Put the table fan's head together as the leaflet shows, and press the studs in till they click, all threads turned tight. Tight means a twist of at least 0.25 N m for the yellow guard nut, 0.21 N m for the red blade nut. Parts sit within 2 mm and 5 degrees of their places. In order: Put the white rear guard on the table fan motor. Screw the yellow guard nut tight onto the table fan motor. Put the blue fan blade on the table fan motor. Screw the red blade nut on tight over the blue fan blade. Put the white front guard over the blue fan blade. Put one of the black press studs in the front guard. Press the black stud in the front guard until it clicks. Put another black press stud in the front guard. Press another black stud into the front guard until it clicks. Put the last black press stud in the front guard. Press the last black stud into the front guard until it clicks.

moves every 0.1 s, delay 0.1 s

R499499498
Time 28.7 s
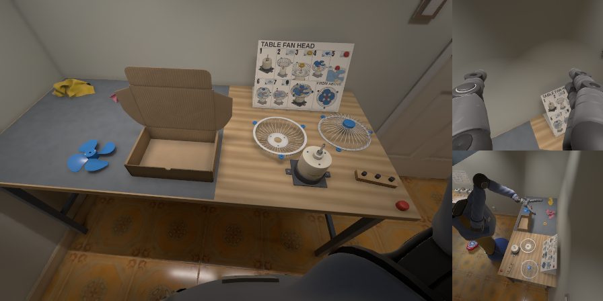C551 R505512423537507593588529462152t500408677i515590678m485590678e535426306

Rt500498499i500503499m500503499
Rt500490494i500510495m500510495
Rt500481487i500520488m500520488
Rt500477483i500524484m500524484
Rt500482485i500519486m500519486
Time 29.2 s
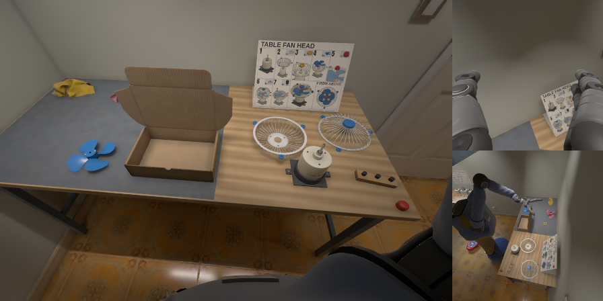C551 R505512423537507593588529462152t500395668i515604671m485604671e535426306

Rt500490491
hold
Rt500499499
Ri500501499m500501499
R499497499
R499493499e500496503
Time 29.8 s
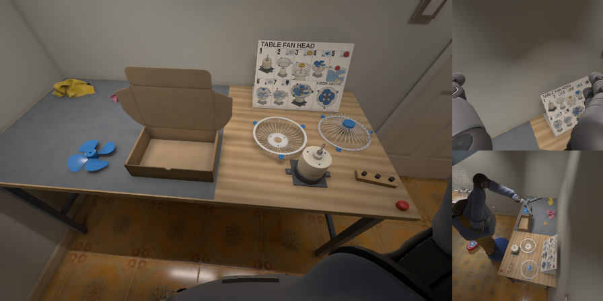C551 R505512423537507593588529462152t500381656i515617661m485617661e535426306

R499488498e499490503
R499482498e499485503
R499478498e501482503
R499474498e503479502
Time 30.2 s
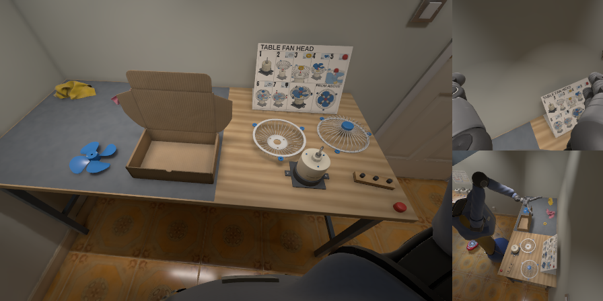C551 R505512423537507593588529462152t500381656i515617661m485617661e535425306

R499472498e504478501
R499474498e502479502
R499477498e500480503
R498478499e499480504
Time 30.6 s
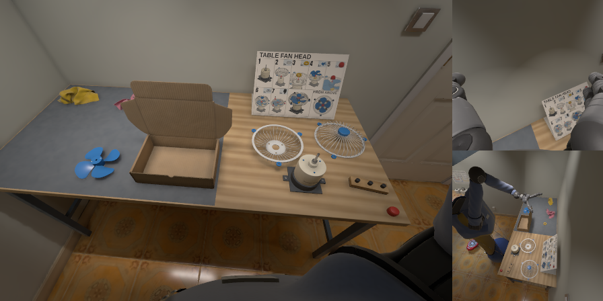C551 R505510423537507593588529462152t500381656i515617661m485617661e536424305

R498477499e500480504
R499476498e500480503
R500478498e500480503
R499478498e500480503
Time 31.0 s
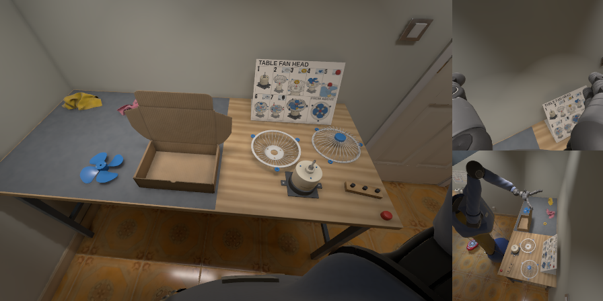C551 R505510423537507593588529462152t500381656i515617661m485617661e536424305

R499477498e500480503
R499477498e500480503
R499478498e500480504
R498478498e499480504
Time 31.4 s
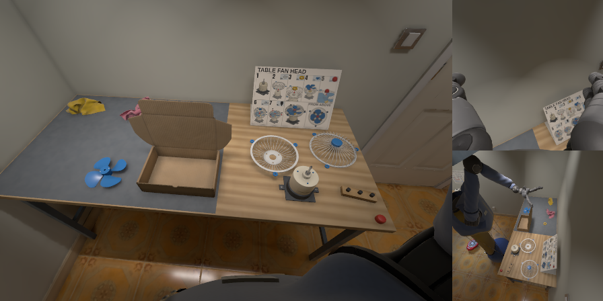C551 R505511423537507593588529462152t500381656i515617661m485617661e536425305

R498476498e500480503
R499477498e500480503
R499477498e501480503
R499478498e500481504
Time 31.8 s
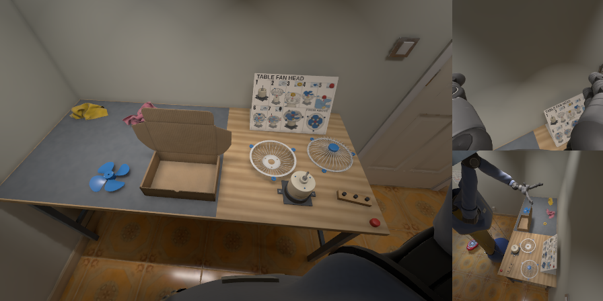C551 R505511423537507593588529462152t500381656i515617661m485617661e536424305

R499477498e500481503
R499478498e500481503
R499481498e498482505
R499486498e496484507
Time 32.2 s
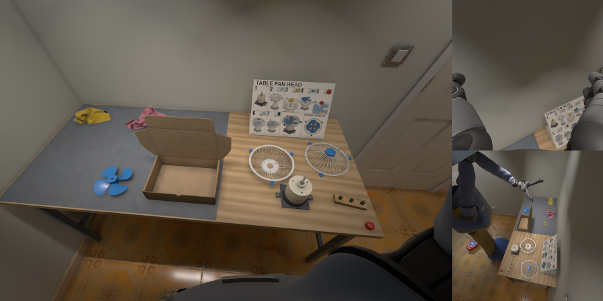C551 R505511423537507593588529462152t500381656i515617661m485617661e536425305

R499492499e497491506
hold
hold
hold
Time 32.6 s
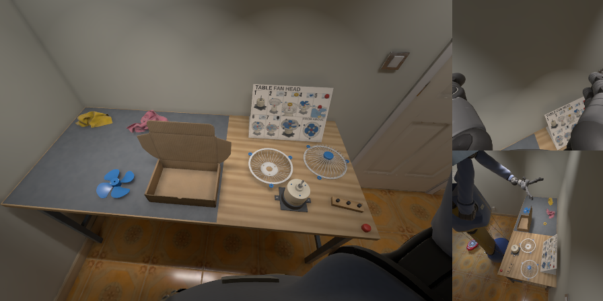C551 R505513423537507593588529462152t500381656i515617661m485617661e534426306

R499497497
hold
B501502498
B502509492
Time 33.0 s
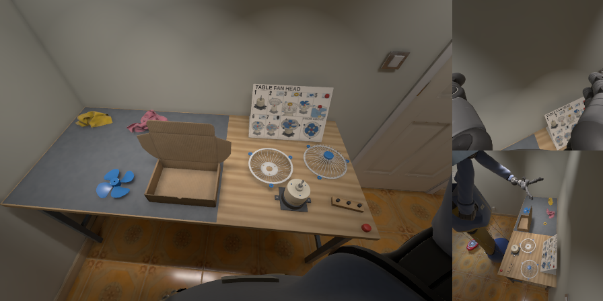C551 R505512423537507593588529462152t500381656i515617661m485617661e534426306

B505520482
B508531471
B512541461
B514550454
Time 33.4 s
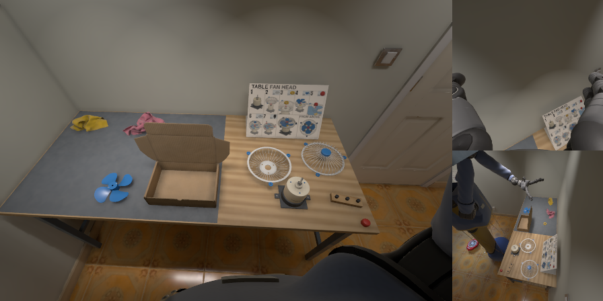C551 R504512423537507593588529463152t500381656i515617661m485617661e531426306

B517557448
B518561443
B519564440
B520565440
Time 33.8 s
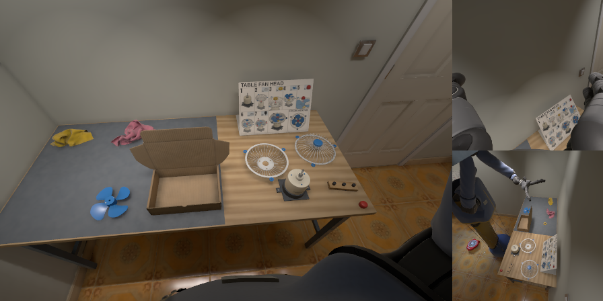C551 R505512423537507593588529463152t500381656i515617661m485617661e534426307

R500498498 B520564441
B518560444
B516555449
B514548456
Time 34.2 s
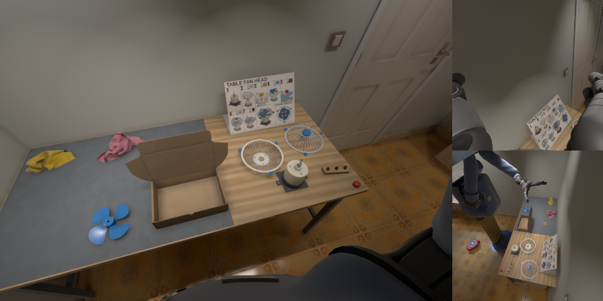C551 R505512424537507593588529463152t500381656i515617661m485617661e535426306

B511539464
B507528474
B504517484
hold
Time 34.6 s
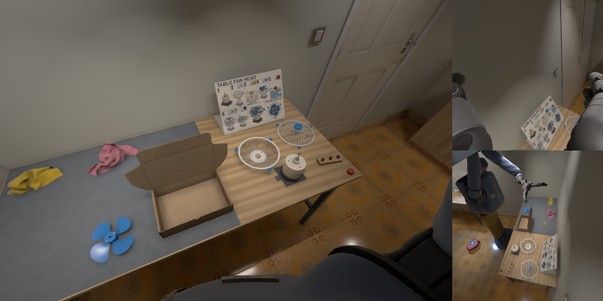C551 R506512423537507593588529462152t500381656i515617661m485617661e536426306

hold
hold
hold
hold
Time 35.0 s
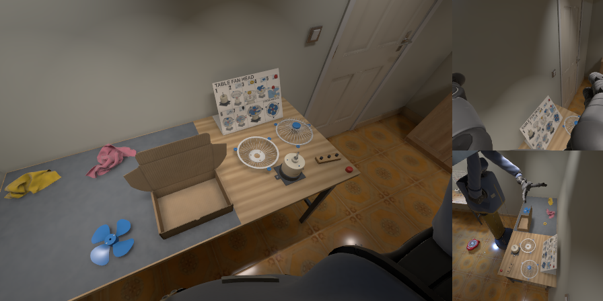C551 R506512423537507593588529462152t500381656i515617661m485617661e535426306

hold
hold
hold
hold
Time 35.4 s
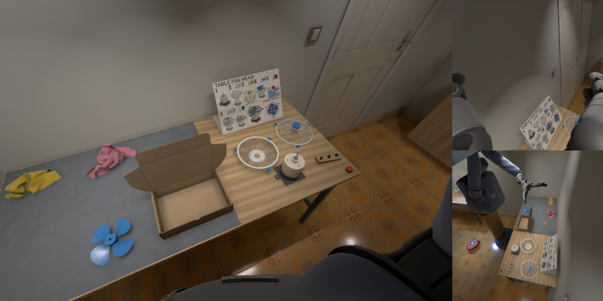C551 R505512423537507593588529462152t500381656i515617661m485617661e535426306

R500512494498500500500t500506506i500493504m500493504e483500492
R500527489496499499500t500512511i500487509m500487509e475501492
R500541485494498498500t500512511i500487509m500487509e481506505
R503550485492498499500t500514510i500490507m500490507e493511519
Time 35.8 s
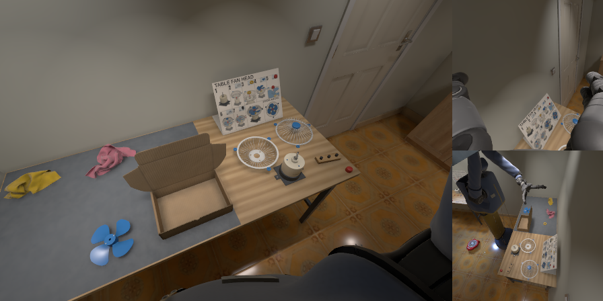C551 R505518421537509593588527462152t500386662i515611665m485611665e528426303

R507557487490498499500t500515510i500487509m500487509e499514526
R509559488488497498500t500515509i500488508m500488508e502515528
R510560489487497498500t500512505i500487506m500487506e507515531
R510559489487496498500t500510502i500485503m500485503e512516533
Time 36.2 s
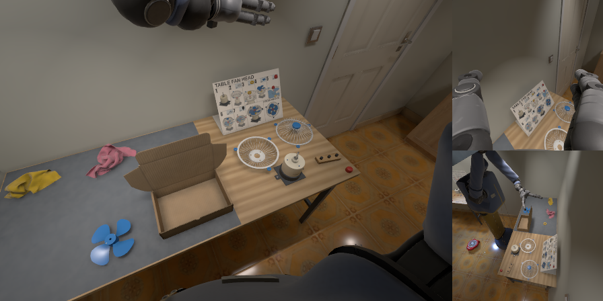C551 R508542416534520592590520462152t500404675i515597675m485597675e527430312

R510558490486495498500i500494501m500494501e518517535
R511558491485494497500t500502500i500495500m500495500e524518537
R513559493485494498500t500501500e531521539
R514559495485493498500t500502500e540525542
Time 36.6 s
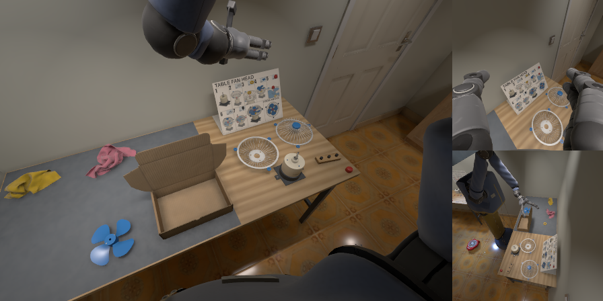C551 R513568413529537588593509466148t500414677i515584678m485584678e532437325

R515559496484493498500t500508503i500493502m500493502e552530547
R515558497484492499500t500502500i500500499m500500499e562535549
R515558498485491499500t500508502i500493502m500493502e569541547
R516558498486490499500t500498498i500503499m500503499e574546543
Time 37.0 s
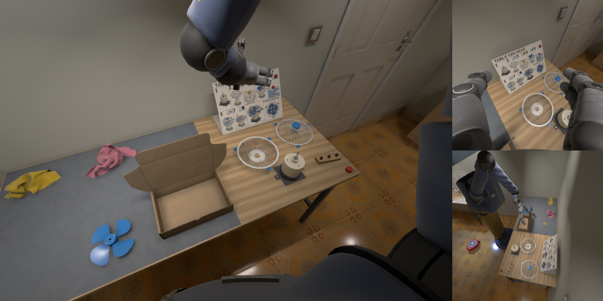C551 R519594411521555581597500474138t500419678i515579679m485579679e550449343

R517558498486490500500e578551537
R517558499487490500500e581556533
R517558499487490501500e583559526
R517558500488490501500t500499500e582562519
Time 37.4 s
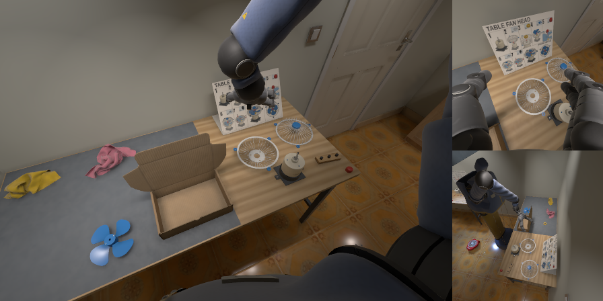C551 R527623411510572569599495491142t500417677i515581678m485581678e586475361

R518558501489490501500e579564512
R518559501489490502500
R518558501490490502500
R518557501492490502500e559560497
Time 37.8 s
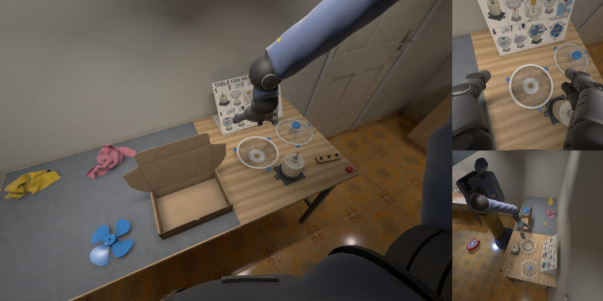C551 R534649411501582557600495505143t500416677i515582678m485582678e611500365

R517558501493491502500e552561496
R517557501493493503500e545558494
R515552501495495502500e536553494
R512546501497496502500
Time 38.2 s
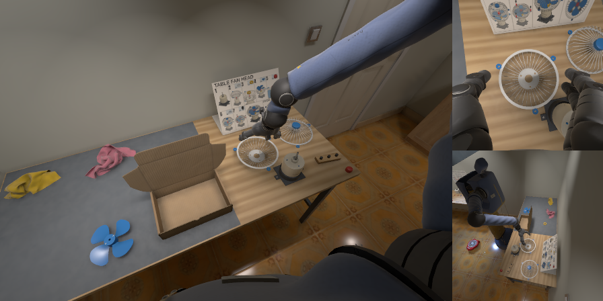C551 R541675412493588548599498517143t500416677i515582678m485582678e628523364

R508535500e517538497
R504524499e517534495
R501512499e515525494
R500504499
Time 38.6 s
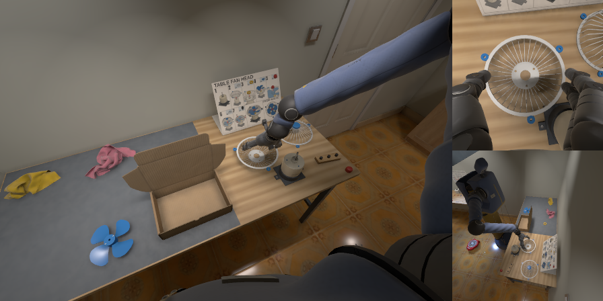C551 R545688412491588546598500519143t500416677i515582678m485582678e632534363

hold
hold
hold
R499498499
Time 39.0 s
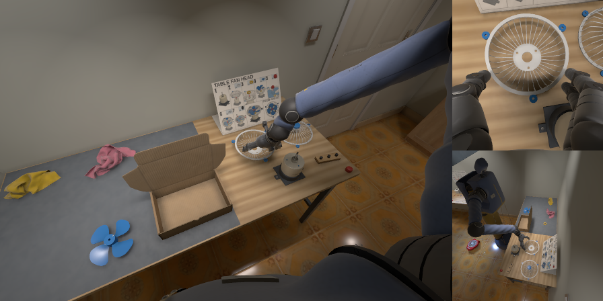C551 R545689412491588546598500520143t500416677i515582678m485582678e634536363

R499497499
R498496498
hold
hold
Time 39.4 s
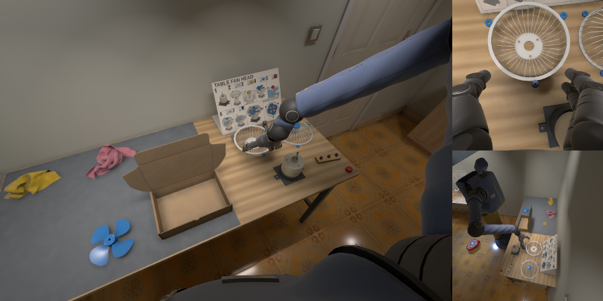C551 R545689412491588546598500520143t500416677i515582678m485582678e634536362

hold
R497497511499505499500e497508503
R495496524498511499500e492516507
R493496534497519499500e485527512
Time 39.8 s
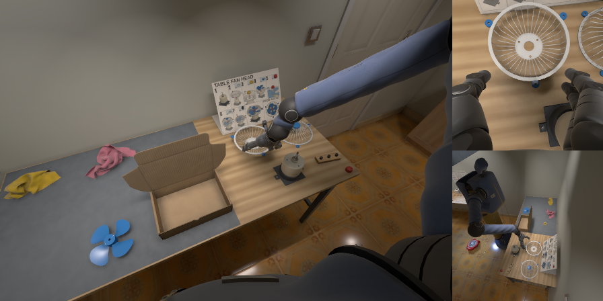C551 R544688414492588546599500517143t500416677i515582678m485582678e634537363

R491496539498525500500e478532516
R489497539501526499500e467528520
R489499535503523499500e460515523
R490501526503517499500e465509518
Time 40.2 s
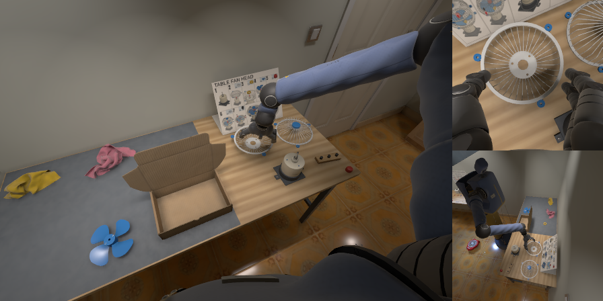C551 R540688431508590544598500482143t500416677i515582678m485582678e620548372

R493499519502510499500
R497499509502505499500
hold
hold
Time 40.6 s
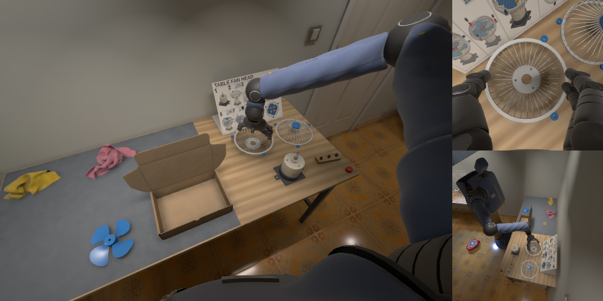C551 R539689438515588544595500468143t500416677i515582678m485582678e614550375

hold
hold
hold
R499508499500495500500
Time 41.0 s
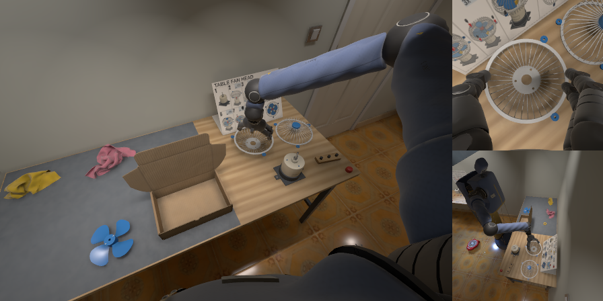C551 R539689438515588545595500468143t500416677i515582678m485582678e614550375

R499518499499491500500
R500524498500488500500
R500523499501488500500e514520493
R500520499501492500500e513524493
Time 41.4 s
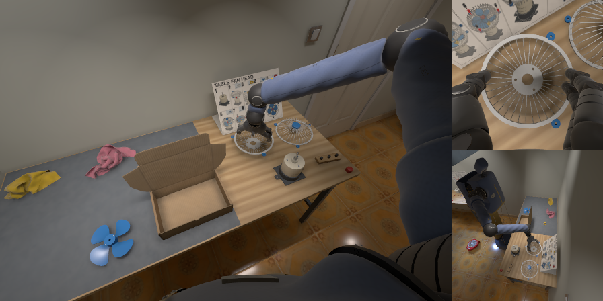C551 R538697438509588546598500481143t500416677i515582678m485582678e617555373

R500515499t500496500i500504500m500504500e508522495
R499511499t500489498i500513498m500513498e503517497
R499508499t500488497i500513497m500513497
R500504498t500490497i500509497m500509497
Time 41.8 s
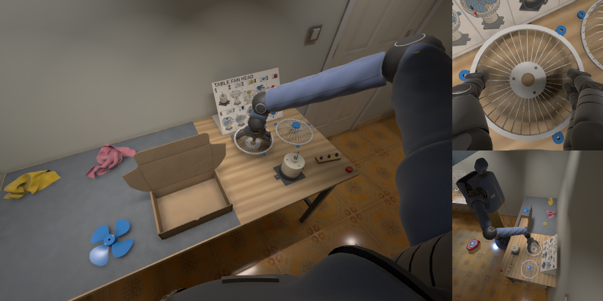C551 R538703439507588547599500486152t500411676i515588678m485588678e619561372

Rt500490495m500508496
Rt500488494i500507497m500509496
R500502499499500500500t500487493i500508496m500511495
Rt500486493i500509496m500512495
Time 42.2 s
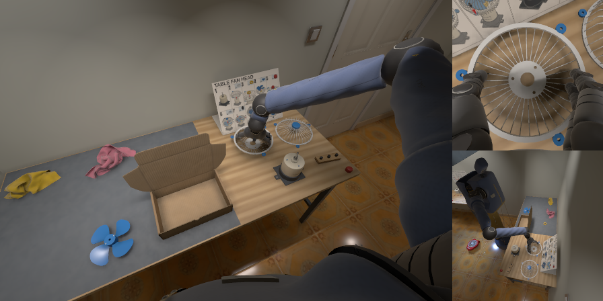C551 R538703439507588547599500486152t500410676i515591677m485590677e619562372

Ri500510495m500513494
Rt500487494i500511495m500515493
Rt500488495m500516493
Rt500489495i500513494m500517492
Rt500490495m500518491
Rt500490495i500513493m500519490
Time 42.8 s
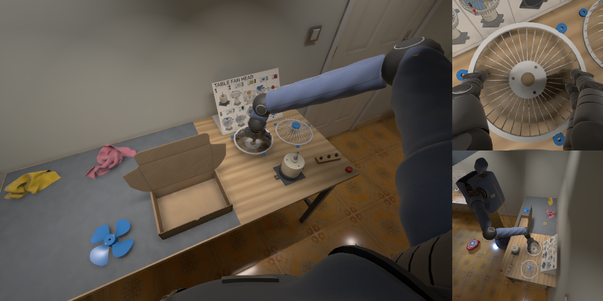C551 R538703439506588546599500486152t500411676i515593677m485591677e619562372

Rt500490496i500513493m500519490
Ri500513493m500519490
Rt500490496m500519490
Rt500490496i500513493m500519490
Rm500520490
Rt500490496m500520489
Rt500490497m500520489
Rm500520489
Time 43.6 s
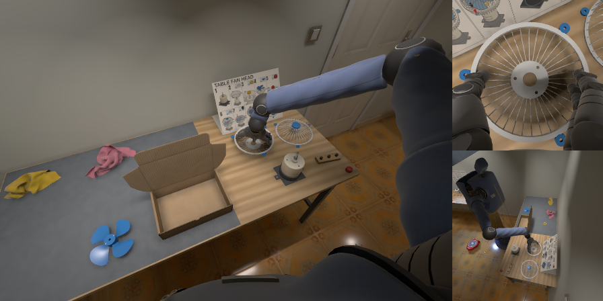C551 R538704439505589546599501486152t500415677i515596674m485594676e620562372

Rt500489496m500520488
Ri500510495
hold
Rt500487495i500509496
Rt500486495
Rt500486494m500519490
Rt500485494i500508496
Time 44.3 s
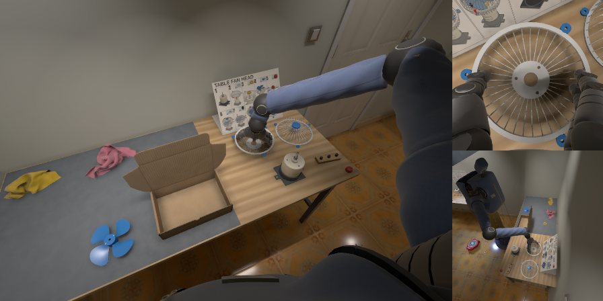C551 R538704439505588546599501486152t500417678i515598674m485596675e620562372

hold
Rt500484493
hold
Rt500484493i500508496m500520488
Rt500483493i500508495
hold
Ri500508495m500521487
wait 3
Ri500507496m500522487
Ri500507497
Rt500483493
hold
hold
Rm500523487
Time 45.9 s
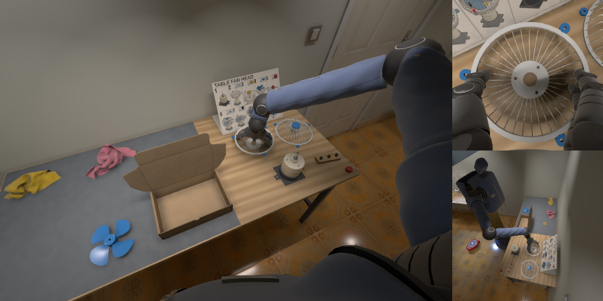C551 R538704439506588546599501486152t500416677i515597675m485595675e620562372

Rt500483492m500523486
hold
Ri500507497
hold
Rt500483493i500507496m500524486
hold
hold
Rt500484493
Rm500525485
Rt500484494
Rt500484494i500506497
Rm500525485
Rt500485494
hold
Rm500526484
hold
hold
Ri500505498
hold
hold
Rm500526484
Ri500504498
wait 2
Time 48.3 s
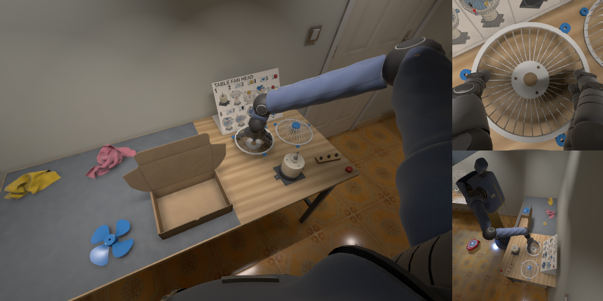C551 R538704439506588546599501486152t500416678i515597675m485596675e620562372

hold
Rm500527484
hold
Ri500503498m500527483
Rm500527481
Rm500528480
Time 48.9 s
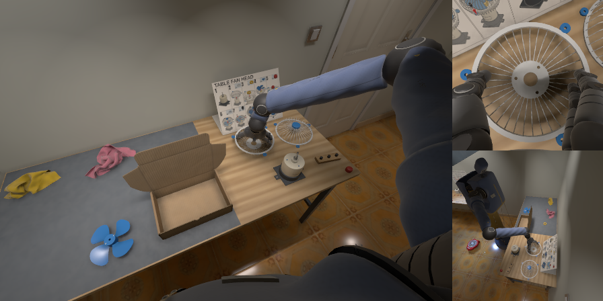C551 R538703439506588546599501486152t500417678i515598674m485595678e620562372

Rt500483493m500531477
Ri500502499m500532475
Ri500501499m500533474
R501500499m500531475
R501494499m500528477
R501486499i500499501m500525479
R501477498t500482492m500520481
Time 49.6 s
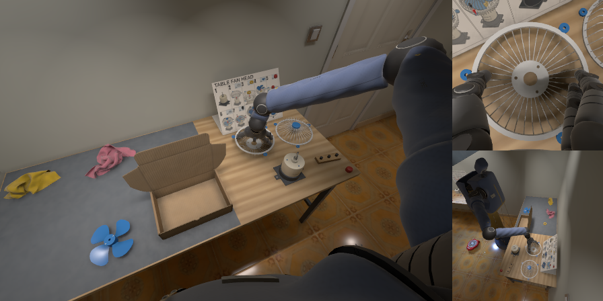C551 R539701438506589546599500486152t500416678i515598673m485599676e620560371

R502471494i500498501m500514484
R508467487m500515487
R514463481t500486494m500516490e522479488
R519461478t500487495i500501500m500518492e526477485
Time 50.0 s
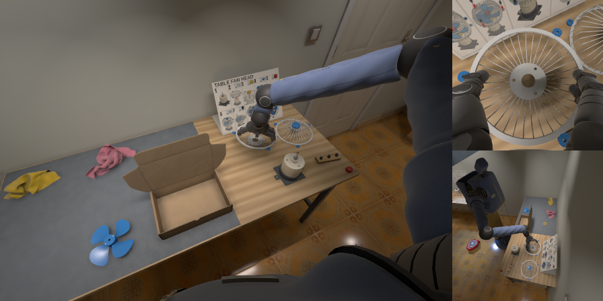C551 R542689434507588546599500486152t500413676i515595675m485594670e627553368

R518458478t500488495i500502500m500519493
R518457477m500519494
R517455478t500489495m500517494
R517457476t500489496i500502499m500518493
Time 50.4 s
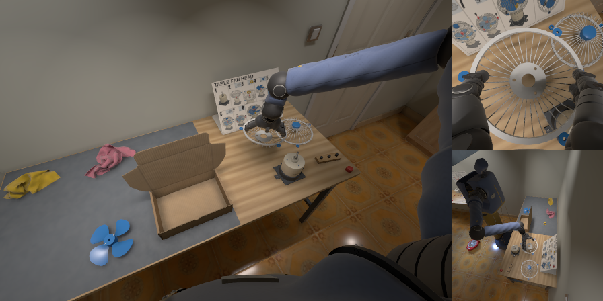C551 R550670425506588547599500486152t500413677i515596675m485595673e639543360

R518459474t500489496e526481478
R520463471499499500500t500489496i500502499e528483475
R523468468t500490496
R526476464i500501499m500517491
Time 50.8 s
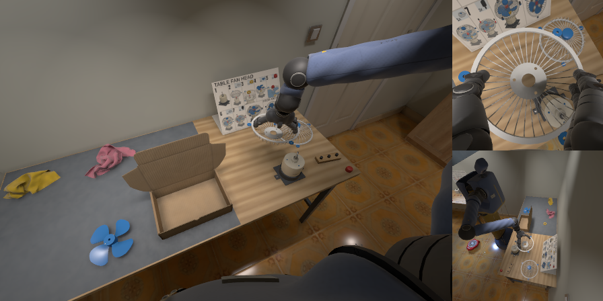C551 R558657415506588546599501487152t500414677i515597675m485596675e648537352

R528484461
R529492460e534505464
R530498460i500499500e534507461
R529503460
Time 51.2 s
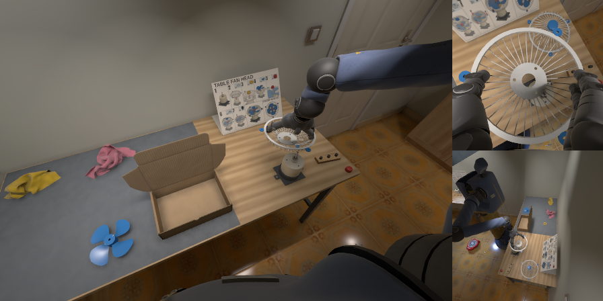C551 R570652400506588546599501487152t500414677i515597674m485597675e662537338

R527507463t500490496
R521508472
R513508482
R504504491
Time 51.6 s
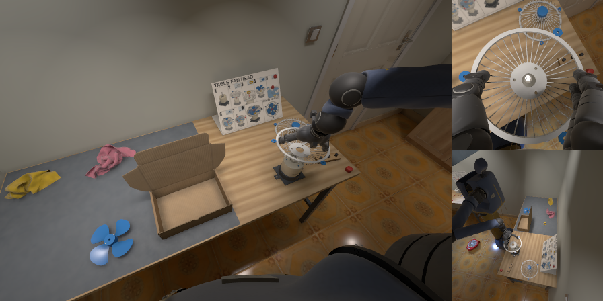C551 R580655386506589546599501487152t500414677i515596674m485597675e675543321

hold
hold
R499498499m500516490
hold
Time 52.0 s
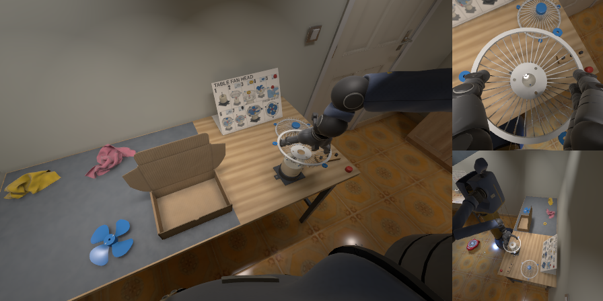C551 R581656386506589546599500487152t500414677i515596675m485597675e675543321

hold
R500498498t500491496
hold
hold
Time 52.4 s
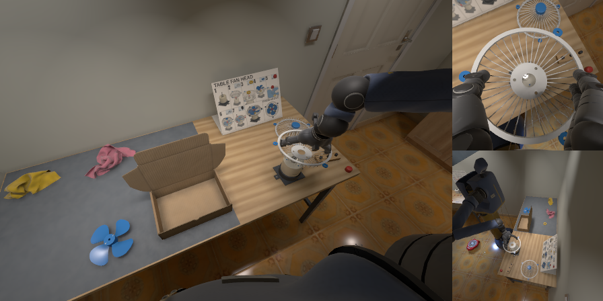C551 R581656385506589546599500487152t500415677i515596675m485597674e676543320

hold
hold
Rt500490497m500515492
hold
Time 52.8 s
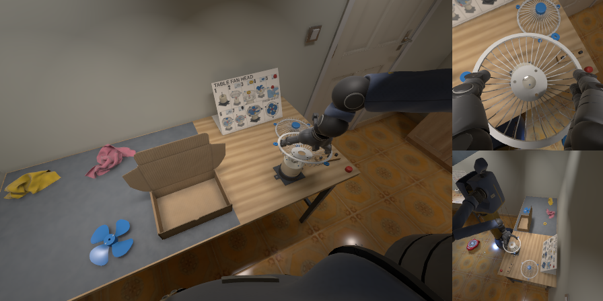C551 R581656385506589546599500487152t500416678i515596674m485598674e676543320

hold
Rm500514492
hold
Rm500513493
Rt500489496
hold
Rt500489495m500513492
Rm500513492
Rt500489495
hold
Rt500490496
hold
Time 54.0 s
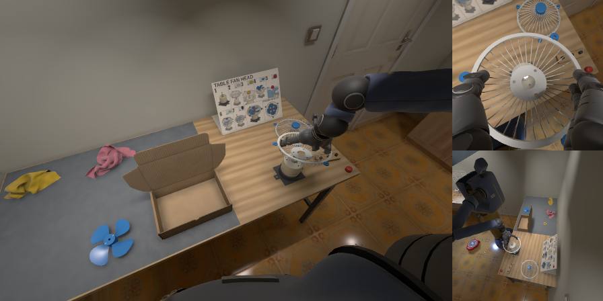C551 R581656385506589546599500487152t500414678i515596674m485596675e676543320

hold
Rt500491497
hold
hold
Rt500491497
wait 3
Rm500514493
hold
Rt500490496
hold
hold
Rt500489495
Rm500513492
hold
Rt500489495
Rt500490496
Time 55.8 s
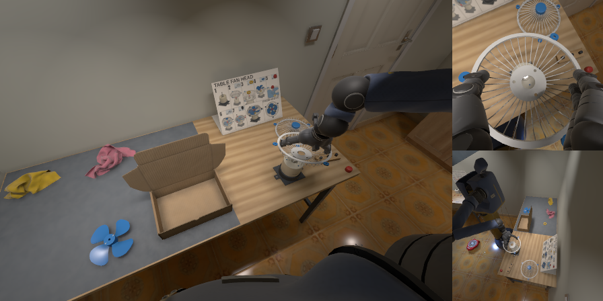C551 R581656385506589546599500487152t500414677i515596675m485596675e676543320

hold
Rm500515492
Rt500491497
hold
hold
Rt500491496
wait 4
Rt500491497m500515492
hold
hold
hold
Rm500513492
hold
Rt500490496
Rt500490496
hold
hold
hold
Rm500513493
Rt500489496
hold
hold
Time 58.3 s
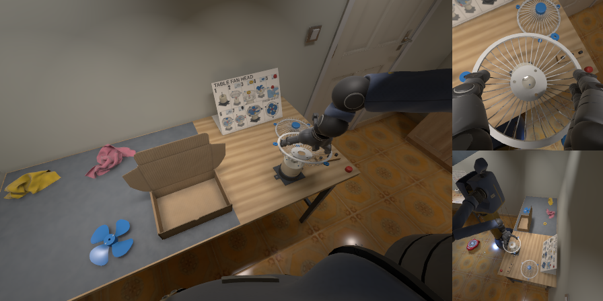C551 R581656385506589546599500487152t500414678i515596675m485597674e676543320

hold
Rt500489495
hold
hold
hold
hold
Rm500515492
hold
hold
hold
Rt500490496
hold
hold
Rm500515492
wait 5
Rt500491496m500516491
hold
hold
hold
Rt500490497
Rt500491497
Rm500515491
hold
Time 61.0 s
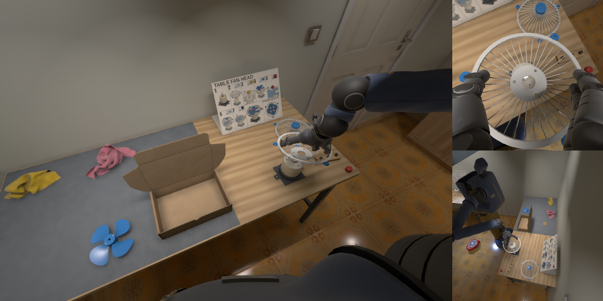C551 R581656385506589546599500487152t500414678i515596674m485597674e676543320

hold
hold
hold
hold
Rm500514492
hold
hold
Rt500490496
hold
hold
hold
Rm500514493
hold
hold
hold
hold
hold
Rm500513492
hold
hold
Rt500490496
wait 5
R498497497507501497500
R498496496514502495500
R497495496516503496500
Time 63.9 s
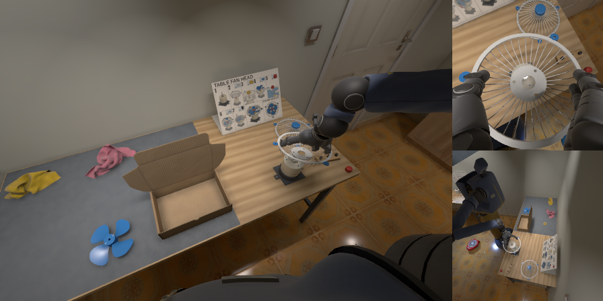C551 R581656385508586551599499486152t500414677i515596674m485596675e674544323

R497496496513502497500e495503509
R498497497508501498500
hold
hold
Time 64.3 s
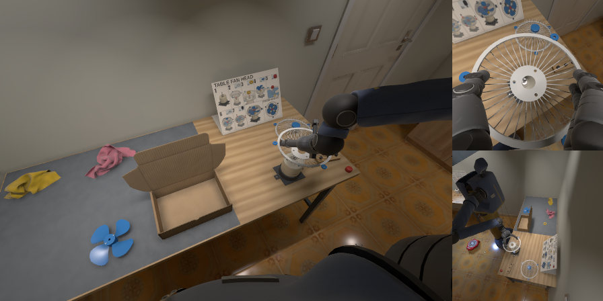C551 R581655385512577563599498483152t500414677i515596674m485596675e672544327

R498498498
hold
hold
hold
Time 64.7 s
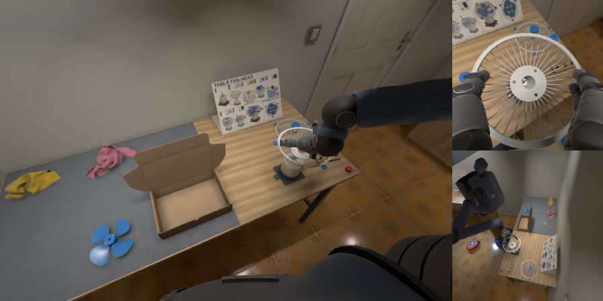C551 R581655385513576564599498483152t500414677i515596674m485596675e671544327

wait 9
Rt500491496
hold
hold
Rt500491497m500514493
hold
hold
Rt500491497
hold
hold
hold
Rt500490496
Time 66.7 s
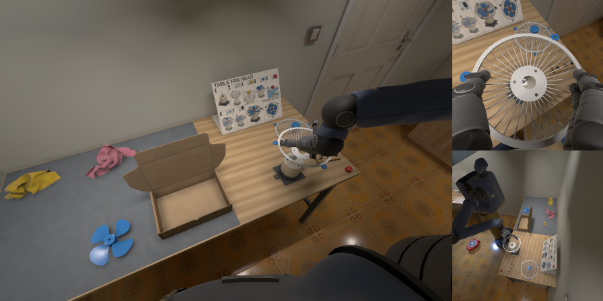C551 R581655385513576564599498483152t500414678i515596674m485597675e671544327

hold
Rm500512492
hold
Rt500489495
Rt500490496m500513493
Rt500490496
hold
hold
Rm500514493
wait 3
Rt500491496
hold
hold
Rt500491497
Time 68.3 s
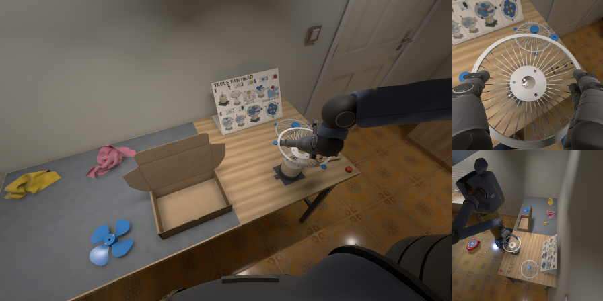C551 R581655385513576564599498483152t500414677i515596674m485596675e671544327

hold
Rm500514492
R498502499t500492497
R497510501
R496517503501500500500e506518494
R495519505e507523492
R495519504501500501500e507518490
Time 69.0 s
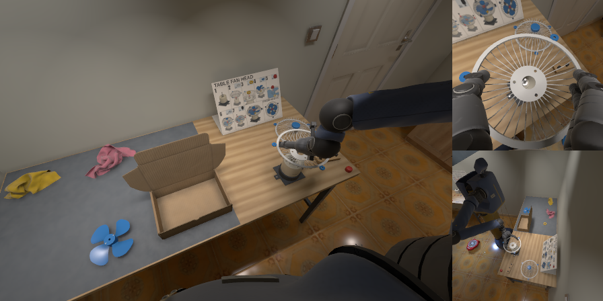C551 R581659386513576564598498483152t500414677i515596674m485597675e671547328

R496519502e507513490
R497518499
R498512499
R498509498
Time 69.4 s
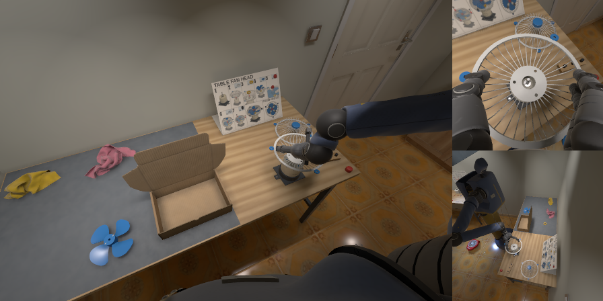C551 R579668388512575564598499483152t500414677i515596674m485597675e671553328

R497506498m500513493
R498505498t500491497
R498505499
R498505498
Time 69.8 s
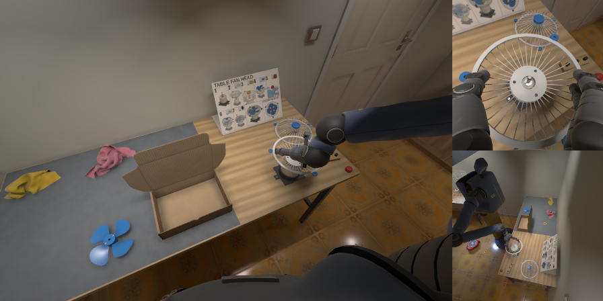C551 R579672388512575565598499483152t500414677i515596674m485597675e671555327

R499505499
R499503498
R498501498t500491496
hold
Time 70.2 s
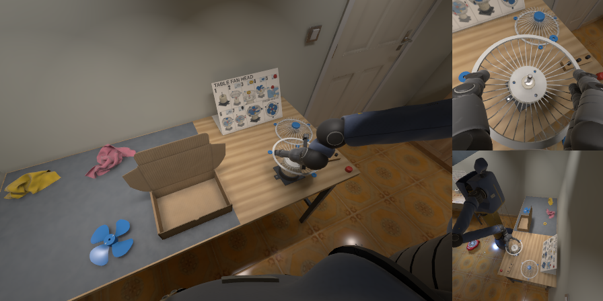C551 R579675388512575565598499483152t500414678i515596674m485596675e672557327

hold
Rt500495500i500498502m500500501
Rt500494499m500496502
Ri500497502m500495503
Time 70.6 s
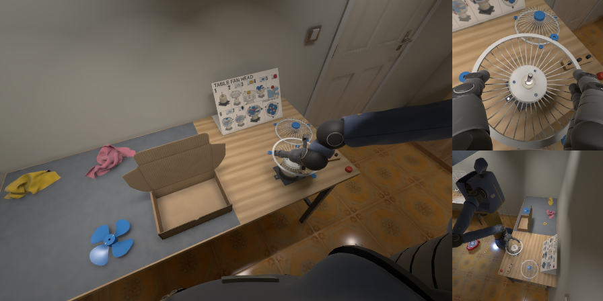C551 R579676388512575565599499483152t500413678i515596675m485596675e672557327

Rt500499500
Rt500496499i500496502
Rt500495498
hold
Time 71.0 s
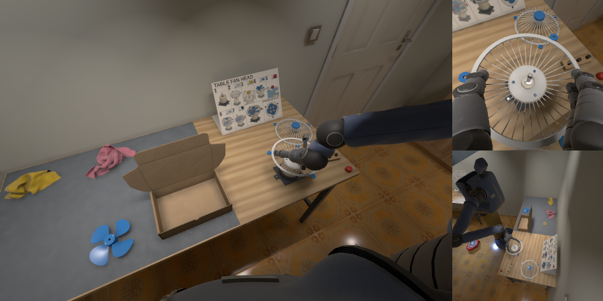C551 R579676388512575565599499483152t500412678i515593677m485591678e671557327

Rt500494497
Rt500493497
Rt500493497
Rt500493497
Rt500492497
Rt500490495i500502499m500501499
R497497499t500490495
R497497499500499501500t500489494
hold
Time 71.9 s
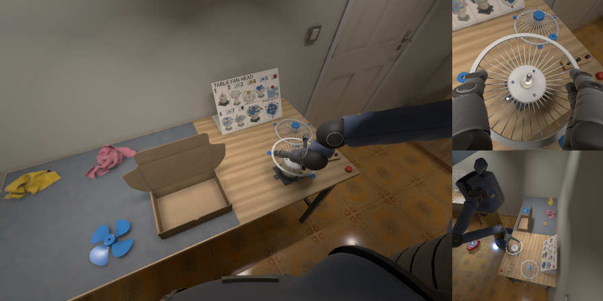C551 R580676388512575564598499483152t500410677i515592678m485591678e671557327

R497497498t500489495
Rt500488495
Rt500488494
R496496499t500505499i500493501m500492501
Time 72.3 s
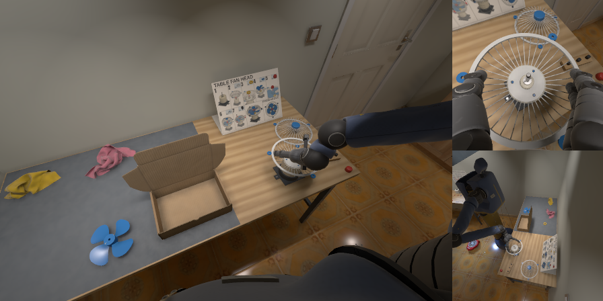C551 R580676388512576564599499483152t500409677i515591678m485591678e672557325

R496494499t500510499i500489500m500487500
R496489498t500510500i500491500m500492500
R498481498t500514505i500490503m500491503
R497477500t500525505i500481504m500482504
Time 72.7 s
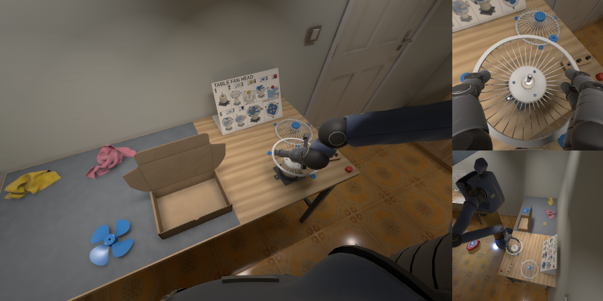C551 R579674388511576564599499484140t500418676i515581678m485579678e673556325

R494479503t500501499i500495499m500494499
R486484510t500499496i500496497m500496497e486489520
R476487520500500499500t500497496i500497497m500498497
R466488529498499498500t500506499i500491499m500491499
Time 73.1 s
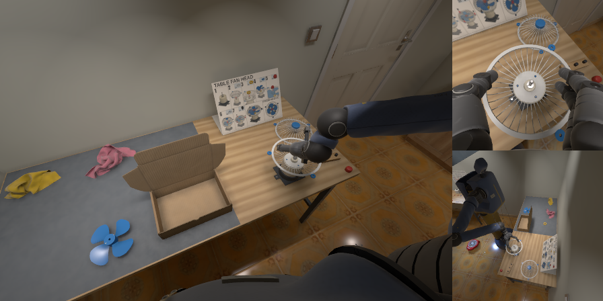C551 R577666390511576565599500484120t500427678i515570679m485569679e670553329

R457489535496498498500t500510500i500488500m500489500e457492549
R450489538494497498500t500511500i500488500m500488500e453490548
R448490537493496497500i500488500m500488500e451490544
R445490535492495497500t500506500i500488500m500488500e449490543
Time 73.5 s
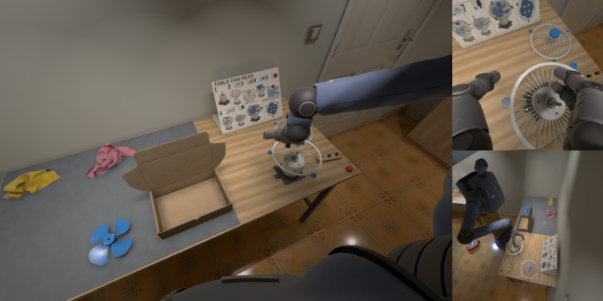C551 R558661406510579560599497488095t500439677i515556678m485556678e646546354

R443496529491495497500t500506500i500488500m500488500e448492537
R440497525491494498500t500507500i500495500m500495500
R438499518490493498500t500508500i500495500m500495500
R436502512490492498500t500511500
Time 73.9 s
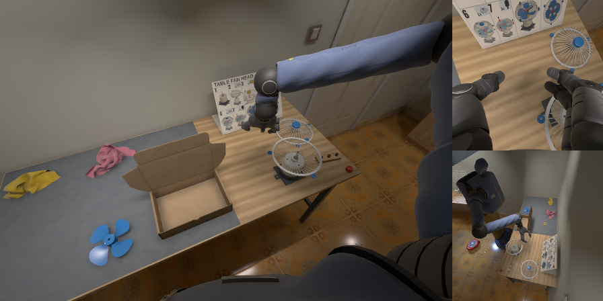C551 R537660417509585551600492496078t500445677i515545678m485545678e628542367

R435506507490492498500t500513499i500488499m500488499e444501526
R435508502489492498500t500501500i500499500m500499500
R435509499489492499500t500501500
R436512497489491499500e446505516
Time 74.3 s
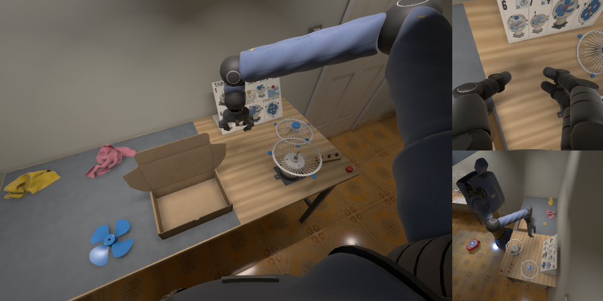C551 R506664421507593536599489510061t500455677i515539678m485539678e597544381

R437513497490491500500e444503514
R437512497490491500500
R437514495490492500500
R437516496490492501500
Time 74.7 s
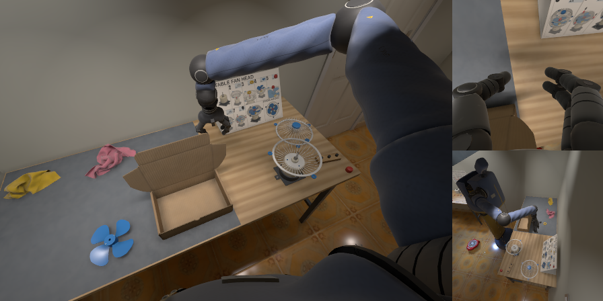C551 R480671419505597522596490525064t500456677i515542678m485542678e572547386

R437516496491492501500
R438516497492493501500
R437517496493493501500
R437517498493494502500
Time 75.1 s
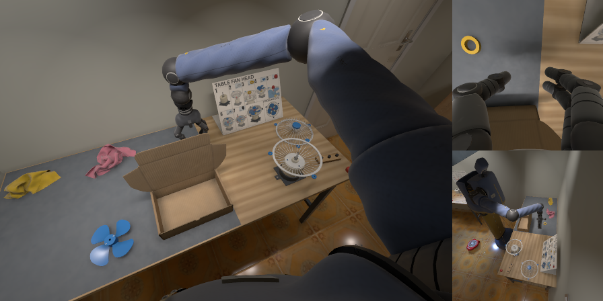C551 R454679418502600509593495536064t500456677i515542678m485542678e547555386

R437519498494494502500
R440519499496496502500
R445519498498497501500
R455517499
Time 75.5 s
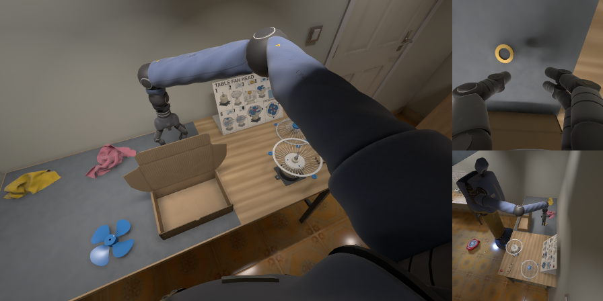C551 R431686417500600500590500543064t500456677i515542678m485542678e527561383

R469515499
R483510500
R494504500
hold
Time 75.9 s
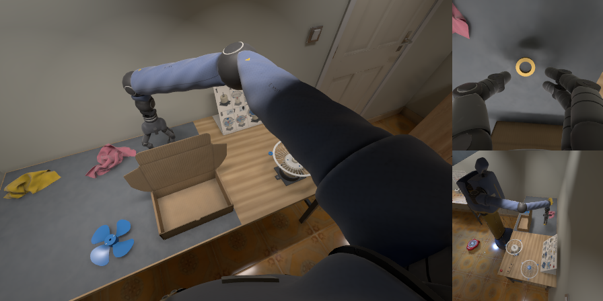C551 R416693417500600500590500544064t500456677i515542678m485542678e511567378

hold
hold
hold
hold
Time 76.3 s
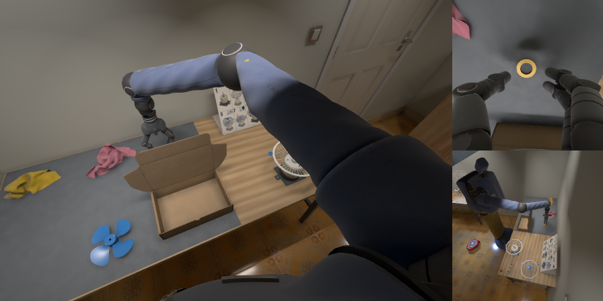C551 R416693417500600500590500544064t500456677i515542678m485542678e511567378

R499499499
R500499500
hold
R500499499
hold
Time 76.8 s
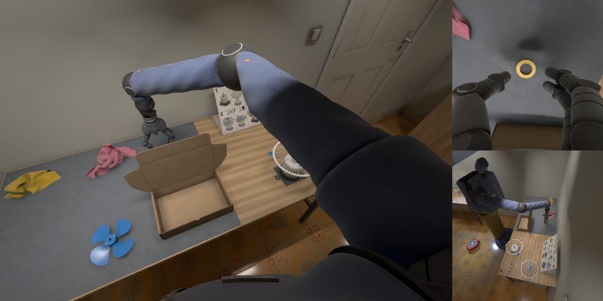C551 R416693418500600500590500544064t500456677i515542678m485542678e511567378

R499500498
R498508497
R498517497
R497523496
R497523497500501500500
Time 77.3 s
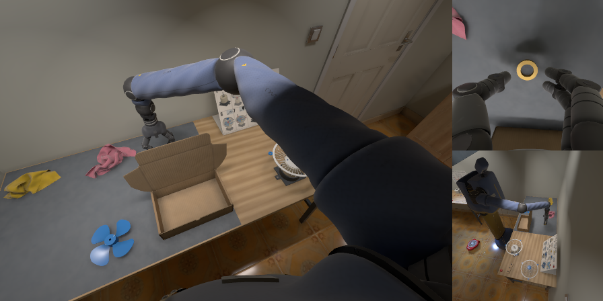C551 R416698417500600500590500544064t500456677i515542678m485542678e510570377

R498520497
R500515498
R500510499
R500509499
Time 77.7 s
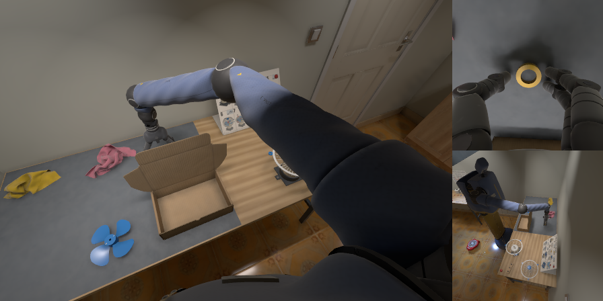C551 R415706417500600500590500543064t500456677i515542678m485542678e507576375

hold
hold
hold
Rt500508500i500493500m500493500
Rt500512500i500488500m500488500
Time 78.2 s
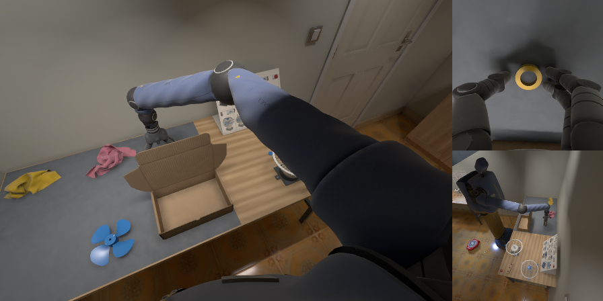C551 R415708417500600500590500543064t500456677i515542678m485542678e506577375

Rt500512500m500488500
R500502498t500503500i500498500m500498500
Rt500507498i500496499m500495499
Rt500512496i500493498m500492498
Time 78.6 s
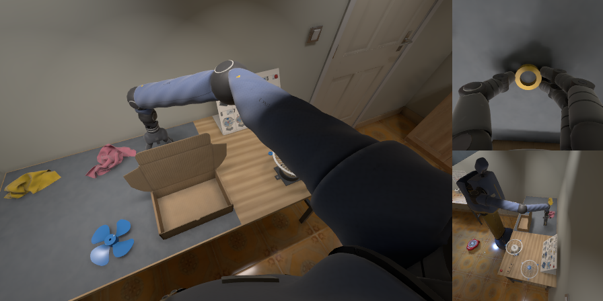C551 R415708417500600500590500543046t500465677i515533678m485534678e506577375

Rt500513496i500492498m500490498
Rt500512497i500491498m500490498
R500501498
hold
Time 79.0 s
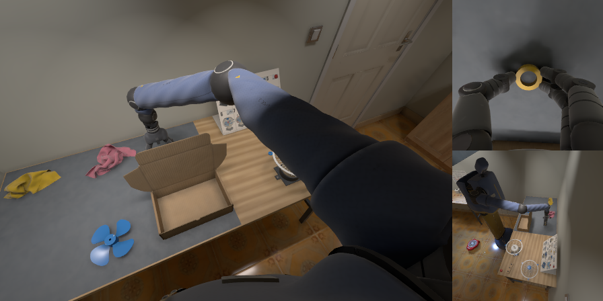C551 R415708417500600500590500543043t500467676i515532677m485533677e506577375

hold
R500494498
R500487498
R502479500
R505474501
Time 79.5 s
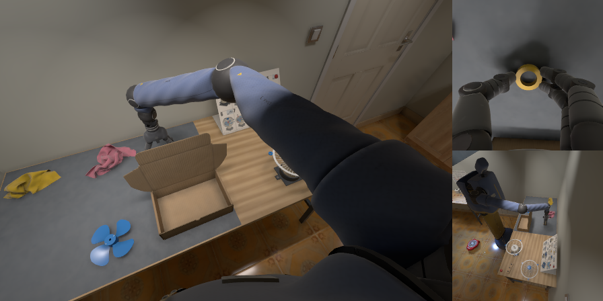C551 R415705417500600500590500543043t500467676i515532677m485533678e507575375

R513468504502499502500
R521463507504499503500e539472515
R530458510508498506500e553463520
R534456509511498508500
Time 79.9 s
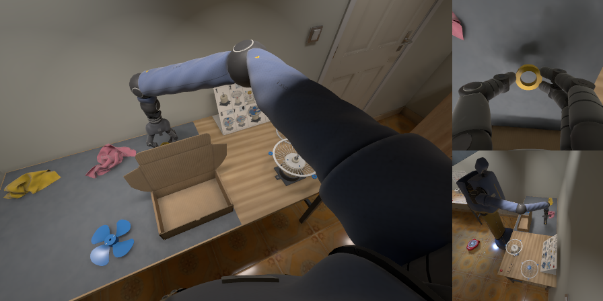C551 R422691419497600505590501544043t500467676i515532677m485533678e518566380

R538458509514498509500
R538460508516498510500
R539463507518498510500
R541464506520499510500
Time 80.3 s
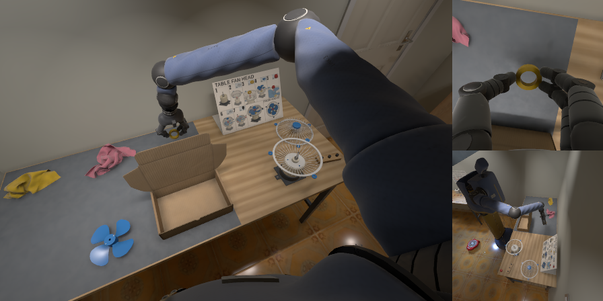C551 R437674424483595526588503548043t500467676i515532677m485533678e548551387

R544466505520499509500
R546468505519499507500
R547471504518499505500
R548473503517499503500e558490488
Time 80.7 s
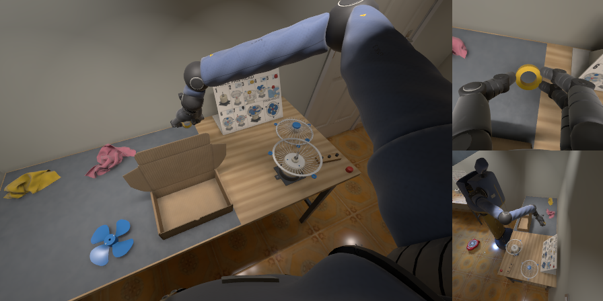C551 R456659427472581551587500549043t500467676i515532677m485533678e578544385

R550477502513499499500
R551480501509499497500
R552484499505500495500
R554486498503501493500e541486483
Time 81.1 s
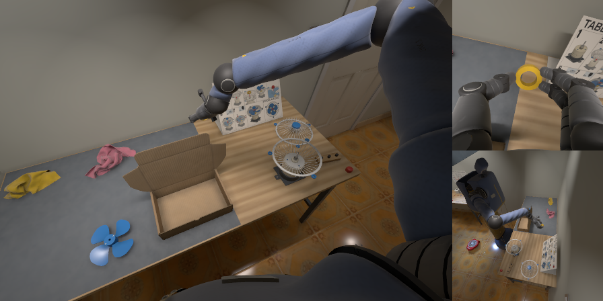C551 R480649429472572564586489549043t500467676i515532677m485533678e605537378

R554489496502501492500e537485483
R554493494501500492500e538490482
R554497491500500492500e539493480
R554500489500501492500
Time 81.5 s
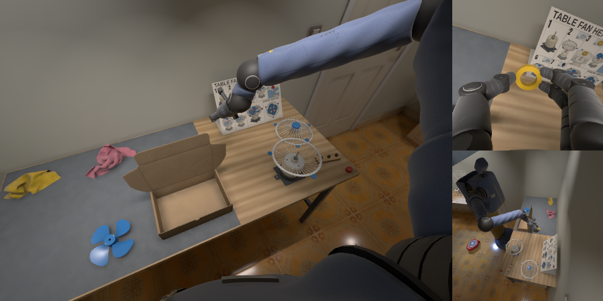C551 R504647427480573566585479549043t500467676i515532677m485533678e621532370

R553503487497501491500
R552505486493500491500
R551507484489500491500e529492480
R551510482485500491500
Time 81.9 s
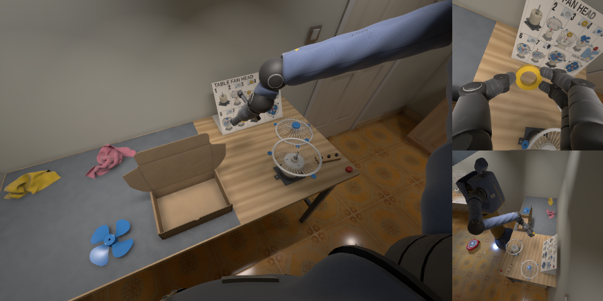C551 R526649421489580559582473551043t500467676i515532677m485533678e635530361

R549510480482500491500
R549512479480499492500
R548512477478499493500e520498484
R547512475478499494500
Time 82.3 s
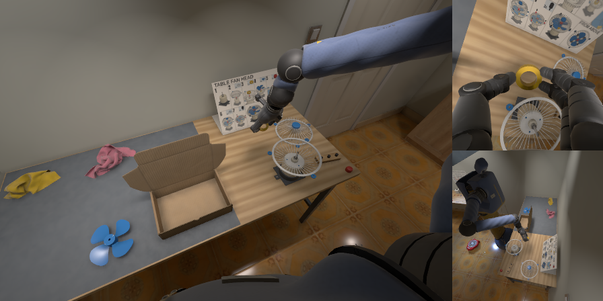C551 R548655412497593536578480559043t500467676i515532677m485533678e645528353

R546511473479499496500e521508483
R545511471480499497500
R544509468483499498500
R542505468487499499500
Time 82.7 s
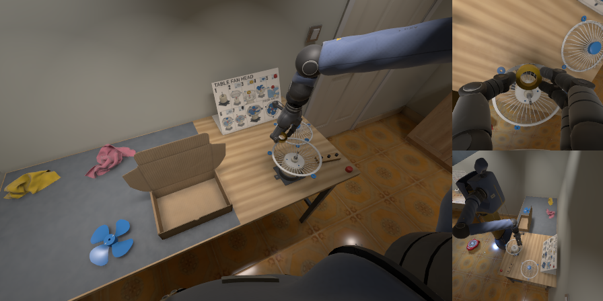C551 R567660400500600509576494564043t500467676i515532677m485533678e655531345

R536504470491499500500
R527503474494499500500
R516508483
R507514491e501505499
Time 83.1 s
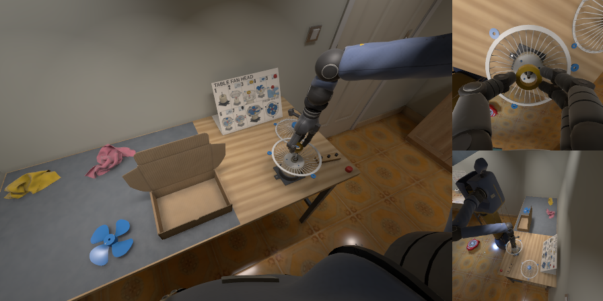C551 R579662390500600501575500566043t500467676i515532677m485533678e663534337

R501520497499500499500e497507505
R499522500e498515505
R500523499e501522502
R500519498e501518501
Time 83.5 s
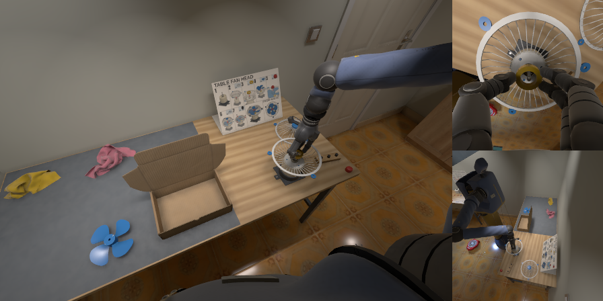C551 R580673389501600499575500566043t500467676i515532677m485533678e663540337

R500511498e501511500
R499502499
hold
hold
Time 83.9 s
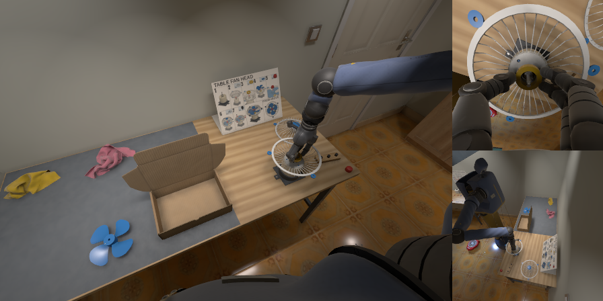C551 R580676389500600500575500566043t500467676i515532677m485533678e663542338

hold
hold
R500502499t500512497i500491498m500489497
R500505499t500513497i500490498m500488497
R499506499500501501500
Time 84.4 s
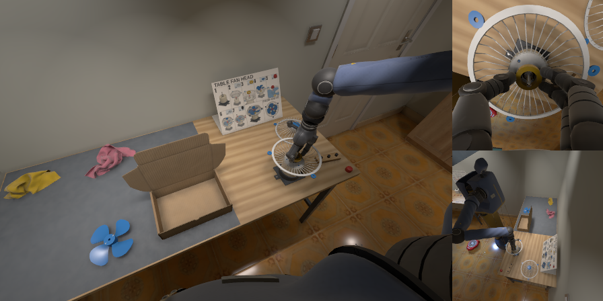C551 R580676389500600500575500566043t500467676i515532677m485533677e663542338

R498505500500503501500
R499502499501512500500
R499499499501523499500
R499500499500536500500e501505499
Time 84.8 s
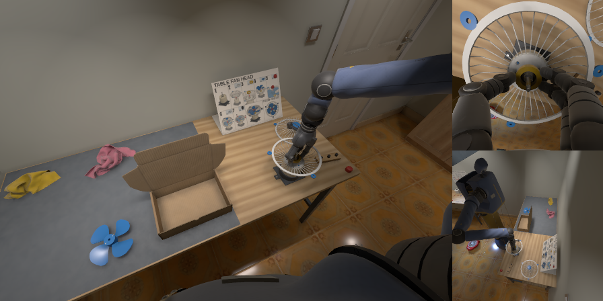C551 R580679389500600500583500556043t500467676i515531677m485532677e663544338

R500499499500545500500
R500499499500549500500
R500499499500550500500e503505497
R500499499500549500500
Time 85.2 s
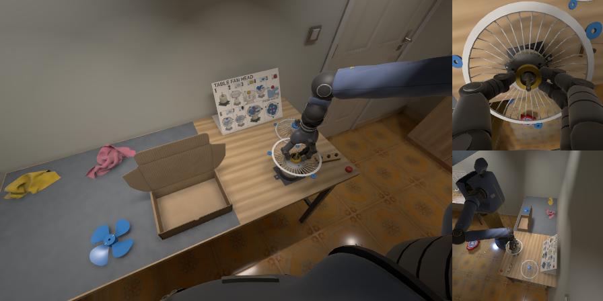C551 R580679389500600500600500495043t500467676i515531677m485532677e664546337

R500499498500549499500
R500499498500549499500e501505499
R500499498500550500500
R500499498500550500500
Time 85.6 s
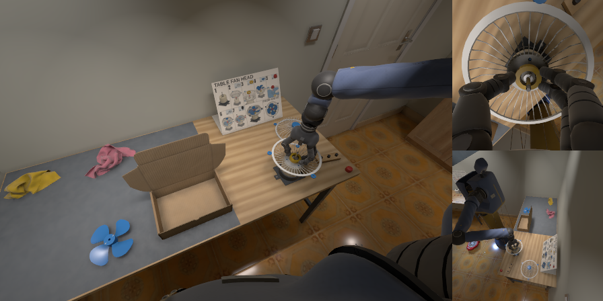C551 R580679390500600500572500430043t500467676i515531677m485532677e664548336

R500499498500549500500
R500499498500549499500
R500499498500549499500
R500499498500549500500
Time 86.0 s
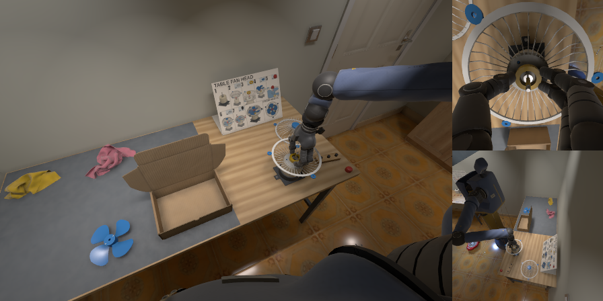C551 R581679390500600500507500400043t500466676i515531677m485532677e665551335

R499499498500550500500
R499499497500550500500e500497502
R499499498500549500500
R499499498500549500500
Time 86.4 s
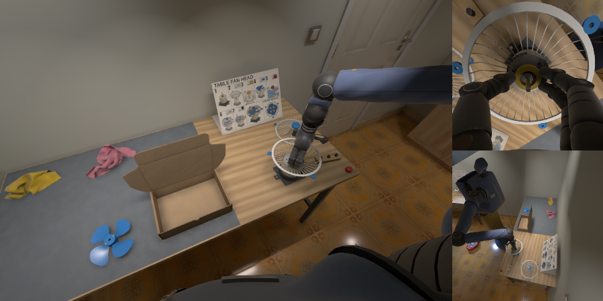C551 R581680389500600500439500421043t500466676i515531677m485532677e665552335

R499499498500549500500e501504500
R499499498500549500500
R499499498500549500500
R499499498500550500500
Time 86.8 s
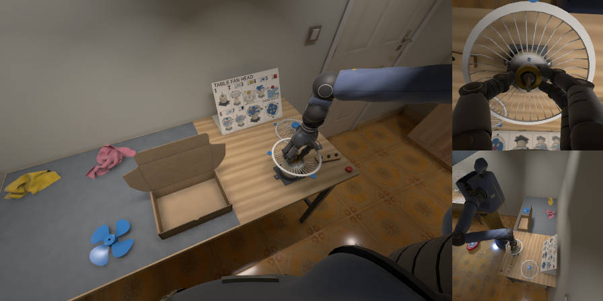C551 R581679389500600500404500472043t500466676i515531677m485532677e666552335

R499499498500550500500e500502500
R499499498500549500500
R499499499500549500500
R499499499500549500500
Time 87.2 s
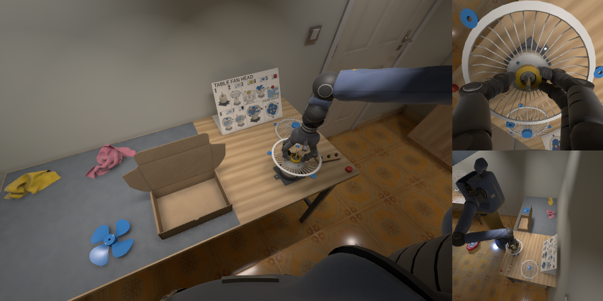C551 R580679389500600500414500550042t500467676i515531677m485532677e666554334

R499499499500549500500e500502500
R499499499500550500500
R499499499500550500500
R499499499500546500500
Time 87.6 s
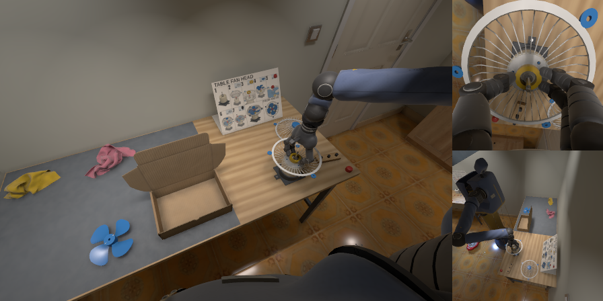C551 R580679389500600500460500592043t500467676i515531677m485532677e666554334

R499499499500538500500
R500499499500527500500t500508498i500495499m500494499e499502500
R500499499500513499500t500501500i500499500m500499500
Rt500499500i500501500m500501500
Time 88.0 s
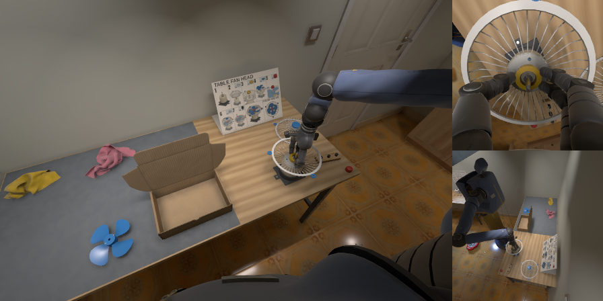C551 R580680389500600500517500598043t500466676i515531677m485532677e666557334

R500499499500500500500t500498500i500503500m500503500
Rt500497500i500504500m500504500
Rt500495500i500505500m500505500
hold
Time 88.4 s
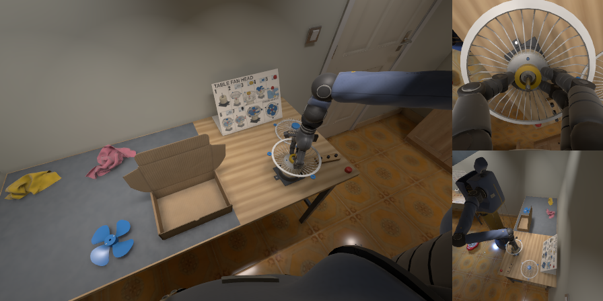C551 R580681389500600500518500598050t500463677i515535678m485536678e666557334

Ri500503500
hold
hold
R499498498500494500500
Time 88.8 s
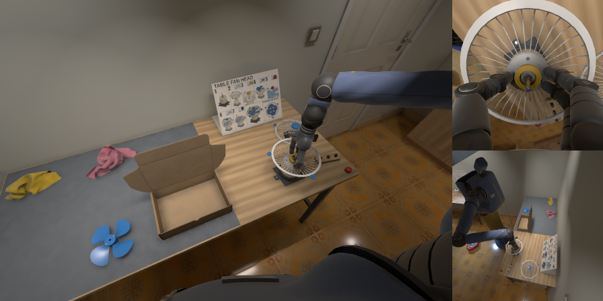C551 R580681389500600500518500598056t500460677i515538678m485538678e666557334

R499498498500483500500
R499499499500470500500
R499499499500459500500e501496500
R499498498500453500500
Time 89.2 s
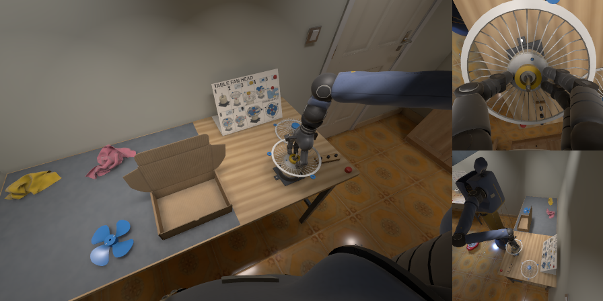C551 R580680389500600500478500598056t500460677i515538678m485538678e666556334

R500497499500451500500
R500498499500451500500e500496500
R500499498500450500500
R499498499500450500500
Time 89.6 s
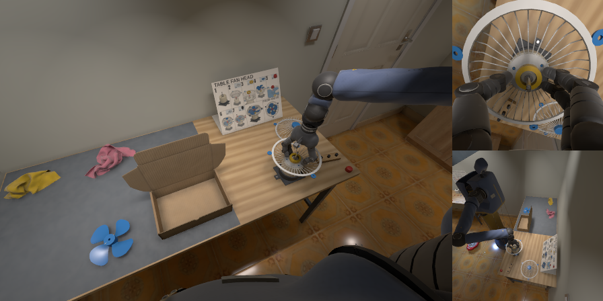C551 R581680389500600500419500559056t500460677i515538678m485538678e666554335

R499498499500450500500e500499500
R499498499500451500500
R499498499500451500500e500497500
R500499499500450500500
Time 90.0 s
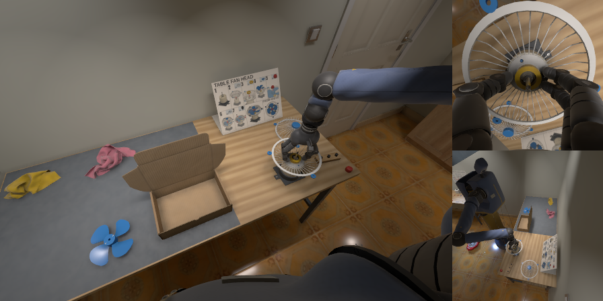C551 R581679389500600500400500490056t500460677i515538678m485538678e665553335

R500498499500450500500e500496500
R499498499500451500500
R499498500500451500500
R499499500500450500500e499497501
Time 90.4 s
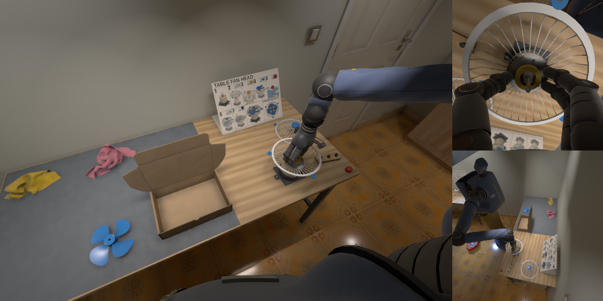C551 R581679389500600500426500433056t500460677i515538678m485538678e665552335

R499498499500450500500
R498498499500450500500
R498498499500451500500e498496502
R499498499500451501500
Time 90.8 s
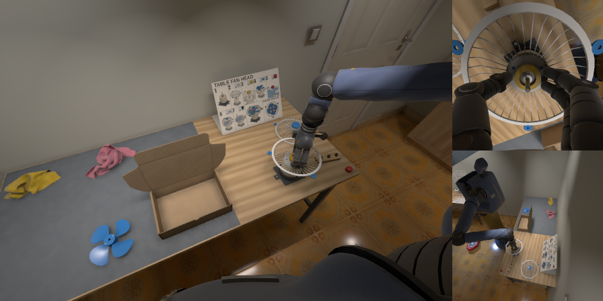C551 R581679389500600500490500400056t500460677i515538678m485538678e665550336

R499498499500450501500
R499499498500450500500e499497501
R498498499500450500500
R498498500500451500500
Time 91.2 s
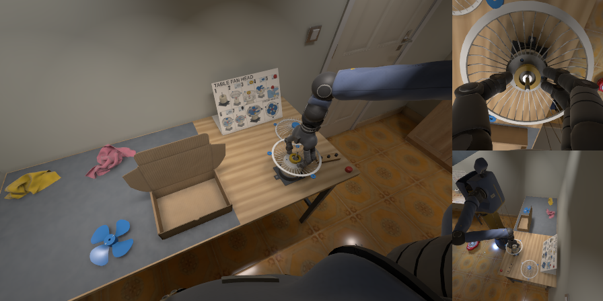C551 R580679389500600500566500425056t500460677i515538678m485538678e664548337

R499499499500451500500e499497501
R499498498500450500500
R499498498500450500500e499495501
R499498498500451501500
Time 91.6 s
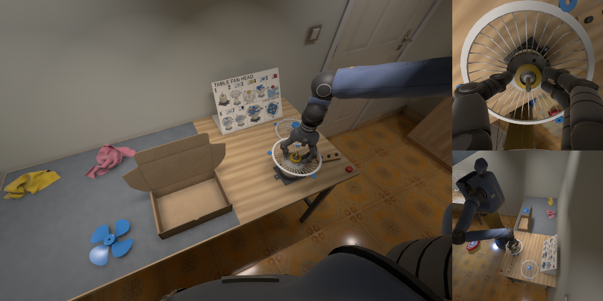C551 R580679389500600500599500488056t500460677i515538678m485538678e663545338

R498498499500451501500
R499498499500451500500e498496502
R499498499501457500500
R498498499500465500500t500502500i500498501m500498501
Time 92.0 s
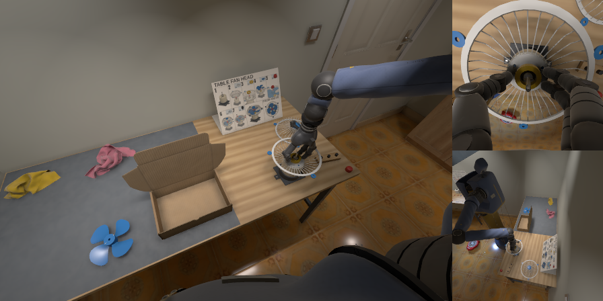C551 R580679389500600500584500554056t500460677i515538678m485538678e663544338

R499499497500479500500t500505500i500496500m500496500
R499499498500492500500i500496500m500496500
Rt500505500i500495500m500495500
R500498499500500500500t500505500i500495500m500496500
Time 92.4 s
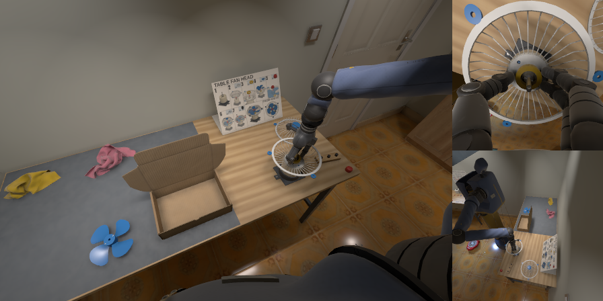C551 R580679389500600500572500569049t500464677i515535678m485535678e663544338

Rt500505500i500495500m500495500
Rt500502500i500499500m500499500
Rt500508498i500495499m500495499
Rt500514496i500491498m500491498
Rt500515495i500489497m500489497
Rt500516495i500488497m500488497
Ri500488497
R499498499
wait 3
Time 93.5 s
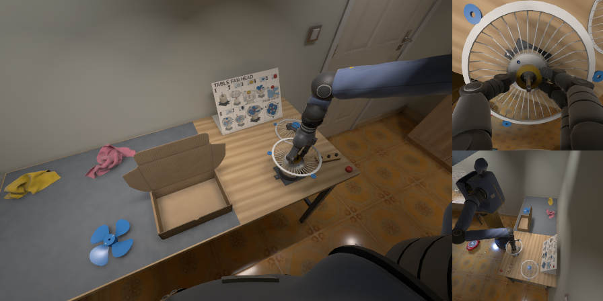C551 R580679389500600500572500569043t500467676i515532678m485532678e663544338

hold
hold
R499497499
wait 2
R499498499500512500500
R499498499500526500500e501501499
R499498499500538500500
R499498499500545500500
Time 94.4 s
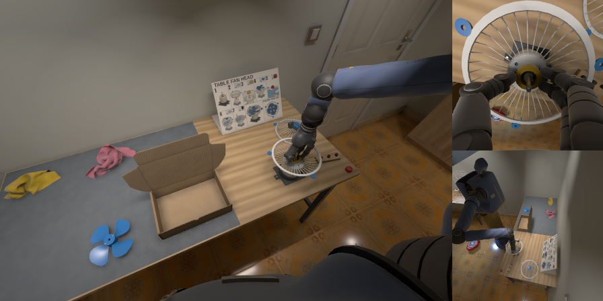C551 R580679389500600500587500549043t500467676i515532678m485532678e663544338

R500498499500549500500e503505497
R500498499500550500500
R500498499500550499500
R500497499500550499500e502506498
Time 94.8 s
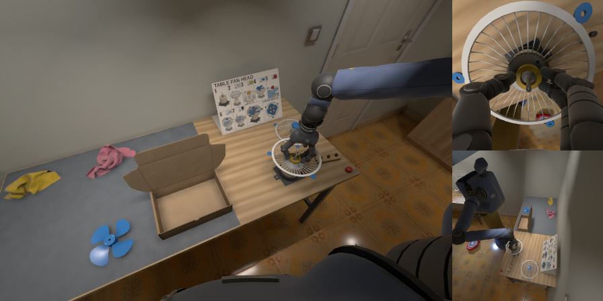C551 R580680389500600500596500471043t500467676i515532678m485532678e663547337

R500498498500550500500
R500498498500550500500
R500497498500550499500e501503499
R500498498500550499500
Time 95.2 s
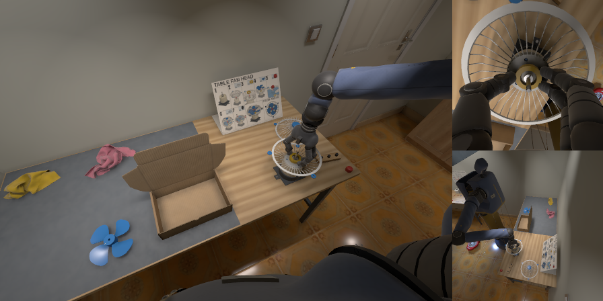C551 R580679389500600500560500420043t500467676i515532678m485532678e664548336

R500498498500550500500e501502498
R500497497500550500500
R500498497500549499500
R499498497500549499500
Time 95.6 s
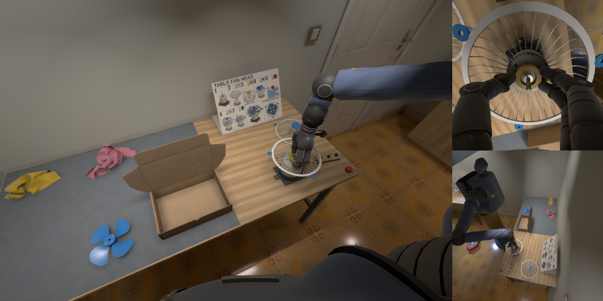C551 R581680389500600500482500402043t500467676i515531678m485532678e665550336

R499497497500550500500
R499497497500550500500e502503498
R499497497500550500500
R498498498500550500500
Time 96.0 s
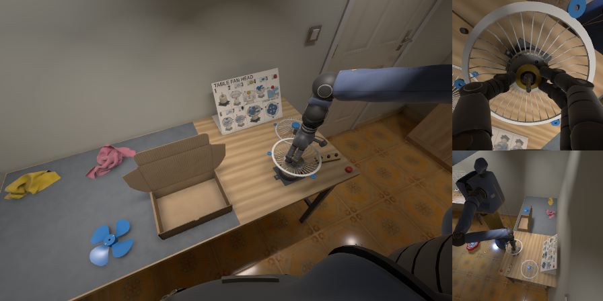C551 R581680389500600500421500439043t500467676i515531678m485532678e665552335

R498497498500550500500e501504499
R499497498500550500500
R498497498500549499500
R498497498500549499500
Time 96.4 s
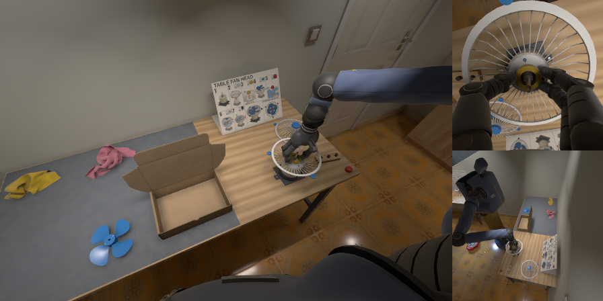C551 R580680389500600500400500507043t500467676i515532678m485532678e666554334

R498497498500550500500e501501499
R498497498500550500500
R498497499500550500500
R498497499500550500500e501502499
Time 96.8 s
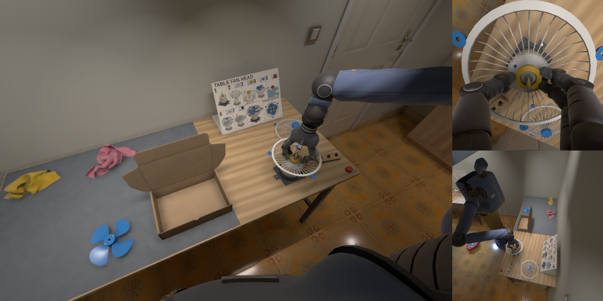C551 R580680389500600500424500565043t500467676i515532678m485532678e666554334

R499497499501550500500
R499497499500550499500
R499497499500546500500
R499497500500539500500e501501499
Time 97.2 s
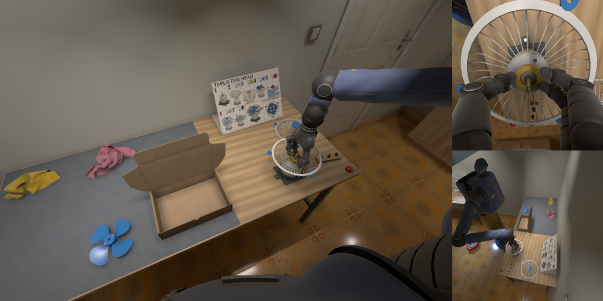C551 R580679389500600500494500600043t500467676i515532678m485532678e666556334

R499497499500527500500t500509498i500494499m500494499
R499497499500513500500t500501500i500499500m500499500
Rt500499500i500501500m500501500
Rt500498500i500503500m500503500
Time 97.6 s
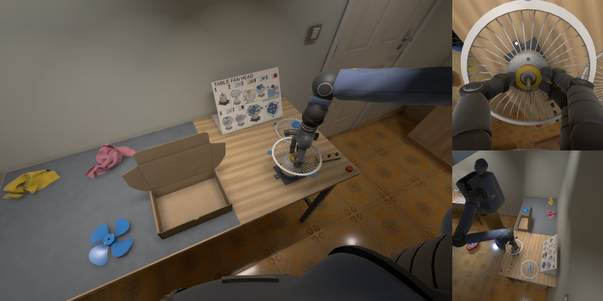C551 R580678389500600500519500598045t500466677i515532678m485533678e666555334

Rt500497500i500504500m500504500
Rt500495500i500506500m500505500
Ri500504500
hold
hold
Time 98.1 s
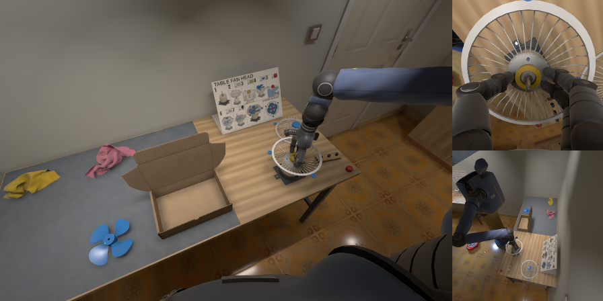C551 R580678389500600500519500598056t500460677i515538678m485538678e666555334

hold
R499498499500495499500
R499498499500483500500
R499499499500470500500
R500499498500459500500e501497499
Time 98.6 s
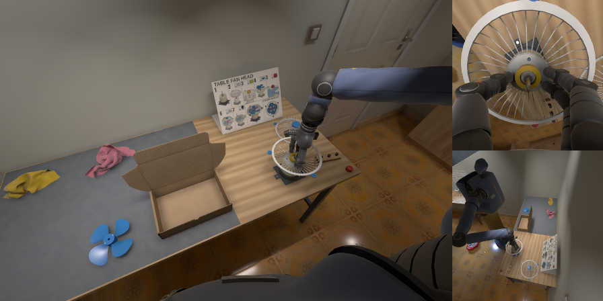C551 R580678389500600500503500600056t500460677i515539678m485539678e666555334

R500498498500453500500
R500498499500451500500
R499499498500450500500e501498499
R499499499500450500500
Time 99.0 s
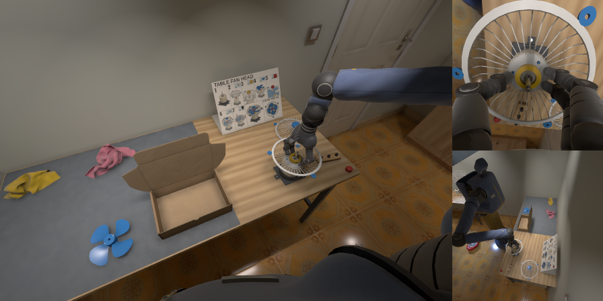C551 R580679389500600500446500584056t500460677i515539678m485539678e666554335

R500498499500451500500
R500499499500451500500e501498499
R499498499500450500500
R499498499500450500500e500497500
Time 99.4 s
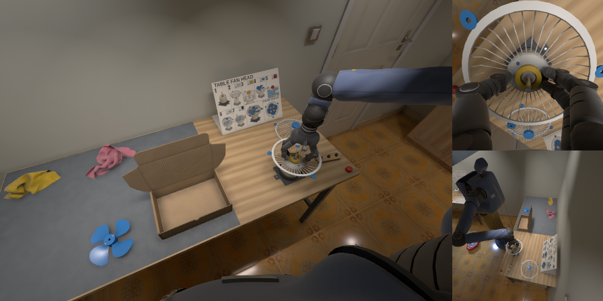C551 R581680389500600500402500518057t500460677i515539678m485539678e665553335

R499498499500450500500
R499498499500451500500e500496500
R499498499500451500500
R499498500500450500500e501496501
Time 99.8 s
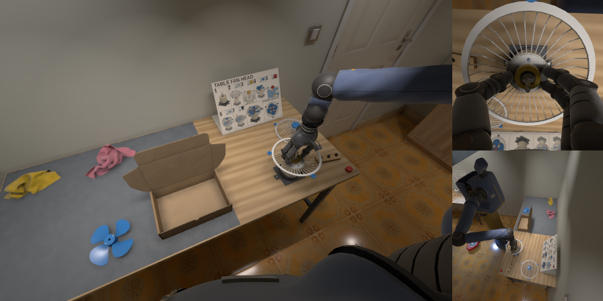C551 R580679389500600500410500456057t500460677i515539678m485539678e665552335

R499499500500450500500
R499499500500451500500e501497500
R499499499500451500500
R499498499500450500500e499496501
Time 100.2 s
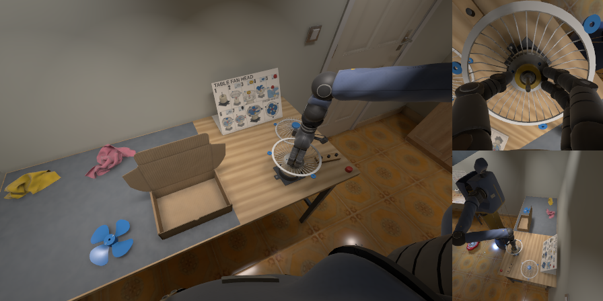C551 R581680389500600500462500408057t500460677i515539678m485539678e665551336

R499498499500450500500
R499498499500450500500
R499498499500451500500e499496501
R498498499500451500500
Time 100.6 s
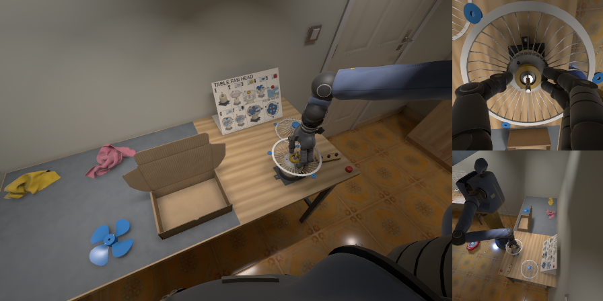C551 R580679390500600500542500409057t500460677i515539678m485539678e664548337

R498498499500450501500
R499499498500450500500e500497500
R499499498500451500500
R498498498500451500500
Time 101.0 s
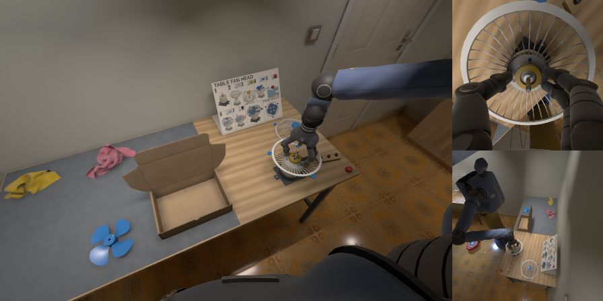C551 R580680390500600500592500460057t500460677i515539678m485539678e663547337

R499498498500450500500e500496500
R499498499500450500500
R498498499500451500500e498496502
R498499499500457500500
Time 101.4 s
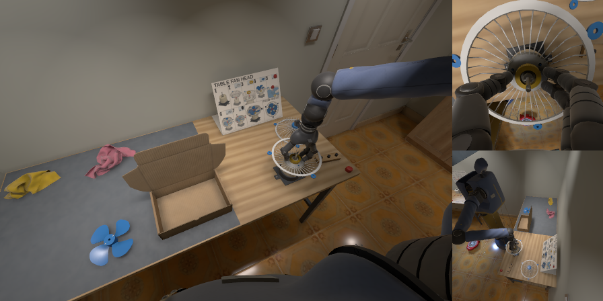C551 R580679389500600500595500531057t500460677i515539678m485539678e663545338

R499498499500465501500t500503500i500497500m500497500
R500499498500479500500t500505500i500494500m500495500
R500499498500492500500t500505500m500495500
Rt500506500i500494500m500494500
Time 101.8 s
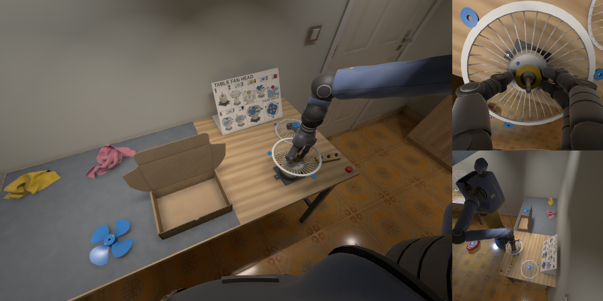C551 R580679389500600500574500567052t500462677i515536678m485537678e663544338

R499498499t500506500i500494500m500494500
Rt500502499i500498499m500498499
Rt500507498i500495498m500495498
Rt500513496i500491497m500490497
Rt500516495i500488497m500488497
hold
Rt500515496m500488497
hold
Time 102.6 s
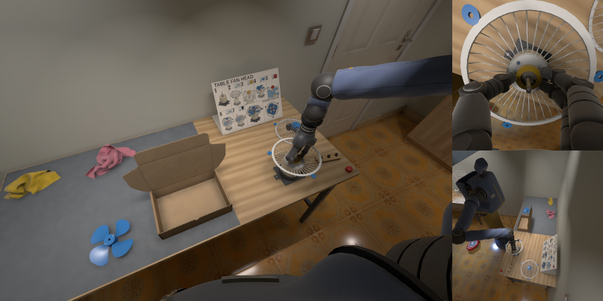C551 R580680389500600500573500568043t500467676i515531678m485533678e663544338

hold
R499498499500512500500e500499500
R499498499500526500500
R500498499500538500500
R500498499500545500500e501506498
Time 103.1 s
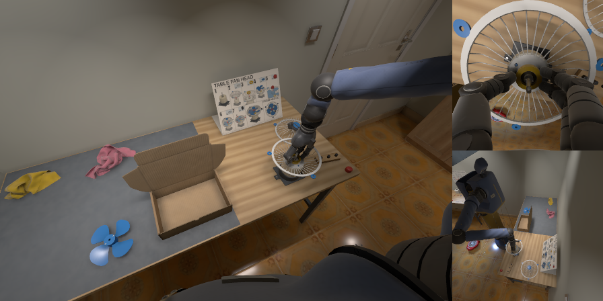C551 R580680389500600500591500541043t500467676i515531678m485533678e663545338

R500498499500549499500
R500497499500550499500
R500498499500550500500e502504498
R500498498500550500500
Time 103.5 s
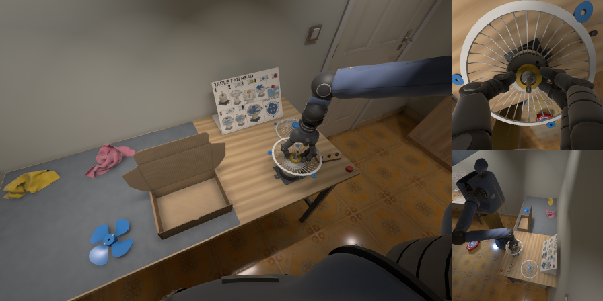C551 R580679389500600500598500479043t500467676i515531678m485533678e663546337

R500498498500550499500
R500498498500549499500
R500498498500549500500e502504497
R500498497500550500500
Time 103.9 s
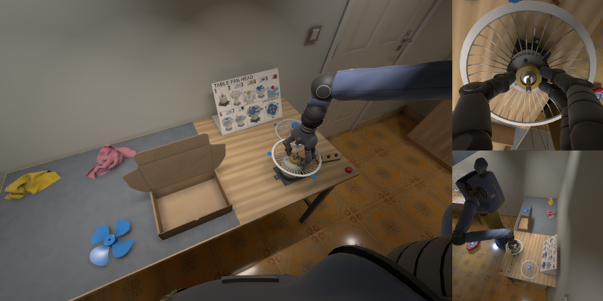C551 R580680389500600500559500419043t500467676i515531678m485533678e664549337

R500498497500550499500
R499498497500550499500
R499498497500550500500
R499498497500550500500e502502499
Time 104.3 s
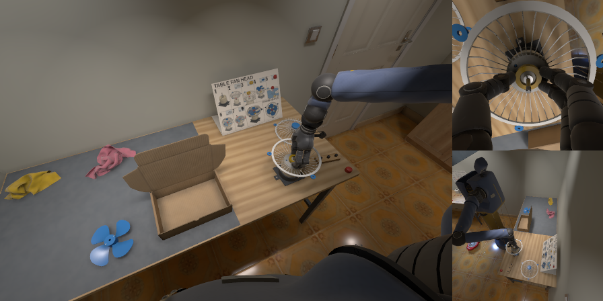C551 R581681389500600500481500402043t500466677i515531678m485532678e665552335

R499497498500550500500
R499497498500549500500
R499498498500549500500e501504499
R499498498500550500500
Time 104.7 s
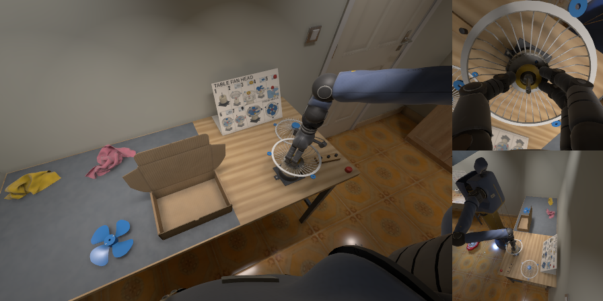C551 R581681389500600500421500439043t500466676i515531678m485533678e665553335

R498497498500550500500
R498498498500550500500e500504500
R498498498500550500500
R498497499500550500500
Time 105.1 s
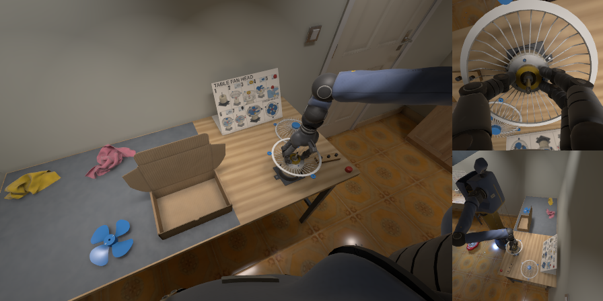C551 R580680389500600500400500508043t500466677i515531678m485532678e665553335

R499498499500550500500e501503499
R499498499500549500500
R498497499500549500500
R499498499500550500500
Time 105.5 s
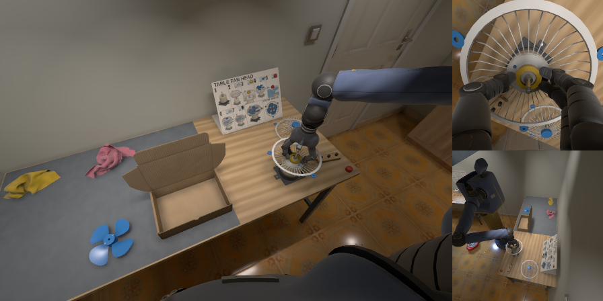C551 R580680389500600500424500565043t500466676i515531678m485533678e666554335

R499498499500550500500e502502498
R499497499500550500500
R499497500500546500500
R499498499501539500500
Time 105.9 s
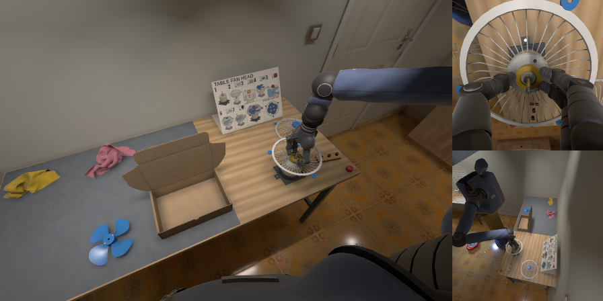C551 R580679389500600500487500599043t500466677i515531678m485533678e666554334

R499497499501527499500t500509498i500494499m500494499
R500497499500513499500t500501500i500499500m500499500
Rt500499500i500501500m500501500
Rt500498500i500503500m500503500
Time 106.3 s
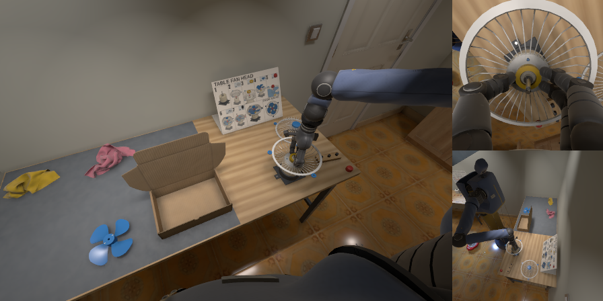C551 R580679389500600500520500598046t500465677i515532678m485534678e666556334

Rt500497500i500504500m500504500
Rt500495500i500506500m500505500
Rm500503500
Rt500498500m500502500
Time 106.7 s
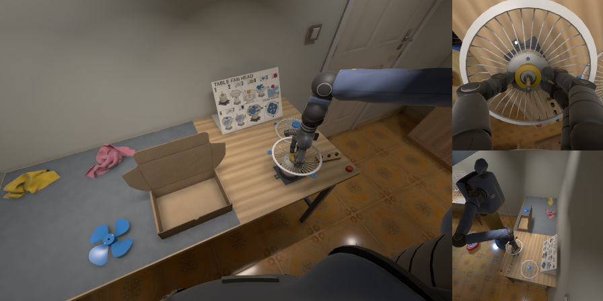C551 R580679389500600500519500598055t500460677i515538678m485538678e666556334

hold
hold
R499499499500495500500e501498499
R499499499500483500500e501498499
R499498498500470500500
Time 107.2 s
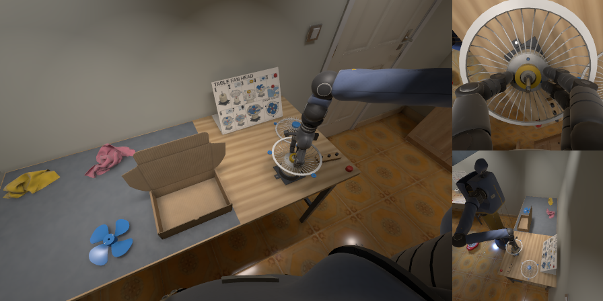C551 R580679389500600500517500599057t500460677i515539678m485539678e666556334

R499499498500459500500e501499499
R500498499500453500500
R500498499500451500500e501497499
R500499498500450500500
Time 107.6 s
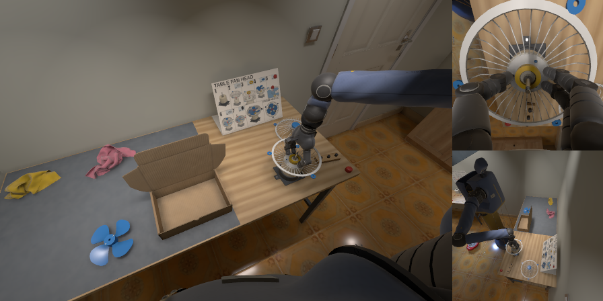C551 R580680389500600500463500593057t500460677i515539678m485539678e666556335

R499498498500450500500e500497500
R499498499500451500500
R499498500500451500500e501494500
R500499499500450500500
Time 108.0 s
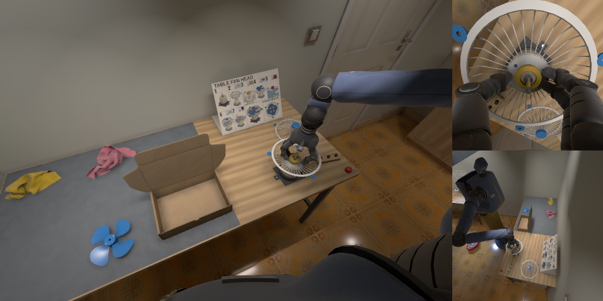C551 R580681389500600500410500544057t500460677i515539678m485539678e666555335

R500498499500450500500
R499498499500450500500e500496500
R499499499500451500500
R499498500500451500500
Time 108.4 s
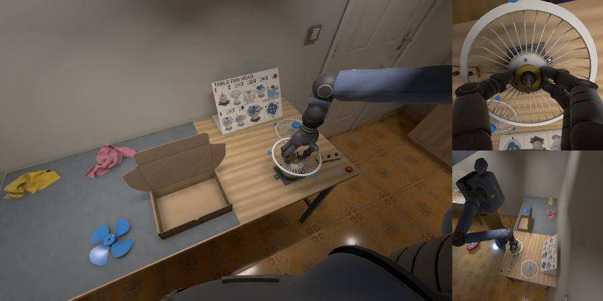C551 R580680389500600500407500464057t500460677i515539678m485539678e665552335

R499498499500450500500
R499498499500450500500e499497500
R499499499500451500500
R499498500500451500500e498496502
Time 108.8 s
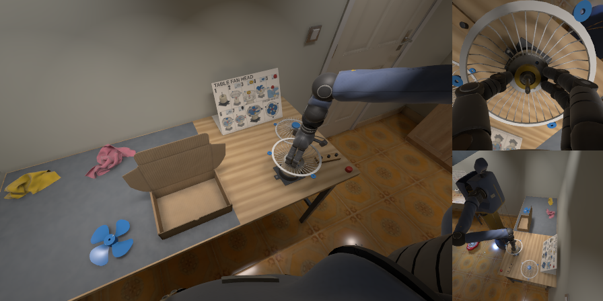C551 R581680389500600500454500411057t500460677i515539678m485539678e665551336

R499499499500450500500
R499498499500450500500e498496502
R499498498500451500500
R498498499500451500500
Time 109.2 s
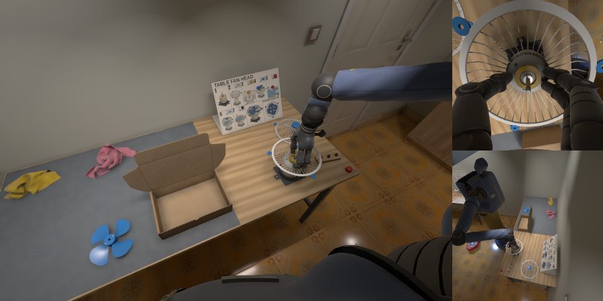C551 R580681389500600500525500403057t500460677i515539678m485539678e664549337

R498499499500450500500e498497502
R499499499500450500500
R499498499500450501500e501496499
R499498498500451501500
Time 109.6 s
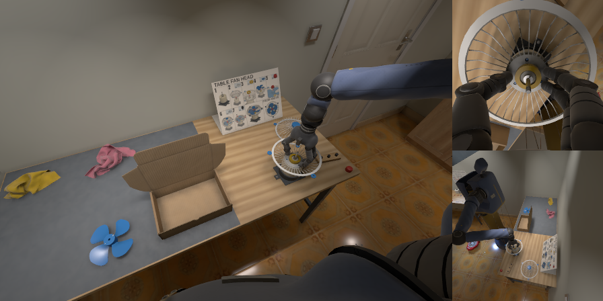C551 R580680390500600500578500437057t500460677i515539678m485539678e663547337

R499498498500451500500
R499499498500450500500e498495502
R498498499500450500500
R498498499501451500500
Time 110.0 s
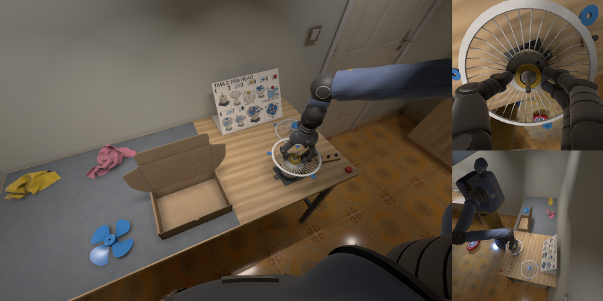C551 R580681389500600500599500514057t500460677i515539678m485539678e662545338

R499499498500457500500
R499498499500465500500t500503500i500497500m500497500e499496501
R499498499500479500500t500506500i500494500m500495500
R499498499500492500500m500495500
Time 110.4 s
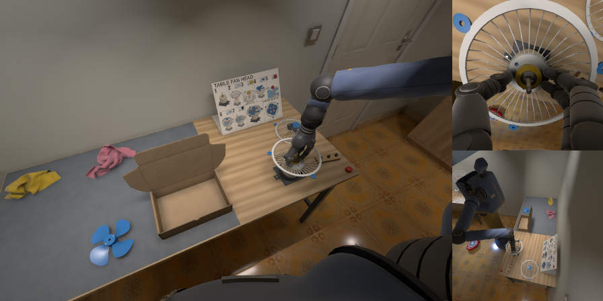C551 R580680389500600500575500566054t500461677i515537678m485538678e662544339

Rt500506500i500494500m500495500
Rt500506500i500494500m500495500
Rt500501500i500499500m500499500
Rt500506498i500496499m500496499
Rt500512496i500492497m500492497
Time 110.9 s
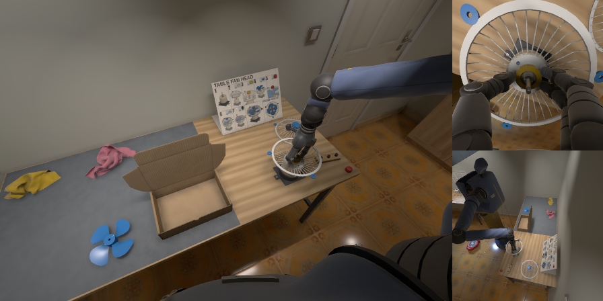C551 R580680389500600500573500568043t500467677i515532678m485533678e662544339

Rt500516495i500488496m500488497
hold
Ri500488497m500488497
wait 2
R499498499500512500500
R499498499500526500500
R500498499500538500500
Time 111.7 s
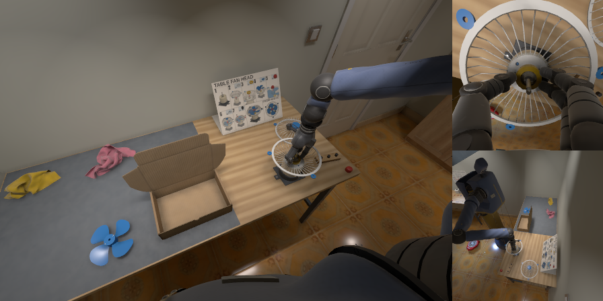C551 R580680389500600500584500554042t500467676i515531678m485533678e662545338

R500498499500545500500e503504497
R500498499501549499500
R500498499500550499500
R500498498500550500500
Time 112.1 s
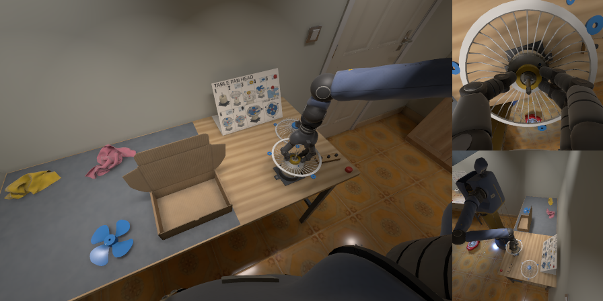C551 R580681389500600500600500497042t500467676i515531678m485532678e663546338

R500498498500549500500
R500498498500549499500e501502499
R500498498500550499500
R500497498500550499500
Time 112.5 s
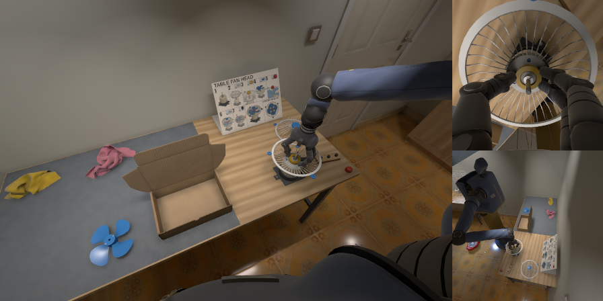C551 R580681390500600500566500425042t500467676i515531678m485532678e664549337

R500498497500550500500
R500498497500550500500
R499497497500550500500
R499497498500549499500
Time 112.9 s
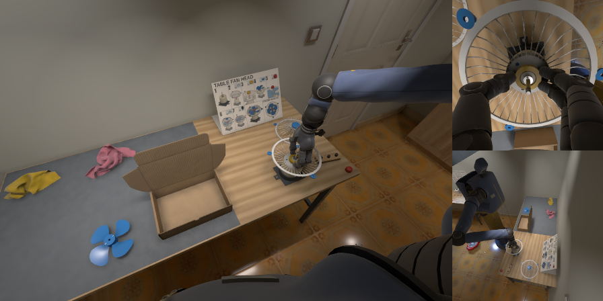C551 R581681389500600500508500400042t500467677i515531678m485532678e665551335

R499498498500549499500
R499498498500550500500e500497501
R498498499500482500500
R497498500500461500500t500516495i500492498
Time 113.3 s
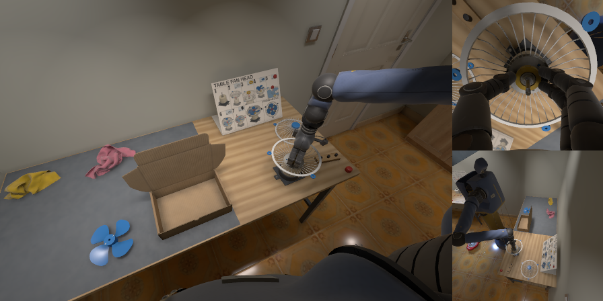C551 R581681389500600500453500412042t500467676i515530678m485532678e665551336

hold
R499499499
hold
R499499498500503500500t500519494i500486496m500486496
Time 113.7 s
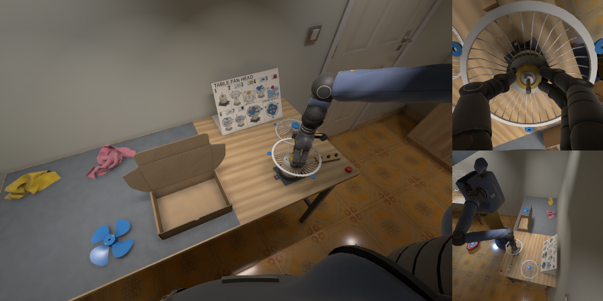C551 R581681390500600500479500402042t500467676i515531678m485532678e665551336

R499499498500511500500t500520494e502509496
R499499498500517500500m500485496
R498499498500519500500
R498499498500519500500
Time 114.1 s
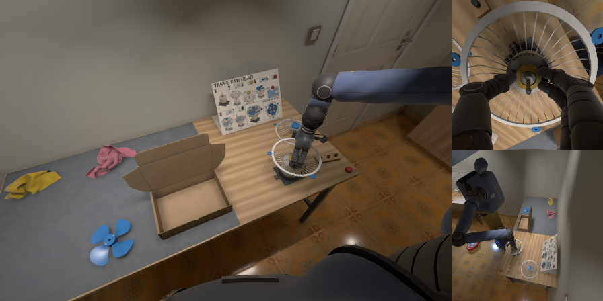C551 R581681389500600500463500407042t500467676i515530678m485532678e665553335

R498499498500519500500
R498499499500516500500
hold
hold
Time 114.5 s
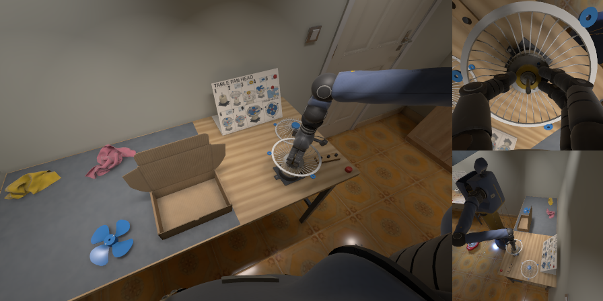C551 R581681389500600500444501417041t500467676i515530677m485532678e665554335

hold
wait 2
R499498499500500500500
hold
hold
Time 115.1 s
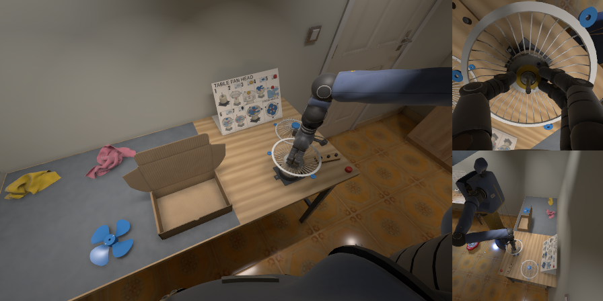C551 R581681389501600500445501416041t500467676i515530677m485532678e665554335

hold
R499498499500500500500
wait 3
Rt500514496i500491498m500489498
Rt500504499i500497499m500497499
Rt500499500i500501500m500501500
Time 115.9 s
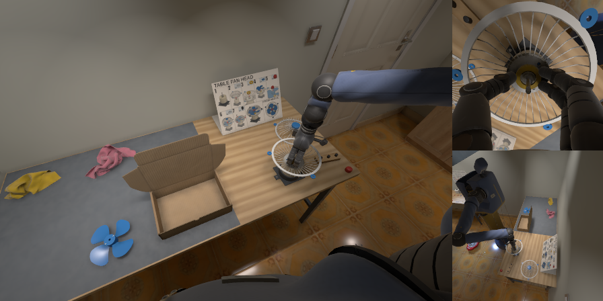C551 R581680389500600500445501416045t500466676i515532678m485534678e665554335

Rt500498500i500502500m500502500
Rt500497500i500503500m500503500
Rt500496500i500505500m500504500
Rt500495500i500506500m500504500
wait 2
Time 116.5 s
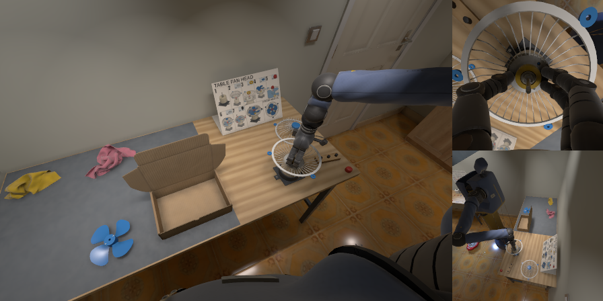C551 R581680389500600500445501417054t500461676i515537678m485538678e665554335

hold
R499496498500501500500
R499485498500504500500
R499474499t500505500i500495500m500495500
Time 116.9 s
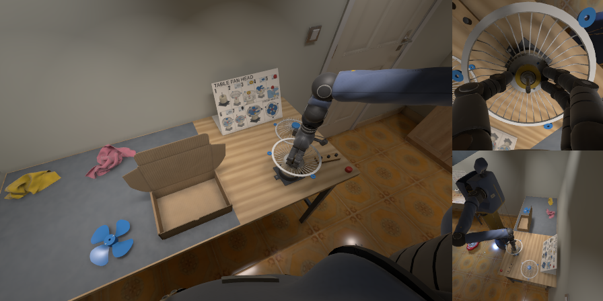C551 R581680389500600500444500417056t500460676i515538678m485538678e666554335

R498469499
R496472499t500501500i500501500m500500501
R488478500500500500500t500505499i500496499m500496499
R476484501501500500500t500501500i500499500m500499500e490490513
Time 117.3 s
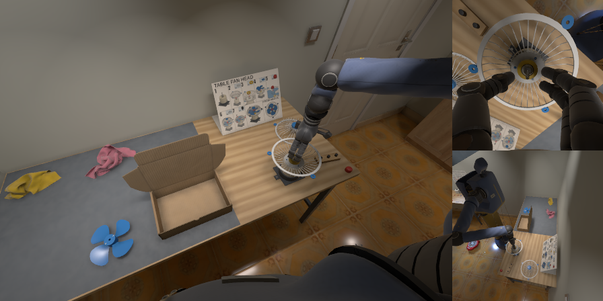C551 R580668389500600501442501419050t500463676i515536678m485536678e667551333

R461489499504500500500t500508498i500493499m500493498e481484522
R448489497507500500500t500514497i500489498m500488498e473485529
R441490492511498500500t500498501i500501501m500501501e472494529
R438491487515497501500e473499527
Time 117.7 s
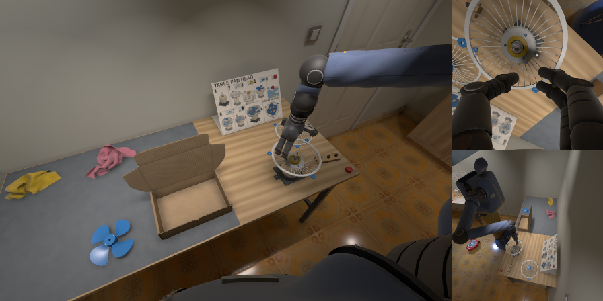C551 R562664389500600508442507419030t500474674i515527676m485527676e659545342

R438493483517497503500m500507501e471503527
R438493481518496505500e470506527
R439494479519495506500t500499500e467508527
R440495477519495507500e462512528
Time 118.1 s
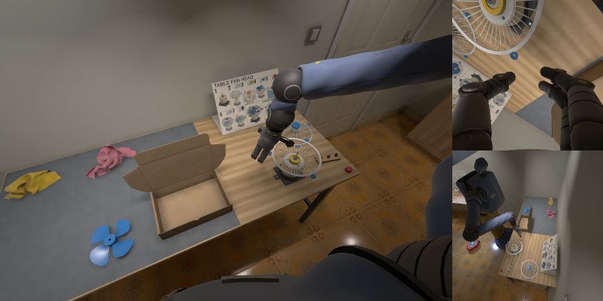C551 R533661382494593536446527420046t500465677i515533678m485533678e641546359

R440496474517494509500e461516528
R440496473515494510500e457519526
R442498472512493509500e453521525
R442496471509493509500e450518523
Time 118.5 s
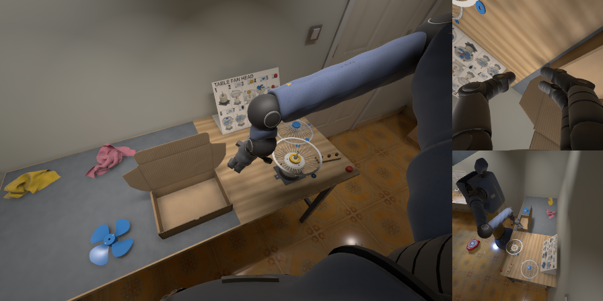C551 R512659373481583552448537423046t500465677i515533678m485534678e624549370

R442499469504493508500e451517521
R443498469501493506500e450514519
R443498469499492505500e452512514
R443499468498492505500
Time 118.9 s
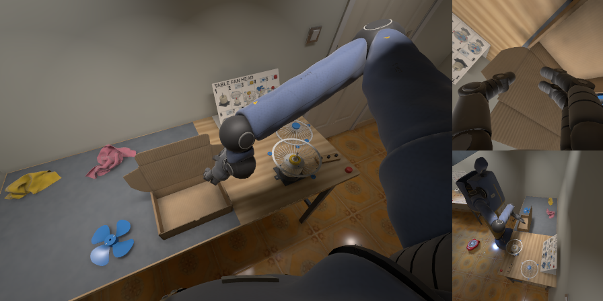C551 R484659360466577553453535419046t500465677i515533678m485534678e592556383

R445501467497492505500
R445500467497492504500
R445502466496493503500e456516506
R444503465494493502500e456513502
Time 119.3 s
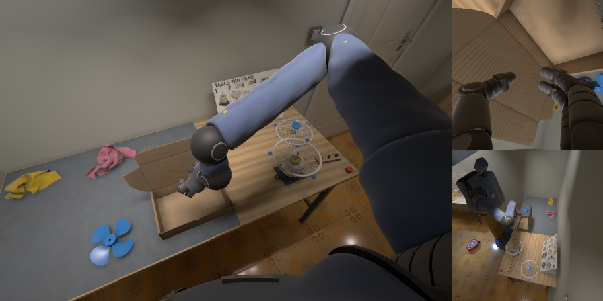C551 R461660346456577545461529413046t500465677i515533678m485534678e568560387

R444504466492493499500
R445506467490493495500
R444506468488494492500
R444508468486494489500e446500494
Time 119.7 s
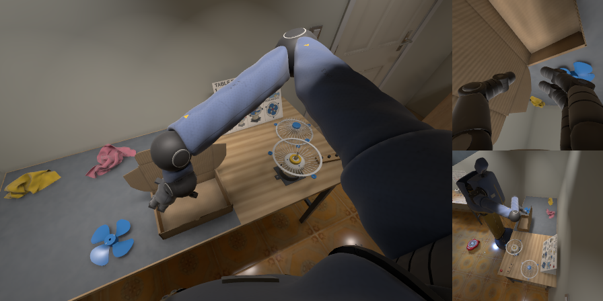C551 R441662334456584533469520407046t500465677i515533678m485534678e550561387

R444510468486494486500
R444512470487495485500
R444515471487496484500
R445518472488497484500
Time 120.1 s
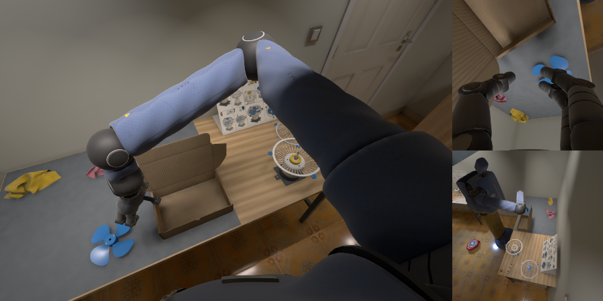C551 R415669320476597510480505402046t500465677i515533678m485534678e515563380

R445523474490498485500
R447526477493499486500e430510466
R452528481495499489500e436496466
R460528486497500493500e450497470
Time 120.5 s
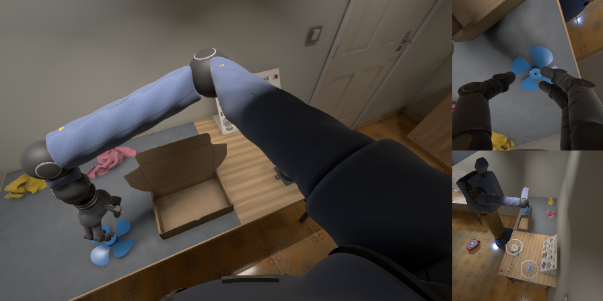C551 R394680310497600498482497402046t500465677i515534678m485534678e486566366

R474524493e470506480
R487518497500500500500
R497509500
R500502500
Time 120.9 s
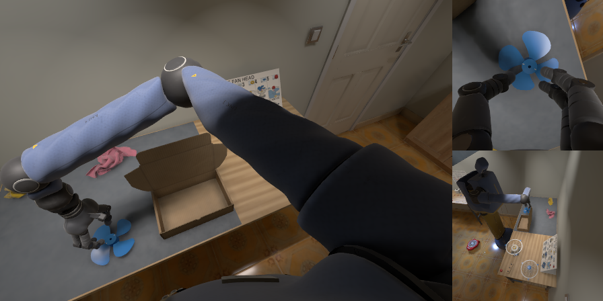C551 R387688308500600496482496402046t500465677i515534678m485534678e478568361

hold
hold
hold
hold
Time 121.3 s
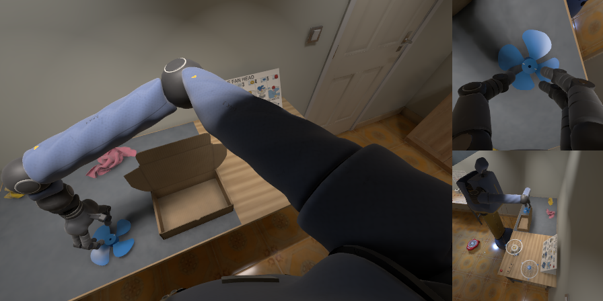C551 R386688308499600496482496402046t500465677i515534678m485534678e477569361

R502499500
hold
R502499499
hold
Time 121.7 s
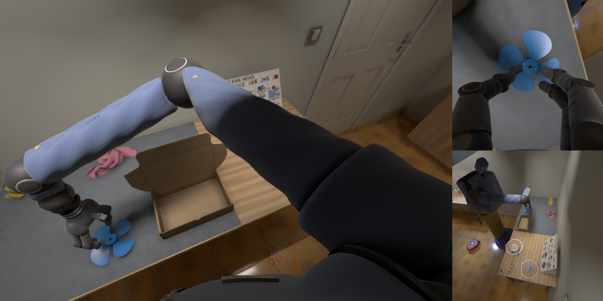C551 R387688308499600496482496402046t500465677i515534678m485534678e478569361

hold
R501501499
R501509498500499500500
R502518496
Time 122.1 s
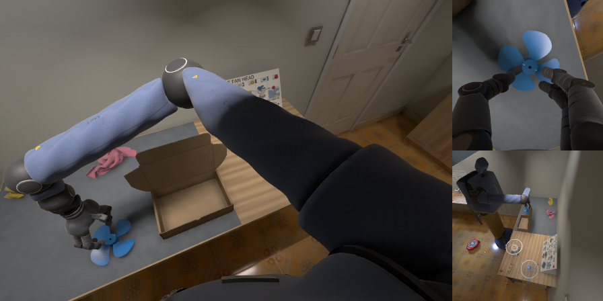C551 R387690308499600496483496402046t500465677i515534678m485534678e477570361

R502524494500499500500
R502524494500499500500
R501519496
R501515498
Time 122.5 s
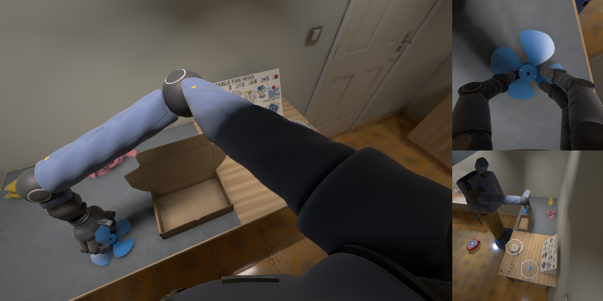C551 R387699306500600496484496401046t500465677i515534678m485534678e477575359

R501511499
R501508500
R501504499
R500501499
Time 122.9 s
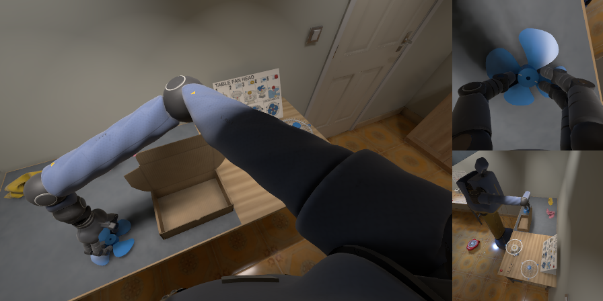C551 R387704306500600496484496401046t500465677i515534678m485534678e477579358

hold
Rt500504500i500495500m500496500
R501499499t500510500m500490500
Rt500505500i500494500
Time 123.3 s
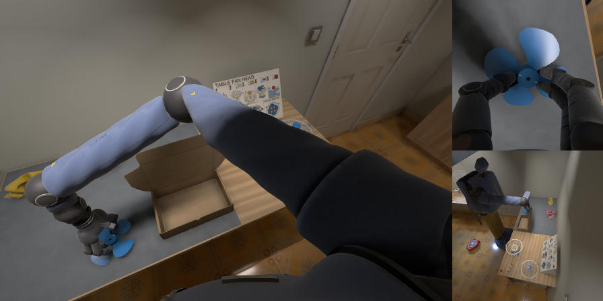C551 R387704306499600496484496401042t500467677i515531678m485532678e477579358

Rt500499500i500494500m500495500
Ri500494500m500499500
Rt500505499i500499499m500498499
Rt500510498i500497498m500496499
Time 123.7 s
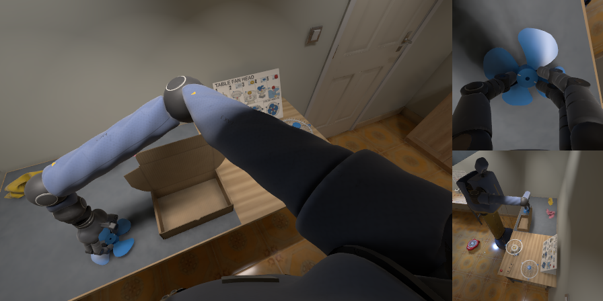C551 R387704306499600496484496401037t500468677i515526679m485527678e477579358

Rt500513497i500494498m500493498
Rm500492498
Ri500492498
hold
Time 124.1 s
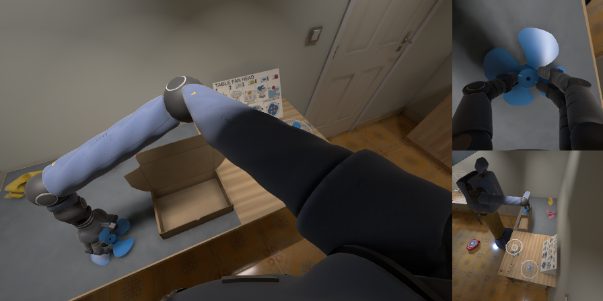C551 R387704306499600496484496401033t500471677i515527678m485527678e477579358

hold
R501493499
R501486499
R503478500
R507472501
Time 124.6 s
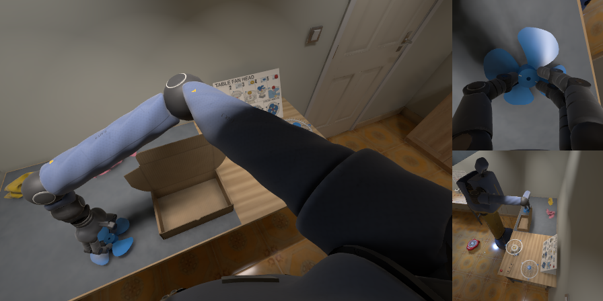C551 R388699306499600496484496401033t500472677i515527678m485527678e478576359

R517468504500501500500
R528467508500502500500e525479520
R539467512500503500500e533478524
R545469514500503500500e536467525
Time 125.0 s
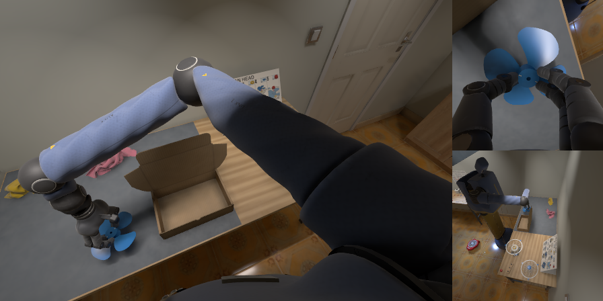C551 R396688309499600497482497402033t500472677i515527678m485527678e483570365

R548472515500504500500e540461525
R550474516500504500500e542466523
R551478516499504499500
R552481516499505499500
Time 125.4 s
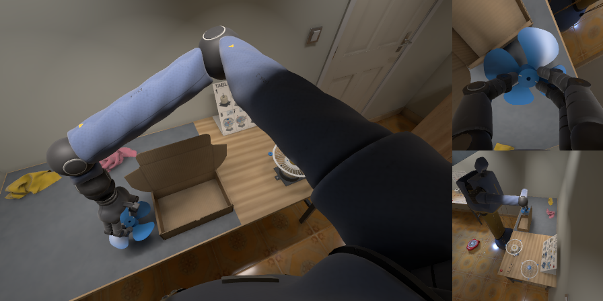C551 R419676316498600497476497403033t500472677i515527678m485527678e505554377

R552482517499505500500e547460516
R552483517499505500500
R552484518499506500500
R552487518499506499500
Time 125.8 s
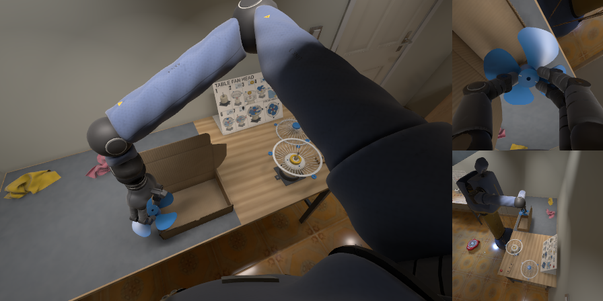C551 R438669323497600496470496405033t500472677i515527678m485527678e520543382

R552489520500506499500e560489510
R552490519500506500500e563488507
R552490519499506500500e564490503
R552490519499506499500e566491501
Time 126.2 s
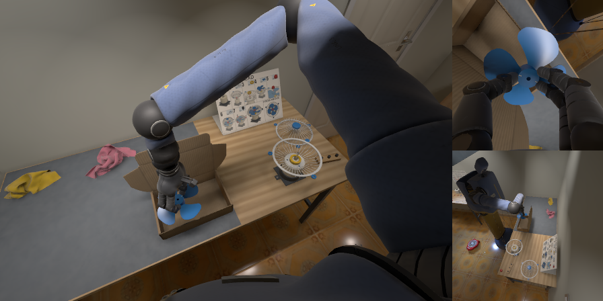C551 R460665331495600496461495408033t500472677i515527678m485527678e546538386

R551492519499506499500e567494498
R551493520500505500500e569495494
R552493521500506500500e571495490
R552493520500506500500e570496486
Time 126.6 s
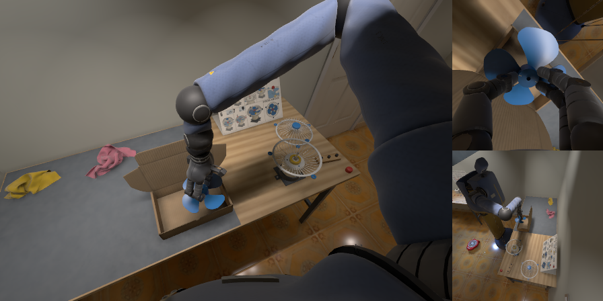C551 R485662342495600496452494412033t500472677i515527678m485527678e582534384

R551494520499506500500e569497482
R551495521499506500500e569498478
R551495522500506500500e568499475
R551496522500505500500e565500472
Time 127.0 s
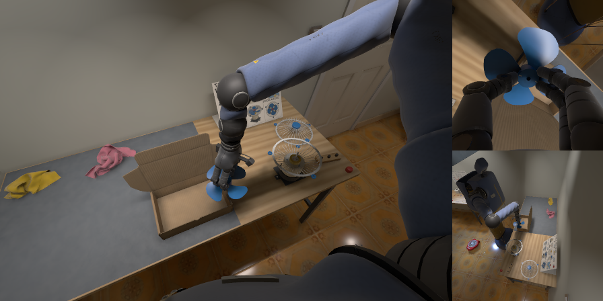C551 R504660350493600495446492416033t500472677i515527678m485527678e603533378

R551496522500505499500e563501470
R550496522500506499500e559502468
R550496523500505500500e558502464
R550497523500505500500e557509462
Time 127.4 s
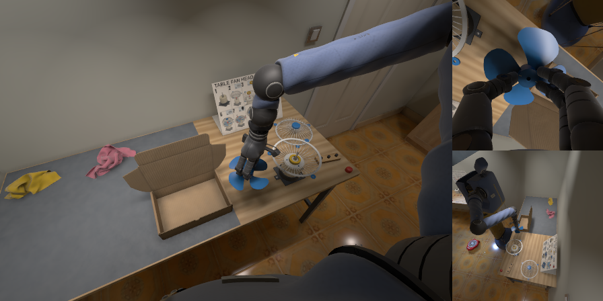C551 R529659361492600495439492421033t500472677i515527678m485527678e635533361

R550498523500505500500
R550497524500504499500
R550498525500504499500
R549498525500504499500e536505466
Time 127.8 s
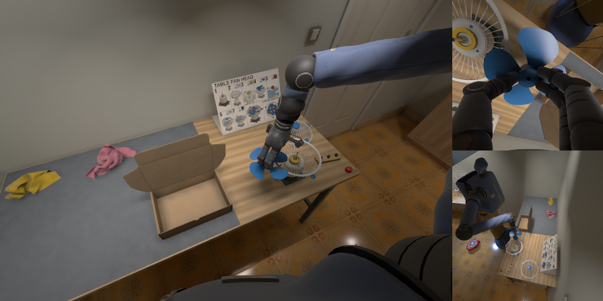C551 R547658371492600495435491425033t500472677i515527678m485527678e651537350

R549498525500503500500e531504467
R548498525500502500500e525504471
R546499525e521505475
R542500523e516505480
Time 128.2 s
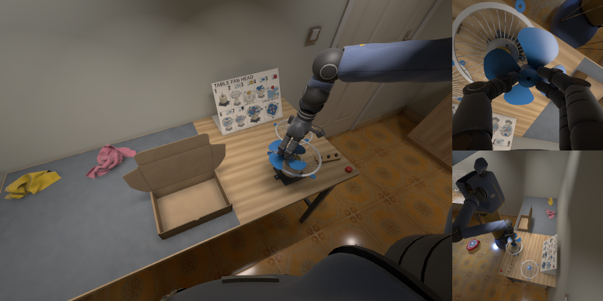C551 R568658382491599494432490428033t500472677i515527678m485527678e664539336

R532503518e510505487
R521504511
R509502505
hold
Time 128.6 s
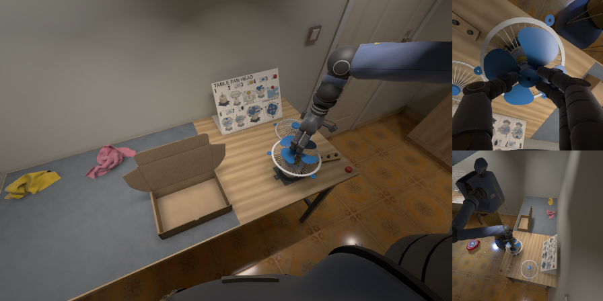C551 R581660389491599495432490428033t500472677i515527678m485527678e669540330

hold
hold
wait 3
R498498499
hold
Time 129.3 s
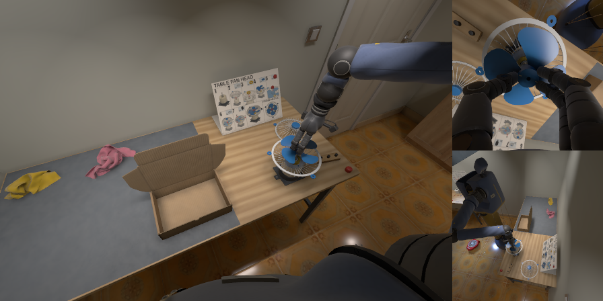C551 R581660390492600495432491428033t500472677i515527678m485527678e669540329

R498498498
hold
hold
R499499499
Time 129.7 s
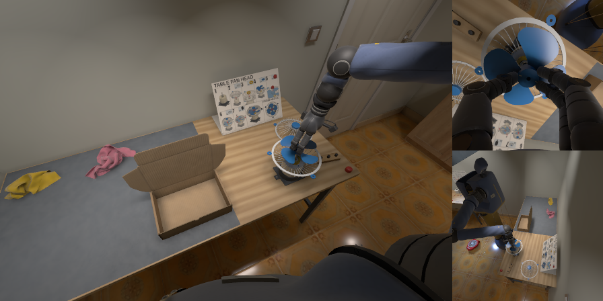C551 R581660389492600495432491428033t500472677i515527678m485527678e669540330

R500501499500501500500
R500503499500501501500
R500504500501501501500
R500504499
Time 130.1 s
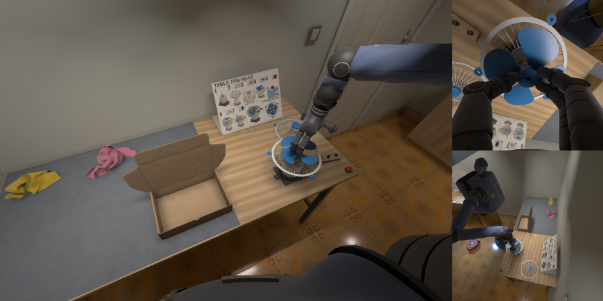C551 R581661390491599495431490428033t500472677i515527678m485527678e669541329

R500504499m500491498
R499504499
R499504499
R499504498
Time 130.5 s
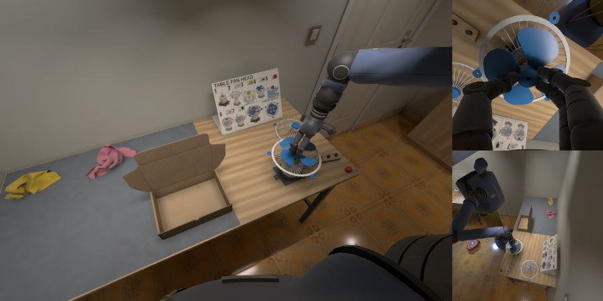C551 R581664390490599496431490429033t500472677i515527678m485527678e669542329

R499504498
R499504499
R499504499
R499504499
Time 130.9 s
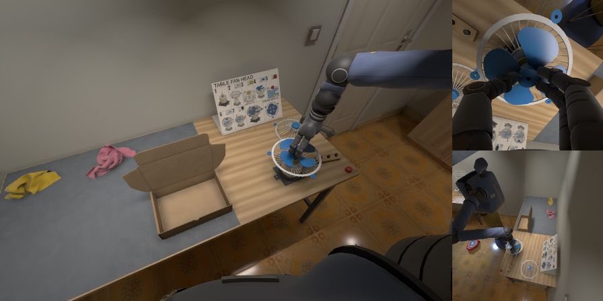C551 R581667390491599496431490429033t500472677i515527678m485527678e669543330

R499504498
R499504498
R499504499
R499504499
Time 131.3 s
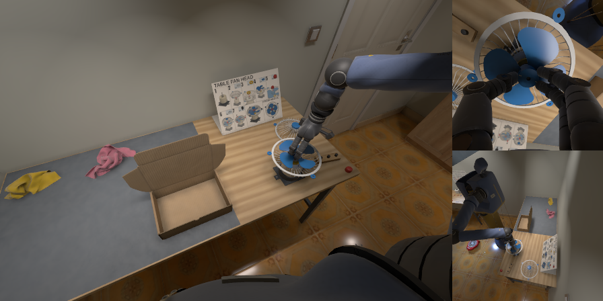C551 R581669390490599496431490429033t500472677i515527678m485527678e669544330

R499504499
R500504499
R500504499
R499502498
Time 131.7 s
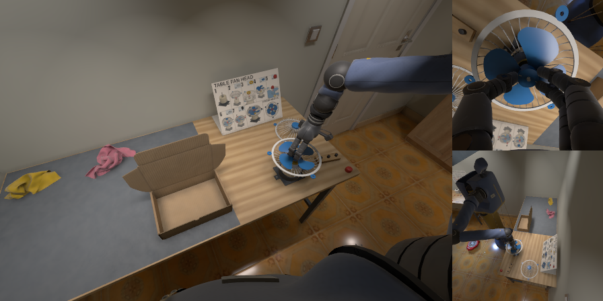C551 R581672390490599496431490428033t500472677i515527678m485527678e668545331

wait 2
Rt500508498i500494499m500493498
Rt500503499i500498499m500497499
Rt500499500i500501500m500501500
Rt500498500i500502500m500502500
Rt500497500i500503500m500503500
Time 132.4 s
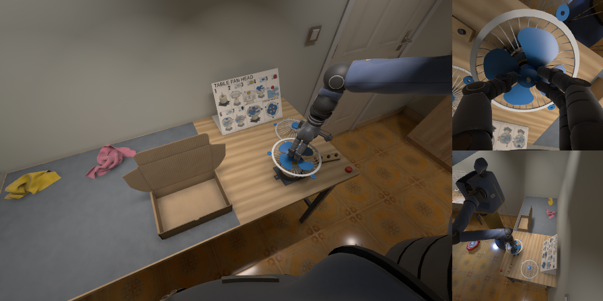C551 R581672390490599496431490429036t500470677i515528678m485528678e668545331

Rt500496500i500504500m500504500
R499499499t500495500i500505500m500505500
Rt500495500
hold
hold
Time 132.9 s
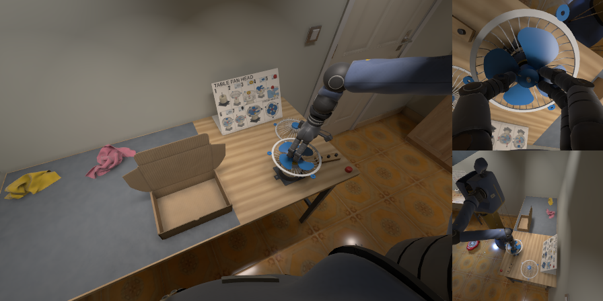C551 R581672390490599496431490429046t500464677i515533678m485533678e668545331

Rt500499500
R499489499t500501500e500495499
R500477499t500502500i500497500m500498500e503491495
R504473499501498500500i500499500m500499500
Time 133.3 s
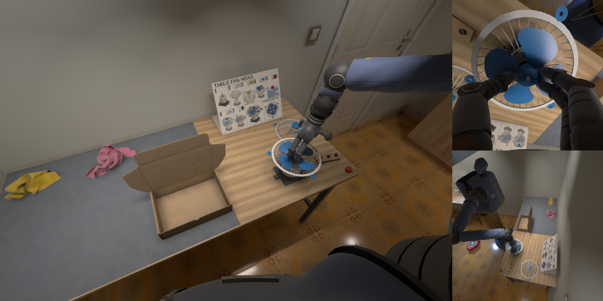C551 R581670390490599496431490429047t500464677i515533678m485534678e668544331

R509478497501495499500t500505499i500496499m500496499
R520485497505490497500t500501500i500499500m500499500
R530489498510484495500t500504499i500497499m500497499
R539493497515478491500t500500501i500500501m500500501
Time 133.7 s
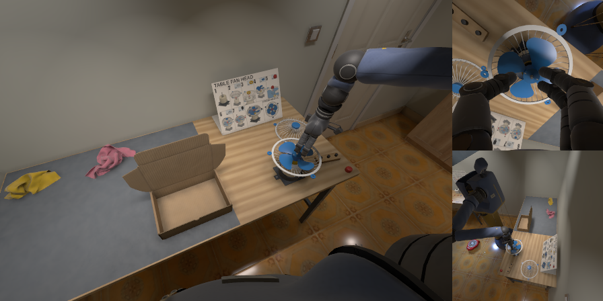C551 R588662390493600501439496421041t500467676i515531678m485531678e672542325

R543496495519474487500t500504500i500497500m500497500
R544499495518470483500t500500501i500501501m500500501
R545502497515468481500i500501500
R544508499508466481500m500501500
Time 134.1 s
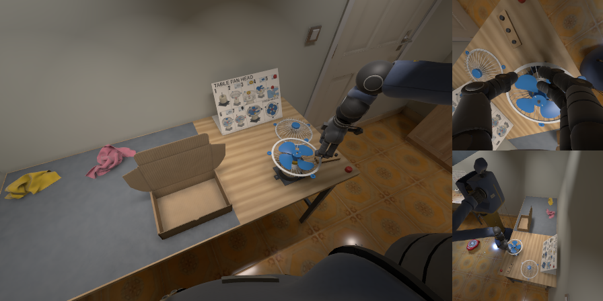C551 R606661389507597525476526406038t500469677i515530678m485530678e682546308

R543513499502466483500t500499500
R540517500497466484500
R538519501495466486500
R536521501493467488500
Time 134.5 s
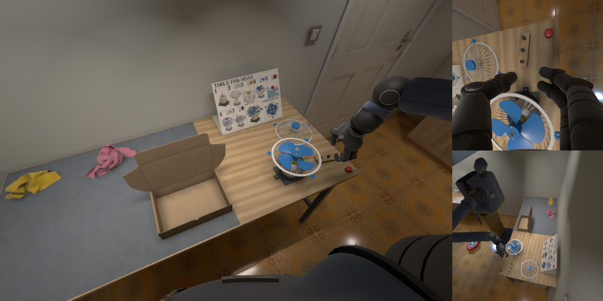C551 R624667390515594532530526408040t500468677i515531678m485530678e688552295

R536522501490467492500
R536523501486468495500
R537525501482468499500
R538527502480469503500e494495519
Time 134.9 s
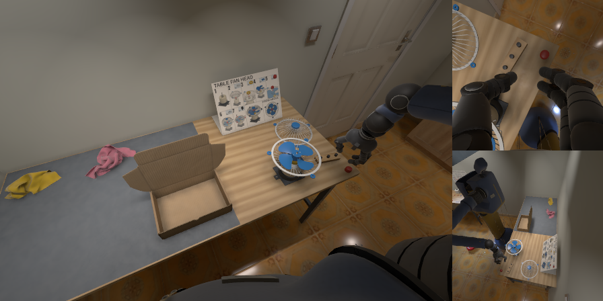C551 R640678391512597522572507430040t500468677i515531678m485531678e690554289

R536526502483473505500
R532523501488477505500
R524519499493484503500
R515514499497490501500
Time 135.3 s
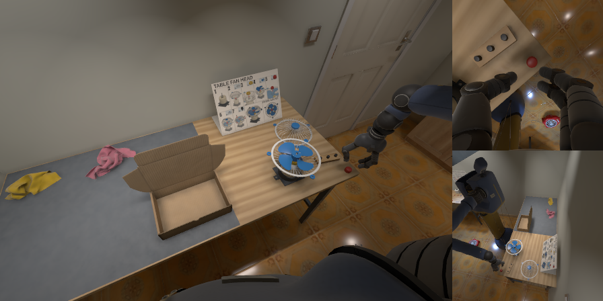C551 R655691391500600501593500463040t500468677i515531678m485531678e686554298

R506508498499495500500
hold
hold
R499507501501494500500
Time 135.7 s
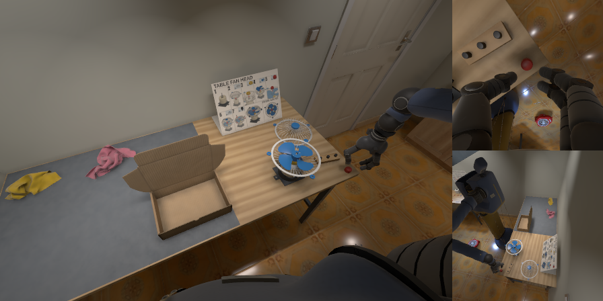C551 R657694391500600500594500467040t500468677i515531678m485531678e686554299

R499516503501488500500
R499522505500484499500
R498521506500483499500
R498518503501488500500
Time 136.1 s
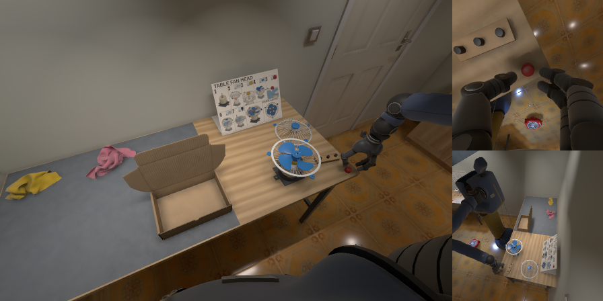C551 R657701393500600500599500485040t500468677i515531678m485531678e684555304

R498514500501495500500
R500511498501499500500
R500508499t500505500i500496500m500496500
R500504499t500512500i500488500m500488500
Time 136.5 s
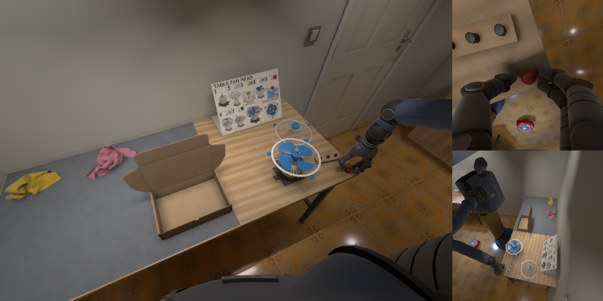C551 R657708394500600500600500493039t500469677i515530678m485530678e682557308

Rt500504499i500497500m500498500
Rt500503500i500498500m500498500
Rt500502500i500499500m500499500
Rt500506499i500495499m500495499
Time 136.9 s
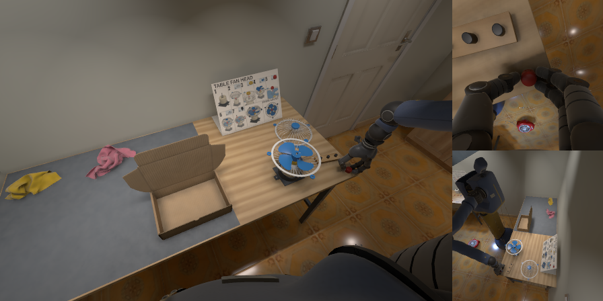C551 R657709394500600501600500493027t500475677i515524678m485525678e682557308

Rt500510497i500492498m500492498
Rt500511496i500492497m500490497
Ri500493498
Ri500493498m500490497
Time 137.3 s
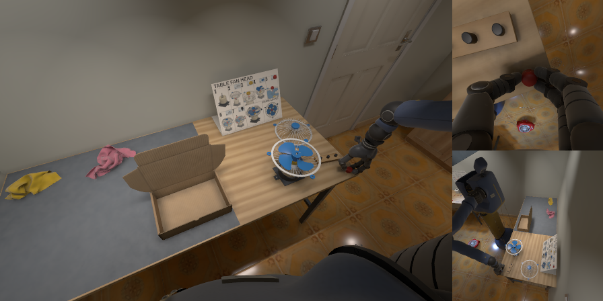C551 R657709394500600501600500492022t500478676i515521677m485523678e682557308

hold
hold
R499492499
R498485499
R497479499
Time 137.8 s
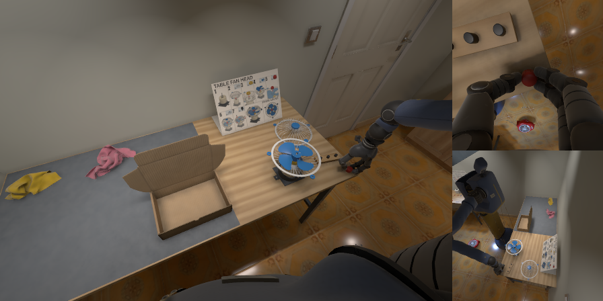C551 R657706394500600501600500493021t500478676i515521677m485523678e683556306

R494476498501500499500
R483472498503499498500
R473469496506498495500
R467465495512495492500
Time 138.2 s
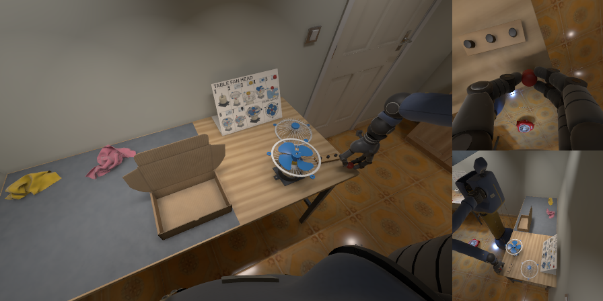C551 R651696393504600506600497494021t500478676i515521677m485523678e685555300

R464461494516490490500
R463459493516487489500
R461459495513485489500
R459462495508483491500
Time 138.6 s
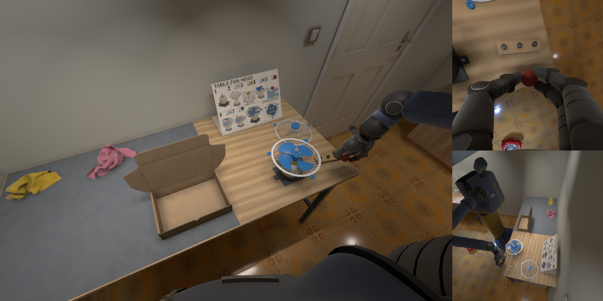C551 R638681392514595526598483506021t500478676i515521677m485523678e689555292

R458464496502481494500
R455469497499480496500
R452473497497481497500
R449479497492481499500e485490536
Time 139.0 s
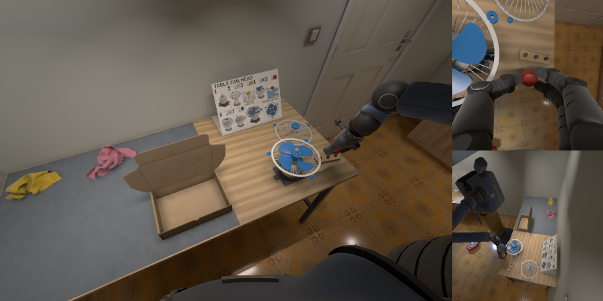C551 R620667391514593534591475532021t500478676i515521677m485523678e688553294

R447484498486481501500e480485546
R443487500481481504500e473482555
R443491501479484505500e469482557
R450500500482488504500e468488552
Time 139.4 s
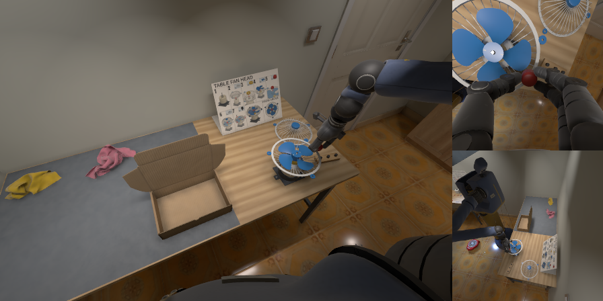C551 R595661390504599514579488561021t500478676i515521677m485523678e677545318

R455502499486490503500e470491545
R466505498491494502500
R478506499
R489505498499500501500
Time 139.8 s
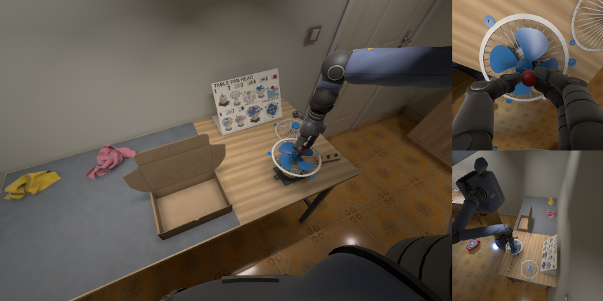C551 R581664389501600501572499569021t500478676i515521677m485523678e667543333

Rt500508498i500495499m500491498
Rt500506498i500496499m500493498
hold
hold
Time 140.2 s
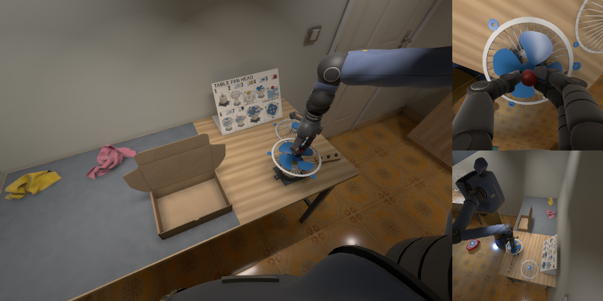C551 R580664389500600501573500569022t500478676i515521678m485523678e666543334

R498503499
R498507498499501500500
R499507498
R499505499500503500500
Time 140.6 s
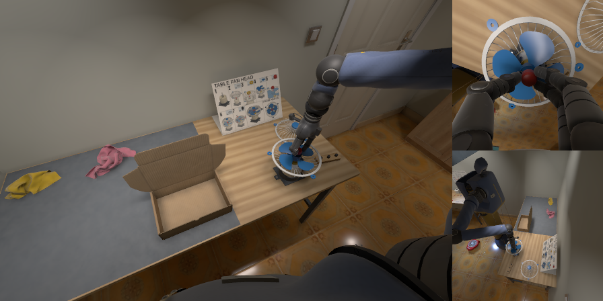C551 R580667389500600499573501568022t500478676i515521678m485523678e666544334

R499502499501512500500
R499500499501524500500
R499499500500536500500t500509497m500492498
R499499500500545500500t500510497i500495499e501502499
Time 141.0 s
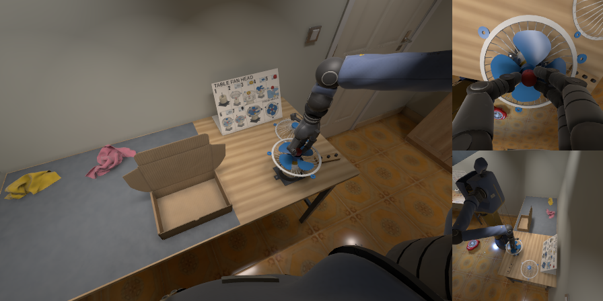C551 R579668390500600500591500542022t500477676i515520677m485523678e666546334

R500499500500549499500t500511496m500491497
R500499500500549499500
R500499499500549500500i500495498
R500499499500550500500e503503497
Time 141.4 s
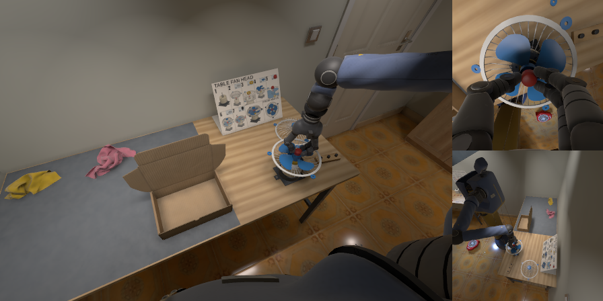C551 R580668390500600500598500480021t500478676i515520678m485523678e666546335

R501499499500550500500
R500498498500550500500
R500499498500550500500e501502498
R500499498500550499500
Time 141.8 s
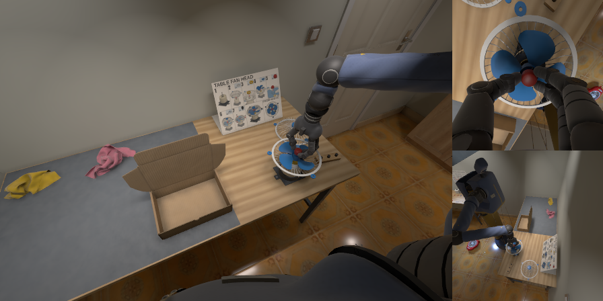C551 R580667390499600500552500415021t500478676i515520677m485523678e666547333

R500498497500549499500
R500499497500549500500
R500499497501550500500
R499498497500550500500
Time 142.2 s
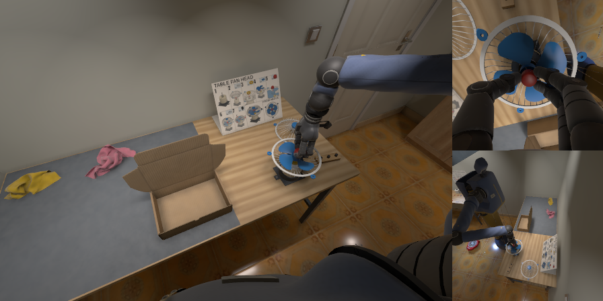C551 R581668390500600500492500400021t500478676i515520677m485522678e667549333

R499498497500550500500
R499499497500549500500
R498499497500549499500e500498501
R498498497500550500500
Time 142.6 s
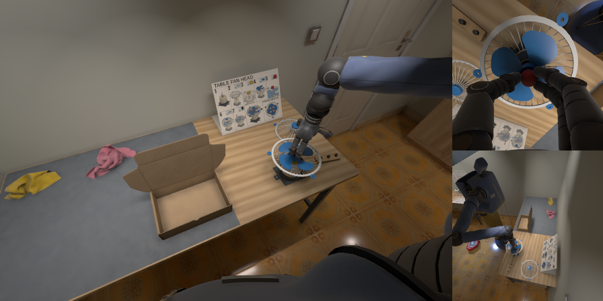C551 R581668389500600500427500431021t500478676i515520677m485522678e668551332

R498498498500550500500
R498498497500549500500
R498498498500549500500
R497499498500550500500e500500501
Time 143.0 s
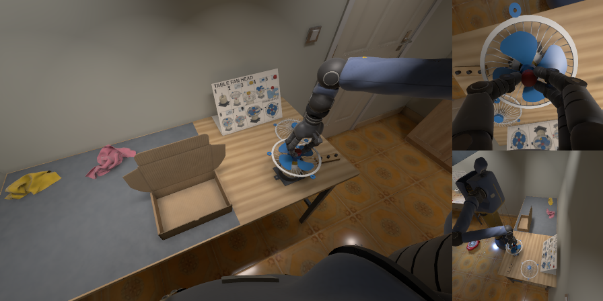C551 R581668389500600500400500506021t500478676i515520677m485522678e668553332

R497498498500550500500
R497498499500550500500
R498498499500550500500e501503500
R497498499500549500500
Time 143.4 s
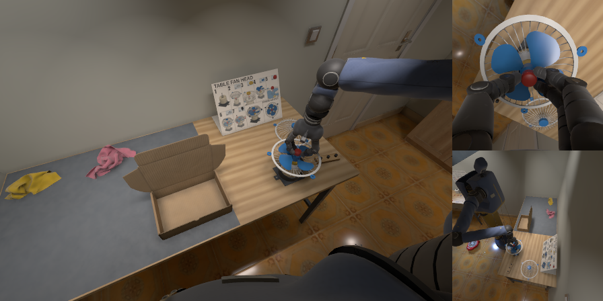C551 R580668389500600500430500571021t500478676i515520677m485522678e668553332

R497498499500549500500
R498498500500550500500e500502501
R498498500500546500500
R498498500500539500500
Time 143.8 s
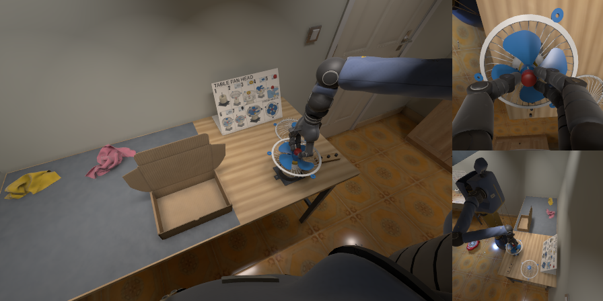C551 R580668389500600500493500600021t500477676i515520677m485522678e667553332

R499498500500527500500t500506498i500498500m500495499
R499498500500513500500t500501500i500499500m500499500
Rt500499500i500501500m500501500
Rt500498500i500503500m500503500
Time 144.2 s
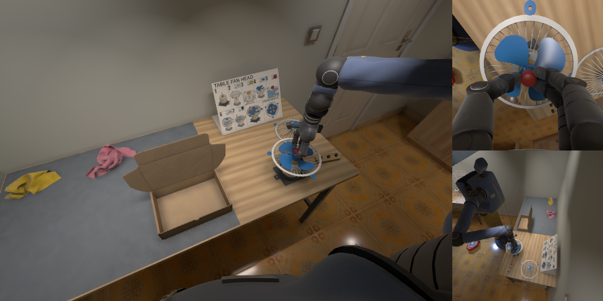C551 R580668389499600500518501598023t500476677i515520677m485523678e667553332

Rt500497500i500505500m500504500
R499499498t500497500m500504500
Ri500503500m500502500
Rt500498499i500502500
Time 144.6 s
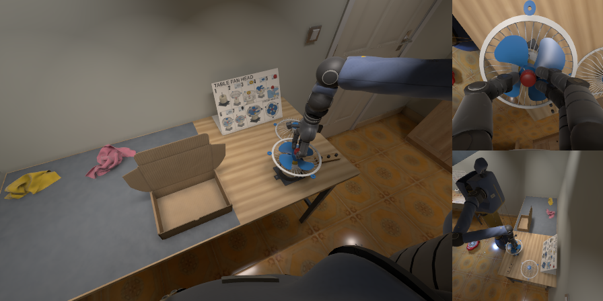C551 R580668389499600500517501599031t500472677i515524677m485527678e668553332

Ri500502500m500501500
Rt500499500i500502501
R499498499500495499500
R499498499500483499500i500502500
R500498498500470500500i500501500e501498499
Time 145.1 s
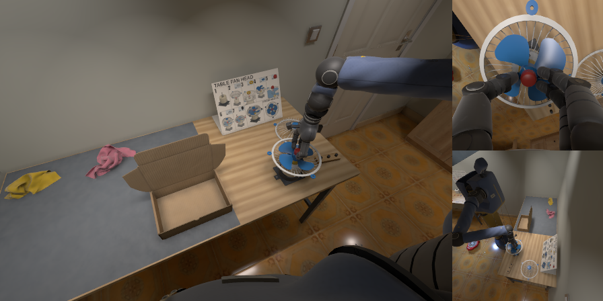C551 R580668389500600500511500599035t500471677i515527678m485528678e667553333

R500499498500459500500
R500498498500453500500
R500498498500451500500e501497499
R501498499500451501500
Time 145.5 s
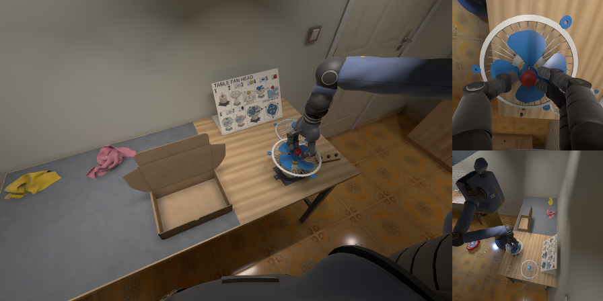C551 R580668389500600500453500588035t500471677i515528678m485528678e667553333

R500498499500450501500
R500499499500450500500e502498500
R500498499500450500500
R499498500500451500500
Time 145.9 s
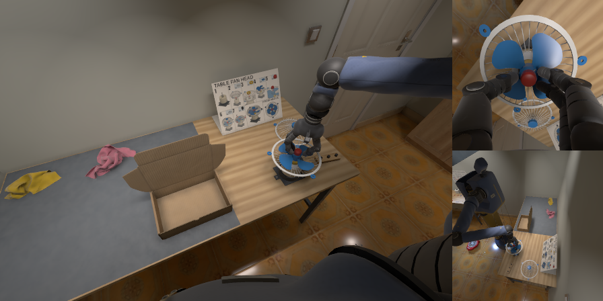C551 R580668389500600500403500525035t500471677i515528678m485528678e668551332

R499498500500451500500e501498500
R500498500500450500500
R500498499500450500500
R499499499500450500500e501498500
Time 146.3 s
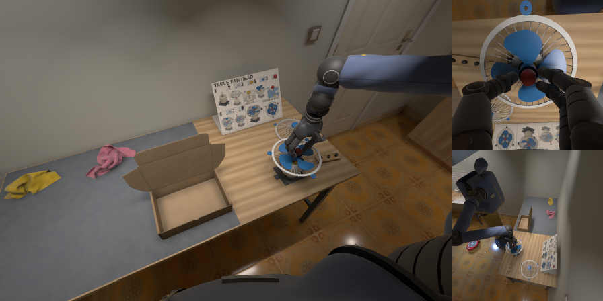C551 R581667389500600500411500454035t500471677i515528678m485528678e667550332

R499499500500450500500
R499498500500451500500
R499498500501451500500e502497498
R499498500501450500500
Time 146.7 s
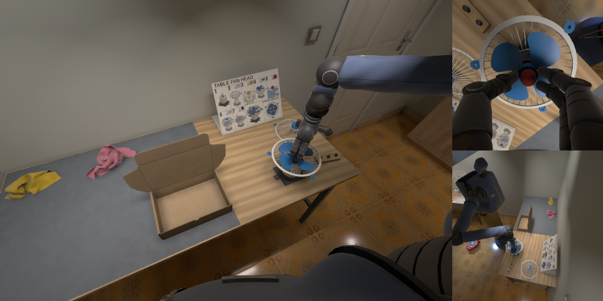C551 R581667390500600500464500407035t500471677i515528678m485528678e667549333

R498498499500450500500
R498498499500451500500e499497501
R498498499500451500500
R498498499500450500500
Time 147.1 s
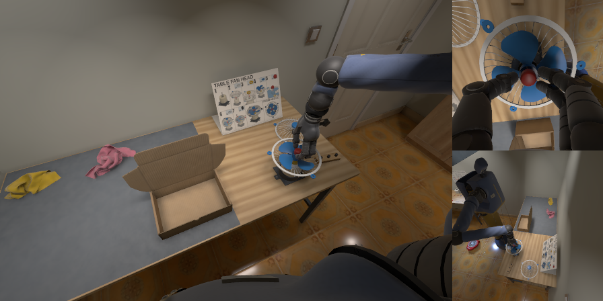C551 R580668390500600500526500404035t500471677i515528678m485528678e667549333

R498499498500450500500
R498498499500450500500e500498500
R498498498500451500500
R498498498500451500500e500496500
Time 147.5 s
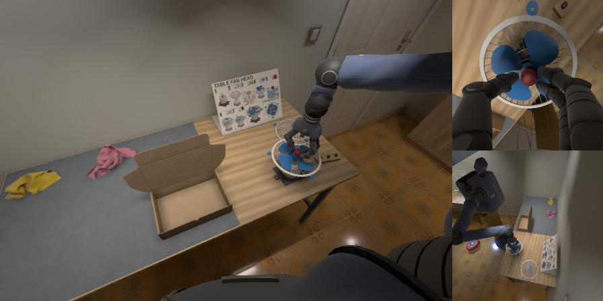C551 R580667390500600500589500454035t500471677i515528678m485528678e666547334

R499498498500450500500
R498498499500450500500
R498498498500450500500e501499499
R498498498500451501500
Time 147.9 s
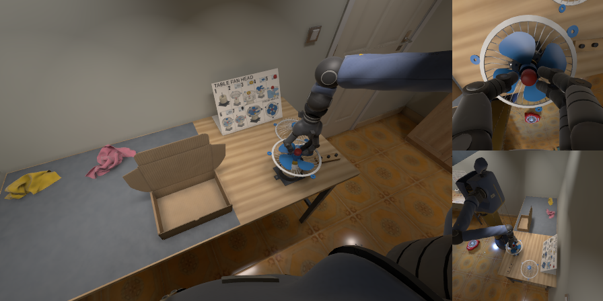C551 R580667390500600500597500525035t500471677i515528678m485528678e666545334

R499498498500457500500e501496499
R500499498500466500500t500503500i500498500m500498500
R499498498500479500500t500505500i500495500m500495500
R499499498t500505500
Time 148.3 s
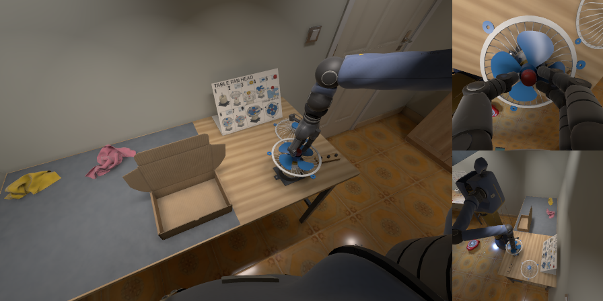C551 R580667389500600500573500568031t500473677i515526678m485526678e666544334

R499498499500498500500t500505500i500495500m500495500
R499498499500500500500t500505500i500495500m500501500
Rt500501500i500495500m500501500
Rt500501500i500499500m500499500
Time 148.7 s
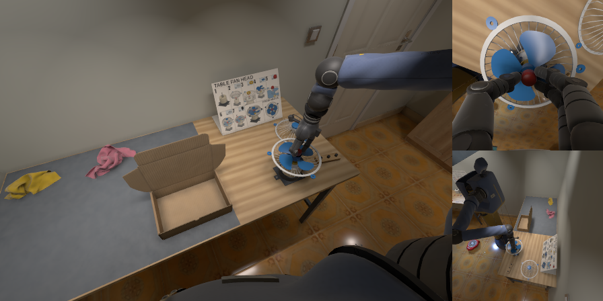C551 R579667389500600500572500570024t500477677i515522678m485525678e666544334

Rt500505498i500497499m500494499
Rt500509497i500495498m500492498
hold
Ri500494498m500493498
Rt500508497i500495498
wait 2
R499498499500512500500
R499498499500526500500
R500498500500538500500
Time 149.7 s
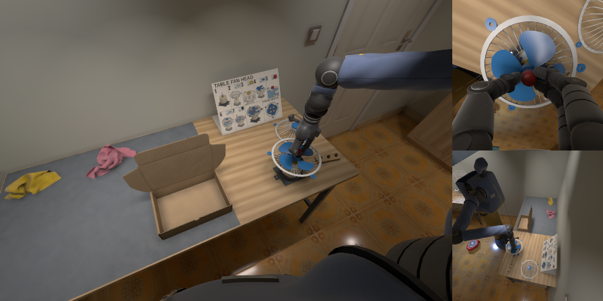C551 R579667389500600500580500561022t500478677i515520678m485524678e666545334

R500499500500545499500t500509497i500494498m500492497e502503499
R500499499500549499500t500510496m500491497
R500498499500550500500t500511496i500493498m500491497e501503498
R500498499500550500500
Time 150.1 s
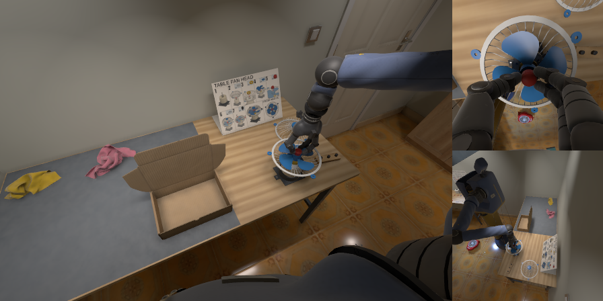C551 R580667390500600500600500499022t500478676i515520678m485523678e666546334

R500498498500550500500
R500498498500550499500e500503500
R500498498500550499500
R500498498500549499500
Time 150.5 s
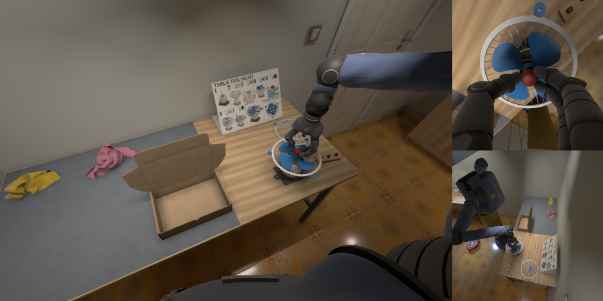C551 R580667390500600500580500439021t500478676i515520678m485523678e666547334

R500498497500549500500
R500498497500550500500e502501497
R500498497500550500500
R499498497500550499500
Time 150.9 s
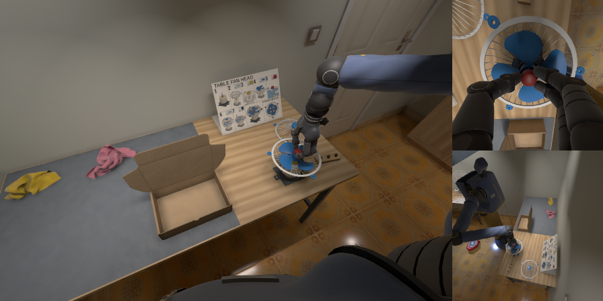C551 R581668390500600500519500402021t500478676i515520678m485523678e667549333

R499498497500550499500
R498498497500550500500e501502498
R498498497500550500500
R498498497500549500500
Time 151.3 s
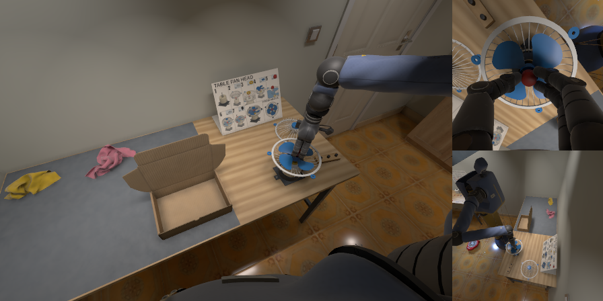C551 R581668389500600500449500414021t500478676i515520678m485523678e667550332

R498498497500549500500
R498498498500550500500e502501498
R497498498500550500500
R497498498500550500500
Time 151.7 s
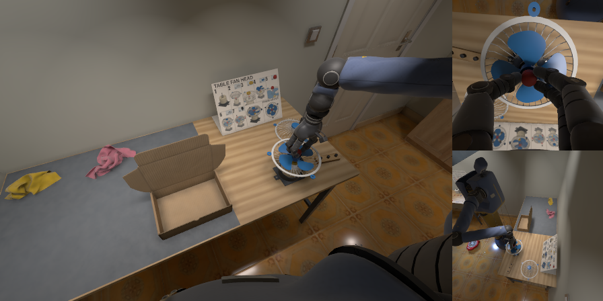C551 R581668389500600500402500479021t500478676i515520678m485523678e667551332

R497498498500550500500
R497498499500550500500e501502500
R498498499500550500500
R498498499501549500500
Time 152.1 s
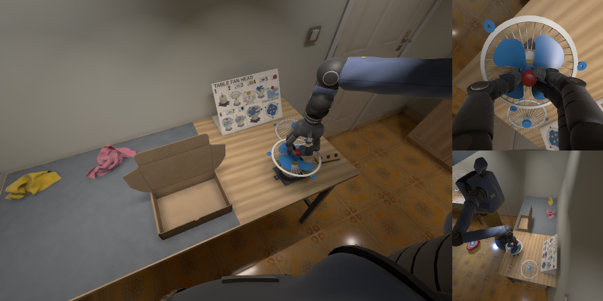C551 R580668389500600500413500550021t500478676i515519678m485523678e667552332

R498498499501549500500e501503500
R498498500500550500500
R498498500500550500500
R498498500500546500500e501503499
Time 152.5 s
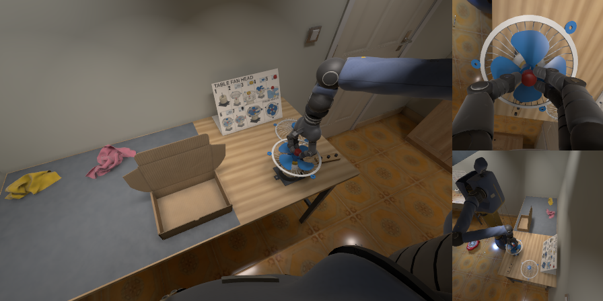C551 R580668389500600500468500595021t500478676i515519678m485523678e668553332

R499498500500539500500
R499498500500527500500t500506498i500497499m500495499
R499498499501513499500t500501500i500499500m500499500
Rt500499500i500501500m500501500
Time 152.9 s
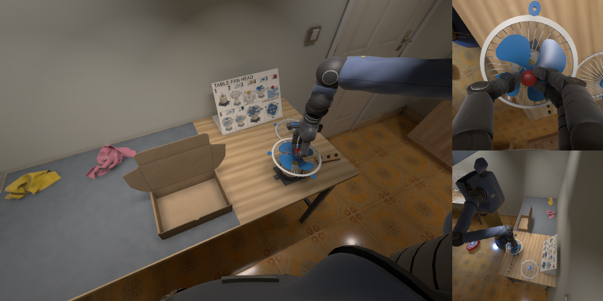C551 R580668389499600499517501599022t500477677i515519678m485523678e667553332

R500498499500500500500t500498500i500503500m500503500
Rt500497500i500504500m500504500
Rt500495500i500507500m500505500
Rm500502500
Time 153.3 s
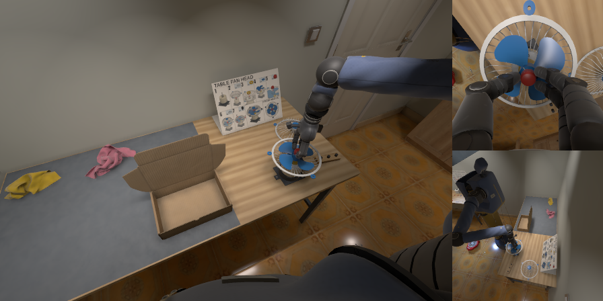C551 R580667389500600500518500598029t500474677i515523678m485527678e668553332

hold
hold
hold
R499499498500495500500
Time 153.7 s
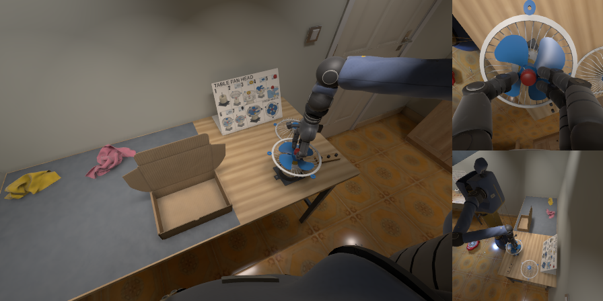C551 R580667389500600500518500598035t500470677i515528678m485528678e668553332

R499499498500483500500
R499498498500470500500e501496499
R500498499500459500500
R500498499500453500500
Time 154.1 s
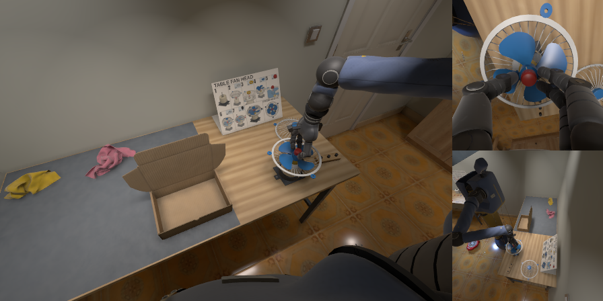C551 R580667389500600500487500599035t500470677i515528678m485528678e667552332

R500498498500451500500
R500499498500450500500e501499499
R500499499500450500500
R500498500500451500500e500496500
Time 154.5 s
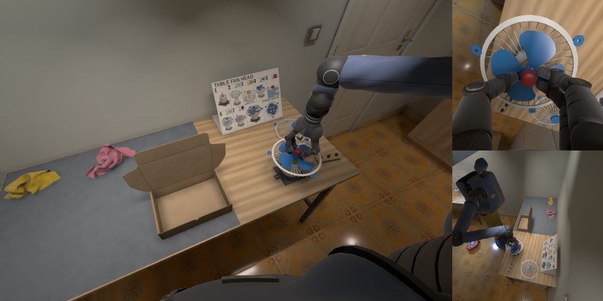C551 R580667389500600500419500558035t500470677i515528678m485528678e667551332

R500498499500451500500
R500498500500450500500
R500499499500450500500e501499499
R499498500500450500500
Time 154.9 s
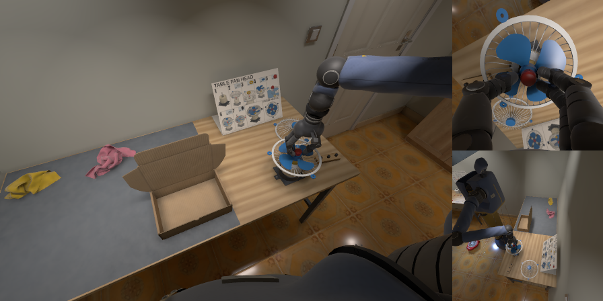C551 R581667389500600500401500490035t500470677i515528678m485528678e667551332

R499498500500450500500
R499499499500451500500e502499499
R500499499500451500500
R499498499500450500500e500497500
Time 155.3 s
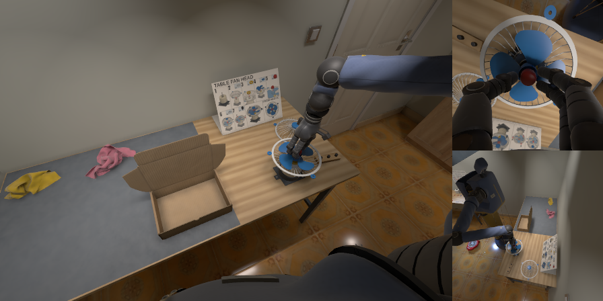C551 R581668389500600500433500426035t500470677i515528678m485528678e667550333

R498498500500450500500
R498498500500450500500e501498500
R499499499500451500500
R499498499500451501500e500497499
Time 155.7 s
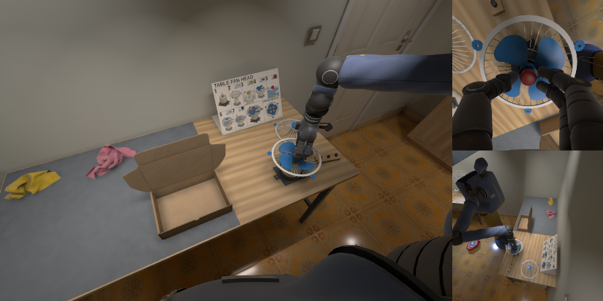C551 R581667390500600500490500400035t500470677i515528678m485528678e667549333

R498498500500450501500
R498498500500450500500
R498499499500450500500e499499501
R498498499501451500500
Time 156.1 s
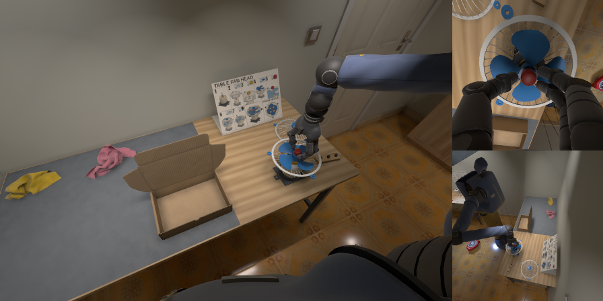C551 R580667390500600499566500425035t500470677i515528678m485528678e666547334

R498498498501451500500e501496499
R498498497500450500500
R498499498500450500500
R498499498500450500500e500498500
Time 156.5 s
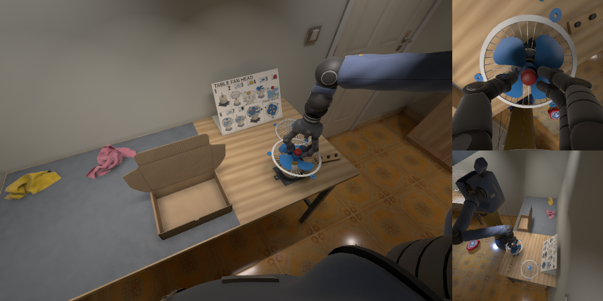C551 R580668390500600500598500479035t500470677i515528678m485528678e666546334

R499498498500451500500
R498498498500451500500
R499499497500457500500
R499498498500465500500t500504500i500498500m500497500e502498498
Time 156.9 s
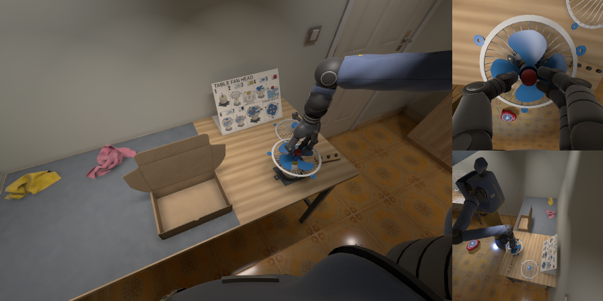C551 R579668389500600500584500554035t500470677i515528678m485528678e666546334

R499498499500479500500t500506500i500495500m500495500
R499498499500492500500t500506500m500495500
Rt500506500i500495500m500495500
Rt500506500i500495500m500500499
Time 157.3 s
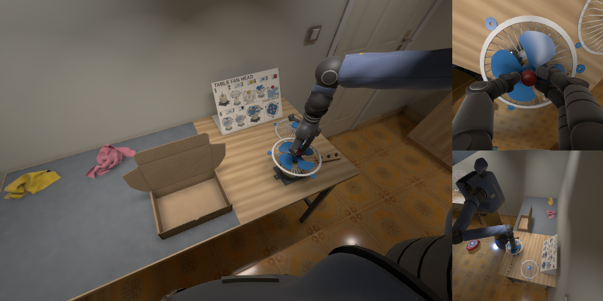C551 R579667389500600500572500569026t500476677i515524678m485525678e666544334

Rt500501499i500495500
R499499499500500500500t500500499i500499500
Rt500506498i500498499m500495499
Rt500511497i500495498m500492499
Rt500512496i500494497m500491498
Ri500494498
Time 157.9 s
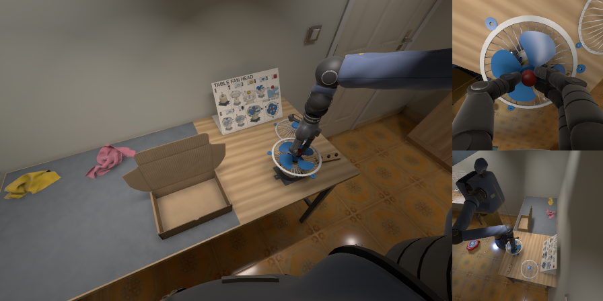C551 R579667389500600500572500569021t500478677i515520678m485524678e666544335

Ri500494498
Rt500511496m500491498
hold
Ri500493498
R500498499500501500500
R500498499500510500500t500512496
R500499499500522500500m500491497
R500499499500535500500e502502498
R500498499500544500500
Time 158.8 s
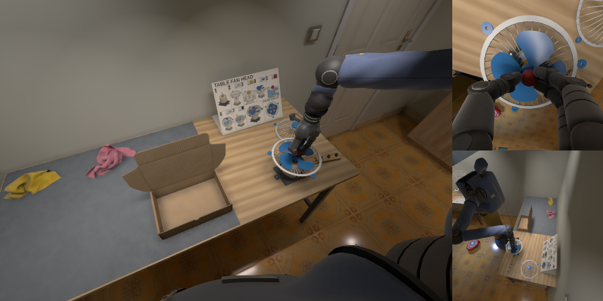C551 R580667389500600500585500552021t500478677i515520678m485524678e666545334

R500498499500549499500
R500499499500551499500e502503499
R500499499500551500500
R500498498500550500500
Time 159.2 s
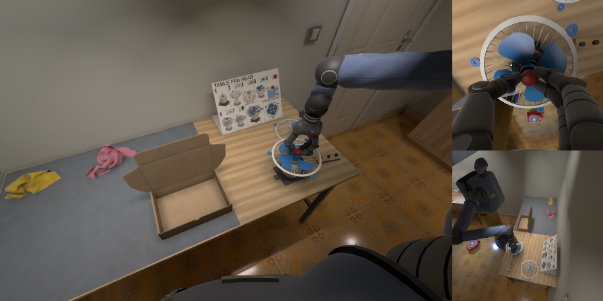C551 R580668390500600500599500485021t500478677i515520678m485524678e666546334

R500498498500550499500
R500499498500550499500
R500499497500551500500e502502497
R500498497500551500500
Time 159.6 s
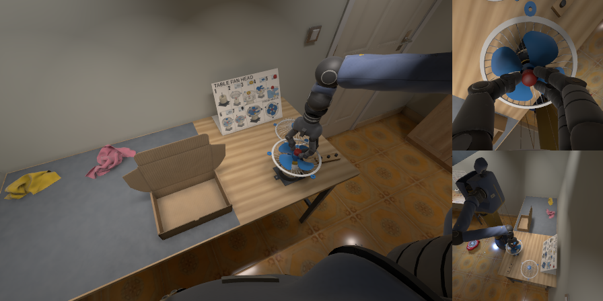C551 R580668390500600500564500423021t500478677i515520678m485524678e666548333

R500498497500550500500
R500499497500550499500
R499498497500550499500e502501499
R498498497500550500500
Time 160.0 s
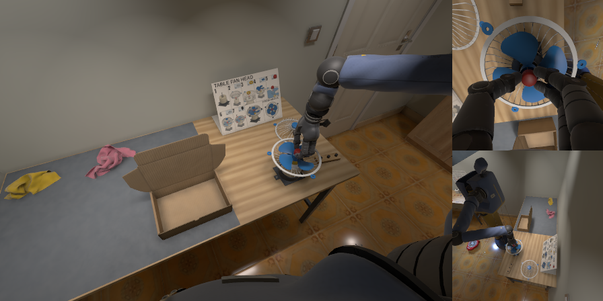C551 R581668390500600500505500400021t500478677i515520678m485524678e667549333

R498498497500551500500
R498499497500551500500
R498498497500550500500
R498498497500550500500
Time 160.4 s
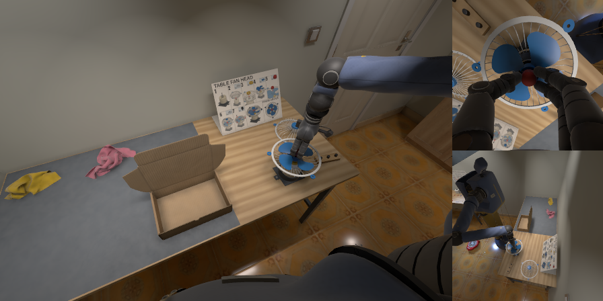C551 R581668389500600500430500428021t500478677i515520678m485524678e667551332

R497498497500550500500
R497498498500550500500e501498500
R497498498500551500500
R497498498500551500500
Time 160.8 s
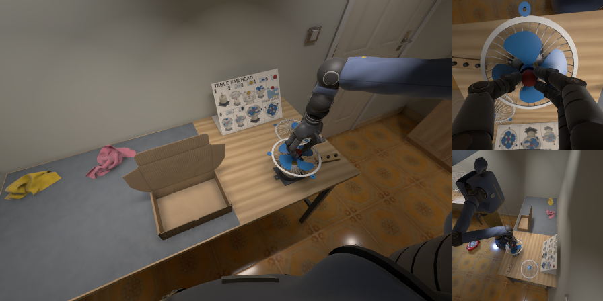C551 R581668389500600500400500493021t500478677i515520678m485524678e667552332

R497498499500550500500
R497499499501550500500e501502500
R497498500501550500500
R497498500500550500500
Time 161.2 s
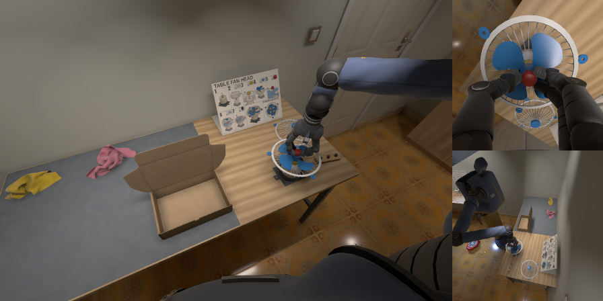C551 R580668388500600500416500554021t500478677i515520678m485524678e668552332

R498499500500550500500e501503499
R498498500501551500500
R498498500501548500500
R499498500500541500500e501501499
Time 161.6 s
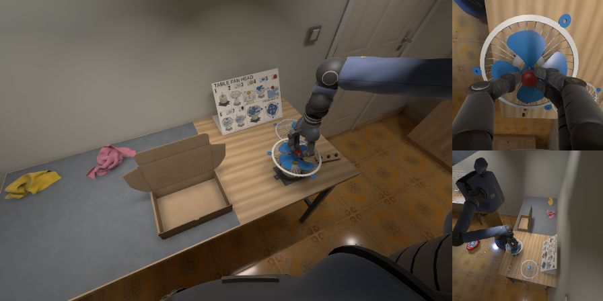C551 R580668389500600500482500598021t500478677i515520678m485523678e668553332

R499498500500530500500t500508497i500495498m500494498
R499498500500516500500t500502500i500499500m500499500
Rt500499500i500501500m500501500
R500498499501501500500t500498500i500503500m500503500
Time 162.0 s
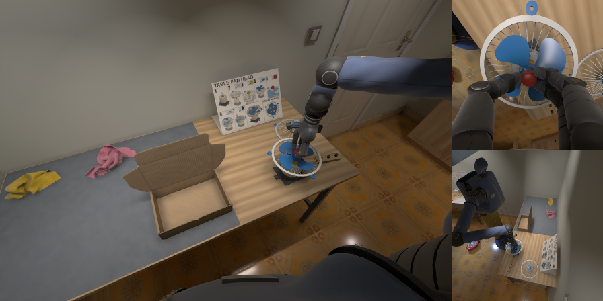C551 R580668389500600499517501599023t500477677i515520678m485524678e667553333

Rt500497500i500504500m500504500
R499499499t500494499i500506500m500506500
Rt500494499i500506500m500502500
Rt500497499i500504500
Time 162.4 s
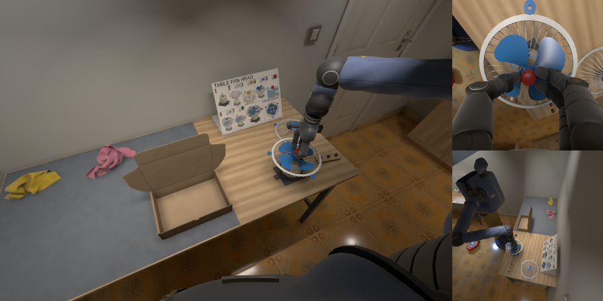C551 R580668389500600500517500598033t500472677i515525678m485529678e668553332

R499498498500497500500
R499498498500486500500
R500498498500473500500
R500499498500461500500e500499501
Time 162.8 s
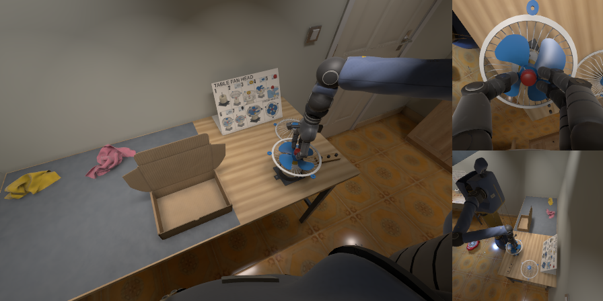C551 R580668389500600500509500600036t500470676i515528678m485528678e668553332

R500499499500453500500
R500498499500451500500
R500498499500450500500e501497498
R500498499500450500500
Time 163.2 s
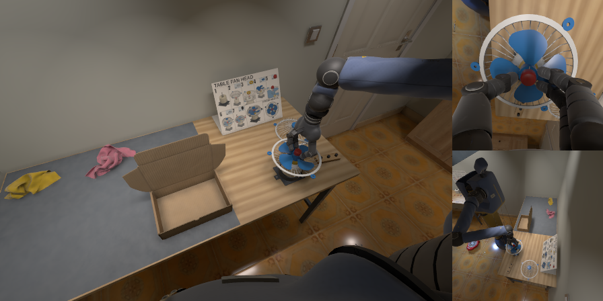C551 R580668389500600500441500580036t500470676i515528678m485528678e668552332

R500498499500450500500
R500499498500451500500e501497499
R500499499500451500500
R499498500500450500500
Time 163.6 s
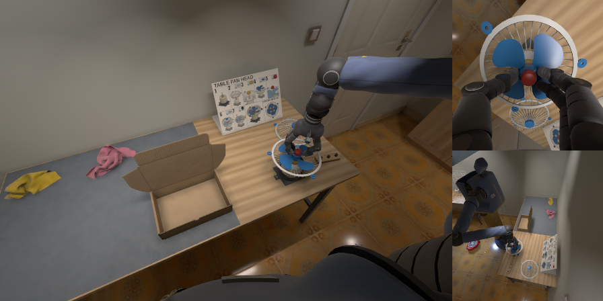C551 R581668389500600500404500529036t500470676i515528678m485528678e668551332

R499498499500450500500
R500498500500450500500e500496500
R500498500500451500500
R499498500500451500500
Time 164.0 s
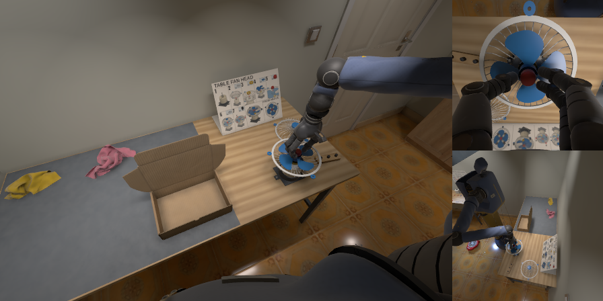C551 R581668389500600500409500458036t500470676i515528678m485528678e667551332

R498499499500450500500
R499499500501450500500e499497500
R499498500501450500500
R498498500500451500500
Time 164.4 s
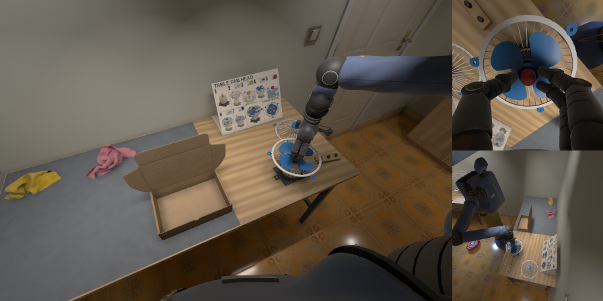C551 R581668389500600500461500408036t500470676i515528678m485528678e667549333

R498499499500451500500
R498499499500450500500e500498500
R498498498500450500500
R498498499500450500500
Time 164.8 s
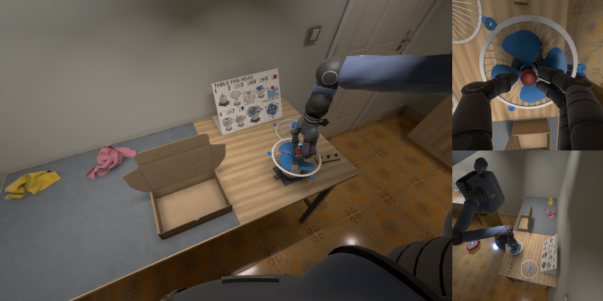C551 R580667390500600500540500409036t500470676i515528678m485528678e666547334

R498498499500451500500e499497501
R499499498500451500500
R498498498500450500500
R498499498500450500500e500497500
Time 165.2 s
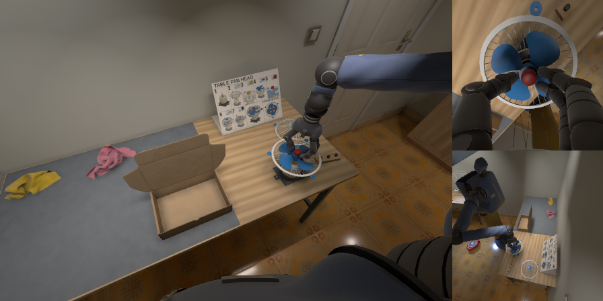C551 R580668390500600500587500450036t500470676i515528678m485528678e666547334

R498498498500450500500
R499498498500451500500
R499499498500451500500
R499499498500455501500e500496499
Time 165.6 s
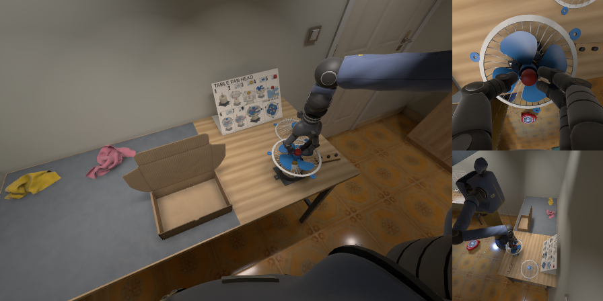C551 R580668389500600500596500529036t500470676i515528678m485528678e666546334

R499498498500463500500m500499500
R499497498500476500500t500504500i500495500m500495500
R499498498500489500500
R499499499t500504500m500495500
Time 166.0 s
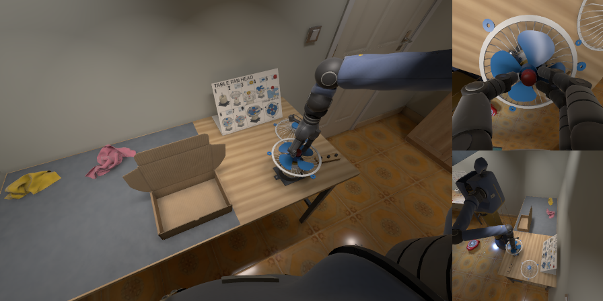C551 R580668389500600500572500569032t500472676i515526678m485526678e666544334

Rt500504500i500495500m500495500
Rt500504500m500500499
Rt500504500i500495500m500501499
Rt500499500i500495500m500501500
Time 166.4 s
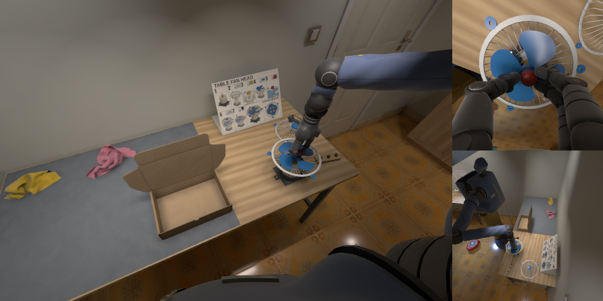C551 R579668389500600500572500570025t500476677i515521678m485524678e665544335

Rt500502499i500498499m500496499
Rt500506498i500496498m500493499
Ri500497498
Rt500506498i500496499
Rt500507498i500496499m500494499
Ri500495499m500493498
Rt500507498i500495498
Rt500508498i500494498m500492498
R499498499500508500500
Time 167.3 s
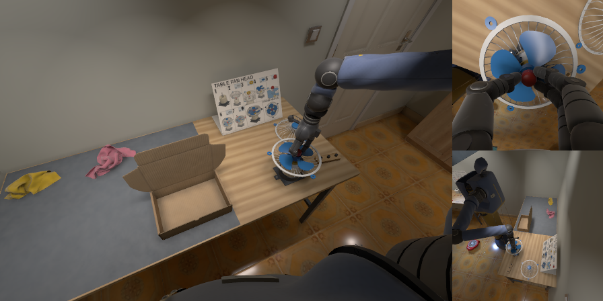C551 R579668389500600500572500570022t500477676i515520678m485523678e665544335

R499498499500520500500t500508497
R499498499500533500500
R500498499500543500500
R500499499500548500500t500509497i500493498m500490497e500503499
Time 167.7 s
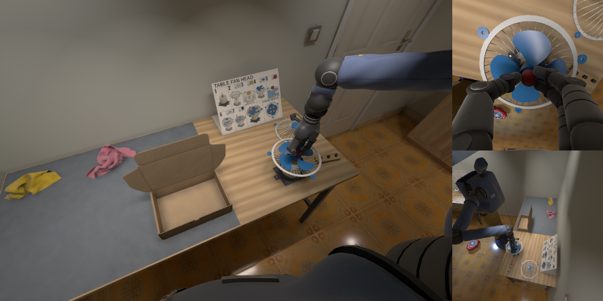C551 R579668389500600500588500548022t500477676i515520678m485524678e666545334

R500498499500549499500t500510497
R500498499500550499500
R500499499500550500500
R500498498501550500500e502503497
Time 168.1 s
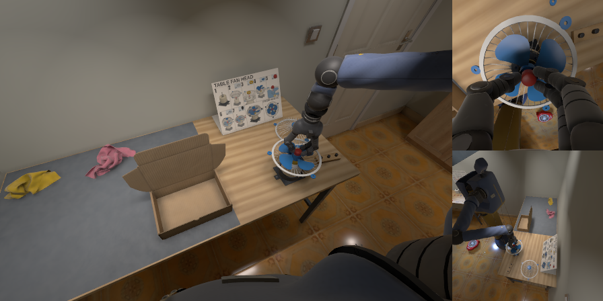C551 R580668390500600500595500470021t500477676i515519678m485523678e666547334

R500498498500550500500
R500498498500550500500
R500498498500550500500
R499498497500550499500
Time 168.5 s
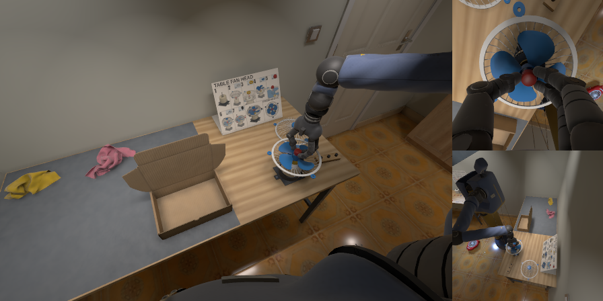C551 R580668390499600500551500414022t500477676i515519678m485523678e667548333

R499498497500549499500e500500500
R499499498500549500500
R499498498500550500500
R499498497500550500500
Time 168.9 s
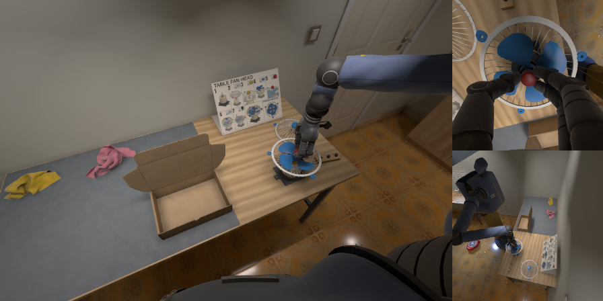C551 R581668390500600500490500400021t500477677i515519678m485523678e667549333

R498499497500550500500e501501498
R498498498500550500500
R498498498500550500500
R498498498500550500500
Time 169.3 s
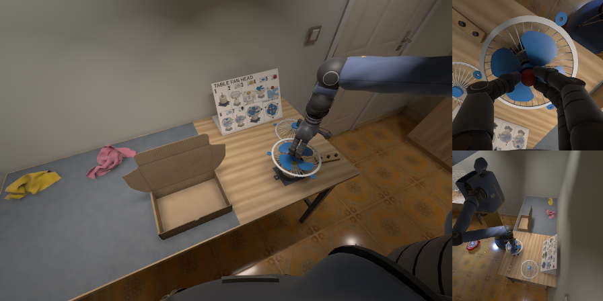C551 R581668389500600500420500440021t500477677i515519678m485523678e667551332

R498498498500549500500
R498498498500549500500
R498498499500550500500e501500500
R498498499500550500500
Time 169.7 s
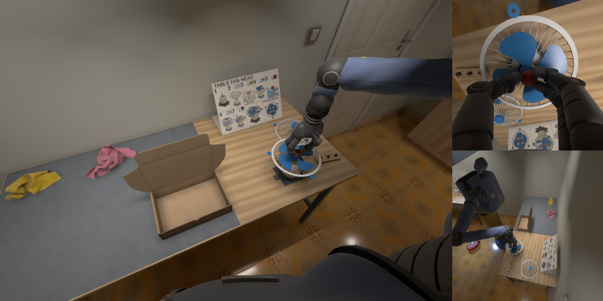C551 R581668389500600500400500499021t500477677i515519678m485523678e668553332

R498498499500550500500
R498498499500550500500e501503500
R498498499500550500500
R498498499501550500500
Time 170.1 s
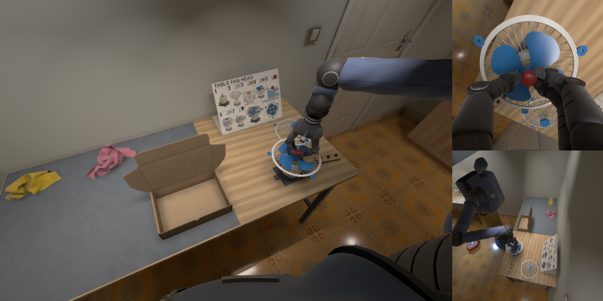C551 R580668389500600500431500573021t500477677i515519678m485523678e668553332

R498498500501550500500e501501500
R499498500500548500500
R499498500500542500500
R499499500500533500500t500508497i500495498m500494498
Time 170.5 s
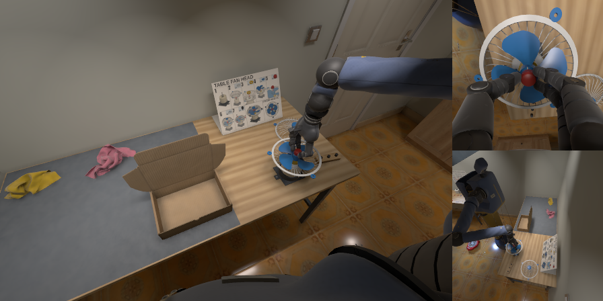C551 R580668389500600500495500600021t500477677i515519678m485523678e668553332

R499498499500519499500t500503499i500498499m500498499
Rt500499500i500501500m500501500
Rt500498500i500502500m500502500
Rt500497500i500504500m500503500
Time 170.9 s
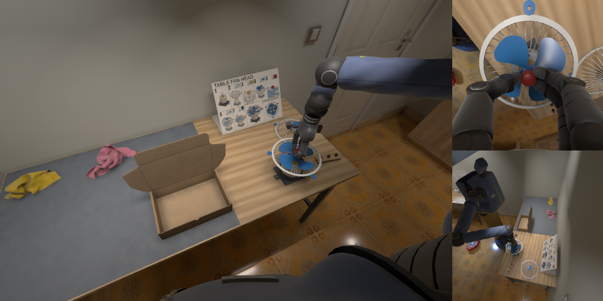C551 R579668389500600500518500598023t500476677i515519678m485524678e667553333

Rt500496500i500505500m500504500
Rt500496500i500508500
Ri500506500
R499499499i500503500
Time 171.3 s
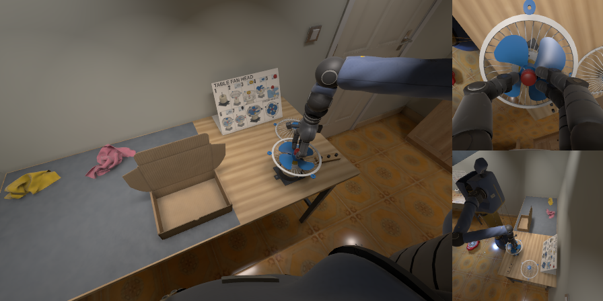C551 R580668389500600500518500598034t500471677i515526678m485528678e667553333

hold
R499499499500498500500
R500498498500488500500
R500498498500475500500e502499497
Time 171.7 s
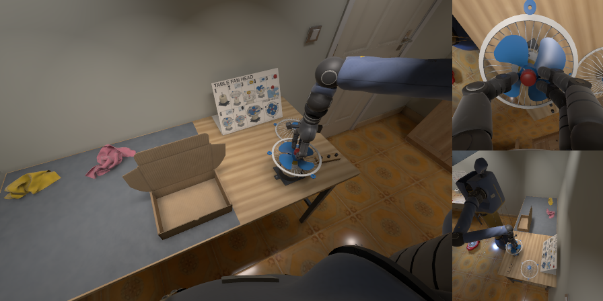C551 R580668389500600500511500599036t500470677i515528678m485528678e667553333

R500498498500463501500
R500499498500455500500e501497499
R500499498500451500500
R499498499500450500500
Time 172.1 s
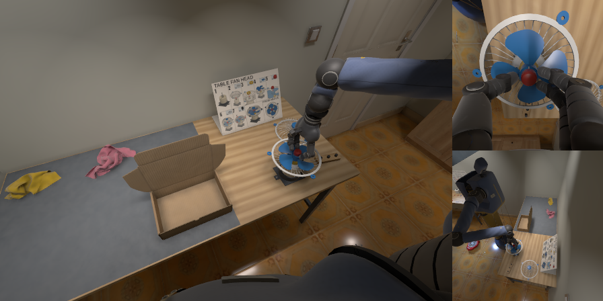C551 R580668389500600500452500587036t500470677i515528678m485528678e667553332

R500498500500450500500e501496497
R500498499500451500500
R500498499500451500500
R500498499500450500500
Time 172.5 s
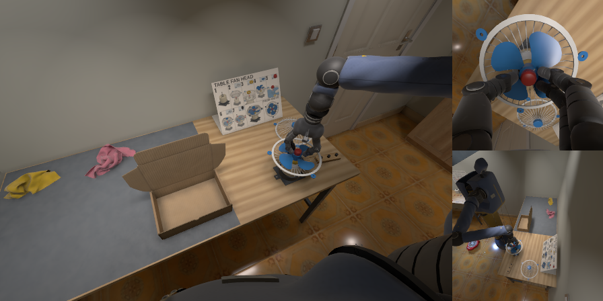C551 R580667389500600500406500533036t500470677i515528678m485528678e668551332

R500499500500450500500e502498500
R499498500500451500500
R499498500500451500500
R499499499500450500500e501499499
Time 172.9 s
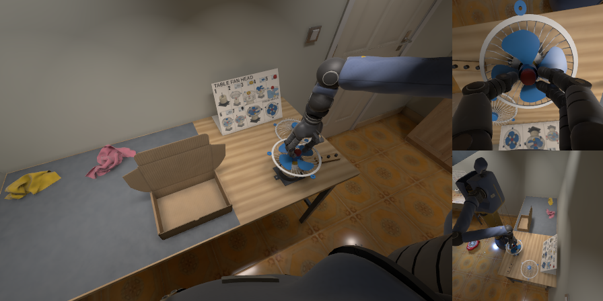C551 R581668389500600500407500462036t500470677i515528678m485528678e667551333

R500498499500450500500
R499498499500450500500e500498500
R499498500500450500500
R498499500500451500500e500495501
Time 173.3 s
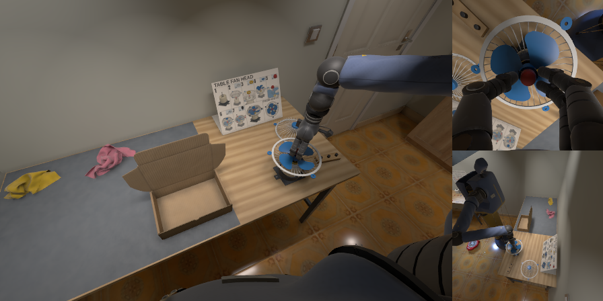C551 R581668390500600500457500410036t500470677i515528678m485528678e667550333

R498499499500451500500
R498498500500450500500
R499499499500450500500
R498499499500450500500e499497501
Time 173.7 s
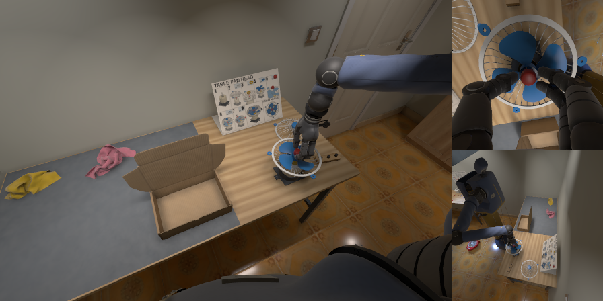C551 R580668390500600500528500404036t500470677i515528678m485528678e667549334

R498498499500451500500
R498498499500451500500
R498498498500450501500e500498499
R498498498500450501500
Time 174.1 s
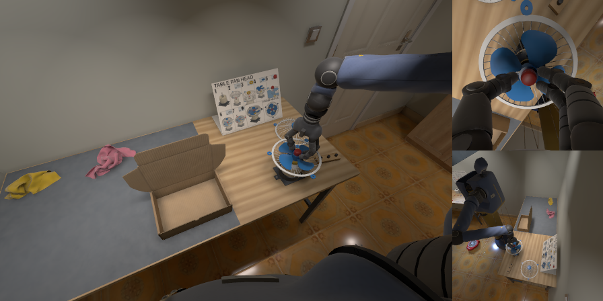C551 R580668390500600500579500439036t500470677i515528678m485528678e666548334

R498498498500450500500
R498499498500451500500e499498501
R498499499500451500500
R499498499500450500500
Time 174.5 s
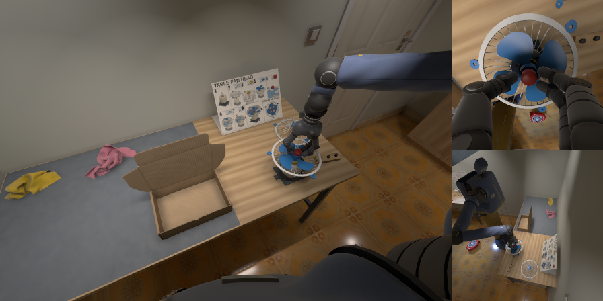C551 R579668390500600500599500516036t500470677i515528678m485528678e665546335

R499498497500454500500e501497499
R499498497500462501500
R499498498500473500500t500506500i500495500m500494500
R500499498500487500500
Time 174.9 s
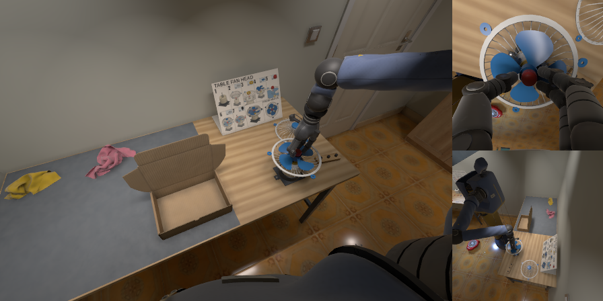C551 R580668389500600500577500564035t500470677i515528678m485528678e665545335

R499499499t500506500i500495500m500494500
Rt500506500i500495500m500499500
Rt500501500i500495500
Ri500495500m500500499
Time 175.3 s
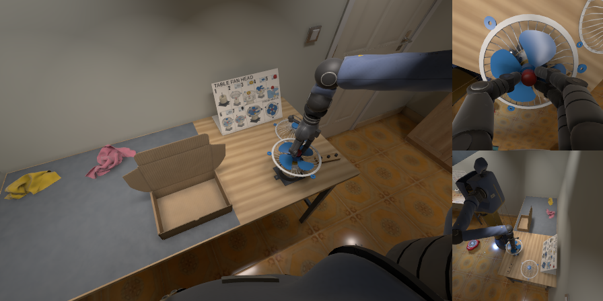C551 R580668389500600500573500569024t500477677i515522678m485524679e665545335

Rt500505498i500498499m500495498
Rt500510497i500496498m500492498
Rt500510497i500496498m500492498
Ri500495498
hold
Rt500509497m500492498
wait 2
R499498499500512500500i500495498
R499498499500525500500t500510496
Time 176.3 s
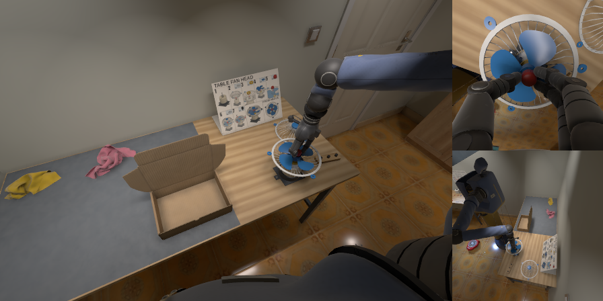C551 R579668389500600500574500567022t500478677i515520678m485523678e665545335

R499498500501537500500m500491497e500502499
R500498500501545499500t500512496i500493498m500490497
R500498500500549499500
R500498499500550500500
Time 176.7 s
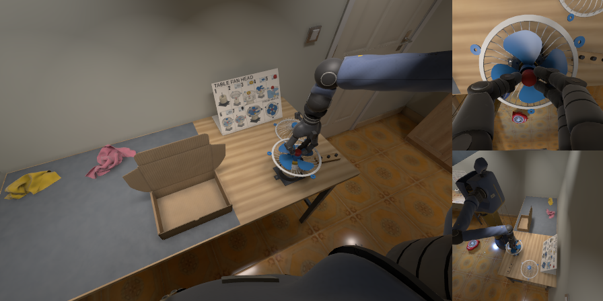C551 R580668390500600500599500517021t500478677i515520678m485523678e665546335

R500498499500550500500e503502497
R501498499500550500500
R500497498500550499500
R500498498500550499500
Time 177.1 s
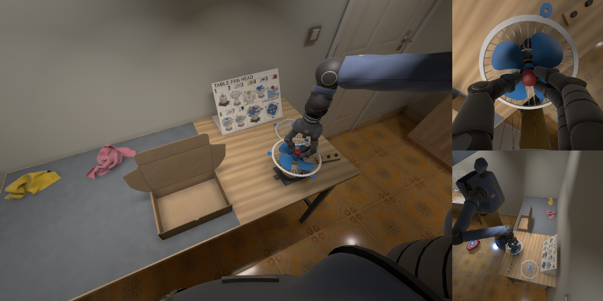C551 R580668390500600500585500447021t500478677i515520678m485523678e666547334

R500498498500549500500
R500497498500549500500e502502497
R500498497500550499500
R500498497500550499500e501500499
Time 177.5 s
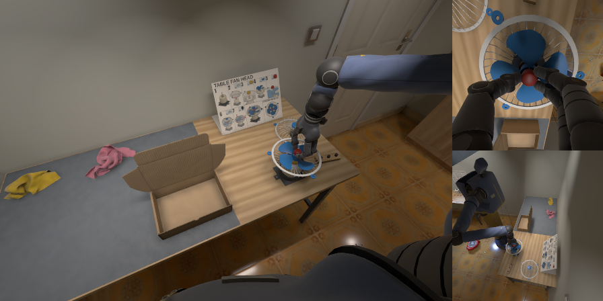C551 R580668390500600500519500402021t500478677i515520678m485523678e666548333

R500498497500550500500
R499498497500550500500
R499498497500550500500
R499498497500549500500
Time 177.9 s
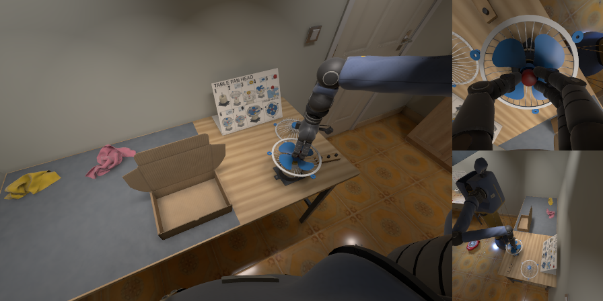C551 R581668390500600500456500410021t500478677i515520678m485523678e667549333

R498497497500549500500
R498498497500550500500
R498498497500550500500
R498497497500550500500
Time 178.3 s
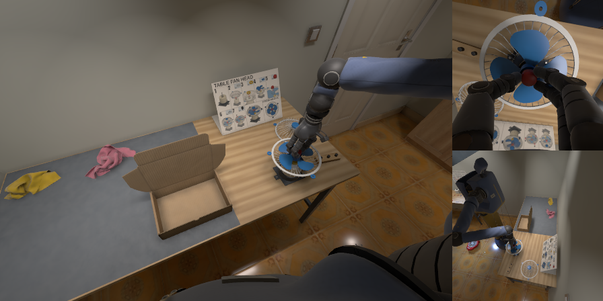C551 R581668389500600500405500470021t500478677i515519677m485523678e668552332

R497497499500550500500
R497498500500548500500i500497499m500488497e499495503
R498498501500537500500
R498498501500525500500
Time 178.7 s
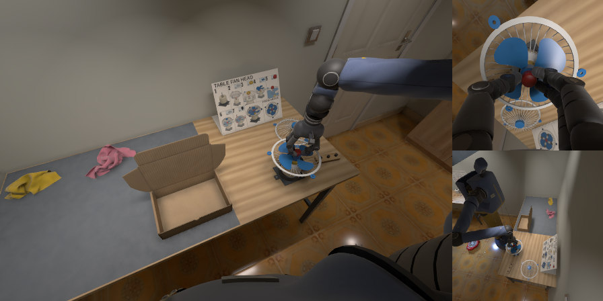C551 R580669388500600500404500529020t500478677i515517677m485524679e668553332

R498498501500518500500
R500499500500493500500i500501500m500487496
hold
hold
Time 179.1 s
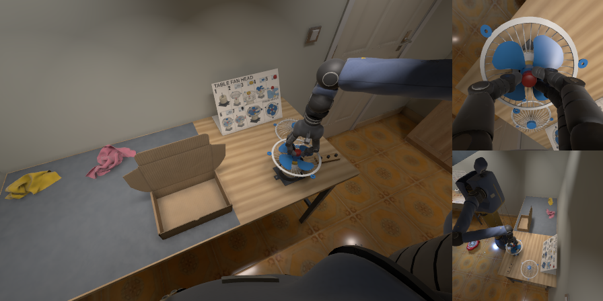C551 R581669388500600499407500536020t500479677i515518677m485524679e668553332

Ri500497499m500489496
hold
R499499500501503500500t500515494i500494498m500484494
R498499501501511500500t500516493m500483494
R498498502501518500500
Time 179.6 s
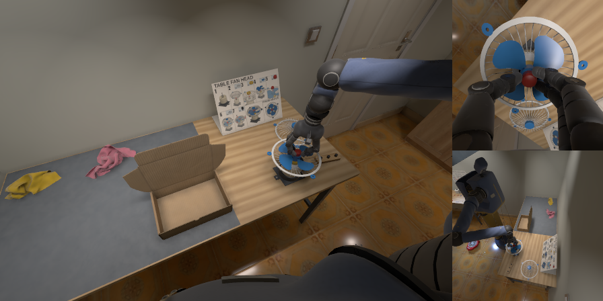C551 R580669388500600500409500542019t500479676i515517676m485524679e668553332

R498498502500520499500t500516493
R498498502500520499500
R499499502501521500500e501498499
R499499502501517500500i500498500m500482494
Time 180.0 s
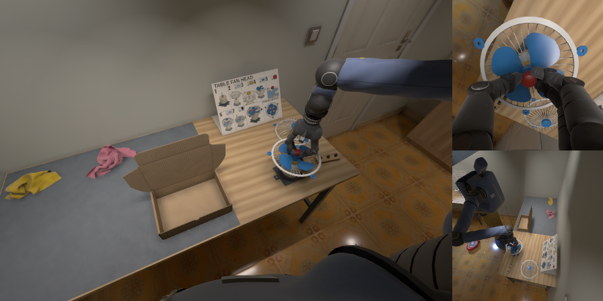C551 R580669388500600499425500566018t500479676i515514676m485524679e668553333

R500499502501509500500
hold
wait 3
R499499499500500500500
hold
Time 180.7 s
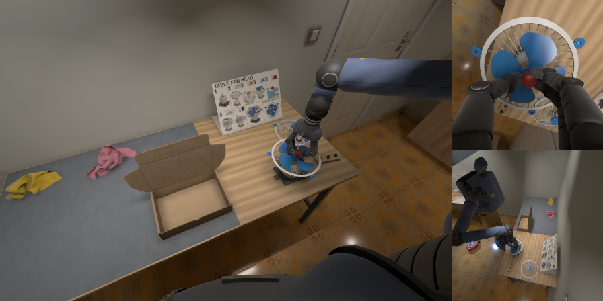C551 R580669388500600500430500571018t500479676i515514676m485524679e668553333

hold
hold
R499498498500500500500
Rt500516494i500501500m500481493
hold
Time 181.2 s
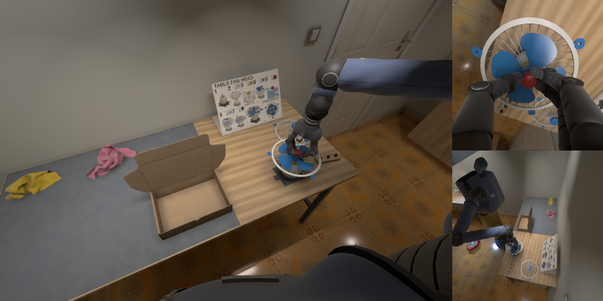C551 R580669388499600499429500571018t500480676i515515676m485525679e668553332

hold
Rt500511496i500499500m500485495
Rt500503499i500499500m500495499
Rt500499500i500501500m500501500
Rt500498500i500502500m500502500
Rt500497500i500504500m500503500
Rt500496500i500506501m500503500
Rt500493500i500512501m500504499
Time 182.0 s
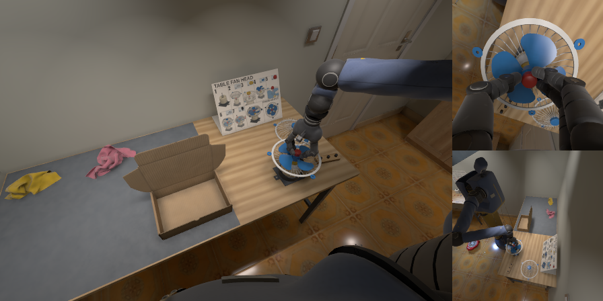C551 R580669388499600499430500571024t500477676i515517676m485529679e668553332

Ri500511501m500500499
Ri500507501
Rm500498500
R499496500
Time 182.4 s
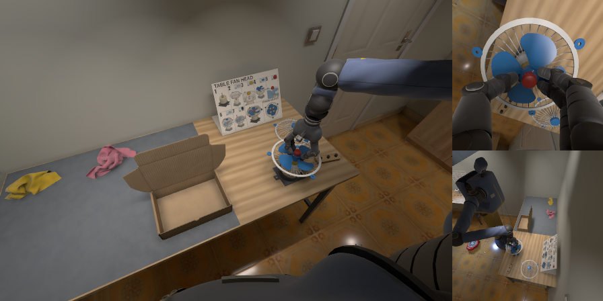C551 R580669387499600499430500571036t500470676i515528678m485530678e668553332

R500485501501501500500
R500475504t500494500i500506500m500505499
R502476507501501499500t500491500i500509500m500508499e499469501
R506484513502501499500m500507500e498467502
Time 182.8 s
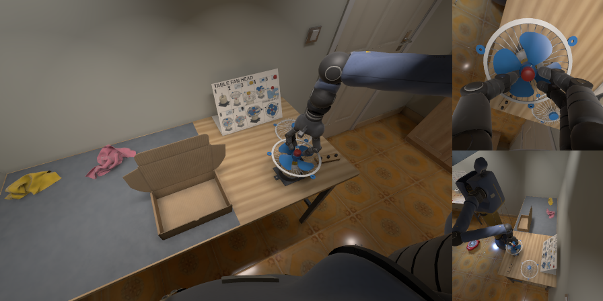C551 R580662389499600500430499572045t500465676i515533678m485533678e668549332

R512490527508503498500i500504500e500477498
R516495537514504497500
R520500545521505496500m500501500
R523502552524506496500
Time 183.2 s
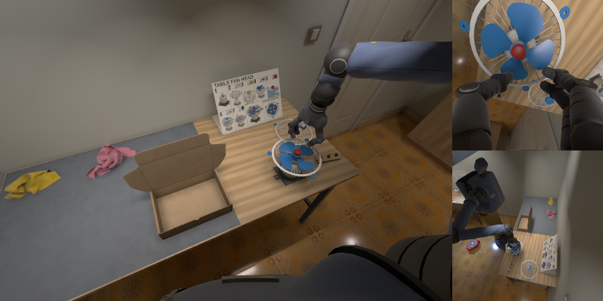C551 R586659402503599514433491574053t500461676i515537678m485536678e668542331

R525506555520507497500e505509494
R523508558513507499500e498506503
R518513559506507501500e489508516
R514519558500507503500e481508525
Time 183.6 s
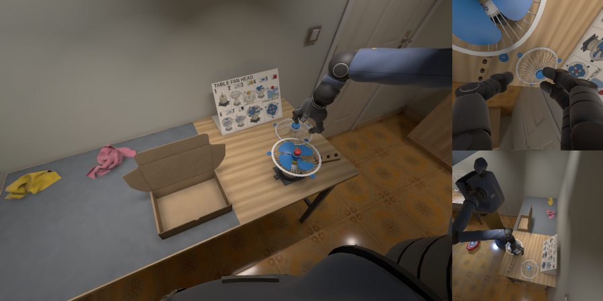C551 R596664430508593535442476577053t500461676i515537678m485537678e667546333

R510522552491507504500e469506537
R509522546484506505500e460507544
R506521540482505506500e453509547
R507520536484504505500e451512545
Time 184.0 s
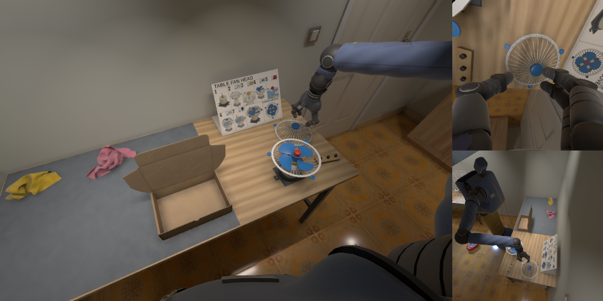C551 R601674450503599516450488586053t500461676i515537678m485537678e651548349

R507517532486503503500e447515544
R505515524490502502500e455515534
R503515515495502501500e467515524
R503507507
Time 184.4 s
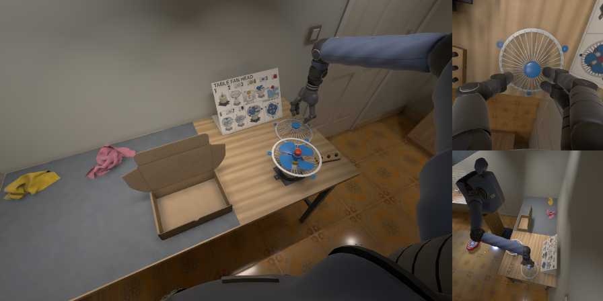C551 R603679460499600500453500588053t500461676i515537678m485537678e637550361

hold
hold
hold
R498509501
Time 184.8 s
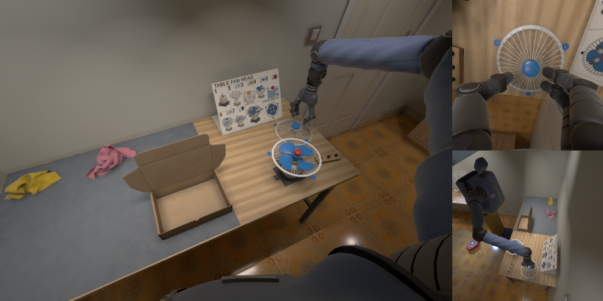C551 R604682461500600500454500589053t500461676i515537678m485537678e634553363

R497519503500499499500
R497524504
R497522504
R499518501501499500500
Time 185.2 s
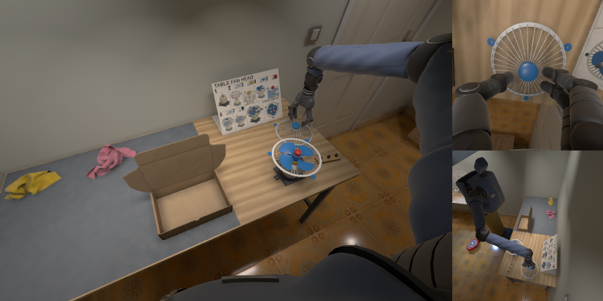C551 R603692463500600499453501588053t500461676i515537678m485537678e629559366

R498513498
R499509498
R499507499
R499504499
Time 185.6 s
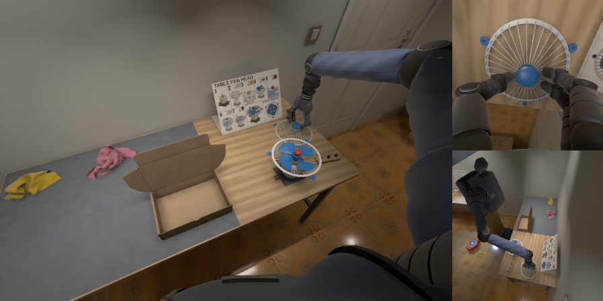C551 R603697464500600500452500588053t500461676i515537678m485537678e628561366

hold
hold
Rt500503500i500496500m500496500
R500499498t500507500i500494500m500495500
Rt500504500i500497500m500497500
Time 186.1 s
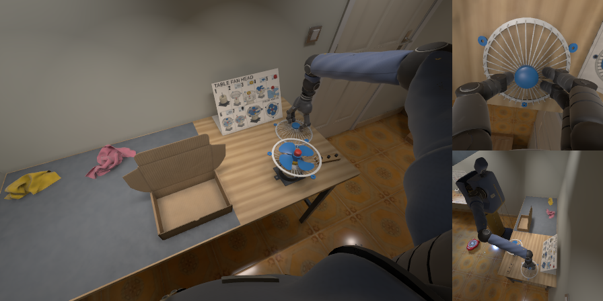C551 R603698464500600500452500588049t500463676i515535678m485535678e628562367

Rt500508498i500494499m500493499
Rt500514496i500490497m500490497
Rt500514496m500489497
Rt500515496i500491498m500489498
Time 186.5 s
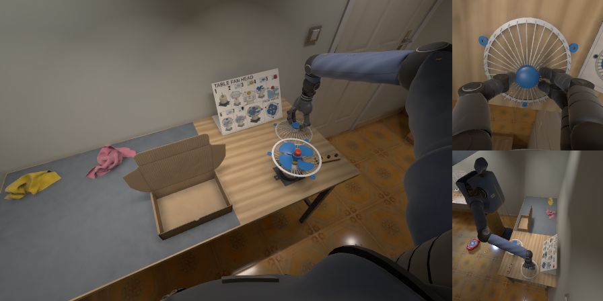C551 R603698464500600501452499588039t500468675i515529676m485530676e628562366

Ri500490499m500491499
Rm500490499
hold
Rt500514496i500490498m500490498
R499499498
R499493498
R499485498
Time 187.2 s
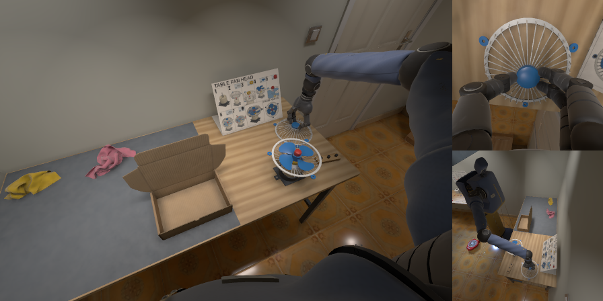C551 R603697464500600501452499588038t500468676i515528677m485529677e629562366

R499474496e499488502
R500465492e505481499
R499455485500498500500
R499449478499496500500
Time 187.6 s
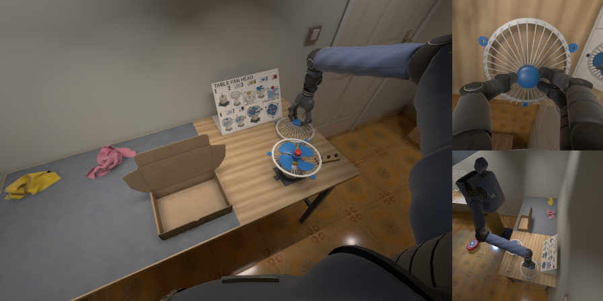C551 R603687461500600501452500588037t500469676i515529677m485529677e635553362

R497447473499494500500
R495449470499492500500
R492452467499491500500e521476482
R489454465499491500500
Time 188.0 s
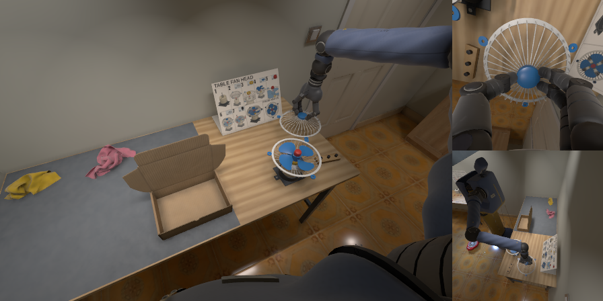C551 R602668452500600501445499584037t500469676i515529677m485529677e644545356

R486458461499490500500
R484463457499490500500
R481471453498490500500
R479478450498490500500e517493482
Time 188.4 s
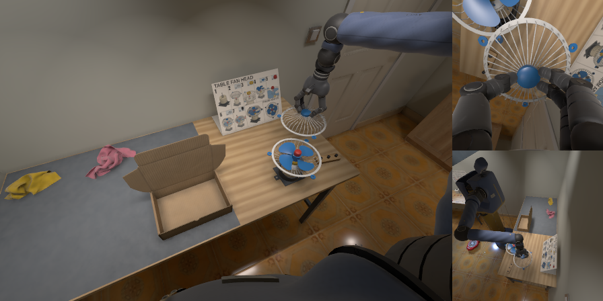C551 R596650434501600501433499574037t500469676i515529677m485529677e656536344

R478487448499490500500e514486483
R478495445499491501500e512488484
R479503444498492501500
R480509446498494500500
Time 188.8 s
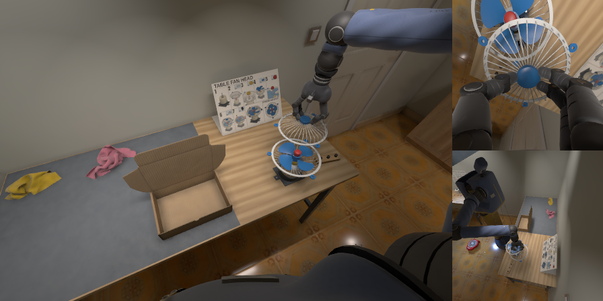C551 R589646415501600501424500565037t500469676i515529677m485529677e661532338

R483514449499496500500
R485517454
R489516466e507508493
R493513478
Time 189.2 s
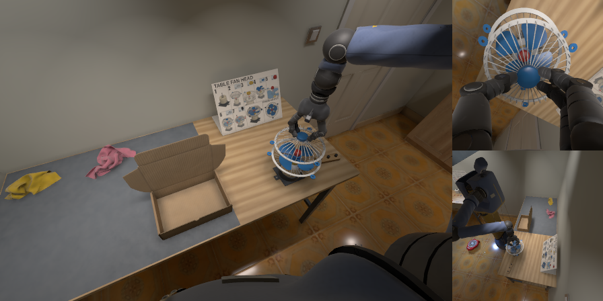C551 R581652393501600501420500560037t500469676i515529677m485529677e666537333

R496506489
hold
R499498499
hold
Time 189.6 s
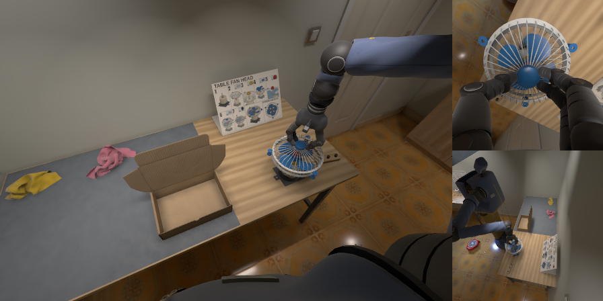C551 R580656389500600500420500560037t500469676i515529677m485529677e666537333

R499499498
R500505498501500501500
R501511498502500502500
R502511497502500502500
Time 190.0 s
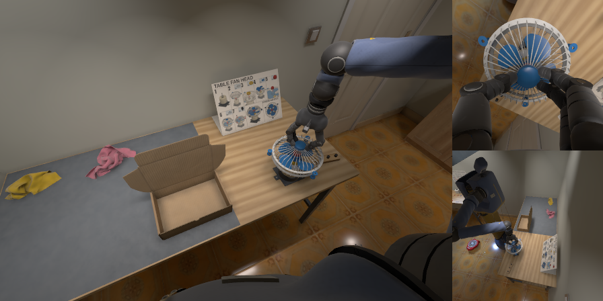C551 R580658389499600501420499560037t500469676i515529677m485529677e668539331

R501508497t500514497i500489497m500489497
R499505499501500501500
R498504499
R499502499
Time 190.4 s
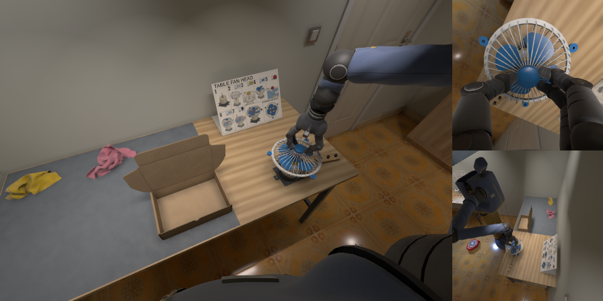C551 R581661389498600502420497560037t500469676i515529677m485529677e668541330

hold
hold
R500498499500500500500
hold
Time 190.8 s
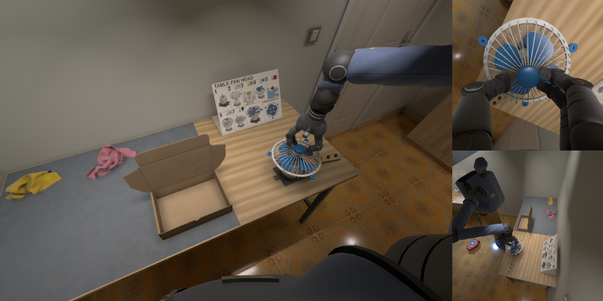C551 R581662389498600502420497560037t500470676i515529677m485529677e668541331

hold
hold
hold
R498499498t500509497i500492498m500493498
Rt500502500i500498500m500498500
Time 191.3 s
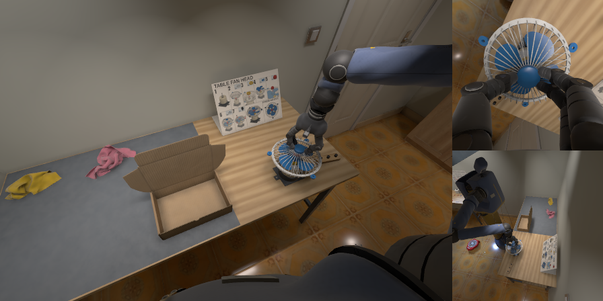C551 R581662389498600502420497560037t500469676i515529677m485529677e668541331

R499499499t500499500i500501500m500501500
Rt500498500i500503500m500502500
Rt500497500i500504500m500504500
Rt500497500
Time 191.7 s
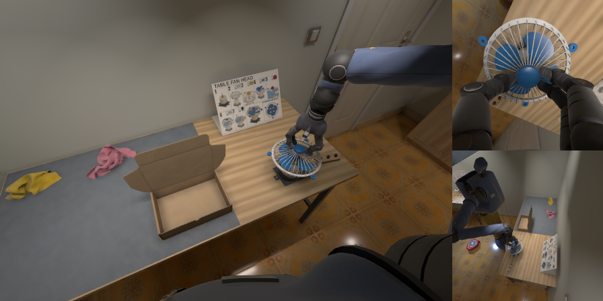C551 R581662389498600502420497560043t500467676i515532678m485532678e668541331

Rt500497500i500502500
hold
R499495498
R499485498501500500500i500501500m500501500
R500477499t500506500i500495500m500495500
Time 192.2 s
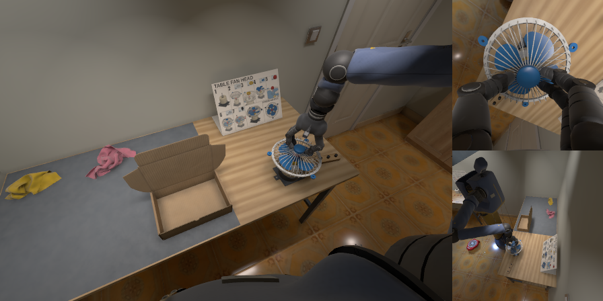C551 R581661389498600502420497560048t500464676i515534678m485534678e668541330

R505476501t500512500i500489500m500489500
R512481505501501500500t500512500i500489500m500489500
R525489510504503498500t500502500i500498500m500498500
R536494515507506497500t500501500i500500501m500499500e517505476
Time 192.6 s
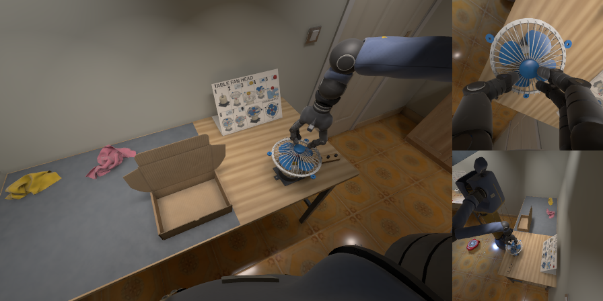C551 R585652391498600504421496561027t500475676i515524678m485524678e673540325

R546499518510508496500t500502500i500499500m500499500e520508470
R551506519511510495500t500509497i500493498m500493498e519511470
R553516518509512496500t500501500i500499500m500499500e515513474
R550524517505512498500t500501500i500499500m500499500e512512479
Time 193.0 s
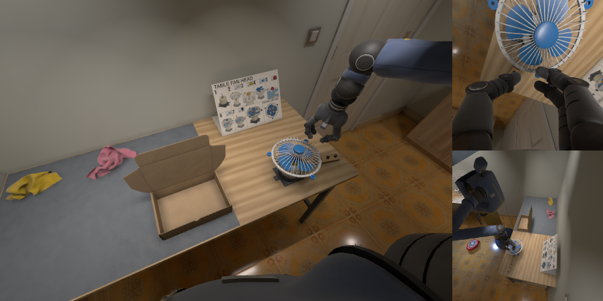C551 R605655399504598517429491570020t500479675i515522677m485522677e679544313

R546533514502512500500t500505499i500496499m500496499
R542540512498512501500t500499500i500500501m500501500
R539545511493512504500t500504499i500496499m500497499
R535544512490511505500t500496502i500501501m500501502
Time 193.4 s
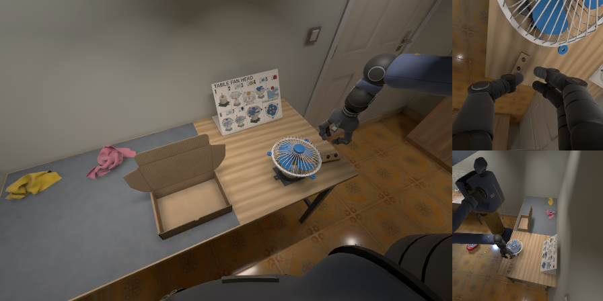C551 R624669406506599515442491581019t500480675i515521678m485521677e680548312

R531541511490509505500m500501501e488505523
R524534509492506504500i500502501e486504524
R516525506496504502500t500499500
R508516502
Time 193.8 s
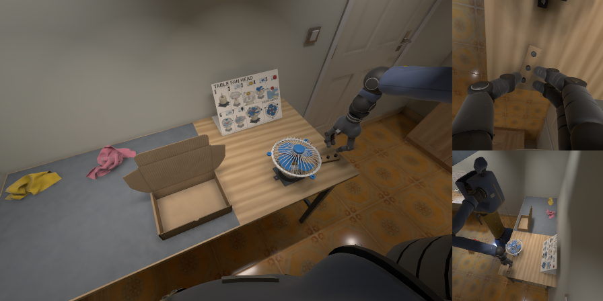C551 R636687410500600500452500588022t500477677i515521678m485522678e675550320

R503506500500501500500
R500500498500500500500
hold
hold
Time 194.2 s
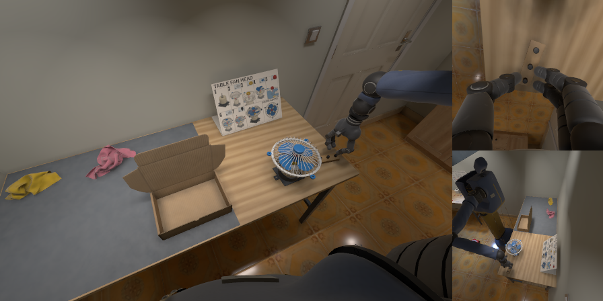C551 R638690410500600500453500589022t500477677i515521678m485522678e675551321

R498508501
R498518503
R499523504
R500522504
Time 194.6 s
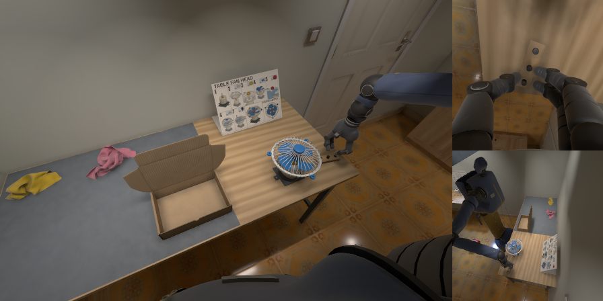C551 R638694411500600500453500588022t500477677i515521678m485522678e674552323

R499518502
R499513499
R500509499501500499500e497511504
R500507499e498510501
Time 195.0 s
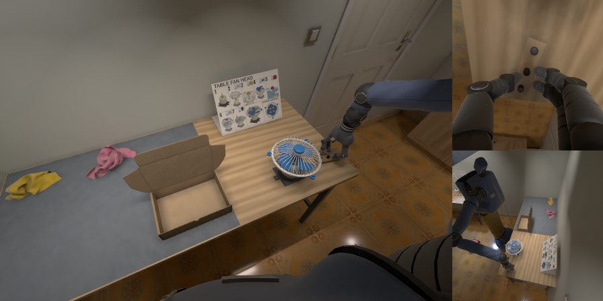C551 R638703412500600499453500588022t500477677i515521678m485522678e671556327

hold
R499500499
hold
Rt500504500i500496500m500496500
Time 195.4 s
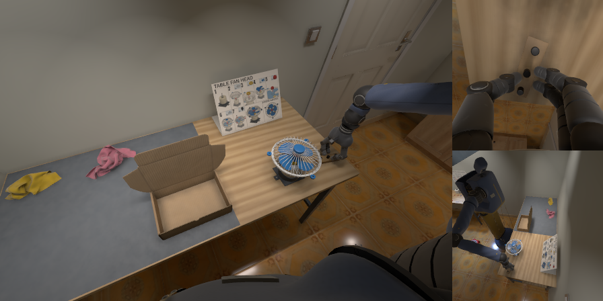C551 R638705413500600500453500588022t500477676i515521678m485522678e671557327

Rt500505500i500495500
Rm500495500
Rt500505500i500495500m500495500
Rt500505500i500494500m500495500
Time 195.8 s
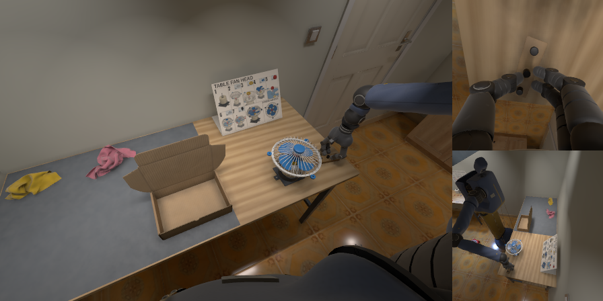C551 R638705413500600500453500588013t500482677i515519678m485517678e671557327

Rt500505500m500495500
R500500497t500499500i500493499m500495500
Ri500493499m500495500
Ri500498499m500495500
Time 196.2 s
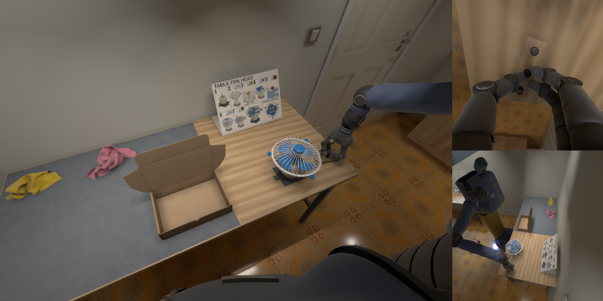C551 R638705413500600500453500588007t500484677i515515679m485511678e671557327

Rt500503499i500498499m500500499
Rt500506498i500496499m500499499
Rt500508497i500495498m500498498
Rt500506498i500494498m500498499
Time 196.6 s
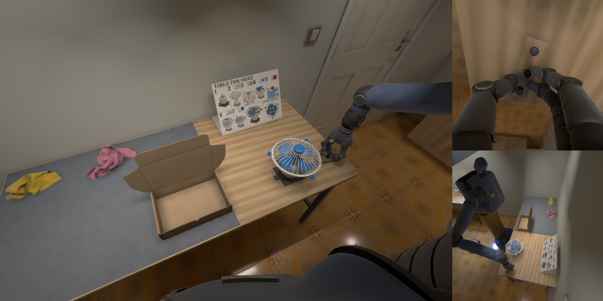C551 R638705413500600500453500588005t500485676i515515678m485509677e671557327

hold
hold
R500499498
R500498498
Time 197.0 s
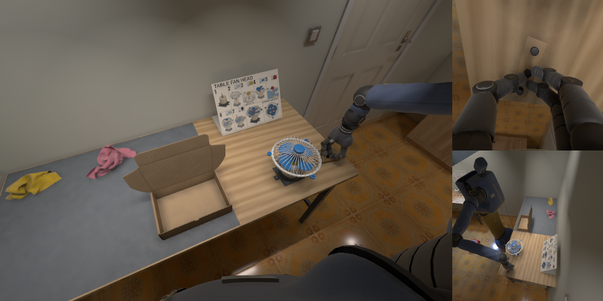C551 R638705413500600500453500588003t500486676i515515678m485507676e671557327

hold
hold
hold
hold
hold
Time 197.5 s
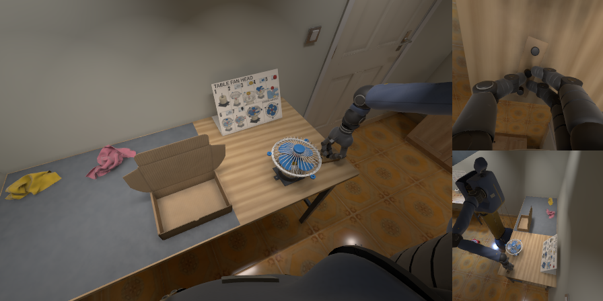C551 R638705413500600500453500588003t500486676i515515678m485507676e671557327

R499492499
R499484499
R496474499
R492466500
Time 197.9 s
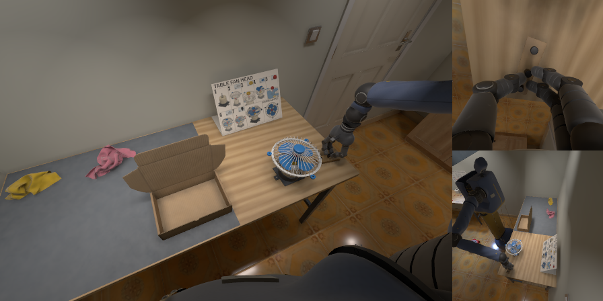C551 R638701412500600500453500588003t500486676i515515678m485507676e672556325

R486457501501500500500
R481450503502500500500e504486494
R474450501503500501500e503487494
R467454501503500502500e500489498
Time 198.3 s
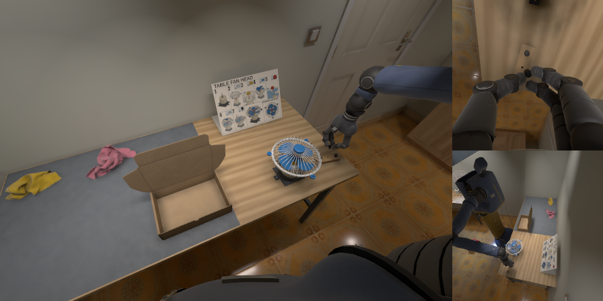C551 R630680414500600504453497588003t500486676i515515678m485507676e675550320

R460461500502500502500
R454468499502500503500
R452476499502500504500
R454483498501500504500
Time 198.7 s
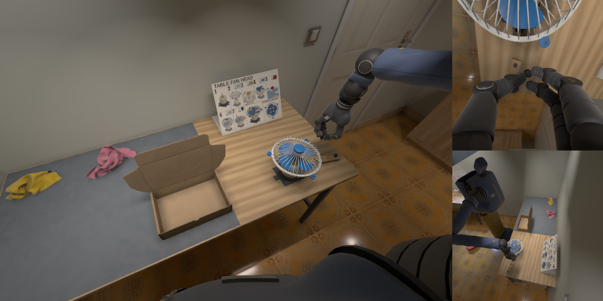C551 R612667414496600508454491588003t500486676i515515678m485507676e675547322

R463491498501499503500
R475498498e493498510
R488500498500500502500
R495499498t500503499i500493497
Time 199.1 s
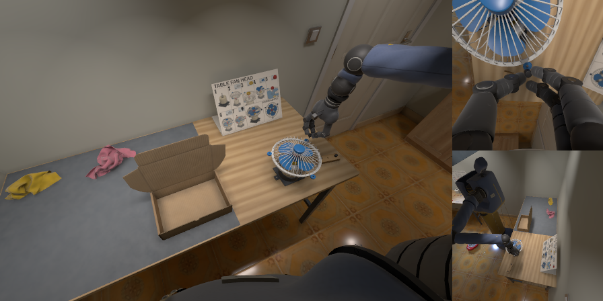C551 R601665414493599508453490588003t500486676i515515678m485507676e672547325

hold
hold
hold
R499501499503500501500
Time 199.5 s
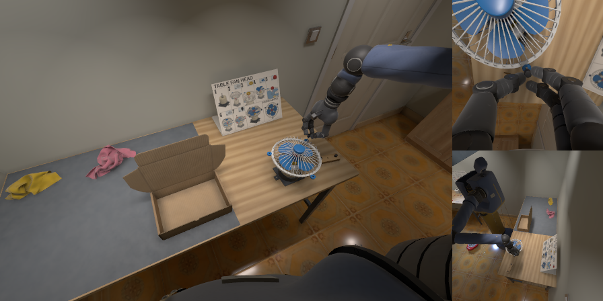C551 R600665414492599508454489588003t500486676i515515678m485507676e672547325

R499503499505500501500
R501504498505500502500
R500504498505500502500
R500504498
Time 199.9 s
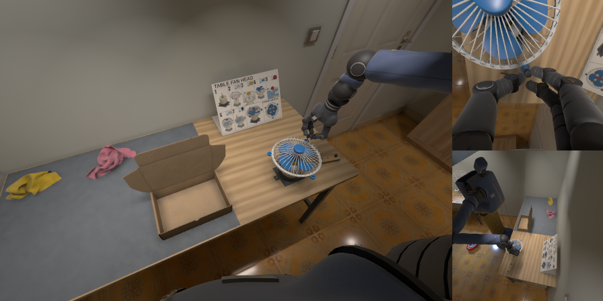C551 R601667414490599514454483587003t500486676i515515678m485507676e674548322

R499504498502500501500
R499504499
R499505499501500500500
R499504499
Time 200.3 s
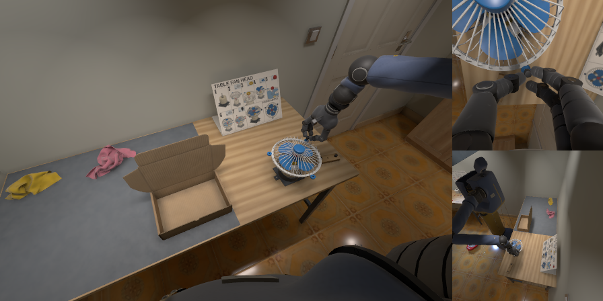C551 R600670414489598516454480587003t500486676i515515678m485507676e676549320

R499504498
R499503498
hold
R499499499
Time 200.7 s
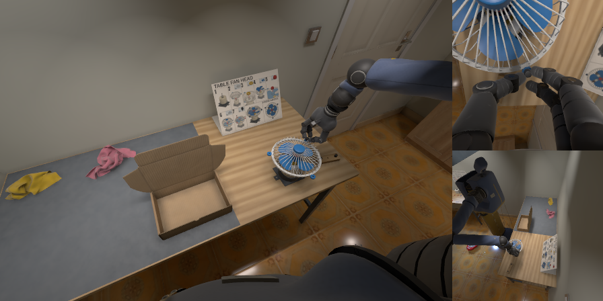C551 R600672414489598517454480587003t500486676i515515678m485507676e676550320

hold
hold
Rt500503499i500496499
Rt500501500i500499500
Rt500499500i500501500m500501500
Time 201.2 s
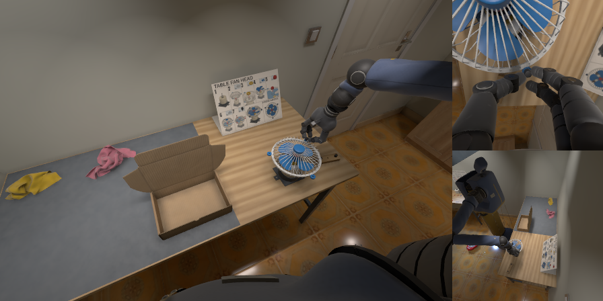C551 R600672414489598517454480587004t500485676i515515678m485507676e676550320

Rt500497500i500502500m500503500
Ri500503499m500504500
Rt500498500
Ri500501500m500505501
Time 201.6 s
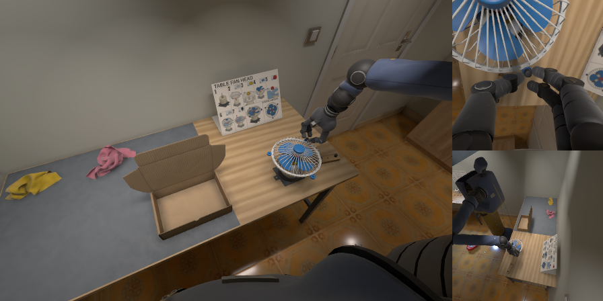C551 R600672414489598517454480587009t500483676i515518678m485510676e676550320

Rt500499500i500499500m500505501
R499497499t500499500m500505501
R499492499i500499500
R499488499499500499500m500502501
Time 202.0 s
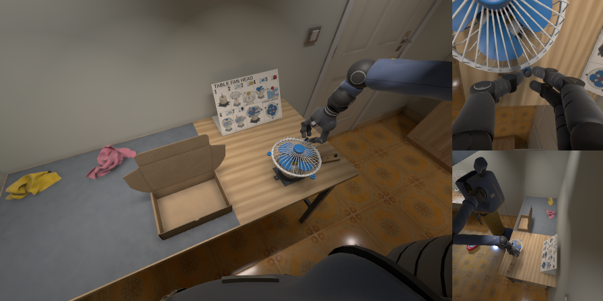C551 R600672414489598517454480587013t500482676i515518678m485515677e676550320

R497489500494500496500
R496492502490500494500
R494494504488500492500m500501500e473489539
R495495503490500493500e474490534
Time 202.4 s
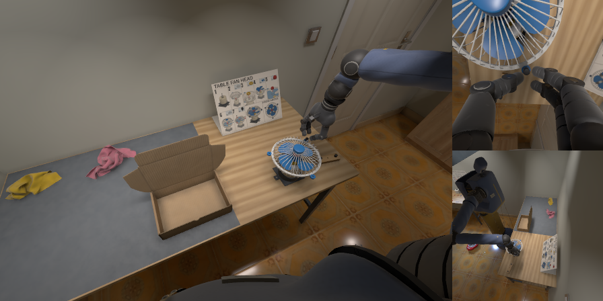C551 R599668415496600505453493588013t500481677i515517678m485517678e669547330

R496495501494500495500
hold
hold
hold
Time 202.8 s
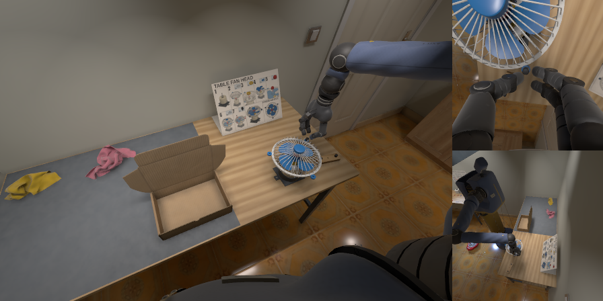C551 R599667415500600500453500588014t500481677i515517678m485518678e665545335

R499500499
R498502500t500504500i500497500m500496500
Rt500505500i500496500m500495500
Rt500505500i500496500m500495500
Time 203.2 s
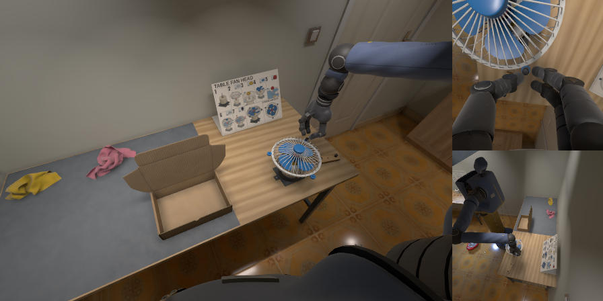C551 R599668415500600500453500588008t500484677i515515678m485515678e664545336

Rt500505500i500496500m500495500
Rt500505500i500496500m500495500
Rt500505500i500496500m500495500
R499499499i500496500m500496500
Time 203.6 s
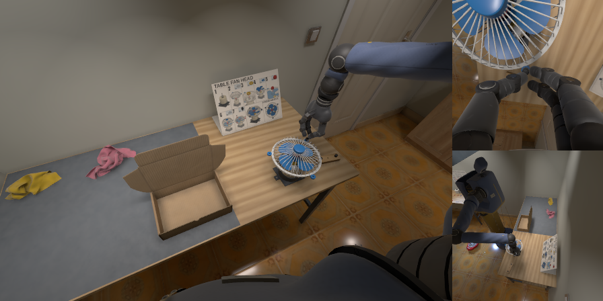C551 R599668415500600500453500588000t500490677i515511678m485509678e665545336

R499502499t500501500i500501500m500499500
R499504499t500507497i500495498m500494498
R500505498t500516492i500488495m500487494
R500507498t500524486i500481491m500480490
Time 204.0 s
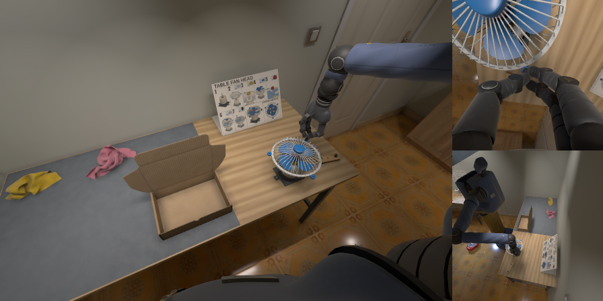C551 R599669415500600500453500588000t500495675i515507677m485506677e664546336

R500508499t500524486i500482491m500480490
R499510500
R499512500
R500514499
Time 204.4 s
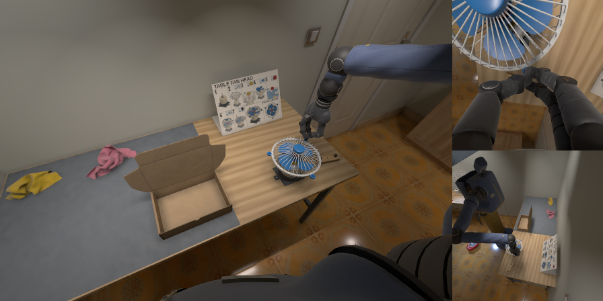C551 R599670416500600500453500588000t500497673i515505675m485504677e664546337

hold
hold
R500508499
R500503500
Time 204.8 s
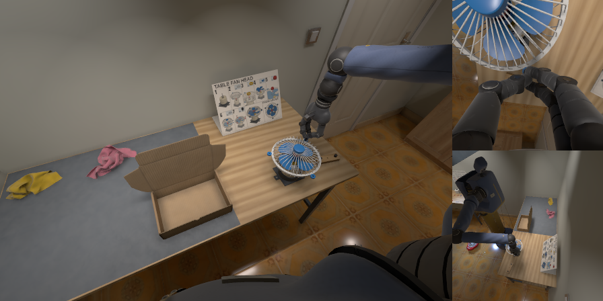C551 R599670416500600500453500588000t500498673i515505675m485504677e665547338

R499498500
R499494500
R499493499
Rm500482490
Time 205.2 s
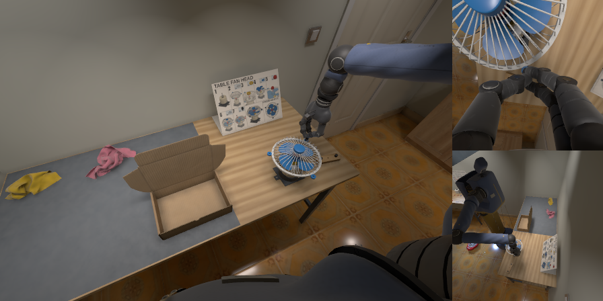C551 R599669415500600500453500588000t500497674i515505676m485504677e664546335

hold
hold
R499488499t500521488
R502479499t500512493i500491495m500490494
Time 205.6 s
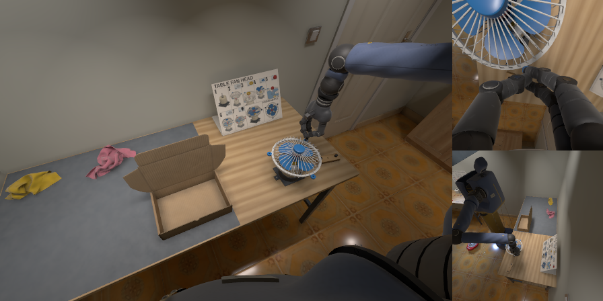C551 R599668415500600500453500588000t500497674i515505676m485504677e665546336

R511481500501500500500t500494500i500505500m500505499e507493491
R522490499502500500500t500481502i500515502m500516501
R537499500504500498500t500480503i500516503m500517502
R550507500506500497500i500512502m500513502
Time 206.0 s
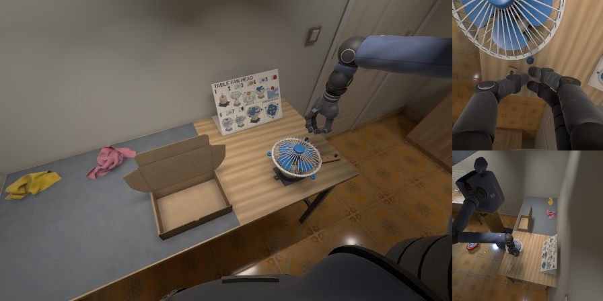C551 R608662415501600503453498588012t500482675i515517677m485517677e670544329

R557514500506500497500t500495501m500505501
R558519499504500498500e518508472
R555527498500501499500
R549534497497501501500
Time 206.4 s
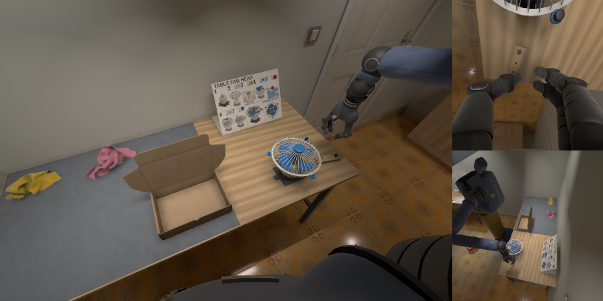C551 R632670416503600508453495588022t500477676i515522678m485522678e677547318

R541538497495500502500
R534538496495500502500
R522531497496500501500
R512521498498500501500
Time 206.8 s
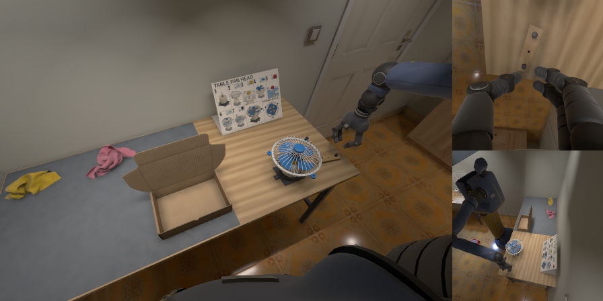C551 R647686415500600500453500588022t500477676i515522678m485522678e676552319

R504509499
hold
hold
hold
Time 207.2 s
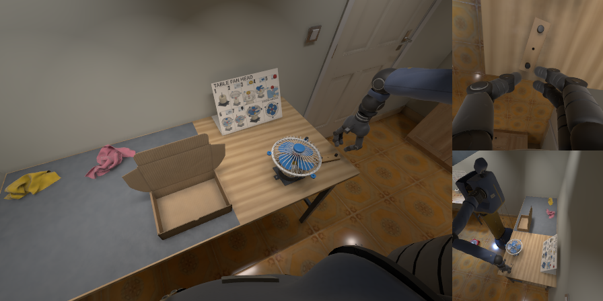C551 R649689415500600500453500588022t500477676i515522678m485522678e675553320

hold
hold
R499508499e495501508
R500518499
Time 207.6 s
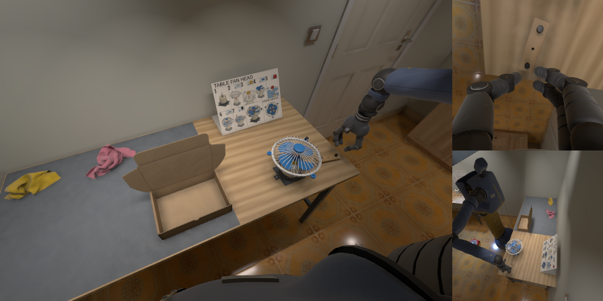C551 R649689415500600500453500588022t500477676i515522678m485522678e675553320

R500523499
R500523498
R500518498501500499500
R499512499
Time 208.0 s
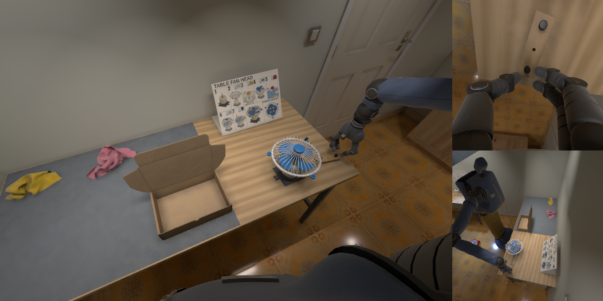C551 R649700415500600499453500588022t500477676i515522678m485522678e673556324

R498509498
R499507499
hold
hold
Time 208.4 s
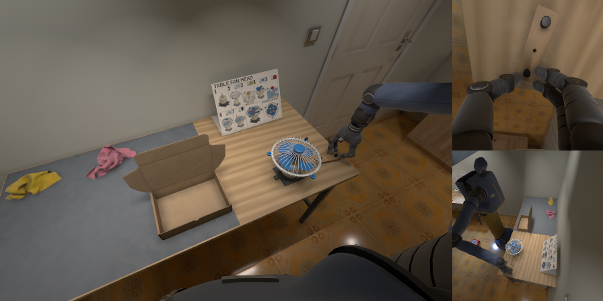C551 R649705415500600500453500588022t500477676i515522678m485522678e672558325

Rt500504500i500496500m500495500
R499499498
Rt500505500i500495500m500494500
R499499499t500505500i500495500m500494500
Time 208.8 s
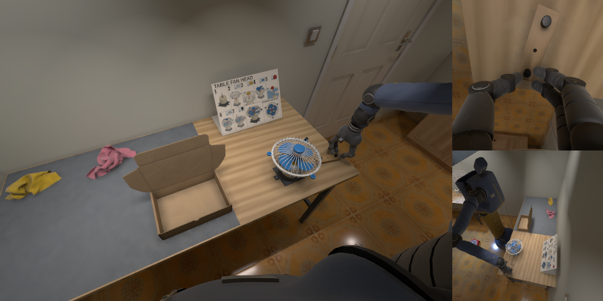C551 R649705415501600500453500588016t500480677i515519678m485518678e672558325

Rt500505500i500495500m500499500
Rt500505500i500495500
Rt500506500i500495500
Rt500502499i500499500m500496499
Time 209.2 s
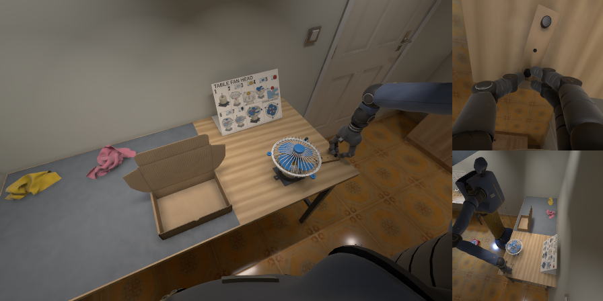C551 R649704415501600500453500588010t500483677i515514679m485517679e672558325

Rt500505497i500497498m500493497
Rt500506497i500496498
Ri500496498m500496499
Ri500495498m500498500
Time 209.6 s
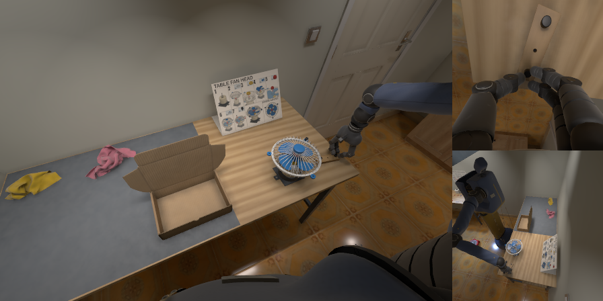C551 R649705415501600500453500588006t500485676i515514678m485511676e672558325

hold
hold
R499492499
R499485499
R496477499e501492499
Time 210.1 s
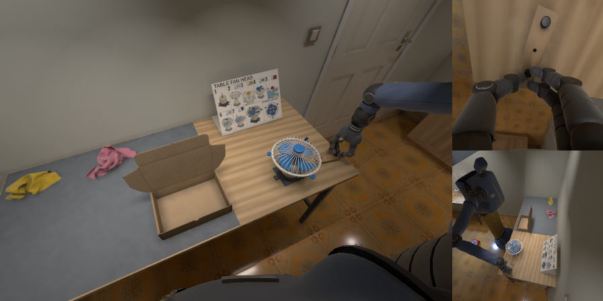C551 R649702415501600500453500588004t500485676i515514678m485510676e673557324

R491472499502499499500
R483465499505496497500
R476461496508492495500
R469457496513486492500
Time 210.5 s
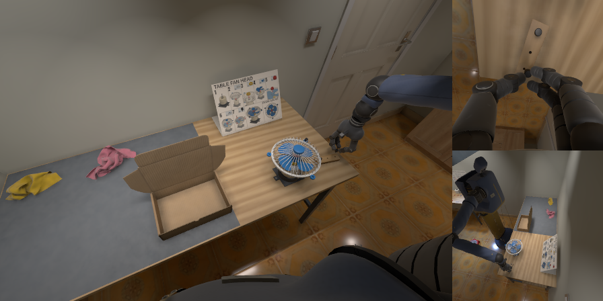C551 R644692415503600505450497586004t500485676i515514678m485510676e675555320

R465457495517481489500
R461459494519477486500
R459461493519475485500
R457464493516474484500
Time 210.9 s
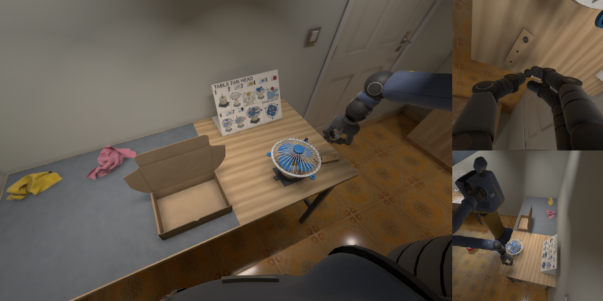C551 R630675414515594532426489566004t500485676i515514678m485510676e682552309

R456465492512473484500e503497496
R453468492505472485500e497493505
R452469492500471486500e493492513
R451473490497470487500e491489517
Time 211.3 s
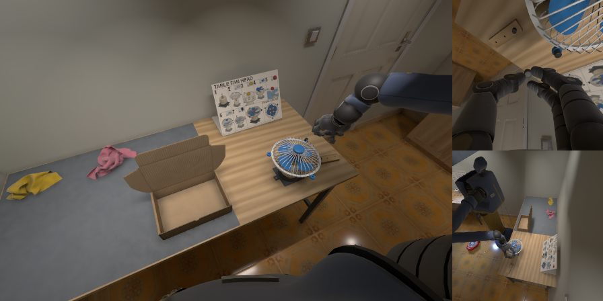C551 R609660411517584551404503526004t500485676i515514678m485510676e681551310

R450477489495470487500
R448476488493469487500
R447479488491470489500
R447488487486471492500e477483534
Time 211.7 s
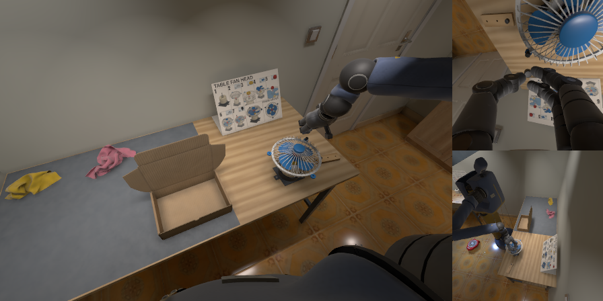C551 R588649406509586550404521482004t500485676i515514678m485509676e675543321

R447492488481471493500e472481539
R448498488477472495500e466481543
R450504487475474497500e462486544
R452511486475476499500e458491544
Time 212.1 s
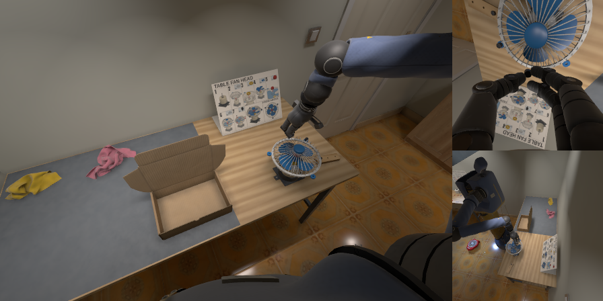C551 R569649402502596528419518444004t500485676i515514678m485510676e665537335

R456517486477478500500
R463524487481482500500
R472528488486485500500
R483525491492490501500
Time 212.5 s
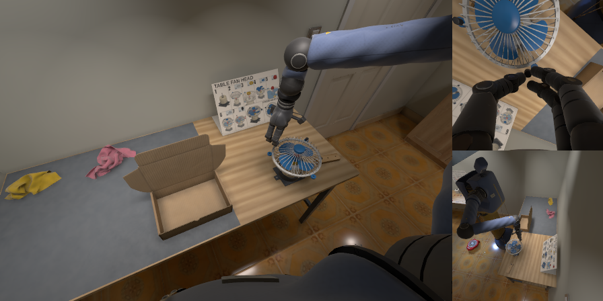C551 R551659395500600497442497418004t500485676i515514678m485509676e645536355

R491519495497494501500
R497510497
hold
hold
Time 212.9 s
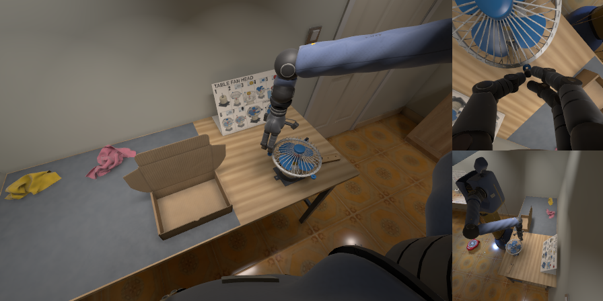C551 R549665393499600494447494415004t500485676i515514678m485509676e642539357

R498498499500500500500
hold
R499501499
R499503499t500503499i500493498e501501500
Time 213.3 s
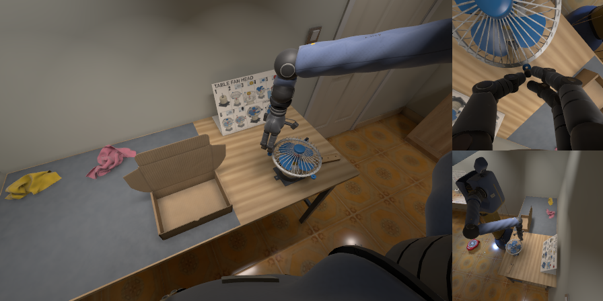C551 R549665394499600494447494415004t500485676i515514678m485509676e642539357

R499504499e499501501
R499504499
R499505499
R499505499
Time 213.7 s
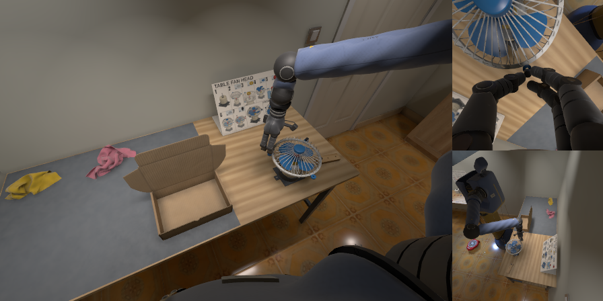C551 R549668394499600494447494415004t500485676i515514678m485509676e641539358

R498504499
R498504499
R499504499
R499504498
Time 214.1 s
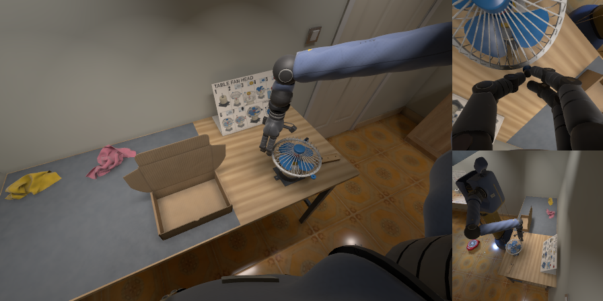C551 R549670394499600494447494415005t500485676i515514678m485509676e641541359

R499504498
R499504499
hold
hold
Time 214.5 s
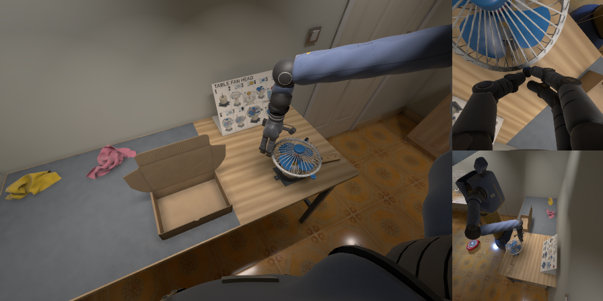C551 R549672394499600494447494415004t500485676i515514678m485509676e640542359

Ri500494498
Rt500501500i500498499
Rt500499500i500501500
Rt500498500i500502500m500502500
Rt500497500i500503500m500504500
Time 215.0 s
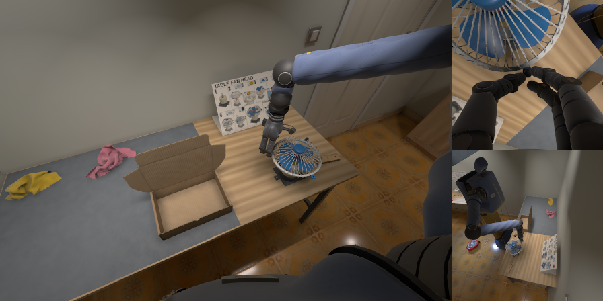C551 R549672394499600494447494415005t500484677i515515678m485509676e640542359

Ri500502500
Rm500503500
Rm500503501
R500498498m500503501
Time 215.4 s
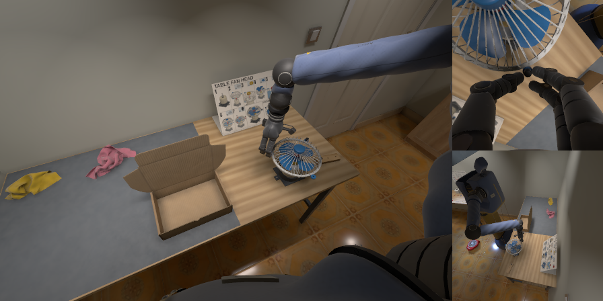C551 R549672394499600494447494415012t500482677i515518678m485513676e640542359

R499495497502500500500m500503501
R499490495503500500500
R499487494504500499500m500502501
R500488495504500499500
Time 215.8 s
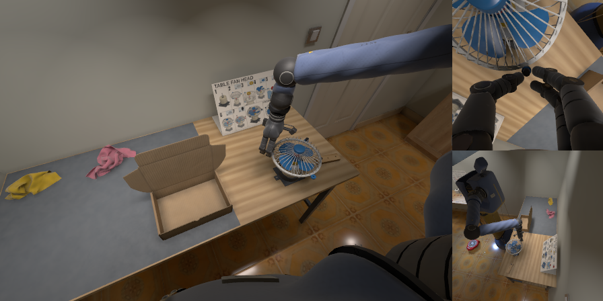C551 R549670393499600497447497415013t500482677i515518678m485516677e642541358

R499492496503500499500
hold
hold
Rt500502500i500497500m500497500
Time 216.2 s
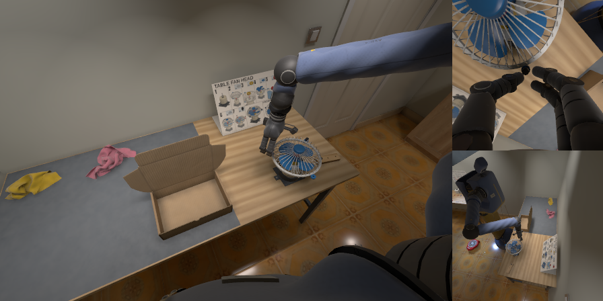C551 R549667392500600500447500415013t500482677i515518678m485517678e642540357

Rt500505500i500494500m500495500
Rm500495500
Rt500505500i500494500m500495500
Rt500505500i500494500m500495500
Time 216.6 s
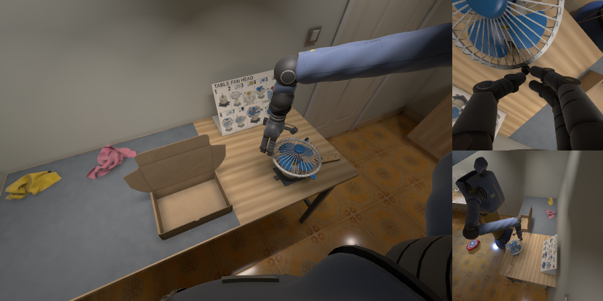C551 R549668392500600500447500415004t500486677i515512678m485513678e642540357

Rt500505500i500495500m500495500
Rt500505498i500495498m500496498
R499501499t500514494i500489495m500489495
R499504499t500522488i500482491m500482491
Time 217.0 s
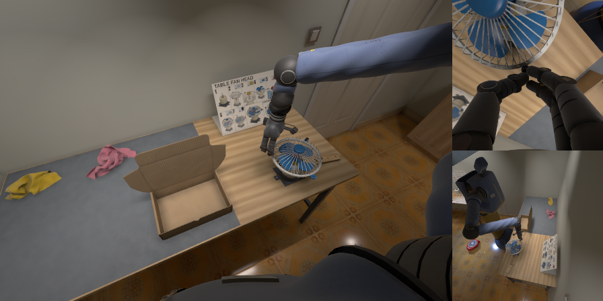C551 R549668392500600500447500415000t500492676i515506678m485507677e642540357

R499506499t500523487i500481490m500481491
R500505500t500516491i500486493m500486494
R500506500t500513493i500488494m500489495e501501500
R500508500t500522487i500481490m500482491
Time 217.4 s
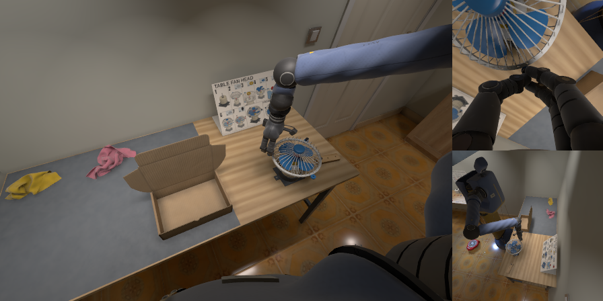C551 R549669393500600500447500415000t500496674i515504676m485504676e642541358

R500510500
R500513500
hold
Rt500521488
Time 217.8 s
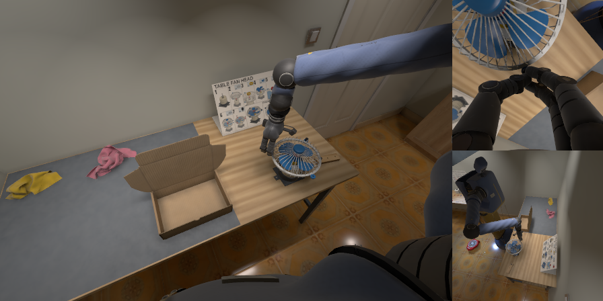C551 R549670394501600500447500415000t500497673i515505676m485504676e641541359

R500508500
R499503499
R499498498
R499493497
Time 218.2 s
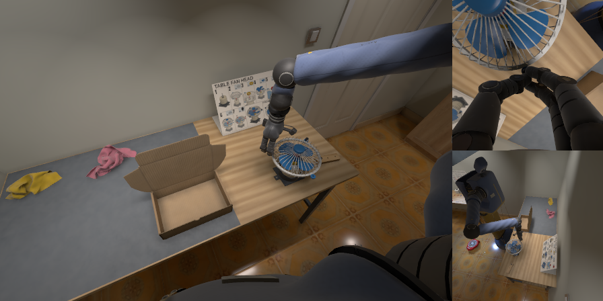C551 R549670393501600500447500415000t500496674i515504676m485504676e641540358

R499492497i500481491
hold
hold
hold
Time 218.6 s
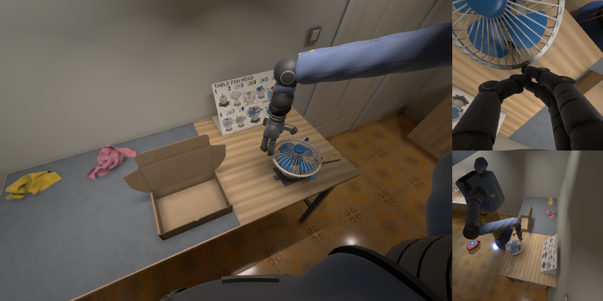C551 R549668392500600500447500415000t500496674i515504676m485504676e642540357

R500488499
R502477500500499500500t500515491i500488493m500489494
R510471502502496500500t500498498i500503499m500503499
R520473504504493500500t500483502i500516502m500516502e522488480
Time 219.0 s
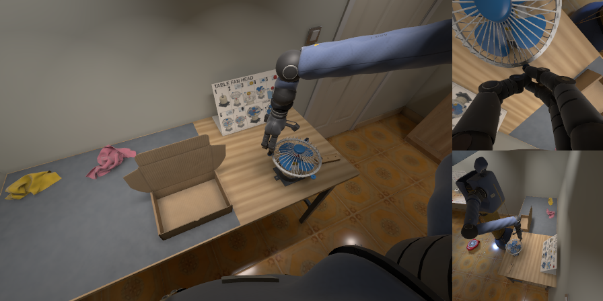C551 R550662392500600500448500415000t500496674i515504676m485504676e644538356

R533473507510488499500t500481502i500518502m500518502e534490468
R544474509515482497500t500485503e541496459
R551477509517477493500e546504453
R555481510518475490500i500502500m500502500e544507450
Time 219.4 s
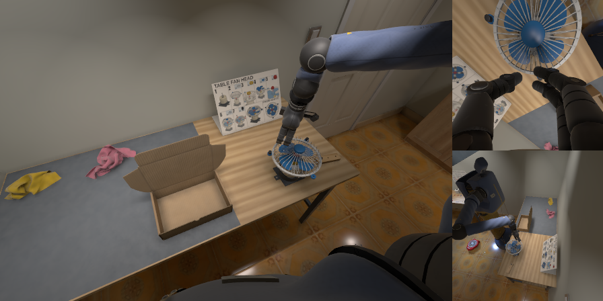C551 R566651397501599517467516407021t500478676i515521678m485521678e657533343

R556489510514473488500e540513451
R555495510509472486500m500499500e535516454
R554503510504472485500e527516461
R553511509500472485500e521515467
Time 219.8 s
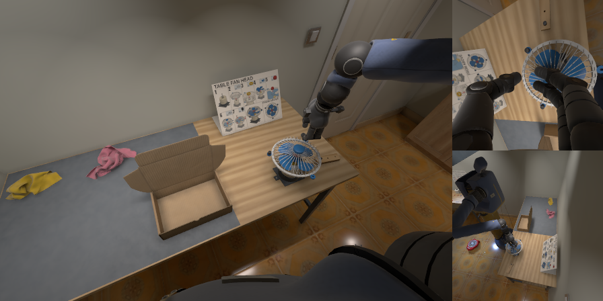C551 R589648402507593535510534407023t500477676i515522678m485522678e673538324

R548518508497474486500
R543524506494475489500
R539532504489475492500
R536539503485474495500
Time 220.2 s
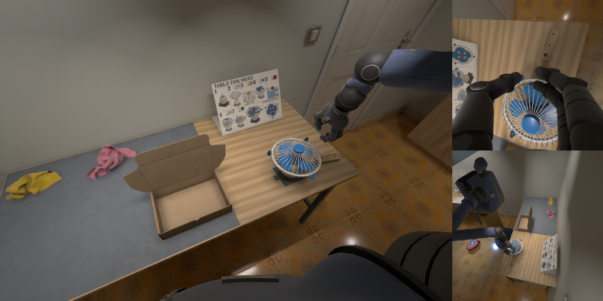C551 R611658406510595530554520418023t500477676i515522678m485521678e680544312

R530546503482475499500e492503515
R525549503481476502500
R518546502484480503500
R513542499488485503500
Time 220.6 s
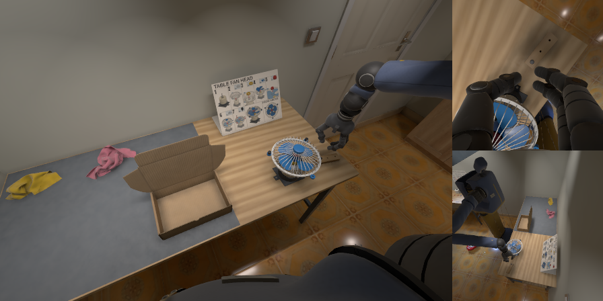C551 R622677407503600508577503436023t500477676i515522678m485521678e677545317

R507531498494490502500
R504520498498494501500e495513508
R501509498500497500500e500511502
hold
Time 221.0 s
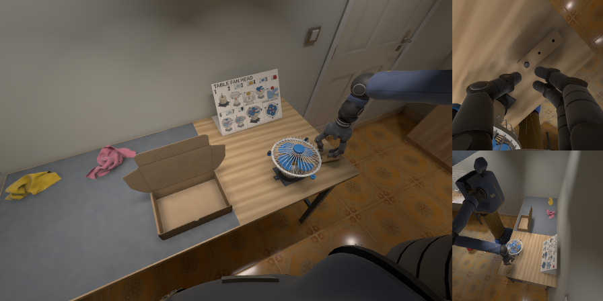C551 R625690406500600500585500447023t500477676i515522678m485521678e673550324

hold
hold
hold
R499508500
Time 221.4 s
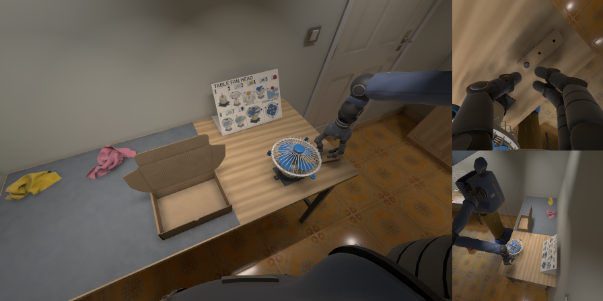C551 R625690407500600500585500447023t500477676i515522678m485521678e673550324

R499517500
R498523500
R498522500e495517506
R499518499500499500500
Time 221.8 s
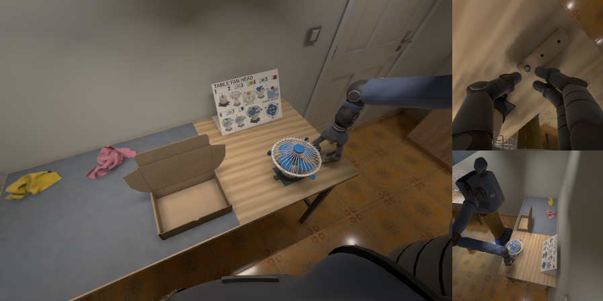C551 R624698407500600500585500447023t500477676i515522678m485521678e671552327

R500513498
R499508499
R498507499
hold
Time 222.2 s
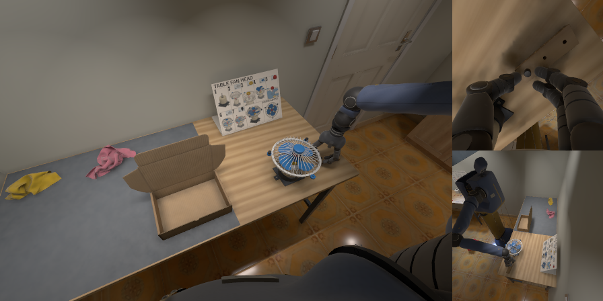C551 R624704407500600499585500448023t500477676i515522678m485521678e670556328

R499500499
Rt500503500i500496500m500496500
Rt500504500i500495500
Rt500504500i500495500m500495500
Rt500505500i500495500m500495500
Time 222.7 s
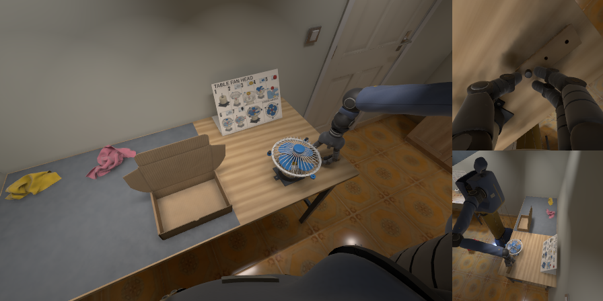C551 R624705407500600500585500448018t500478676i515519678m485519678e670557328

Rt500505500i500495500m500495500
Rt500505500i500495500m500495500
Rt500505500i500495500m500495500
Rt500501500i500500499m500495500
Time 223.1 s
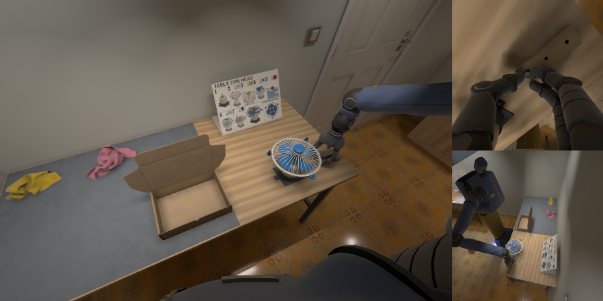C551 R624705407500600500585500448008t500483677i515514678m485512678e670557328

Ri500500499m500495500
Rt500504499i500496499m500499500
Rt500507497i500494498m500499498
Rt500508497i500493498m500499498
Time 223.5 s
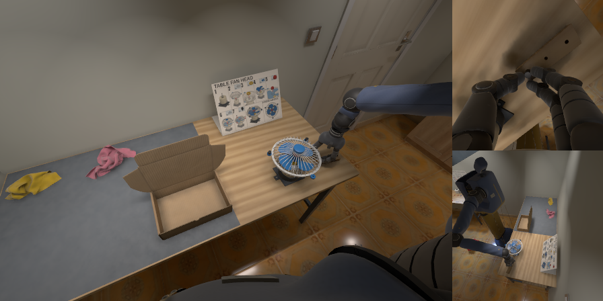C551 R624705407500600500585500448006t500483677i515514678m485508678e670557328

Rm500498499
Rt500506498
hold
hold
R500492499
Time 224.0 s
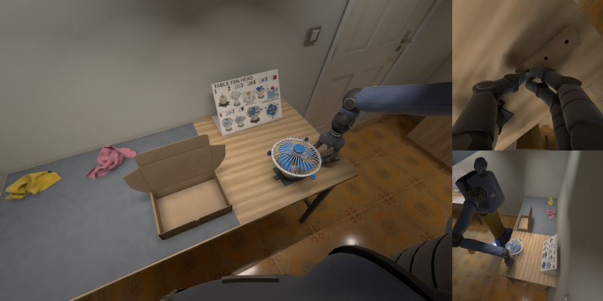C551 R624705407500600500585500448002t500485676i515514678m485506677e670557328

R500483498
R503473496501499500500
R507466491502497499500
R513460480505494498500
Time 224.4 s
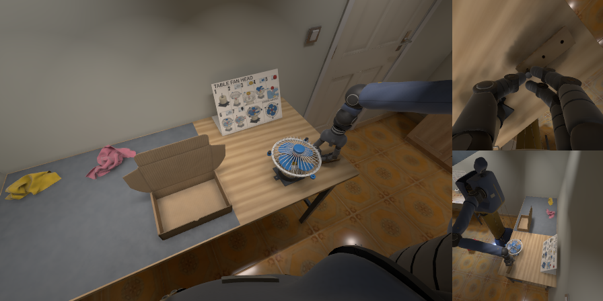C551 R625699407500600500586500448002t500486676i515514679m485506677e672555325

R514457470507491496500
R510457460508489495500
R501459456506488494500
R490464454503487495500
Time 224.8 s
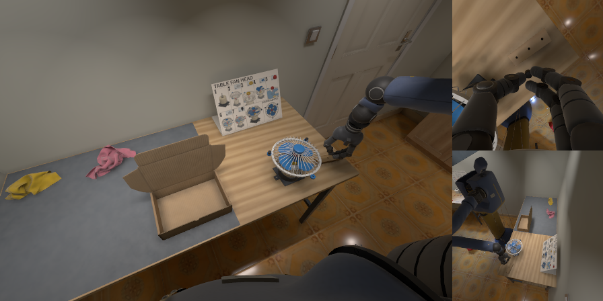C551 R630680394505599511592500461002t500486676i515514679m485506677e686553299

R479469455500486497500
R470474457498486499500
R462478460496486500500
R455483465493487502500t500505498i500492497
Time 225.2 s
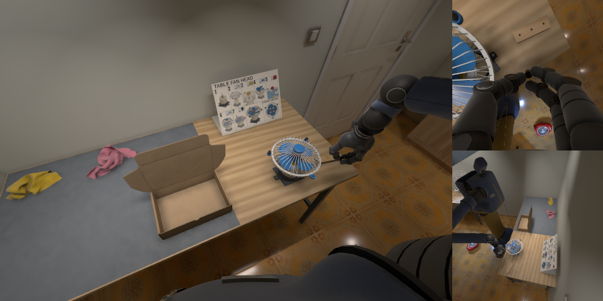C551 R623669378507599514597497477002t500486676i515514679m485506677e689553291

R451488470490489503500
R449493475490492504500
R450497480491494504500
R461502485493496503500
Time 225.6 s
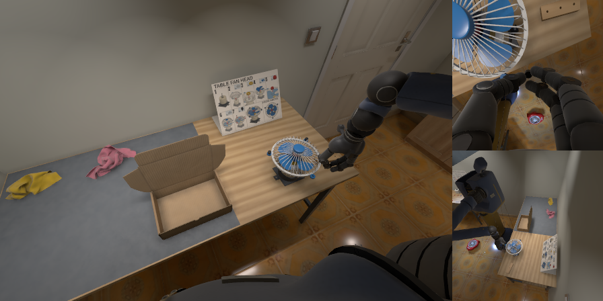C551 R601663364501600504600499494002t500486676i515514679m485506677e685551302

R473504491
R486503495
Re497490505
Re499490501
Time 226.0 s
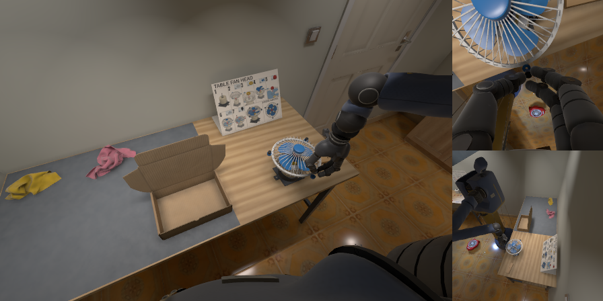C551 R592665360499600499600501497002t500486676i515514679m485506677e682551308

Re499490501
Re499491501
hold
Re500494500
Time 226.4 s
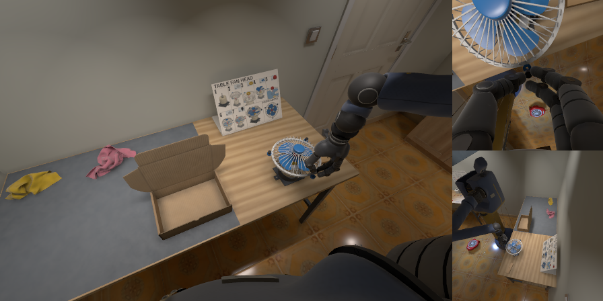C551 R592665361499600499600501497002t500486676i515514679m485506677e682551309

hold
R499501498500500499500
R498503498501500499500
R497504498501500498500
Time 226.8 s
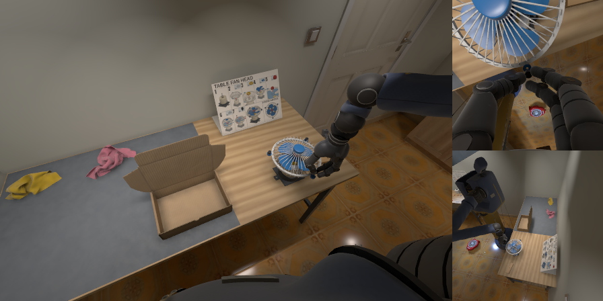C551 R592666361500600499600500497002t500486676i515514679m485506677e682551309

R497504498
R497504499501500499500
R499505499
R499505498
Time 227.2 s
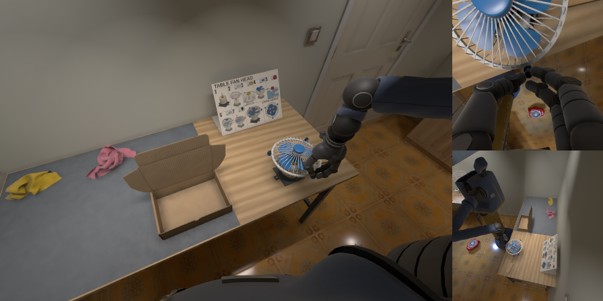C551 R591668360501600500600499497002t500486676i515514679m485506677e681551311

R499504498500500499500
R499504498
R499504499
R499505499
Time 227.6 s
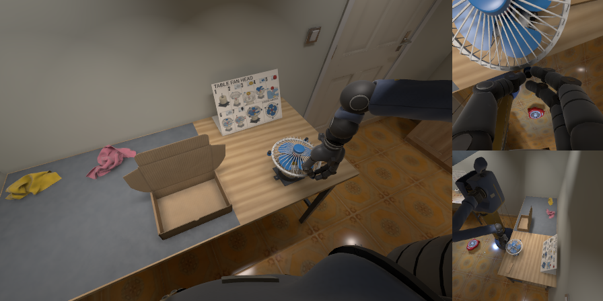C551 R591671360502600500600498497002t500486676i515514679m485506677e680552313

hold
hold
R499499499t500504499
Rt500502500i500496499
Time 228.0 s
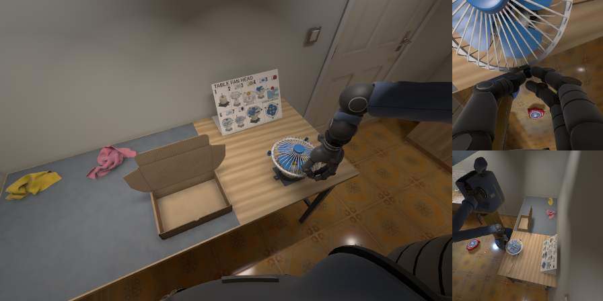C551 R591672360502600500600498497002t500486676i515514679m485506677e680552313

Rt500499500i500501500
Rt500499500i500502500m500502500
Rt500497500i500503500m500504500
Rt500496500i500503500m500505500
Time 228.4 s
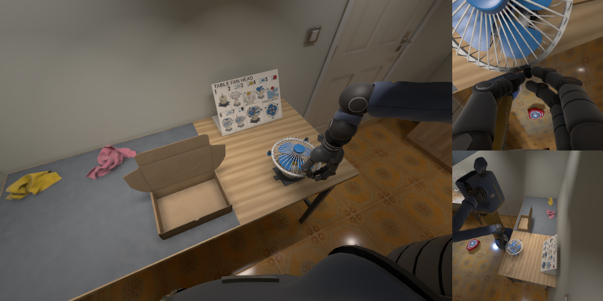C551 R591672361502600500600498497005t500484677i515516679m485507676e680552313

Ri500503500
Rt500499500i500501500m500506501
Rm500506501
R500495499i500499499m500505501
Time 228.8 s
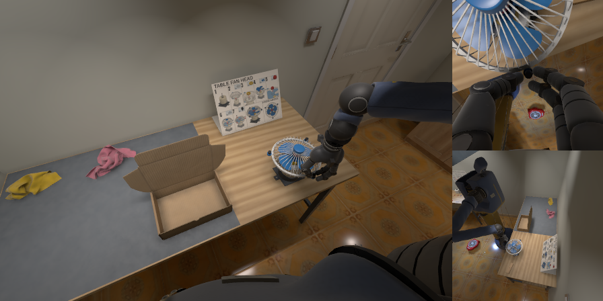C551 R591672360502600500600498497013t500481677i515519679m485514677e680552313

R501491499500500501500
R502489499500500502500
R503489499
R502491499500500501500
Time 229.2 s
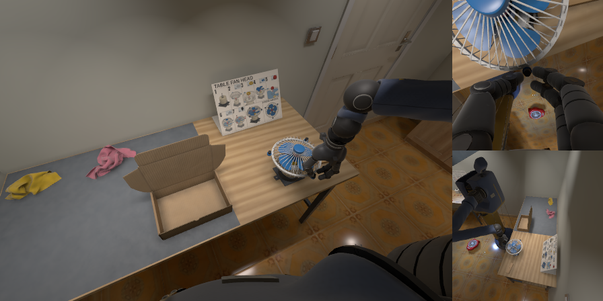C551 R592669361500600500600500497013t500481677i515517678m485517678e682552309

hold
hold
Rt500501500
Rt500505500i500496500m500496500
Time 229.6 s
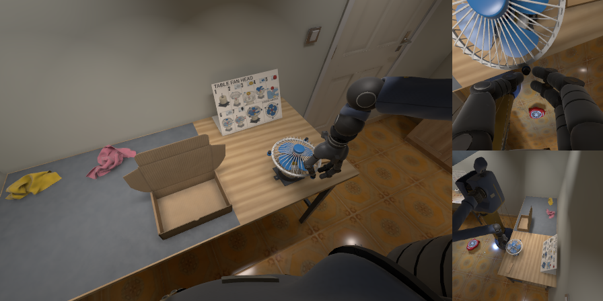C551 R593668361500600500600500497013t500482677i515517678m485517678e682552309

Rt500505500
Rt500505500i500496500m500496500
Rt500505500i500496500m500496500
Rt500505500i500496500m500496500
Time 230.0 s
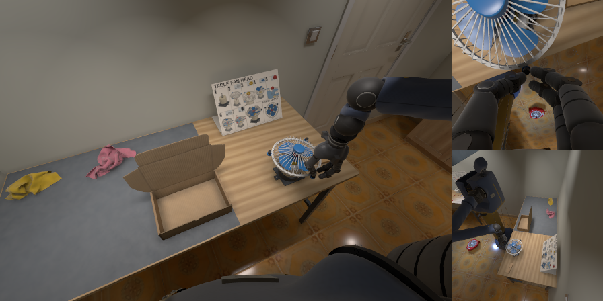C551 R593668361500600500600500497004t500487677i515514678m485513678e682552309

Rt500504500i500495500m500496500
R499500499i500495500m500496500
R499503498t500504498i500498499m500498499
R499505498t500513494i500492496m500492496
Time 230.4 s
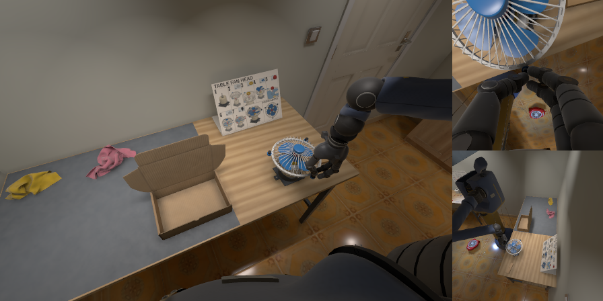C551 R593668361500600500600500497000t500492677i515508678m485508678e682552309

R499506498t500521489i500485493m500485493
R499507498t500526485i500481490m500481490
R500508498t500524486m500482491
R501510498i500483492
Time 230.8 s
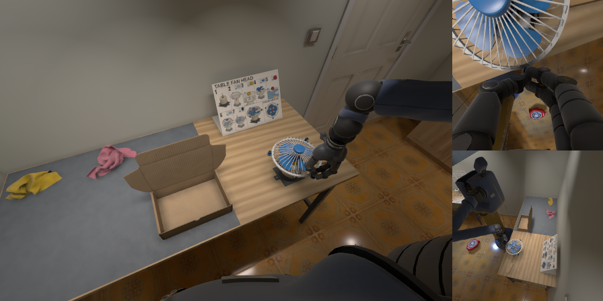C551 R592670361499600501600501497000t500497674i515505676m485505676e683552310

R502512498
R502513497
hold
R503509498499501499500
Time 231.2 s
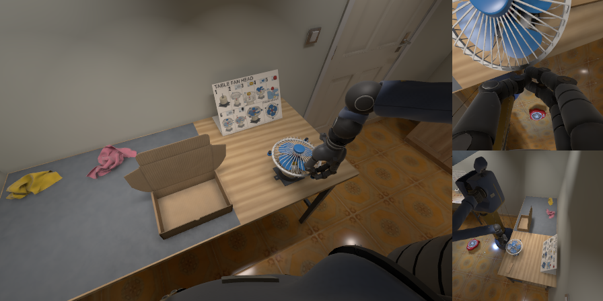C551 R592670362499600501600501497000t500497673i515504675m485505676e683553310

R504504498
R504499499i500484492
R504495499
R502493499
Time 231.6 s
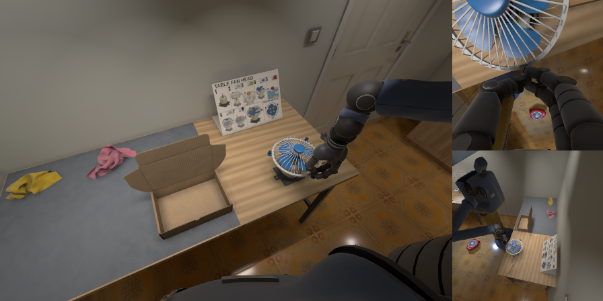C551 R593669361499600500600501496000t500497674i515504676m485504676e683552308

hold
hold
hold
R499496499
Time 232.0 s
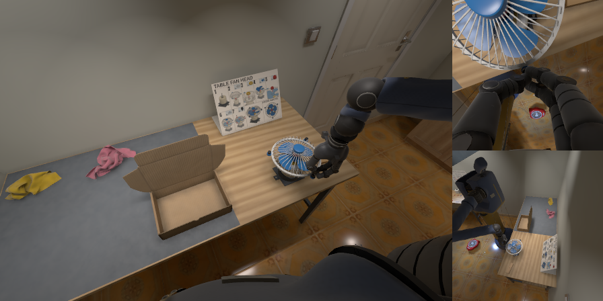C551 R593668361500600500600500496000t500497674i515504676m485504676e682552308

R499487499t500516490i500489494m500489494
R499474499t500495498i500507499m500507499
R499461498t500473502i500524502m500524502
R499454498t500471503i500526503m500530503e503489491
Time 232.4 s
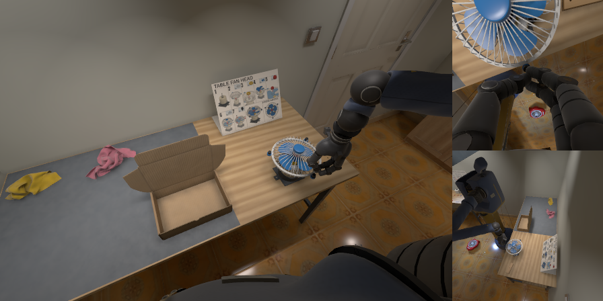C551 R593661361500600500600500496000t500494673i515507675m485507675e683551307

R498463498t500473503i500525503m500525503e501488495
R498476499m500513501e501490497
R498483499i500507500e500489498
R499483500t500499500i500502500m500501500e501487497
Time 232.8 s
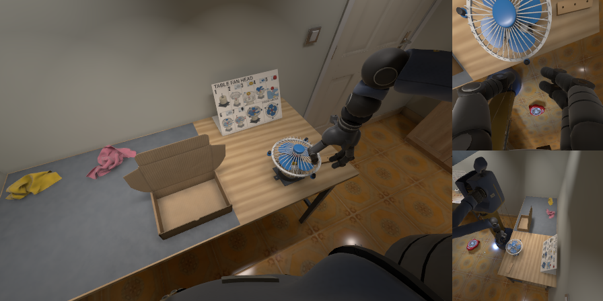C551 R593648361500600501600500496049t500463676i515535678m485535678e684547305

R499483499e500486497
R498483498e500486497
R498482498e501487496
R498481499e499486497
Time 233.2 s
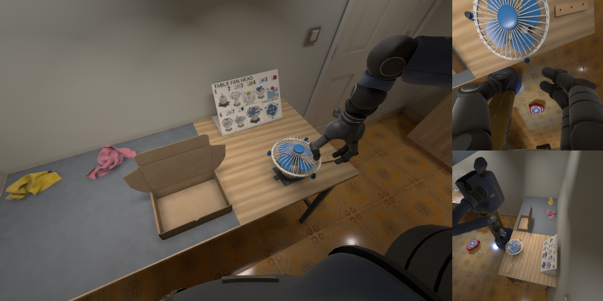C551 R593640361500600501600500496050t500463676i515536678m485536678e683540305

R498484499e501488496
R499490499
hold
hold
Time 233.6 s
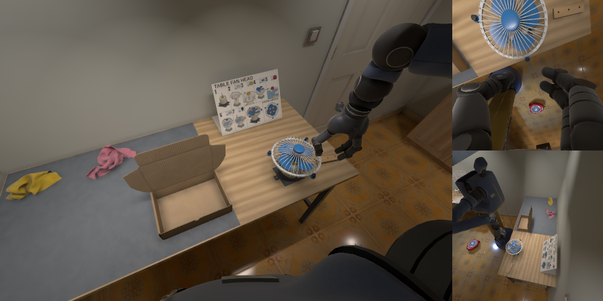C551 R593635361500600500600500496050t500463676i515536678m485536678e683535305

hold
hold
hold
hold
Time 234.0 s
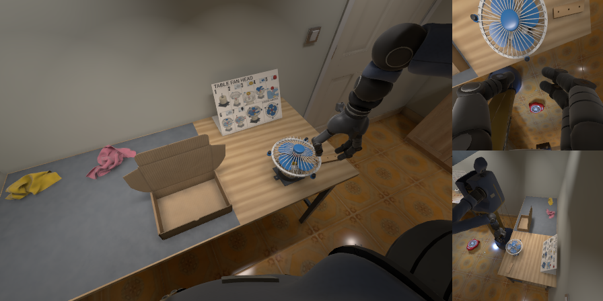C551 R593635361500600500600500496050t500463676i515536678m485536678e683535305

hold
hold
hold
hold
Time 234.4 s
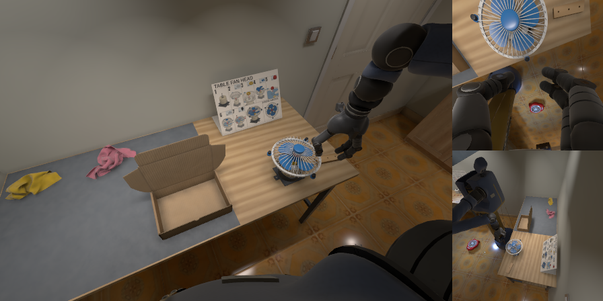C551 R593635361500600500600500496050t500463676i515536678m485536678e683535305

done
